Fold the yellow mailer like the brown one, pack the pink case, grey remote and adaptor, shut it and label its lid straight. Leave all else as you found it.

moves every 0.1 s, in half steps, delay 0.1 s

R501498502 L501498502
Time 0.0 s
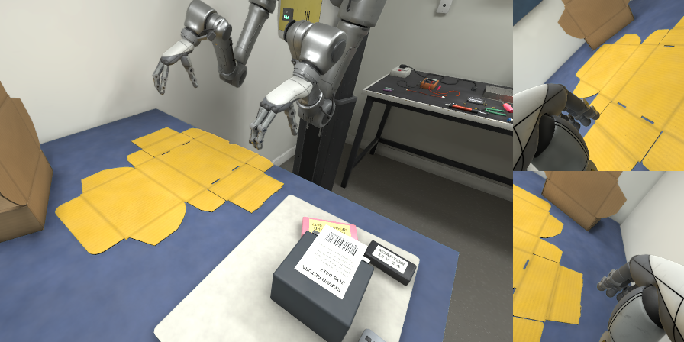C537 R438570468500600500414500448104t509490633i525612635m507613635r489613631e480577543 L516576395500600500586500552104t509510633i525388635m506387635r489387631e559585462

Li499500500m500502500
Li497500500m499521498r499511501
Li494500500m499547484r499545493
Li493500500m500557458r500563468
Lm501539455r501551444
Lm501515469r502522452
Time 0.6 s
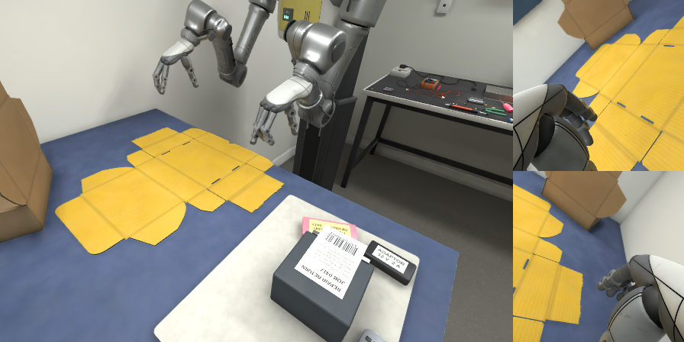C537 R438570468500600500414500448104t509490633i525612635m507613635r489613631e480577543 L516576395500600500586500551081t509510633i519388634m505438615r487435621e559585462

hold
Lm500501493r500500492
hold
Ri499500500m500498500
Ri497500500m499479498r500489501
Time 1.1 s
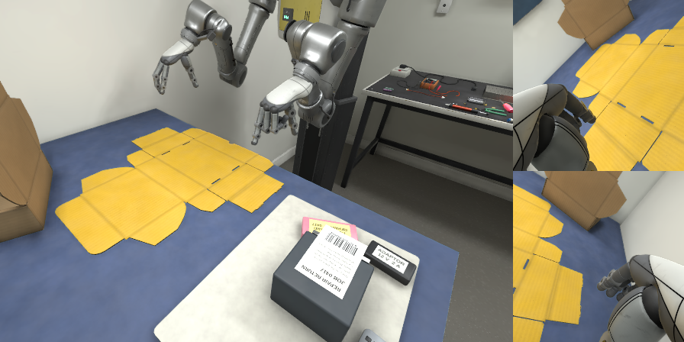C537 R438570468500600500414500448104t509490633i525612635m507613635r489613631e480577543 L516576395500600500586500551073t509510633i517389635m506453581r489457572e559585462

Ri494500500m498453484r499455493
Ri493500499m500443458r499438468
Rm501461455r500449443
Rm502485469r500478451
Rr501496479
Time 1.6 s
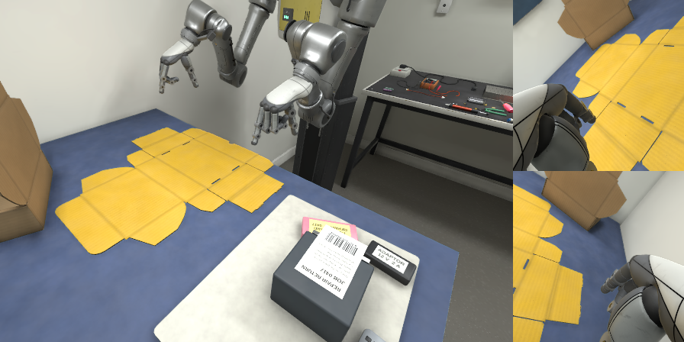C537 R438570468500600500414500448075t509490633i517612634m506550596r488547597e480577543 L516576395500600500586500551073t509510633i517389635m506453581r489457571e559585462

Rm500499493r501500494
Rr501500497
Rm500500497
B497503507
B491510522
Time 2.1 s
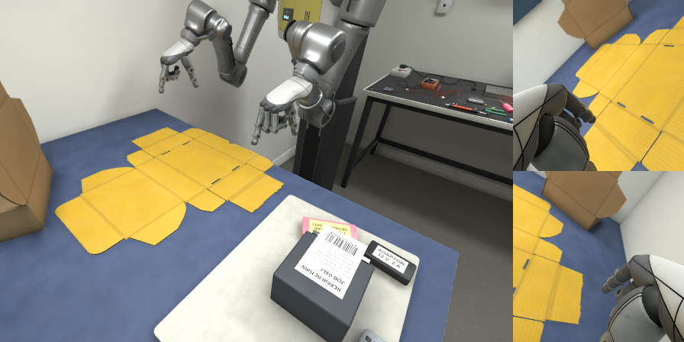C537 R438570468500600500414500448073t509490633i517612634m506547581r489543572e480577543 L516576395500600500586500551073t509510633i517389635m506453581r489457571e559585462

B483518540
B477523553
B476525557
B478523552
B483518539
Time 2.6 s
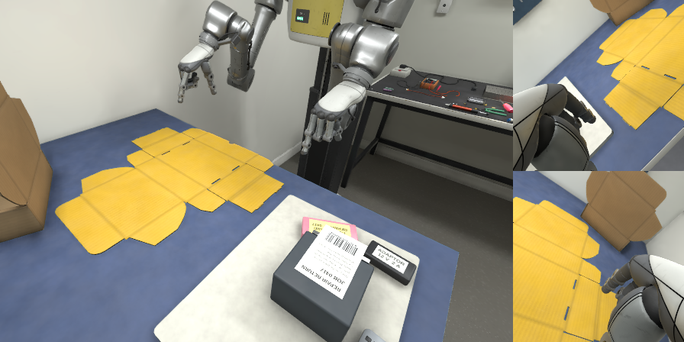C537 R462570446500600500423500436074t509490633i517612634m507547580r489543571e491577527 L550576386500600500577500564073t509510633i517389635m506453581r489457571e582585459

B491509522
hold
hold
hold
hold
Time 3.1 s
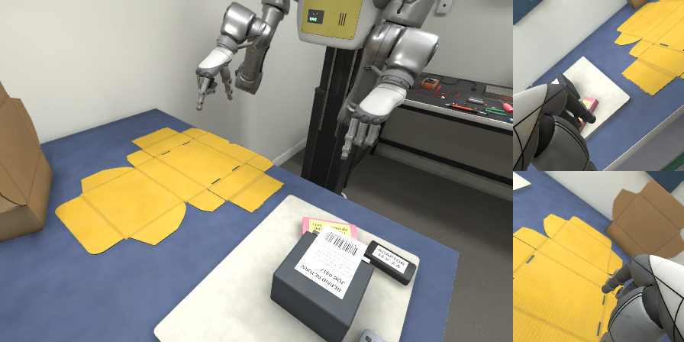C537 R473570436500600500428500430074t509490633i517612634m507547580r489543571e497577520 L566576384500600500572500570073t509510633i517389635m506453581r489457571e593585459

hold
hold
hold
hold
hold
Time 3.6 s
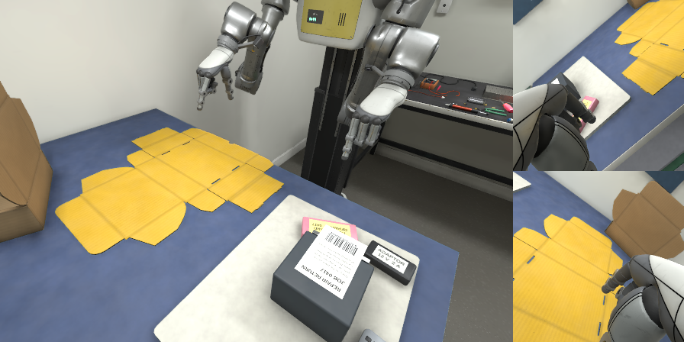C537 R474570436500600500428500430074t509490633i517612634m507547580r489543571e498577519 L567576383500600500572500570073t509510633i517389635m506453581r489457571e593585459

hold
hold
hold
hold
hold
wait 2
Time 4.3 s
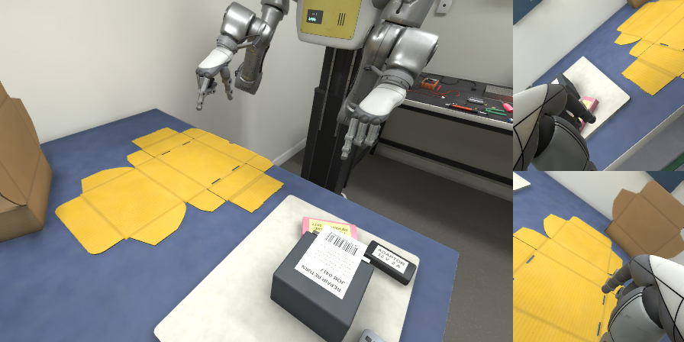C537 R474570436500600500428500430074t509490633i517612634m507547580r489543571e498577519 L566576383500600500572500570073t509510633i517389635m506453581r489457571e593585459

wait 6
R497502497502496501500
R482512484504488501500
R461528469508478502500
R438542456510468503500e460480494
R415552449508460500500e450474493
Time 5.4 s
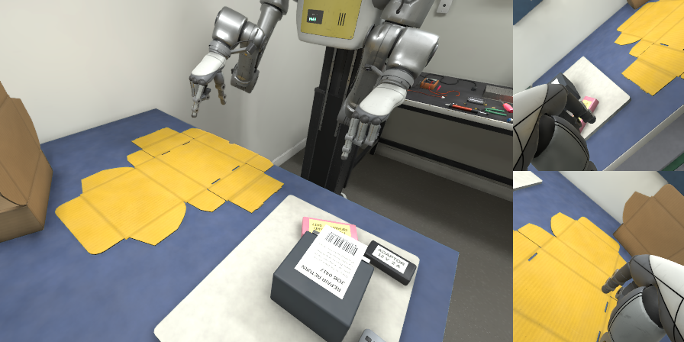C537 R468575431498600505437503422074t509490633i517612634m507547580r489543571e494575519 L567576383500600500572500570073t509510633i517389635m506453581r489457571e593585459

R395556447503456497500e437466493
R377552452495458494500e430458495
R364542460487464494500e430452497
R356528471478472495500e432450498
R357512481473480498500
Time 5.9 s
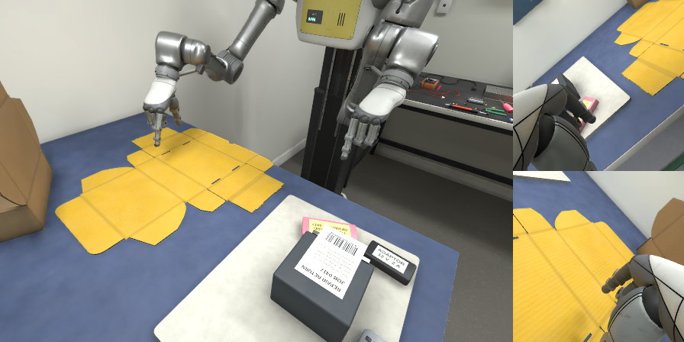C537 R436589418501600504470504405074t509490633i517612634m507547580r489543571e477564516 L566576383500600500572500570073t509510633i517389635m506453581r489457571e593585459

R369498491470488501500
R385488498470496501500
R411486502476502503500
R444488504484502504500
R475492505491502503500
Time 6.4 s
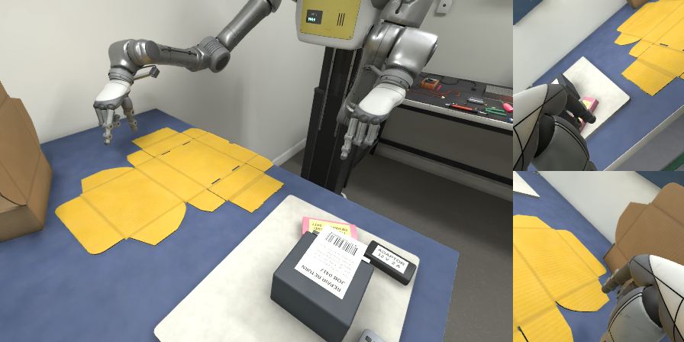C537 R406588415501598483477483404074t509490633i517612634m507547580r489543571e464553516 L566576384500600500572500570073t509510633i517389635m506453581r489457571e593585459

R493494502
hold
hold
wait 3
R505496504
hold
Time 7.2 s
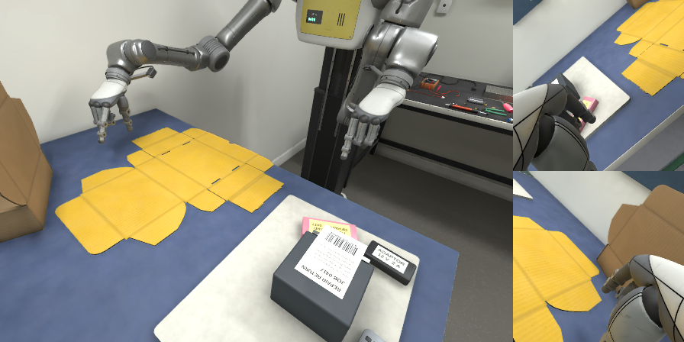C537 R404588415500598480477480405074t509490633i517612634m507547580r489543571e463552517 L566576383500600500572500570073t509510633i517389635m506453581r489457571e593585459

hold
hold
Rt500502501i499498501 L494500498t500498501i499501500
Rt501506501i500491502 L457510483495504503500t501494501i500504501e530504484
Rt501509501i500487502 L416520466492506506500t502491500i500506500e563508465
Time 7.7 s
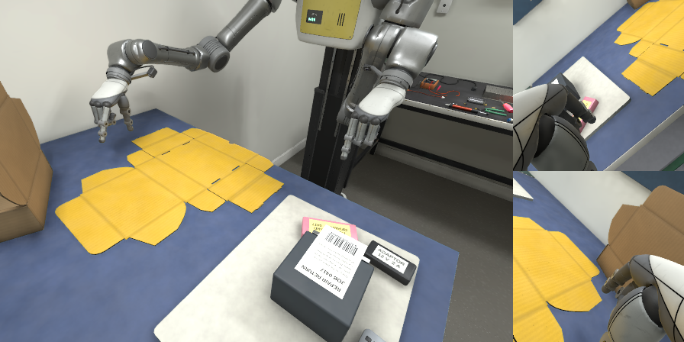C537 R405587415500598480477480405073t509490633i516612634m507547580r489543571e463553517 L566576383500600500572500570072t509510633i516390635m506453581r489457571e593585459

Rt501510500i500487500 L400524459491508510500t502490500i500507499e571504444
Ri500490498 L396524458491508510500t501494499i500507499e565498430
Ri500491495 L395524461491508510500t501495499i500507499e559488416
Rt501502499i500491492 L392520463490510512500t501493499i500509496e548480406
Rt501506499i500491490 L392518463492510512500t502491496i500510493e511476417
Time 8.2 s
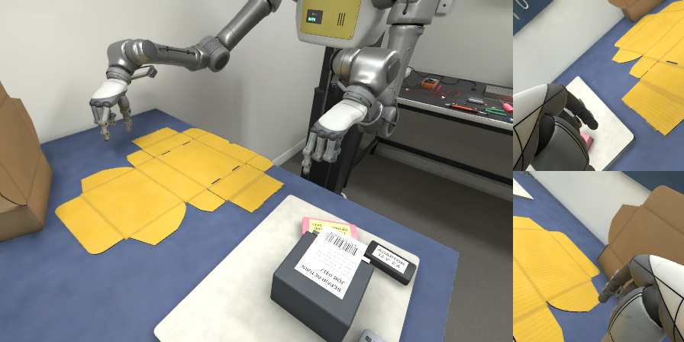C537 R405587415500598480477480405051t511502634i516592633m507547580r489543571e463553517 L539582372495600493576508564053t511497634i516403635m506453581r489457571e609585442

Rt502509496i500496495 L392516463496510511500t502490492i500510490e468478442
Rt502510492i500496496 L390508464498512512500t503490490i500506494
Rt502510490i500497499 L389500468501514511500t502494494i500504496
Rt502508494i500500499 L389502468501514509500t501498496i500503498
Rt500506501i501493499m500500499r500501499 L389504468500514506500t500499499
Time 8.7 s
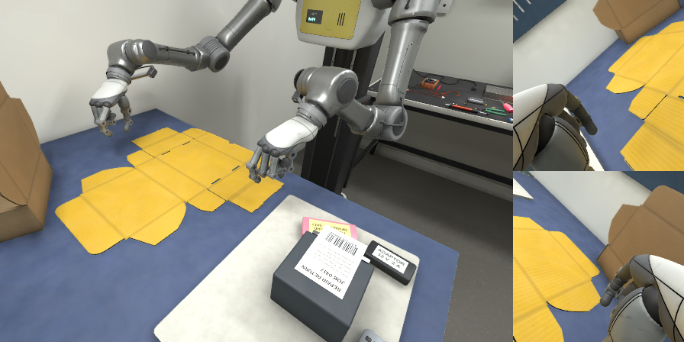C537 R404588415500598480477480405032t514516626i516581624m507547580r489543571e463553517 L509586362486599492582516555031t514482624i517417625m506453581r489457571e600578425

Rt499497502i500499500m500500499r500501500 L388502470500516506500t500499499
Rt500499497m500499500 L395498474500514508500t500497500
Rt501502496m500500501r500500501 L436496484500508506500t500497501i501504499m500500499
Rt500507499i501493498m500500499r500500499 L478494497t500499500i500500501
Rt500500499i500501500m500501500r500499500 Lt500499500i500502500
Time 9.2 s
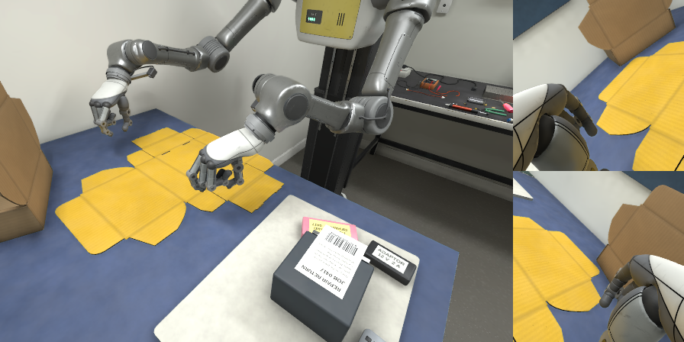C537 R404588415500598480477480405028t514519623i517580624m507547580r489544571e463553517 L482588354482598496587518546027t515479623i517420623m506453580r489457571e583568415

Rt500500499 Lt500500499i499498500
Rt500499499m500500501r500500501 L502498501499500502500m500500501
Ri500501500 Li500498500
hold
R502498501
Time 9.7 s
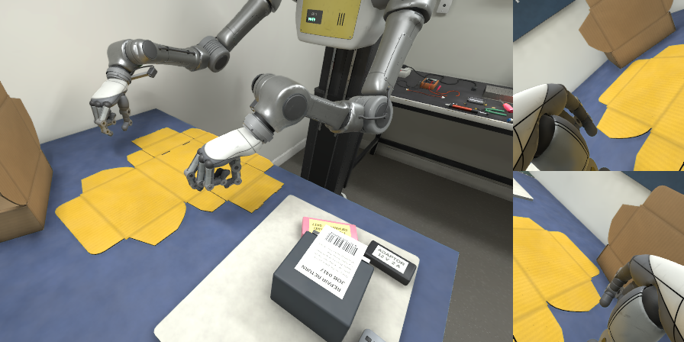C537 R404587415500598480477480405027t515521622i517581623m507547580r489543572e463553517 L482587355480598495587520545027t515479622i517419623m506453580r489457571e582568415

hold
hold
R504528499500494500500 L496530505500504500500
R507558496500490500500 L491560510500510500500
R509570497500490500500 L490570512500512500500e513500491
R509564497500490500500 L493564510499510502500e515496486
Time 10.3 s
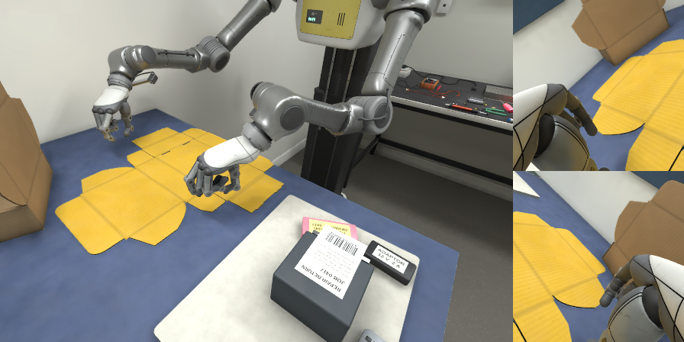C537 R405594414501598480481480404027t515521622i517581623m507547581r489544572e464553516 L480594356480598496589519542027t515479622i517419623m506453581r489457571e583569416

R511546499 L498546508499506502500
R508524500499498502500 L498526506
R506516502 L498516506
R504514501 L499514504
R504510499 L499510502
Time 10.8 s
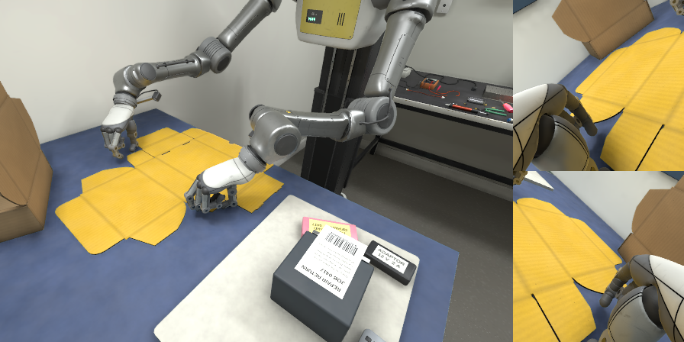C537 R407606413501598480485480403027t515521622i517581623m507547581r489544572e465553513 L479606357480598497590520538027t515479622i517419623m506453581r489457571e585569415

hold
Lt500501501
Rt500499502 Lt500501502
hold
R502504501 L499502502
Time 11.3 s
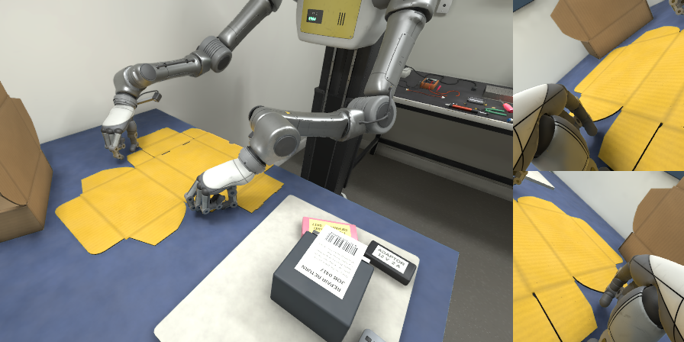C537 R407606413501598480486481403027t515521621i517581623m507547581r489544572e465552512 L479606357480598497591520538027t515479621i517419623m506453581r489457571e584569415

R504502499 L499500502
R510502495t500499502 L494500506t500501502
R515502492 L488500511
R512498493500500500500 L491498510498500499500t500501501
R509496497503500503500 L496494507497500497500
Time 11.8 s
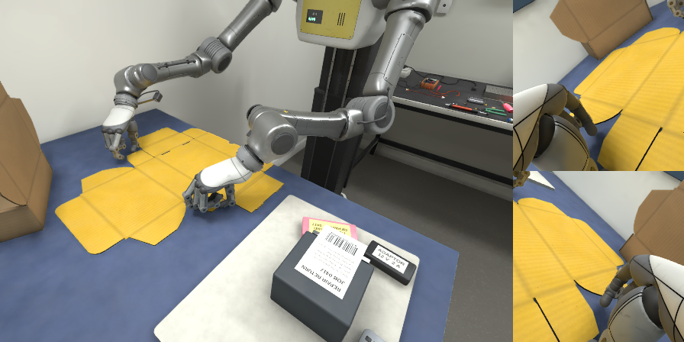C537 R408606412501598481486481403028t515520622i517581623m507547581r489544572e466553512 L477605358480598496591520538028t515480623i517419623m506453581r489457571e584569415

R511492497506500508500t500501501 L495490509494500492500
R511486497507500512500 L495486509491500489500t500498500
R512480495511500518500t501503500 L493478510486500483500
R514474494518500522500t501504499 L490474512482500478500t501496499e475480486
R517474491520500525500t501505499 L488472513480500477500t501495499e474474475
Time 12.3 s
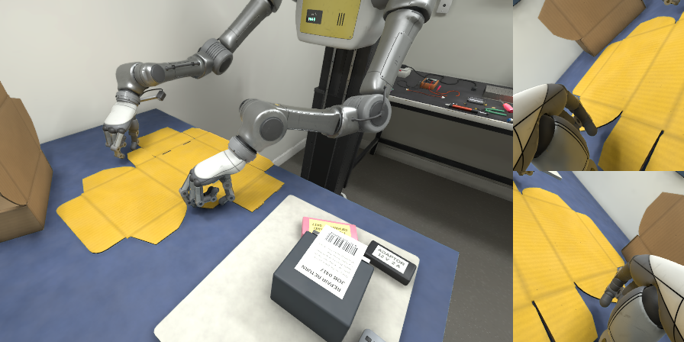C537 R409603412490599489488488401030t514517624i517581623m507547581r489544572e467554513 L476603359492599488593512535031t514483624i517419623m506453581r489457571e581568415

R519474487520502525500t501506498 L488474513480498475500t501494499e468474482
R521476486519502527500 L483474516479498475500t501493498
R524476484519500527500t502507498 L480476517479500475500
R524478482516500522500t502508498 L479478521484500478500t502492498
R524482482512502514500t502508498 L479480521490498486500t502491498e462472495
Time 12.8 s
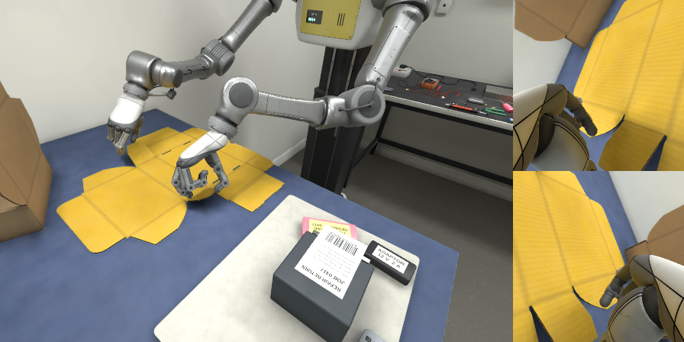C537 R411597410466594507490504401031t514517623i517581623m507547581r489544572e469554509 L474596361515594468594497534031t514483623i517419623m506453581r489457571e573562411

R521488486506502508500t502509498 L483488516494498492500e476476489
R516492490t502510498 L489494509t502490499e488484490
R495490503490502486500 L504490495510498514500e517502486
R473492515476502470500t502510499 L522490477522498530500t502489499e549516484
R458514529470502462500 L540514464528500538500
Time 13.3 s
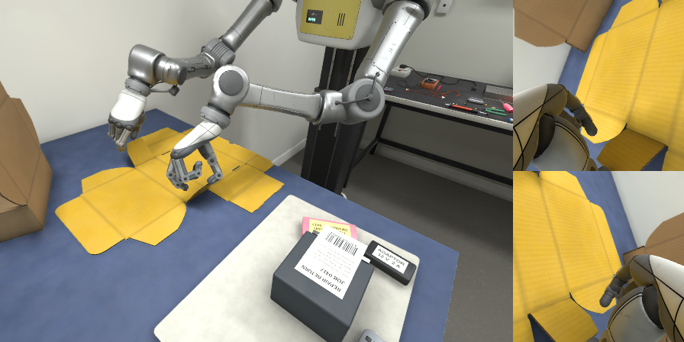C537 R412593409468594507489504401023t516525621i517581623m507547581r489544572e469553507 L472593362514594470594497535023t516475622i517419623m506453581r489457571e570558409

R458538535468500461500t499497501 L548540465531500541500t500501500
R473554527467502463500t499494501 L534556479529500540500t499506501
R493554510471502466500t499494501 L512554495527500535500t499507501
R509534497482500478500 L493534508518498522500
R518506489493500489500 L483508514507498511500
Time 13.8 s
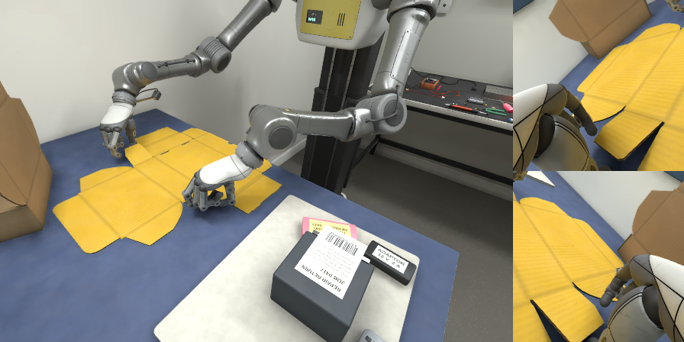C537 R406605412501598481486481403026t515522622i517581623m507547581r489544572e465552513 L478605357481598496591519537026t515478622i517419623m506453581r489457571e587566409

R517486491495500494500 L485486514504500507500
R517472493495500494500 L490472512504500507500
R522458488495500494500 L485458516505500506500
R531448480497500495500 L474450523503500503500
R540452471499504498500 L461452532501496502500
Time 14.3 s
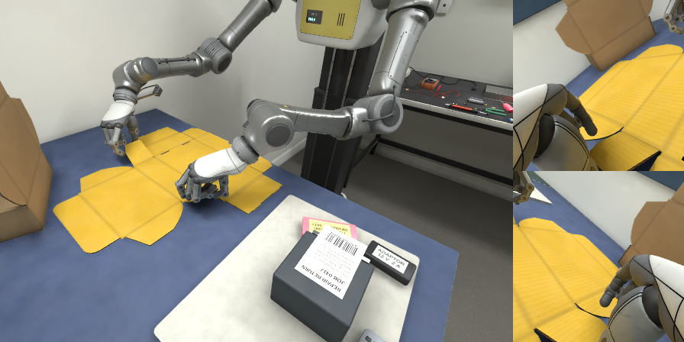C537 R412599408507597476485477404027t515521622i517581623m507547581r489544572e466553512 L473599361475597500589523538027t515479622i517419623m506453581r489457571e586566410

R549462463500508500500 L453460538502492501500
R554476460500508500500 L450476541501492498500
R552492461501510498500 L450492541500490500500e460486509
R541512469498518493500t500501500e525510479 L460512534505484504500e473490506
R530526476497524491500e520512489 L473526521508476507500e479500514
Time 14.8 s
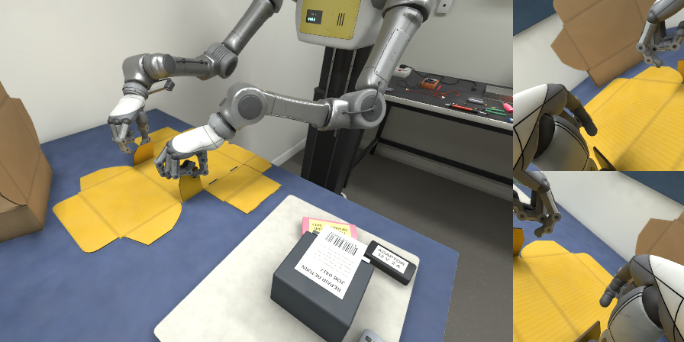C537 R424593398507597476476478405028t515520622i517581623m507547581r489544572e472556508 L459592371474597500586523546027t515480622i517419623m506453581r489457571e576565414

R519536487497526489500e516512495 L484536512510474507500e483504520
R510540495497526491500e514508496 L491540508509474505500e486504519
R505540497500524494500e512506495 L496540505506476502500e488500513
R505532497501518496500e509502492 L496532505504482499500e488496505
R505518497500510500500e504500493 L497518503502490501500t500500501e490494497
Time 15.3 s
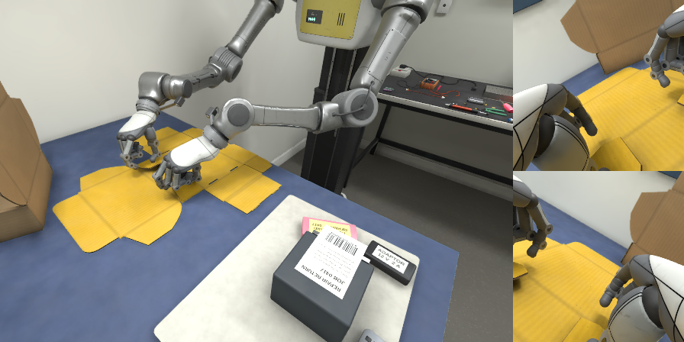C537 R428603395509596472453480414026t515521622i517581623m507547581r489544572e477560508 L456603373471596502572521566027t515479622i517419623m506453581r489457571e572565418

R504508499t500500501 L499506502e496492493
Le498494493
R502502501 L502500499
R496482505503494503500t500499502 L508480494495506496500e508488473
R488458513504488507500 L518454489492512493500t500501500e516484463
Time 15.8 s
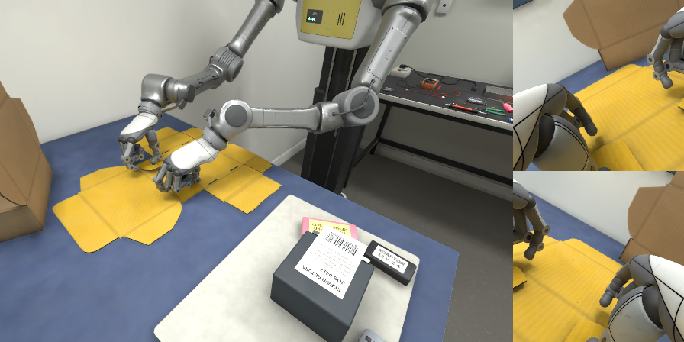C537 R428603395508596473451480415026t515522622i517581623m507547581r489544572e477560508 L455603373471596501571521568026t515478622i517419623m506453581r489457571e572565417

R479440521503484511500t500499501 L528440484492516493500t500501500e519482460
R473436527505482512500t500499500 L536436480492518493500
R462436534505480510500t500500499 L544436472492520493500
R457440539504480507500 L548442467494520494500
R471464527501486504500 L532464476495514496500
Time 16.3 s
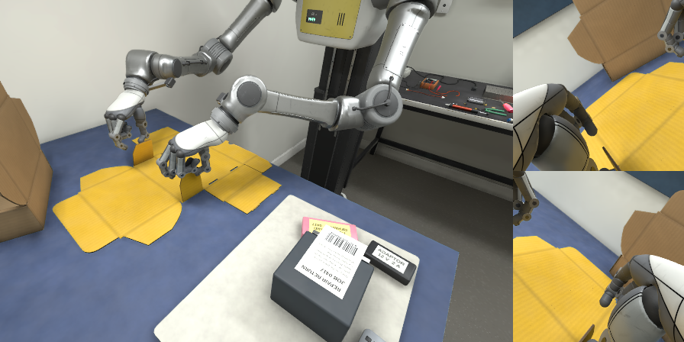C537 R419588402502597478468480408027t515521623i517581623m507547581r489544572e466554513 L464588367477597497582521554027t515479623i517419623m506453581r489457571e580560405

R491486510
hold
hold
hold
L504498501
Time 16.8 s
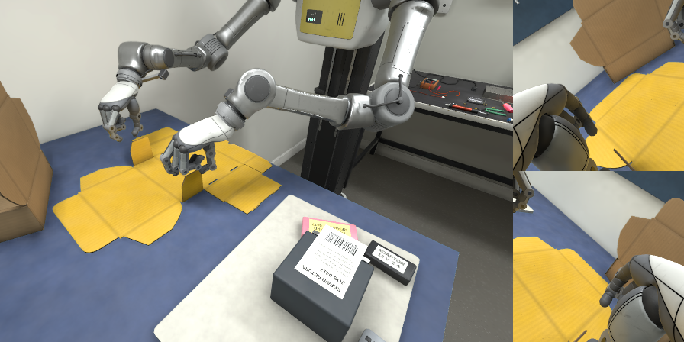C537 R417586404502598478472479406027t515521622i517581623m507547581r489544572e462551516 L467585365478597496584521550027t515479623i517419623m506453581r489457571e584557400

R503496503 L506496502
hold
R501498502
hold
hold
R511502539502496501500 L531502520501506498500
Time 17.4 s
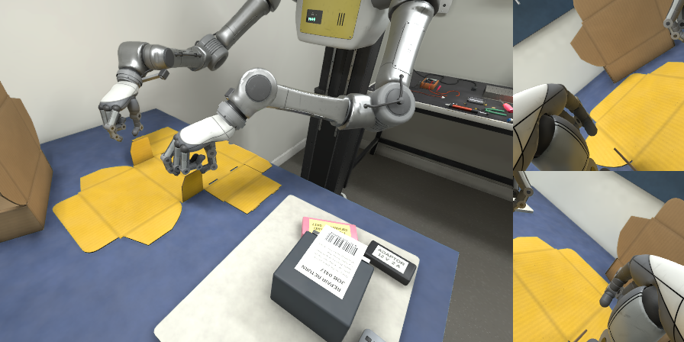C537 R417586404502598478472480406027t515521622i517581623m507547581r489544572e462551517 L467585365478597496584521550027t515479623i517419623m506453581r489457571e585558400

R522506578501494502500 L564508538499510498500
R527508596501492502500 L578508547498512499500
R527508596501492502500 L578508547498512499500
R524512593501490502500 L575512542499514498500
R523514589502490501500 L573514541499514498500
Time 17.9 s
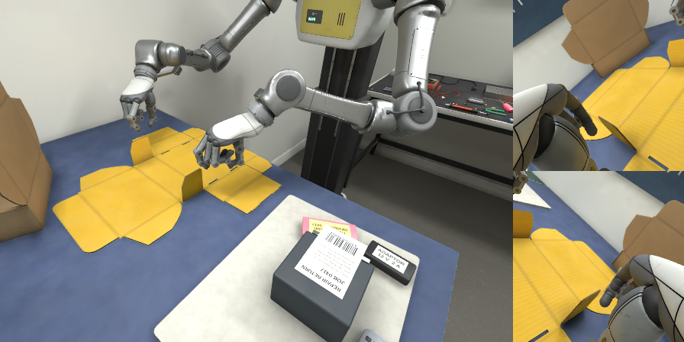C537 R422588425500598479478480405027t515521622i517581623m507547581r489544572e462558535 L484587375478598496588521542027t515479623i517419623m506453581r489457571e600563401

R528518586 L571518547501510498500
R537522585500496500500 L570522553501508498500
R544528581500496500500 L566530558
R549536573 L560536562
R546548560 L551548558e552524543
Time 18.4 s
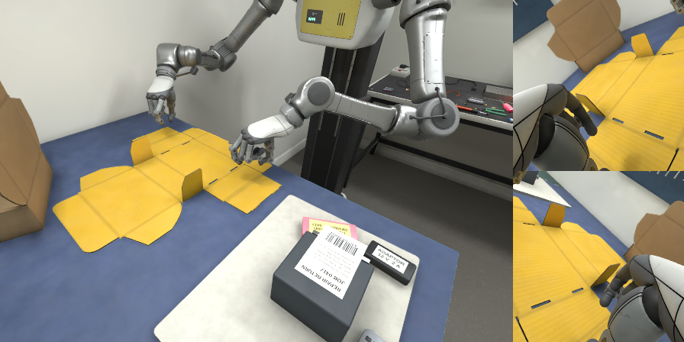C537 R431594447500598479483480404027t515521622i517581623m507547581r489544572e467563559 L503594388479598497591520535027t515479623i517419623m506453581r489457571e620568406

R542556546 L539556550
R528550525 L520550529
R513534504 L502536513
R509516492 L491518510
R514504490 L489504509
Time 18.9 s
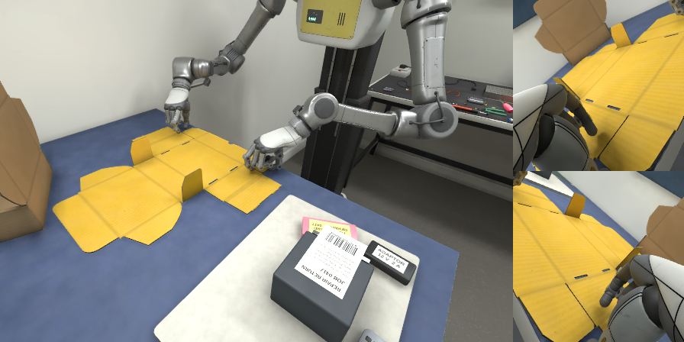C537 R439606455501598479483480404027t515521622i517581623m507547581r489544572e476568569 L509606397480598497592520535027t515479622i517419623m506453581r489457571e629573416

R512498493504500501500 L493496508499500498500
R507492496505500504500 L496492507497500497500
R507488496506500508500 L496488507494500494500
R507484496509500513500 L496484505489500488500t501497499
R510480495514500517500 L494478506484500483500t501496499
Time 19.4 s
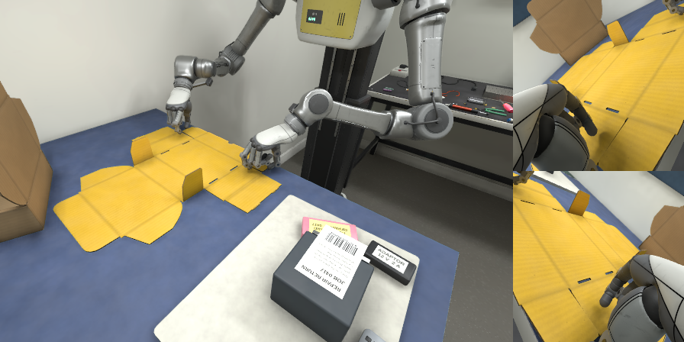C537 R440605454497599484484484403029t514518622i517581623m507547581r489544572e477569567 L507605398484599493593517534030t514482623i517419623m506453581r489457571e626574416

R512476493518500522500t501503500 L491476510482500478500
R514474490520500525500t501504499 L488474511480500475500t501495499
R516476488520502525500 L488474513480498475500
R519476487521502525500t501505499 L485476516479498475500t501495499
R521476486521500525500 L484476518479500475500t501494499
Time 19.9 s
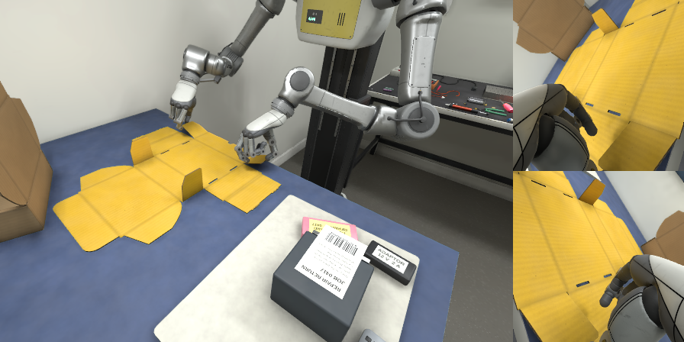C537 R442599452475597501486497401029t514518622i517581623m507547581r489544572e475569561 L506599399505597476595503532029t514481622i517419623m506453581r489457571e613572412

R522478484519500520500t501506499 L481478519484500478500
R522482484512500514500 L480482517488498484500
R519486485507502511500 L485486516492498491500t501494500
R513490491501502502500t501507499 L491490510t501493500
R493488504490500486500t501507500 L507488492510500514500
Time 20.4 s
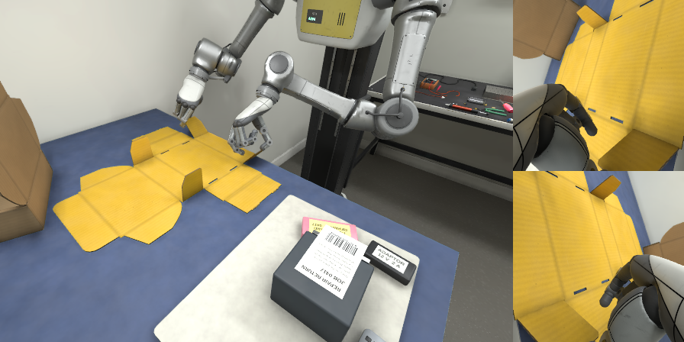C537 R445594449461591513486508401029t514519622i517581623m507547581r489544572e473569551 L502594403519591464594493533028t515481622i517419623m506453581r489457571e599570411

R471490518477500472500t501507500 L525488474525500529500
R459512531469502465500 L540512464531500537500t501496499e609508498
R457540537467502463500 L547542464530500538500t500499499e622508512
R473554527467500463500t500498500 L532556476530500538500t500502500e604512530
R493554510471500466500t499496500 L511554493529498536500t499504500e570516538
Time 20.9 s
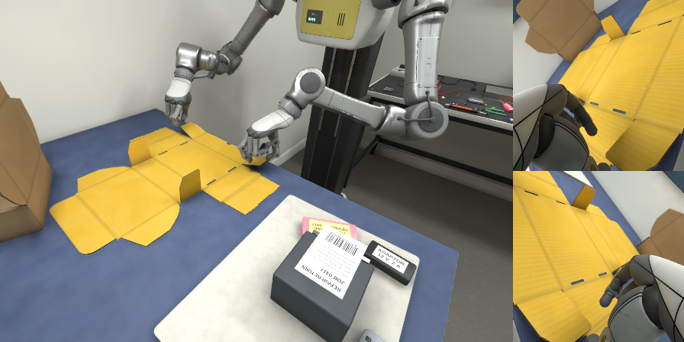C537 R438599454489599491485489402022t516526622i517581623m507547581r489544572e474568563 L509599396493599487594511533022t516474621i517419623m506453581r489457571e619572411

R507536496482502478500t499496500 L494534506518498524500t499504501
R517510486491502489500 L483510514507500512500
R517488486494500494500 L486490512504500507500
R516474490495500496500t500499500 L490474512505500506500t500501500
R521458486495500496500 L485460516505500506500
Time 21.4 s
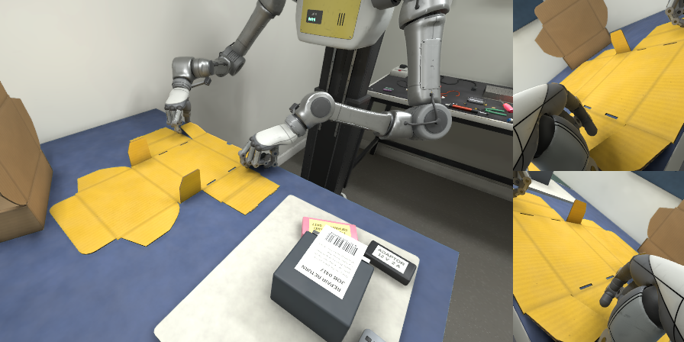C537 R441604452504597478482479404026t515522622i517581623m507547581r489544572e477570567 L505603399477597499591522535026t515479622i517419623m506453581r489457571e627575418

R530448478497500495500 L474450523
R538452470499504498500 L463452533501496502500
R547464462500508500500e522522455 L455462538502492501500
R550478459500508500500e532528449 L451478544502490499500
R550492459501510498500 L452492542502490501500
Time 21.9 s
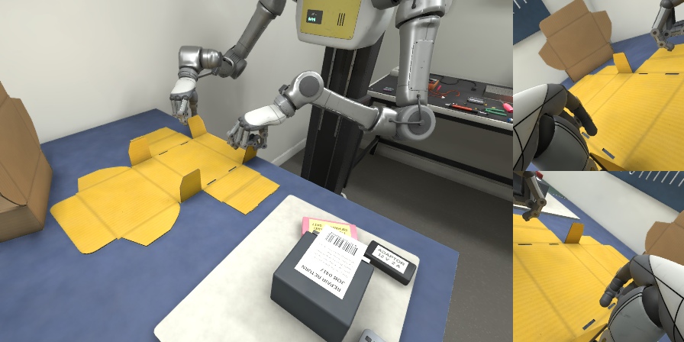C537 R451592444506597476478477405027t515520622i517581623m507547581r489544572e479572561 L496592406475597501589523539028t515480622i517419623m506453581r489457571e617577419

R542510467498518493500 L460510534505484504500
R530524476497524491500 L472524523508476507500t500499500
R519536487497526489500 L485536514509474505500
R511544493497526491500 L494542506509474505500t500499500e492512539
R506540494500524494500 L495540503506476502500e496504513
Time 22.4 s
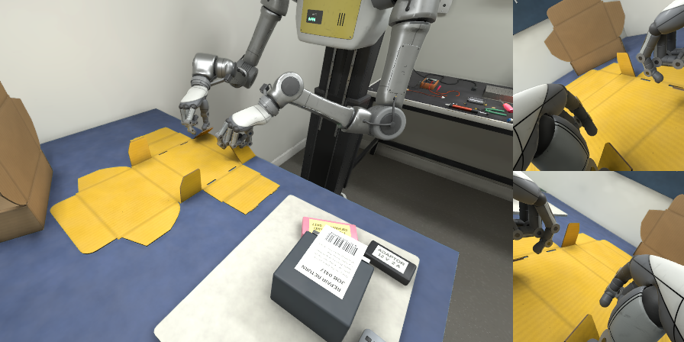C537 R459598437509596472459478412027t515521622i517581623m507547581r489544572e493580552 L487598413471596503579522557027t515479622i517419623m506453581r489457571e605582433

R506534495503520497500 L495534503504480499500e494500500
R503520497t500500501 L498520501e494498498
R502508499 L499508502e498498499
Le498500499
R501500502 L502498501
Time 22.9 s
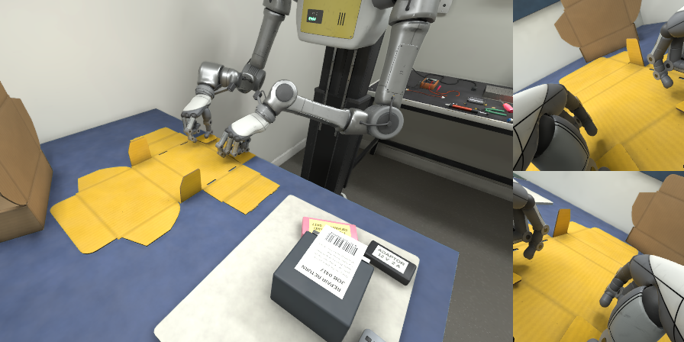C537 R459604436508596472448480417027t515521622i517581623m507547581r489544572e502583548 L486604414471596502572521566026t515478622i517419623m506453581r489457571e605582435

R494480506501494504500 L508478494495506496500
R486456512503488509500 L516454488491512495500t500502500
R479440521505486512500 L526440483491514495500t500502500
R473438527505484510500 L534438479492516493500t500501500
R464440537503480509500 L543438469492520493500e527468425
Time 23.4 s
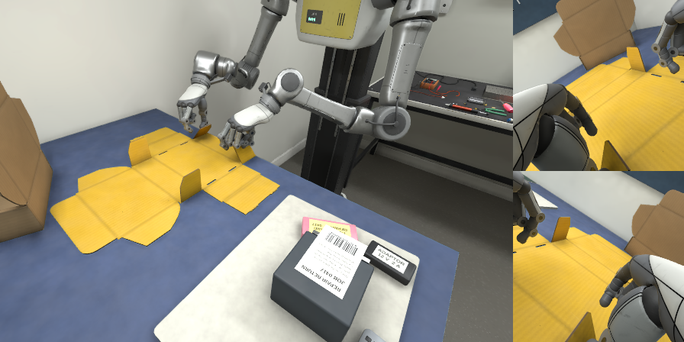C537 R455594439503597476457480412027t515521623i517581623m507547581r489544572e495581550 L490594410474597499578521559027t515480622i517419623m506453581r489457571e606581428

R459442540504478507500t500500499 L547442464492522493500
R471464525503486505500 L532464476495514496500
R491486508
hold
R501498502
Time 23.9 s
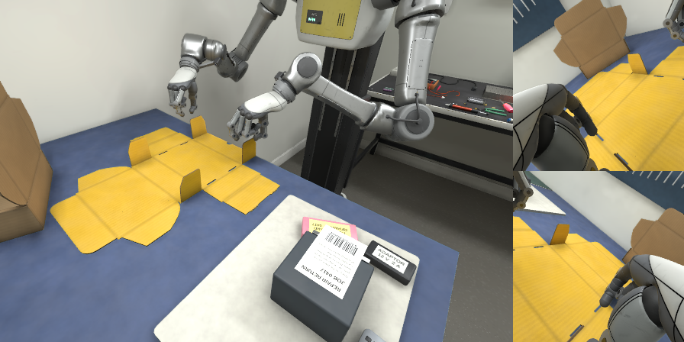C537 R448585445501598478469480407027t515521622i517581623m507547581r489544572e481574557 L498585405478597497585521548027t515480622i517419623m506453581r489457571e613574415

hold
hold
R463506503502502501500 L513506464501498498500
R425514506502504501500 L522514427499496498500
R410516506501504502500 L525516411499496498500
R410516506501504502500 L524516413498494499500
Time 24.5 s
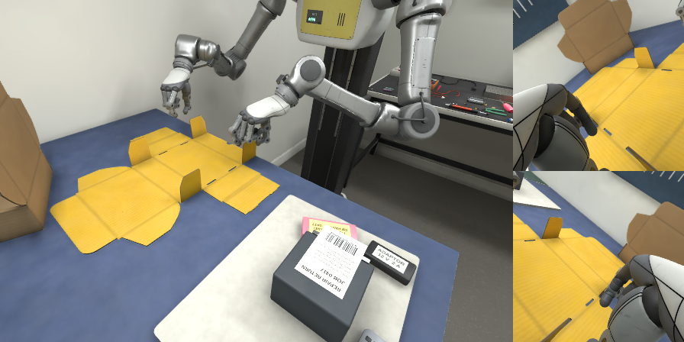C537 R440587446501598479468481407027t515521622i517581623m507547581r489544572e477571557 L500587397479598496585520549027t515480622i517419623m506453581r489457571e615573412

R412514508501504502500 L526514414498494499500
R414514509501506502500 L528516416499494498500
R416520508501508502500 L525520420499492498500
R424532504501510502500 L519532424498490499500
R436548497501514502500 L510550434498486499500
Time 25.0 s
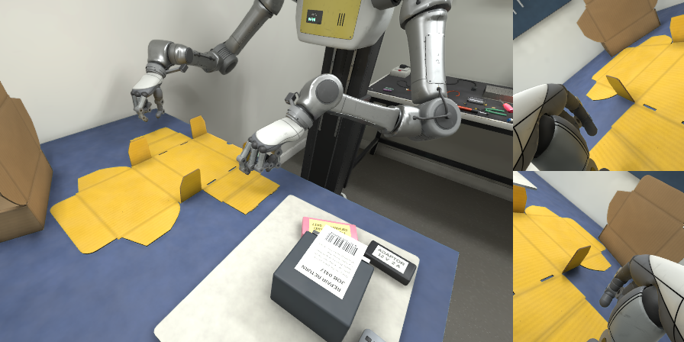C537 R415592448499598481463482409027t515521622i517581623m507547581r489544572e468565554 L506592373481598495582519554027t515480622i517419623m506453581r489457571e621567405

R452562494499518502500 L505564449500482500500e483512516
R477556493499514502500 L499554475
R499536496 L496534499498496499500
R514516494 L493516510498498499500
R517504491 L490502514
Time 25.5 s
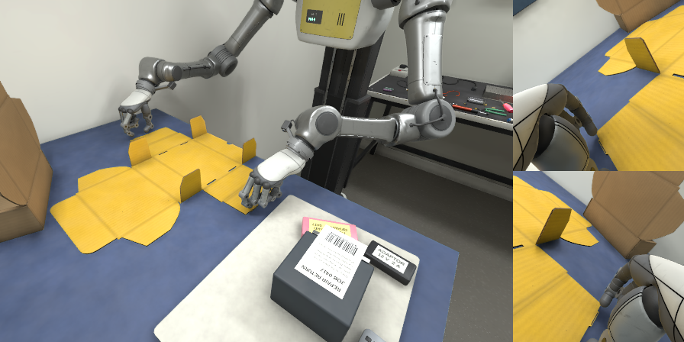C537 R404606446497598482454482413027t515521622i517581623m507547581r489544572e469566548 L507606362482598493577518562027t515480622i517419623m506453581r489457571e619569408

R512496493 L490496512
R506492495t500499501 L496492505
R505488497 L496488505t500498500
R507484498t500502500 L498482506
R509478497t501503500 L498476508t501497500
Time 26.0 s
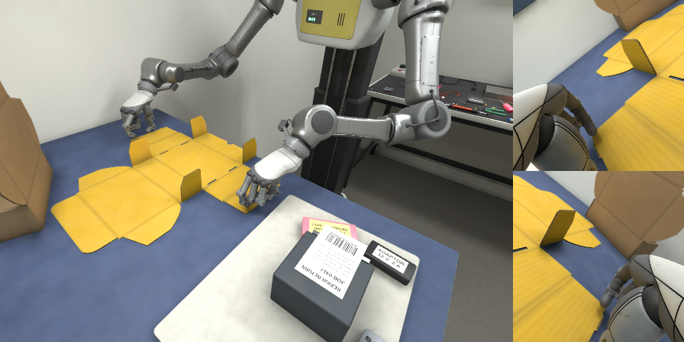C537 R406605445496598482454482413029t514518623i517581623m507547581r489544572e470566547 L506605363483598492577518562029t514482622i517419623m506453581r489457571e618570409

R510474495501500502500 L495474509498500499500t501496500
R514474490512500514500t501505499 L488474511488500486500
R519474485523500526500 L483474516477498472500t501495499
R524474482527500534500t501505499 L477474520471498466500
R527476479530502538500t501506499 L476476524469500463500t501495499
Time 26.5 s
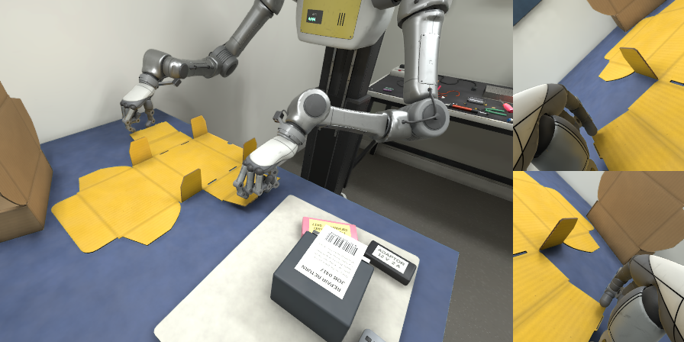C537 R407599444485598491457485411029t514518623i517581623m507547581r489544572e470566545 L505599364494598483578516560029t514481623i517419623m506453581r489457571e613568406

R530480478531502541500 L473478525468500461500t501494499
R533484475533500542500t501506499 L471482527467498458500e411478491
R534488473535502542500t501506499 L468486528465498458500t501494499e407478497
R534492473532502539500t501507499 L468492528468498461500t501493499e412480507
R527496479521502527500 L476496522477498472500
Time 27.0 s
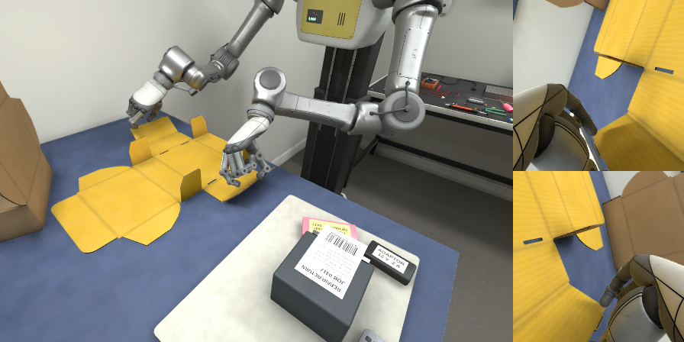C537 R411593441449583520460498408029t514519623i517581623m507547581r489544572e471566535 L500593368529583453582503557029t514481622i517419623m506453581r489457571e593563403

R514500490509502513500 L488498511
R484496510483508486500t502508498 L515496486511492520500
R456494528459514464500 L540494460527486548500t502492498
R441510543449518455500t501502499 L556512448534484559500t501498499
R446534546450516453500t499496501 L560536454536484559500t500504500
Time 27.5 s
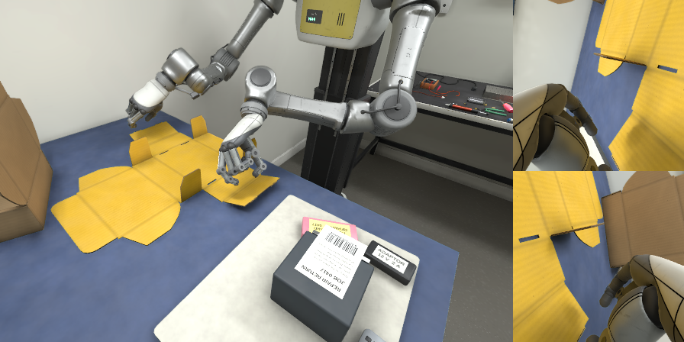C537 R409592441450584520455495411022t516526621i517581623m507547581r489544572e472566535 L501592366529585455579506561022t516475621i517419623m506453581r489457571e593564403

R464554537453512454500 L543556469536488553500t499505501e591528524
R481562519461508457500t499496501 L521560486534492546500e565524526
R492542506477504474500 L508540494521496527500
L504516499507498511500
hold
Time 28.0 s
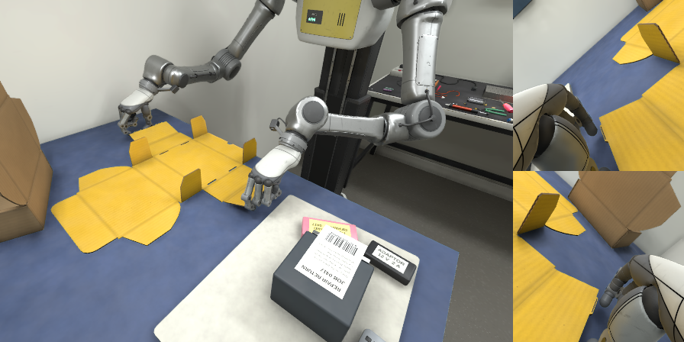C537 R402605447487599489442483420027t515521622i517581623m507547581r489544572e473569544 L508604360492598485567517572026t515479622i517419623m506453581r489457571e614570409

R503496503500500500500
hold
L499498502
hold
hold
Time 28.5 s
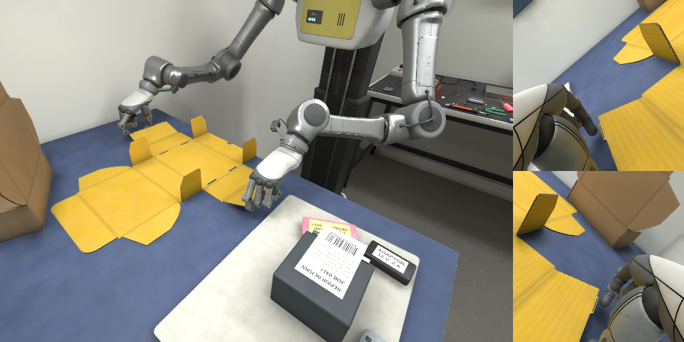C537 R402605447487599488442483420027t515521622i517581623m507547581r489544572e473569544 L508605360491598485567517573027t515479622i517419623m506453581r489457571e615571409

R502500501
L500498500
R502498501
hold
L501498502
hold
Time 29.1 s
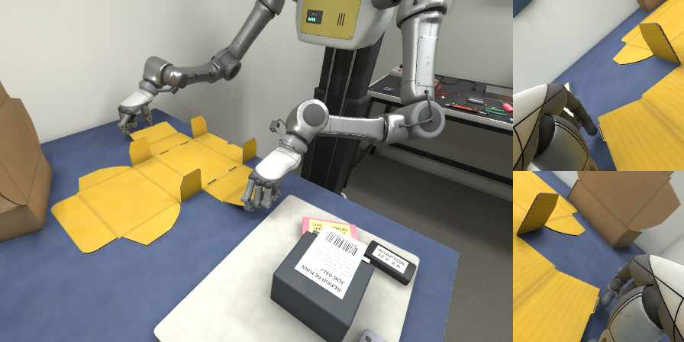C537 R402605447487599489442483420027t515521622i517581623m507547581r489544572e473569544 L508605360491598485567517572027t515479622i517419623m506453581r489457571e614571409

R507498496498498499500 L496500507501502502500
R518500489497494497500 L485500516503506503500
R528482484494494492500 L476482522506508508500
R532452478491498489500 L471450525509504511500
R538434472490498486500 L465434531511502512500
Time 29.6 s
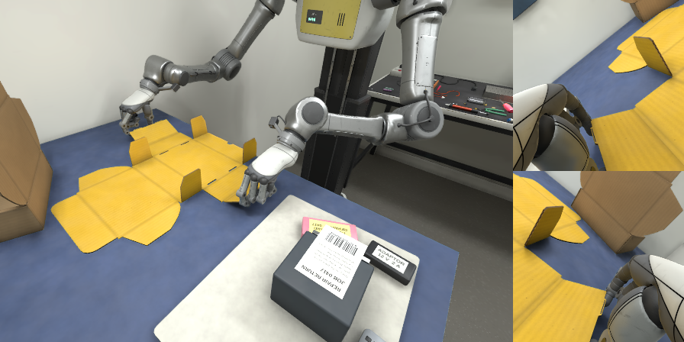C537 R406602444491598485443482419028t515521622i516582623m507547581r489544572e473569544 L504602363486598488568518571027t515479622i517419623m506453581r489457571e614571409

R541434469493498489500 L462434534508502509500
R545436463494498492500 L457436537506502508500
R550440461495500494500i500499500 L452440542506502506500e452490494
R553448458495500494500 L450450545505500504500e445490496
R558458453495498494500 L445458548503500505500i500501500
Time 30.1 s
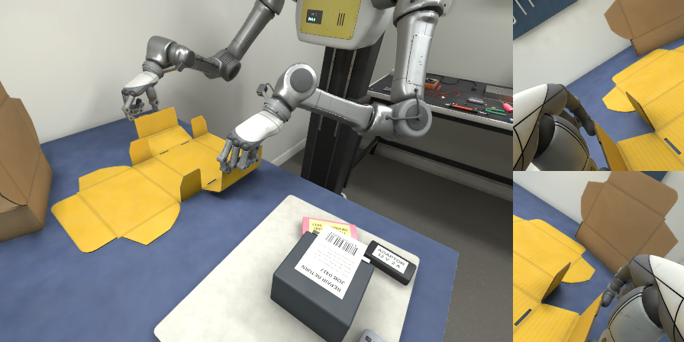C537 R418586434499598478442482421027t515520622i517581623m507547581r489544572e473568539 L492585373478597496567518572027t515479622i517419623m506453581r489457571e605569408

R563470452497498495500 L440468551503500505500
R566482449497500495500 L437480554505500506500
R552490460497500497500 L451492544
R527496479 L476498522
R494500506 L510498495t500501501i500499500
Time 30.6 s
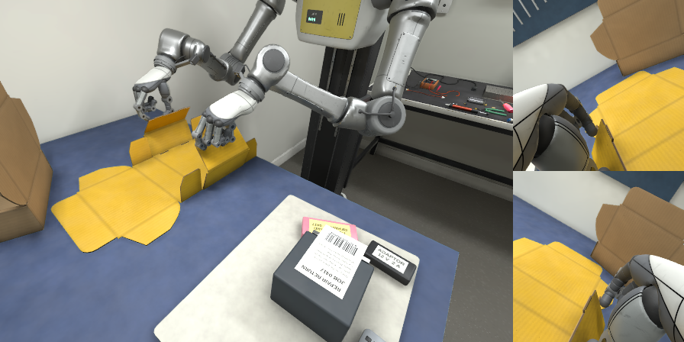C537 R432580422503597475442482421027t515521622i517580623m507547581r489544572e478569529 L477579385475597498566519572026t515479622i517420623m506453581r489457571e589569412

R460500534501500502500 L543498467498500499500
R442502551503500503500 L561502452497500497500e553494470
R437506554505500506500 L566508447495500494500
R437510554504500507500 L566512449494500492500
R439512555506500508500 L566512449494500492500
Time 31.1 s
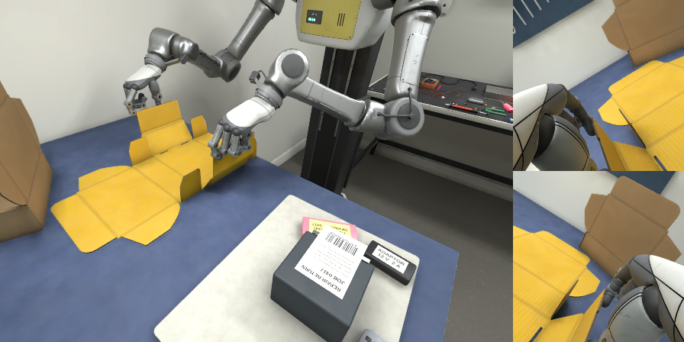C537 R420581432500598478442482420027t515520622i517580623m507547581r489544572e473568535 L490581374478597496567518572027t515480623i517419623m506453581r489457571e599568408

R461492538505498506500 L547490468495504496500
R500452506503494503500 L515452500496510499500
R542446479503486503500 L493442538497522503500
R576476463504474501500 L487468569497540510500
R596500454504468501500 L486492586496552511500
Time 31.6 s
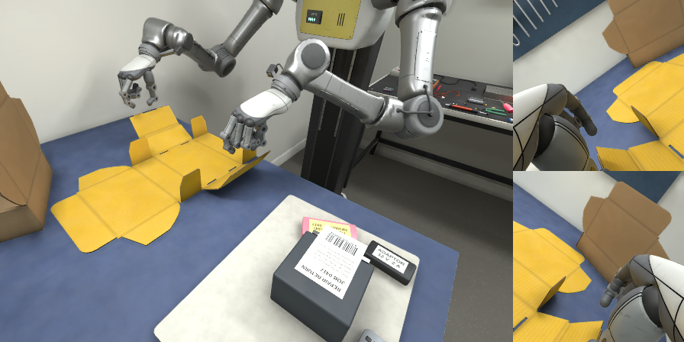C537 R419575435498598482450483415027t515520622i517580623m507547581r489544572e468564539 L496574374478597494576521562028t515480623i517419623m506453581r489457571e607565402

R600504453506466502500 L488496588496556511500e534488485
R600506455506464500500 L485496590496556513500e529482480
R600508453504464499500 L485498590496556513500
R576506465502472501500 L489498570499544510500
R536500486502486501500 L496498534
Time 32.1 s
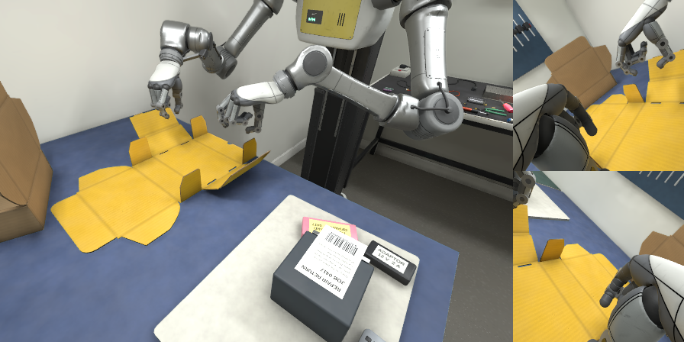C537 R445577422502599486480487403027t515520622i517580623m507547581r489544572e469564533 L492573398467594504593532516028t515480623i517419623m506453581r489457571e615562399

R509498499501496498500 L499498510501506502500
hold
hold
hold
hold
Rt499498503i500504504m500500504
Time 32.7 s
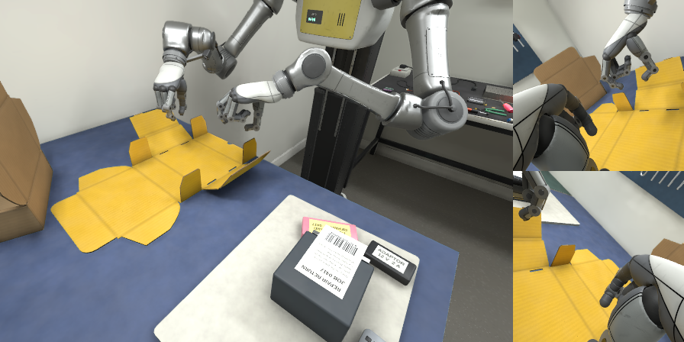C537 R448577421502599487483487402027t515520622i517580623m507547581r489544572e469564531 L491573400465594506593534512028t515480623i517419623m506453581r489457571e616561398

Rt498490509i502514511m499505523
Rt495479511i506524511m498529546
Rt495476507i506521506m500554545
Rt497481502i506514501m501556527
Ri504506500m502535507
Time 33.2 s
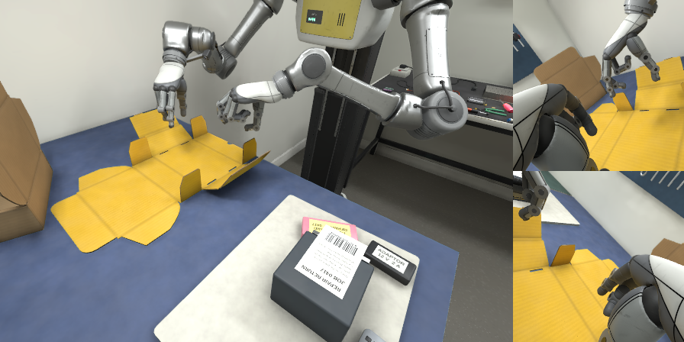C537 R448577421503599487483487402085t510496634i522607636m505588633r489544572e469564531 L491573400465594506593534512028t515480623i517419623m506453581r489457571e616561397

Ri503503499m501515500
hold
R504502499500496500500t500499500 L503502509500506500500
R524516484508474502500i500504499 L512516541495532496500
R544532472513452506500 L523530574489560495500
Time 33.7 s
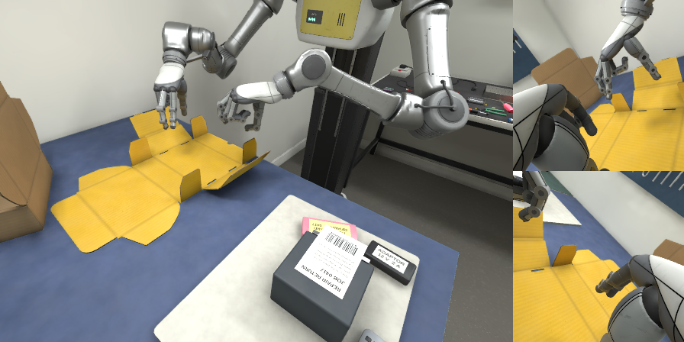C537 R448578421503599488487488402104t509490633i526608636m507612635r489544572e469564531 L492574402466594507594534507028t515480623i517419623m506453581r489457571e616561397

R542548473513454506500 L528536586488574492500
R529564482510466503500 L529540588490574493500
R515580492504482499500 L530548580492564493500
R506586502 L527560569494550494500
R503568505 L518580543497530497500
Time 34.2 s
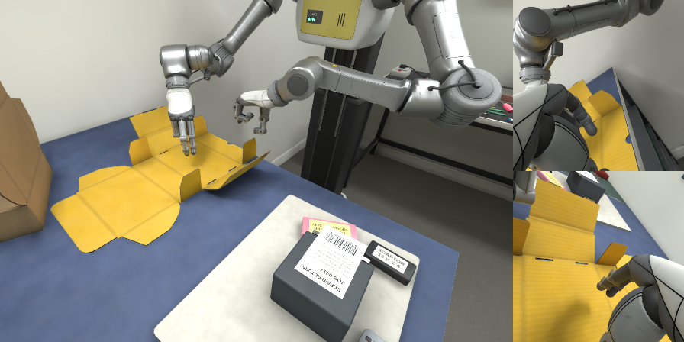C537 R456596416502600498518498402104t509490633i526612635m507612635r489544572e467560525 L499586424478597514581526447028t515480623i517419623m506453581r489457571e615545384

R501544504 L509592519
R501534502 L505562506
R502528501
R501528502m500502501 L495496496e491502501
L487490488
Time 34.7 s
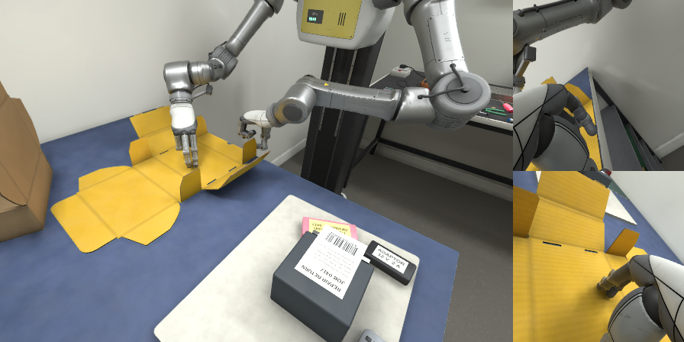C537 R456604415501600497518496402104t508488632i526612635m507610634r489544572e470563525 L501600428480597515576525440028t515480623i517419623m506453581r489457571e614548386

Rt500503501m500503502 L484480485502500501500
Rt501504501m500504502 L486470483503500503500
Rm500505502 L485464481505500506500
Rt501506502 L482464478506500508500
Rm500506501 L479468475508500509500t500499499
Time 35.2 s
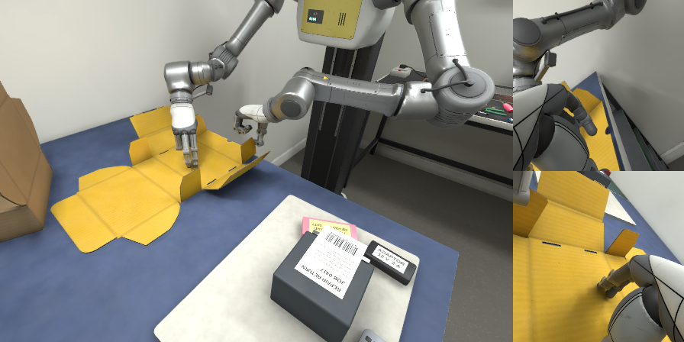C537 R456604415501600496518496402104t508487632i526612635m507610635r489544572e470563525 L498594424477596518576529441028t515480623i517419623m506453581r489457571e612546384

Rt501507502m500507501 L476470470507500511500
L473474465507500511500
Rm499507501 L471480460507500511500
Rt501507502m499507500 L467486457507500511500
Rm499508500 L467492457508496509500t500502501
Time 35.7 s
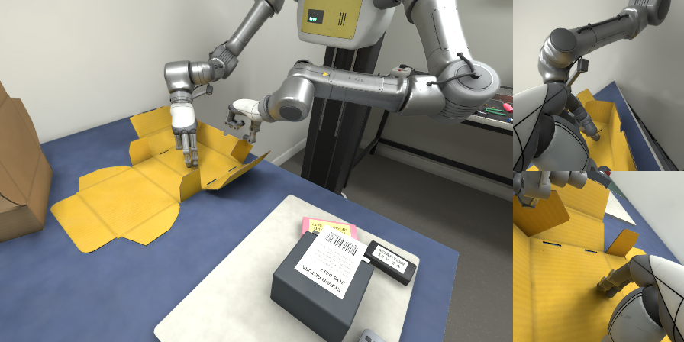C537 R456604416501600496518496402104t509488632i526612635m507611636r489544572e470563525 L491586416468592524573540444025t515477621i517419623m506453581r489457571e610542382

L465500456505490506500t499503501
Rt501508502 L463508457501486502500
Rm499508500 L467518463499486502500t499503501
Rm499509500 L479520475499488502500t499503501
Rt501509502 L506508506500502500500
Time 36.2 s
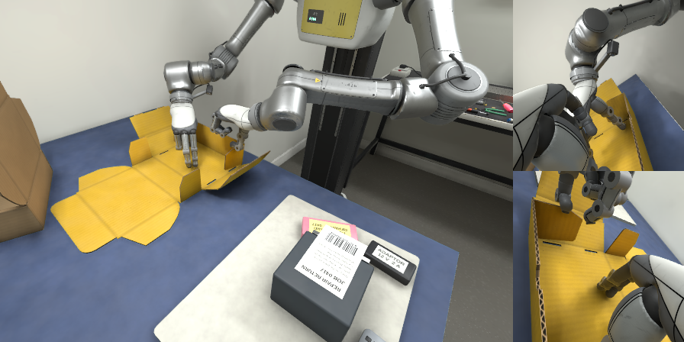C537 R456604416501600496518496402104t509488632i526612635m507611635r489544572e470563525 L482587406462590523577544453026t515478622i517419623m506453581r489457571e605543383

L533494542499516498500t499504501
L548498561496518493500
L546506560495514490500
Rt501508502 L527488535493508489500t499504501
Rt501506501m500504500 L500466506491504489500
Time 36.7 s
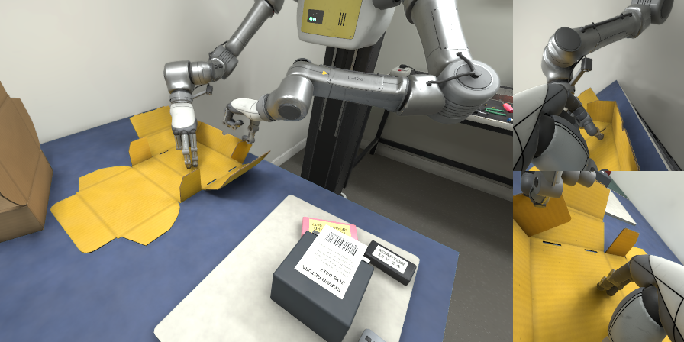C537 R456604416501600496517496402104t509488632i526612635m507615635r489544572e470563525 L492586417470593522573538444029t514481623i517419623m506453581r489457571e609542381

L470466470485500493500t500499500
Rm500503500 L447482442479498500500t501497499
L436494428475498505500e446472492
Rm499501500 L433502425472498508500
Rm499501501 L434504421472498510500
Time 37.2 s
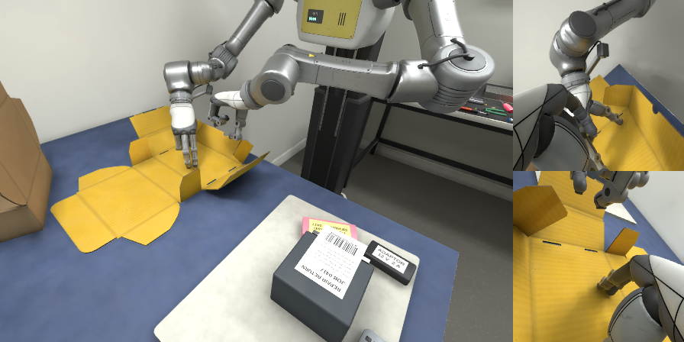C537 R456604416501600497517497402104t509488632i526612635m507616635r489544572e470562525 L480580403471596505574526438028t515480622i517419623m506453581r489457571e600534378

Rm499500501 L434508423472498510500
L434510423474498511500
Rm499499501 L434510423476498509500
Rm499499502 L434514421478498510500
Rm500498502 L434520423480498511500
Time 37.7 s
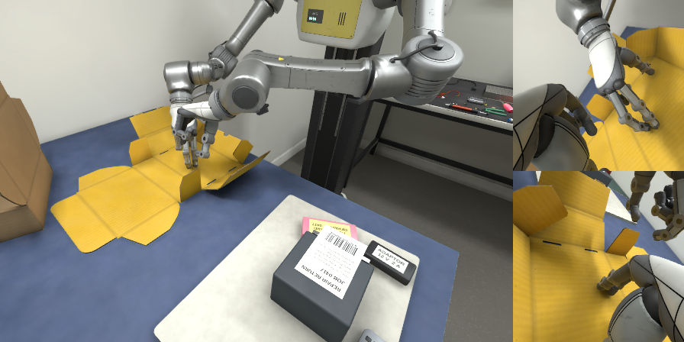C537 R456604416501600497517497402104t509488632i526612635m507615634r489544572e470562525 L462582382463591483573518434027t515479622i517419623m506453581r489457571e585531380

L441534432485498508500
Rm500497502 L454552444489498507500
L473578466
Rm499496502 L491590487
L503560503
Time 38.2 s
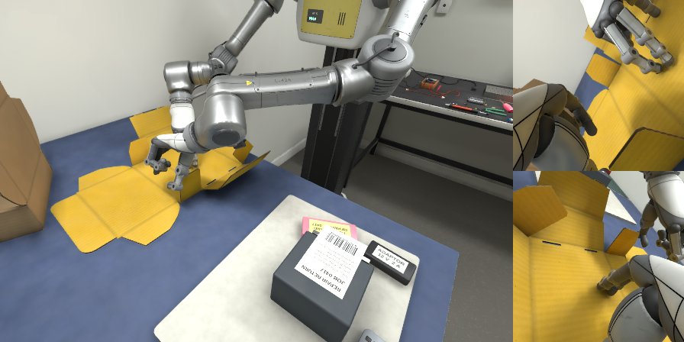C537 R456604415501600497517497402104t509488632i526612635m507615635r489544572e470562525 L450596367458587475573516433027t515479622i517419623m506453581r489457571e568533388

Rm499495502 L511514512
L514486515501500502500
L513472512505502504500
Rm500494502 L514468515509506505500e525492480
L518468518513506506500
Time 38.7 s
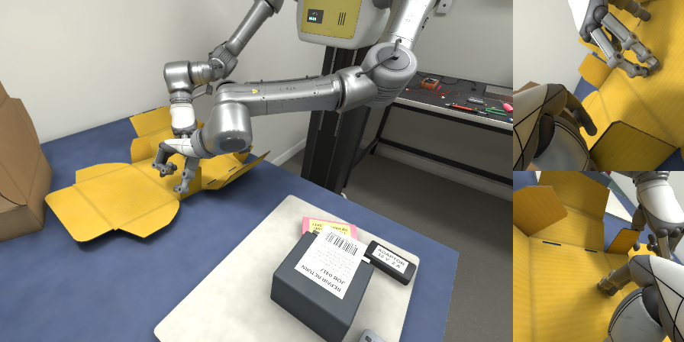C537 R456604415501600497517496402104t509488632i526612635m507615635r489544572e470562525 L452596370456587477571519433028t515480622i517419623m506453581r489457571e571536389

Rm500493502 L521470521513506506500t500499500
L521470525513506506500
L525474529515506507500
Rm499493502 L528478532515506507500t501497499
Rm499492502 L530482532515506507500
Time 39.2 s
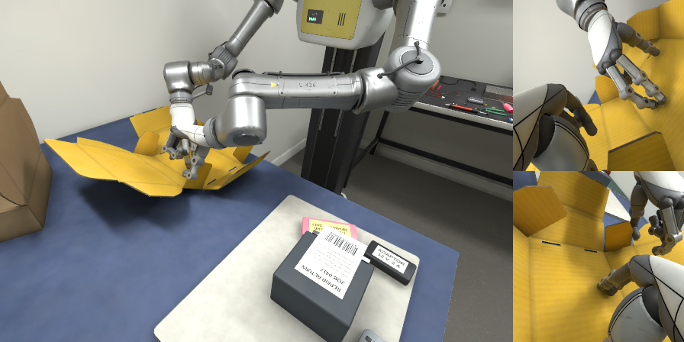C537 R456604415501600497517496402104t508488632i526612635m507615635r489544572e470563525 L458588377449585490566532431029t514481623i517419623m506453581r489457571e580537385

L531486535517502507500
L533494537517496505500
Rm500491503 L534504538518490503500
L531516535514486502500e548518500
L524522530512486502500e537514501
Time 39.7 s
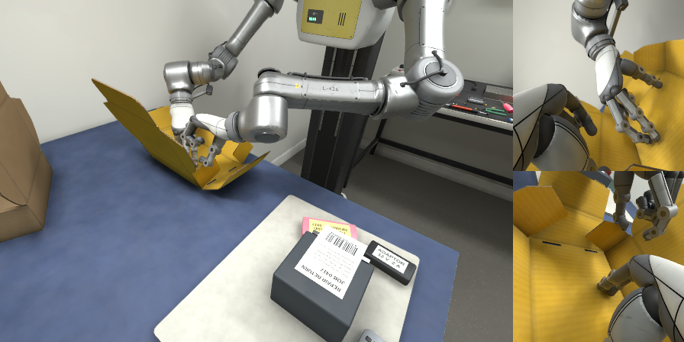C537 R456604415501600496518496402104t508488632i526612635m507614635r489544572e470563525 L467585386444583500565544438025t515477621i517419623m506453581r489457571e593541383

Rm500490502 L513516519508490500500t500501501
L504510507t500502501
hold
Rm500490502 Lt500503501
R501520504t501510503i500499500m500492501 L498506499
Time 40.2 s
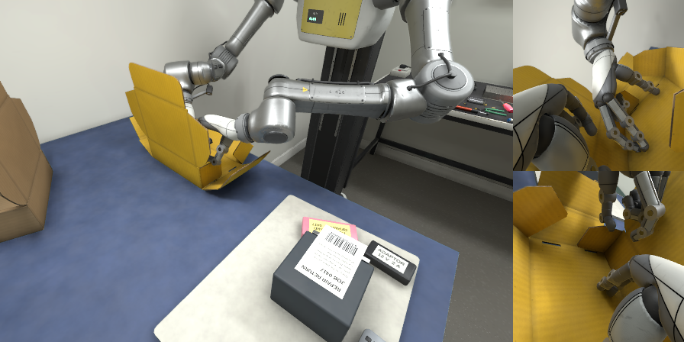C537 R456604415501600496517496402104t508487632i526612635m507614635r489544572e470563525 L469587390444583501569546444025t515477622i517419623m506453581r489457571e598542383

R499484504504500499500t502512502i500495500m500492500 Lt499504501
R497442503507502498500t502515502i500493500m500489500
R488406507505518497500t502512501i500493499m500491500 Lt499505501
R478400516505536497500t502510500m500491500 Lt499506501
R470422522505548497500t501505500i500495499m500490500e499498496
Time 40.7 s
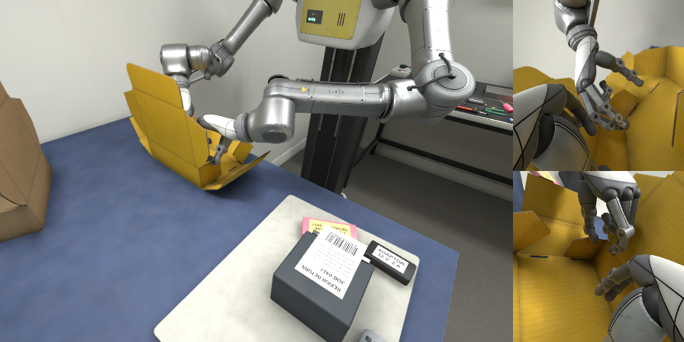C537 R454590417502600500508500400082t511504634i525601636m507602635r489544572e467560525 L469587389445583501569546444024t515477622i517419623m506453581r489457571e599542383

R466448523506556495500t501504500i500493500m500495500 Lt499506501
R463470524506562495500t501503500i500495500m500495500 Lt499506501
R461484526505566497500i500495500m500496500
R463494524505564497500t500505500r500500499
R469498520505558497500t501519499i500490500m500491499r500500497
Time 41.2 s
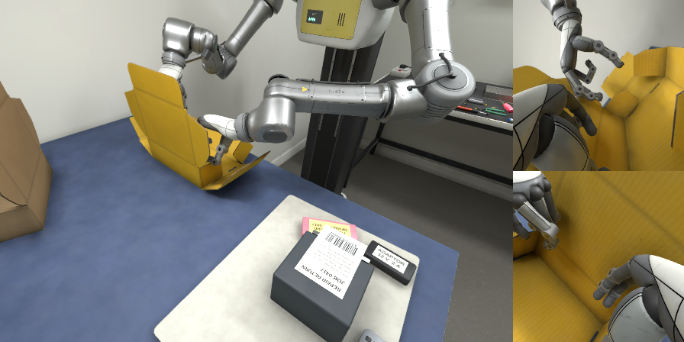C537 R444580423507600501454504411066t512510634i525593635m507592635r489544572e469562524 L469587390445583500569546444027t515479622i517419623m506453581r489457571e599542383

R479508513505542497500t500501500i500499500m500499500r500500499 Lt499505502
R490518505505528497500t499494500m500502500r500500501
R494522500505520497500
R496520499505516497500
R498512501502510499500 Lt499505501
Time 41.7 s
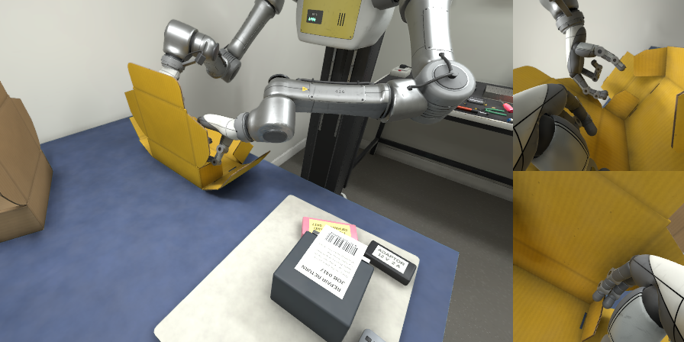C537 R440583425511599503429510431063t512511634i525591635m507591635r489544571e474564521 L469587390445583500569546444027t515479622i517419623m506453581r489457571e599542383

R499504502
hold
hold
R500508500
R499518502499498502500
R499520502
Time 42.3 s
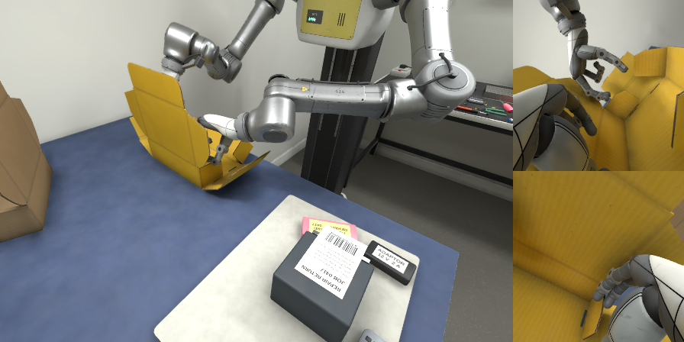C537 R440585425511599503426510433064t512511634i525591635m507591635r489544571e475565520 L469587390445583500569546444027t515479622i517419623m506453581r489457571e599542383

R499518502 L499504502
Rm500503501 L504482507502502499500
L512460516506504495500
Rm501506503 L530454538512510489500t500498499
Rm501507503 L550466561519514481500t501496499
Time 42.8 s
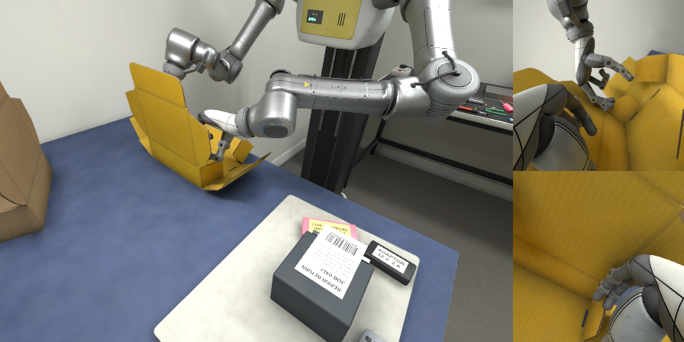C537 R440587425509600502427508432062t512510634i525591635m506587633r489544571e476566521 L471583391446584503569546444032t514484623i517419623m506453581r489457571e600540381

Rm501508503 L561480573521510479500
Rm500509503 L563492576520504483500
Rm500510503 L559508568519500485500t500499500e538502499
Rm500511503 L548520556516498488500e530506503
Rm501512503 L527528535511500493500
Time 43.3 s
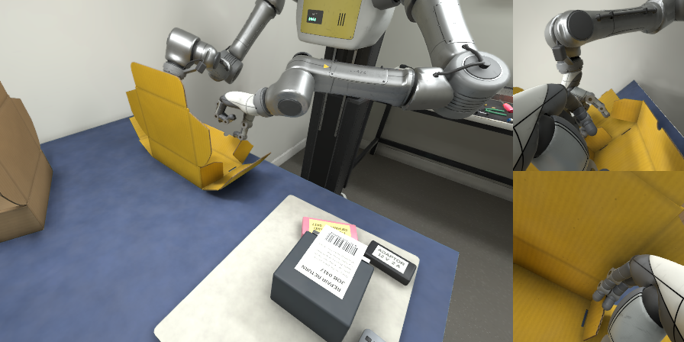C537 R440587425509600502427508432063t512510634i525591635m507587634r489544571e476566521 L487579410461590521573544448028t515480622i517419623m506453581r489457571e610537379

L505528510503500497500
Rm501513503 L486518490501498498500
Rm501514503 L476506476500496500500
L471508470500496500500
Rm500515502 L470512470500496500500
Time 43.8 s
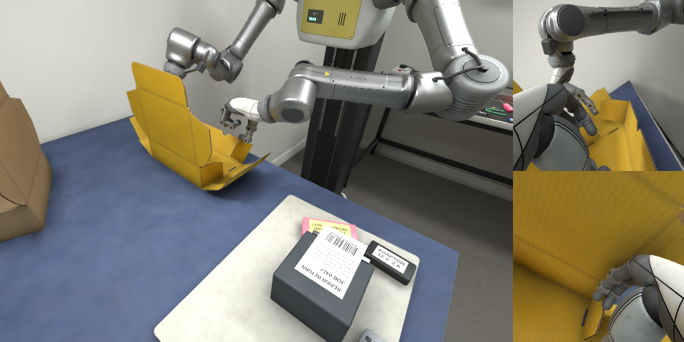C537 R440587425509600502427508433063t512510634i525591635m507588635r489544571e476565521 L488584411463590524575544451025t515477622i517419623m506453581r489457571e610538380

R500512500501498496500 L470516470500496500500t499504501
Rm500516502 L471520470500496500500
Rm501517502 L473526471501496502500t499505501
L477528474501494502500t499505501
Rm501518502 L487520488t499506501
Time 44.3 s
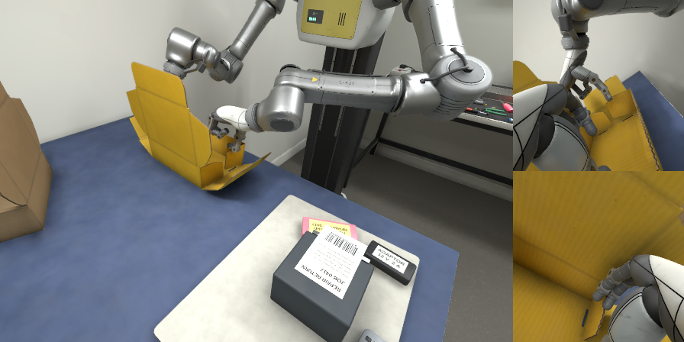C537 R440587425509600502427508432063t512510634i525591635m506588635r489544571e476566521 L480587403462590522577544454025t515477622i517419623m506453581r489457571e603539381

Rm501519502 L497512497
Rm501520502 L499508502
Lt499505501
Rm501520502
hold
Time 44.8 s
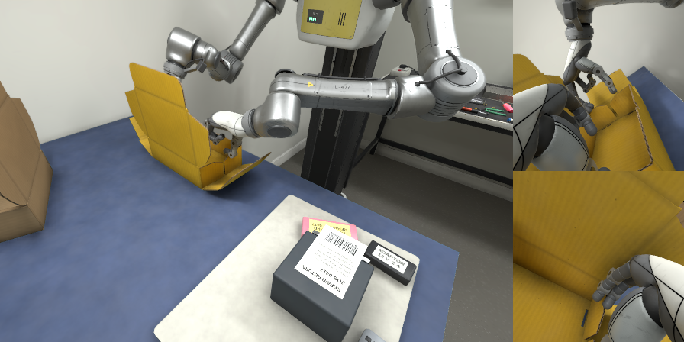C537 R440587425509600502427508432064t512510634i525591635m506589635r489544571e476566521 L478588400462590522578544455027t515479622i517419623m506453581r489457571e602540381

R497514503501490496500m502520502 Lt499505502
R493516508501468498500
R492516512498462499500m502521502
R496518511496478501500
R501520509493492502500
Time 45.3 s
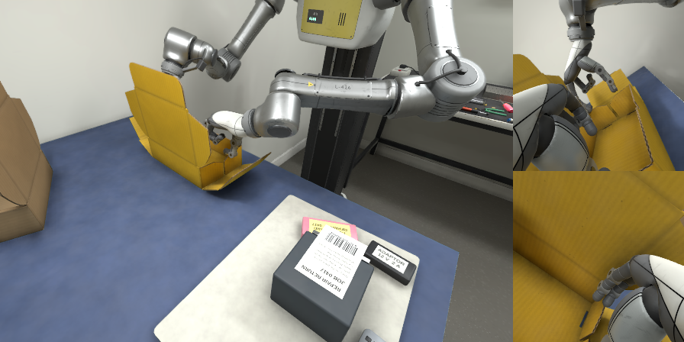C537 R439587427506600502440505421066t512510634i525591635m508594635r489544571e473565526 L478588400462590521578544455027t515479622i517419623m506453581r489457571e601540381

R505522506493498502500m500513502 Lt499505501
R503524503496500501500m499509502
R501526502m499505502
Rm499501502 L501496504
R499528502m499497502 L503470505
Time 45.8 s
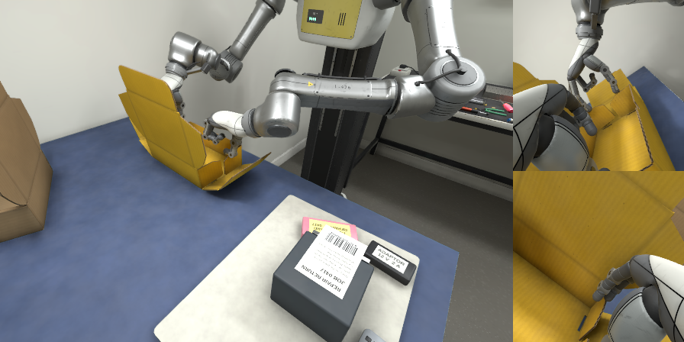C537 R439587427500600493442495419071t512510634i525591635m507604636r489544571e475568531 L478588401462590521578544455027t515479623i517419623m506453581r489457571e601540381

Rt500501500m499495502 L504456499500490500500t499504500
Rm500494502 L506466487500470500500t500498499
Rt500502500m500496501 L508480488501456502500t501496499e548554529
Rm500497501 L508482488501446504500e544614576
R502524507m500497501 L508480481500436506500
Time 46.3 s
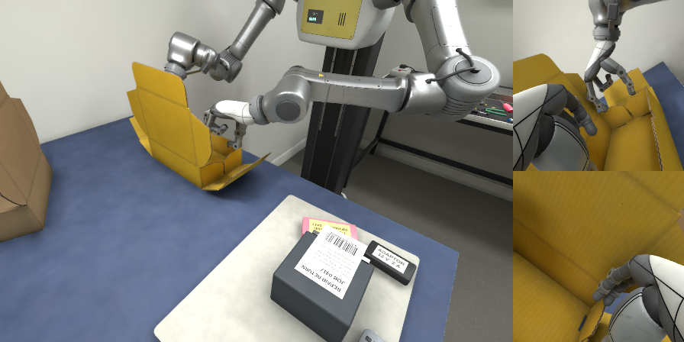C537 R439587427501600494442496419067t512510634i525591635m507595636r489544571e475567530 L480581399459590514585544471030t514482623i517419623m506453581r489457571e609542382

Rm500496501 L510480476498430506500t500499500
L511482476499430502500
Rt500502500m500495501 L532482483507444485500
Rm500494500 L557484490517462464500
Rt500502500m500493500 L573486495526472449500
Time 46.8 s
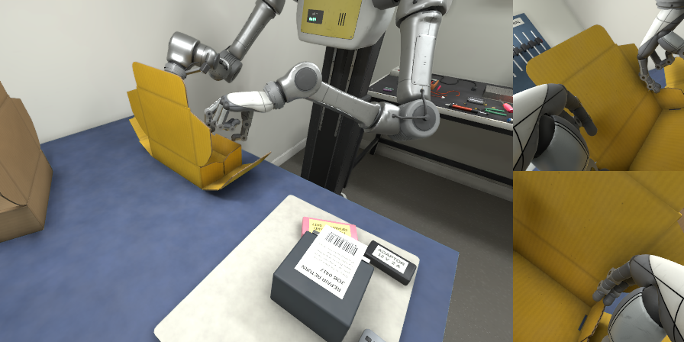C537 R439587427502600495442497419067t512510634i525591635m507596636r489544571e474567530 L485575392459591492588542523028t515480622i517419623m506453581r489457571e610570409

Rm500492500 L576486496527478446500
Rt500503501m499491501 L552488499519486460500
L520494502
Rm499493501 L503498503502500494500
hold
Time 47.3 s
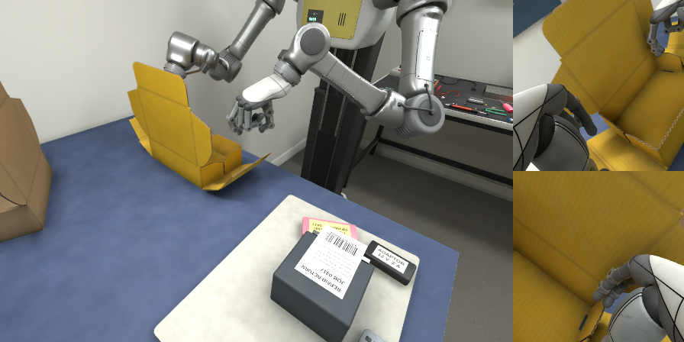C537 R439588427502600495442498418065t512510634i525591635m507591636r489544571e474567530 L501573392492600505590505543028t515480622i517419623m506453581r489457571e606564401

Rm500496500
Rm500498500 Li500500501
Lt499502503i500496505m500500505
Rm500499500 Lt497511510i502485511m499495524
Lt495522511i506476511m499470546
Rm499500500 Lt495525506i507478505m500447546
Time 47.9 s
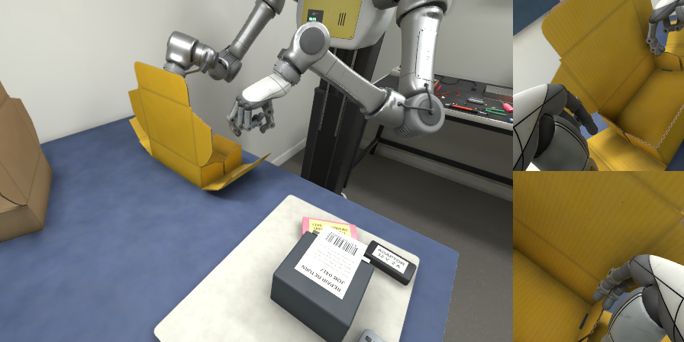C537 R439588427503600496442499418063t512511634i525591635m507589635r489544571e474567530 L501573392493600505590504542035t514484627i517412630m506453590r489457571e606564401

Rt500502500m499500500 Li503488500m501449526
Rm500501500 Li504494499m501468506
Lt500504499m501483499
Rm500501501
Rt500501500m500501501 Lt501494500i501495498m500511500
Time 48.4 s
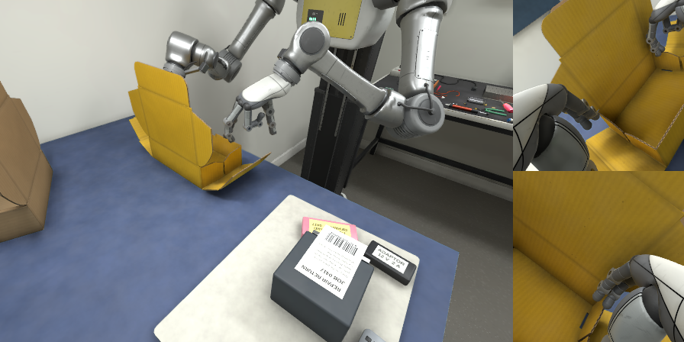C537 R439588427504600497442499418063t512511634i525591635m507589635r489544571e474567529 L501573392493600505590504542103t509509633i525388635m506392635r489457571e606564401

Rm500502501 Lt502489502i501503501
Lt503478502i501512503m500514500
Lt504477501i501512503m500511500
Rm500503502 Lt503481499i500510502m500511500
Rt500500501 Lt502488499i500508501m500510501
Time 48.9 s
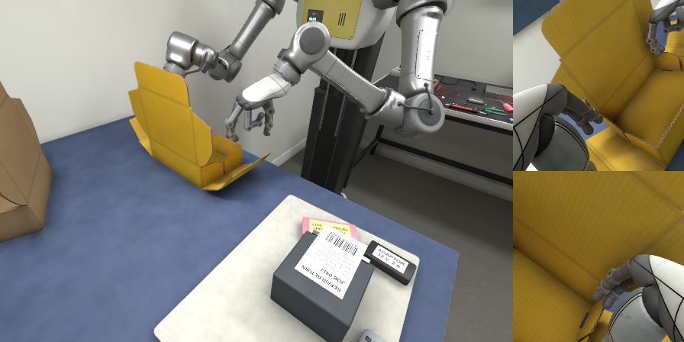C537 R439588427503600496442499418063t512511634i525591635m507590635r489544571e474567530 L501573392493600505590504542069t512488636i527398638m507407635r489457571e606564401

L500500500m500510500
Rm500504502 Li500504500m500508500
Li499504500
Rm500505501 Li499504500
Li499504500m500501500
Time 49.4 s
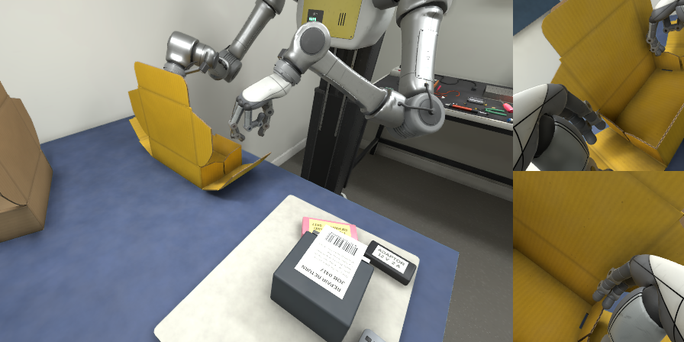C537 R439588427503600496442499419063t512511634i525591635m507589635r489544571e474567530 L501573392493600505590504542045t514476635i526408639m506422636r489457571e606564401

Rt500499500 Li500504500
Rm500506501
Li500502500
Li500502499
Rm499506501 L498502501
Rt500498500m499507501 L496502501i500502499
Li499504499
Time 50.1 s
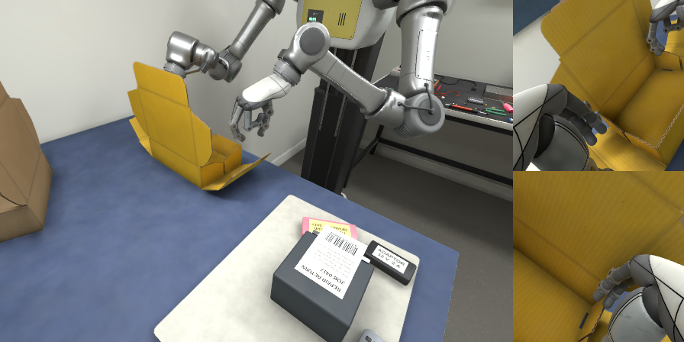C537 R439588427503600496442499419063t512511634i525591635m506590635r489544571e474567530 L501573392493600505590504542041t514476635i526415638m506422636r489457571e606564401

Li499504499
Rm500507502 Li500504499
Rm501507502 Li501505499m500501500
L520510483501490498500i501503499m501500500
L551526457501476496500
Rt500498501 L572528436501470496500
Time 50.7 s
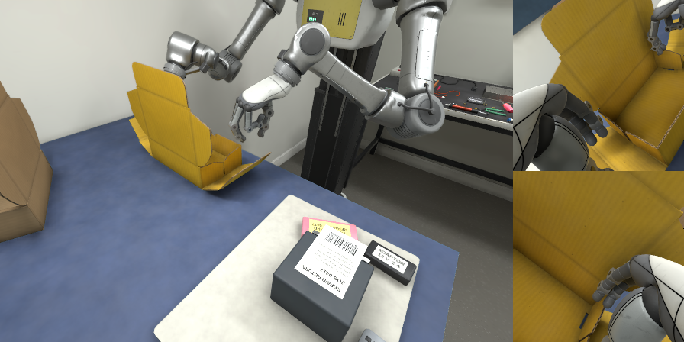C537 R439588427503600496442498419063t512511634i525591635m507591635r489544571e474567530 L503574390493600505589504545037t514476635i526422636m507423636r489457571e607564402

Rm500507503 L577520425501472498500
Rt499497501 L556532442500482500500m499500500
L522558475502492501500
L495568503506498506500
Rm500508502 L475562521510502514500
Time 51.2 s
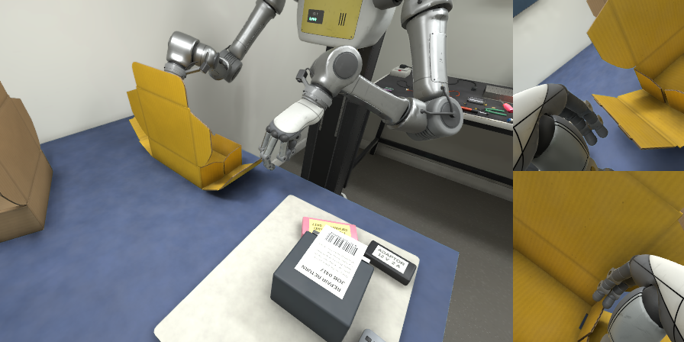C537 R439587427503600496442498419063t512512634i525591635m507590636r489544571e474567530 L518584376493600506579502562037t514476635i526422636m507422636r489457571e621567405

L460550534514504521500
Rt499496500 L452544540518506524500
L453528538505516518500
Rm501509501 L459502531483530509500
Rt499496499 L466484523472540508500
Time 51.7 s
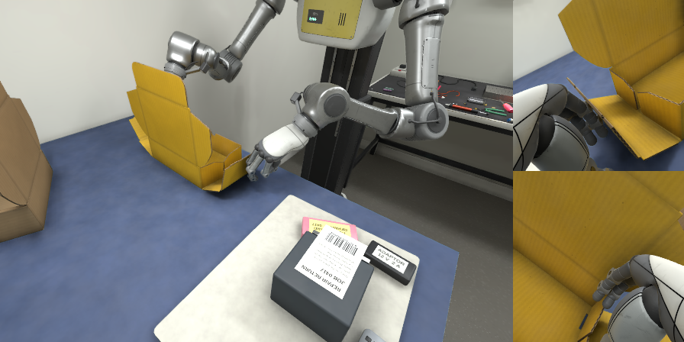C537 R439587427503600496442498419063t512511634i525591635m507590636r489544571e474567530 L508597384478596517582509557038t514476635i526422636m506422636r489457571e621574414

R501524504 L470480516474546509500
L473482513478548512500
Rt499496500m500509502 L474484511481550513500
L472490510486552512500
L472494508490552514500i500499500
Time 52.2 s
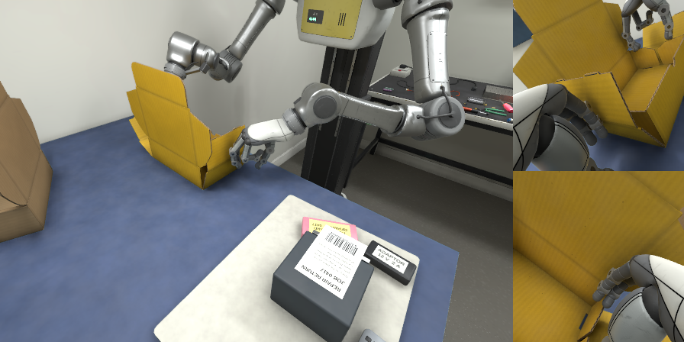C537 R439588427502600495442498419064t512511633i525591635m507591635r489544571e474567530 L499592388473596505595526514037t514476635i526423635m506422636r489457571e622565403

Rm499510502 L475488505493552517500
L482472499495552517500e484418428
L480464498500548519500e473430444
Rt499496501 L468468509509544524500i500498500e454464471
L457480518512540522500
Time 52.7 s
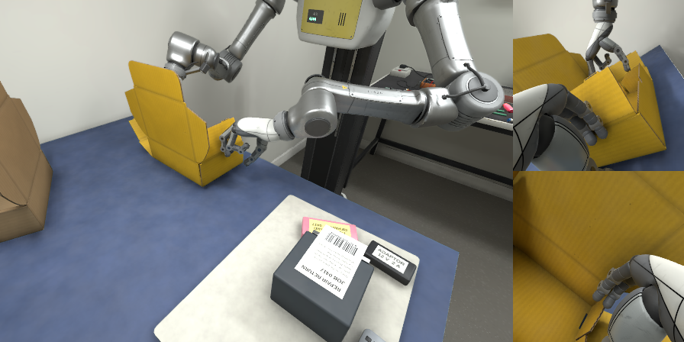C537 R439588427502600496442498419064t512510633i525591635m506591635r489544571e474567530 L493587389462592514586540467037t514476635i525424635m506422636r489457571e618546385

L450494527511538518500i500497500
Rm501507502 L458504527510530509500i501491502m501495501
L475508520504518501500i501489502m501492502
Rt500503500m502500502 L486510512495508490500i501488502m501490503
Rt501504500m502497503 L488512511487502481500i501488502m501489503
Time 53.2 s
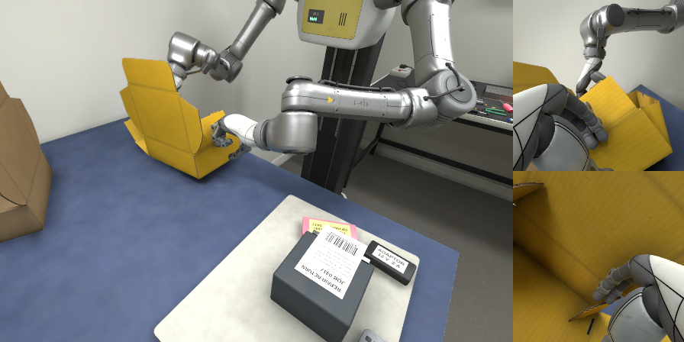C537 R439588427501600494442496419073t511507634i525591635m506600635r489544571e475567530 L485585393456584532567554449031t514476635i525428634m507429633r489457571e604548386

Rm502494502 L486512512482500476500i501488502m500489503
Rm502491502 L485512514481500473500i501488502m500488504
Rm502488502 L485506514487500481500i501488501m500488503
Rm501488502 L491508510495498490500m500492502
Rm501489501 Lm500491502
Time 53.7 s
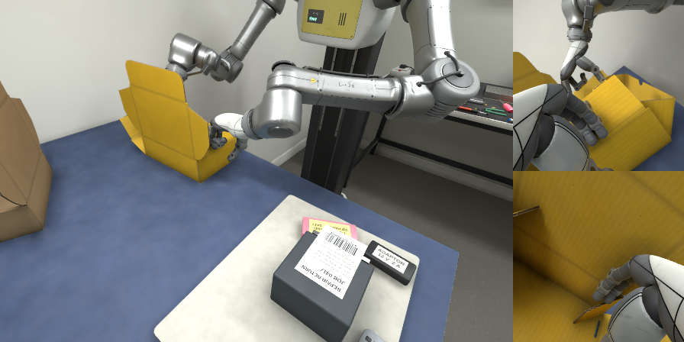C537 R439588427500600493442495419068t512510634i525591635m507598636r489544571e475568531 L484587394472594521574535442036t514476635i526423635m507424635r489457571e599541382

Rm501491501 L491510508499500498500
Rm500497500 Li500496501
Rm499503499 Li500506500m500502500
Li499508500m500506499
Rm499503499 Li500506499m500506498
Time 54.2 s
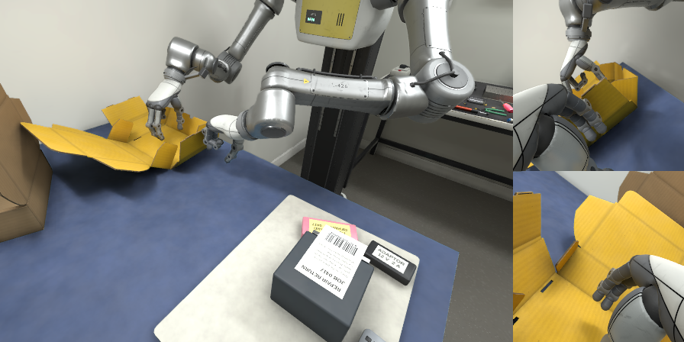C537 R438591427503600496442498419063t512511634i525591635m508588636r489544571e475568531 L482589394474594520574533442044t514476635i526416636m507416637r489457571e598541382

Lm500504499
hold
hold
R493502508500484500500t500498500i500502500m500502500 L512456493
R487504515499468502500t499495499i500505500m500506500 L524418482e520456470
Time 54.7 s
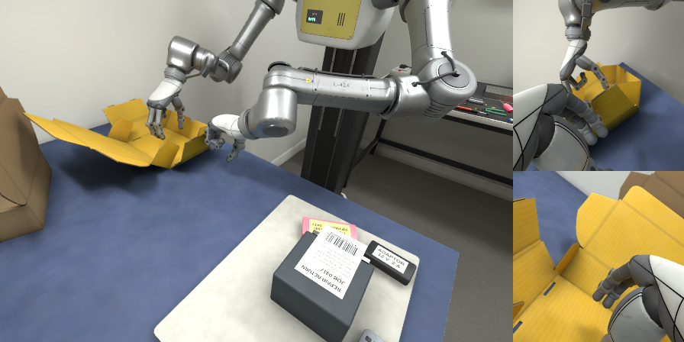C537 R439591427503600496442499419064t512511634i525591635m507591635r489544571e475568531 L482589394474594520575533442038t514476635i526422635m507422635r489457571e598541382

R484504518499464502500t499492499i500508500m500509500 L514422460499494498500
R482504518499464502500t498490500i500510500m500510500 L498442439498488493500
R480506517498462501500t498489500i500511500m500510500 L482460421497482491500
R480506517498462501500t499491500i500509500m500508500 L475470419497480491500
R482506518499462502500 L484482449497488495500
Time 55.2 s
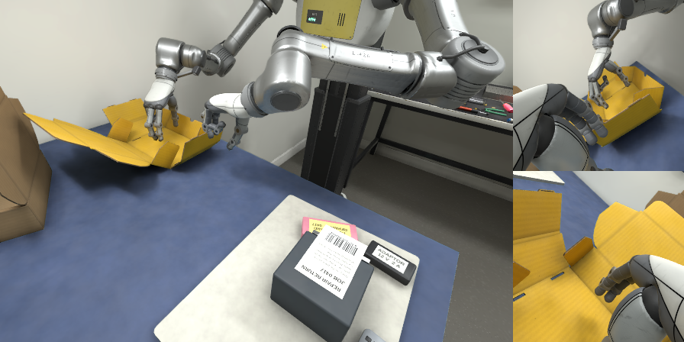C537 R435592431503600497472498404089t510498634i525604636m507604636r489544571e466562538 L484572381476596516580529448038t514476635i526422635m507422636r489457571e600529376

R484504518500464500500 L496492484496496499500
R484504518500464500500
R482502518499464502500
R482504518499464502500 L501498502
R485508514500466500500
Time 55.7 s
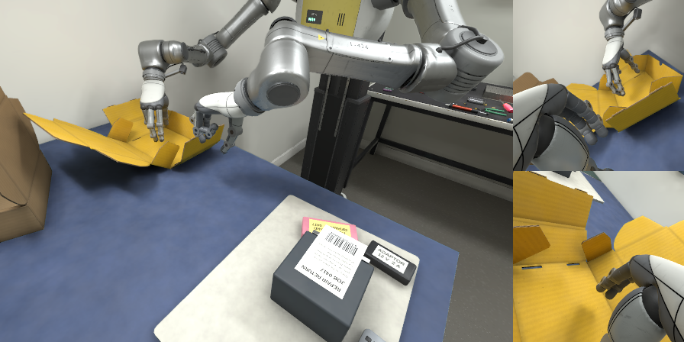C537 R429594435502600498507498400099t509493634i525609636m507608636r489544571e458554542 L481570374478597513584526452038t514476635i526422635m507422636r489457571e597527375

R491514508500480500500
R499522504
R503526503
R503526503
R502522501
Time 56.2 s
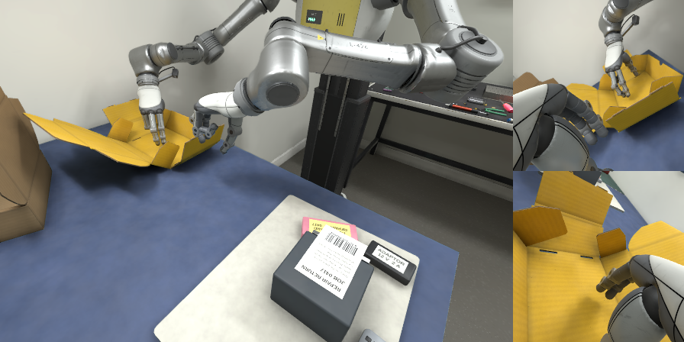C537 R427599437502600498523498403099t509493634i525609636m507608636r489544571e456552541 L481570374478597513584526452038t514476635i526422635m507422636r489457571e597527375

R502518501
R501516502
R502514501
R511512493
R520512481m500501500
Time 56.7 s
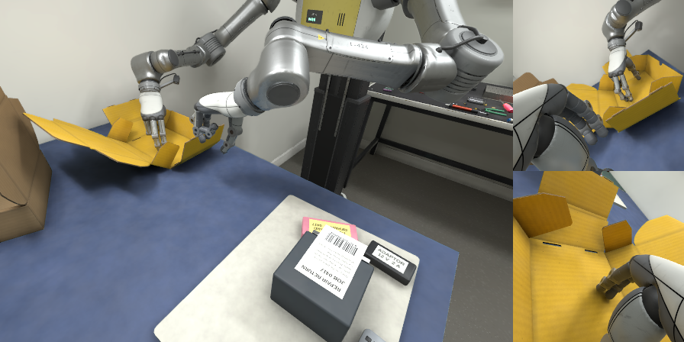C537 R427604437502600498522497403100t509493634i525609636m507608635r489544571e457553540 L481570374478597513584526452038t514476635i526422635m507422636r489457571e597527375

R530512470
R539512462501502498500t501505501m501506501
R542510458t501508502
R541510460t501510502m502506501
R529510475t502511503m502505501
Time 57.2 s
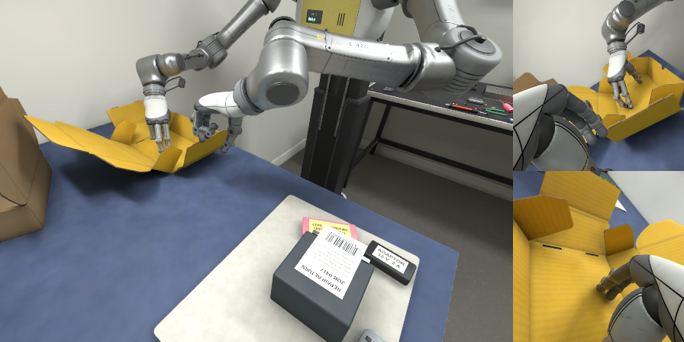C537 R434604429502600496521496402104t508487632i525609636m506607635r489544571e459555535 L481570374478597513584526452038t514476635i526422635m507422636r489457571e597527375

Rt502513503
Rt502513503
Rt502514503
Rt502514503m501498501
Rt501511503i500498501m500498501
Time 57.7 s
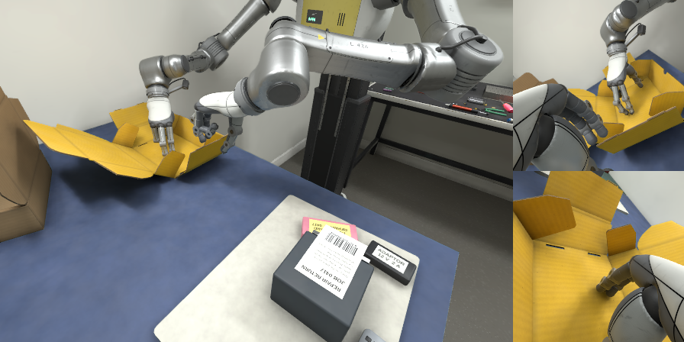C537 R437604426501600497521497402104t509489632i525609636m507613635r489544571e460556533 L481570374478597513584526452038t514476635i526422635m507422636r489457571e597527375

Rt501513503i500496501m500495501r500500498 L502500501
Rt501517503i500494501m500493501r500500497
Rt501521503i500493501m500491501r500500497 L502498501
Rt501521503i500495501r500500497 L502498501
Rt501519503r500500497
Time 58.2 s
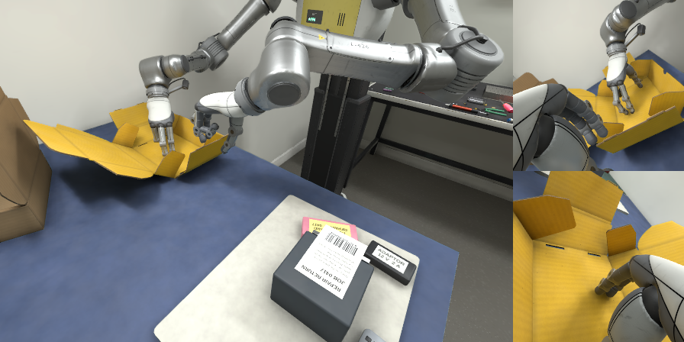C537 R437604426501600497521497402100t509491633i525604637m507611635r489544568e460555532 L482570374478597513584526452038t514476635i526422635m507422636r489457571e597527375

Rt500515503i500499500m500495501r500500497
Rt500513503r500501497 Lt500501500i499498501m500501499
Rt500513503r500501497 Lt499508501i498490502m499510494
Rt500513502r500501497 Lt497520501i496480502m498527475
Rt500513502r500501497 Lt496526500i495472499m499527460
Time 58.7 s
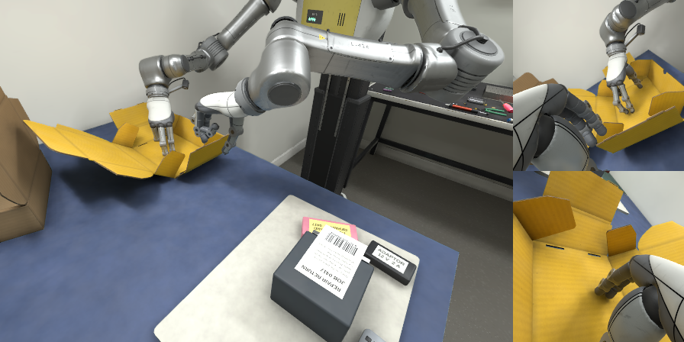C537 R437604426501600497521497402097t509493634i525603637m507609635r489545563e460555532 L482570374478597513584526452043t513481635i525415637m507430631r489457571e597527375

Rt500513502 Lt496524498i493478497m498517459
Rt500513502r500501499 Lt498515497i494487496m501506476
Rt500513502r500501499 Li496496498m501502490
Rt500513502 Lm501500495
Rt500513502 Lm501499496
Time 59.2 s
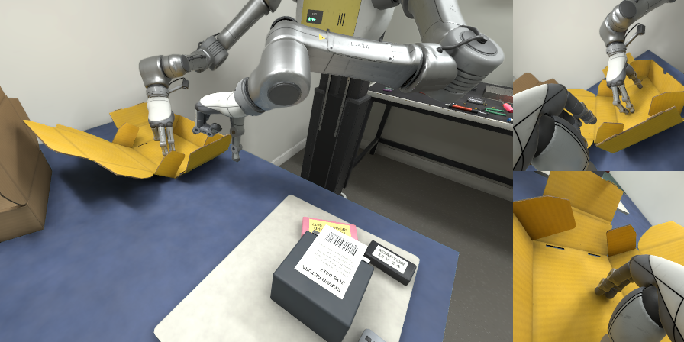C537 R437604426501600497521497402097t509493634i525603637m507609635r489546560e460555532 L482570374478597513584526452071t509510633i517392636m506454584r489457571e597527375

R509512497t500510502i500501500m500498501 Lt501494501i500501500
R519512485t500508502i500502500r500500501 Lt502491501i500504500
R532512472t500507501i500503499m500500501r500499502 Lt502489500i500506499m500500499
R541512462t500506501m501503500r500499503 Lt502490500i500504498
R546512458t500506501i500502499r500499504 Lt502490498i500503498
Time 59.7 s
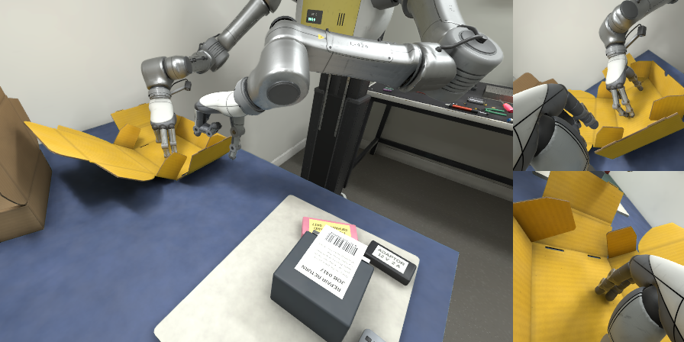C537 R440604422501600497521496402099t509491633i525605636m505606636r489546562e461556530 L481570374478597513584526452056t510499634i517401637m507453580r489457571e597527375

R547512456i500502500r500499504 Lt502490495i499504499
R546512458t501506502r500499504 Lt503490491i500507496
R545512457i500501500 Lt503490491i500510493
R545510457r500499502 Lt501496495i500510490
R545510457502498499500t501508502r500499502 Lt501498497i500506494
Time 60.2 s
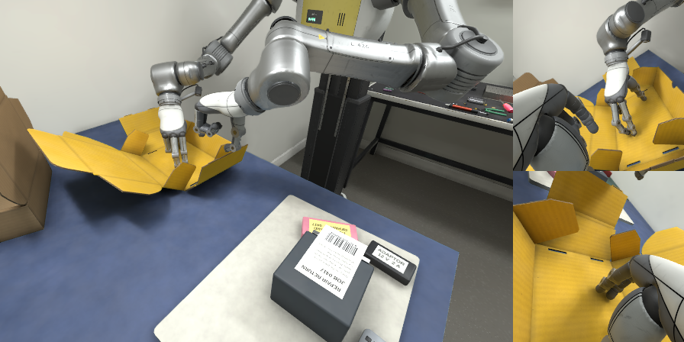C537 R451604410502600496521496402104t508486632i525608636m506608635r489544567e466557521 L482570374478597513584526452033t514482624i516412630m507453580r489457571e597527375

R543510461t501509503 Li500504496
R537510467t501510503i500499500 Lt500499499i500503498
R528510477 Lt500499500
Rt501512503i500499500m501499501r500501499 Lt500499501i500500499
Rt501517504i500496501m501497501r500501498 Lt500496501i501505499m500500499r500499499
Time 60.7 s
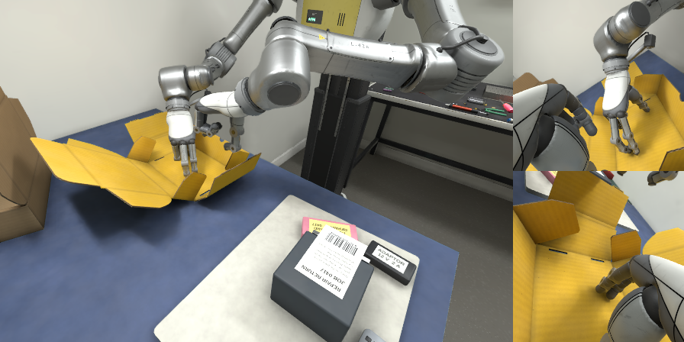C537 R458604401502600496521496402104t508487632i525607636m505609635r489543569e470557512 L482570374478597513584526452029t514481622i517419623m507453580r489457571e597527375

Rt501523504i500494501m501493501r500500497 Lt500500499i500501500m499500500r500499500
Rt501519504i500496501m501495501r500500497 Lt500499499i500501500
R506512502t501515503i500499500m501497501r500500497 L482510503491504503500i500498501m500500501
R504518501t501511502i500502500m501499501r500501497 L452532506476514511500
R504522501t501509502i500503500m501500501 L430546510463520518500
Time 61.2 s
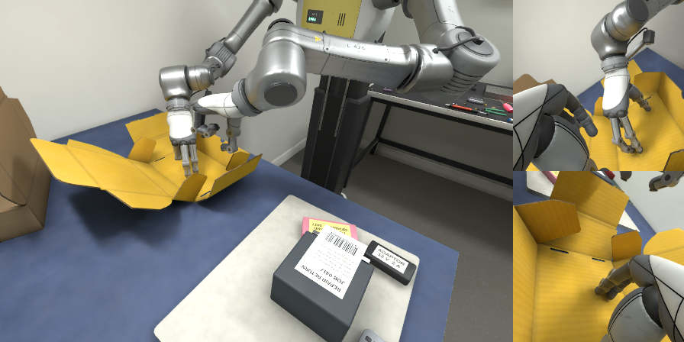C537 R459604401501600497522497402100t509489633i525604636m506608635r489544564e470557512 L479571374476597509582525448026t515479622i517420623m506453580r489456571e596527375

R504524501t501508502m501501501r500501500 L422550509456522520500
R503526503i500503499r500500502 L425540492466520523500
Rt501508502m501502501r500499503 L433522461487516529500
Rt501507502r500499503 L444522443500512527500
Rr500499503 L453544448502506520500
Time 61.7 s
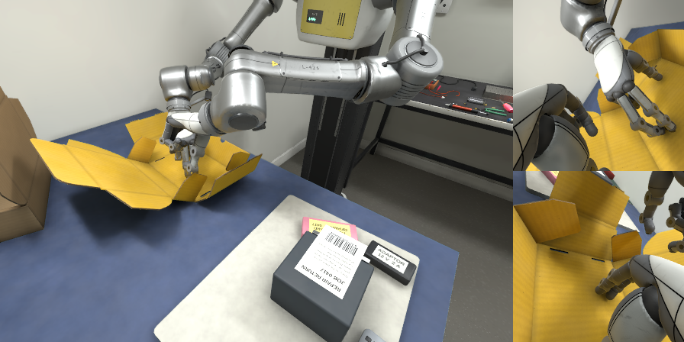C537 R459604401501600497521496402102t509488632i525605636m506607634r489544566e470557511 L459581369455589492565527429027t515479622i517420624m507453581r489456571e579533383

R503526503m501503501 L473548473
Ri500503499r500500502 L496528499499500502500
Rt501508502 L517506514501500502500
L527492521505502504500
Rr500500501 L530486526511504505500e541514488
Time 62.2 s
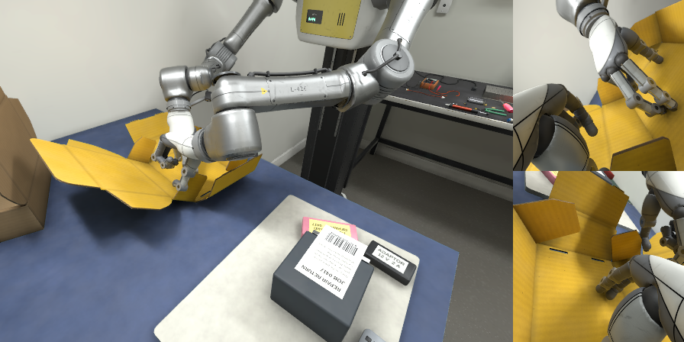C537 R459604401501600496521496402104t508487632i525608635m506607634r489544569e470557511 L456588366448585495562533428027t515479622i517420624m507453581r489456571e569535389

L530488530515502507500
L530494532515498505500
L532500533514492502500
L530506530514488502500
Rr500500501 L527516529512486502500
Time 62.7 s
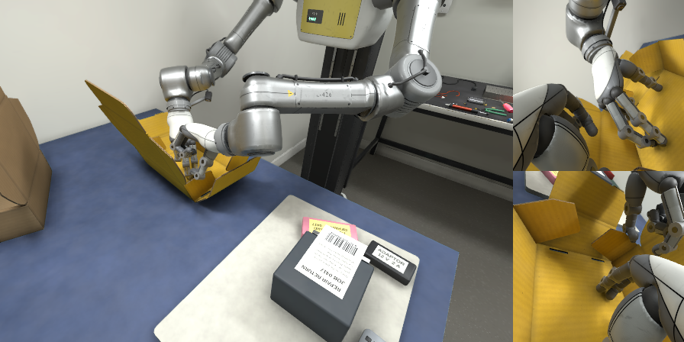C537 R459604401501600496521496402104t508487632i525608635m506606634r489544570e470557511 L464586375445583503562543434026t515479622i517420624m507453581r489456571e583541386

L519516520508488500500t500501501
hold
L501506502
hold
Lt500502500
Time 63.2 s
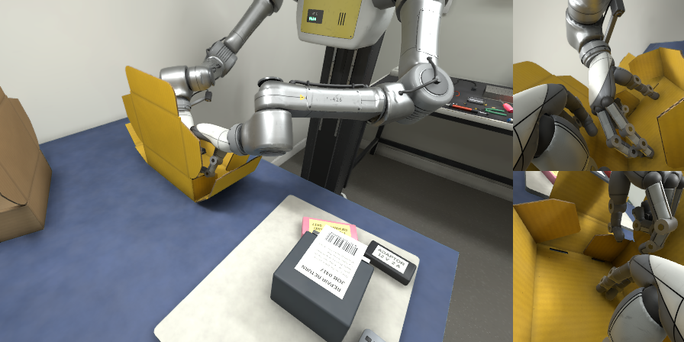C537 R459604401501600496521496402104t508487632i525608635m506607634r489544570e470557511 L467588378445583503566546440025t515478622i517420624m507453581r489456571e592545386

R503522505t501512502i500497500m500502501 Lt500503500
R503490505t501522504i500492502m500497502r500500499
R501450504502502499500t502535503i500486502m500490502r500500497
R485414514502520499500t502540499i499482501m500483500r500500497 Lt499504501
R468406530505542497500t501530496i499485500m500485499r500500497
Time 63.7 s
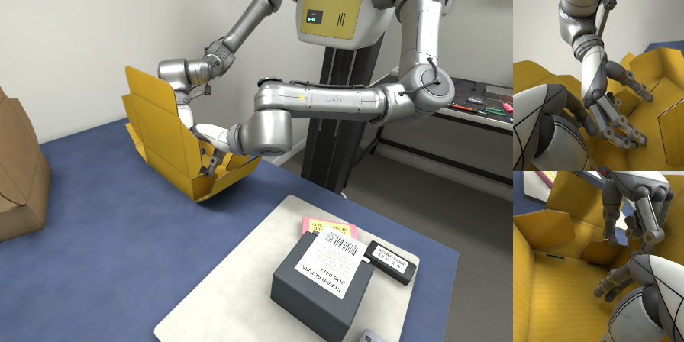C537 R458597401501600498519498402067t513514636i525596637m506600636r489544568e469556512 L467588378445583503566546441025t515477621i517420624m507453581r489456571e592545386

R457420537507556496500t498490499i501498498m501495499r500500503 Lt499505501
R455438537507562496500 Lt499505501
R463462531506558495500r500500504 Lt499505501
R481484515502534499500
R497498503502510501500
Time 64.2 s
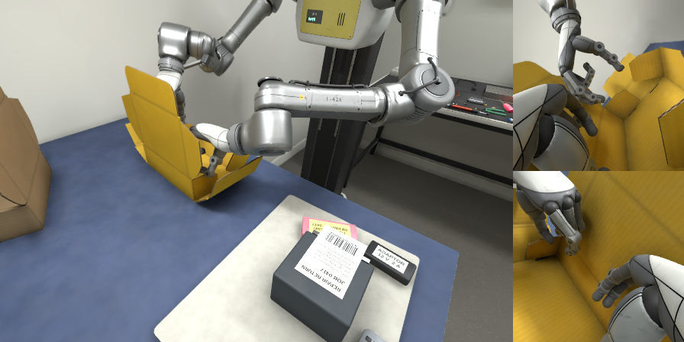C537 R448581410505600501470503405063t512512634i526591635m507592635r489544571e467556516 L467587378445583503566546441026t515479622i517420624m507453581r489456571e592545386

R502500501 Lt499505501
hold
L501498502500500500500
hold
hold
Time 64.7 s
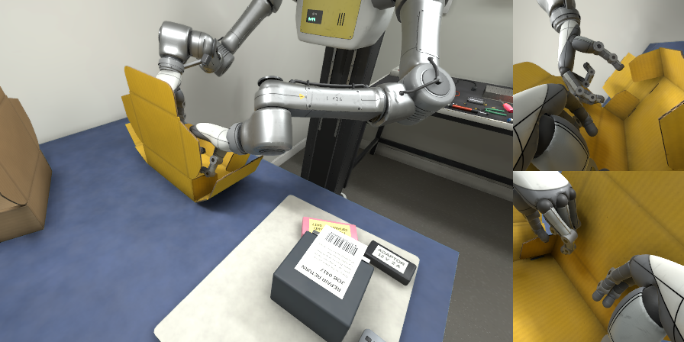C537 R448581410505600502468503405064t512511634i526591635m507592635r489544572e468557516 L467587378445584503566546440028t515480623i517420624m507453581r489456571e592545386

hold
hold
R490496512501520498500 L500506500
R477494520501542498500 L498512499502500501500t500502500
R471494525501554496500 L498512499
R468496524504558495500
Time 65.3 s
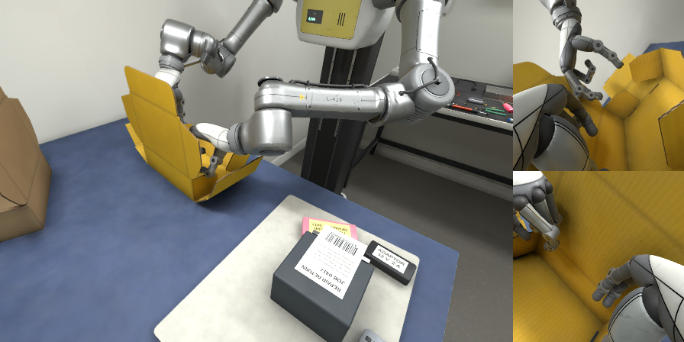C537 R445580413506600501450504413064t512511634i526591635m507592635r489544572e469558516 L467587378445583503566546441027t515479622i517420624m507453581r489456571e592545386

R477506514505546497500 L496510499501500502500
R488518505505530497500
R493522502505522497500
R493520502505518497500
R496512501502510499500m499499501 L500508500
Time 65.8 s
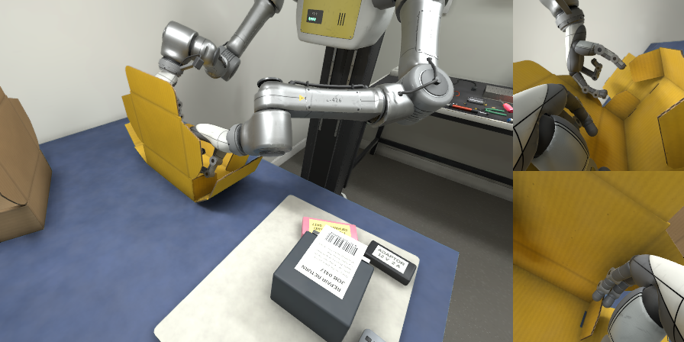C537 R441583416511599502424509436064t512511634i526591635m507592635r489544572e474560513 L467588378445583503566546441026t515478622i517420624m507453581r489456571e592545386

hold
R502500501
R502500501500500500500 Lt499505502
hold
R500506500500498500500
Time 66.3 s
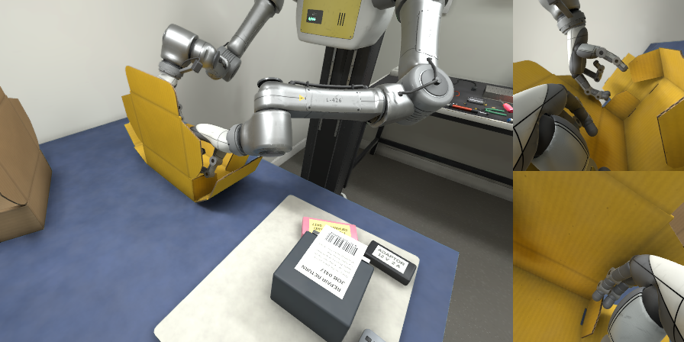C537 R440584415511599502422510438064t512511634i526591635m506591636r489544572e475560512 L467588378445583503566546441026t515478622i517420624m507453581r489456571e592545386

R498516499499496502500
R498520501 Lt499506501
R499518502m501501499 L500504500
L502486501502500501500
R501510502501500498500 L508466507502502499500
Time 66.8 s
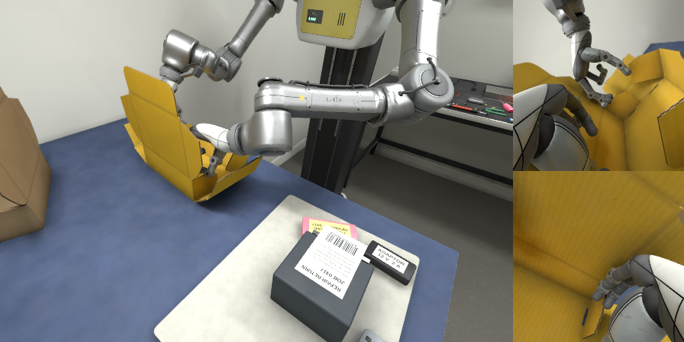C537 R440587415509600501423508436063t512511634i526591635m507590634r489544572e475561513 L467587378445583504566546441028t515480623i517420624m507453581r489456571e592545386

L525458529509506490500t500500499
Rm500504502 L545466550516512482500t501496499
L557476561521512479500e531480482
Rm500505503 L557484561521508479500e534484485
L552502556520502481500e533496493
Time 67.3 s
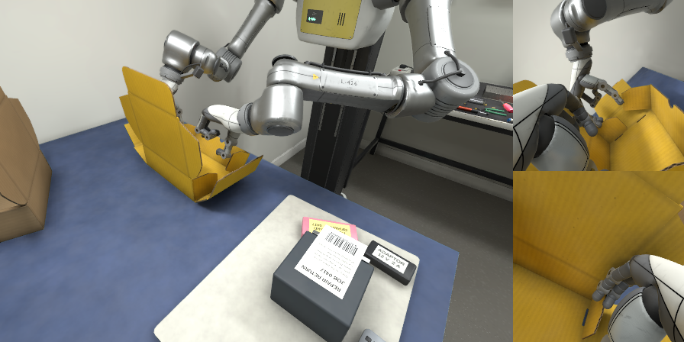C537 R440587415509600501423508436063t512511634i526591635m507589634r489544572e475562513 L478579389456588517568545442028t515480622i517420624m507453581r489456571e599540382

L545518545517498484500t500499500
R501510502m500505502 L525526527511500491500
Rm500506502 L504526507505500497500
L486522491
L477518480500496500500
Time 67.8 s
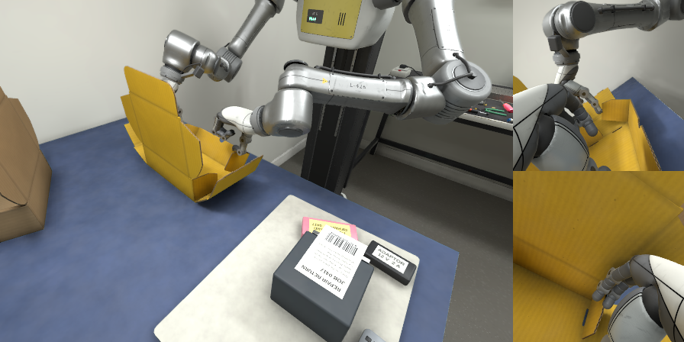C537 R440587415509600501423508436063t512511634i526591635m507590635r489544572e475561513 L485584397464590526572544447024t515476621i517420624m507453581r489456571e606541382

Rm500507502 L472522475500494500500t499504501
L472524475500494500500t499506502
L474528477500492500500t499507502
L477530480502492501500t499508502
Rm501508503 L486524490t499508502
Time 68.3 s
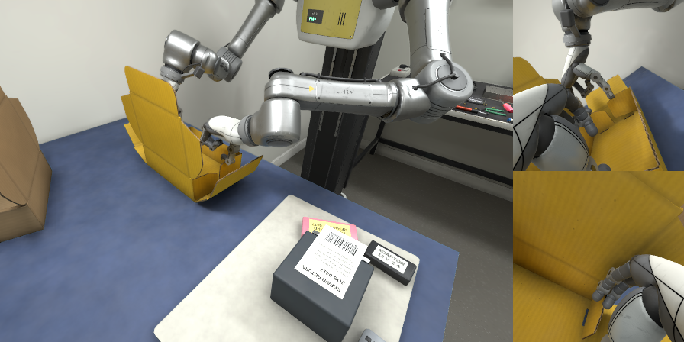C537 R440587415509600501423507436063t512511634i526591635m506590635r489544572e475561513 L478587390463590524575544450023t515476621i517420624m507453581r489456571e598542383

Lt499509502
Rm501509503
Lt499508501
Rm500510502
Lt499507501
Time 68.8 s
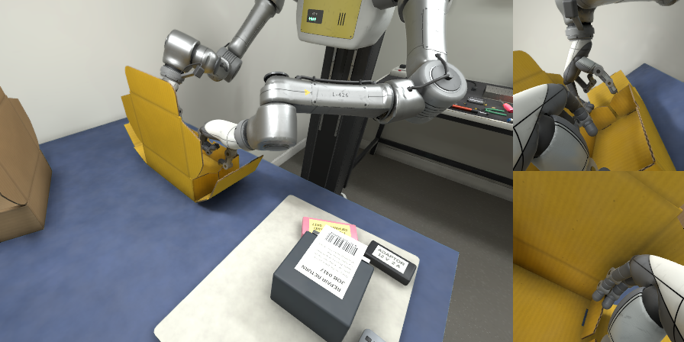C537 R440587415509600501423507436063t512511634i526591635m507589636r489544572e475561513 L476589388463590523575543451027t515479622i517420624m507453581r489456571e596543384

Rm500511502
L503512505
hold
R498512506501490496500m500512501
R495512511501470498500
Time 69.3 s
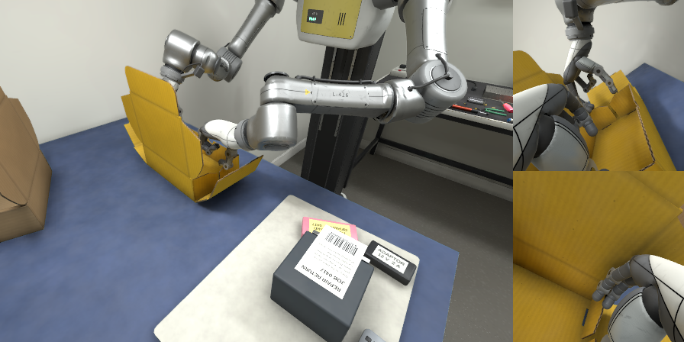C537 R440587415509600501424507436063t512511634i526591635m507590636r489544572e475561513 L477589388463590523576543451028t515480622i517420624m507453581r489456571e595542384

R493512515498462499500
R496514513495476503500m501512502 Lt499505502
R500516508493492504500
R503516505493500504500
R503516503495502503500
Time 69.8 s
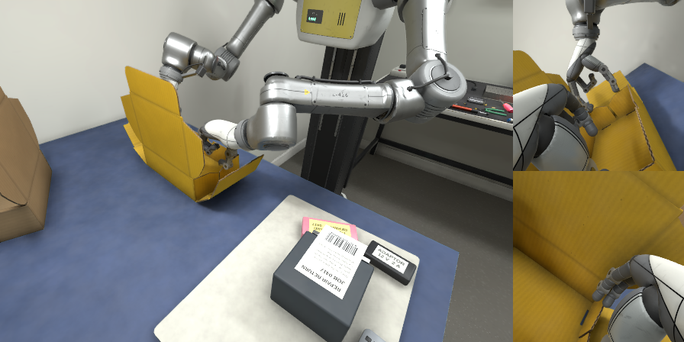C537 R439588417504600497438500422065t512511634i526591635m507592635r489544572e473563520 L477589388463590523576543451027t515480623i517420624m507453581r489456571e596543384

R501520502 Lt499505501
R504522501m500507501
R507524498m500506501
R507524496m499505501 L501500502
L503474503500498500500t499504501
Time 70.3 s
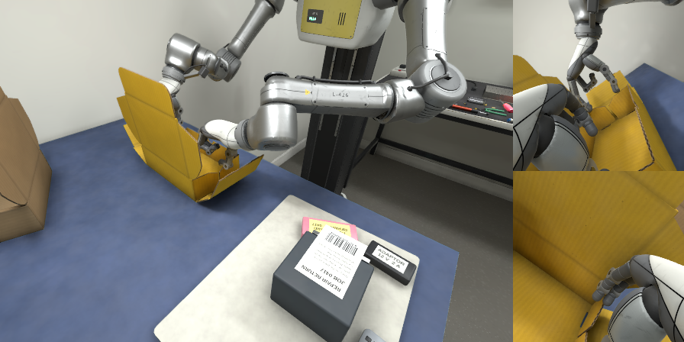C537 R440587417502600495437497422066t512510634i526591635m507595635r489544572e474564521 L477589388463590523576543451027t515480623i517420624m507453581r489456571e595543384

Rm499503502 L506454502495494490500t500503500e511460472
L507456498483486468500t500498499e496428459
Rm500502501 L511468491477476453500t501496499
Rt500502500m500502501 L519472487480466456500
Rm500501501 L535472481489456467500
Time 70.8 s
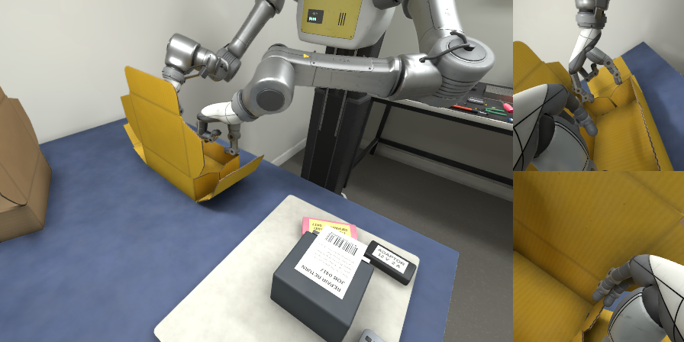C537 R440588416503600495437498422067t512509634i526591635m506594636r489544572e474564520 L480580386485599508589517458028t515481623i517420624m507453581r489456571e596530377

Rt500503500 L551470476499442483500
Rm500501501 L563468471504434493500
L568468471507430498500
Rm501500501 L556474475506440500500
Rt501504501m501499501 L527488487504468499500
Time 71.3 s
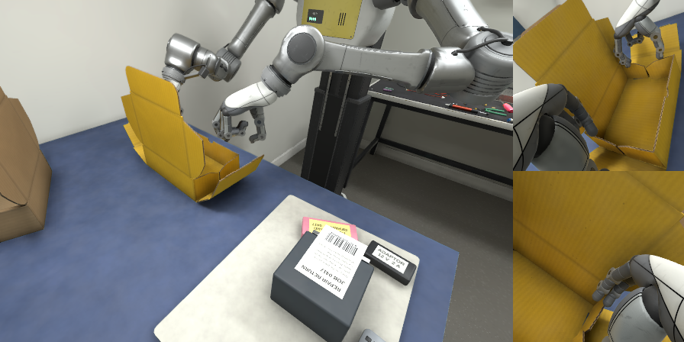C537 R440588416503600496437498422067t512509634i526591635m506594636r489544572e474564520 L496571379494600504599505514027t515480623i517420624m507453581r489456571e610527374

hold
Rm500498500 L498502501
Rm500498500
Rt501505500m500498500 L499500502
Rm500497500
L497502503
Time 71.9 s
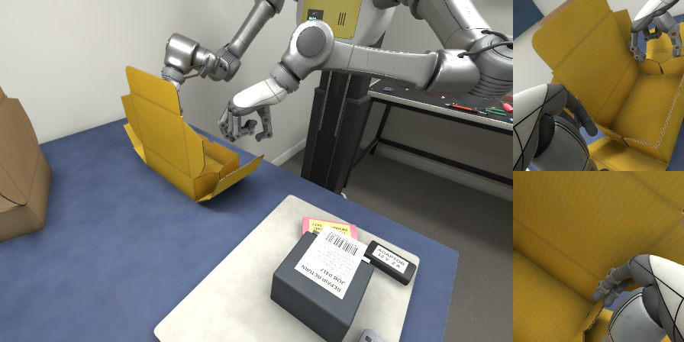C537 R440588416503600496437499422067t512509634i526591635m507594635r489544572e474563520 L498571378494600505597504522027t515480623i517420624m507453581r489456571e614529375

Rm499496500
Rt501505500
hold
Rt501506501
Rm500498501
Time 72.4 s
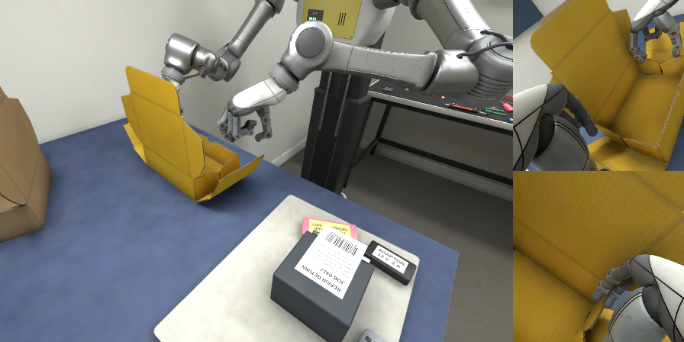C537 R440588416504600497437500422064t512510634i526591635m506590635r489544572e474563520 L498571378494600505597504522027t515480623i517420624m507453581r489456571e613529375

hold
Li500499500
Rm501499500 Lt499503504i500494506m500500507
Lt497512510i502483511m499493527
Rt501506500 Lt495523511i503475510m499465548
Rm500500501 Lt495525505i505479504m501442543
Rm500501501 Li503495501m502444524
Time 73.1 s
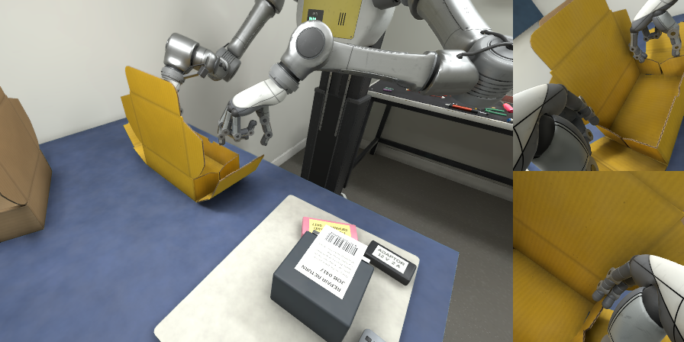C537 R440588416504600497437500422064t512510634i526591635m507590635r489544572e473563520 L498571378494600505597504522068t511498635i521393635m507435623r489456571e613529375

Li502497500m500471506
Li503497500m500487500
Lt500501500
Rm499502500 Lt502490501i502497499m500510500
Lt503481502i502505501m500515500
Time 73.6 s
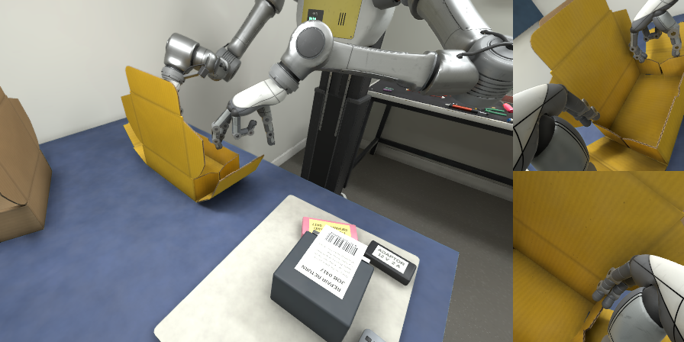C537 R440588416504600497437500422064t512511634i526591635m507590635r489544572e474563520 L498571378494600505597504522104t509509633i525389635m507388636r489456571e613529375

Lt503478502i502512503m500515500
Rm500502501 Lt504479500m500513500
Lt503484499i501502501m500512500
Lm500511500
Li500499499m500511499
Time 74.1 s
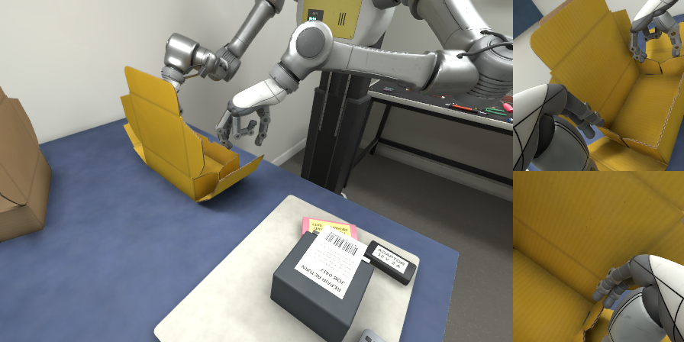C537 R440588416504600497437500422064t512511634i526591635m506591635r489544572e474563520 L498571378494600505597504522055t514478635i527401638m507413636r489456571e613529375

Li499504501
Rm500503501 Li499507501
hold
Rm501503501 Li501497499
Li501493499
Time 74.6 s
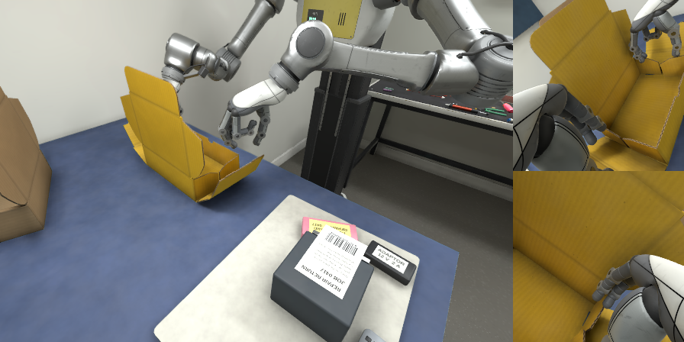C537 R440588416504600496437500422064t512511634i526591635m506591635r489544572e474563520 L498571378494600505597504522043t514476634i526411640m507422635r489456571e613529375

Li501493499
Li501493499
hold
Rm500504501
Li500498500
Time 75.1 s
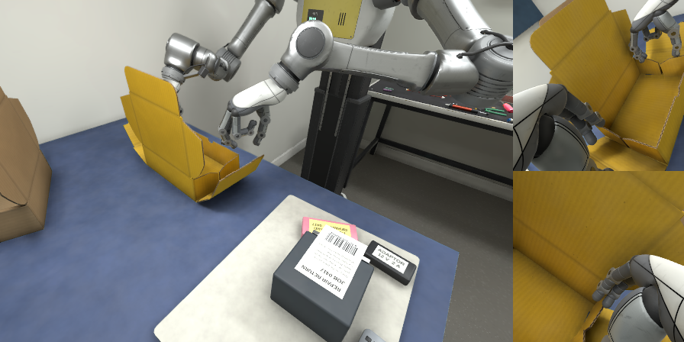C537 R440588416504600496437500422064t512511634i526591635m507591635r489544572e474563520 L498571378494600505597504522048t514476634i527402639m507422635r489456571e613529375

Rm499504501
Li500501500
Li499503500
Li499504500
Rt501505500 Li499489497
L506502495498498499500i499491497
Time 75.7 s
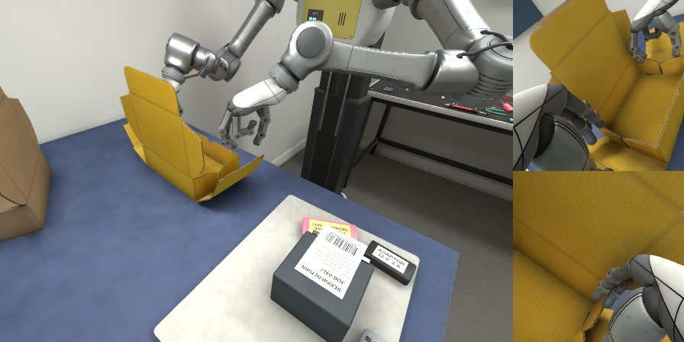C537 R440588416504600496437499422064t512511634i526591635m506591635r489544572e474563520 L498571378494600505597504522047t514476634i526404638m507422635r489456571e613529375

L514504490500494500500i499497498
L518504489500492500500i500506499
L519504487500492500500i500509500
Rm501505501 L524506476501492498500i500510500
L534510464501492498500i500510500
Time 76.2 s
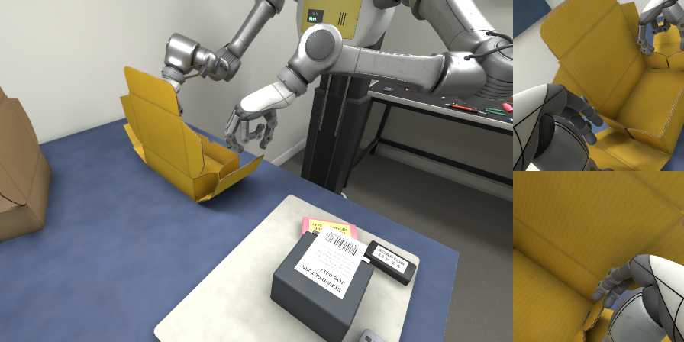C537 R440588416504600496437499422064t512511634i526591635m506591635r489544572e474563520 L502572375494600505596504528047t514476634i526404636m507422635r489456571e617529375

L544510451500490500500i500510500
L549518444500490500500i500510500
L531550461502494507500i500510500
Rm500504502 L505578491504500514500t500493498i500502499m500504499r500500499
L474568523508506521500t500501500i500501500m500501500r500501500
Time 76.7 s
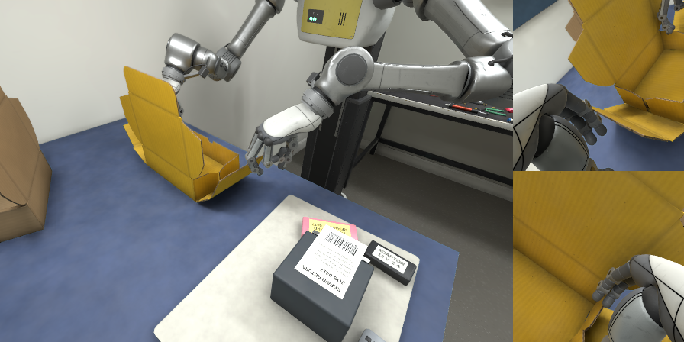C537 R440588416503600496437499422064t512511634i526591635m507591635r489544572e474563520 L512581364490599506594507534038t514475634i526420636m507422635r489456571e628530377

L449540543510514528500t500501500i500501500
Rm499505501 L448506540500528519500t499504501i500503500m500498501
L458482527487540509500i500503500
Rt501505501 L463476520481546507500t500501500
L462482522483546509500
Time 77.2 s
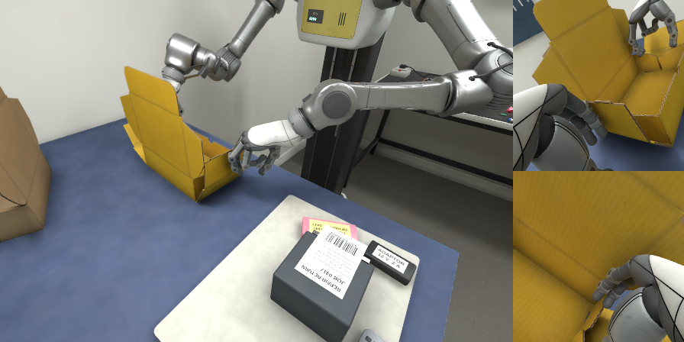C537 R440588416503600496437499422064t512511634i526591635m506591635r489544572e474563520 L501585372477597509597522510038t514476634i525422635m507422635r489457571e624535379

L462488522489546515500
L463496520494544521500
L464502514500540527500e462506501
L468506515506536529500e468556524
Rt501505500m501505501 L479504513506524521500e478552523
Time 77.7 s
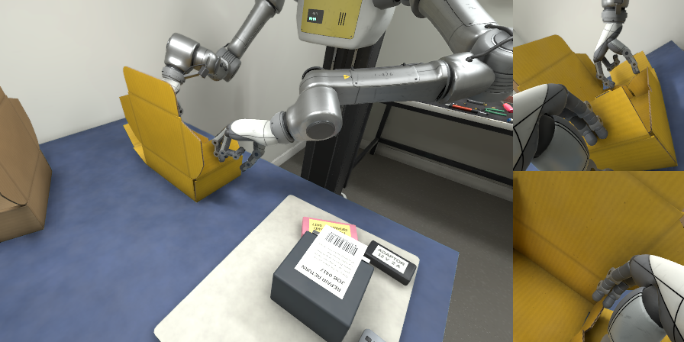C537 R440588416503600496437499422064t512511634i526591635m506591635r489544572e474563520 L491584377463592514587540470037t514476634i525424635m507422636r489457571e614526374

L491500508i501498500
hold
Li501496501
L497502503500502500500
L483504507502516507500
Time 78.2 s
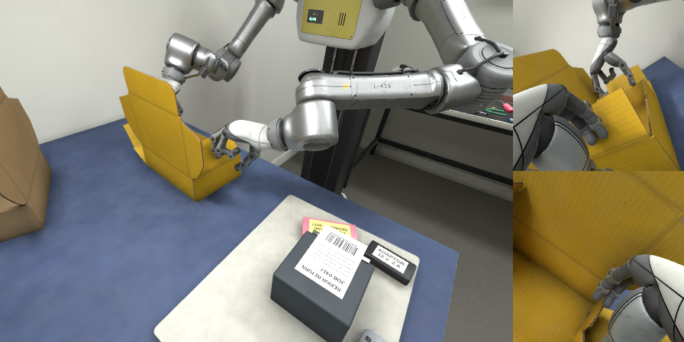C537 R440588416503600496437499422064t512511634i526591635m507592635r489544572e474564520 L489584378458589519582546465037t514476634i526424635m507422636r489457571e612532376

L471506512505530512500i500496500
Rm499504501 L475506513505524510500
Rt501504500
Li501495501
Rm500505502
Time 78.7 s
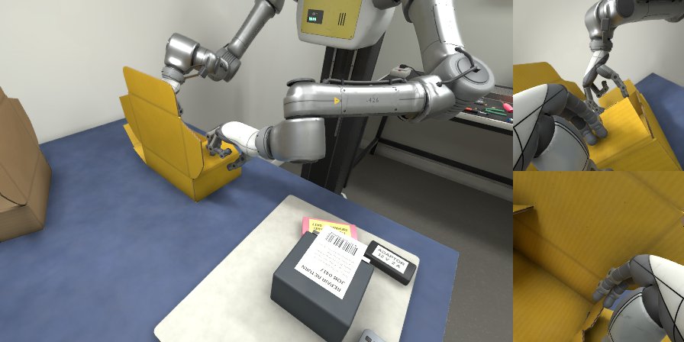C537 R440588416503600496437499422064t512510634i526591635m507591635r489544572e474564520 L485584380456585528572552454038t514476634i525423635m507422636r489457571e604538380

L495502503500502500500
L486506506501510502500
L478510510503520503500
L481510509502518501500
L491508503497510497500
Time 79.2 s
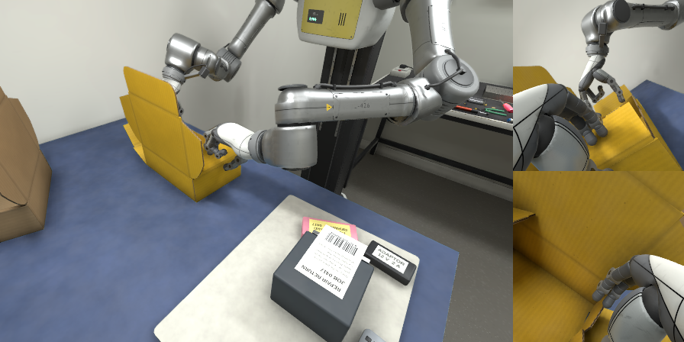C537 R440588416503600496437499422064t512511634i526591635m507591636r489544572e474564520 L482585381457584534566555449038t514476634i526420636m507423635r489457571e598540381

L498510501489504488500i500501500
L494514505483502480500i499503499
L491514508482500478500
L489512507482500478500i500502500e481464486
L494508506486500483500
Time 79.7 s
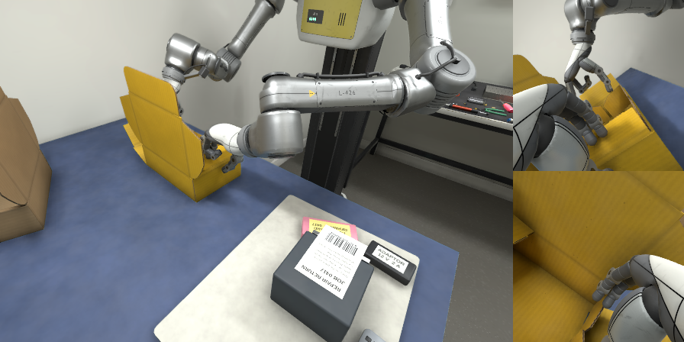C537 R440588416503600496437499422064t512511634i526591635m507591636r489544572e474564520 L481588382470592525571539441038t514476634i525422635m507423635r489457571e593535380

hold
Rm500506501 Lm500499501
hold
Lt500499500i500502500
L494508505491500489500t501496500i500505500
L489516507480500475500i500505500
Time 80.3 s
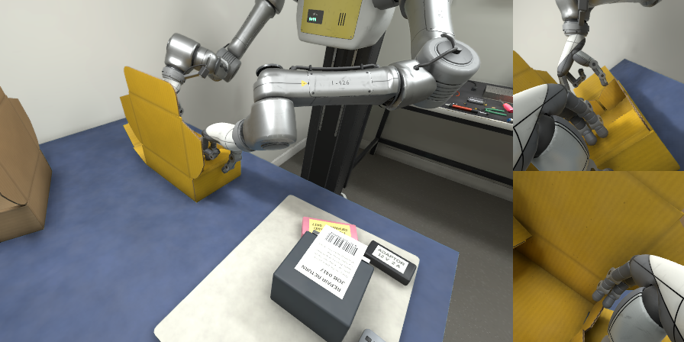C537 R440588416503600496437499422064t512511634i526591635m507591635r489544572e474564520 L481589382474594521573533440037t514476634i526423635m507422635r489457571e591531378

L489520507479500475500t501496500i499500500
L492524506482500478500t500501500i499500500m500501499
L496528505488500484500t500494499i499502500m500505499r500499499
Rm501505500 L498530501492498491500t500494499i500501500r500499498
L500524500t500493499m500503499r500499498
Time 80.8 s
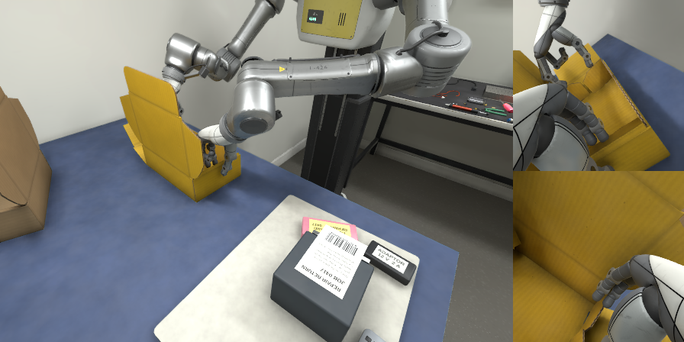C537 R440588416503600496437499422064t512511634i526591635m507592635r489544572e474564520 L480593383493600506577509436029t515473634i525431634m507424635r489457571e584526378

L502518501t500493499i501499501m500502499r500500498
Rm500504501 L502514501t499493499m500503499r500500498
L500512500502502501500t499494499i500500501r500500498
Rm499503501 L500512500504502501500t499493499i500502500m500503500
L502514501503500503500t499492498i500503499m500503499r500500499
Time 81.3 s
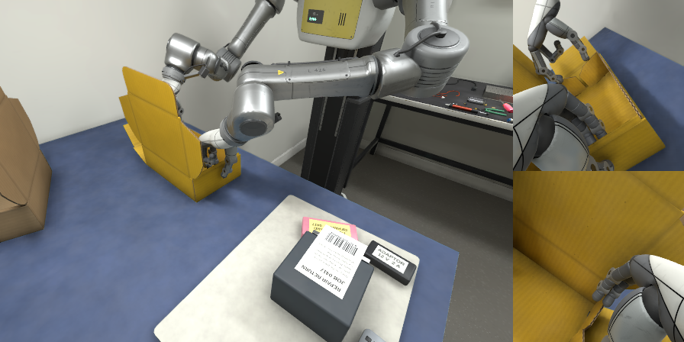C537 R440588416504600496437499422065t512511634i526591635m507593635r489544572e474564520 L481595382495600504577507436020t516467633i525433634m507429634r489456568e584526378

Rm499503502 L502514501t499491498i500503499m500503499r500500499
Rm500503502 L502514501t498491498i499504499m500503499r500500498
Rt501504501m500503502 L501512502502500501500t498491498
Lt498491498i499505499m500503499r500499499
Rm500503501 L499512502t498490498i499507499m500504499r500499499
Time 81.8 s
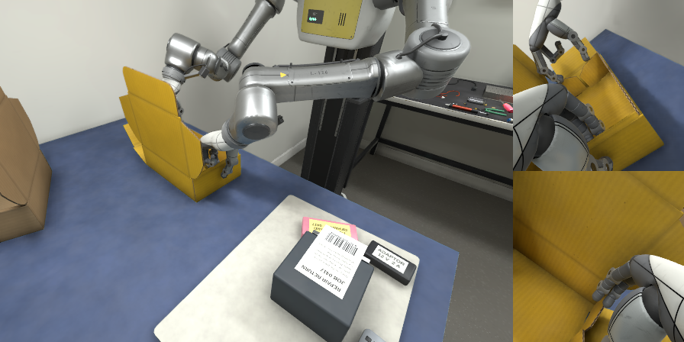C537 R440587416503600496437499422065t512511634i526591635m507592635r489544572e474564520 L482596381493600505577508437015t516463632i525434634m507432633r489456565e585527378

Lt498489497m500505499
L501514502t498487496i499509498m500506498
Lt498486495i499509497m500507497r500500499
Rm500502501 Lt498485495i499510497
Lt498485495m499507497
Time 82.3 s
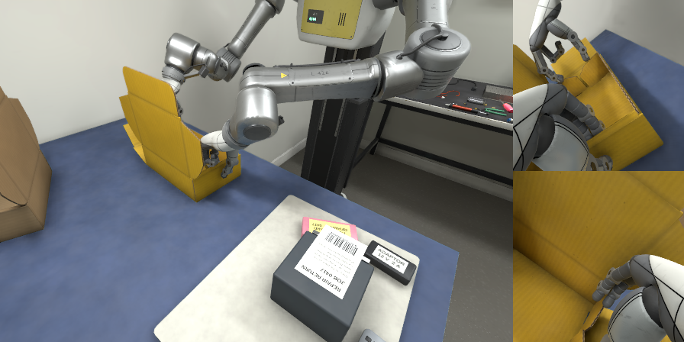C537 R440587416503600496437499422064t512511634i526591635m507592635r489544572e474564520 L482596381493600505577509437012t517462632i525434635m507433633r489455564e585527378

L501512502t497484495i498510497m499508497r500500499
Lt497483495i498511497
Lt497482494i498512496m500509496r500499499
Rt501504500 L501512502t497482494r500499499
Lt497481493i498512495m499510495
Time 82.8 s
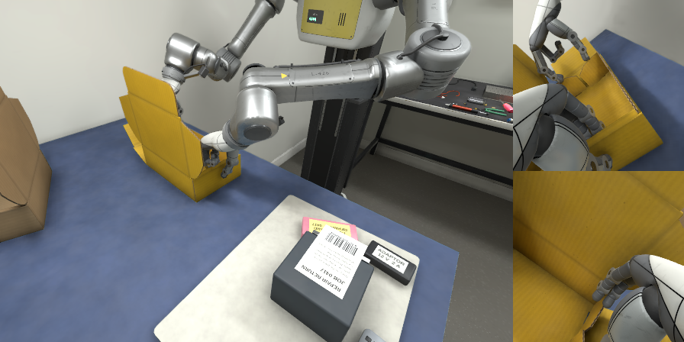C537 R440587416503600496437499422064t512511634i526591635m507592635r489544572e474564520 L482596381493600505577509437010t517461632i526435635m507434633r489455563e585527378

Lt497481492i498513495r500500499
Lt497480492m499511495
Lt497479492i498514495
Rt501504500 Lt497479492i497514495m500512494r500499499
Lt496480492
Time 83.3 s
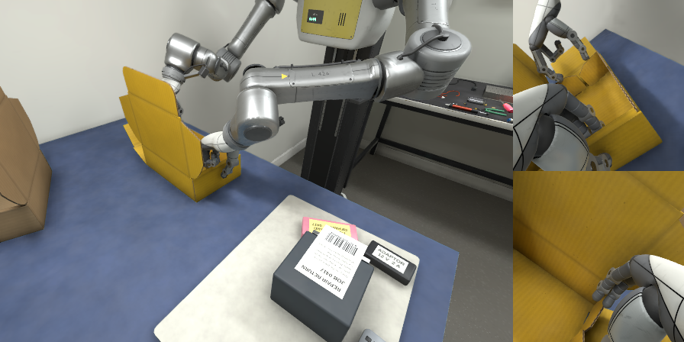C537 R440587416503600496437499422065t512510634i526591635m507591635r489544572e474564520 L482596381493600505577508437008t517460631i526436635m506435633r489454561e585527378

Lt496480492
Lt496480492
Lt496480492
Lt495480492
R499512504i500497500m500498500 L499516504t495480492
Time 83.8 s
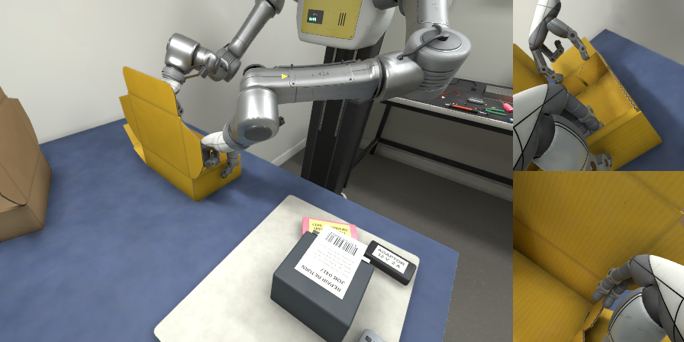C537 R440587416503600496437499422065t512510634i526591635m507591635r489544572e474564520 L482596381493600505577508437008t517459631i525436635m507435633r489453561e585527378

R494486505t501507500i500493500m500494500 L499528504t495481493
R488458513498496499500t502509500i500491500m500490500 L501534504t502477491m499509496
R479434535500486500500t502510500m500489500e459474525 Lt501479491
R478438545501484498500t501503500i500495500m500495500 L498528508t501480492
R485466529501490498500t500502500i500496500m500496500 Lt501481492
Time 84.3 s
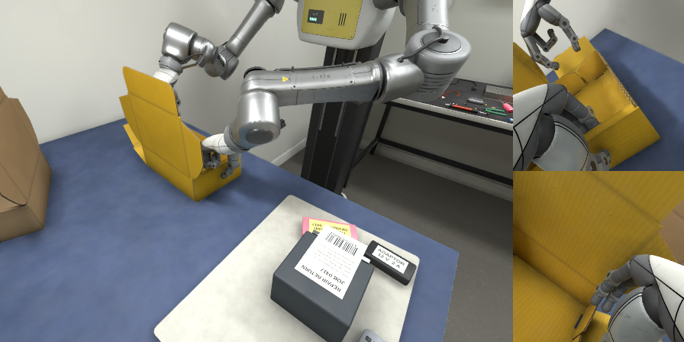C537 R438579420503600496441499419046t514520634i526582635m507582636r489544572e469561523 L483597380493600505577509437003t518456629i525438634m507436632r489453561e585528378

R493492508t500501500i500499500 Lt501481492
Rt501515497i499493499m500492498r500500498 Lt501481492
Rt500501500i500499500m500499500r500499500 Lt501481493
Rt500498500 Lt501481493
Rr500500501 Lt501481493
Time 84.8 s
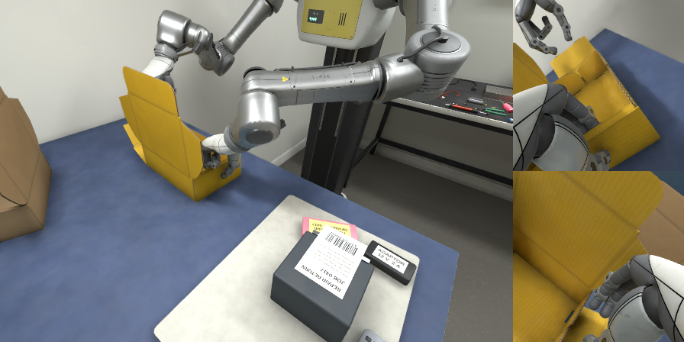C537 R437575423504600496445499417030t515529633i525575635m507575635r489543571e466559525 L483597380493600505577509437003t518456629i525438634m507436632r489453560e585528378

R493504502t500498501 Lt501481493
R491504501 Lt501481493
R493504502 Lt501481493
Lt501481493
Lt501481493
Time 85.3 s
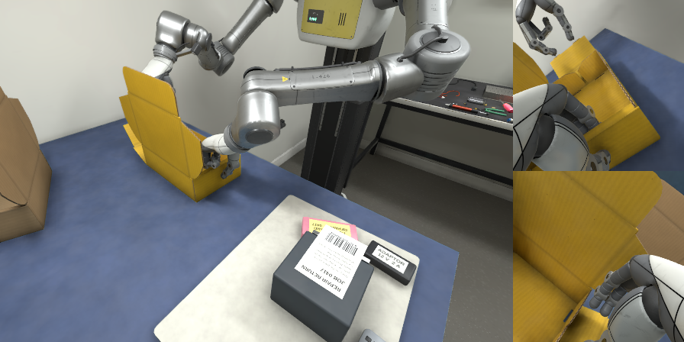C537 R436575424504600496445499417038t514523634i526578635m507577635r489543572e466559526 L483597380493600505577509437003t518456629i525438634m507437632r489453560e585528378

Lt501481493
L495530509t501487496i499507497m499505498
L495538511t500497499i500502499m500501499
L495544511t500501500i500499500m500499500
L495544511
Lt500501502i500495502m500494503r500501504
Lt498506505i500498501m500497502r500504512
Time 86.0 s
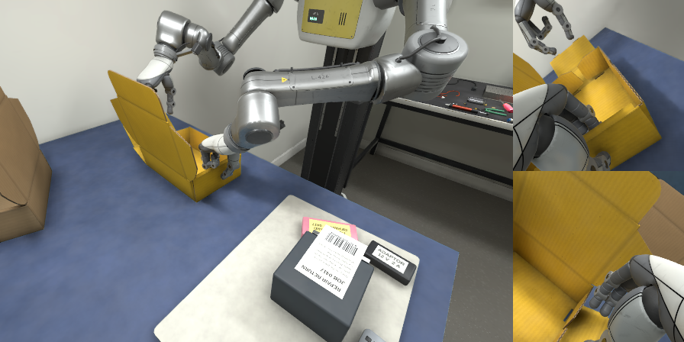C537 R436575424504600496444499417038t514523634i526578635m507577635r489543572e466559526 L482598380492600504577509437007t517459628i525436634m507435632r489453559e585528379

Lt499498503i499504499m500503500r500503509
Lt500487498i499509497m499509497r500501505
Lt501486496m499506497r500498502
Lt500490498i499504499m500502499r500498500
L505530506t501483494i499507497m500506497
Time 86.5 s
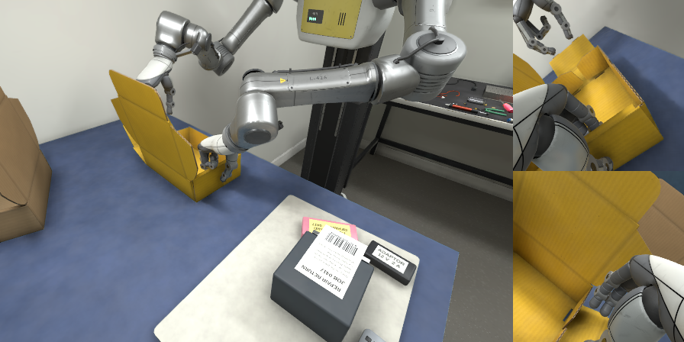C537 R436575424504600496444499417038t514523634i526578635m507577635r489543572e466559526 L481599381491600503577509437011t516464632i525437634m506436633r489454561e585529379

L505516506t502474490i498512496m500510496
L505504506t502474490r500501501e496498501
L503492505t503473489i498511496m499509496e496494499
L505488506t502474489i498512495m499509496e496494499
L505488504t502474489i498514494m499511495
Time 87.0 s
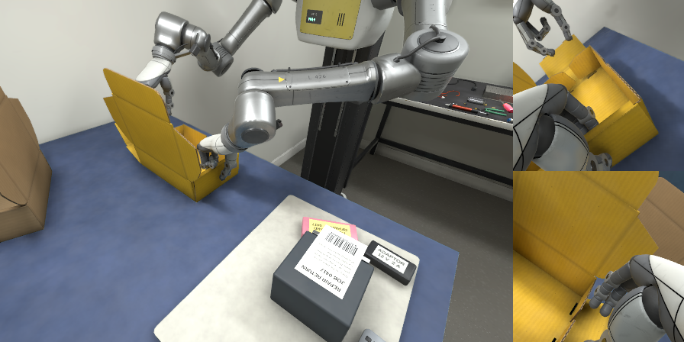C537 R435576423504600497444499417038t514523634i526578635m507577635r489543572e466559526 L481598381493600504577508436004t517459632i525439634m506440632r489453561e585527378

Lt502475489i498515494r500500499
L504496501t502475489m500511495
Lt502475489
Lt502475489
Lt502475489
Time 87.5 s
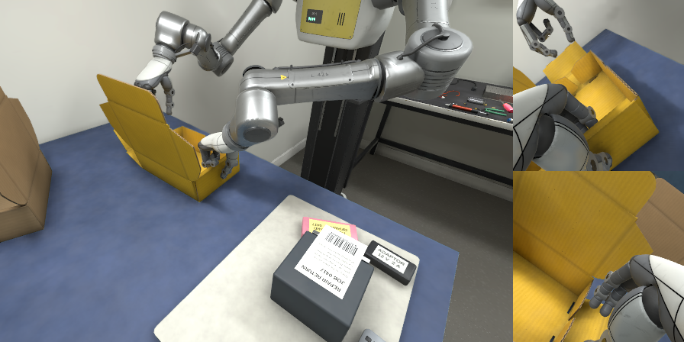C537 R435576424504600496444499417038t514523634i526578635m507577635r489543572e466559526 L482597381493600505577509437003t517459632i526439634m507440633r489453560e586526378

Lt502475489
Lt502475489
Lt502475489
Lt502475489
L503498503t502475489
L505498504t502475489i497515494
Lt502475489
Lt502475489
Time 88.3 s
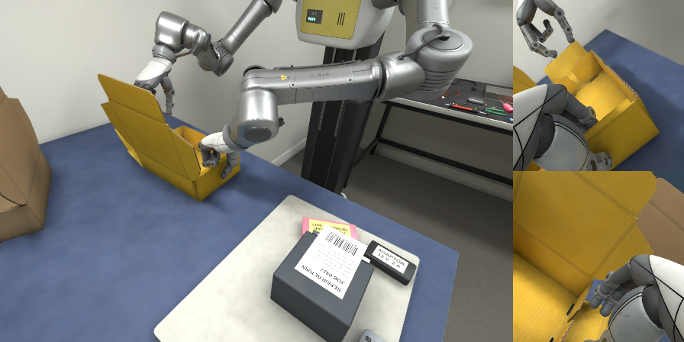C537 R435576424504600496445499417038t514523634i526578635m507577635r489543572e466559526 L482597381493600506577509437003t517459632i526440634m507440633r489453560e586526377

Lt502475489
Lt502475489
L501506502t502474489
L501514502t502474489
L501518502t502474488
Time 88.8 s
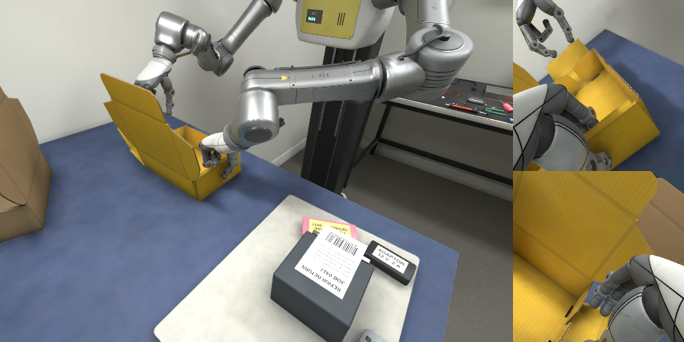C537 R436576424504600496445499417038t514523634i526578635m507577635r489543572e466559526 L482597381493600506577509437004t517460632i526440634m507440633r489453560e586527378

L502522501t503474488
L502528501t503474488
L502534501t503473487i497513494m499510495
L504536499t503473487
Lt503473488
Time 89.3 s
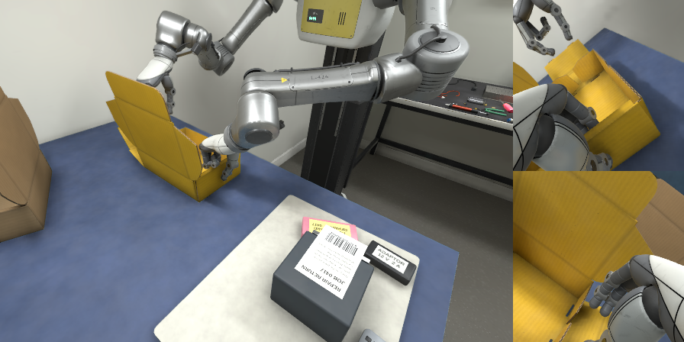C537 R436575424504600496445499417038t514523634i526578635m507577635r489543572e466559526 L482598381492600504577509436003t517460632i526441634m507441633r489453559e585528379

L504534499t503473488
L504534499505500497500t503473488i496512495
Lt503473488
Lt503473488
Lt503473488
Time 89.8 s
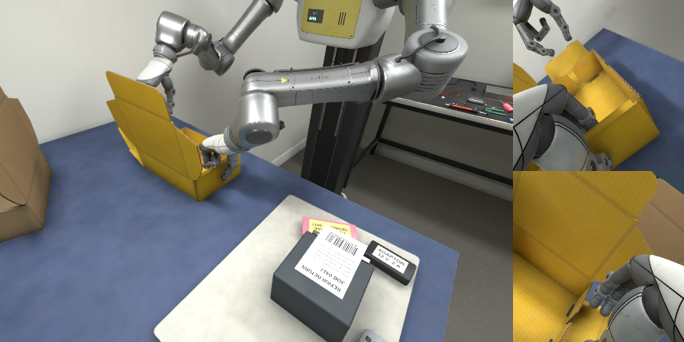C537 R436576424504600496445499417038t514523634i526578635m507577635r489543572e466559526 L482598381491600504576509436003t517460632i525441634m507441633r489453559e585528379

Lt503473488
Lt502478492i499510496m499507497
L504536501t501482494i499508497m499505498
L504538501t501485495i499507497m499504498
L504538499t501486496i499505498m500503499
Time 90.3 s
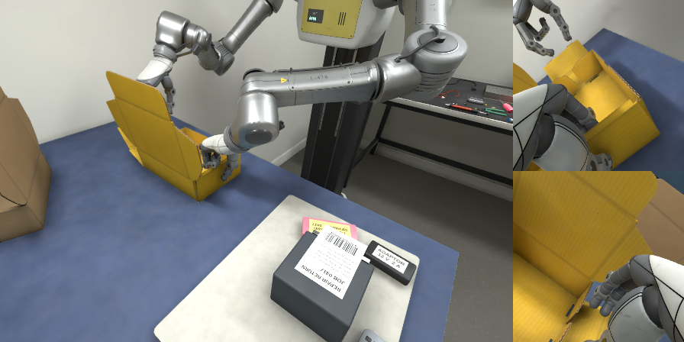C537 R436575424504600496445499417038t514523634i526578635m507577635r489543572e466559526 L482598381492600504576509436004t517461632i525441634m507441633r489453559e585528379

L504540499t501488496m500502499
Lt500489497i499504498
Lt500490497m500501499
Lt500490498i499504499
Lt500491498m500501500
Lt500493499i500502500m500500501
L504544499t500495500m500499501
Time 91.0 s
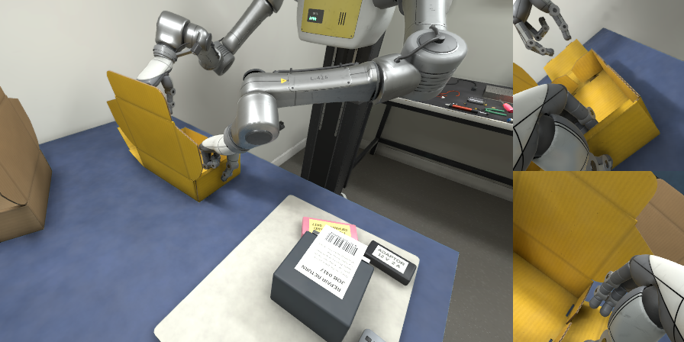C537 R436575424504600496445499417038t514523634i526578635m507577635r489543572e466559526 L482599381491600504576509436005t517461632i525440634m507440633r489453559e585528379

L504546499t500497500i500501500
Lt500497500m500498501r500500502
Lt500498500i500500499r500501503
Lt500499500r500501504
hold
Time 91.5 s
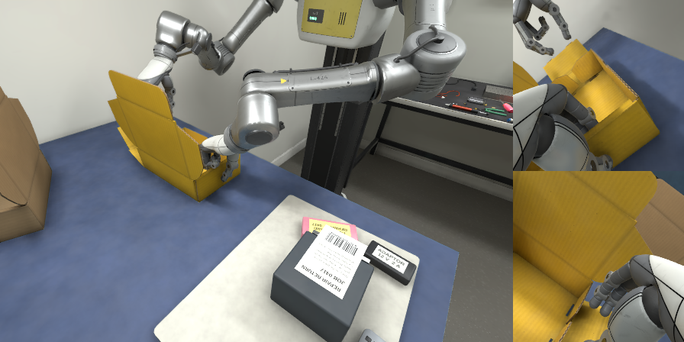C537 R436575424504600496445499417038t514523634i526578635m507577635r489543572e466559526 L482599381491600503576509436007t517461633i525439635m507438634r489453559e585529379

Lr501501505
R496502499 Lt500499501i500500501r500500502
R482508530498486499500 L506536500t500499500i500500501
R462514568498470499500 L506526502t500500499i500500499r500500501
R439514584498472499500 L504522501t500501500i500499499m500499500r500500501
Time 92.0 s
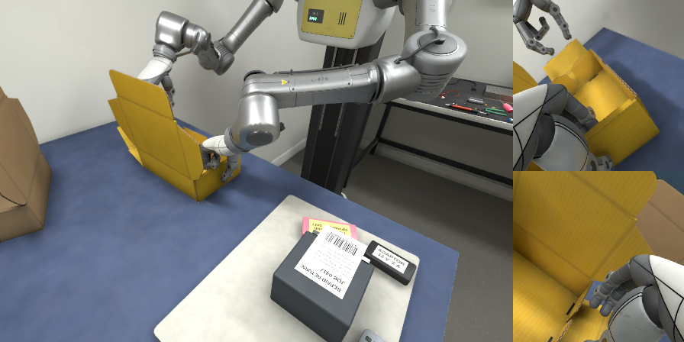C537 R435576426504600496448499415038t514523634i526578635m507577635r489543572e465559529 L482599381490599503576510436008t517462633i525439635m507438635r489453559e585529379

R427512576499486498500 L504520501m500498500
R419512567499500498500 Lt500501500i500498500
R415512558499506498500
R440542538494504492500
R475578513486500483500
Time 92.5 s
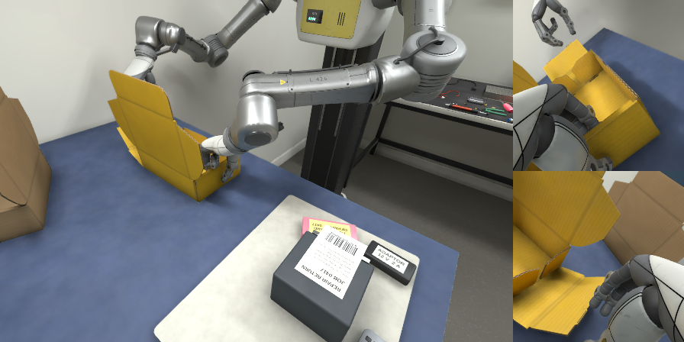C537 R415580446506600495458498409038t514523634i526578635m507577635r489543572e458555547 L481599381491600504576509436012t516464632i525437634m507436635r489453558e585529379

R520572483477494472500 Lr500500502
R553538458470488468500
R554500454477476487500 Lt500499501r500500503
R535474467490462514500
R525466472494454527500
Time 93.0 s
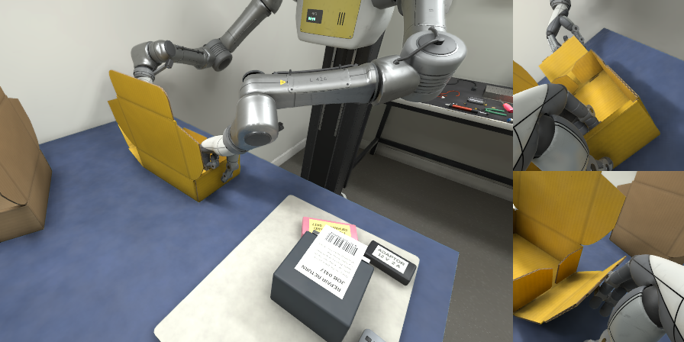C537 R420592441527594478466488407038t514523634i526578635m507577635r489543572e463560547 L481599382491600504576509436012t516464632i525437634m507436635r489453558e585529379

R524468470493452529500 Lt500499500
R525474468490450526500 Lr499500503
R527480466485450523500
R527488466481450515500
R525496466477450506500 Lr500500504
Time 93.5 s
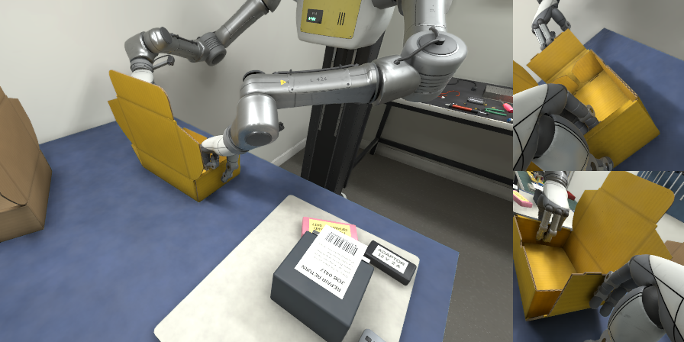C537 R426584432512597478515476404038t514523634i526578635m507577635r489543572e457553542 L482599381491600504576510436011t516464633i525437634m507436635r488453559e585529379

R523502465471452498500 L506520500
R523504467469456491500
R517504478480470492500 Lr501500503
R507502492490488497500
R502500499498498499500i500502501
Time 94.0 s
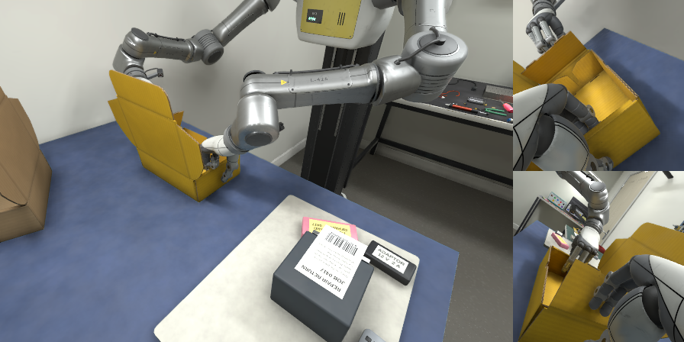C537 R432584424525589463549455425037t514523634i526576635m507577635r489543572e456549529 L482599381491599504576510436011t516464633i525437634m507436635r488453559e586529379

Lt500499499
hold
R506504487497486497500 Lr500501503
R512508474490470493500i500502500
R513504477490474493500
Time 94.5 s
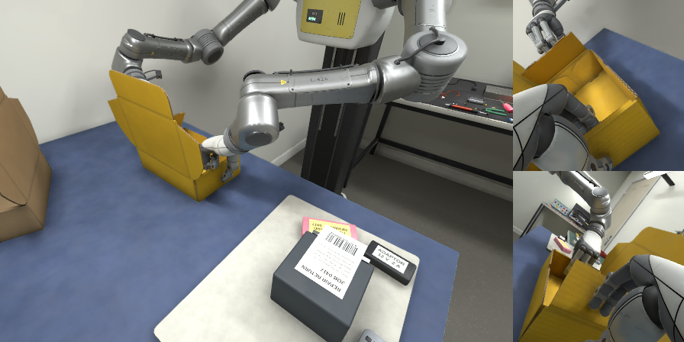C537 R433584423528588462552453429038t514523634i525577636m507577635r489543572e456548526 L482599381491600504576510436011t516464632i525437634m507436635r489453559e586529379

Ri500504501 Lt500499500
R505500497i500505501
Ri501506501
R503502497502498501500
R509506490498490499500i501506501
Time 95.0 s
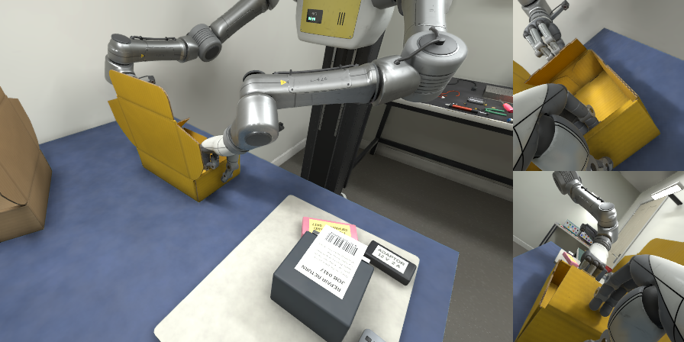C537 R435584420536585462558448438037t514523634i525576635m507577635r489543572e455543517 L481599381491600504576510436012t516464632i525437634m507436635r489453559e586529379

R517508480497480497500
R516508482499482498500i501505500
R509506492501490502500 Lr499501503
R504510499509496511500
R506514500517498520500i499498500
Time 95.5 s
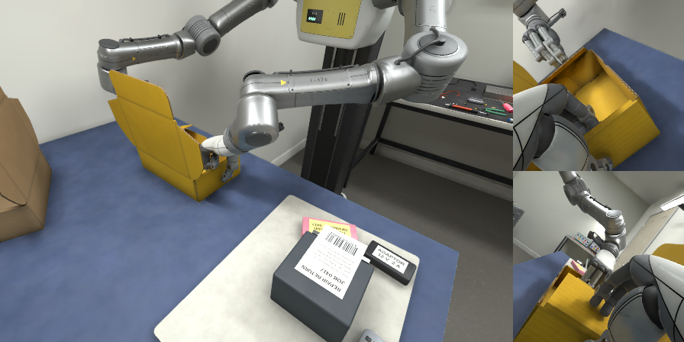C537 R437586417541584465564446446040t514523634i526581636m507577635r489543572e456535505 L482599381491599504576510436012t516464632i525437634m507436635r488453559e586529379

R509516497520500523500i499496500
R512512493520500523500 Lt500498500r501501503
R510508495514500517500
hold
hold
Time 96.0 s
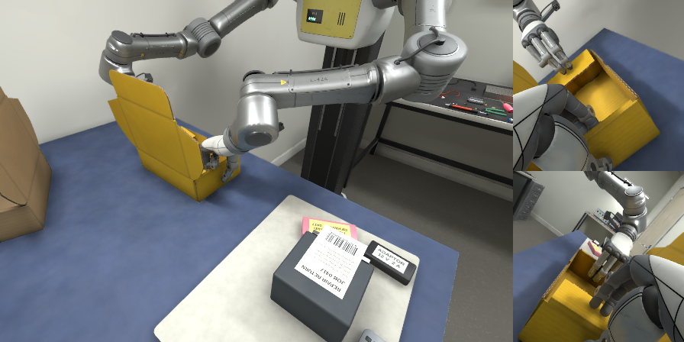C537 R438588417526594478573466440038t514523634i525578636m507577635r489543572e456538508 L482599381491600504576510436011t516464632i525437634m507436635r488454559e585529379

R505512497513500512500t500502500i500498500
R511518493521500525500t501505500i500495500
R511522491521502525500t501506500i500495500
R508524494519502520500t501505500i500501500
R503526497512500516500t501505500i500503500
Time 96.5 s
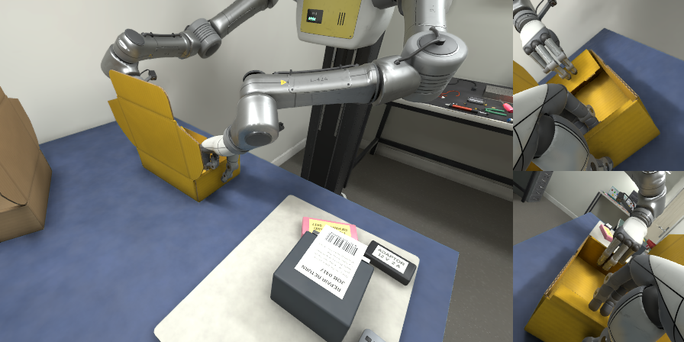C537 R439592416512599489576484437031t515527634i525572635m507578635r489543572e457538508 L482599381491600504576510436011t516464633i525437634m507436635r489453559e585529379

R500528500507500511500t501505500
R499522504t500505499i500497500m500496499r500500499
R499512504t500505499i500495500r500500498
R499508504499500498500t500506498i500494499m500495499r500500497
R497508503t500507498i500495499m500496499r500500497
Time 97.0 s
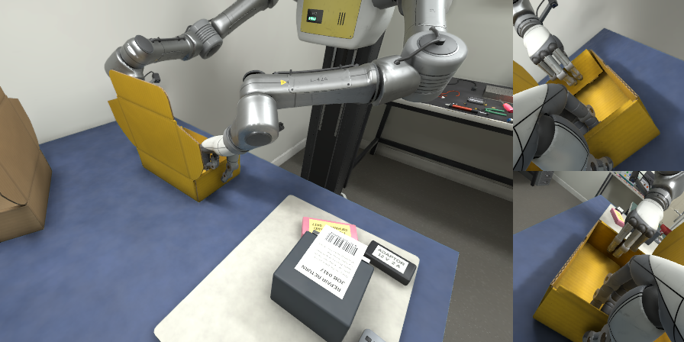C537 R438596416504600496577494436023t516533634i525570635m507575635r489543571e458539506 L482599381491600504576510436011t516464633i525437634m507436635r489454559e585529379

R497508503t500507498m500496499r500501497 Lr500501502
R499506504499500498500t499507498i499495499
R498506506t499507498i499494499m500497499r500501498
R496508505t499508498i499493498m500497499
Rt499509498i499492498m500496499
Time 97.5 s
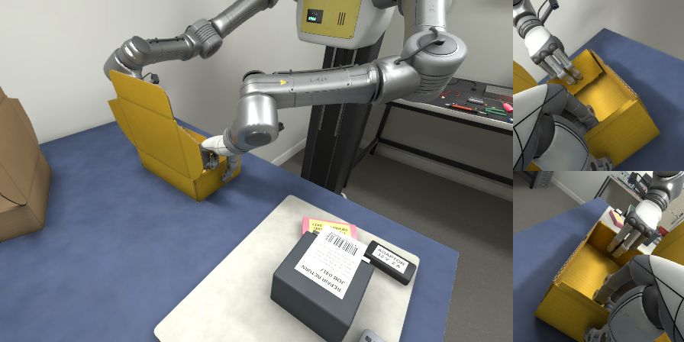C537 R438596417506600494576492436017t516537633i525569635m507571634r489545566e457538506 L482599381491600504576510436011t516464633i525437634m507436635r489454559e585529379

R498506506t499509498i499491498m500495499r500500499
Rt499510497i499490497m500494498
Rt499511497i499488497m500493498r500500499 Lt500499499
R498506506t499512496m499492497r500500499
Rt499513496i498487496
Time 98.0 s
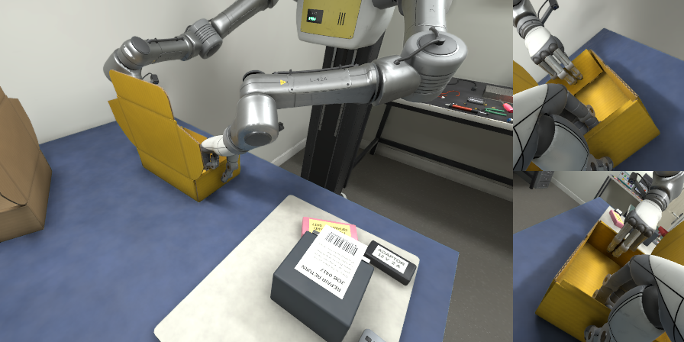C537 R437597417506600494576492436014t517539633i526569635m507570634r489545565e457538506 L482599381491600504576509436011t516464632i525437634m507436635r489454559e585529379

R498506506t499514496i498487496m499491497r500500499
R498506506t499514495i498486495m500491496r500501499
Rt499515495i498485495m500490496 Lt500498500
R498506506t499516495i497485495m500489496r500501499 Lr500500503
Rt499516494i497484494m499489495
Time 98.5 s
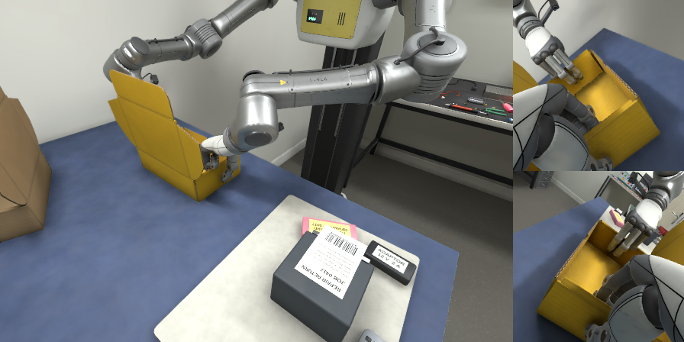C537 R437597417506600495576492436011t517541632i526567635m507569634r489546563e457538506 L481599381491600504576510436012t516464632i525437634m507436635r489454559e585529379

Rt499517494i497484494m499489495r500500499
Rt498517493i498483494m499488494
Rt498518493i498482494m500487494r500500499
Rt498519492i498482493
R501504504499500498500t498520492i497482493m500487494r500500499
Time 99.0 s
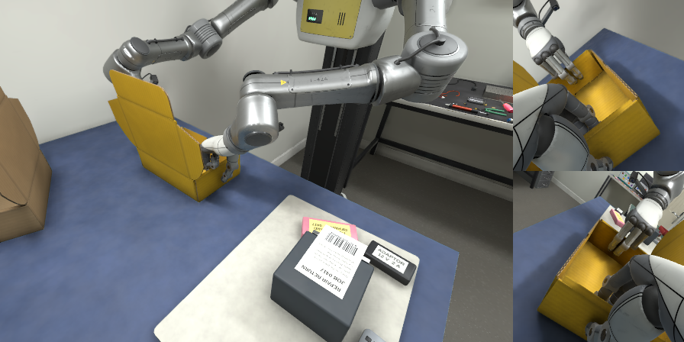C537 R437597417506600495577492436007t517543632i526566635m507567634r489546562e457538506 L482599381491600504576510436011t516464632i525437634m507436635r488453559e585529379

Rt498521492i496482493m499487494
Rt498521491
Rt498521491i497482492r500501499
Rt498520491m499487493 Lr500501502
Rt497520492
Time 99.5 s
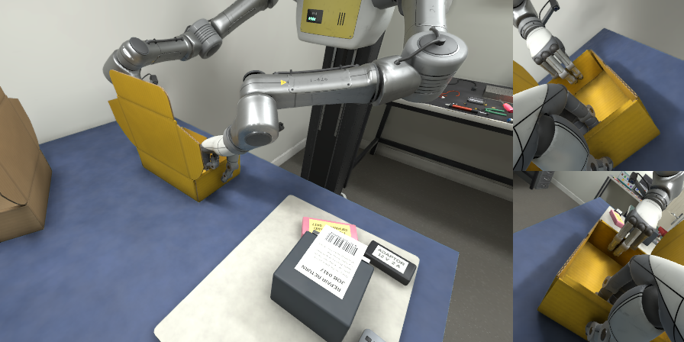C537 R436597417507600494577491436006t518544632i525565635m507566634r489546561e457538506 L482599381491600504576510436011t516464632i525437634m507436635r488453559e586529379

Rt497520492m499487493
Rt497519492i497484493
R501510504t496514495i497486495m499489495
R501522504t495511496i497487495m499491495
R501532504t495508497m499492496
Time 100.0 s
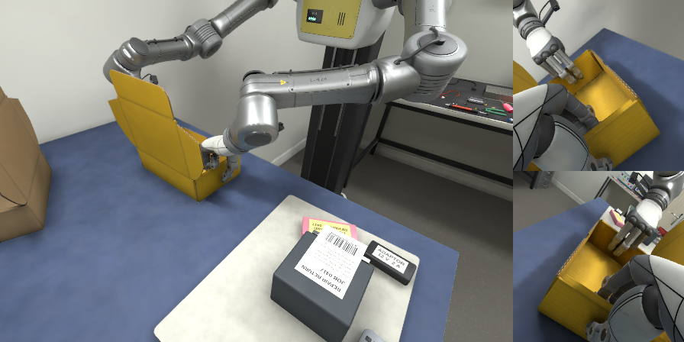C537 R436597417506600494577491436005t518543632i526564635m507566634r489547560e457538506 L482599381491600504576509436012t516464632i525437634m507436635r488453559e585529379

R501542504t501513495i498492497m500495497 Lt500498500
R501546504t500512496m500496498
Rt500512497i499495498m500498499
Rt500511497 Lt500499500
Rt500510497 Lr501501502
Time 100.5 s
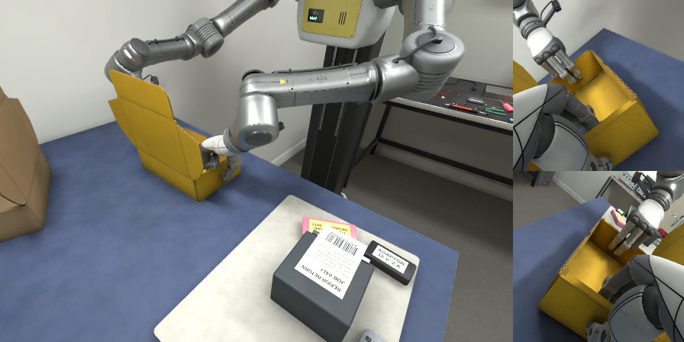C537 R436598417505600492577491437004t518543631i525563634m507564634r489548560e458538505 L482599381492600505576509436011t516463633i525437634m507436635r488453559e584529379

Rt500509498m500498499
Rt500506499i499496499m500499499
R503544503t500505499i499497499m500500499 Lt500499500r500502501
R506546502t499504500
R506546500t499503500i499498499m500501500
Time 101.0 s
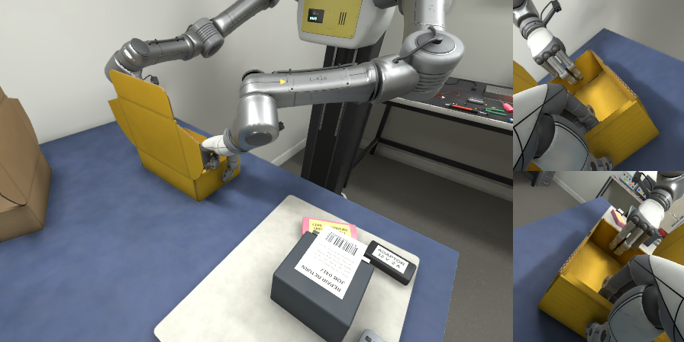C537 R436598417505600492577491437005t518543631i525564634m507565633r489548560e458538505 L482599381492600505576509436011t516464633i525437634m507436635r489453559e584529379

R506544500t499503500 Lt500499499
Rt499502501
Rt499502501i500498500
Rt499502501 Lt500499500
Rt499502501 Lr500501502
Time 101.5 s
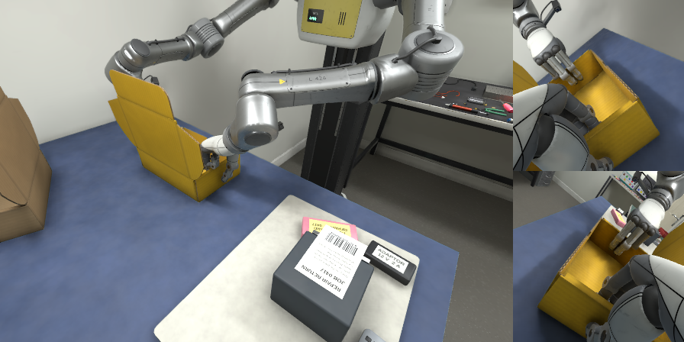C537 R436598417505600492577491437006t517542631i525564635m507566633r489548560e458538505 L482599382492600505576509436012t516464632i525437634m507436635r489454559e584529379

Rt499502501
Rt499502501i500499500m500501501 Lr500500501
R506546502t499501501
R504550501t499501501i500500499r500499501
R503552503t499501501i500501500r500498502
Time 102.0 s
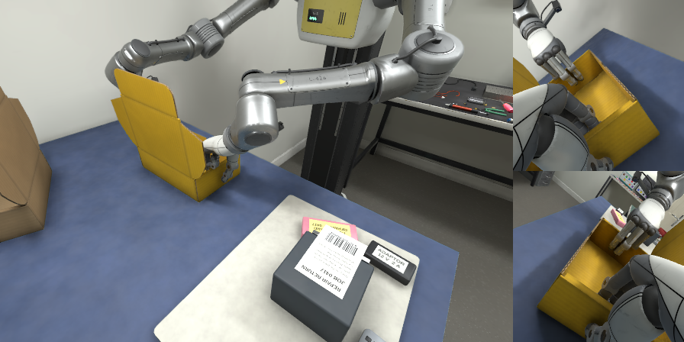C537 R437598417505600492577491437007t517541632i525563635m507567634r489547560e458538505 L482599382492600505576509436012t516464633i525437634m507436635r489453559e584529379

R499504498500500500500t499500501m500501500 L497504497500500500500
Rr500498503 Lr500501501
R501504496t500501500i500499500
Rm500499500
hold
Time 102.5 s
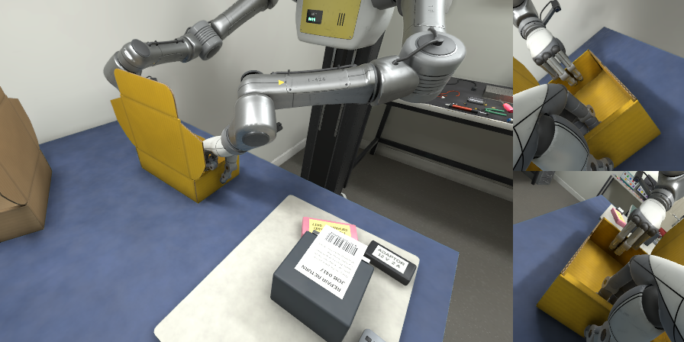C537 R436598416504600492578492438010t517540633i526564635m507568634r489545562e458539506 L481599381492600504576509436012t516465633i525437634m507436635r489454559e585529379

Rt500501500m500501500r500500501 L506502502502498499500t500501499i500497500m500497500
R503502503505502497500t499494501i500506501m500506501r500499504 L504500501501496498500t499508500i500490501m500490500r500501505
Rt497485501i501513500m500511501 L504498501499494496500t497515501i500487502m500487501r500502506
R503502503504500499500t497482501i500515500m500511501r500497505 L504498499499492496500t497516501i500486501m500487500r500503511
R501502502506500500500r500497505 L504498501501492496500t498513501i500487500m500488500r500501509
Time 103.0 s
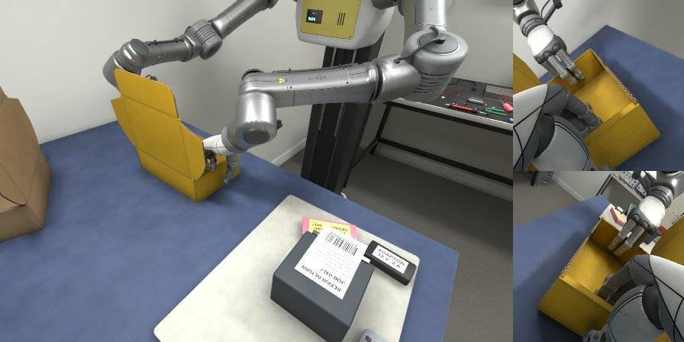C537 R436598416505600494577492437028t515530634i526573635m507575635r489544565e458539506 L481598381494600504578507438035t514476633i525425635m507424635r489456564e585528378

R501502502507502498500r500498505 L504498501501494496500t498511500i500488500m500489500r500500510
R502482501m500501500r500500505 L502480501499496496500t498511500i500489500m500489500r500499509
R502442501r500501505 L500438500i500492500m500491500
R496416507501508498500r500502503 L503414503500490500500t499504500i500495500r501500499
R490424520499522498500r500502501 L514424509502474501500t500500501r501500495
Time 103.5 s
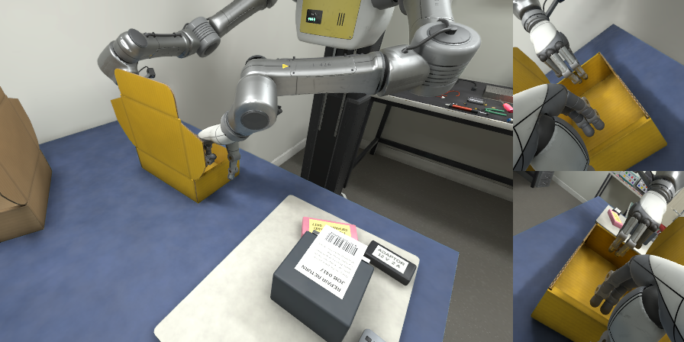C537 R435590416505600497576494435043t514521634i526580635m507580636r489542572e456536505 L481589380496600503582505443069t512492634i525408635m507407635r489456577e587524376

R483444528497536495500r500501499 L521446515502462501500t500499500r500500495e543474482
R474458532496546493500 L524462518504452501500
R469468534497552491500 L524470518504446501500
R469470534497554491500 L524472518506446502500
R470470535496554493500 L518476516504456501500
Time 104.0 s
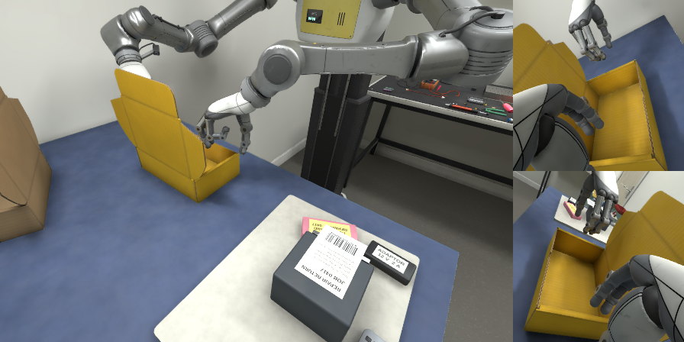C537 R429576423508599492545489411043t514521634i526580635m507580635r489543571e452541522 L487576384494600504598507481069t512492634i525406635m507406635r489456572e601518371

R470470535495552494500 L510488509502478501500
R477476528497542495500
R487488515499522498500
L500500500500500500500
hold
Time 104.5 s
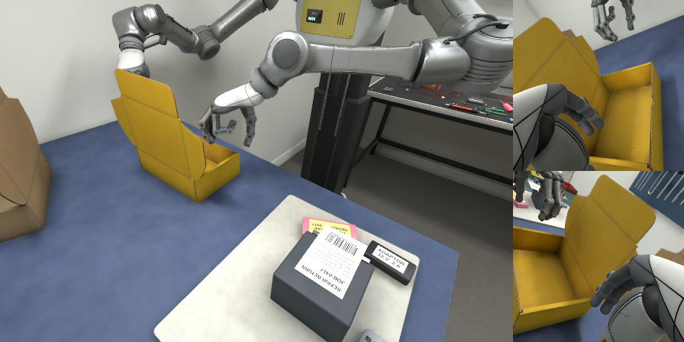C537 R423571429509599487511486402043t514521634i526580635m507580635r489543571e452546535 L488574385493600504600507495069t512492634i525406635m507406635r489456572e605521372

R504498501
R522498511500500500500 L513498498500492500500
R559498526500502500500 L535498490500474500500
R589496538500504500500 L553498485501460498500
R600494541500504500500 L557498484502456499500
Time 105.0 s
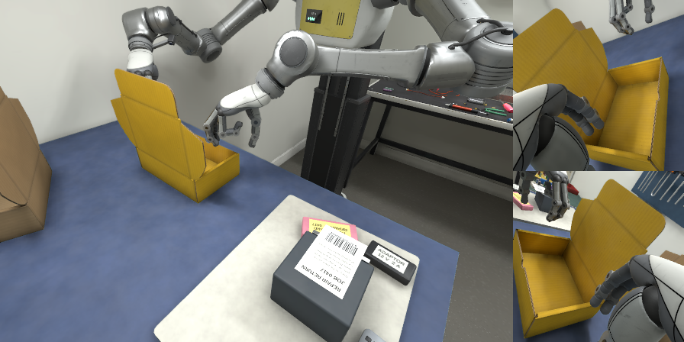C537 R431571432509599487510486402043t514521634i526580635m507580635r489543571e454549539 L493574383493600504599507509069t512492634i525406635m507406635r489456572e609523373

R601496539501504498500 L555500483502456499500
R599500539501504498500 L553502483501458498500
R596500540501504498500 L551502482501458498500
R598498541501504498500 L553500483501456498500
R580496533 L544498486501464498500
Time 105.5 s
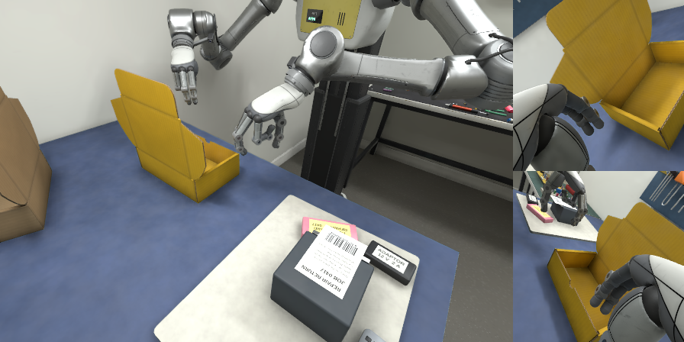C537 R458570443508599486505485401043t514521634i526580635m507580635r489543571e463559552 L508574378492600503587506548069t512492634i525406635m507406635r489456572e621530376

R540498519 L523500494501482498500
R511500505502500499500
hold
R498500499500500500500
hold
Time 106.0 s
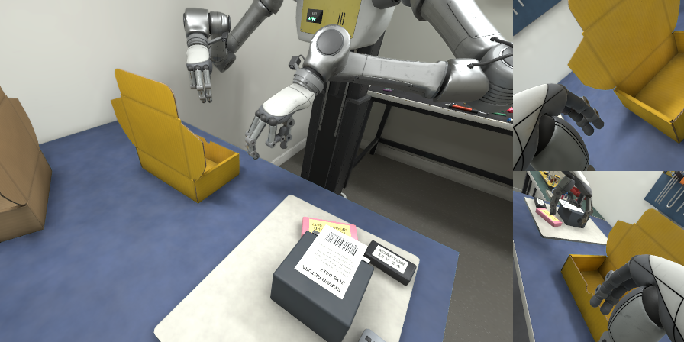C537 R466570446509599487504486401043t514521634i526580635m507580635r489543571e467563555 L512574376493600502581505559069t512492634i525406635m507406635r489456572e625532377

L503496503
hold
hold
R504498501
R506496502
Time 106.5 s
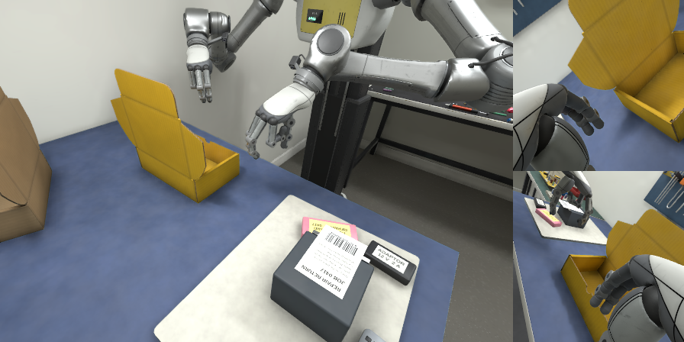C537 R466569446508599486504486401043t514521634i526580635m507580635r489543571e467563555 L512574376493600502581505558069t512492634i525406635m507406635r489456572e625532377

hold
hold
hold
B503503502
B513510507
B526519514
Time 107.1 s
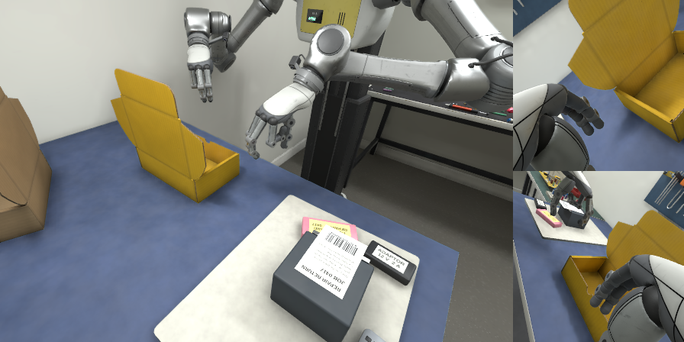C537 R467569446508599486505486401043t514521634i526580635m507580635r489543571e467563554 L512574376493600502581505559069t512492634i525406635m507406635r489456572e625532377

B535526519
B537529521
B534527520
B526519514
B513509507
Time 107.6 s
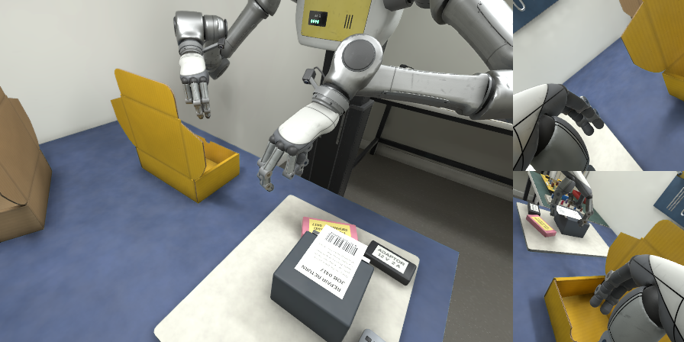C537 R469570414509599488511487402043t514521634i526580635m507580635r489543571e462563525 L519575348493600502577504564069t512492634i525406635m507406635r489456572e631532358

hold
hold
hold
hold
hold
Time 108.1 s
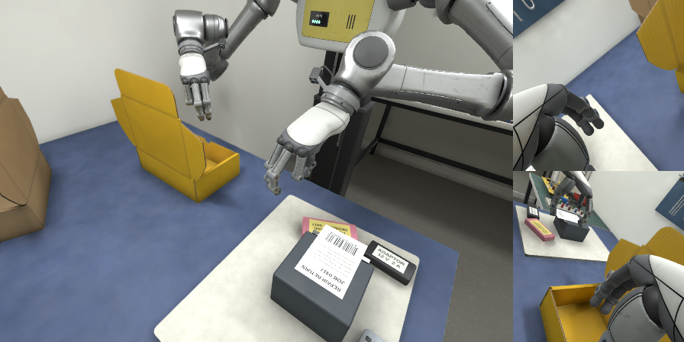C537 R470569412509599487512486402043t514521634i526580635m507580635r489543571e461563520 L521573346493600501576505565069t512492634i525406635m507406635r489456572e633532355

hold
hold
hold
hold
R464500514 L537506495493476504500t500499500i500501500m500501500
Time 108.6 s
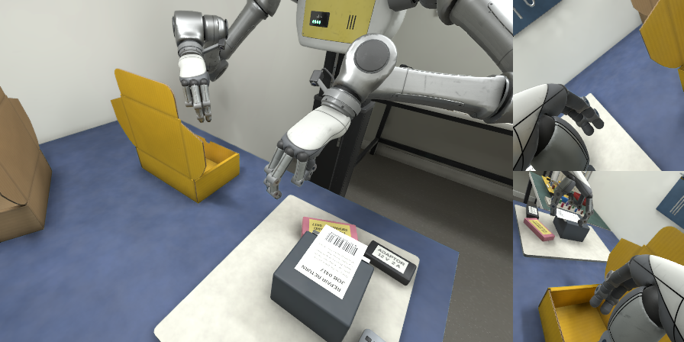C537 R470569411509599487512486402043t514521634i526580635m507580635r489543571e461563519 L521574345493600501576505565069t512492634i525406635m507406635r489456572e633532355

R429500528 L573512487487452509500
R417500537 L585514488483444509500t500491500i500504500m500504500r500500498
R417500537 L583516490481444509500t500498500i500501500m500501500r500500499
R416500535499502502500 L578528484483444507500t500496500i500502500m500502500
R417500533e484478526 L571540480488446507500t500502500r500500501e517544539
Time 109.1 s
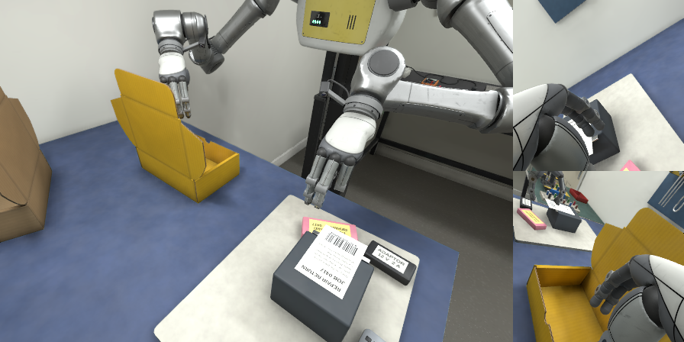C537 R453569417509599487512486402043t514521634i526580635m507580635r489543571e456557528 L537577341488598486545518587062t512487634i525409635m507409635r489456570e643542364

R417500533 L544530486493466504500
R419500534499500502500 L516510496496488501500
R416500535
R423500533
R454498519
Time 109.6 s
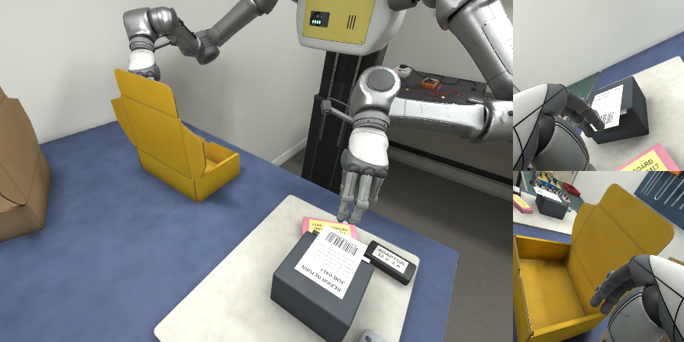C537 R430570426508599487512486402043t514521634i526580635m507580635r489543571e451550535 L547582338489597477521525595063t512488634i525410635m507409635r489456571e646548369

R488498507499502502500
R502498501
hold
hold
hold
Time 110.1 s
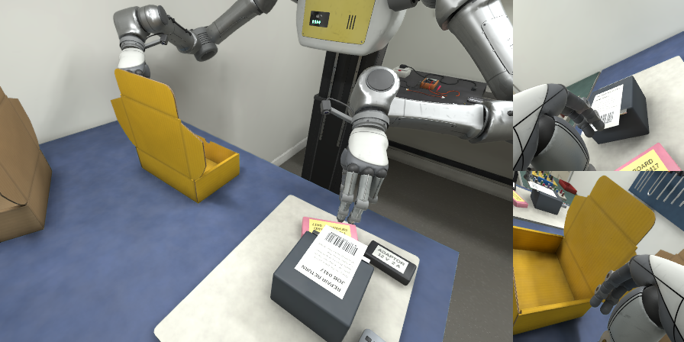C537 R424570429508599486511485402043t514521634i526580635m507580635r489543571e449548536 L547582338489597477521525595063t512488634i525410635m507409635r489456571e646548369

R504498501 L502500501
R504498499 L502500499
hold
hold
hold
L503524505500498500500
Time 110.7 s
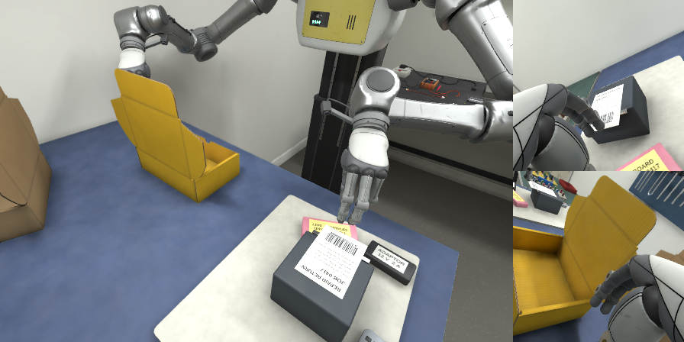C537 R424570428508599486511485402043t514521634i526580635m507580635r489543571e449548536 L547583338489597477521525595063t512488634i525410635m507409635r489456571e646548369

L504550507500496500500
L505560506
L504558501e500518515
L501550502e497512510
L501536502502500501500
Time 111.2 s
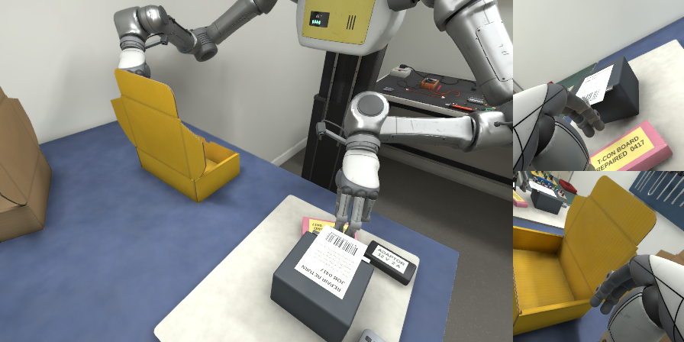C537 R424570428508599486511485402043t514521634i526580635m507580635r489543571e449548536 L547596338490597477520525595063t512488634i525410635m507409635r489456571e646552373

L501522502511500497500
L501510504520500496500
L501508511520500496500
L500506519518500497500t499505500
L503506526516500496500t499507500
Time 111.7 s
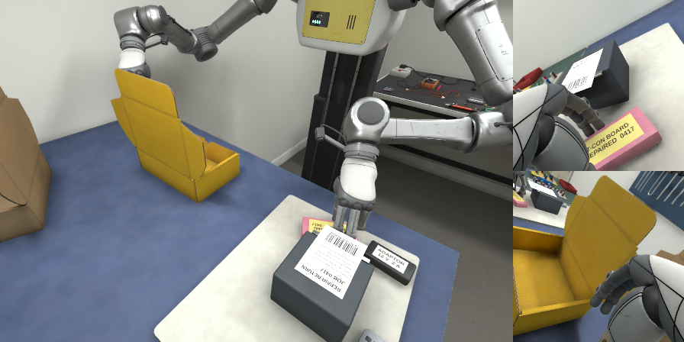C537 R424570428508599486511485402043t514521634i526580635m507580635r489543571e449548536 L547601340493599490520511597059t513484634i525409635m507409635r489456571e645553373

L502504528516498496500t499506500
L491504516511494497500t500502500
L480506504504490499500t500499500i500504500m500504501
L483504501i500504500m500504501
Li500501500
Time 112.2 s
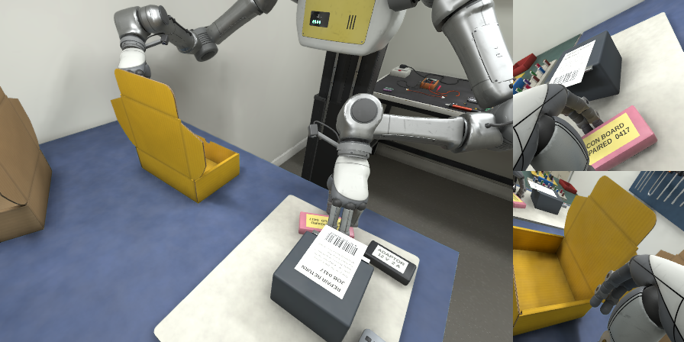C537 R424570428508599486511485402043t514521634i526580635m507580635r489543571e449548536 L545602344495600498515503599067t511493634i525410635m507410635r489456571e641554373

L496498501502500501500t501493500i500502500
Lt501488500i500504500m500504499r500500497
L498498501t501483500i500506500m500506499
Lt501481499i500506500m500507499r500500497
Lt502471496i499509499m500509498r500500497
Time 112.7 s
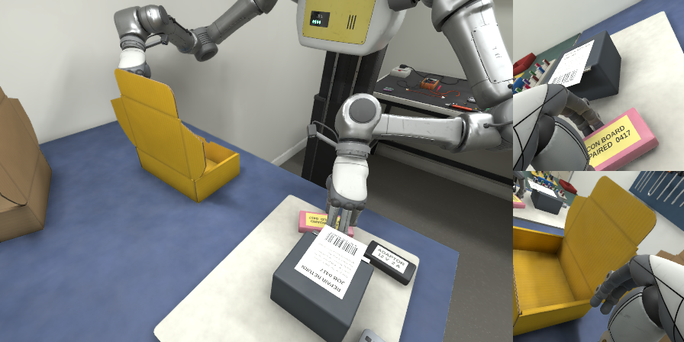C537 R424570429508599486511485402043t514521634i526580635m507580635r489543571e449548536 L545602344495600499516502599061t512492634i525415635m506415635r489456569e640555373

Lt503466495i499510499m500509498r500500497
Lt502466494r500500497
Lt502468494i500504499r500499497
Lt502469494r500499497
Lt502469494r500499497
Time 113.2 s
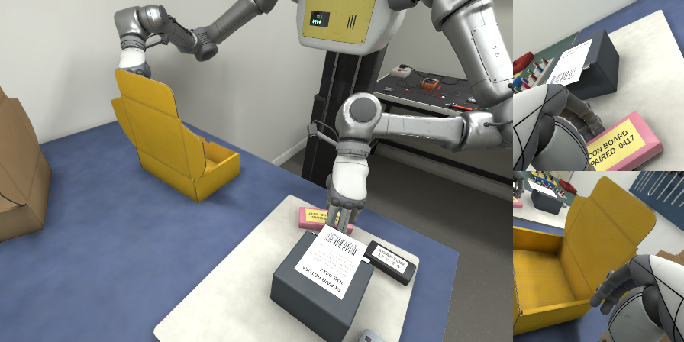C537 R424570429508599486511485402043t514521634i526580635m507580635r489543571e449548536 L545602345495600500516501599048t512488634i525424634m506423633r489456564e641555373

Lt502469495
Lt502469494r500499498
Lt502469494
Lt502469494r500499499
Lt502469494
Lt502469494
Lt502469494
Lt502469494
Lt502469494
Lt502469494
Lt502469494
Lt502469494
L494490492t502469494
L494458492t502469494e492486485
L495420490t502469494e491474474
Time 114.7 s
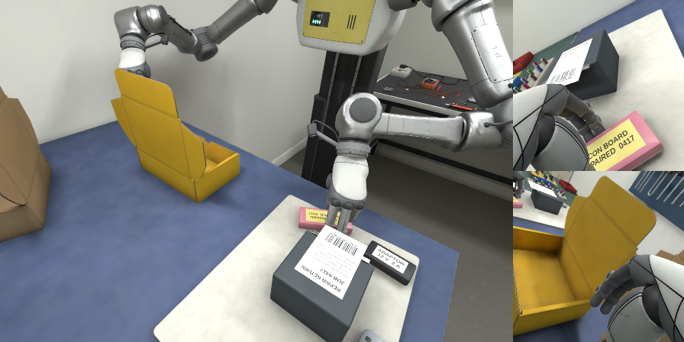C537 R424570429508599486511485402043t514521634i526580635m507580635r489543571e449548536 L545602345496600500516501599048t512488634i525424634m506423633r489454560e640555373

L501408498t502470493i498520496m500518496e492470472
L500408508499502502500t502472493e487474473
L477430526501516504500t502472493m499519495e482480478
L447456542502534507500t502469493
L417480558502546507500t502468492
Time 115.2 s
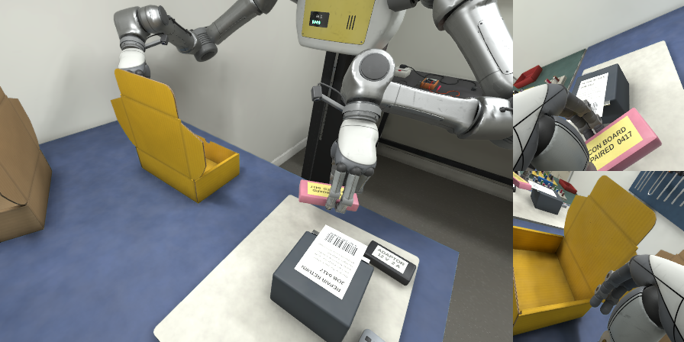C537 R424570429508599486511485402043t514521634i526580635m507580635r489543571e449548536 L542581346493600499520502598045t513482634i525421635m507421635r489454560e638548366

L397496569502552507500t502468492i499517496
L388502572501552504500t502468492e424504489
L387500574499548502500t502468492e412500488
L391500577498546501500t502468492e404502493
L392498578498546501500t502468492e403500497
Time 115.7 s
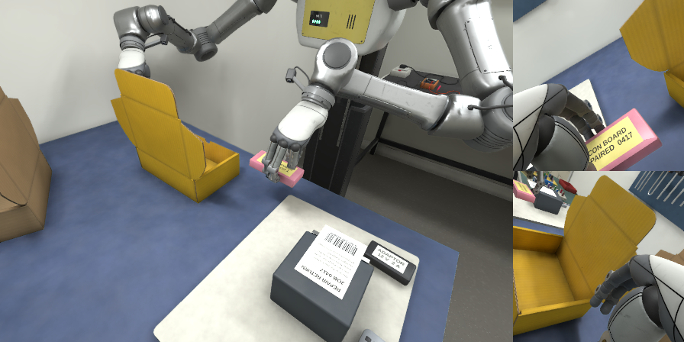C537 R424570428508599486511485402043t514521634i526580635m507580635r489543571e449548536 L514579364490599504561503579045t513482634i526421635m507421635r489454560e620548363

L392496580496548501500t502468492e404494500
L392496580495550503500t502468492e403488504
L391496577497550503500t502468492e404482506
L388498572497550503500t502468492e399474509
L385498567498548501500t502468492
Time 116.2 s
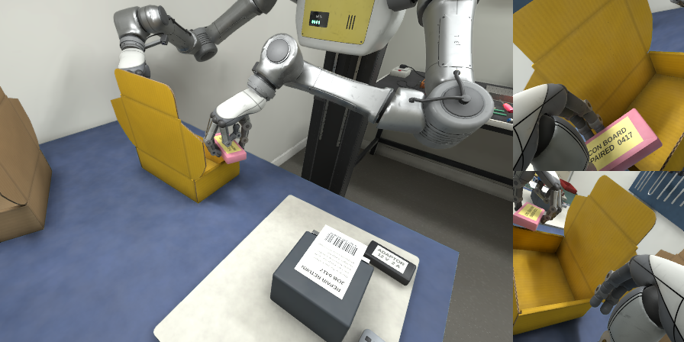C537 R424570429508599486511485402043t514521634i526580635m507580635r489543571e449548536 L484579385493600504589505544045t513482634i526421635m507421635r489454560e593546364

L383500560498546499500t502468492
L377500552501544498500t502468492
L384502544501538496500t502468492
L429498526501524498500t502468492
L479496508t502468492
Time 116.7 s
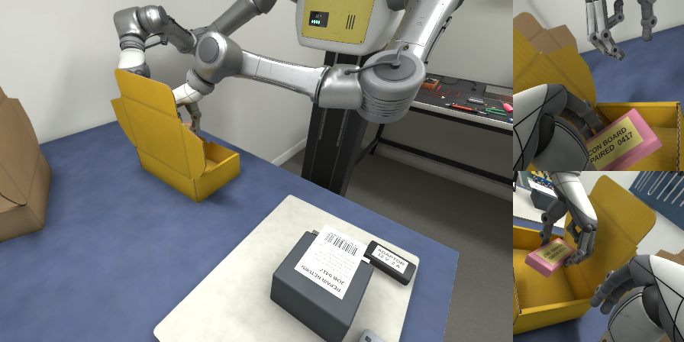C537 R424570429508599486511485402043t514521634i526580635m507580635r489543571e449548536 L452580400498600505600502504045t513482634i526421635m507421635r489454560e563535370

Lt502468492
Lt502468492
Lt502468492m500516494
Lt502468492
L501522502t502468492
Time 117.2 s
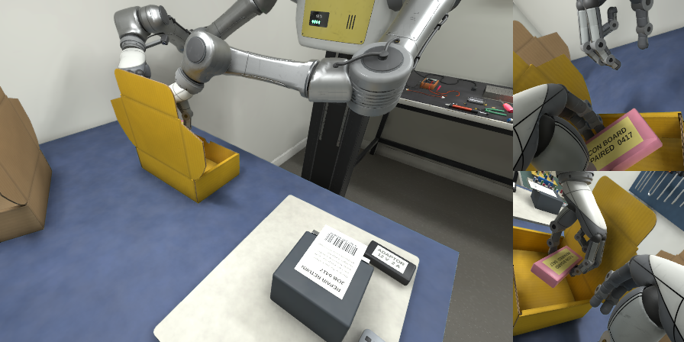C537 R424570428508599486511485402043t514521634i526580635m507580635r489543571e450548536 L449579401498600505600502500045t513482634i526421635m507421634r489454560e560533371

L506558502t502468492
L508582500t502468492e506536521
L506586500t502468492e503536524
L504572499t502468492e501530525
L502550501t502468492
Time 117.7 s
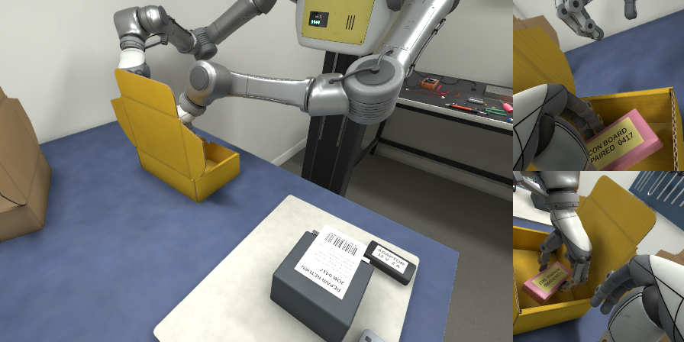C537 R424570429508599486511485402043t514521634i526580635m507580635r489543571e449548536 L449595401498600505600502500045t513482634i526422635m508422634r489454560e561540375

L504528501t502468492
Lt502468492
Lt502468492
Lt502468492
Lt503468492
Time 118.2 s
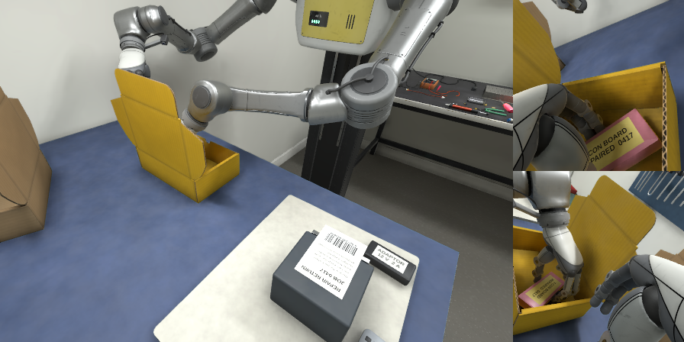C537 R424570429508599486511485402043t514521634i526580635m507580635r489543571e450548536 L449603401498600505600502500045t513482634i526422635m508422634r489454560e562544378

Lt503468492
Lt503468492
Lt503468492
L504496499t503468492
Lt503468492
Lt503468492m499517494
Lt503468492
Lt502475495i498512497m499513495
Lt501492499i499504499m499504499
Lt500501500i500499500m500499500
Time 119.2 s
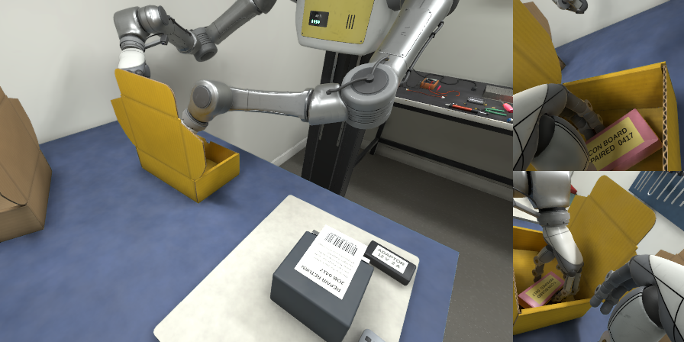C537 R424570429508599486511485402043t514521634i526580635m507580635r489543571e450548536 L450603401498600505600502500045t513483634i526422635m508422634r489454560e562544378

hold
Li500499500
Lt500499500i500499500m500499500
Lt500502500i500497500m500497500
Lt500503499i500495500m500494500r500501503
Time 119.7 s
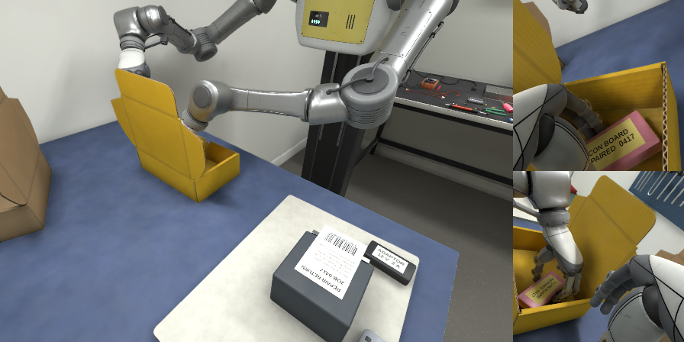C537 R424570429508599486511485402043t514521634i526580635m507580635r489543571e450548536 L450603401498600505600502500049t513485634i526419635m508420634r489454560e562544378

Lt500501499r500502506
Lt500499500i500497500m499497501r500503507
Lr500501506
Lt500498500r500500505
Lt500499500r500500503
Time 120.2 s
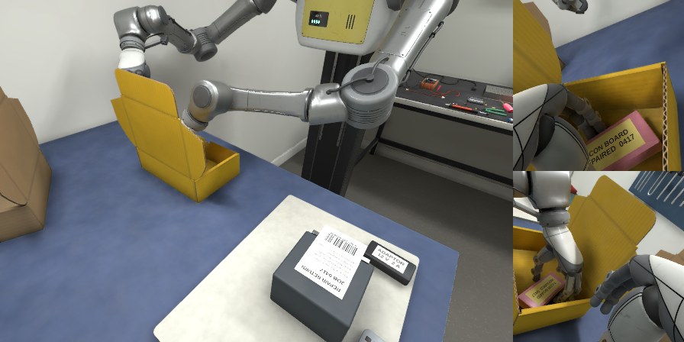C537 R424570429508599486511485402043t514521634i526580635m507580635r489543571e450548536 L450603401498600505600502500056t513486634i526414635m507414635r489457568e562544378

hold
Lr500500501
L502492501t500502500i500498500m500498500
L502460501t499505500i500494500m500495500
L504424501
L504408501
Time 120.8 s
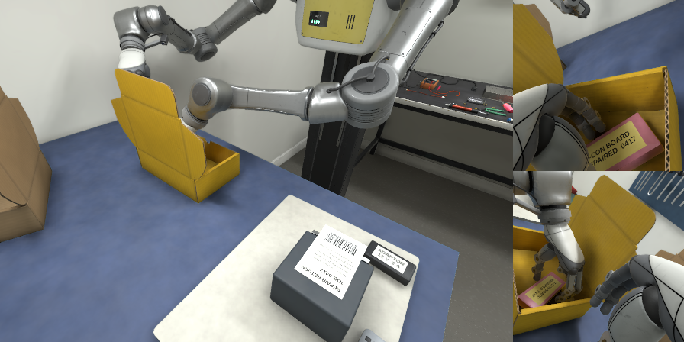C537 R424570429508599486511485402043t514521634i526580635m507580635r489543571e450548536 L449599401498600505600502500059t512487634i526411635m507411635r489456571e562542377

L511412499500498500500
L546432485500494500500e529474459
L585456469502490499500
L611476452502484501500
L622488443502482501500
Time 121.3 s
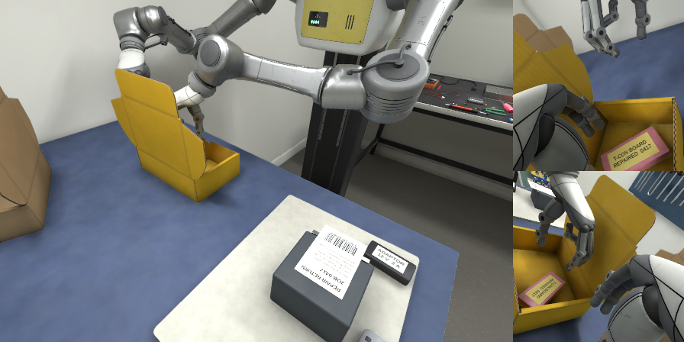C537 R423570429508599486511485402043t514521634i526580635m507580635r489543571e449548536 L458580398497600505600503505065t512490634i526408635m507409635r489456571e570536367

L620496436500482500500
L615502431500480500500
L613506426500478500500e619498474
L612506421502478501500
L613504419500478500500
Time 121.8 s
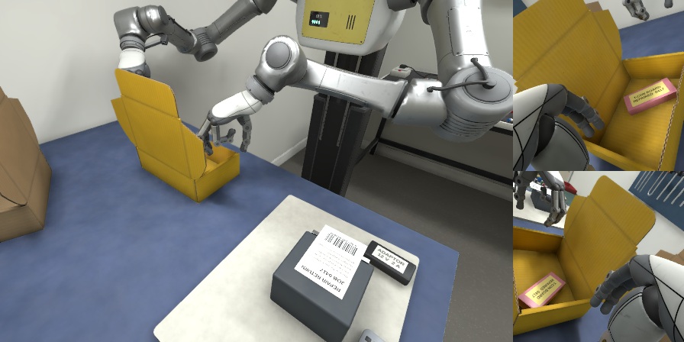C537 R424570429508599486511485402043t514521634i526580635m507580635r489543571e449548537 L489578380494600504597505523065t512490634i526408635m507409635r489456571e602539357

L614504422501478498500
L615498426501478498500
L614494428499478496500e609462500
L615492431499478496500e604450503
L615492431499478496500e600446508
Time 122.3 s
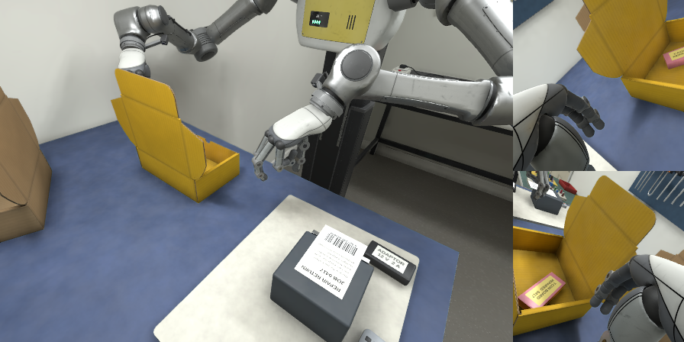C537 R424570428508599486511485402043t514521634i526580635m507580635r489543571e449548536 L520578359493600503590504543065t512490634i526408635m507409635r489456571e635533356

L613496430499476496500e596446515
L610500427501476496500
L607506424501476498500
L604512419501476498500
L598520413500476500500
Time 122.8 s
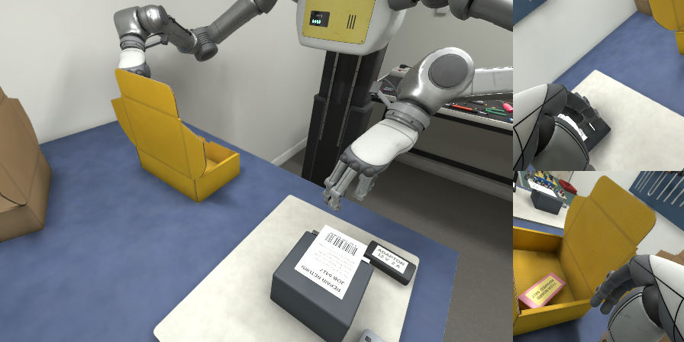C537 R424570428508599486511485402043t514521634i526580635m507580635r489543571e450548536 L550578339495600503578502562065t512490634i526408635m507409635r489456571e661518361

L586524418499476502500
L551516449
L517504484498496499500
hold
L499498504
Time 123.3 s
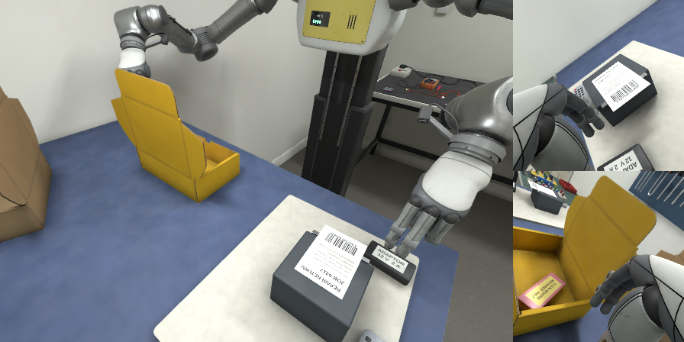C537 R424570428508599486511485402043t514521634i526580635m507580635r489543571e450548536 L568582322494600502568502573065t512490634i526408635m507409635r489456571e671512365

hold
hold
L499498502
L499500504
hold
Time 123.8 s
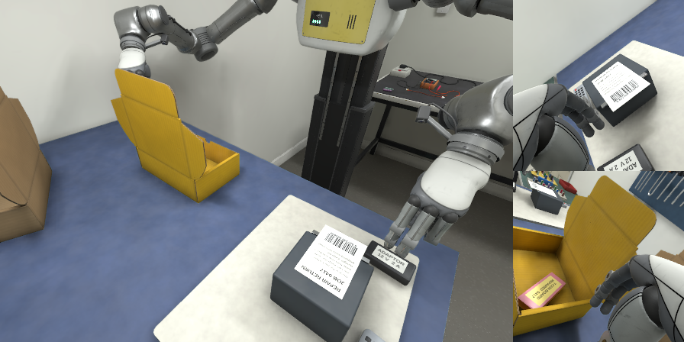C537 R424570428508599486511485402043t514521634i526580635m507580635r489543571e449548536 L568582322494600502568502573065t512490634i526408635m507409635r489456571e671512365

hold
hold
L500526500
L501556498500502500500
L499568498e484546504
L500566500
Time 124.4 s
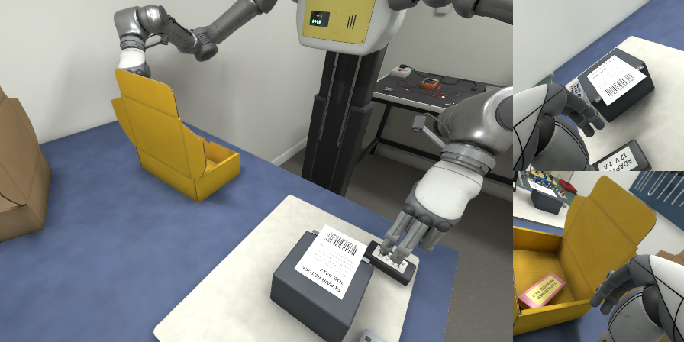C537 R424570428508599486511485402043t514521634i526580635m507580635r489543571e450548536 L567589322495600502569502573065t512490634i526408635m507409635r489456571e670517366

L501552502
L501538502
L501518502
L501504502
hold
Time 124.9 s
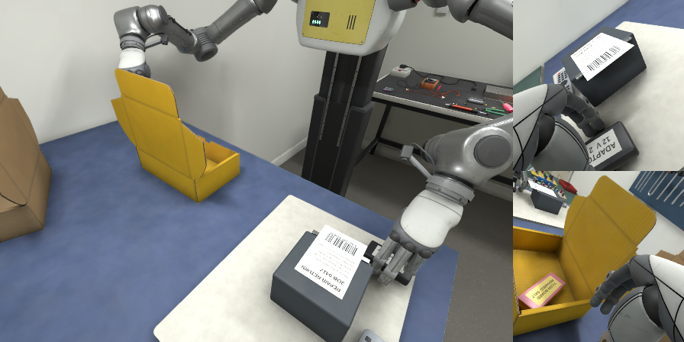C537 R424570428508599486511485402043t514521634i526580635m507580635r489543571e449548536 L567601322495600502569502573065t512490634i526408635m507409635r489456571e668525368

hold
Lt501495500i500504500m500503500
Lt501492500i500508500m500507500
Lt502488500i500510500m500510500
Lt502488500i500511500m500511500
Lt502489500i500511500m500511500
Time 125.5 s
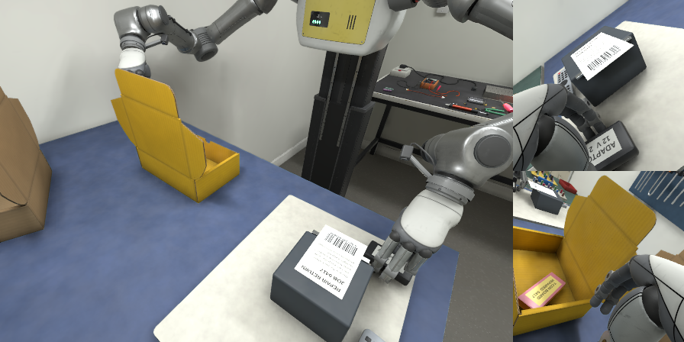C537 R424570428508599486511485402043t514521634i526580635m507580635r489543571e449548536 L568601322495600502569502573049t513483634i526417635m507417635r489456571e668525368

Lt501491500i500504500m500505500
Lt500496499m500502499
Lt501484496i499506498m500507497r500500497
Lt502473493i498513497m500513495
Lt503469492i498514497m499514495r500500497
Lt503468491i498515496m499515495r500500497
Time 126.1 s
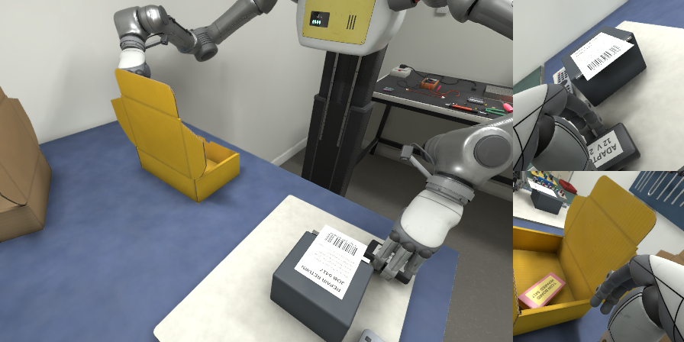C537 R424570428508599486511485402043t514521634i526580635m507580635r489543571e449548536 L567601322495600502569502573040t514479634i526423635m507423635r489456569e668525368

Lt503468491m499515495r500500497
Lt503468491r500500497
Lt503468491r500499497
Lt503468491r500499497
Lt503468491r500499497
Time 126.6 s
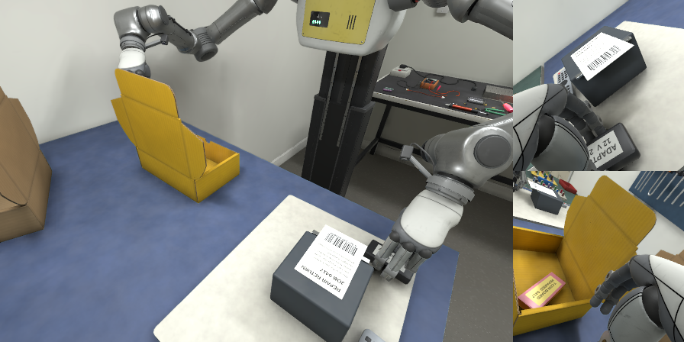C537 R424570428508599486511485402043t514521634i526580635m507580635r489543571e449548536 L567601322495600502569502573039t514478634i525424635m506423635r489456564e668525368

Lt502468491
Lt502468491r500499498
Lt502468491
Lt502468491r500499499
Lt502468491i499515497
Lt502468491
Lt502468491
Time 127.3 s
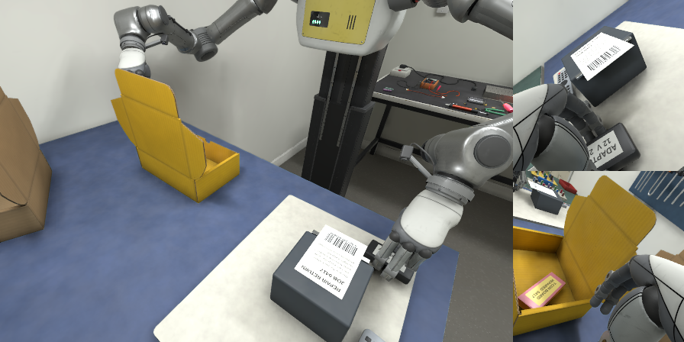C537 R424570428508599486511485402043t514521634i526580635m507580635r489543571e449548536 L567601322495600502569502573039t514478634i525424635m506423635r489454560e668525368

L499478502t502468491i498515496
L499442502t502468491
L501416502t502468491
L501408502t502468491
L486420512500504500500t502468491
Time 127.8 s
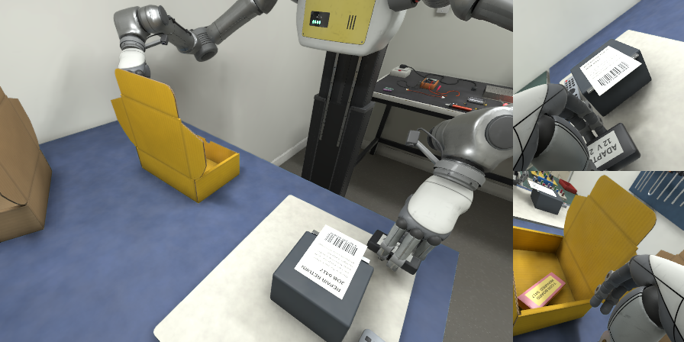C537 R424570428508599486511485402043t514521634i526580635m507580635r489543571e449548536 L567591322495600502569502573039t514478634i526424635m506423635r489454560e670518366

L462442528500510500500t502468491
L435466547500516500500t502468490
L412486563500520500500t502468490e442532472
L396496573500524500500t501468491
L393498576500526500500t501469491
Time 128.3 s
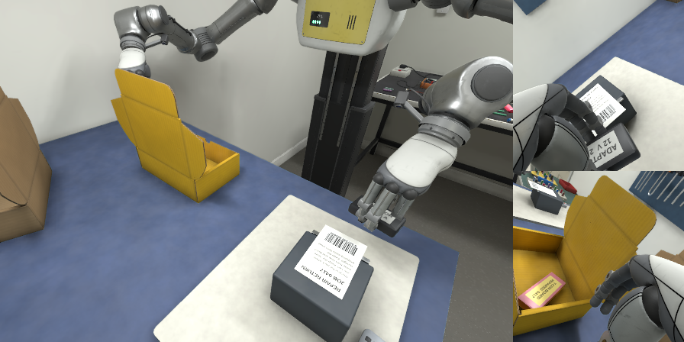C537 R424570428508599486511486402043t514521634i526580635m507580635r489543571e449548536 L554578331495600502576503565039t514478634i525423635m506423635r489454560e663515361

L394498578500526500500t501469491
L395498577500524500500t501469491
L395500577502524501500t501469491
L395500577502524501500t501469491
L396498575499524502500t501469491e390528489
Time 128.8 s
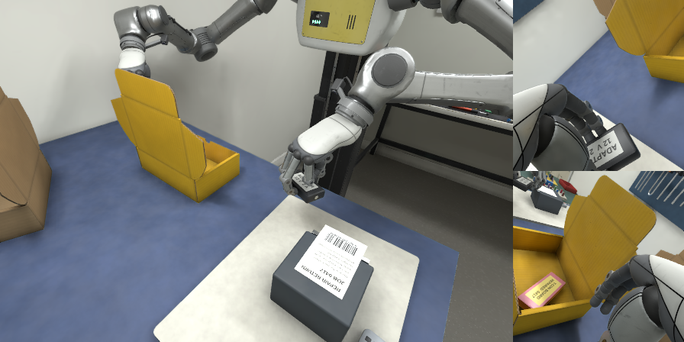C537 R424570428508599486511486402043t514521634i526580635m507580635r489543571e449548536 L525579352496600504589502545039t514478634i525423635m506423635r489454560e638529355

L396498575499524502500t501469491e389520493
L396498575499526502500t501469491
L396498575501526502500t501469491
L397500575502524501500t501469491
L397500575500524500500t501469491
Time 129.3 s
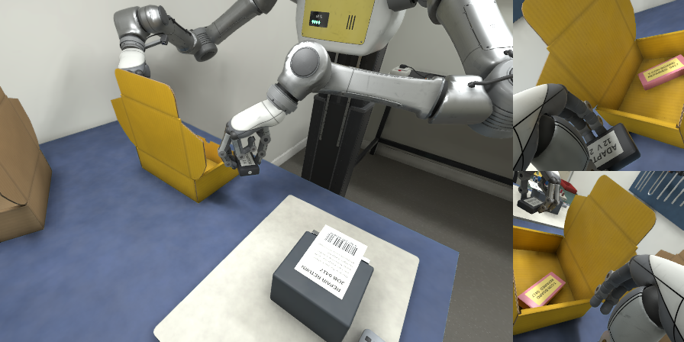C537 R424570428508599486511485402043t514521634i526580635m507580635r489543571e449548536 L495579372497600504597502523039t514478634i525423635m506423635r489454560e608535354

L397498575499524502500t501469491m500515496
L397498575499524502500t501469491e389490529
L422498556499518502500t500469491
L465496525501508502500t500469491m499515495
Lt500469491
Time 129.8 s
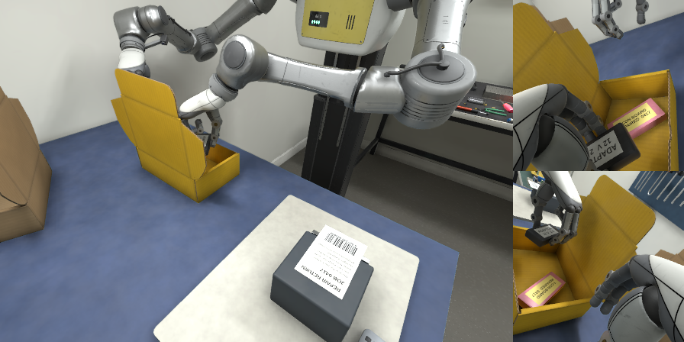C537 R423570429508599486511485402043t514521634i526580635m507580635r489543571e449548536 L468580391499600504600501501039t514478634i526424635m507423636r489454560e578534361

Lt500469491
L505498497t500469491
L502498501499500502500t500469491
L501506502t500469491
L502538501t500469491
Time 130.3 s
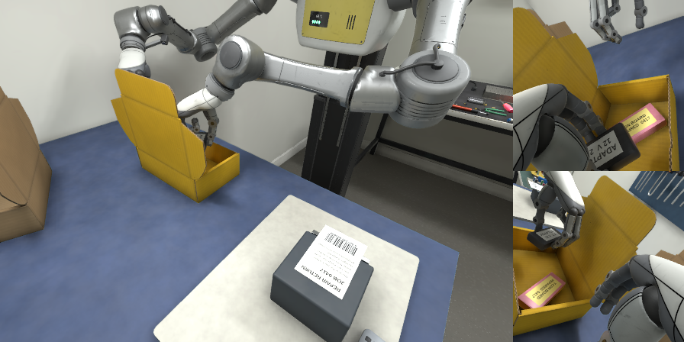C537 R424570428508599486511485402043t514521634i526580635m507580635r489543571e449548536 L467579392498600505600502500039t514478634i526424635m507423636r489454560e578534361

L503572497t500469491
L505586497t500469491
L504582499t500469491
L504562501t500469491
L504538501t500469491
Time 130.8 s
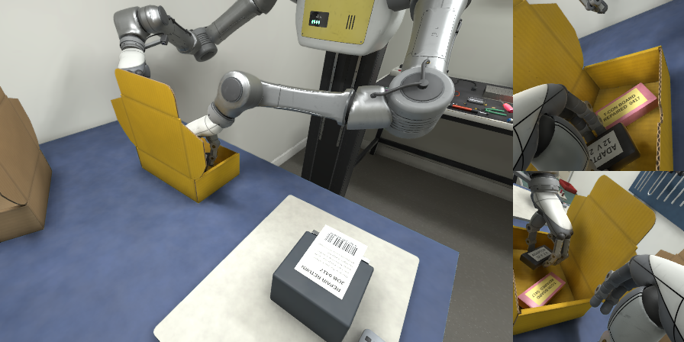C537 R424570428508599486511485402043t514521634i526580635m507580635r489543571e449548536 L467597392498600505600502500039t514478634i526423635m507423636r489454560e579543367

L504516501t500469491
L504510499t500468491
Lt500469491
Lt500469491
Lt499476494i499511497m500511496
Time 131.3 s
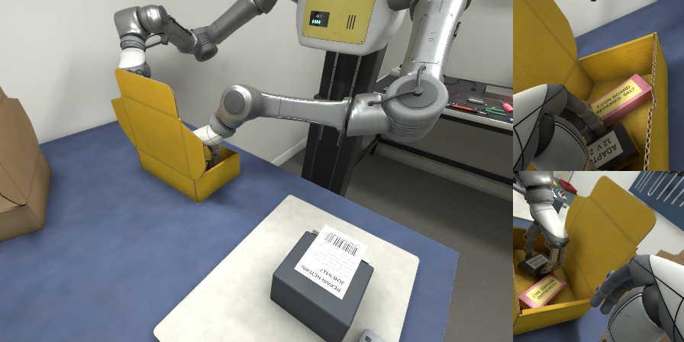C537 R424570429508599486511485402043t514521634i526580635m507580635r489543571e449548536 L467601392496600505600504500039t514478634i525424635m507424635r489454560e580546369

Lt500492499i500504499m500504499
Lt500501500i500499500m500499500
L504508501
Li500498500m500498500
Lt500499500
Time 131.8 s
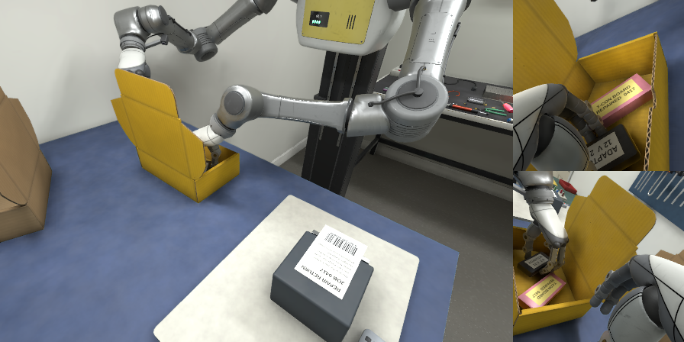C537 R424570429508599486511485402043t514521634i526580635m507580635r489543571e449548536 L467602392496600505600504500042t513482634i526423635m507423635r489454560e580546369

Lt500501500i500497500m500495501
Lt500503499i500496500m500493501
Lm499492501
Lm499492501
hold
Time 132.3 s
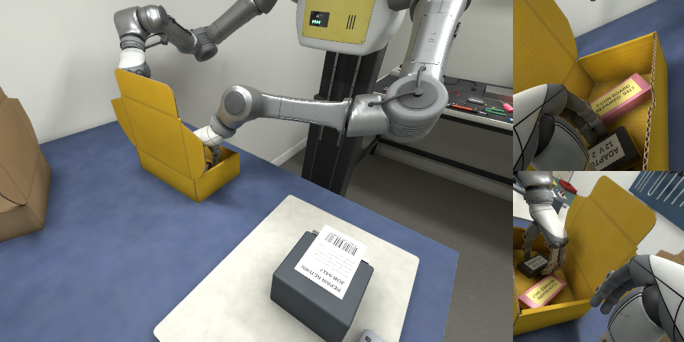C537 R424570429508599486511485402043t514521634i526580635m507580635r489543571e449548536 L467602392496600505600504500049t513484633i526418635m507420635r489454560e580546369

Lt500499500m500494501
Lm500495502
hold
hold
L502468499t500503500i500497500m500494501r500501502
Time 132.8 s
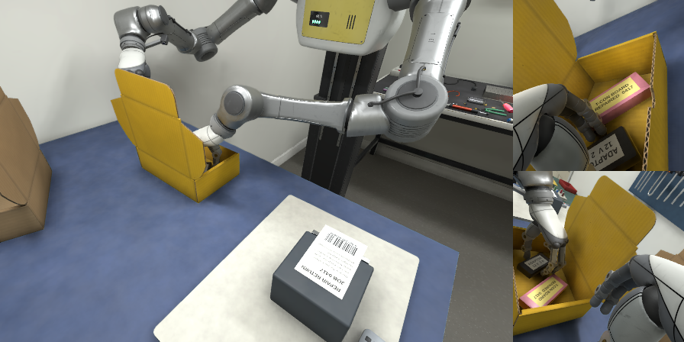C537 R424570429508599486511485402043t514521634i526580635m507580635r489543571e449548536 L467602392496600505600504500051t513484633i526418635m506416636r489454560e580546369

L502428499i500495500m500491500r500501506e487456473
L502406501m500497499r500503507e485444466
L513410500501496498500t500501501m500502499r500502507
L549434484503482497500i500499500r500501505
L587460462505464497500
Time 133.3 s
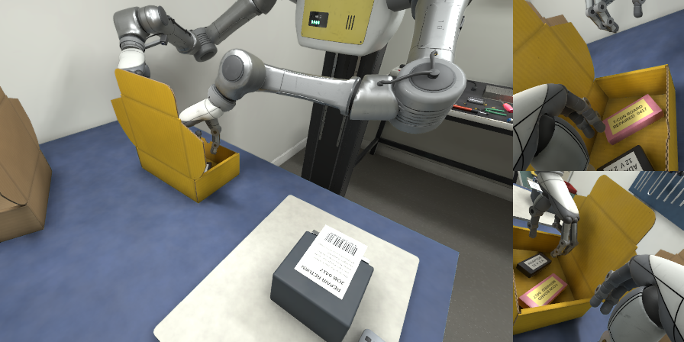C537 R424570429508599486511485402043t514521634i526580635m507580635r489543571e449548536 L469583391497600505600503504059t512487634i526413635m506411636r489457569e579538363

L607480439505448497500t500499500
L608488420505440497500r500500501
L596492406504434499500
L582494396504432499500e568508498
L567496385502432499500e549500496
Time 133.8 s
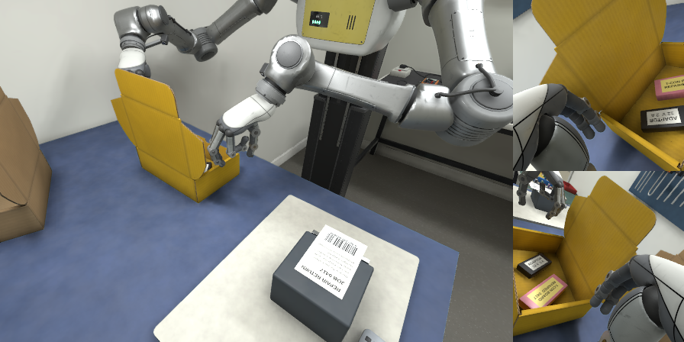C537 R424570429508599486511485402043t514521634i526580635m507580635r489543571e449548536 L495578371494599508584501554058t513486634i526413635m506412635r489457571e603542359

L557496375502434499500e532500497
L550498371502436501500e520498498
L544498371499438502500
L544496371499440502500
L546496372499440502500
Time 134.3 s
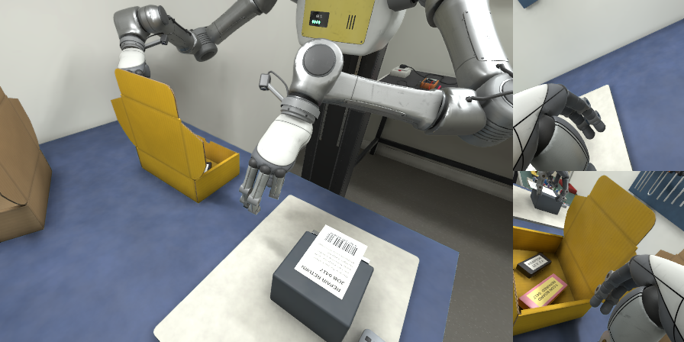C537 R424570428508599486511485402043t514521634i526580635m507580635r489543571e449548536 L508577337488599506540499592057t513486634i526413635m506412635r489457571e612542358

L548496372499440502500e485490493
L549498375498438501500e477486493
L553498376496434501500e466486494
L555500377496432499500
L555502383496432499500
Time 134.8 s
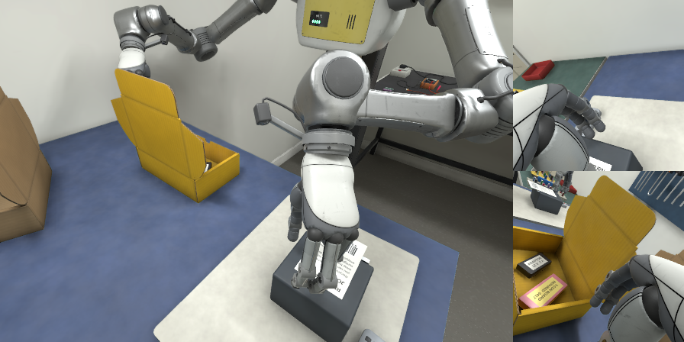C537 R424570428508599486511485402043t514521634i526580635m507580635r489543571e450548536 L520577302485599498482499598057t513486634i526413635m506412635r489457571e609539357

L554502391496430499500
L550504398495430496500
L544504411495436494500
L528502448495460496500
L513500485
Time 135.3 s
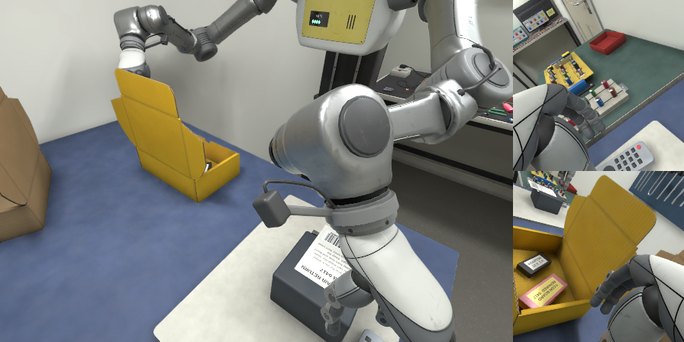C537 R424570428508599486511485402043t514521634i526580635m507580635r489543571e450548537 L532578275491599490429501571057t513486634i526413635m506412635r489457571e589532356

hold
hold
hold
hold
hold
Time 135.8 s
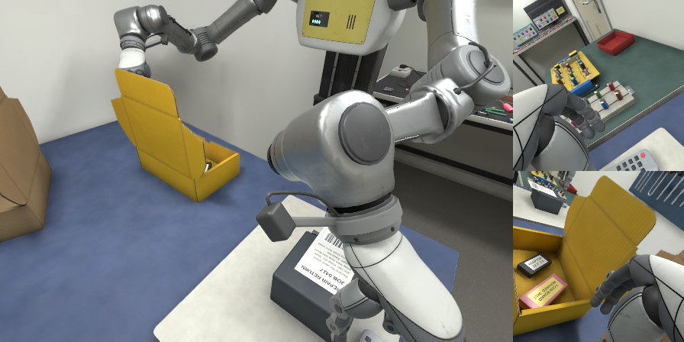C537 R424570429508599486511485402043t514521634i526580635m507580635r489543571e450548537 L533578274492599488428503569057t513486634i526413635m506412635r489457571e587531356

hold
hold
L504500501
hold
hold
L503536503500498500500e484502504
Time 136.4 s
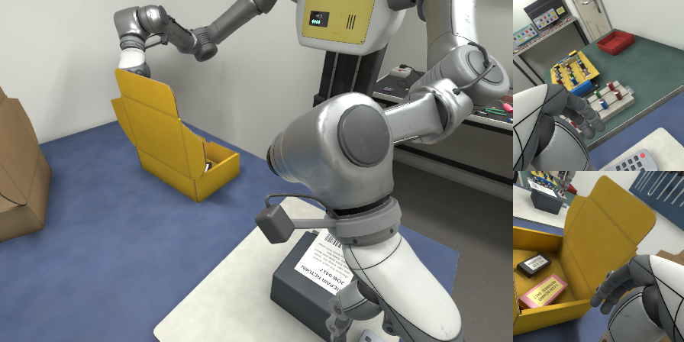C537 R424570428508599486511485402043t514521634i526580635m507580635r489543571e450548537 L533578274492599488428503569057t513486634i526413635m506412635r489457571e587531356

L504574501
L504588499
L504584501
L503562503
L503538503
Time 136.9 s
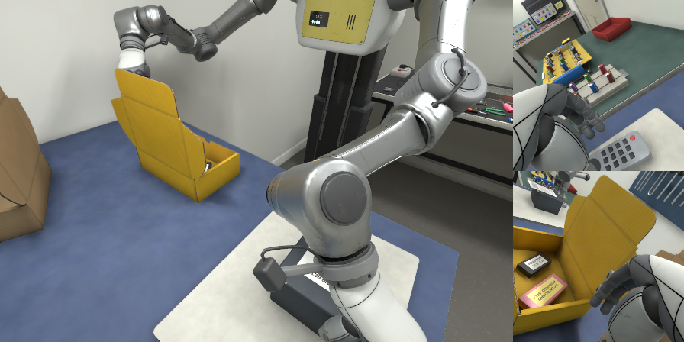C537 R424570428508599486511485402043t514521634i526580635m507580635r489543571e449548537 L534596273493599488427503568057t513486634i526413635m506412635r489457571e582535360

L503516503
hold
hold
hold
Lt501497500i500504500m500504500
Lt501493500i500507500m500507500
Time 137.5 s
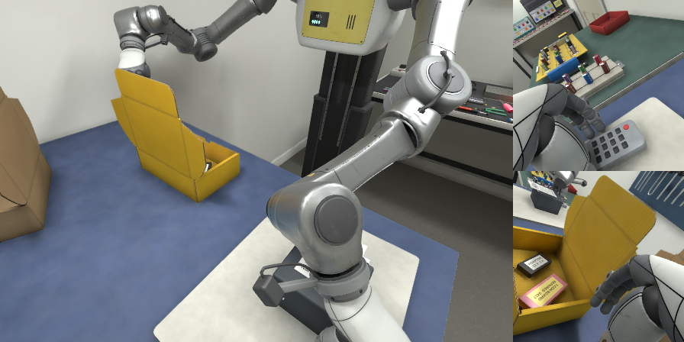C537 R424570429508599486511485402043t514521634i526580635m507580635r489543571e450548537 L534601273492599488427503568057t513486634i526413635m506412635r489457571e579536362

Lt502490500i500510500m500510500
Lt502489500i500510500m500511500
Lt502490500i500505500m500511500
Lt500503500i499500500m500506500
L501502504t500500499i499502500m500502499
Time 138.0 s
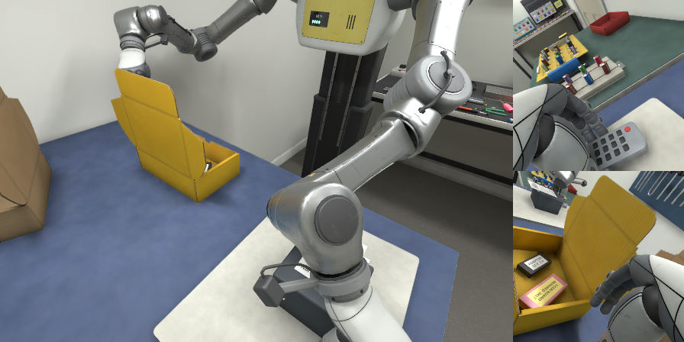C537 R424570428508599486511485402043t514521634i526580635m507580635r489543571e450548537 L534601273493599488427503568038t514476634i526423636m507422636r489457571e579536362

Lt501488497i499507498m500506497r500500498
Lt502475494i499513497m500512496r500500497
Lt503469491i498516496m499516495r500500497
Lt503470491r500500497
Lt503470491i498516496r500500497
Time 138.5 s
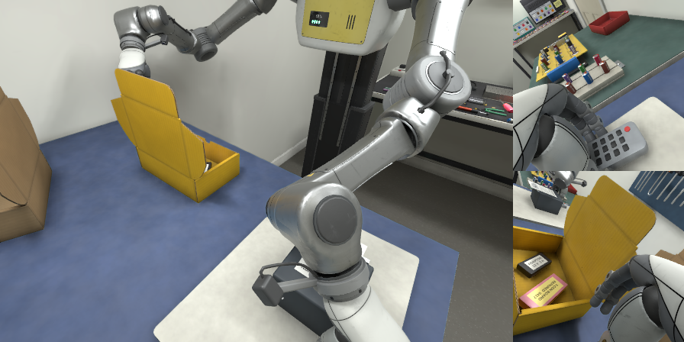C537 R424570429508599486511485402043t514521634i526580635m507580635r489543571e449548537 L534601273492599488427503568035t514475634i525424635m507424635r489457568e579537362

Lt502470491r500500497
Lt502470491r500499497
Lt502470491r500499497
Lt502470491r500499497
Lt502470491r500499497
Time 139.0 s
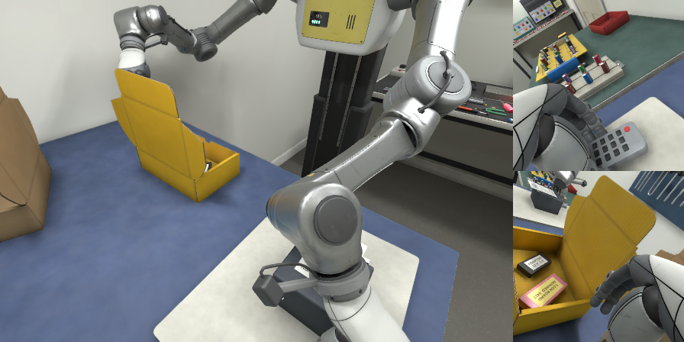C537 R424570429508599486511485402043t514521634i526580635m507580635r489543571e449548537 L534601273492599488427503568035t514475634i525425635m506424635r489456563e579537362

Lt502470491
Lt502470491r500499499
Lt502470491r500498499
Lt502470491
Lt502470491
Lt502470491
L503480503t502470491
L503442503t501470491m500514496
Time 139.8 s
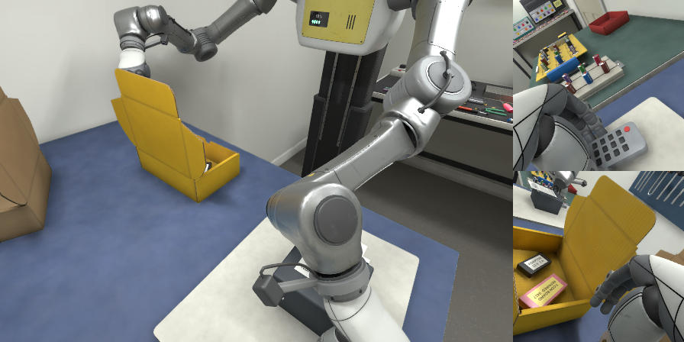C537 R424570429508599486511485402043t514521634i526580635m507580635r489543571e449548537 L534601273492599488427503568035t514475634i525425635m506424635r489453560e579537362

L504414501t501470491
L506404502t501469490
L497412516501510502500t501470490e532478476
L485428541502528507500t501470490e560496481
L475446568501544509500t501470491m499514495e578516491
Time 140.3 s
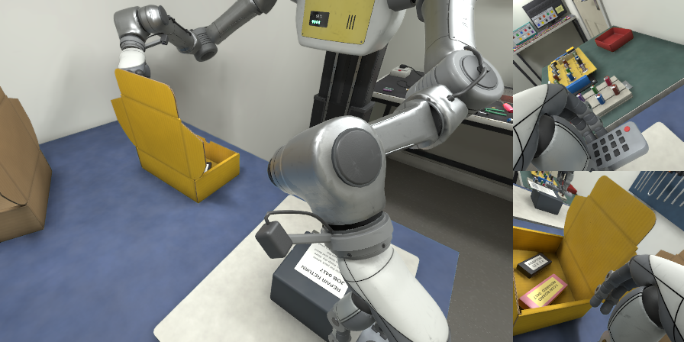C537 R424570428508599486511485402043t514521634i526580635m507580635r489543571e450548537 L533581275491599488429502570035t514475634i525425635m507424635r489453560e589533357

L467456593500558513500t501470491e584526499
L460468611500562515500t501470491i499516496e577528507
L454478622500558513500t501470491e559526512
L453488626499552510500t501470491e540526514
L453494626500544508500t501470491e523526515
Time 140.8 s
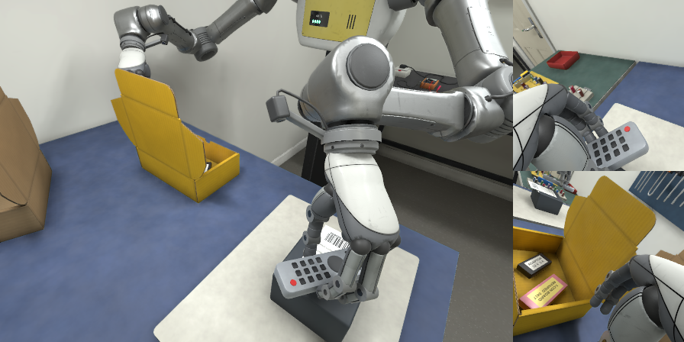C537 R424570429508599486511485402043t514521634i526580635m507580635r489543571e450548537 L523571300476597495471498596035t514475634i526425635m507424635r489453560e610539357

L452500628498540506500t501470491e507526517
L452504628497538503500t501470491e497526518
L452504628497536503500t501470491e485524516
L451504627498534501500t501470491e472522516
L445504625498536499500t501470490e460520515
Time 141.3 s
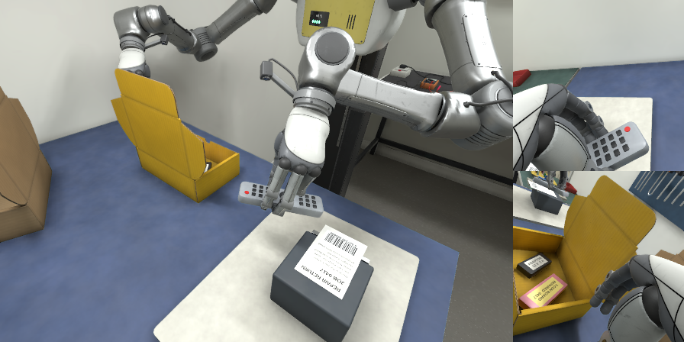C537 R424570428508599486511485402043t514521634i526580635m507580635r489543571e449548536 L509571334471596501508502600035t514475634i526425635m507424635r489453560e612546361

L442502622497536497500t501470490e450514514
L436504619497538497500t501470491e439508515
L429504614497538495500t501470491e431504514
L424506611497540495500t501470491e422498516
L418506604495540494500t501470490e415494518
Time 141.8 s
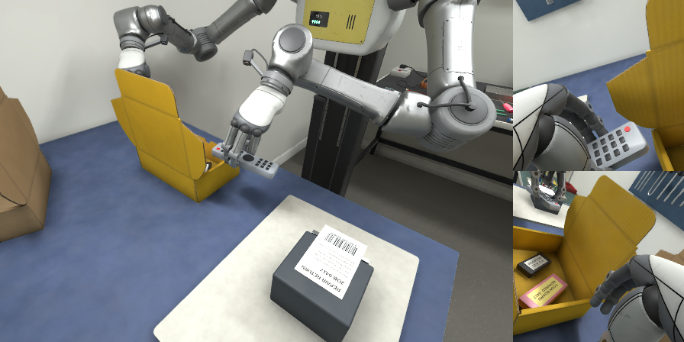C537 R424570429508599486511485402043t514521634i526580635m507580635r489543571e449548536 L492572367476597506541505591035t514475634i526425635m507424635r489453560e598550366

L411510598496538493500t501470490e407488524
L405516592498534493500t501470490e403484529
L399522584498532493500t500470490e401482537
L395526577496530493500t500470491e400478545
L418520556497522495500t500470491e423480539
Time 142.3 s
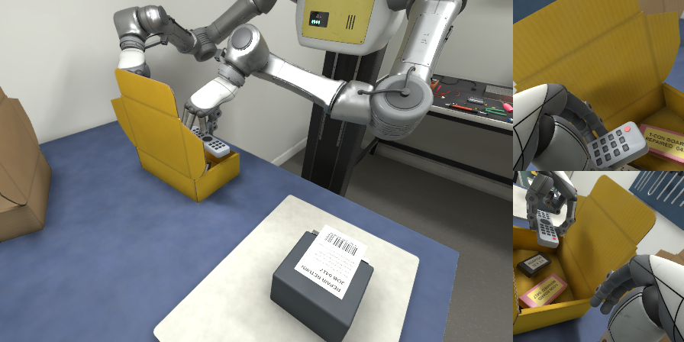C537 R424570429508599486511485402043t514521634i526580635m507580635r489543571e449548536 L467577394486599509569503572035t514475634i526425635m507424635r489453560e572547373

L463508524t500470490e465492519
L497500503t500470490
Lt500470490
Lt500470490
Lt500470490
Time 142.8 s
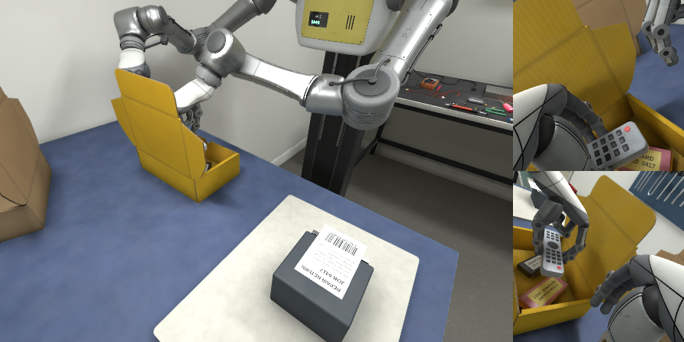C537 R424570428508599486511485402043t514521634i526580635m507580635r489543571e449548536 L456580401489599509576502565035t514475634i526425635m507424635r489453560e563544378

Lt500470490
Lt500470490
L502496499t500470490m500514495
Lt500470490
Lt500470490
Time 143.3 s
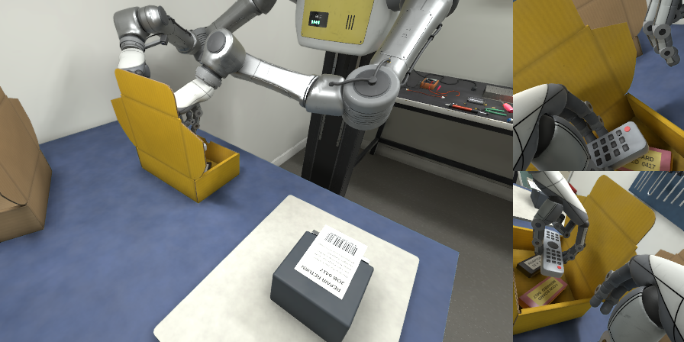C537 R424570429508599486511485402043t514521634i526580635m507580635r489543571e449548536 L456580401489599509576502565035t514475634i526425635m507424635r489453560e563544378

Lt500470490
L502504501t500470490
L500532500t500470490
L499560498t500470490
L501566498t500470490
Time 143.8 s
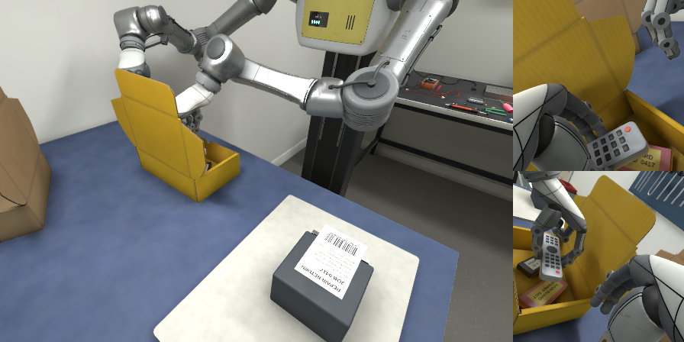C537 R424570429508599486511485402043t514521634i526580635m507580635r489543571e449548536 L456585401490599509576502565035t514475634i526425635m508424635r489453560e563546379

L502558501t500470490e506518514
L504544501t500470490
L504530499t500470490
L504516499t500470490
Lt500470490
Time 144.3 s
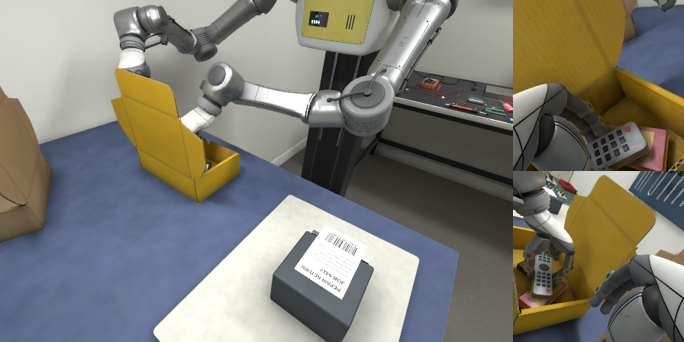C537 R424570429508599486511485402043t514521634i526580635m507580635r489543571e449548536 L456598401489599509576502565035t514475634i526425635m508424635r489453560e565551383

L502498501t500470490
Lt501470490
Lt500477494i498512497m499510497
Lt500492498i499504499m500504499
Lt500501500i500499500m500499500
hold
Li500499500m500499500
Lt500499500i500499500m500499500
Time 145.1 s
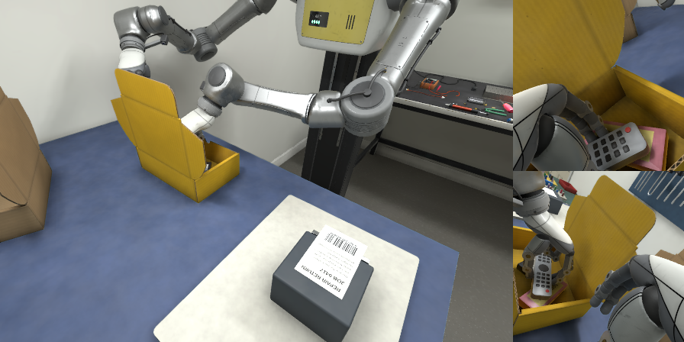C537 R424570429508599486511485402043t514521634i526580635m507580635r489543571e449548536 L455598401489599509576502565039t514478634i526423635m508423635r489453560e565551383

Lt500502500i500497500m500497500
Lt499505500i500495500m500493500r500502503
Lm499493500r500501505
Lt500502500m499495500r500501506
Lm499497500r500501506
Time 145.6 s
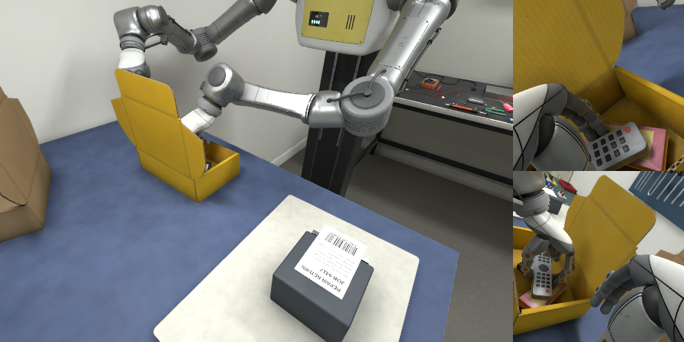C537 R424570429508599486511485402043t514521634i526580635m507580635r489543571e449548536 L455598401489599509576502565049t513482634i526418636m507416635r489454564e565551383

Lt500499500r500501505
Lm499500500r500502504
Lm500501500
hold
Lm501502500r500500501
hold
L504498501m500502500
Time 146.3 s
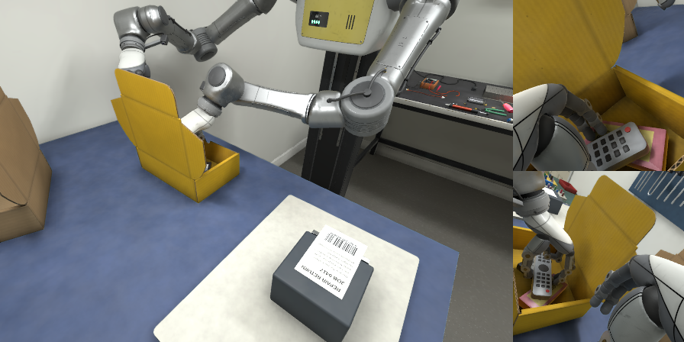C537 R424570429508599486511485402043t514521634i526580635m507580635r489543571e449548536 L455598401489599509576502565048t513481634i526418636m507416635r489457571e565551383

hold
L504498499
hold
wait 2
R501462475501502509500t501505500i500497500m500496500 L504452501t500497500i500504500m500503500
R498426451503506518500t501508500i500493500m500493500 L507410498500502500500t501493500i500507500m500507500e487464473
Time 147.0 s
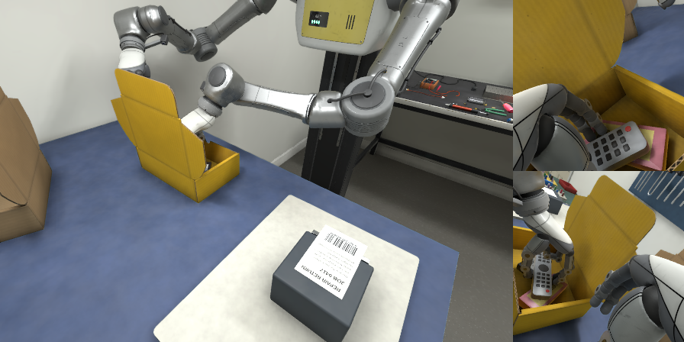C537 R424570429508599486511485402043t514521634i526580635m507580635r489543571e449548536 L456598401489599509576502565048t513481634i526418636m507417635r489457571e565551383

R497410441504506522500t502510500i500490500m500490500 L519404481496508499500t501491500i500510500m500509500e500456458
R493416439502504520500t502511500i500490500m500489500 L534418464492516498500t502490500i500511500m500510500e518456447
R472438435502492513500t501505500i500493500m500494500 L549428450490522499500t502490500i499511500m500511500e540456437
R450464432504478507500t501504500i500495500m500495500 L556434442488526498500t502490500i499506500m500505500e552452432
R448490436508468500500t500501500i500499500m500499500 L559438437486528498500t500498500i500504500m500505500e560448433
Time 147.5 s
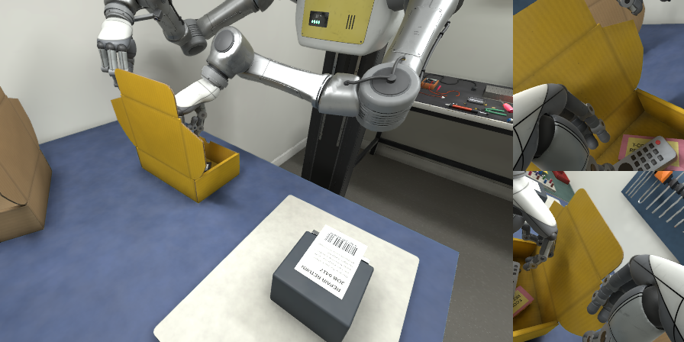C537 R419551413492599489512490401017t516534635i526568635m507567636r489543571e441538519 L462576394490599505583506556022t515469634i526432636m507430635r489457572e569541370

R460516448512466495500t501510497i499496499m500495498r500500499 L559438437486528498500t500498500m500504500e564444436
R482552469513478491500t500502500i500498500m500498500r500500501 L559436437488528498500t500498499i500503499m500502499
R501574490513492491500t500504499i500498499m500498499r501500500 L561438437489530496500t501488497i499507498m500505498r500500497
R506554502508498494500t501510497i499495498m499495498r500500497 L561436439486530498500t500499500i500499500m500501500r501500500
Rt499500500i500499500m500499500r499500500 L553438437486528498500t500499500i500501500m500501500r501500500
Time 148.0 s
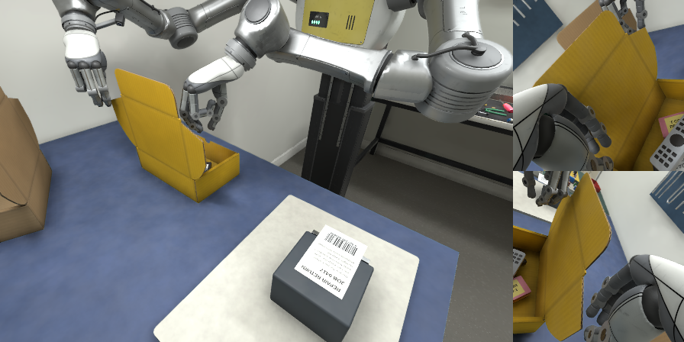C537 R411560402499600499534499406008t517539634i525564635m507563635r489543571e438530501 L477560376492599494594510531007t517461633i525439635m507437634r489457571e588526354

Rt500504499i500498500m500498500r500500499 L518450428492528498500t500493498i499503499m500504499r500499498
R504498501t499493502i501503501m500503501r500500502 L478466422497528495500t500502501i500498500m500499500r499500501
Rm500503501 L458492426503532490500m500498501
L457516443510534488500i501496501
L474550469514524490500
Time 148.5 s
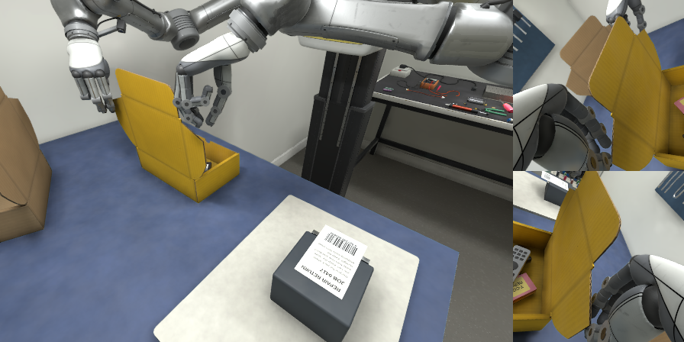C537 R411562402500600500534500406007t517540634i526563635m507563635r489543571e439531500 L479550356494599491600506503007t517460634i525437635m507438634r489457571e594510347

L492576493513510491500e471522512
L503556503508502494500e483520509
L503518503
L503500503
hold
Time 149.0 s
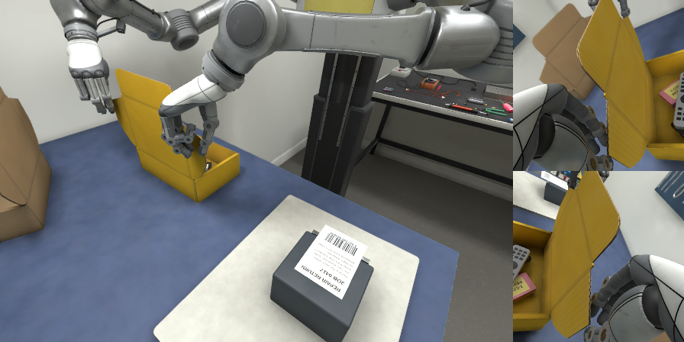C537 R411562402500600500534500406010t516538634i526564635m507564635r489543571e439531501 L475562353500600500600500492010t516462634i526436635m507437635r489457572e589510348

R503498503499500502500 L503498503
R514500515494500505500 L514502517494500505500
R525502529487500509500 L526504531486498510500
R531506537479500514500 L533506535478498516500
R529508536473500521500 L529508536473500521500
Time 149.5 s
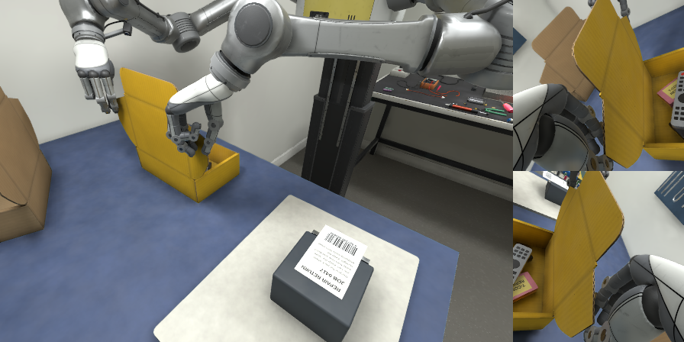C537 R413563405497600495534497406010t516538634i526564635m507564635r489543571e439534507 L477563356497600495600503493010t516462634i526436635m507437635r489457572e593513348

R526514531470500522500 L525514533472502523500
R521518525473500521500e538556560 L521518527473500521500
R518516510484500512500 L507516519483500514500t500501500
R516510495493504502500t500499501 L492512512494498505500
R512508493495518494500 L493510510503482505500
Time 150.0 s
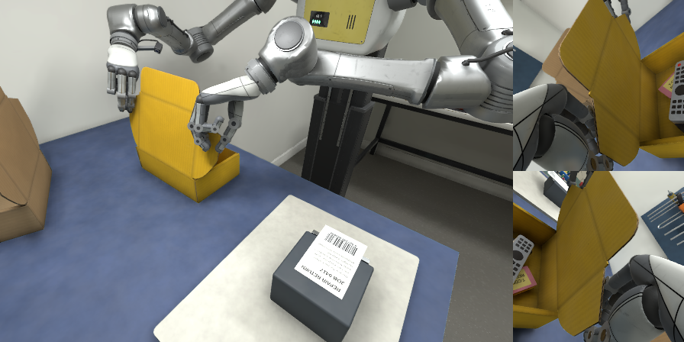C537 R419565411479594473536482408011t516537634i526564635m507564635r489543571e447547525 L482565363479594473598519490011t516463634i526436635m507437635r489457572e602527351

R512510502493534489500 L502510513509464511500t500498500
R514512509491544487500t501505499 L508510515510456514500t501495500
R515512511490546486500t501507498 L508510515510456514500t501493499
R515510507488544486500t502509498 L504510516510456514500t501491499
R516510503488544484500t502509498 L501510517512456516500t502490498e478560545
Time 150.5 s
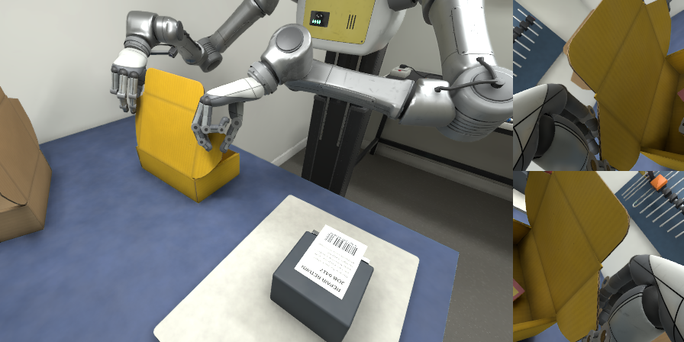C537 R421567413479594473505473404016t515532636i526564635m507564635r489543571e456557526 L483566365479594473594527520016t515468636i526436635m507437635r489457572e601541359

R518510503489544482500t502509498 L501510517512456516500
R516508503488540484500t501508498 L500510515512458516500t502492498
R511506499492526491500 L499508510507472511500
hold
hold
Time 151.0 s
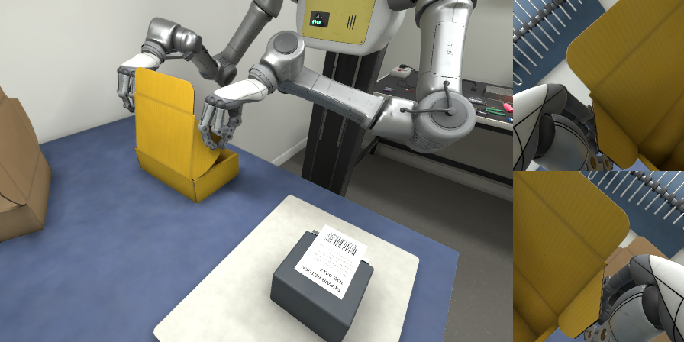C537 R424568414482594470468466412009t517539634i526564635m507564635r489543571e470570523 L483568369476594475577534554009t517461634i526436635m507437635r489457572e596554370

Ri500499500
R505504497501500498500t500501500i500501501m500502500 Lt500499500i500499500m500498500
R506504495500504494500t499496500i500505501m500506500 L498502501503496503500t499504500i499495500m500494500
R504502493497508491500t499491500i500510500m500509500 L496502501507492504500t499509500i499491500m500491500
R505502491495510490500t498486499i499513499m500510500 L494502500509490505500t498513499i500489500m500490500
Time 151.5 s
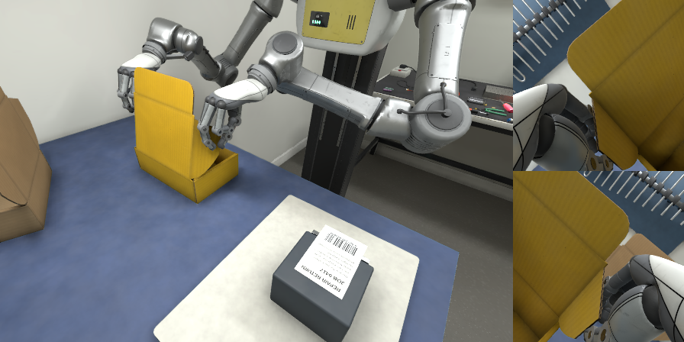C537 R425568414484594470465466413015t516537634i526568636m507568635r489543571e471570522 L483568370475594476575534557015t516463634i525432635m507433635r489457572e595555370

R507502492497512489500t497483499i500511499m500511500 L494502500510488507500t497516499i500490500m500489500
R506502494498512487500t497482499i500509500m500511500e519510472 L495502503512488508500t497518499i500490500m500489500
R504500493496512484500t497482499i500509500m500510500 L496500501512488508500t497518499i500490500m500489500
R504498493495512484500t498490500 L496500501514488509500t497516499
R504498495495512484500t500500501m500503500 L496498501514488509500t499506500
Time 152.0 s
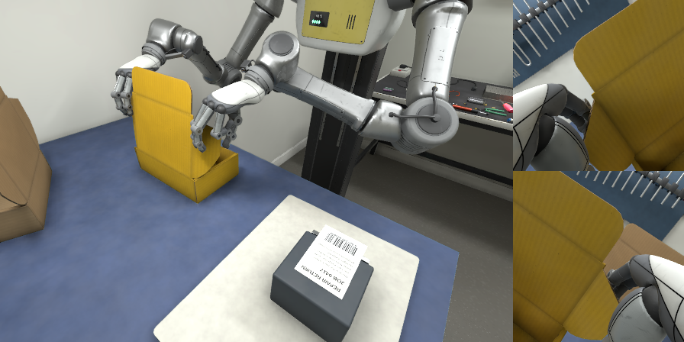C537 R426568412492594468451468419058t512511633i525586635m507585635r489543571e475573517 L481568370471594484566532568057t512488633i525415635m507415635r489457572e593558374

R504498493496508484500t501505501 L496498501514492509500t501496501
R505498491498504487500t501505501 L494498500512496508500t501493501
R505496491498502487500 L494498500512496508500t501494501e498502501
R505498491498502487500 L494500500513496506500
R505498489497500489500i502499501 L489500501511500505500r501500500
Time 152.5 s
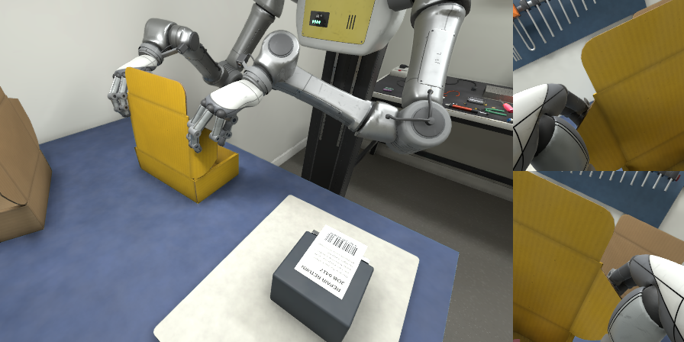C537 R426568409504594465442473423056t513515634i524587635m507586635r489543571e476574512 L478568370465594494559527576056t513486634i525413635m507413635r489457571e593560377

R506498487497498489500 L487500502509502505500
R509498484499498489500 L486502504509502505500i501500500
R512498483499496491500 L484502505509504505500r500499502
R516500482498492493500 L483502509507508504500i503501500
R520502481497488495500 L479502514505512504500i503501500
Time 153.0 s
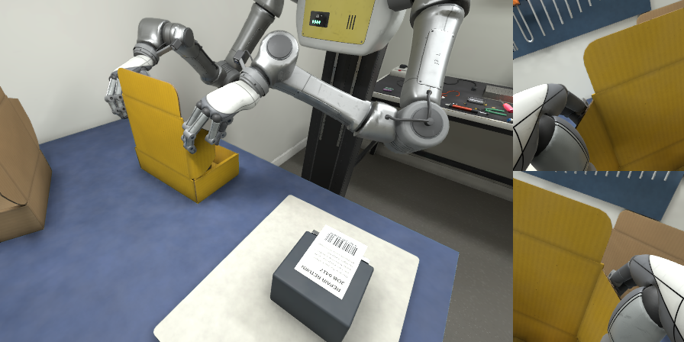C537 R427568407512592463440478423056t513515634i522587636m507586635r489543571e475573509 L476568369461592502558523578056t513485634i523412635m507413635r490457569e592561378

R525502480497484495500 L478502518505514504500i505503500r499499504
R529502480497484495500i507499500 L476502522505516504500
R529502480 L478502523i508505501r500499505
R527502481499488498500i510499501 Li509507501
Ri511499501
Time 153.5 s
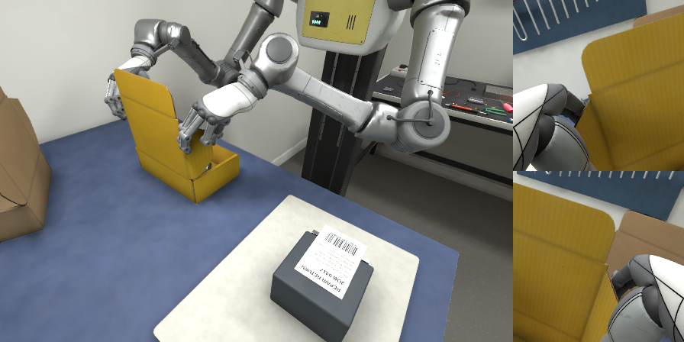C537 R427568406517591462442478422056t513515634i519587635m506587635r489543571e474572508 L474568369459591506560522577058t513485634i520409635m506413635r489457571e592561377

Ri512499501 L482502526500514500500i510508501
Ri513498501 Li511509501
Li511510500
R517500491499488502500t500503500i510502501m501497500 L491500516501516498500t500497500i508500500m501503500r500500501
R498494514503488505500t501505500i508502501m501495500 L514494496497522497500t501495500i506499500m501505500
R476488530503488509500i505503500 L531488474492524493500i505498500
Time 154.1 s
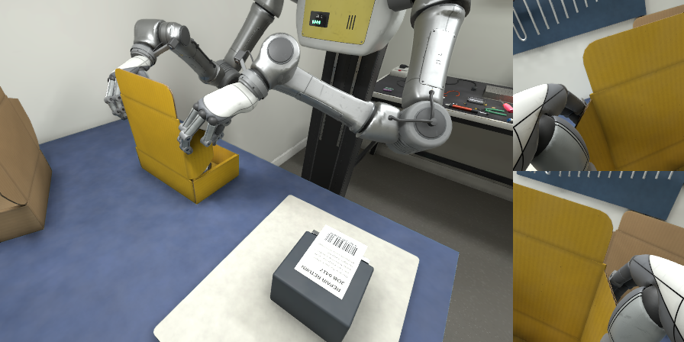C537 R427568407517591463442478421053t513516634i521586635m507585635r489543571e474572509 L475568369459591507562522575055t513483634i522410635m507414635r489457572e593561377

R454484534504486514500t501504500i502502500m500495500 L539484453488522492500t501496500m500505500r500500499e546454445
R444484518505486512500t500502500i500498500m500499500 L530484444490518493500t500501500i500501500m499500500r500500499
R451484489503486511500t501512498i500492500m500495499r500500498 L502486446491516495500t500493499i499506500m500503499r500500498
R468488467502490507500t500501500i500498500m500499500r501500500 L475488459492512498500t500501500i500502500m500501500r499500500
R491492455t500499500i500497500r500500501 L460492481496506499500t500499500i500503500m500502500r500500501
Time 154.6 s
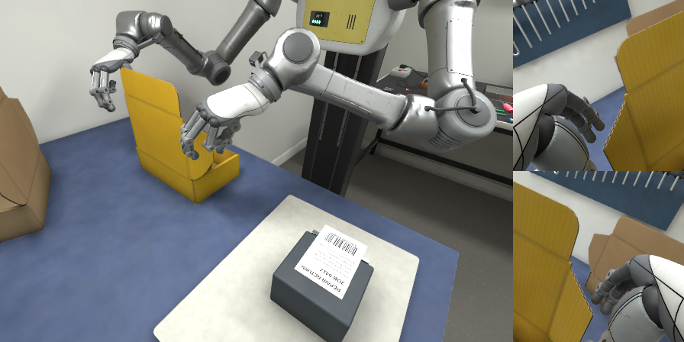C537 R415564409511594467454476415039t515526633i526584635m507578635r489543570e464565513 L479564356465594505575524562045t514477634i525412635m507420635r489457570e601551366

R506494460499498502500i500496500r500500501 L463494499i500505501r500500501
R508494481t501510499i500494500m500495499r500500499 L482494503i500505500
Rt502522495i499491498m500490497r500500497 Li500505500
Rt500499500i500499500m500501500r499500500 Li500501500
Rt498490501r500500501 Lt501486498i500506500m500506499r500500498
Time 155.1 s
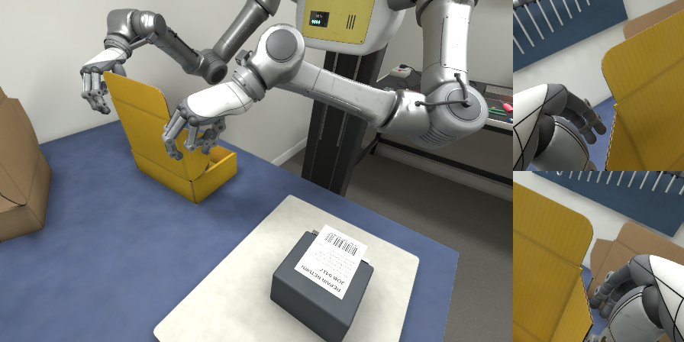C537 R414564403511594468456476414023t516534632i525576634m507572633r489543570e461562507 L473563355466594505576525560045t514480634i525418635m507421635r489457571e595548365

Rt497486502 Lt502474494i499512498m500512497r500500497
Rt499492501 Lt502474493i499513497m500512496r500500497
L501496502t498511502i500497501m500494502r500500502
R504498501 Lt496523505i501492502
Rt500501500 Lt496525504
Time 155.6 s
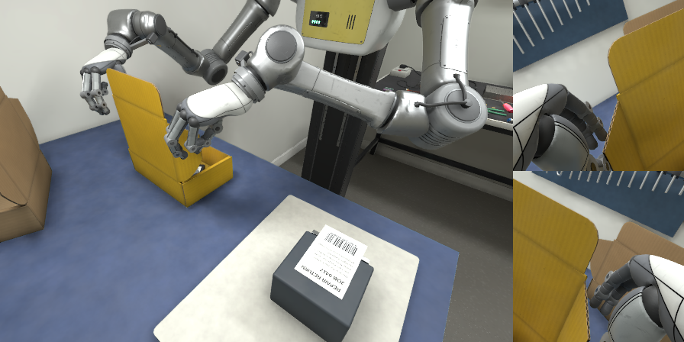C537 R414564403511594468456476414045t513517634i526579635m507579635r489543571e462562507 L473564355466594504576525560026t516468633i525425635m507426634r489457570e595548365

Rt500502500 Lt498514501
Rt500503500 Lm500499500
Rt501503500 Lt500502500
Rt501503500 Lt500498500
Rt501503500 Lt501496500
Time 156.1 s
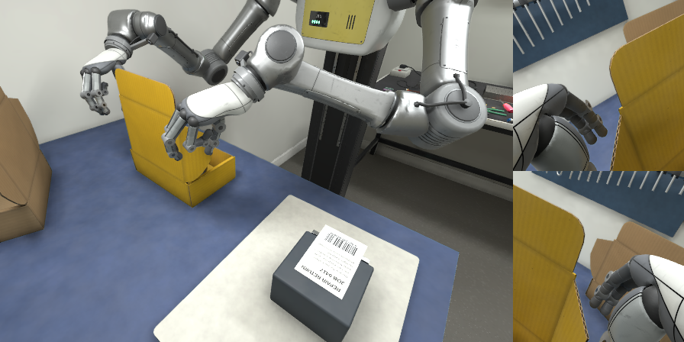C537 R414564403511594467456475414043t513520634i526579635m507579635r489543571e462562507 L473564355466594504576525561050t512487635i526421636m507421635r489457572e595548365

R513500500499502498500t501504500 L505500512502496501500t501494500
R525502499497502495500 L505502525504492501500t501494499
R531502501497504495500 L503504530505492504500t501494499
R530502499499506496500 L499504529505492504500t501494499
R528504496500506494500 L496504526505492504500
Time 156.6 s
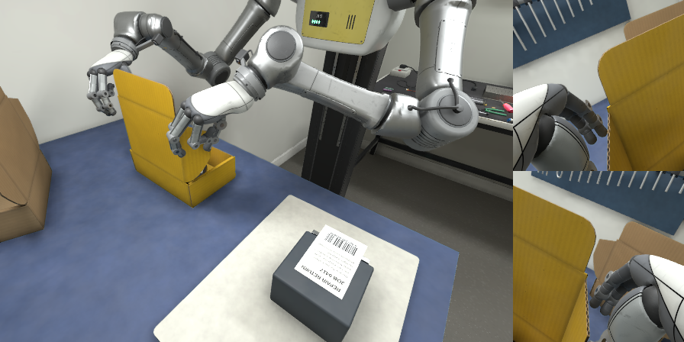C537 R419564403513593466453476415040t514522635i526579635m507579635r489543571e464565507 L473564360464593505572524565043t514480634i526421636m507421635r489457572e594551368

R525504495498506493500t500503499 L494504521505494504500t501496500
R525502493498506493500 L492502520506494502500
R524502491498506493500 L490504520506494502500
R522504488498504493500 L486504519507494504500
R523504486498504493500 L486502517507494504500
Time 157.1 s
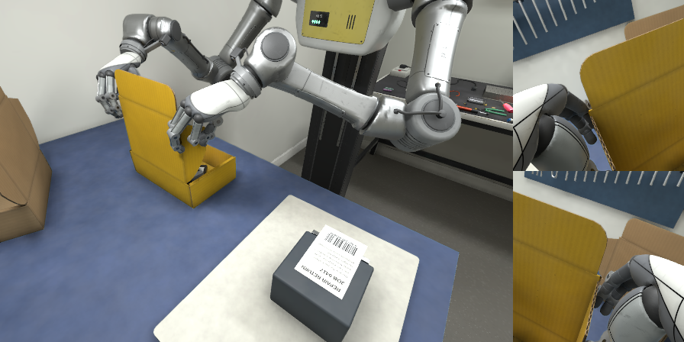C537 R424565401517592464447477419040t514523634i525579635m507579635r489543571e469568506 L470565365461592508568523570042t514478634i525420636m507421635r489457572e591555372

R518502489499504496500 L491502510
R512500493t500501500i501500500
hold
L501500504
Rt500500499i502500501m500502501
R509500492t499496500i502505501m500505501
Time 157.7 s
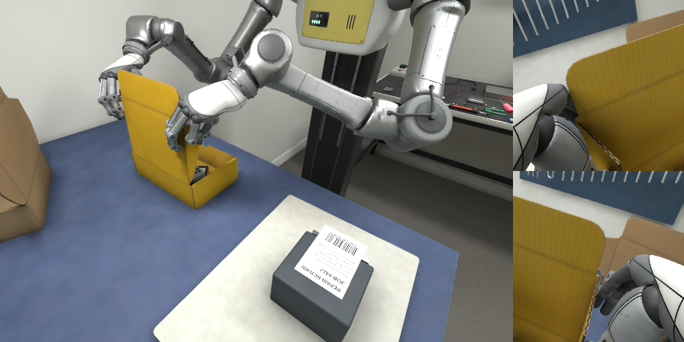C537 R426565400518591462444478420040t514522634i525579635m507579635r489543571e471569504 L469565366459591510566522572040t514477634i525421636m507421635r489457572e589557374

R507500490500496500500t499494500i503507500m500506500
R506500487t499494500i503508500 Lt500499500
R503498490500496500500t499496500i501504500
R505498491t500498500i499500500 L502500501
R507498492i498498500 L504500499500498500500
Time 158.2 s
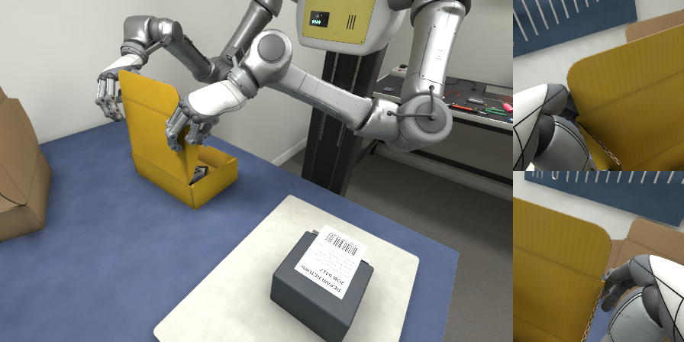C537 R427565398519591463446478419056t513514634i527587636m507585635r489543571e470568503 L469565366459591510566522572040t514477634i526421636m507421635r489457572e589557374

R511498491 L507500496500496500500
R512498489t500502500 L508500494t500499500
R511500491t500503500 L507500496t500500499e500494494
L505500497500498500500t500501500e500494494
Rt501503501
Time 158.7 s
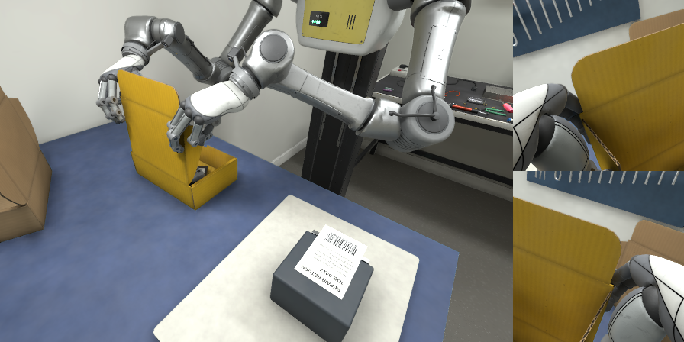C537 R429565395519591463446478419055t513514634i526585636m507585635r489543571e470568501 L470566365459591509565522573041t514477634i526420636m507421635r489457572e590557374

Rt501504501
Rt500502500i500499500m500499500 Lt500499500
R501500502t501504500i500496500m500496500
R503500505t501505500i500495500m500495500
R505500506t501505500i500495500m500496500 L501498502500502500500
R504500507t501505500
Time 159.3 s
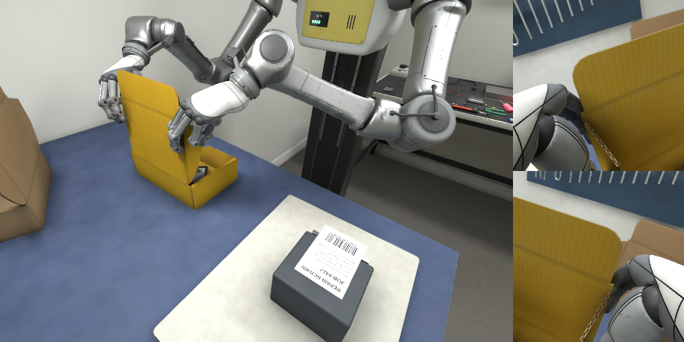C537 R429565396519591463446478419049t513517634i526582636m507581635r489543571e471568501 L470566365459591509564522574041t514478634i526420636m507421635r489457572e590556374

R512510516497502503500t500503500m500499500 L509508511498500501500
R523522528494502505500t501513498i499493499m500494499r500500498 L521520527494500505500
R527532534494500506500t502522495i499488497m500490497r500500497 L527530535492500506500
R528540532492500506500t501521495r500500497e547532537 L525538533492500506500t500500501
R523550528492498506500t501514497i499490499m499492499r500500497e549530538 L521544527489502507500
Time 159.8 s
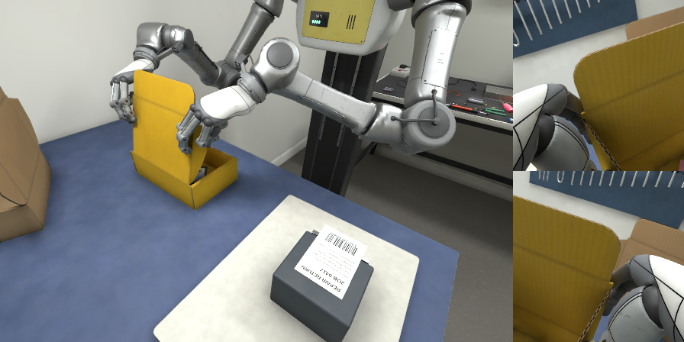C537 R432569401516590460446474420035t515526633i526578635m507577634r490543569e476573508 L473569370457590506564526572041t514478634i526421636m507421635r489457572e595561377

R519556527493494508500t499504499i499496500m499497500r500500497 L521546521487506509500
R513556525492488512500t499499500i499500501m500500501r500500497 L520544517485514508500
R506554523493480517500t499498501i500504502m500502502r500501497 L519538512481520507500t501497499
R503546518505476516500t499497500 L513530512485524493500t501496499
R507532511521476513500t499498500i500505502m500501501r500501499 L507520512492524477500
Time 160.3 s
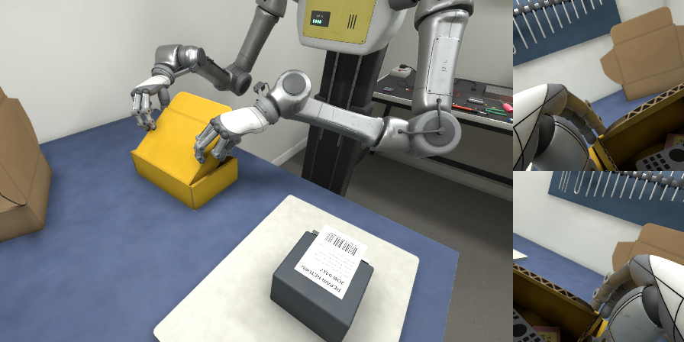C537 R437579408510587452458460419029t515527633i526570633m507574634r490544564e484578522 L479581375451587498568540561043t514479635i526421636m507421635r489457572e606568383

R512520502535476509500r500500501 L498510512498524466500e470436428
R515514498543476509500t500499500i500503501r500500503 L496506513502524459500e450422424
R517510499545476510500m500499500 L496504513503524455500
R517508499545474510500i500504500m500502500r500500503 L497504516501524454500
R512504502534482506500 L500502513502518467500t500501500m500502500
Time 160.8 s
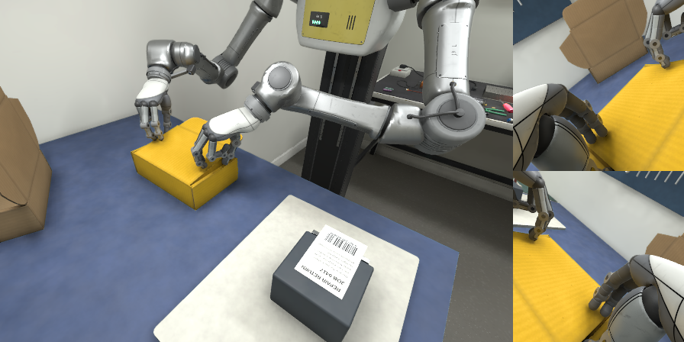C537 R439585410507598482482483403036t514524634i526575635m506577635r489544566e469569520 L480585378481598503589516542039t514475634i526421636m507420635r489457572e598551367

Rr500499502 Lt500501500
Rt500498501m500501501r500499504 Lt500502500
L504496501500500500500
Lm501500500
hold
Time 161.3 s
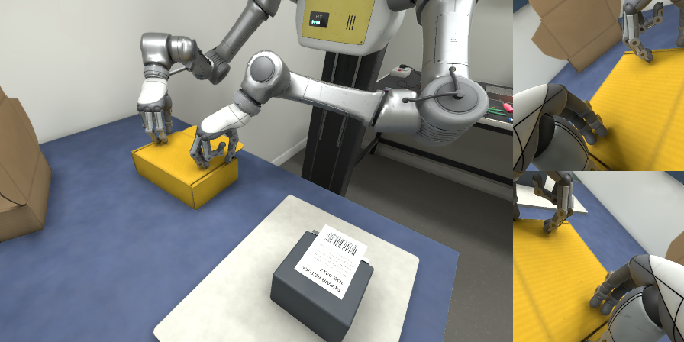C537 R440585411506600497490497401041t514522634i526579635m506579635r490543571e463565516 L480585380496600505594503535040t514477634i526421636m507422635r489457572e592545363

Rm501501500 Lm500499500
L500500500
hold
L500498500
hold
hold
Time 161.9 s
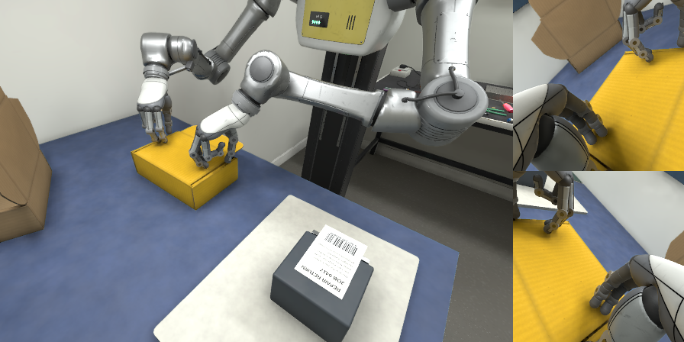C537 R440585411506600497489497401041t514522634i526579635m507579635r490543571e463565516 L480585379496600505594503535041t514478634i526421636m507421635r489457572e592545363

Rt500498500i500502500m500503501 L501474525491488510500t500498500i500503500m500502500
R501494498502498501500t499495499i500506500m500508500 L501452552481476519500t501496500i500505500m500505500
R493468488510490503500t499492499i500509500m500513500 L501462578477470528500t501496500i500505500
R487446473518482503500t498490500i500510500m499516500 L505488594470466535500t501496500i500506500m500505500
R490450451522480505500t498490500i500511500m499512500 L507500600468464536500t501497500i500506500m500505500e475580597
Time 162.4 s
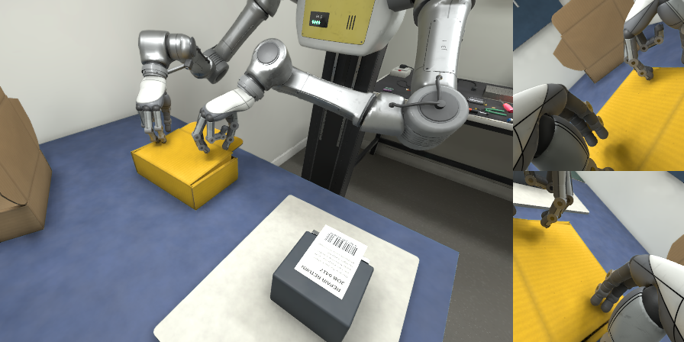C537 R439583409505600500493500400052t513517634i526584635m507586635r490543571e460562513 L479579388483598492586519547033t515474634i526425636m507425635r489457572e590552370

R498466432522482505500t498489500i500511500m500508500 L507502600470466537500t500497500i500506500m500505500e468566599
R504482418520484504500t498489500i500511500m500506500 L505510592473470534500t500498501i500506500m500505500e467554593
R509492411519486506500t498489500i500510500m500508500 L506520577477474526500t500498501i500506500m500505500e470542583
R512502414517488505500t498490499i500507500m500509500 L505532558483482520500t500497501i500506500m500505500e481528563
R513516429513490504500t499490499i500509500m500510500 L503540537490488514500t501496500i500505500m500505500
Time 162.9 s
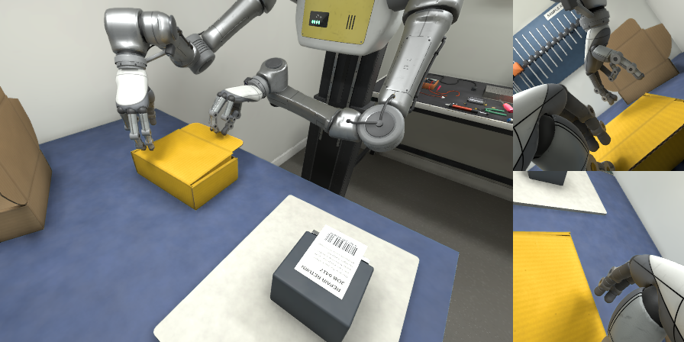C537 R438575391500598520509520403087t510499634i526603635m507603635r490543571e452546486 L479580411462583460559555559018t516468634i526435636m507433635r489457572e583570395

R514546467501494502500 L503528518t501495500m500505500
R512568502491498501500i500504499 Lt501496500
R509550513 Lt500499500i500501500m500501500
R504516507496500501500 Lt500493498i499504498m500504498r500500498
Lt500500501i500499500m500501500r500500499
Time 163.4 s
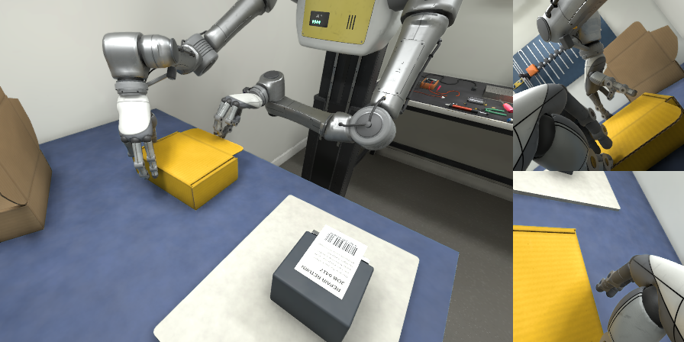C537 R440587384497597523514523404104t509489633i526609636m507612635r490543571e457547479 L480586416459579454552561559004t517460634i526440636m507439635r489457572e582572401

Ri500504499 Li500498500m500499500r500500501
Lt499504502m500498501r500500501
R501498502 Lt499504501
hold
Lt499505501
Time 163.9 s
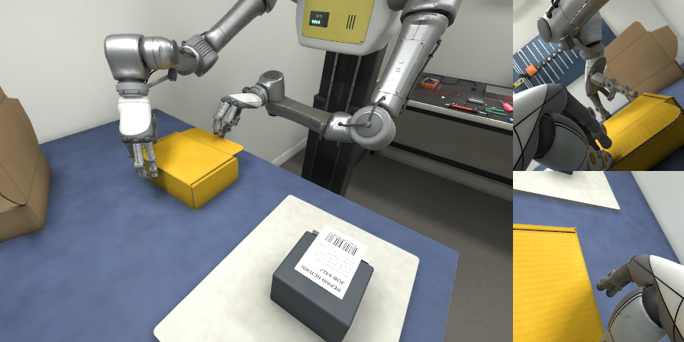C537 R440587384497597522514523404104t509489633i526612635m507612635r490543571e457547480 L479586416459579454552561559002t517457634i525439635m507439635r489457571e582572401

hold
Lt499505501
Lt499506501
hold
R506502506498500499500 L502502501
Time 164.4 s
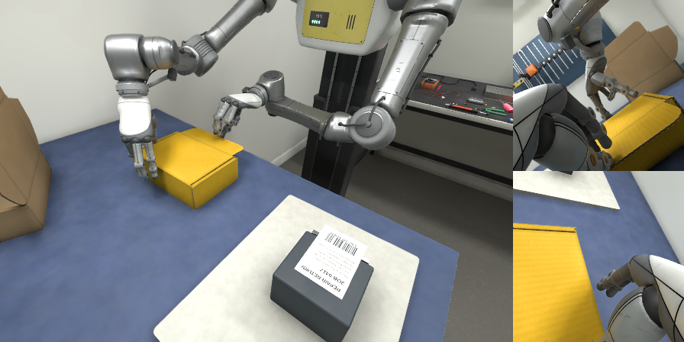C537 R440587384497597522514523404104t509489633i526612635m507612635r490543571e457547480 L479586416459579454552561559003t517459634i525439635m507439635r489457571e582572401

R514512515494500500500 L502506499
R516514515494500500500 L504516499500498500500
L508534502t499505501
L507546504
L506552502e507506504
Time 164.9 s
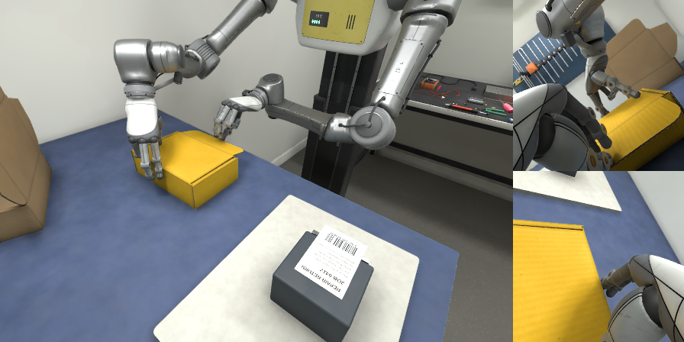C537 R442589386497598519514519403104t509489633i526612635m507612635r490543571e457550484 L480589416460579453551562560002t517457633i525439635m507439635r489457571e583573402

L506552502t499506502e506504502
Rt500502501 L503552503t500496499i500501500m500503499
L503540503t501489497i499503499m500504499r500500498
Lt501497499i500500501m500499501r500499500
L502506499i500499500m500496502r500500501
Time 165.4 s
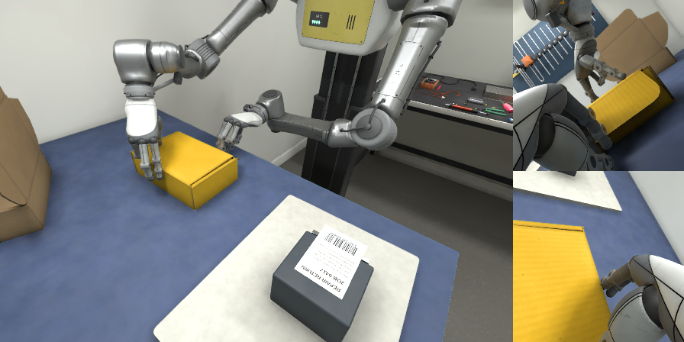C537 R442589386497598519514519403104t509490633i525612635m507612635r490543571e457550483 L481602417460579453551562560001t517459634i525440635m507443634r489457571e585575404

Lm500495502r500500501
hold
L501500498m500495502
L499498496
L490494484m500495502
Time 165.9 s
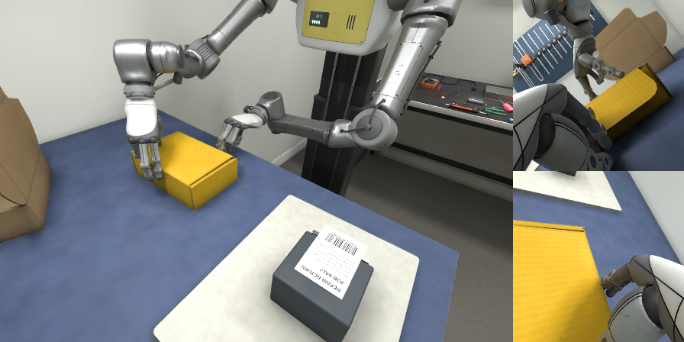C537 R442589386497598519513519403104t509490633i525613635m507612635r490543571e457550483 L481602417460579453551562560003t517460634i525440635m506441634r489456571e585575404

R504496499504500499500 L482488471m501494503
R504490493518498501500 L478478468m501492504
R505486489532498506500t500499500i503497501 L482468471m501491505e484482476
R508482488540498506500i503496502 L486460477i501499501m501490504
R510482488538498505500i503495502 L489458480i501499501m501490504
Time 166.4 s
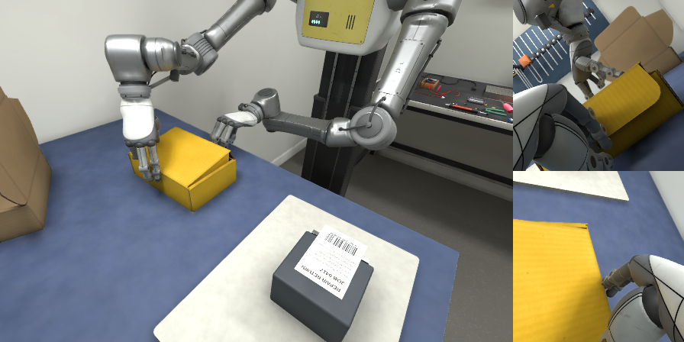C537 R442587384495594535513535407104t509490633i524615634m507612635r490543571e457545476 L476597411460579454552561560003t517460634i525440635m507442635r489456571e583573401

R508488494524498505500i504495502 L489456482m501490503
L488456484
Ri504494502 L483462480
Ri503493502 L480472475m500494502e484482478
R503498505 L487484481m500495502
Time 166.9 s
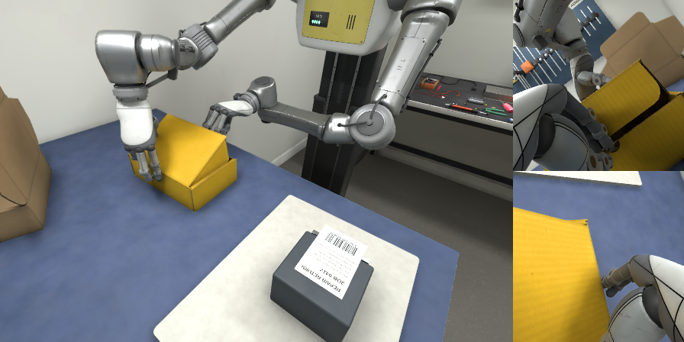C537 R442585383493588548512548413104t509490633i526615634m507612635r490543571e459538466 L472587406460579454551561560006t517460634i526439636m507437636r489456571e580570398

Ri502492502 Lm500496501
Lm500497501
Ri502492503
Rt500502501 L501498498m500497501
R503498503 Lm500498501
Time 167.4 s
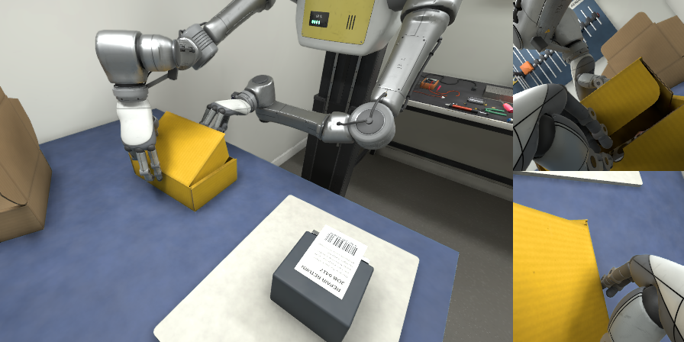C537 R442585383493587548512549413104t509489633i526614634m507612635r490543571e459538466 L471586404460579453551561560006t517460634i526439636m507437636r489456571e579568396

R503500503497498497500
R503502505489498496500t500502501i502492503 L502500501
R502504507484498497500 L503500503500498500500m500498500
R500506508482496497500t501504501 L505498506
R499510510482496497500t501506502i501495501 L505498506500498500500m500497501
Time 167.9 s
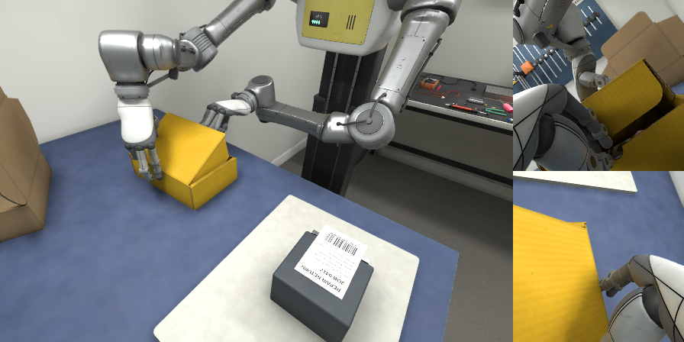C537 R442586383493591541513541410104t508486632i526610636m507612635r490543571e458540469 L472587405460579453551561560004t517460634i526439636m507440635r489456571e579569396

R500510508483496495500t501508503i501497501 L505498506
R500512508483498495500t501510503i501499500 L507496511503498497500
R497514510483498495500t502512504i502501500 L512492516511500491500
R499514510483496495500t502513504i502502500 L511480512520500483500
R500510508484496497500t502512504i502502499 L509462499529498475500m500495502e482490499
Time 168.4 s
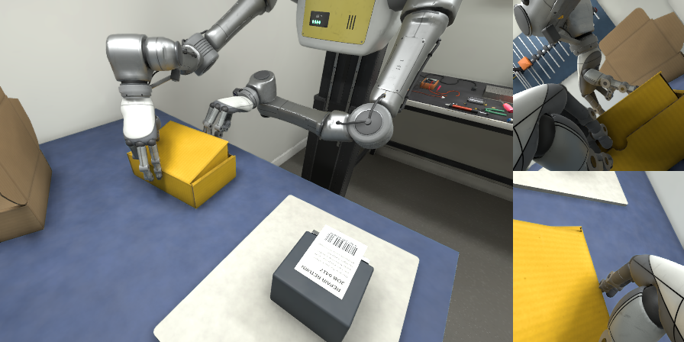C537 R442588384496596528514528405104t508487632i526609636m507612635r490543571e457546477 L474586408465583457553555564004t517460634i526439636m507440635r489456571e579570398

R502506507486498498500t501510503i502501500 L501460482534500473500m500498501
L490476465530500476500m500502499
Ri501500500 L480492456525500479500m500503499
R502500499i500499500 L479498452525500480500
R501498496500498500500t501505501 L483502459522500484500
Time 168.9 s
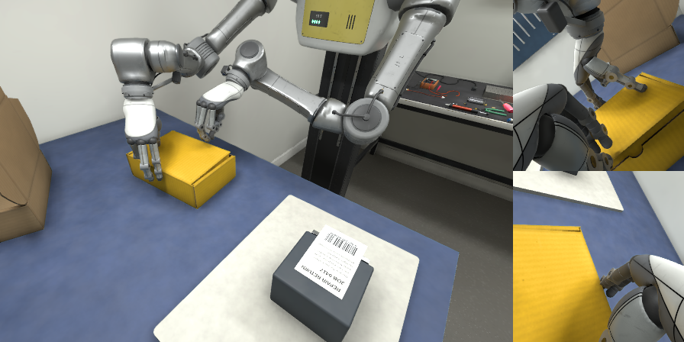C537 R442589385496598521515521403104t509492634i527612635m507612635r490543571e457549482 L472581401486597483563522575005t517460634i526439636m507439636r489456571e573566397

R500494492504498499500 L494512479514500490500
R497490489508500500500t501504501 L500522494508500494500e495496496
R497488489508500502500t500501500i499500500 L502524499506500495500e499498498
R499490491506500502500t499495499i499501500 L502520499504500495500
Rt499494498 L502510501
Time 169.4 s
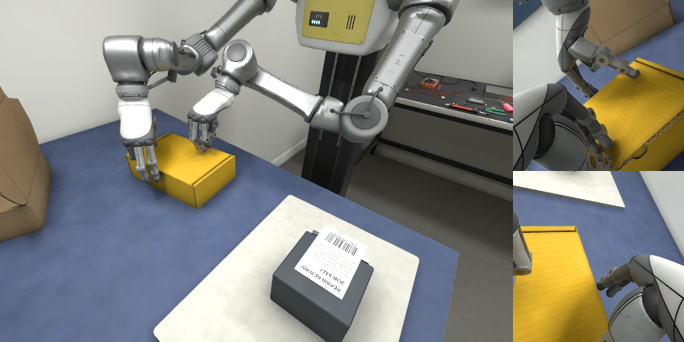C537 R441587382496596526515527405100t510496634i526612635m507612635r490543571e457546477 L470586397495600494564508576004t517460634i526439636m507439636r489456571e571564395

R502496501 Lt500500501
hold
Rt500499500 L502500501
hold
Lt500501500
R502500499
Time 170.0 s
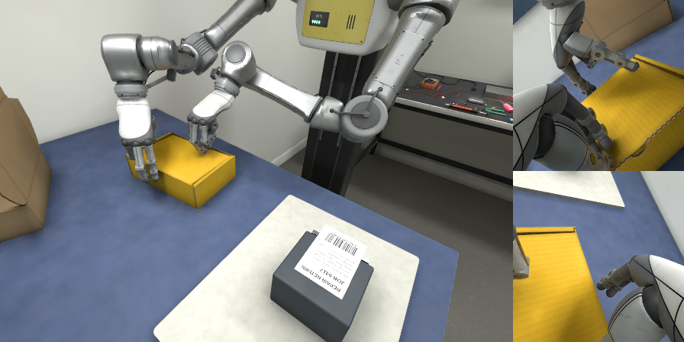C537 R441587382496596527515527405104t509490633i526613635m507612635r490543571e457545476 L470587397496600494564507577004t517459635i526439636m507439636r489456571e570564396

Lt500502500
hold
hold
R496462513496500499500t501505501i500496501m500497500 L507468496499500502500t499504500i500498500m500497500
R486432531490500497500t501509501i500492501m500493500 L519440487496500505500t499509500i500494500m500494500
R472442563481502494500t502511500i500490500m500490500 L550448459488500513500t499509500i500491500m500491500e548500460
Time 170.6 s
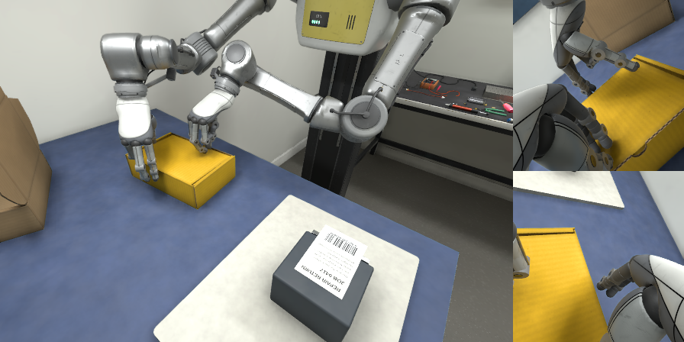C537 R440584383496597526515526405104t509491633i526611635m507612635r490543571e456544477 L471584397496600494564507577006t517461634i526439636m507439636r489456571e570564395

R458468590473502492500t502510500i500490500m500490500 L584476432481500521500t499508500i500491500m500491500e602514446
R452478600470502489500t502509500i500491500m500490500 L600488420478498523500e627516447
R450480602468502488500t502509500i500490500m500490500 L605490417477496520500e631510454
R449482604468504488500t502510500i500490500m500489500 L604490419476492518500e628504464
R452486596470504489500t502511500i500490500m500489500 L603490423476490516500e625496474
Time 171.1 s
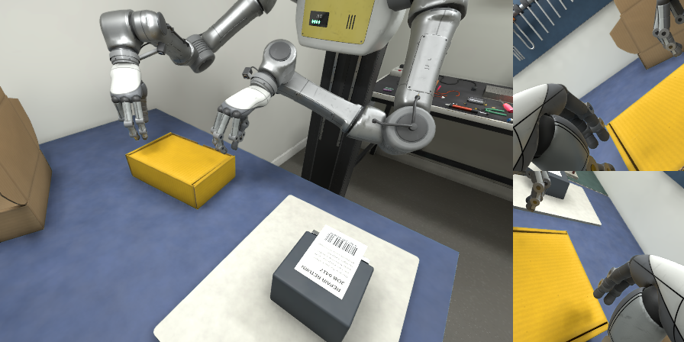C537 R429574404504600501515500401071t512508634i526594636m507595635r490543571e451551505 L491576379479595478560530574027t515471634i526428636m507427636r489456571e596566383

R469490560481502494500t502510500i500490500m500489500 L605488423475488513500e621490481
R491496522t502509500i500489500m500490500 L605486423475488513500e618484484
Rt501509500i500489500m500490500 L604488419475490513500e619476486
Rt501509500i500489500m500489500 L605488417475490513500e622466491
Rt501509500i500490499m500489500 L604486421474490515500e620460499
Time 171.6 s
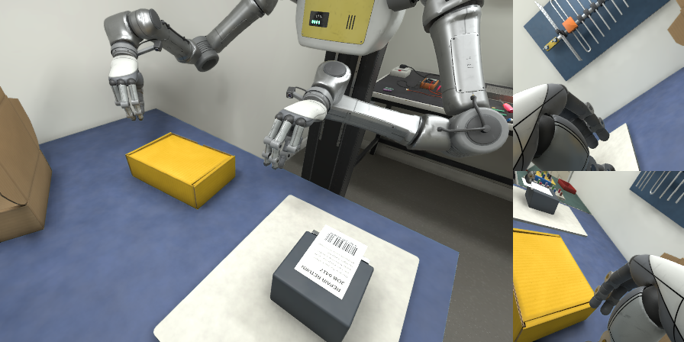C537 R423572417508599486513485402038t514523634i526577636m507578635r490543571e452554521 L518572357470584455547554570028t515471634i526428636m507427636r489456571e629563378

R501498502t501509500i500490499m500489500 L603486425474490517500e613456505
Rt502509500i500494500m500495500 L603488425474490517500e603458513
Rt501507500i500496500m500495500 L597492429475488513500e585462516
Rt500503500i500497500 L562496456483492507500
Rt500499500i500499500m500499500 L521498486
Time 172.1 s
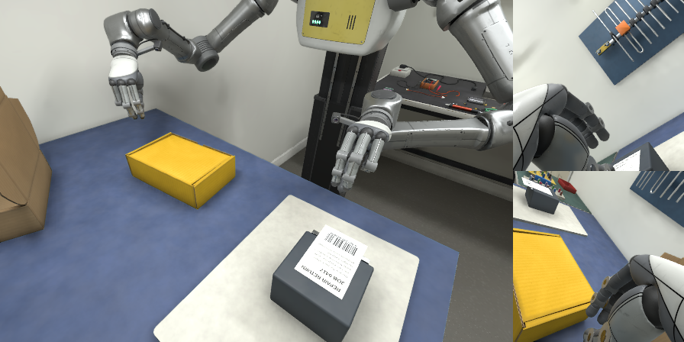C537 R423572417508599487513486402011t516537634i526564635m507565636r490543571e452554521 L545568335464567435532575558028t515471634i526428636m507427636r489456571e659551380

Rt500507498i499496499m500496498r500500499
Rt500501500i500499500m500499500r499500500
Rt500502500i500499500m500499500
Rt500507498i499496499m500496499r500500498
Rt500499500i500501500m500499500r501500500
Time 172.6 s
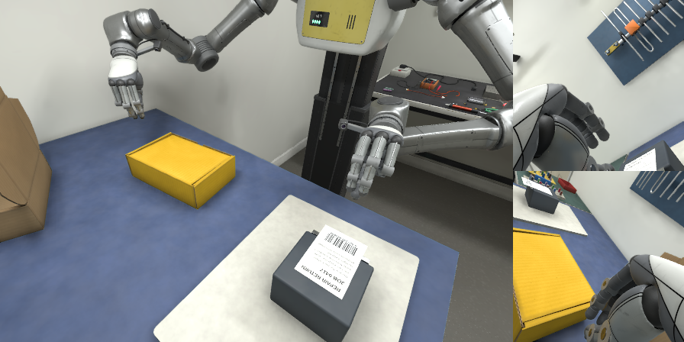C537 R423572416508599487513486402005t517540634i526561635m507561635r489543571e452554520 L547568333464564432530577557028t515471634i526428636m507427636r489456571e661550380

R501498502t499497501m500502500 L503498503
Rm500503501
hold
hold
L501540504500498500500
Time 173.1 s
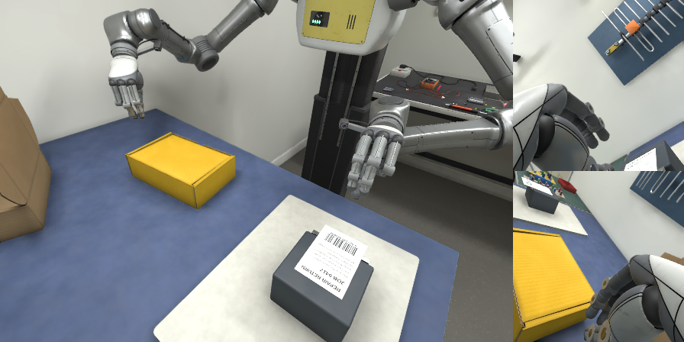C537 R423572416508599487513486402007t517539634i525562635m507562635r490543571e452554521 L547567333464564432530577557028t515471634i526428636m507427636r489456571e661550380

L498580506e485534523
L494582498500498500500e478532516
L490564486500498500500e475524507
L486534477e474512496
L484510470e477502487
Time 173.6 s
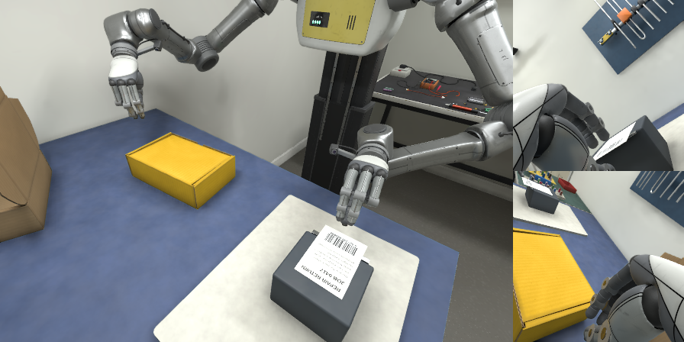C537 R423572416508599487513486402007t517539634i525562635m507562635r490543571e452554521 L545585331466564431529577557028t515471634i526428636m507427636r489456571e657557384

L485500468e480498483
L486496471e479498485
L491496483
hold
hold
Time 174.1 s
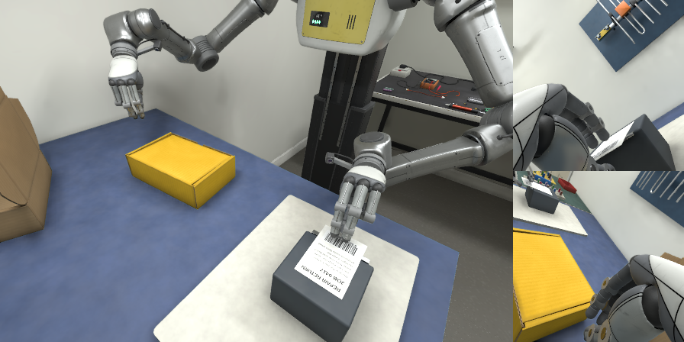C537 R423572416508599487513486402007t517539634i525562635m507562635r490543571e452554521 L542585324466564432529577557028t515471634i526428636m507427636r489456571e653557381

hold
Lt500497500i500503500m500502500
L502498501t501494500i500506500m500506500
Li500506500
Lt501495500i500506500m500506500
Lt501496500i500506500m500506500
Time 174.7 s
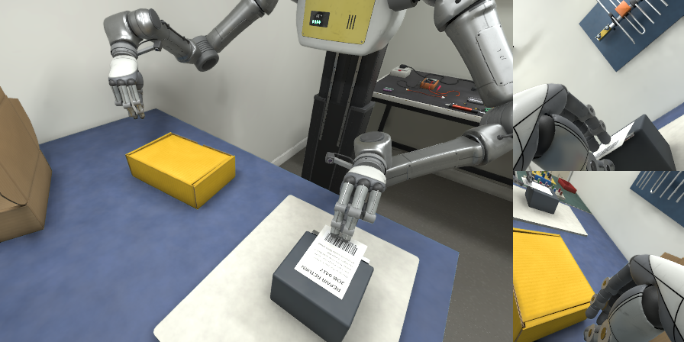C537 R423572416508599487513486402007t517539634i525562635m507562635r490543571e452554521 L542585324466564432529577557017t516466634i526434636m507433636r489456571e653557381

Lt501496500i500506500m500506500
Lt501496500i499507499m500506499
Lt501496500i499507499m500506499
Lt501496500i500502500m500505500
Lt500497499i500501499m500501499
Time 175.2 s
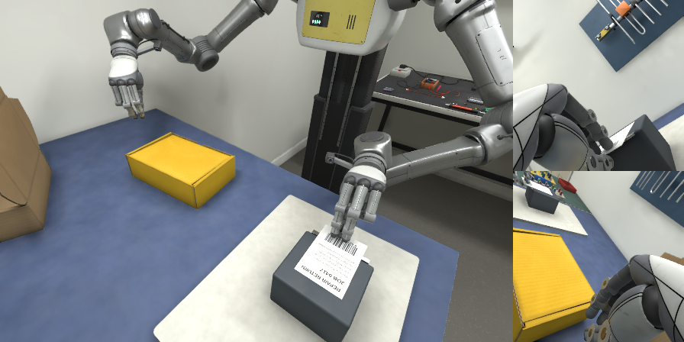C537 R423572416508599487513486402007t517539634i525562635m507562635r490543571e452554521 L542585324466564431529577557004t516462635i526442636m507441636r489456571e653557381

Lt501492497i499503498m500502498r500500498
Lt501490496i499504498m500504497r500500497
Lt501492498r500500497
Lt500493498m499505498r500500497
Lt500494498r500500497
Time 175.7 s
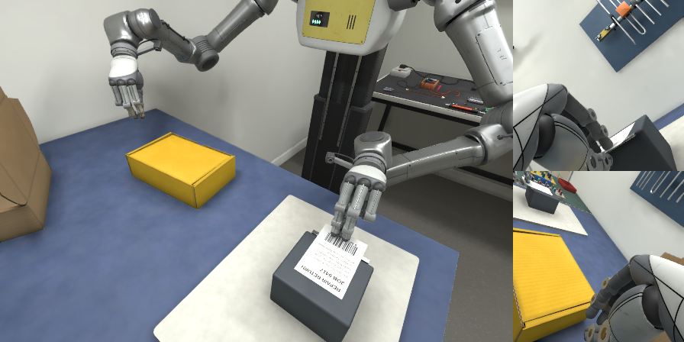C537 R423572417508599487513486402007t517539634i525562635m507562635r490543571e452554521 L542585324466564431529577557002t517459634i526442635m507440635r489456568e653557381

Lt500494498r500500497
hold
Lt500493498r500499497
hold
Lt500493498r500499497
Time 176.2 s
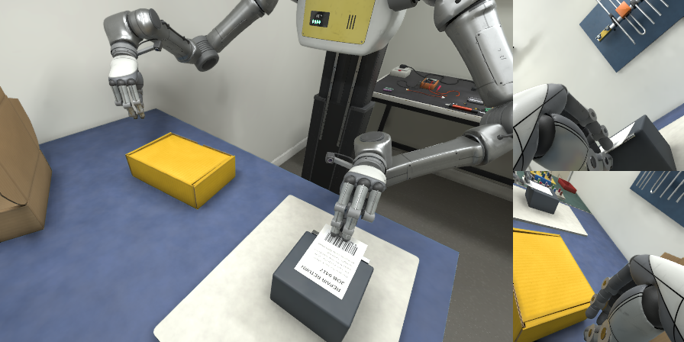C537 R423572416508599487513486402007t517539634i525562635m507562635r490543571e452554521 L542585324466564431529577557002t517460634i526442635m507440635r489456564e653557381

hold
Lt500494498r500499498
Lt500494498
Lt500493498r500499499
Lt500493498
Lt500493498
Lt500494498
Lt500494498
Lt500494498
Lt500493498
Lt500493498
Lt500493498
Lt499494498
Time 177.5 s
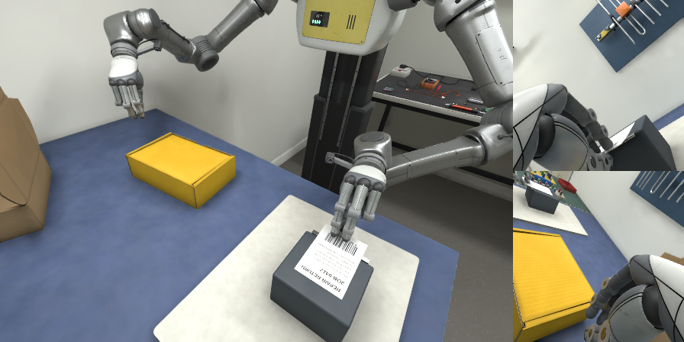C537 R423572417508599487513486402007t517539634i525562635m507562635r490543571e452554521 L542585324466564431529577557002t517460634i526442635m507440635r489454560e653557381

Lt499494498
Lt499494498
Lt499493498
L502498501t499493498
L500482500t499493498
L497464497t499494498
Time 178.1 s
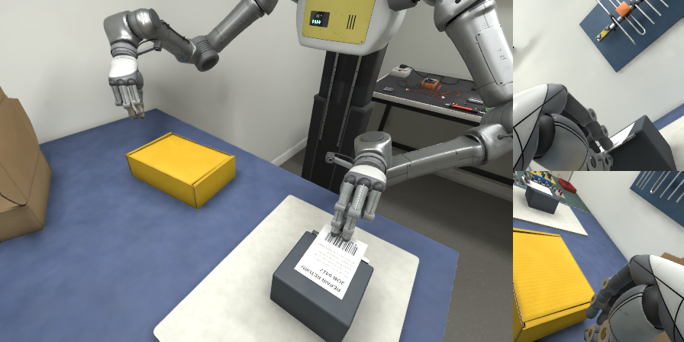C537 R423572417508599487513486402007t517539634i525562635m507562635r490543571e452554521 L542584324466564431529577557002t517459634i526442635m506441635r489454560e653557381

L494450492t499495499i499504499m500504498
L492442491t498497499m500504498e494480477
L493434489t498496499e494476473
L493428489t498496499e494476473
L495424494t498496499e496476474
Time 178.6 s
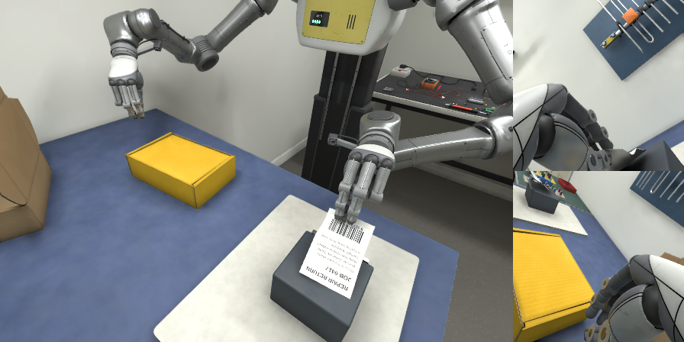C537 R423572416508599487513486402007t517539634i525562635m507562635r490543571e452553521 L540570321466564432529576557000t517457633i525444635m507444634r489454560e652552377

L498426499t497499500i500501500m500501500r500500501e497476476
L502452501t497499500
Lt497499499r500501502
Lt498497498i499503499m500502499
Lt498497499r500501502
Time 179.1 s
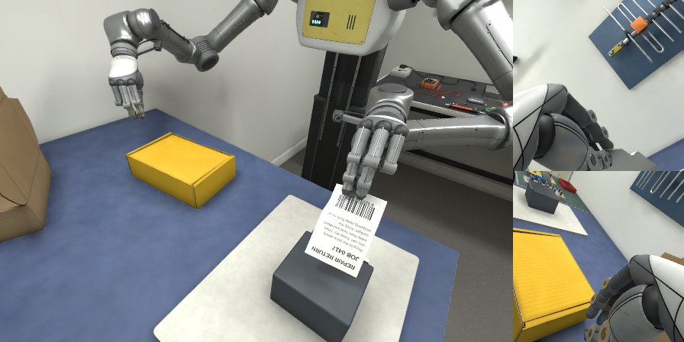C537 R423572416508599487513486402007t517539634i525562635m507562635r490543571e452554521 L539558320466564432529576557000t517457634i526444635m507444634r489454562e652547372

Lt498496499
Lt497496499i500502500m500501500
L499498502t497496499
Lt497497499
Lt497496499
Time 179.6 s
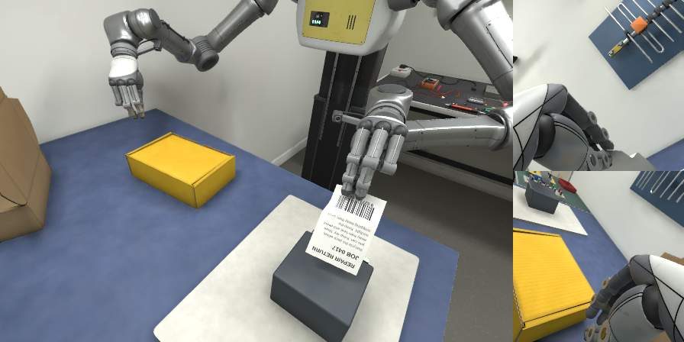C537 R423572416508599487513486402007t517539634i525562635m507562635r490543571e452554521 L539558320466564432529577557000t517457634i526445636m507444634r489455563e652547372

Lt497496499m500502499
Lt497496499
Lt497496499
L479494521501508498500t498495499i499503499
L437486554503520497500t498495499e463504484
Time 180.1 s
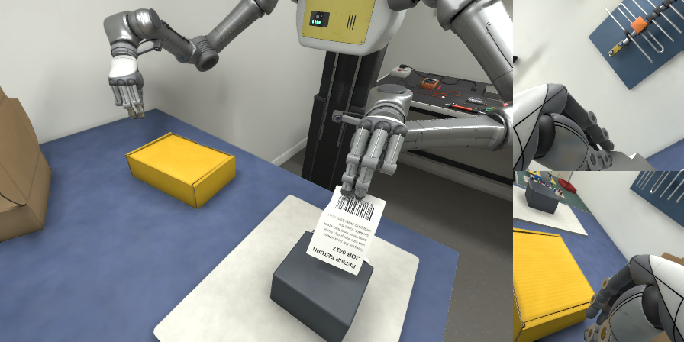C537 R423572416508599487513486402007t517539634i525562635m507562635r490543571e452554521 L539558321465564432530576557000t517457634i526445636m507445634r489455563e652548372

R501498502 L411486577504532493500t498495499e450502478
L405490586505542491500t497495498i499504499e453494475
L405494590505546489500t497494497m500503499r500499499e452488471
L409494591505546485500t497493497i499505498e444482466
L411492594503542484500t497492497r500499498e431480464
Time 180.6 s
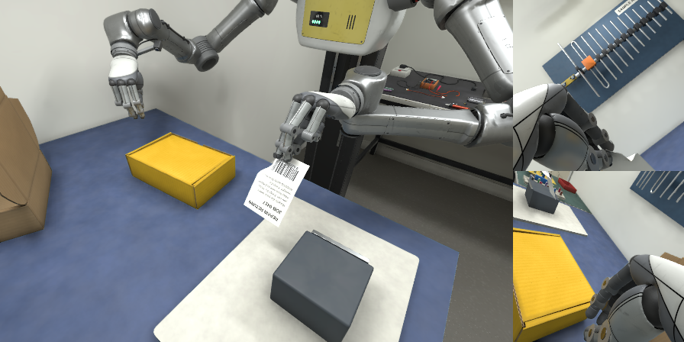C537 R423572417508599487513486402007t517539634i525562635m507562635r490543571e452554521 L514556343451570449554571546000t517457634i526445636m507445634r489454563e640547367

L411490594503538484500t497492497e418478467
L407490593502538486500t497492498i499503499e413478469
L404490588503542490500t497493498r500500499e414476474
L404494581505550497500t497493498e426480482
L404502575509556505500t497493497i498505498e436486491
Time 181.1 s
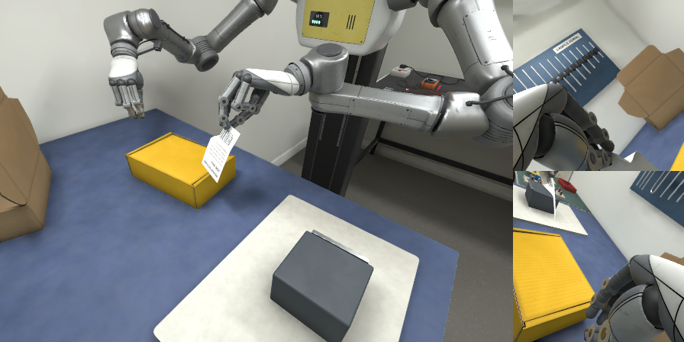C537 R423572417508599487513486402007t517539634i525562635m507562635r490543571e452554521 L487554368444577470575563522000t517456634i526445636m507445634r489454561e619542359

L409510566511562512500t497493497
L413514557512564516500t497493497
L421520547511566520500t497493498
L426524538512566522500t497493498
L448518526511550520500t497492498
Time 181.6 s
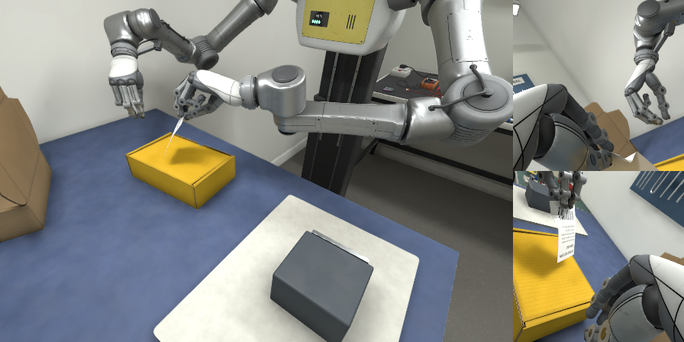C537 R423572417508599487513486402007t517539634i525562635m507562635r490543571e452554521 L462558386430570514568571484000t517457634i526445635m507445634r489454560e602543360

L478506510505524510500t497492498
Lt497493498
Lt497494498i499504499m499501500
Lt497495498r500500501
Lt497496499
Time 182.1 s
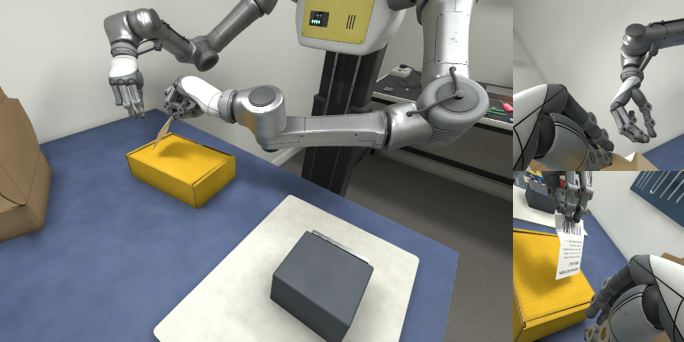C537 R423572417508599487513486402007t517539634i525562635m507562635r490543571e452554521 L457560389429565528560576476000t517456634i526445636m507445635r489454561e593545363

Lt497495498r500501502
L502500499t498495498i499503499
Lt498495498
Lt498495498
Lt498495499
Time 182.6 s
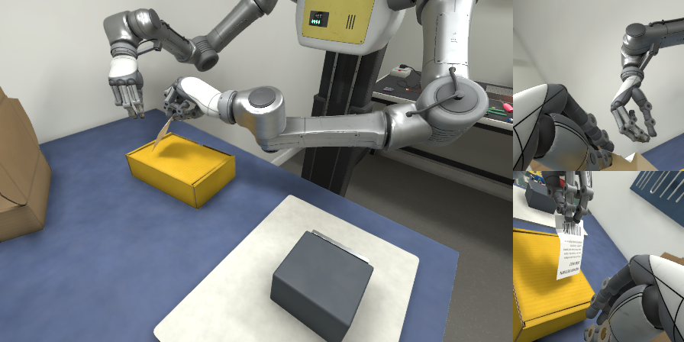C537 R423572417508599487513486402007t517539634i525562635m507562635r490543571e452554521 L457560389429565528560576476000t517457634i526445636m506445635r489455563e593545363

Lt498495499
L504498501499502502500t498495498
L506504502493512504500t498495498
L506510502486522506500t498495498
L505512504483526507500t498495498
L507514504483528507500t497494498
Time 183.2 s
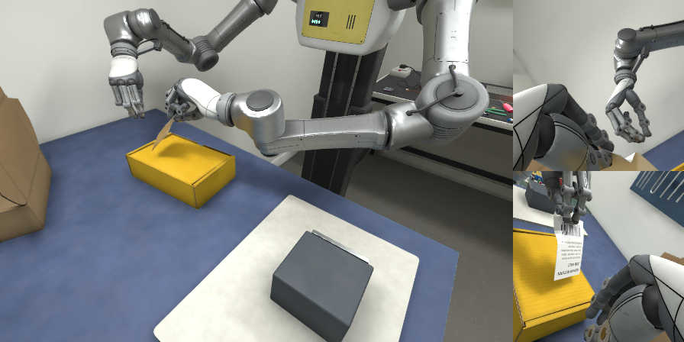C537 R423572417508599487513486402007t517539634i525562635m507562635r490543571e452554521 L457561389430565530556576467000t517457634i526445636m506445635r489455563e591543362

L507512504483528507500t498495499
L507514504486526506500t497494498
L511520499493516504500t497493497i499504498
L517526493499506504500t498495498i499503498
L522530490501500504500t498495499
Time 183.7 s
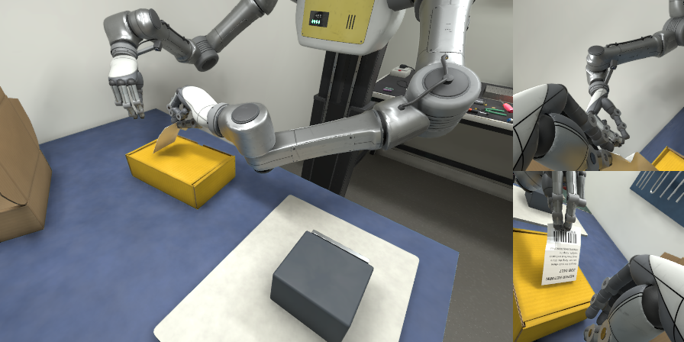C537 R423572417508599487513486402007t517539634i525562635m507562635r490543571e452554521 L459566390433565537541573446000t517457634i526445636m506445635r489455563e585539362

L525528487503500505500t498495499i499503499
L522530488505500506500t497495498
L520530489505500506500t497496499
L512518495t497496498
Lt497495499
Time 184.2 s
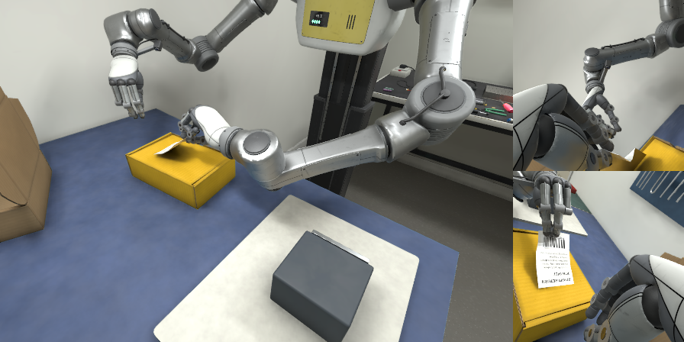C537 R423572417508599487513486402007t517539634i525562635m507562635r490543571e452554521 L464575387430560539537577448000t517457634i526445636m506445635r489455563e589546365

Lt497495498
Lt497495499
Lt497495498
Lt497495498
L504496501t497495498
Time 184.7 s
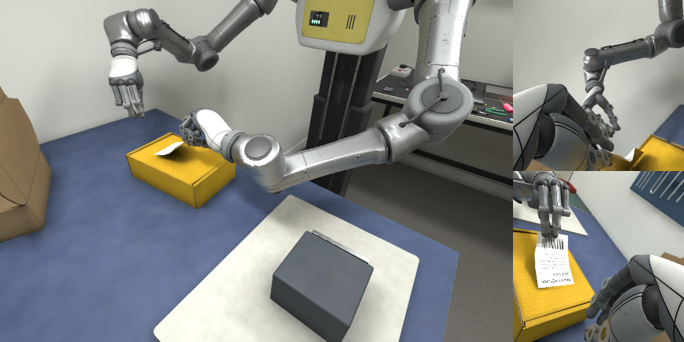C537 R423572417508599487513486402007t517539634i525562635m507562635r490543571e452554521 L464575386430560539537577448000t517457634i526445636m506445635r489455563e589546365

Lt497495498
Lt497495499
Lt497495499
Lt497495498
Lt497495498
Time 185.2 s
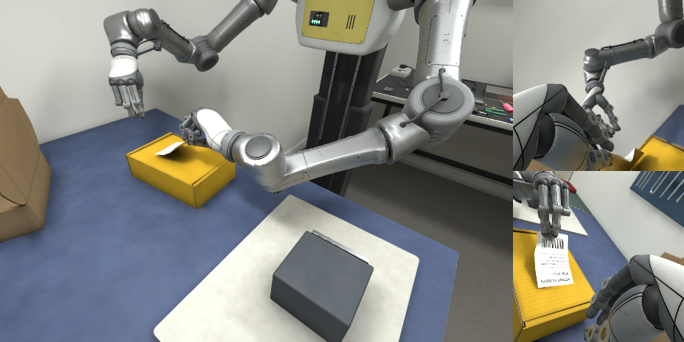C537 R423572417508599487513486402007t517539634i525562635m507562635r490543571e452554521 L464575386430560539537577448000t517457634i526445636m506445635r489455563e589546365

L505504504499498504500t497495498
L510512507496494507500t497495498
L511514505496492505500t497495498
Lt497495498
Lt497495499
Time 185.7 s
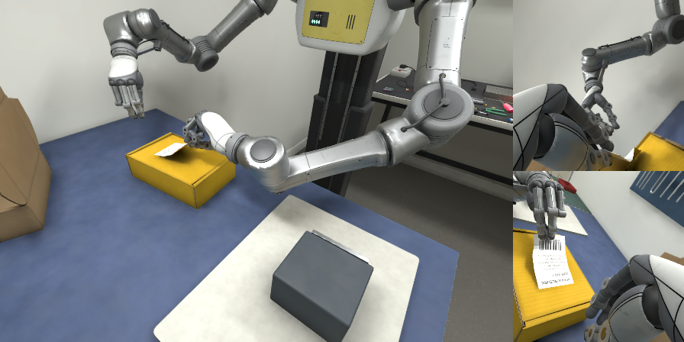C537 R423572417508599487513486402007t517539634i525562635m507562635r490543571e452554521 L465577387427559536536577448000t517457634i526445636m506445635r489455563e592549367

L502498501499500502500t497495499
Lt498495499
Lt497495498
R519500487502500501500 Lt497495498
R545502463506498502500 L502498501500502500500t497495498
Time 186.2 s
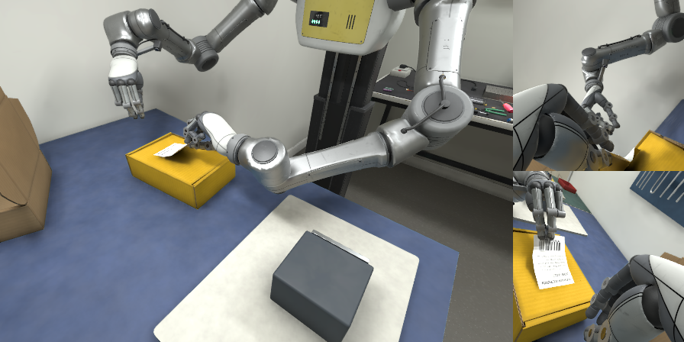C537 R423572417508599487513486402007t517539634i525562635m507562635r490543571e452554521 L465578387426558535536577448000t517456634i526445636m506445635r489455563e592550367

R563504446508498502500 L501500498t497495498
R566506441508500502500e514514440 L501500496500502500500t497495498
R566504441507500504500 L502498499500502500500t497495498
R568504441507498504500 Lt497495499
R559514451507498504500 Lt497495499
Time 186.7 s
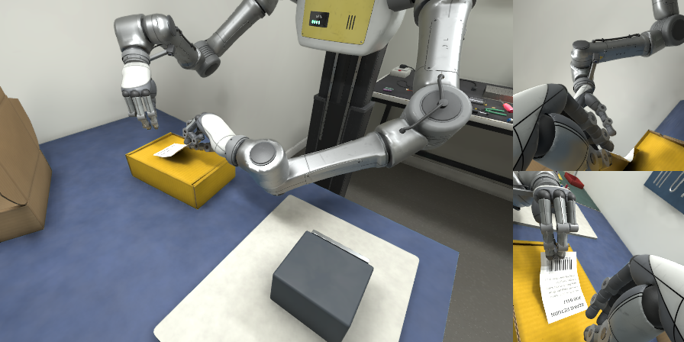C537 R437574403506600493514492401007t517539634i525562635m507562635r490543571e455556509 L465578387427558537535577447000t517457634i526445636m506445635r489455563e591549367

R542536465 L502498501t497495498
R525542480502500501500 Lt497495498
R511536493 Lt497495498
R504530501 Lt497495498
R501528502 Lt497495498
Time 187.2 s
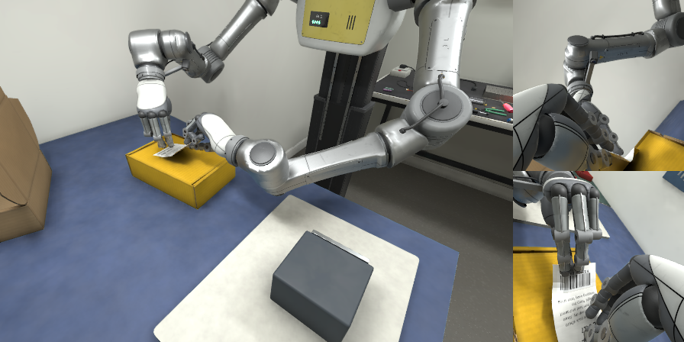C537 R447583395505600498514497401007t517539634i525562635m507562635r490543571e459559501 L465578386427558537535577447000t517457634i526445636m506445635r489455563e591549367

R501520502 Lt497495498
Lt497495499
Lt498495499
Lt498495499
R501504502 Lt498495498
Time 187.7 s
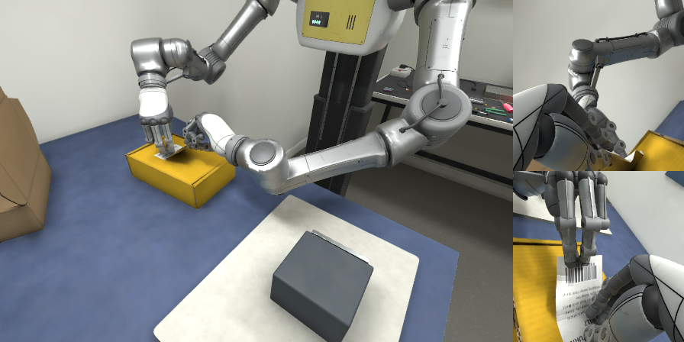C537 R447586395505600497514496401006t517539634i525562635m507561635r490543571e460560502 L465578387427558537535577447000t517457634i526445636m506445635r489455563e591549367

R501506502 L502500501t499498499i500502499
R501510502 L504502501t500501500i500501500m500501500
R501514502t500501500m501501501 L504502501i500499500m500499500
R501518502 L503502503
R501520502 L501502504t500501500i500498500m500498500
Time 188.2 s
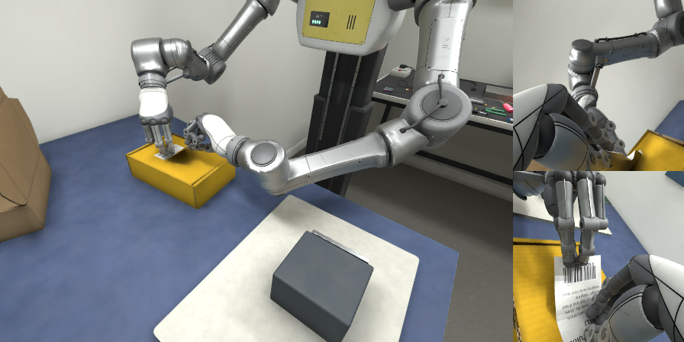C537 R447586395504600497514496401006t517539634i525562635m507561635r490543571e460560502 L466578386427558536535577447000t517458635i526445636m506445635r489455563e591550367

L501504504i500498500m500498500
Rm500502501 L503508503t500503499i500494500m500494500
L508516502t499507499i500489500m500491500r500501504
Rm500502502 L513516500t498510498i500488500m500489500r500501506
Rt500500501 L516510495t499509498r500501506
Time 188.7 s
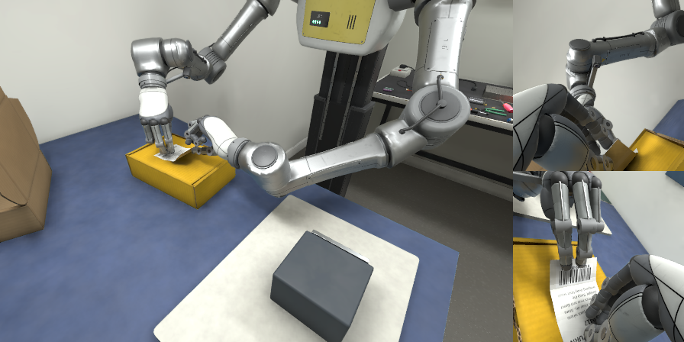C537 R447586395504600497514496401006t517539634i525562635m507561635r490543571e460560502 L466580387427558536535577447011t516465635i526438635m506438635r489455564e591551368

L520504489r500501504
Rm500503502 L521502487t500499501r500500503
L519500487t501496501
L519500487t501496501r500500501
L516500490
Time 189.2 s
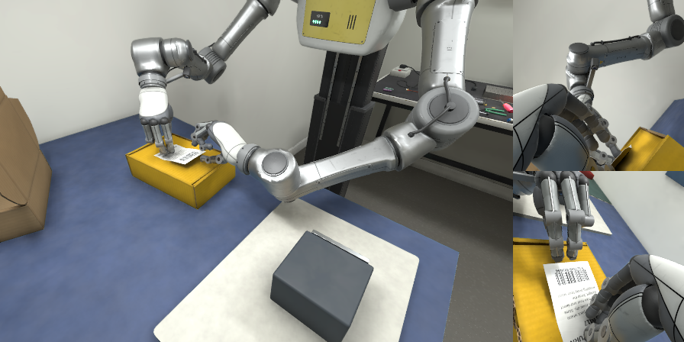C537 R447586395504600497515496401006t517540635i525562635m507561635r490543571e460560501 L471582385427558536535577447025t515471634i526430635m506431635r489456571e595551367

hold
hold
Rm499504502
Rt500500499
hold
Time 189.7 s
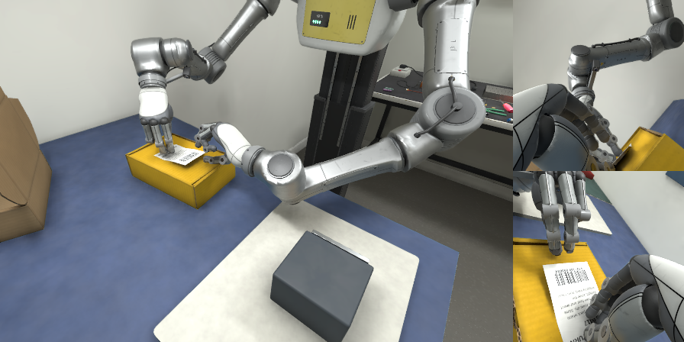C537 R447586395504600497515497401006t517540635i525562635m507561635r490543571e460560501 L473582383427558536535577447022t515469634i526430635m506431635r489456571e597551366

Rm500504502
R501520502 L498502499
Rm501503501
Rt500505499i500498500m500499500r500500499
Rt501510497i499496499m500496499r500500497
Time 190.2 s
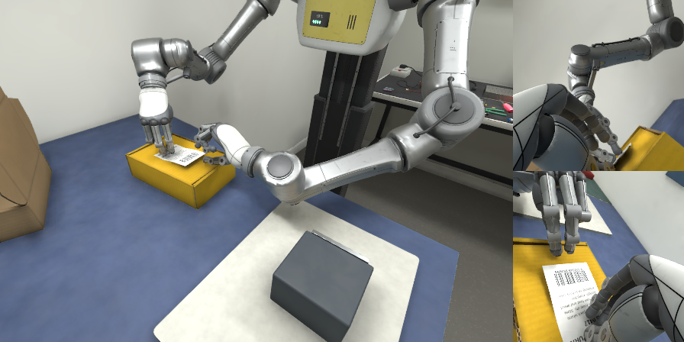C537 R447586395504600497515496401007t517539634i525562635m506561635r490543571e460560502 L473582383427558536535577447022t515469634i526430635m506431635r489456571e597551367

Rt501515496i499494498m500494498
R502516501t501513496r500500498 L502498499t500502500i500498500m500497500
R502494501t500505499i500501500m500501500 L522488490t499506500i500494500m500493500
R508472500500502500500t498493501i501507501m500509502r500500502 L541478481t499509500i500491500m500491500
R536466490499518504500t498487502i501510501m500512502r500500503 L547468483502496494500t498510500i500490500m500490500
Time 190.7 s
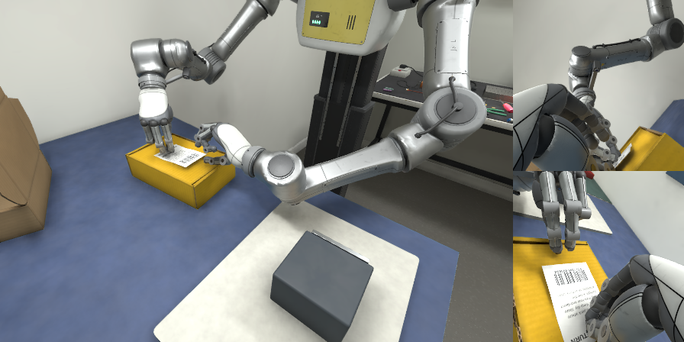C537 R446587395505600498515497401000t518547632i525558634m506556633r490543568e460560502 L475581382427558536535577447028t515471634i526428635m506427635r489456571e599550366

R560480483498534506500t498487502 L543462490502490488500t498510500i500489500m500490500
R548510487496526505500i500505501 L537458497503486484500t498509500i500490500m500490500
R521534494 L530458499504484480500i500494500
R504530499500502500500 L523460499505484478500
R499508502 L523460499505482476500
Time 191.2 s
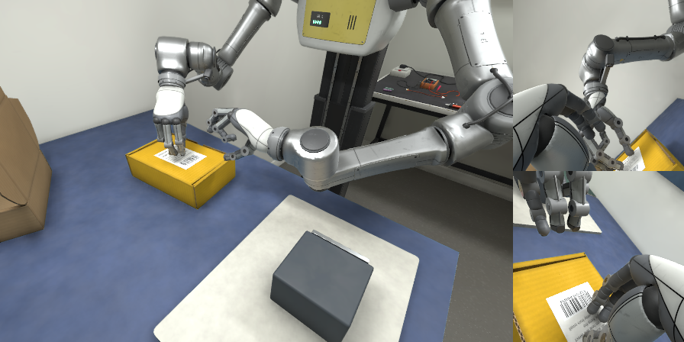C537 R456586391501600495497495400019t516533634i526569635m506568635r490543571e467566500 L485572379431566530550573453058t513486634i526412635m506412635r489457571e614542359

R502492501 L523458499505482476500
R507478496 L523458499503484478500
R531476482e513500472 L525456499503484478500
R550488473 L525458501504484480500
R539512481 L516474501502490488500
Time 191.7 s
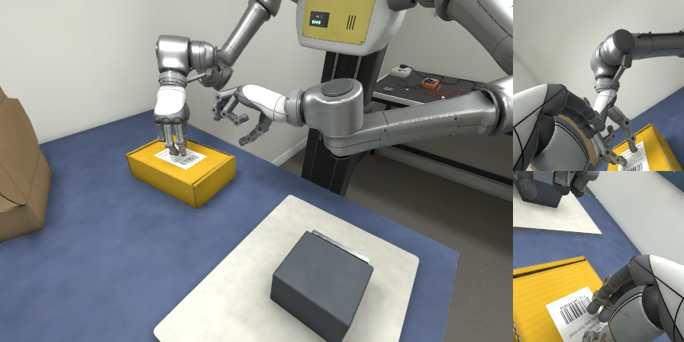C537 R458584389502600496497496400020t516533634i526569635m506568635r490543571e468566497 L492561377443579523572561466059t512487634i526412635m506411635r489457571e622523349

R517530493
R502524501
R499506504 L497500503500500500500
R496492505 L499500502
R487478509
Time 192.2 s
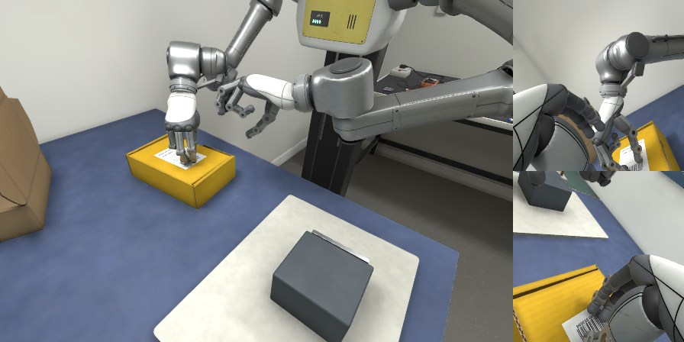C537 R464586387501600496497496400019t516533634i526569635m506568635r490543571e472567495 L494558377447582521576557470059t512487634i526412635m506411635r489457571e623516347

R466478523
R445488537
R434496545
R437502543
R460516528
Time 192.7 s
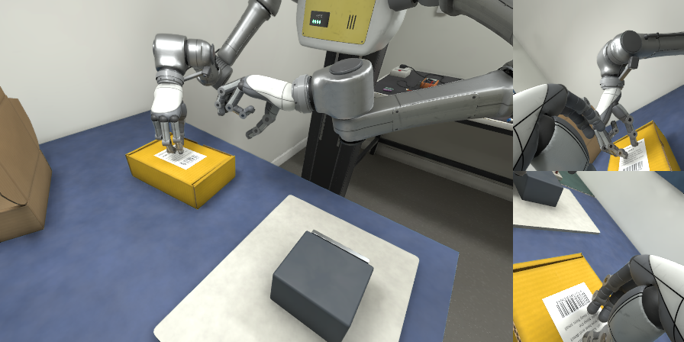C537 R453583393501600496497496400020t516533634i526569635m506568635r490543571e466565501 L494558377447582521576557470059t512487634i526412635m506411635r489457571e624516347

R484526510
R499520502
hold
hold
hold
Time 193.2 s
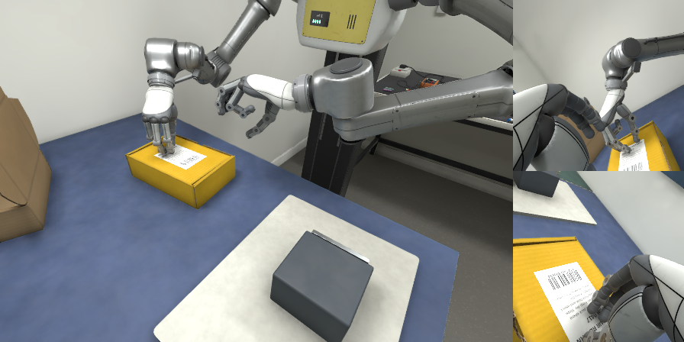C537 R447586396501600496497496400019t516533634i526569635m506568635r490543571e465564504 L494558377447582521576557470059t512487634i526412635m506411635r489457571e624516347

hold
hold
L499498502
Rt500499501
L501498502
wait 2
R495468509t500497500i500501500m500502500
R488428519t499493500i500505500m500505500
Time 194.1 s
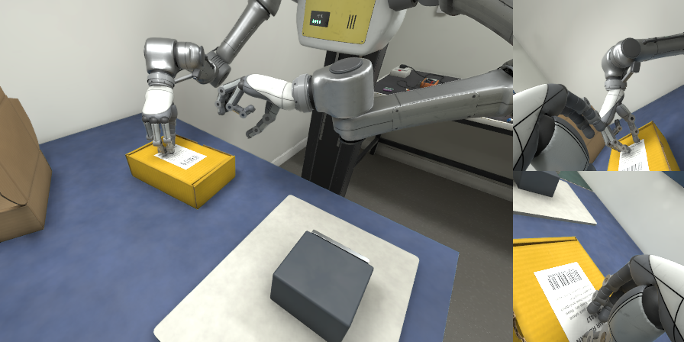C537 R447586396501600496497496400019t516533634i526569635m506568635r490543571e464564504 L494558377447582521576557470059t512487634i526412635m506411635r489457571e624516347

R472412537t499492500i500508500m500508501
R455420557t499491500i500510500m500510501
R449430572t499491500i500510500m500511500e465470539
R447440578t499491500i500509500m500509500e469472545
R446452582e471472554
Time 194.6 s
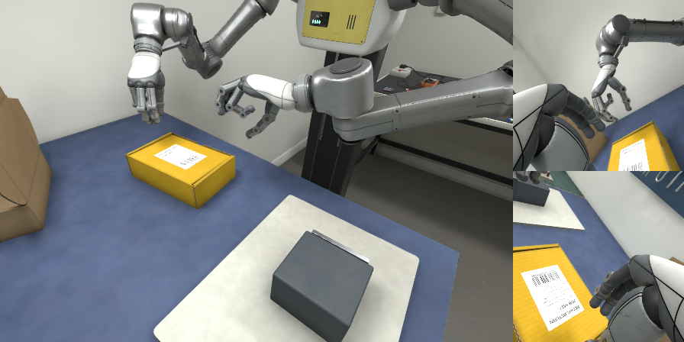C537 R438567408501600495497495400043t514521635i526580636m507580636r490543571e456557511 L494558377447582521576557470059t512487634i526412635m506411635r489457571e624516347

R451460579e475474555
R470476551
L501498502
hold
hold
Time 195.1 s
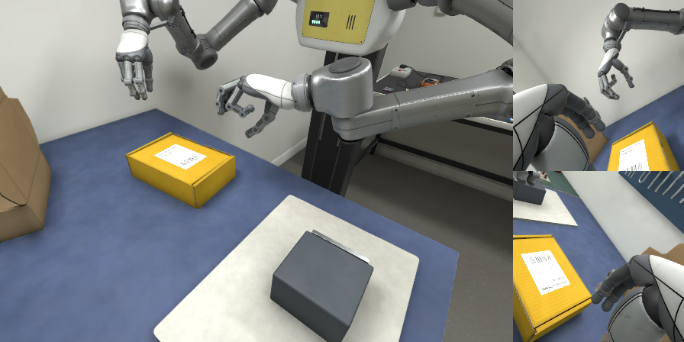C537 R428559423501600495497495400054t513516635i526586635m507586636r490543571e451552522 L494558378447582521576557470059t512487634i526412635m506411635r489457571e624516347

hold
hold
hold
hold
hold
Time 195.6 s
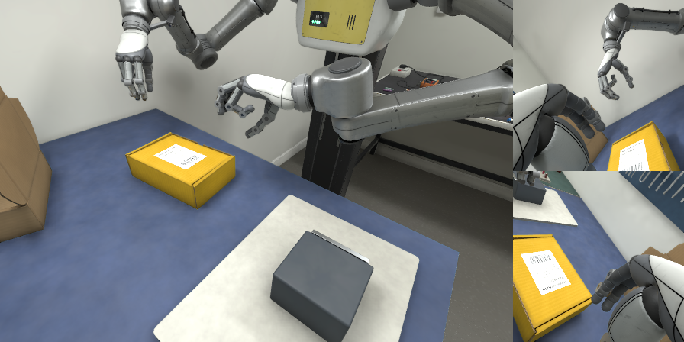C537 R428559423501600496497496400054t513516635i526586635m507586636r490543571e451552522 L494558378447582521576557470059t512487634i526412635m506411635r489457571e624516347

hold
hold
hold
hold
hold
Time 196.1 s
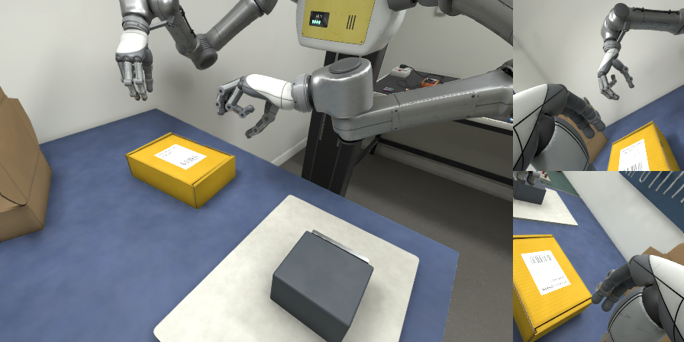C537 R428559423501600496497496400054t513516635i526586635m507586636r490543571e451552522 L494558378447582521576557470059t512487634i526412635m506411635r489457571e624516347

done
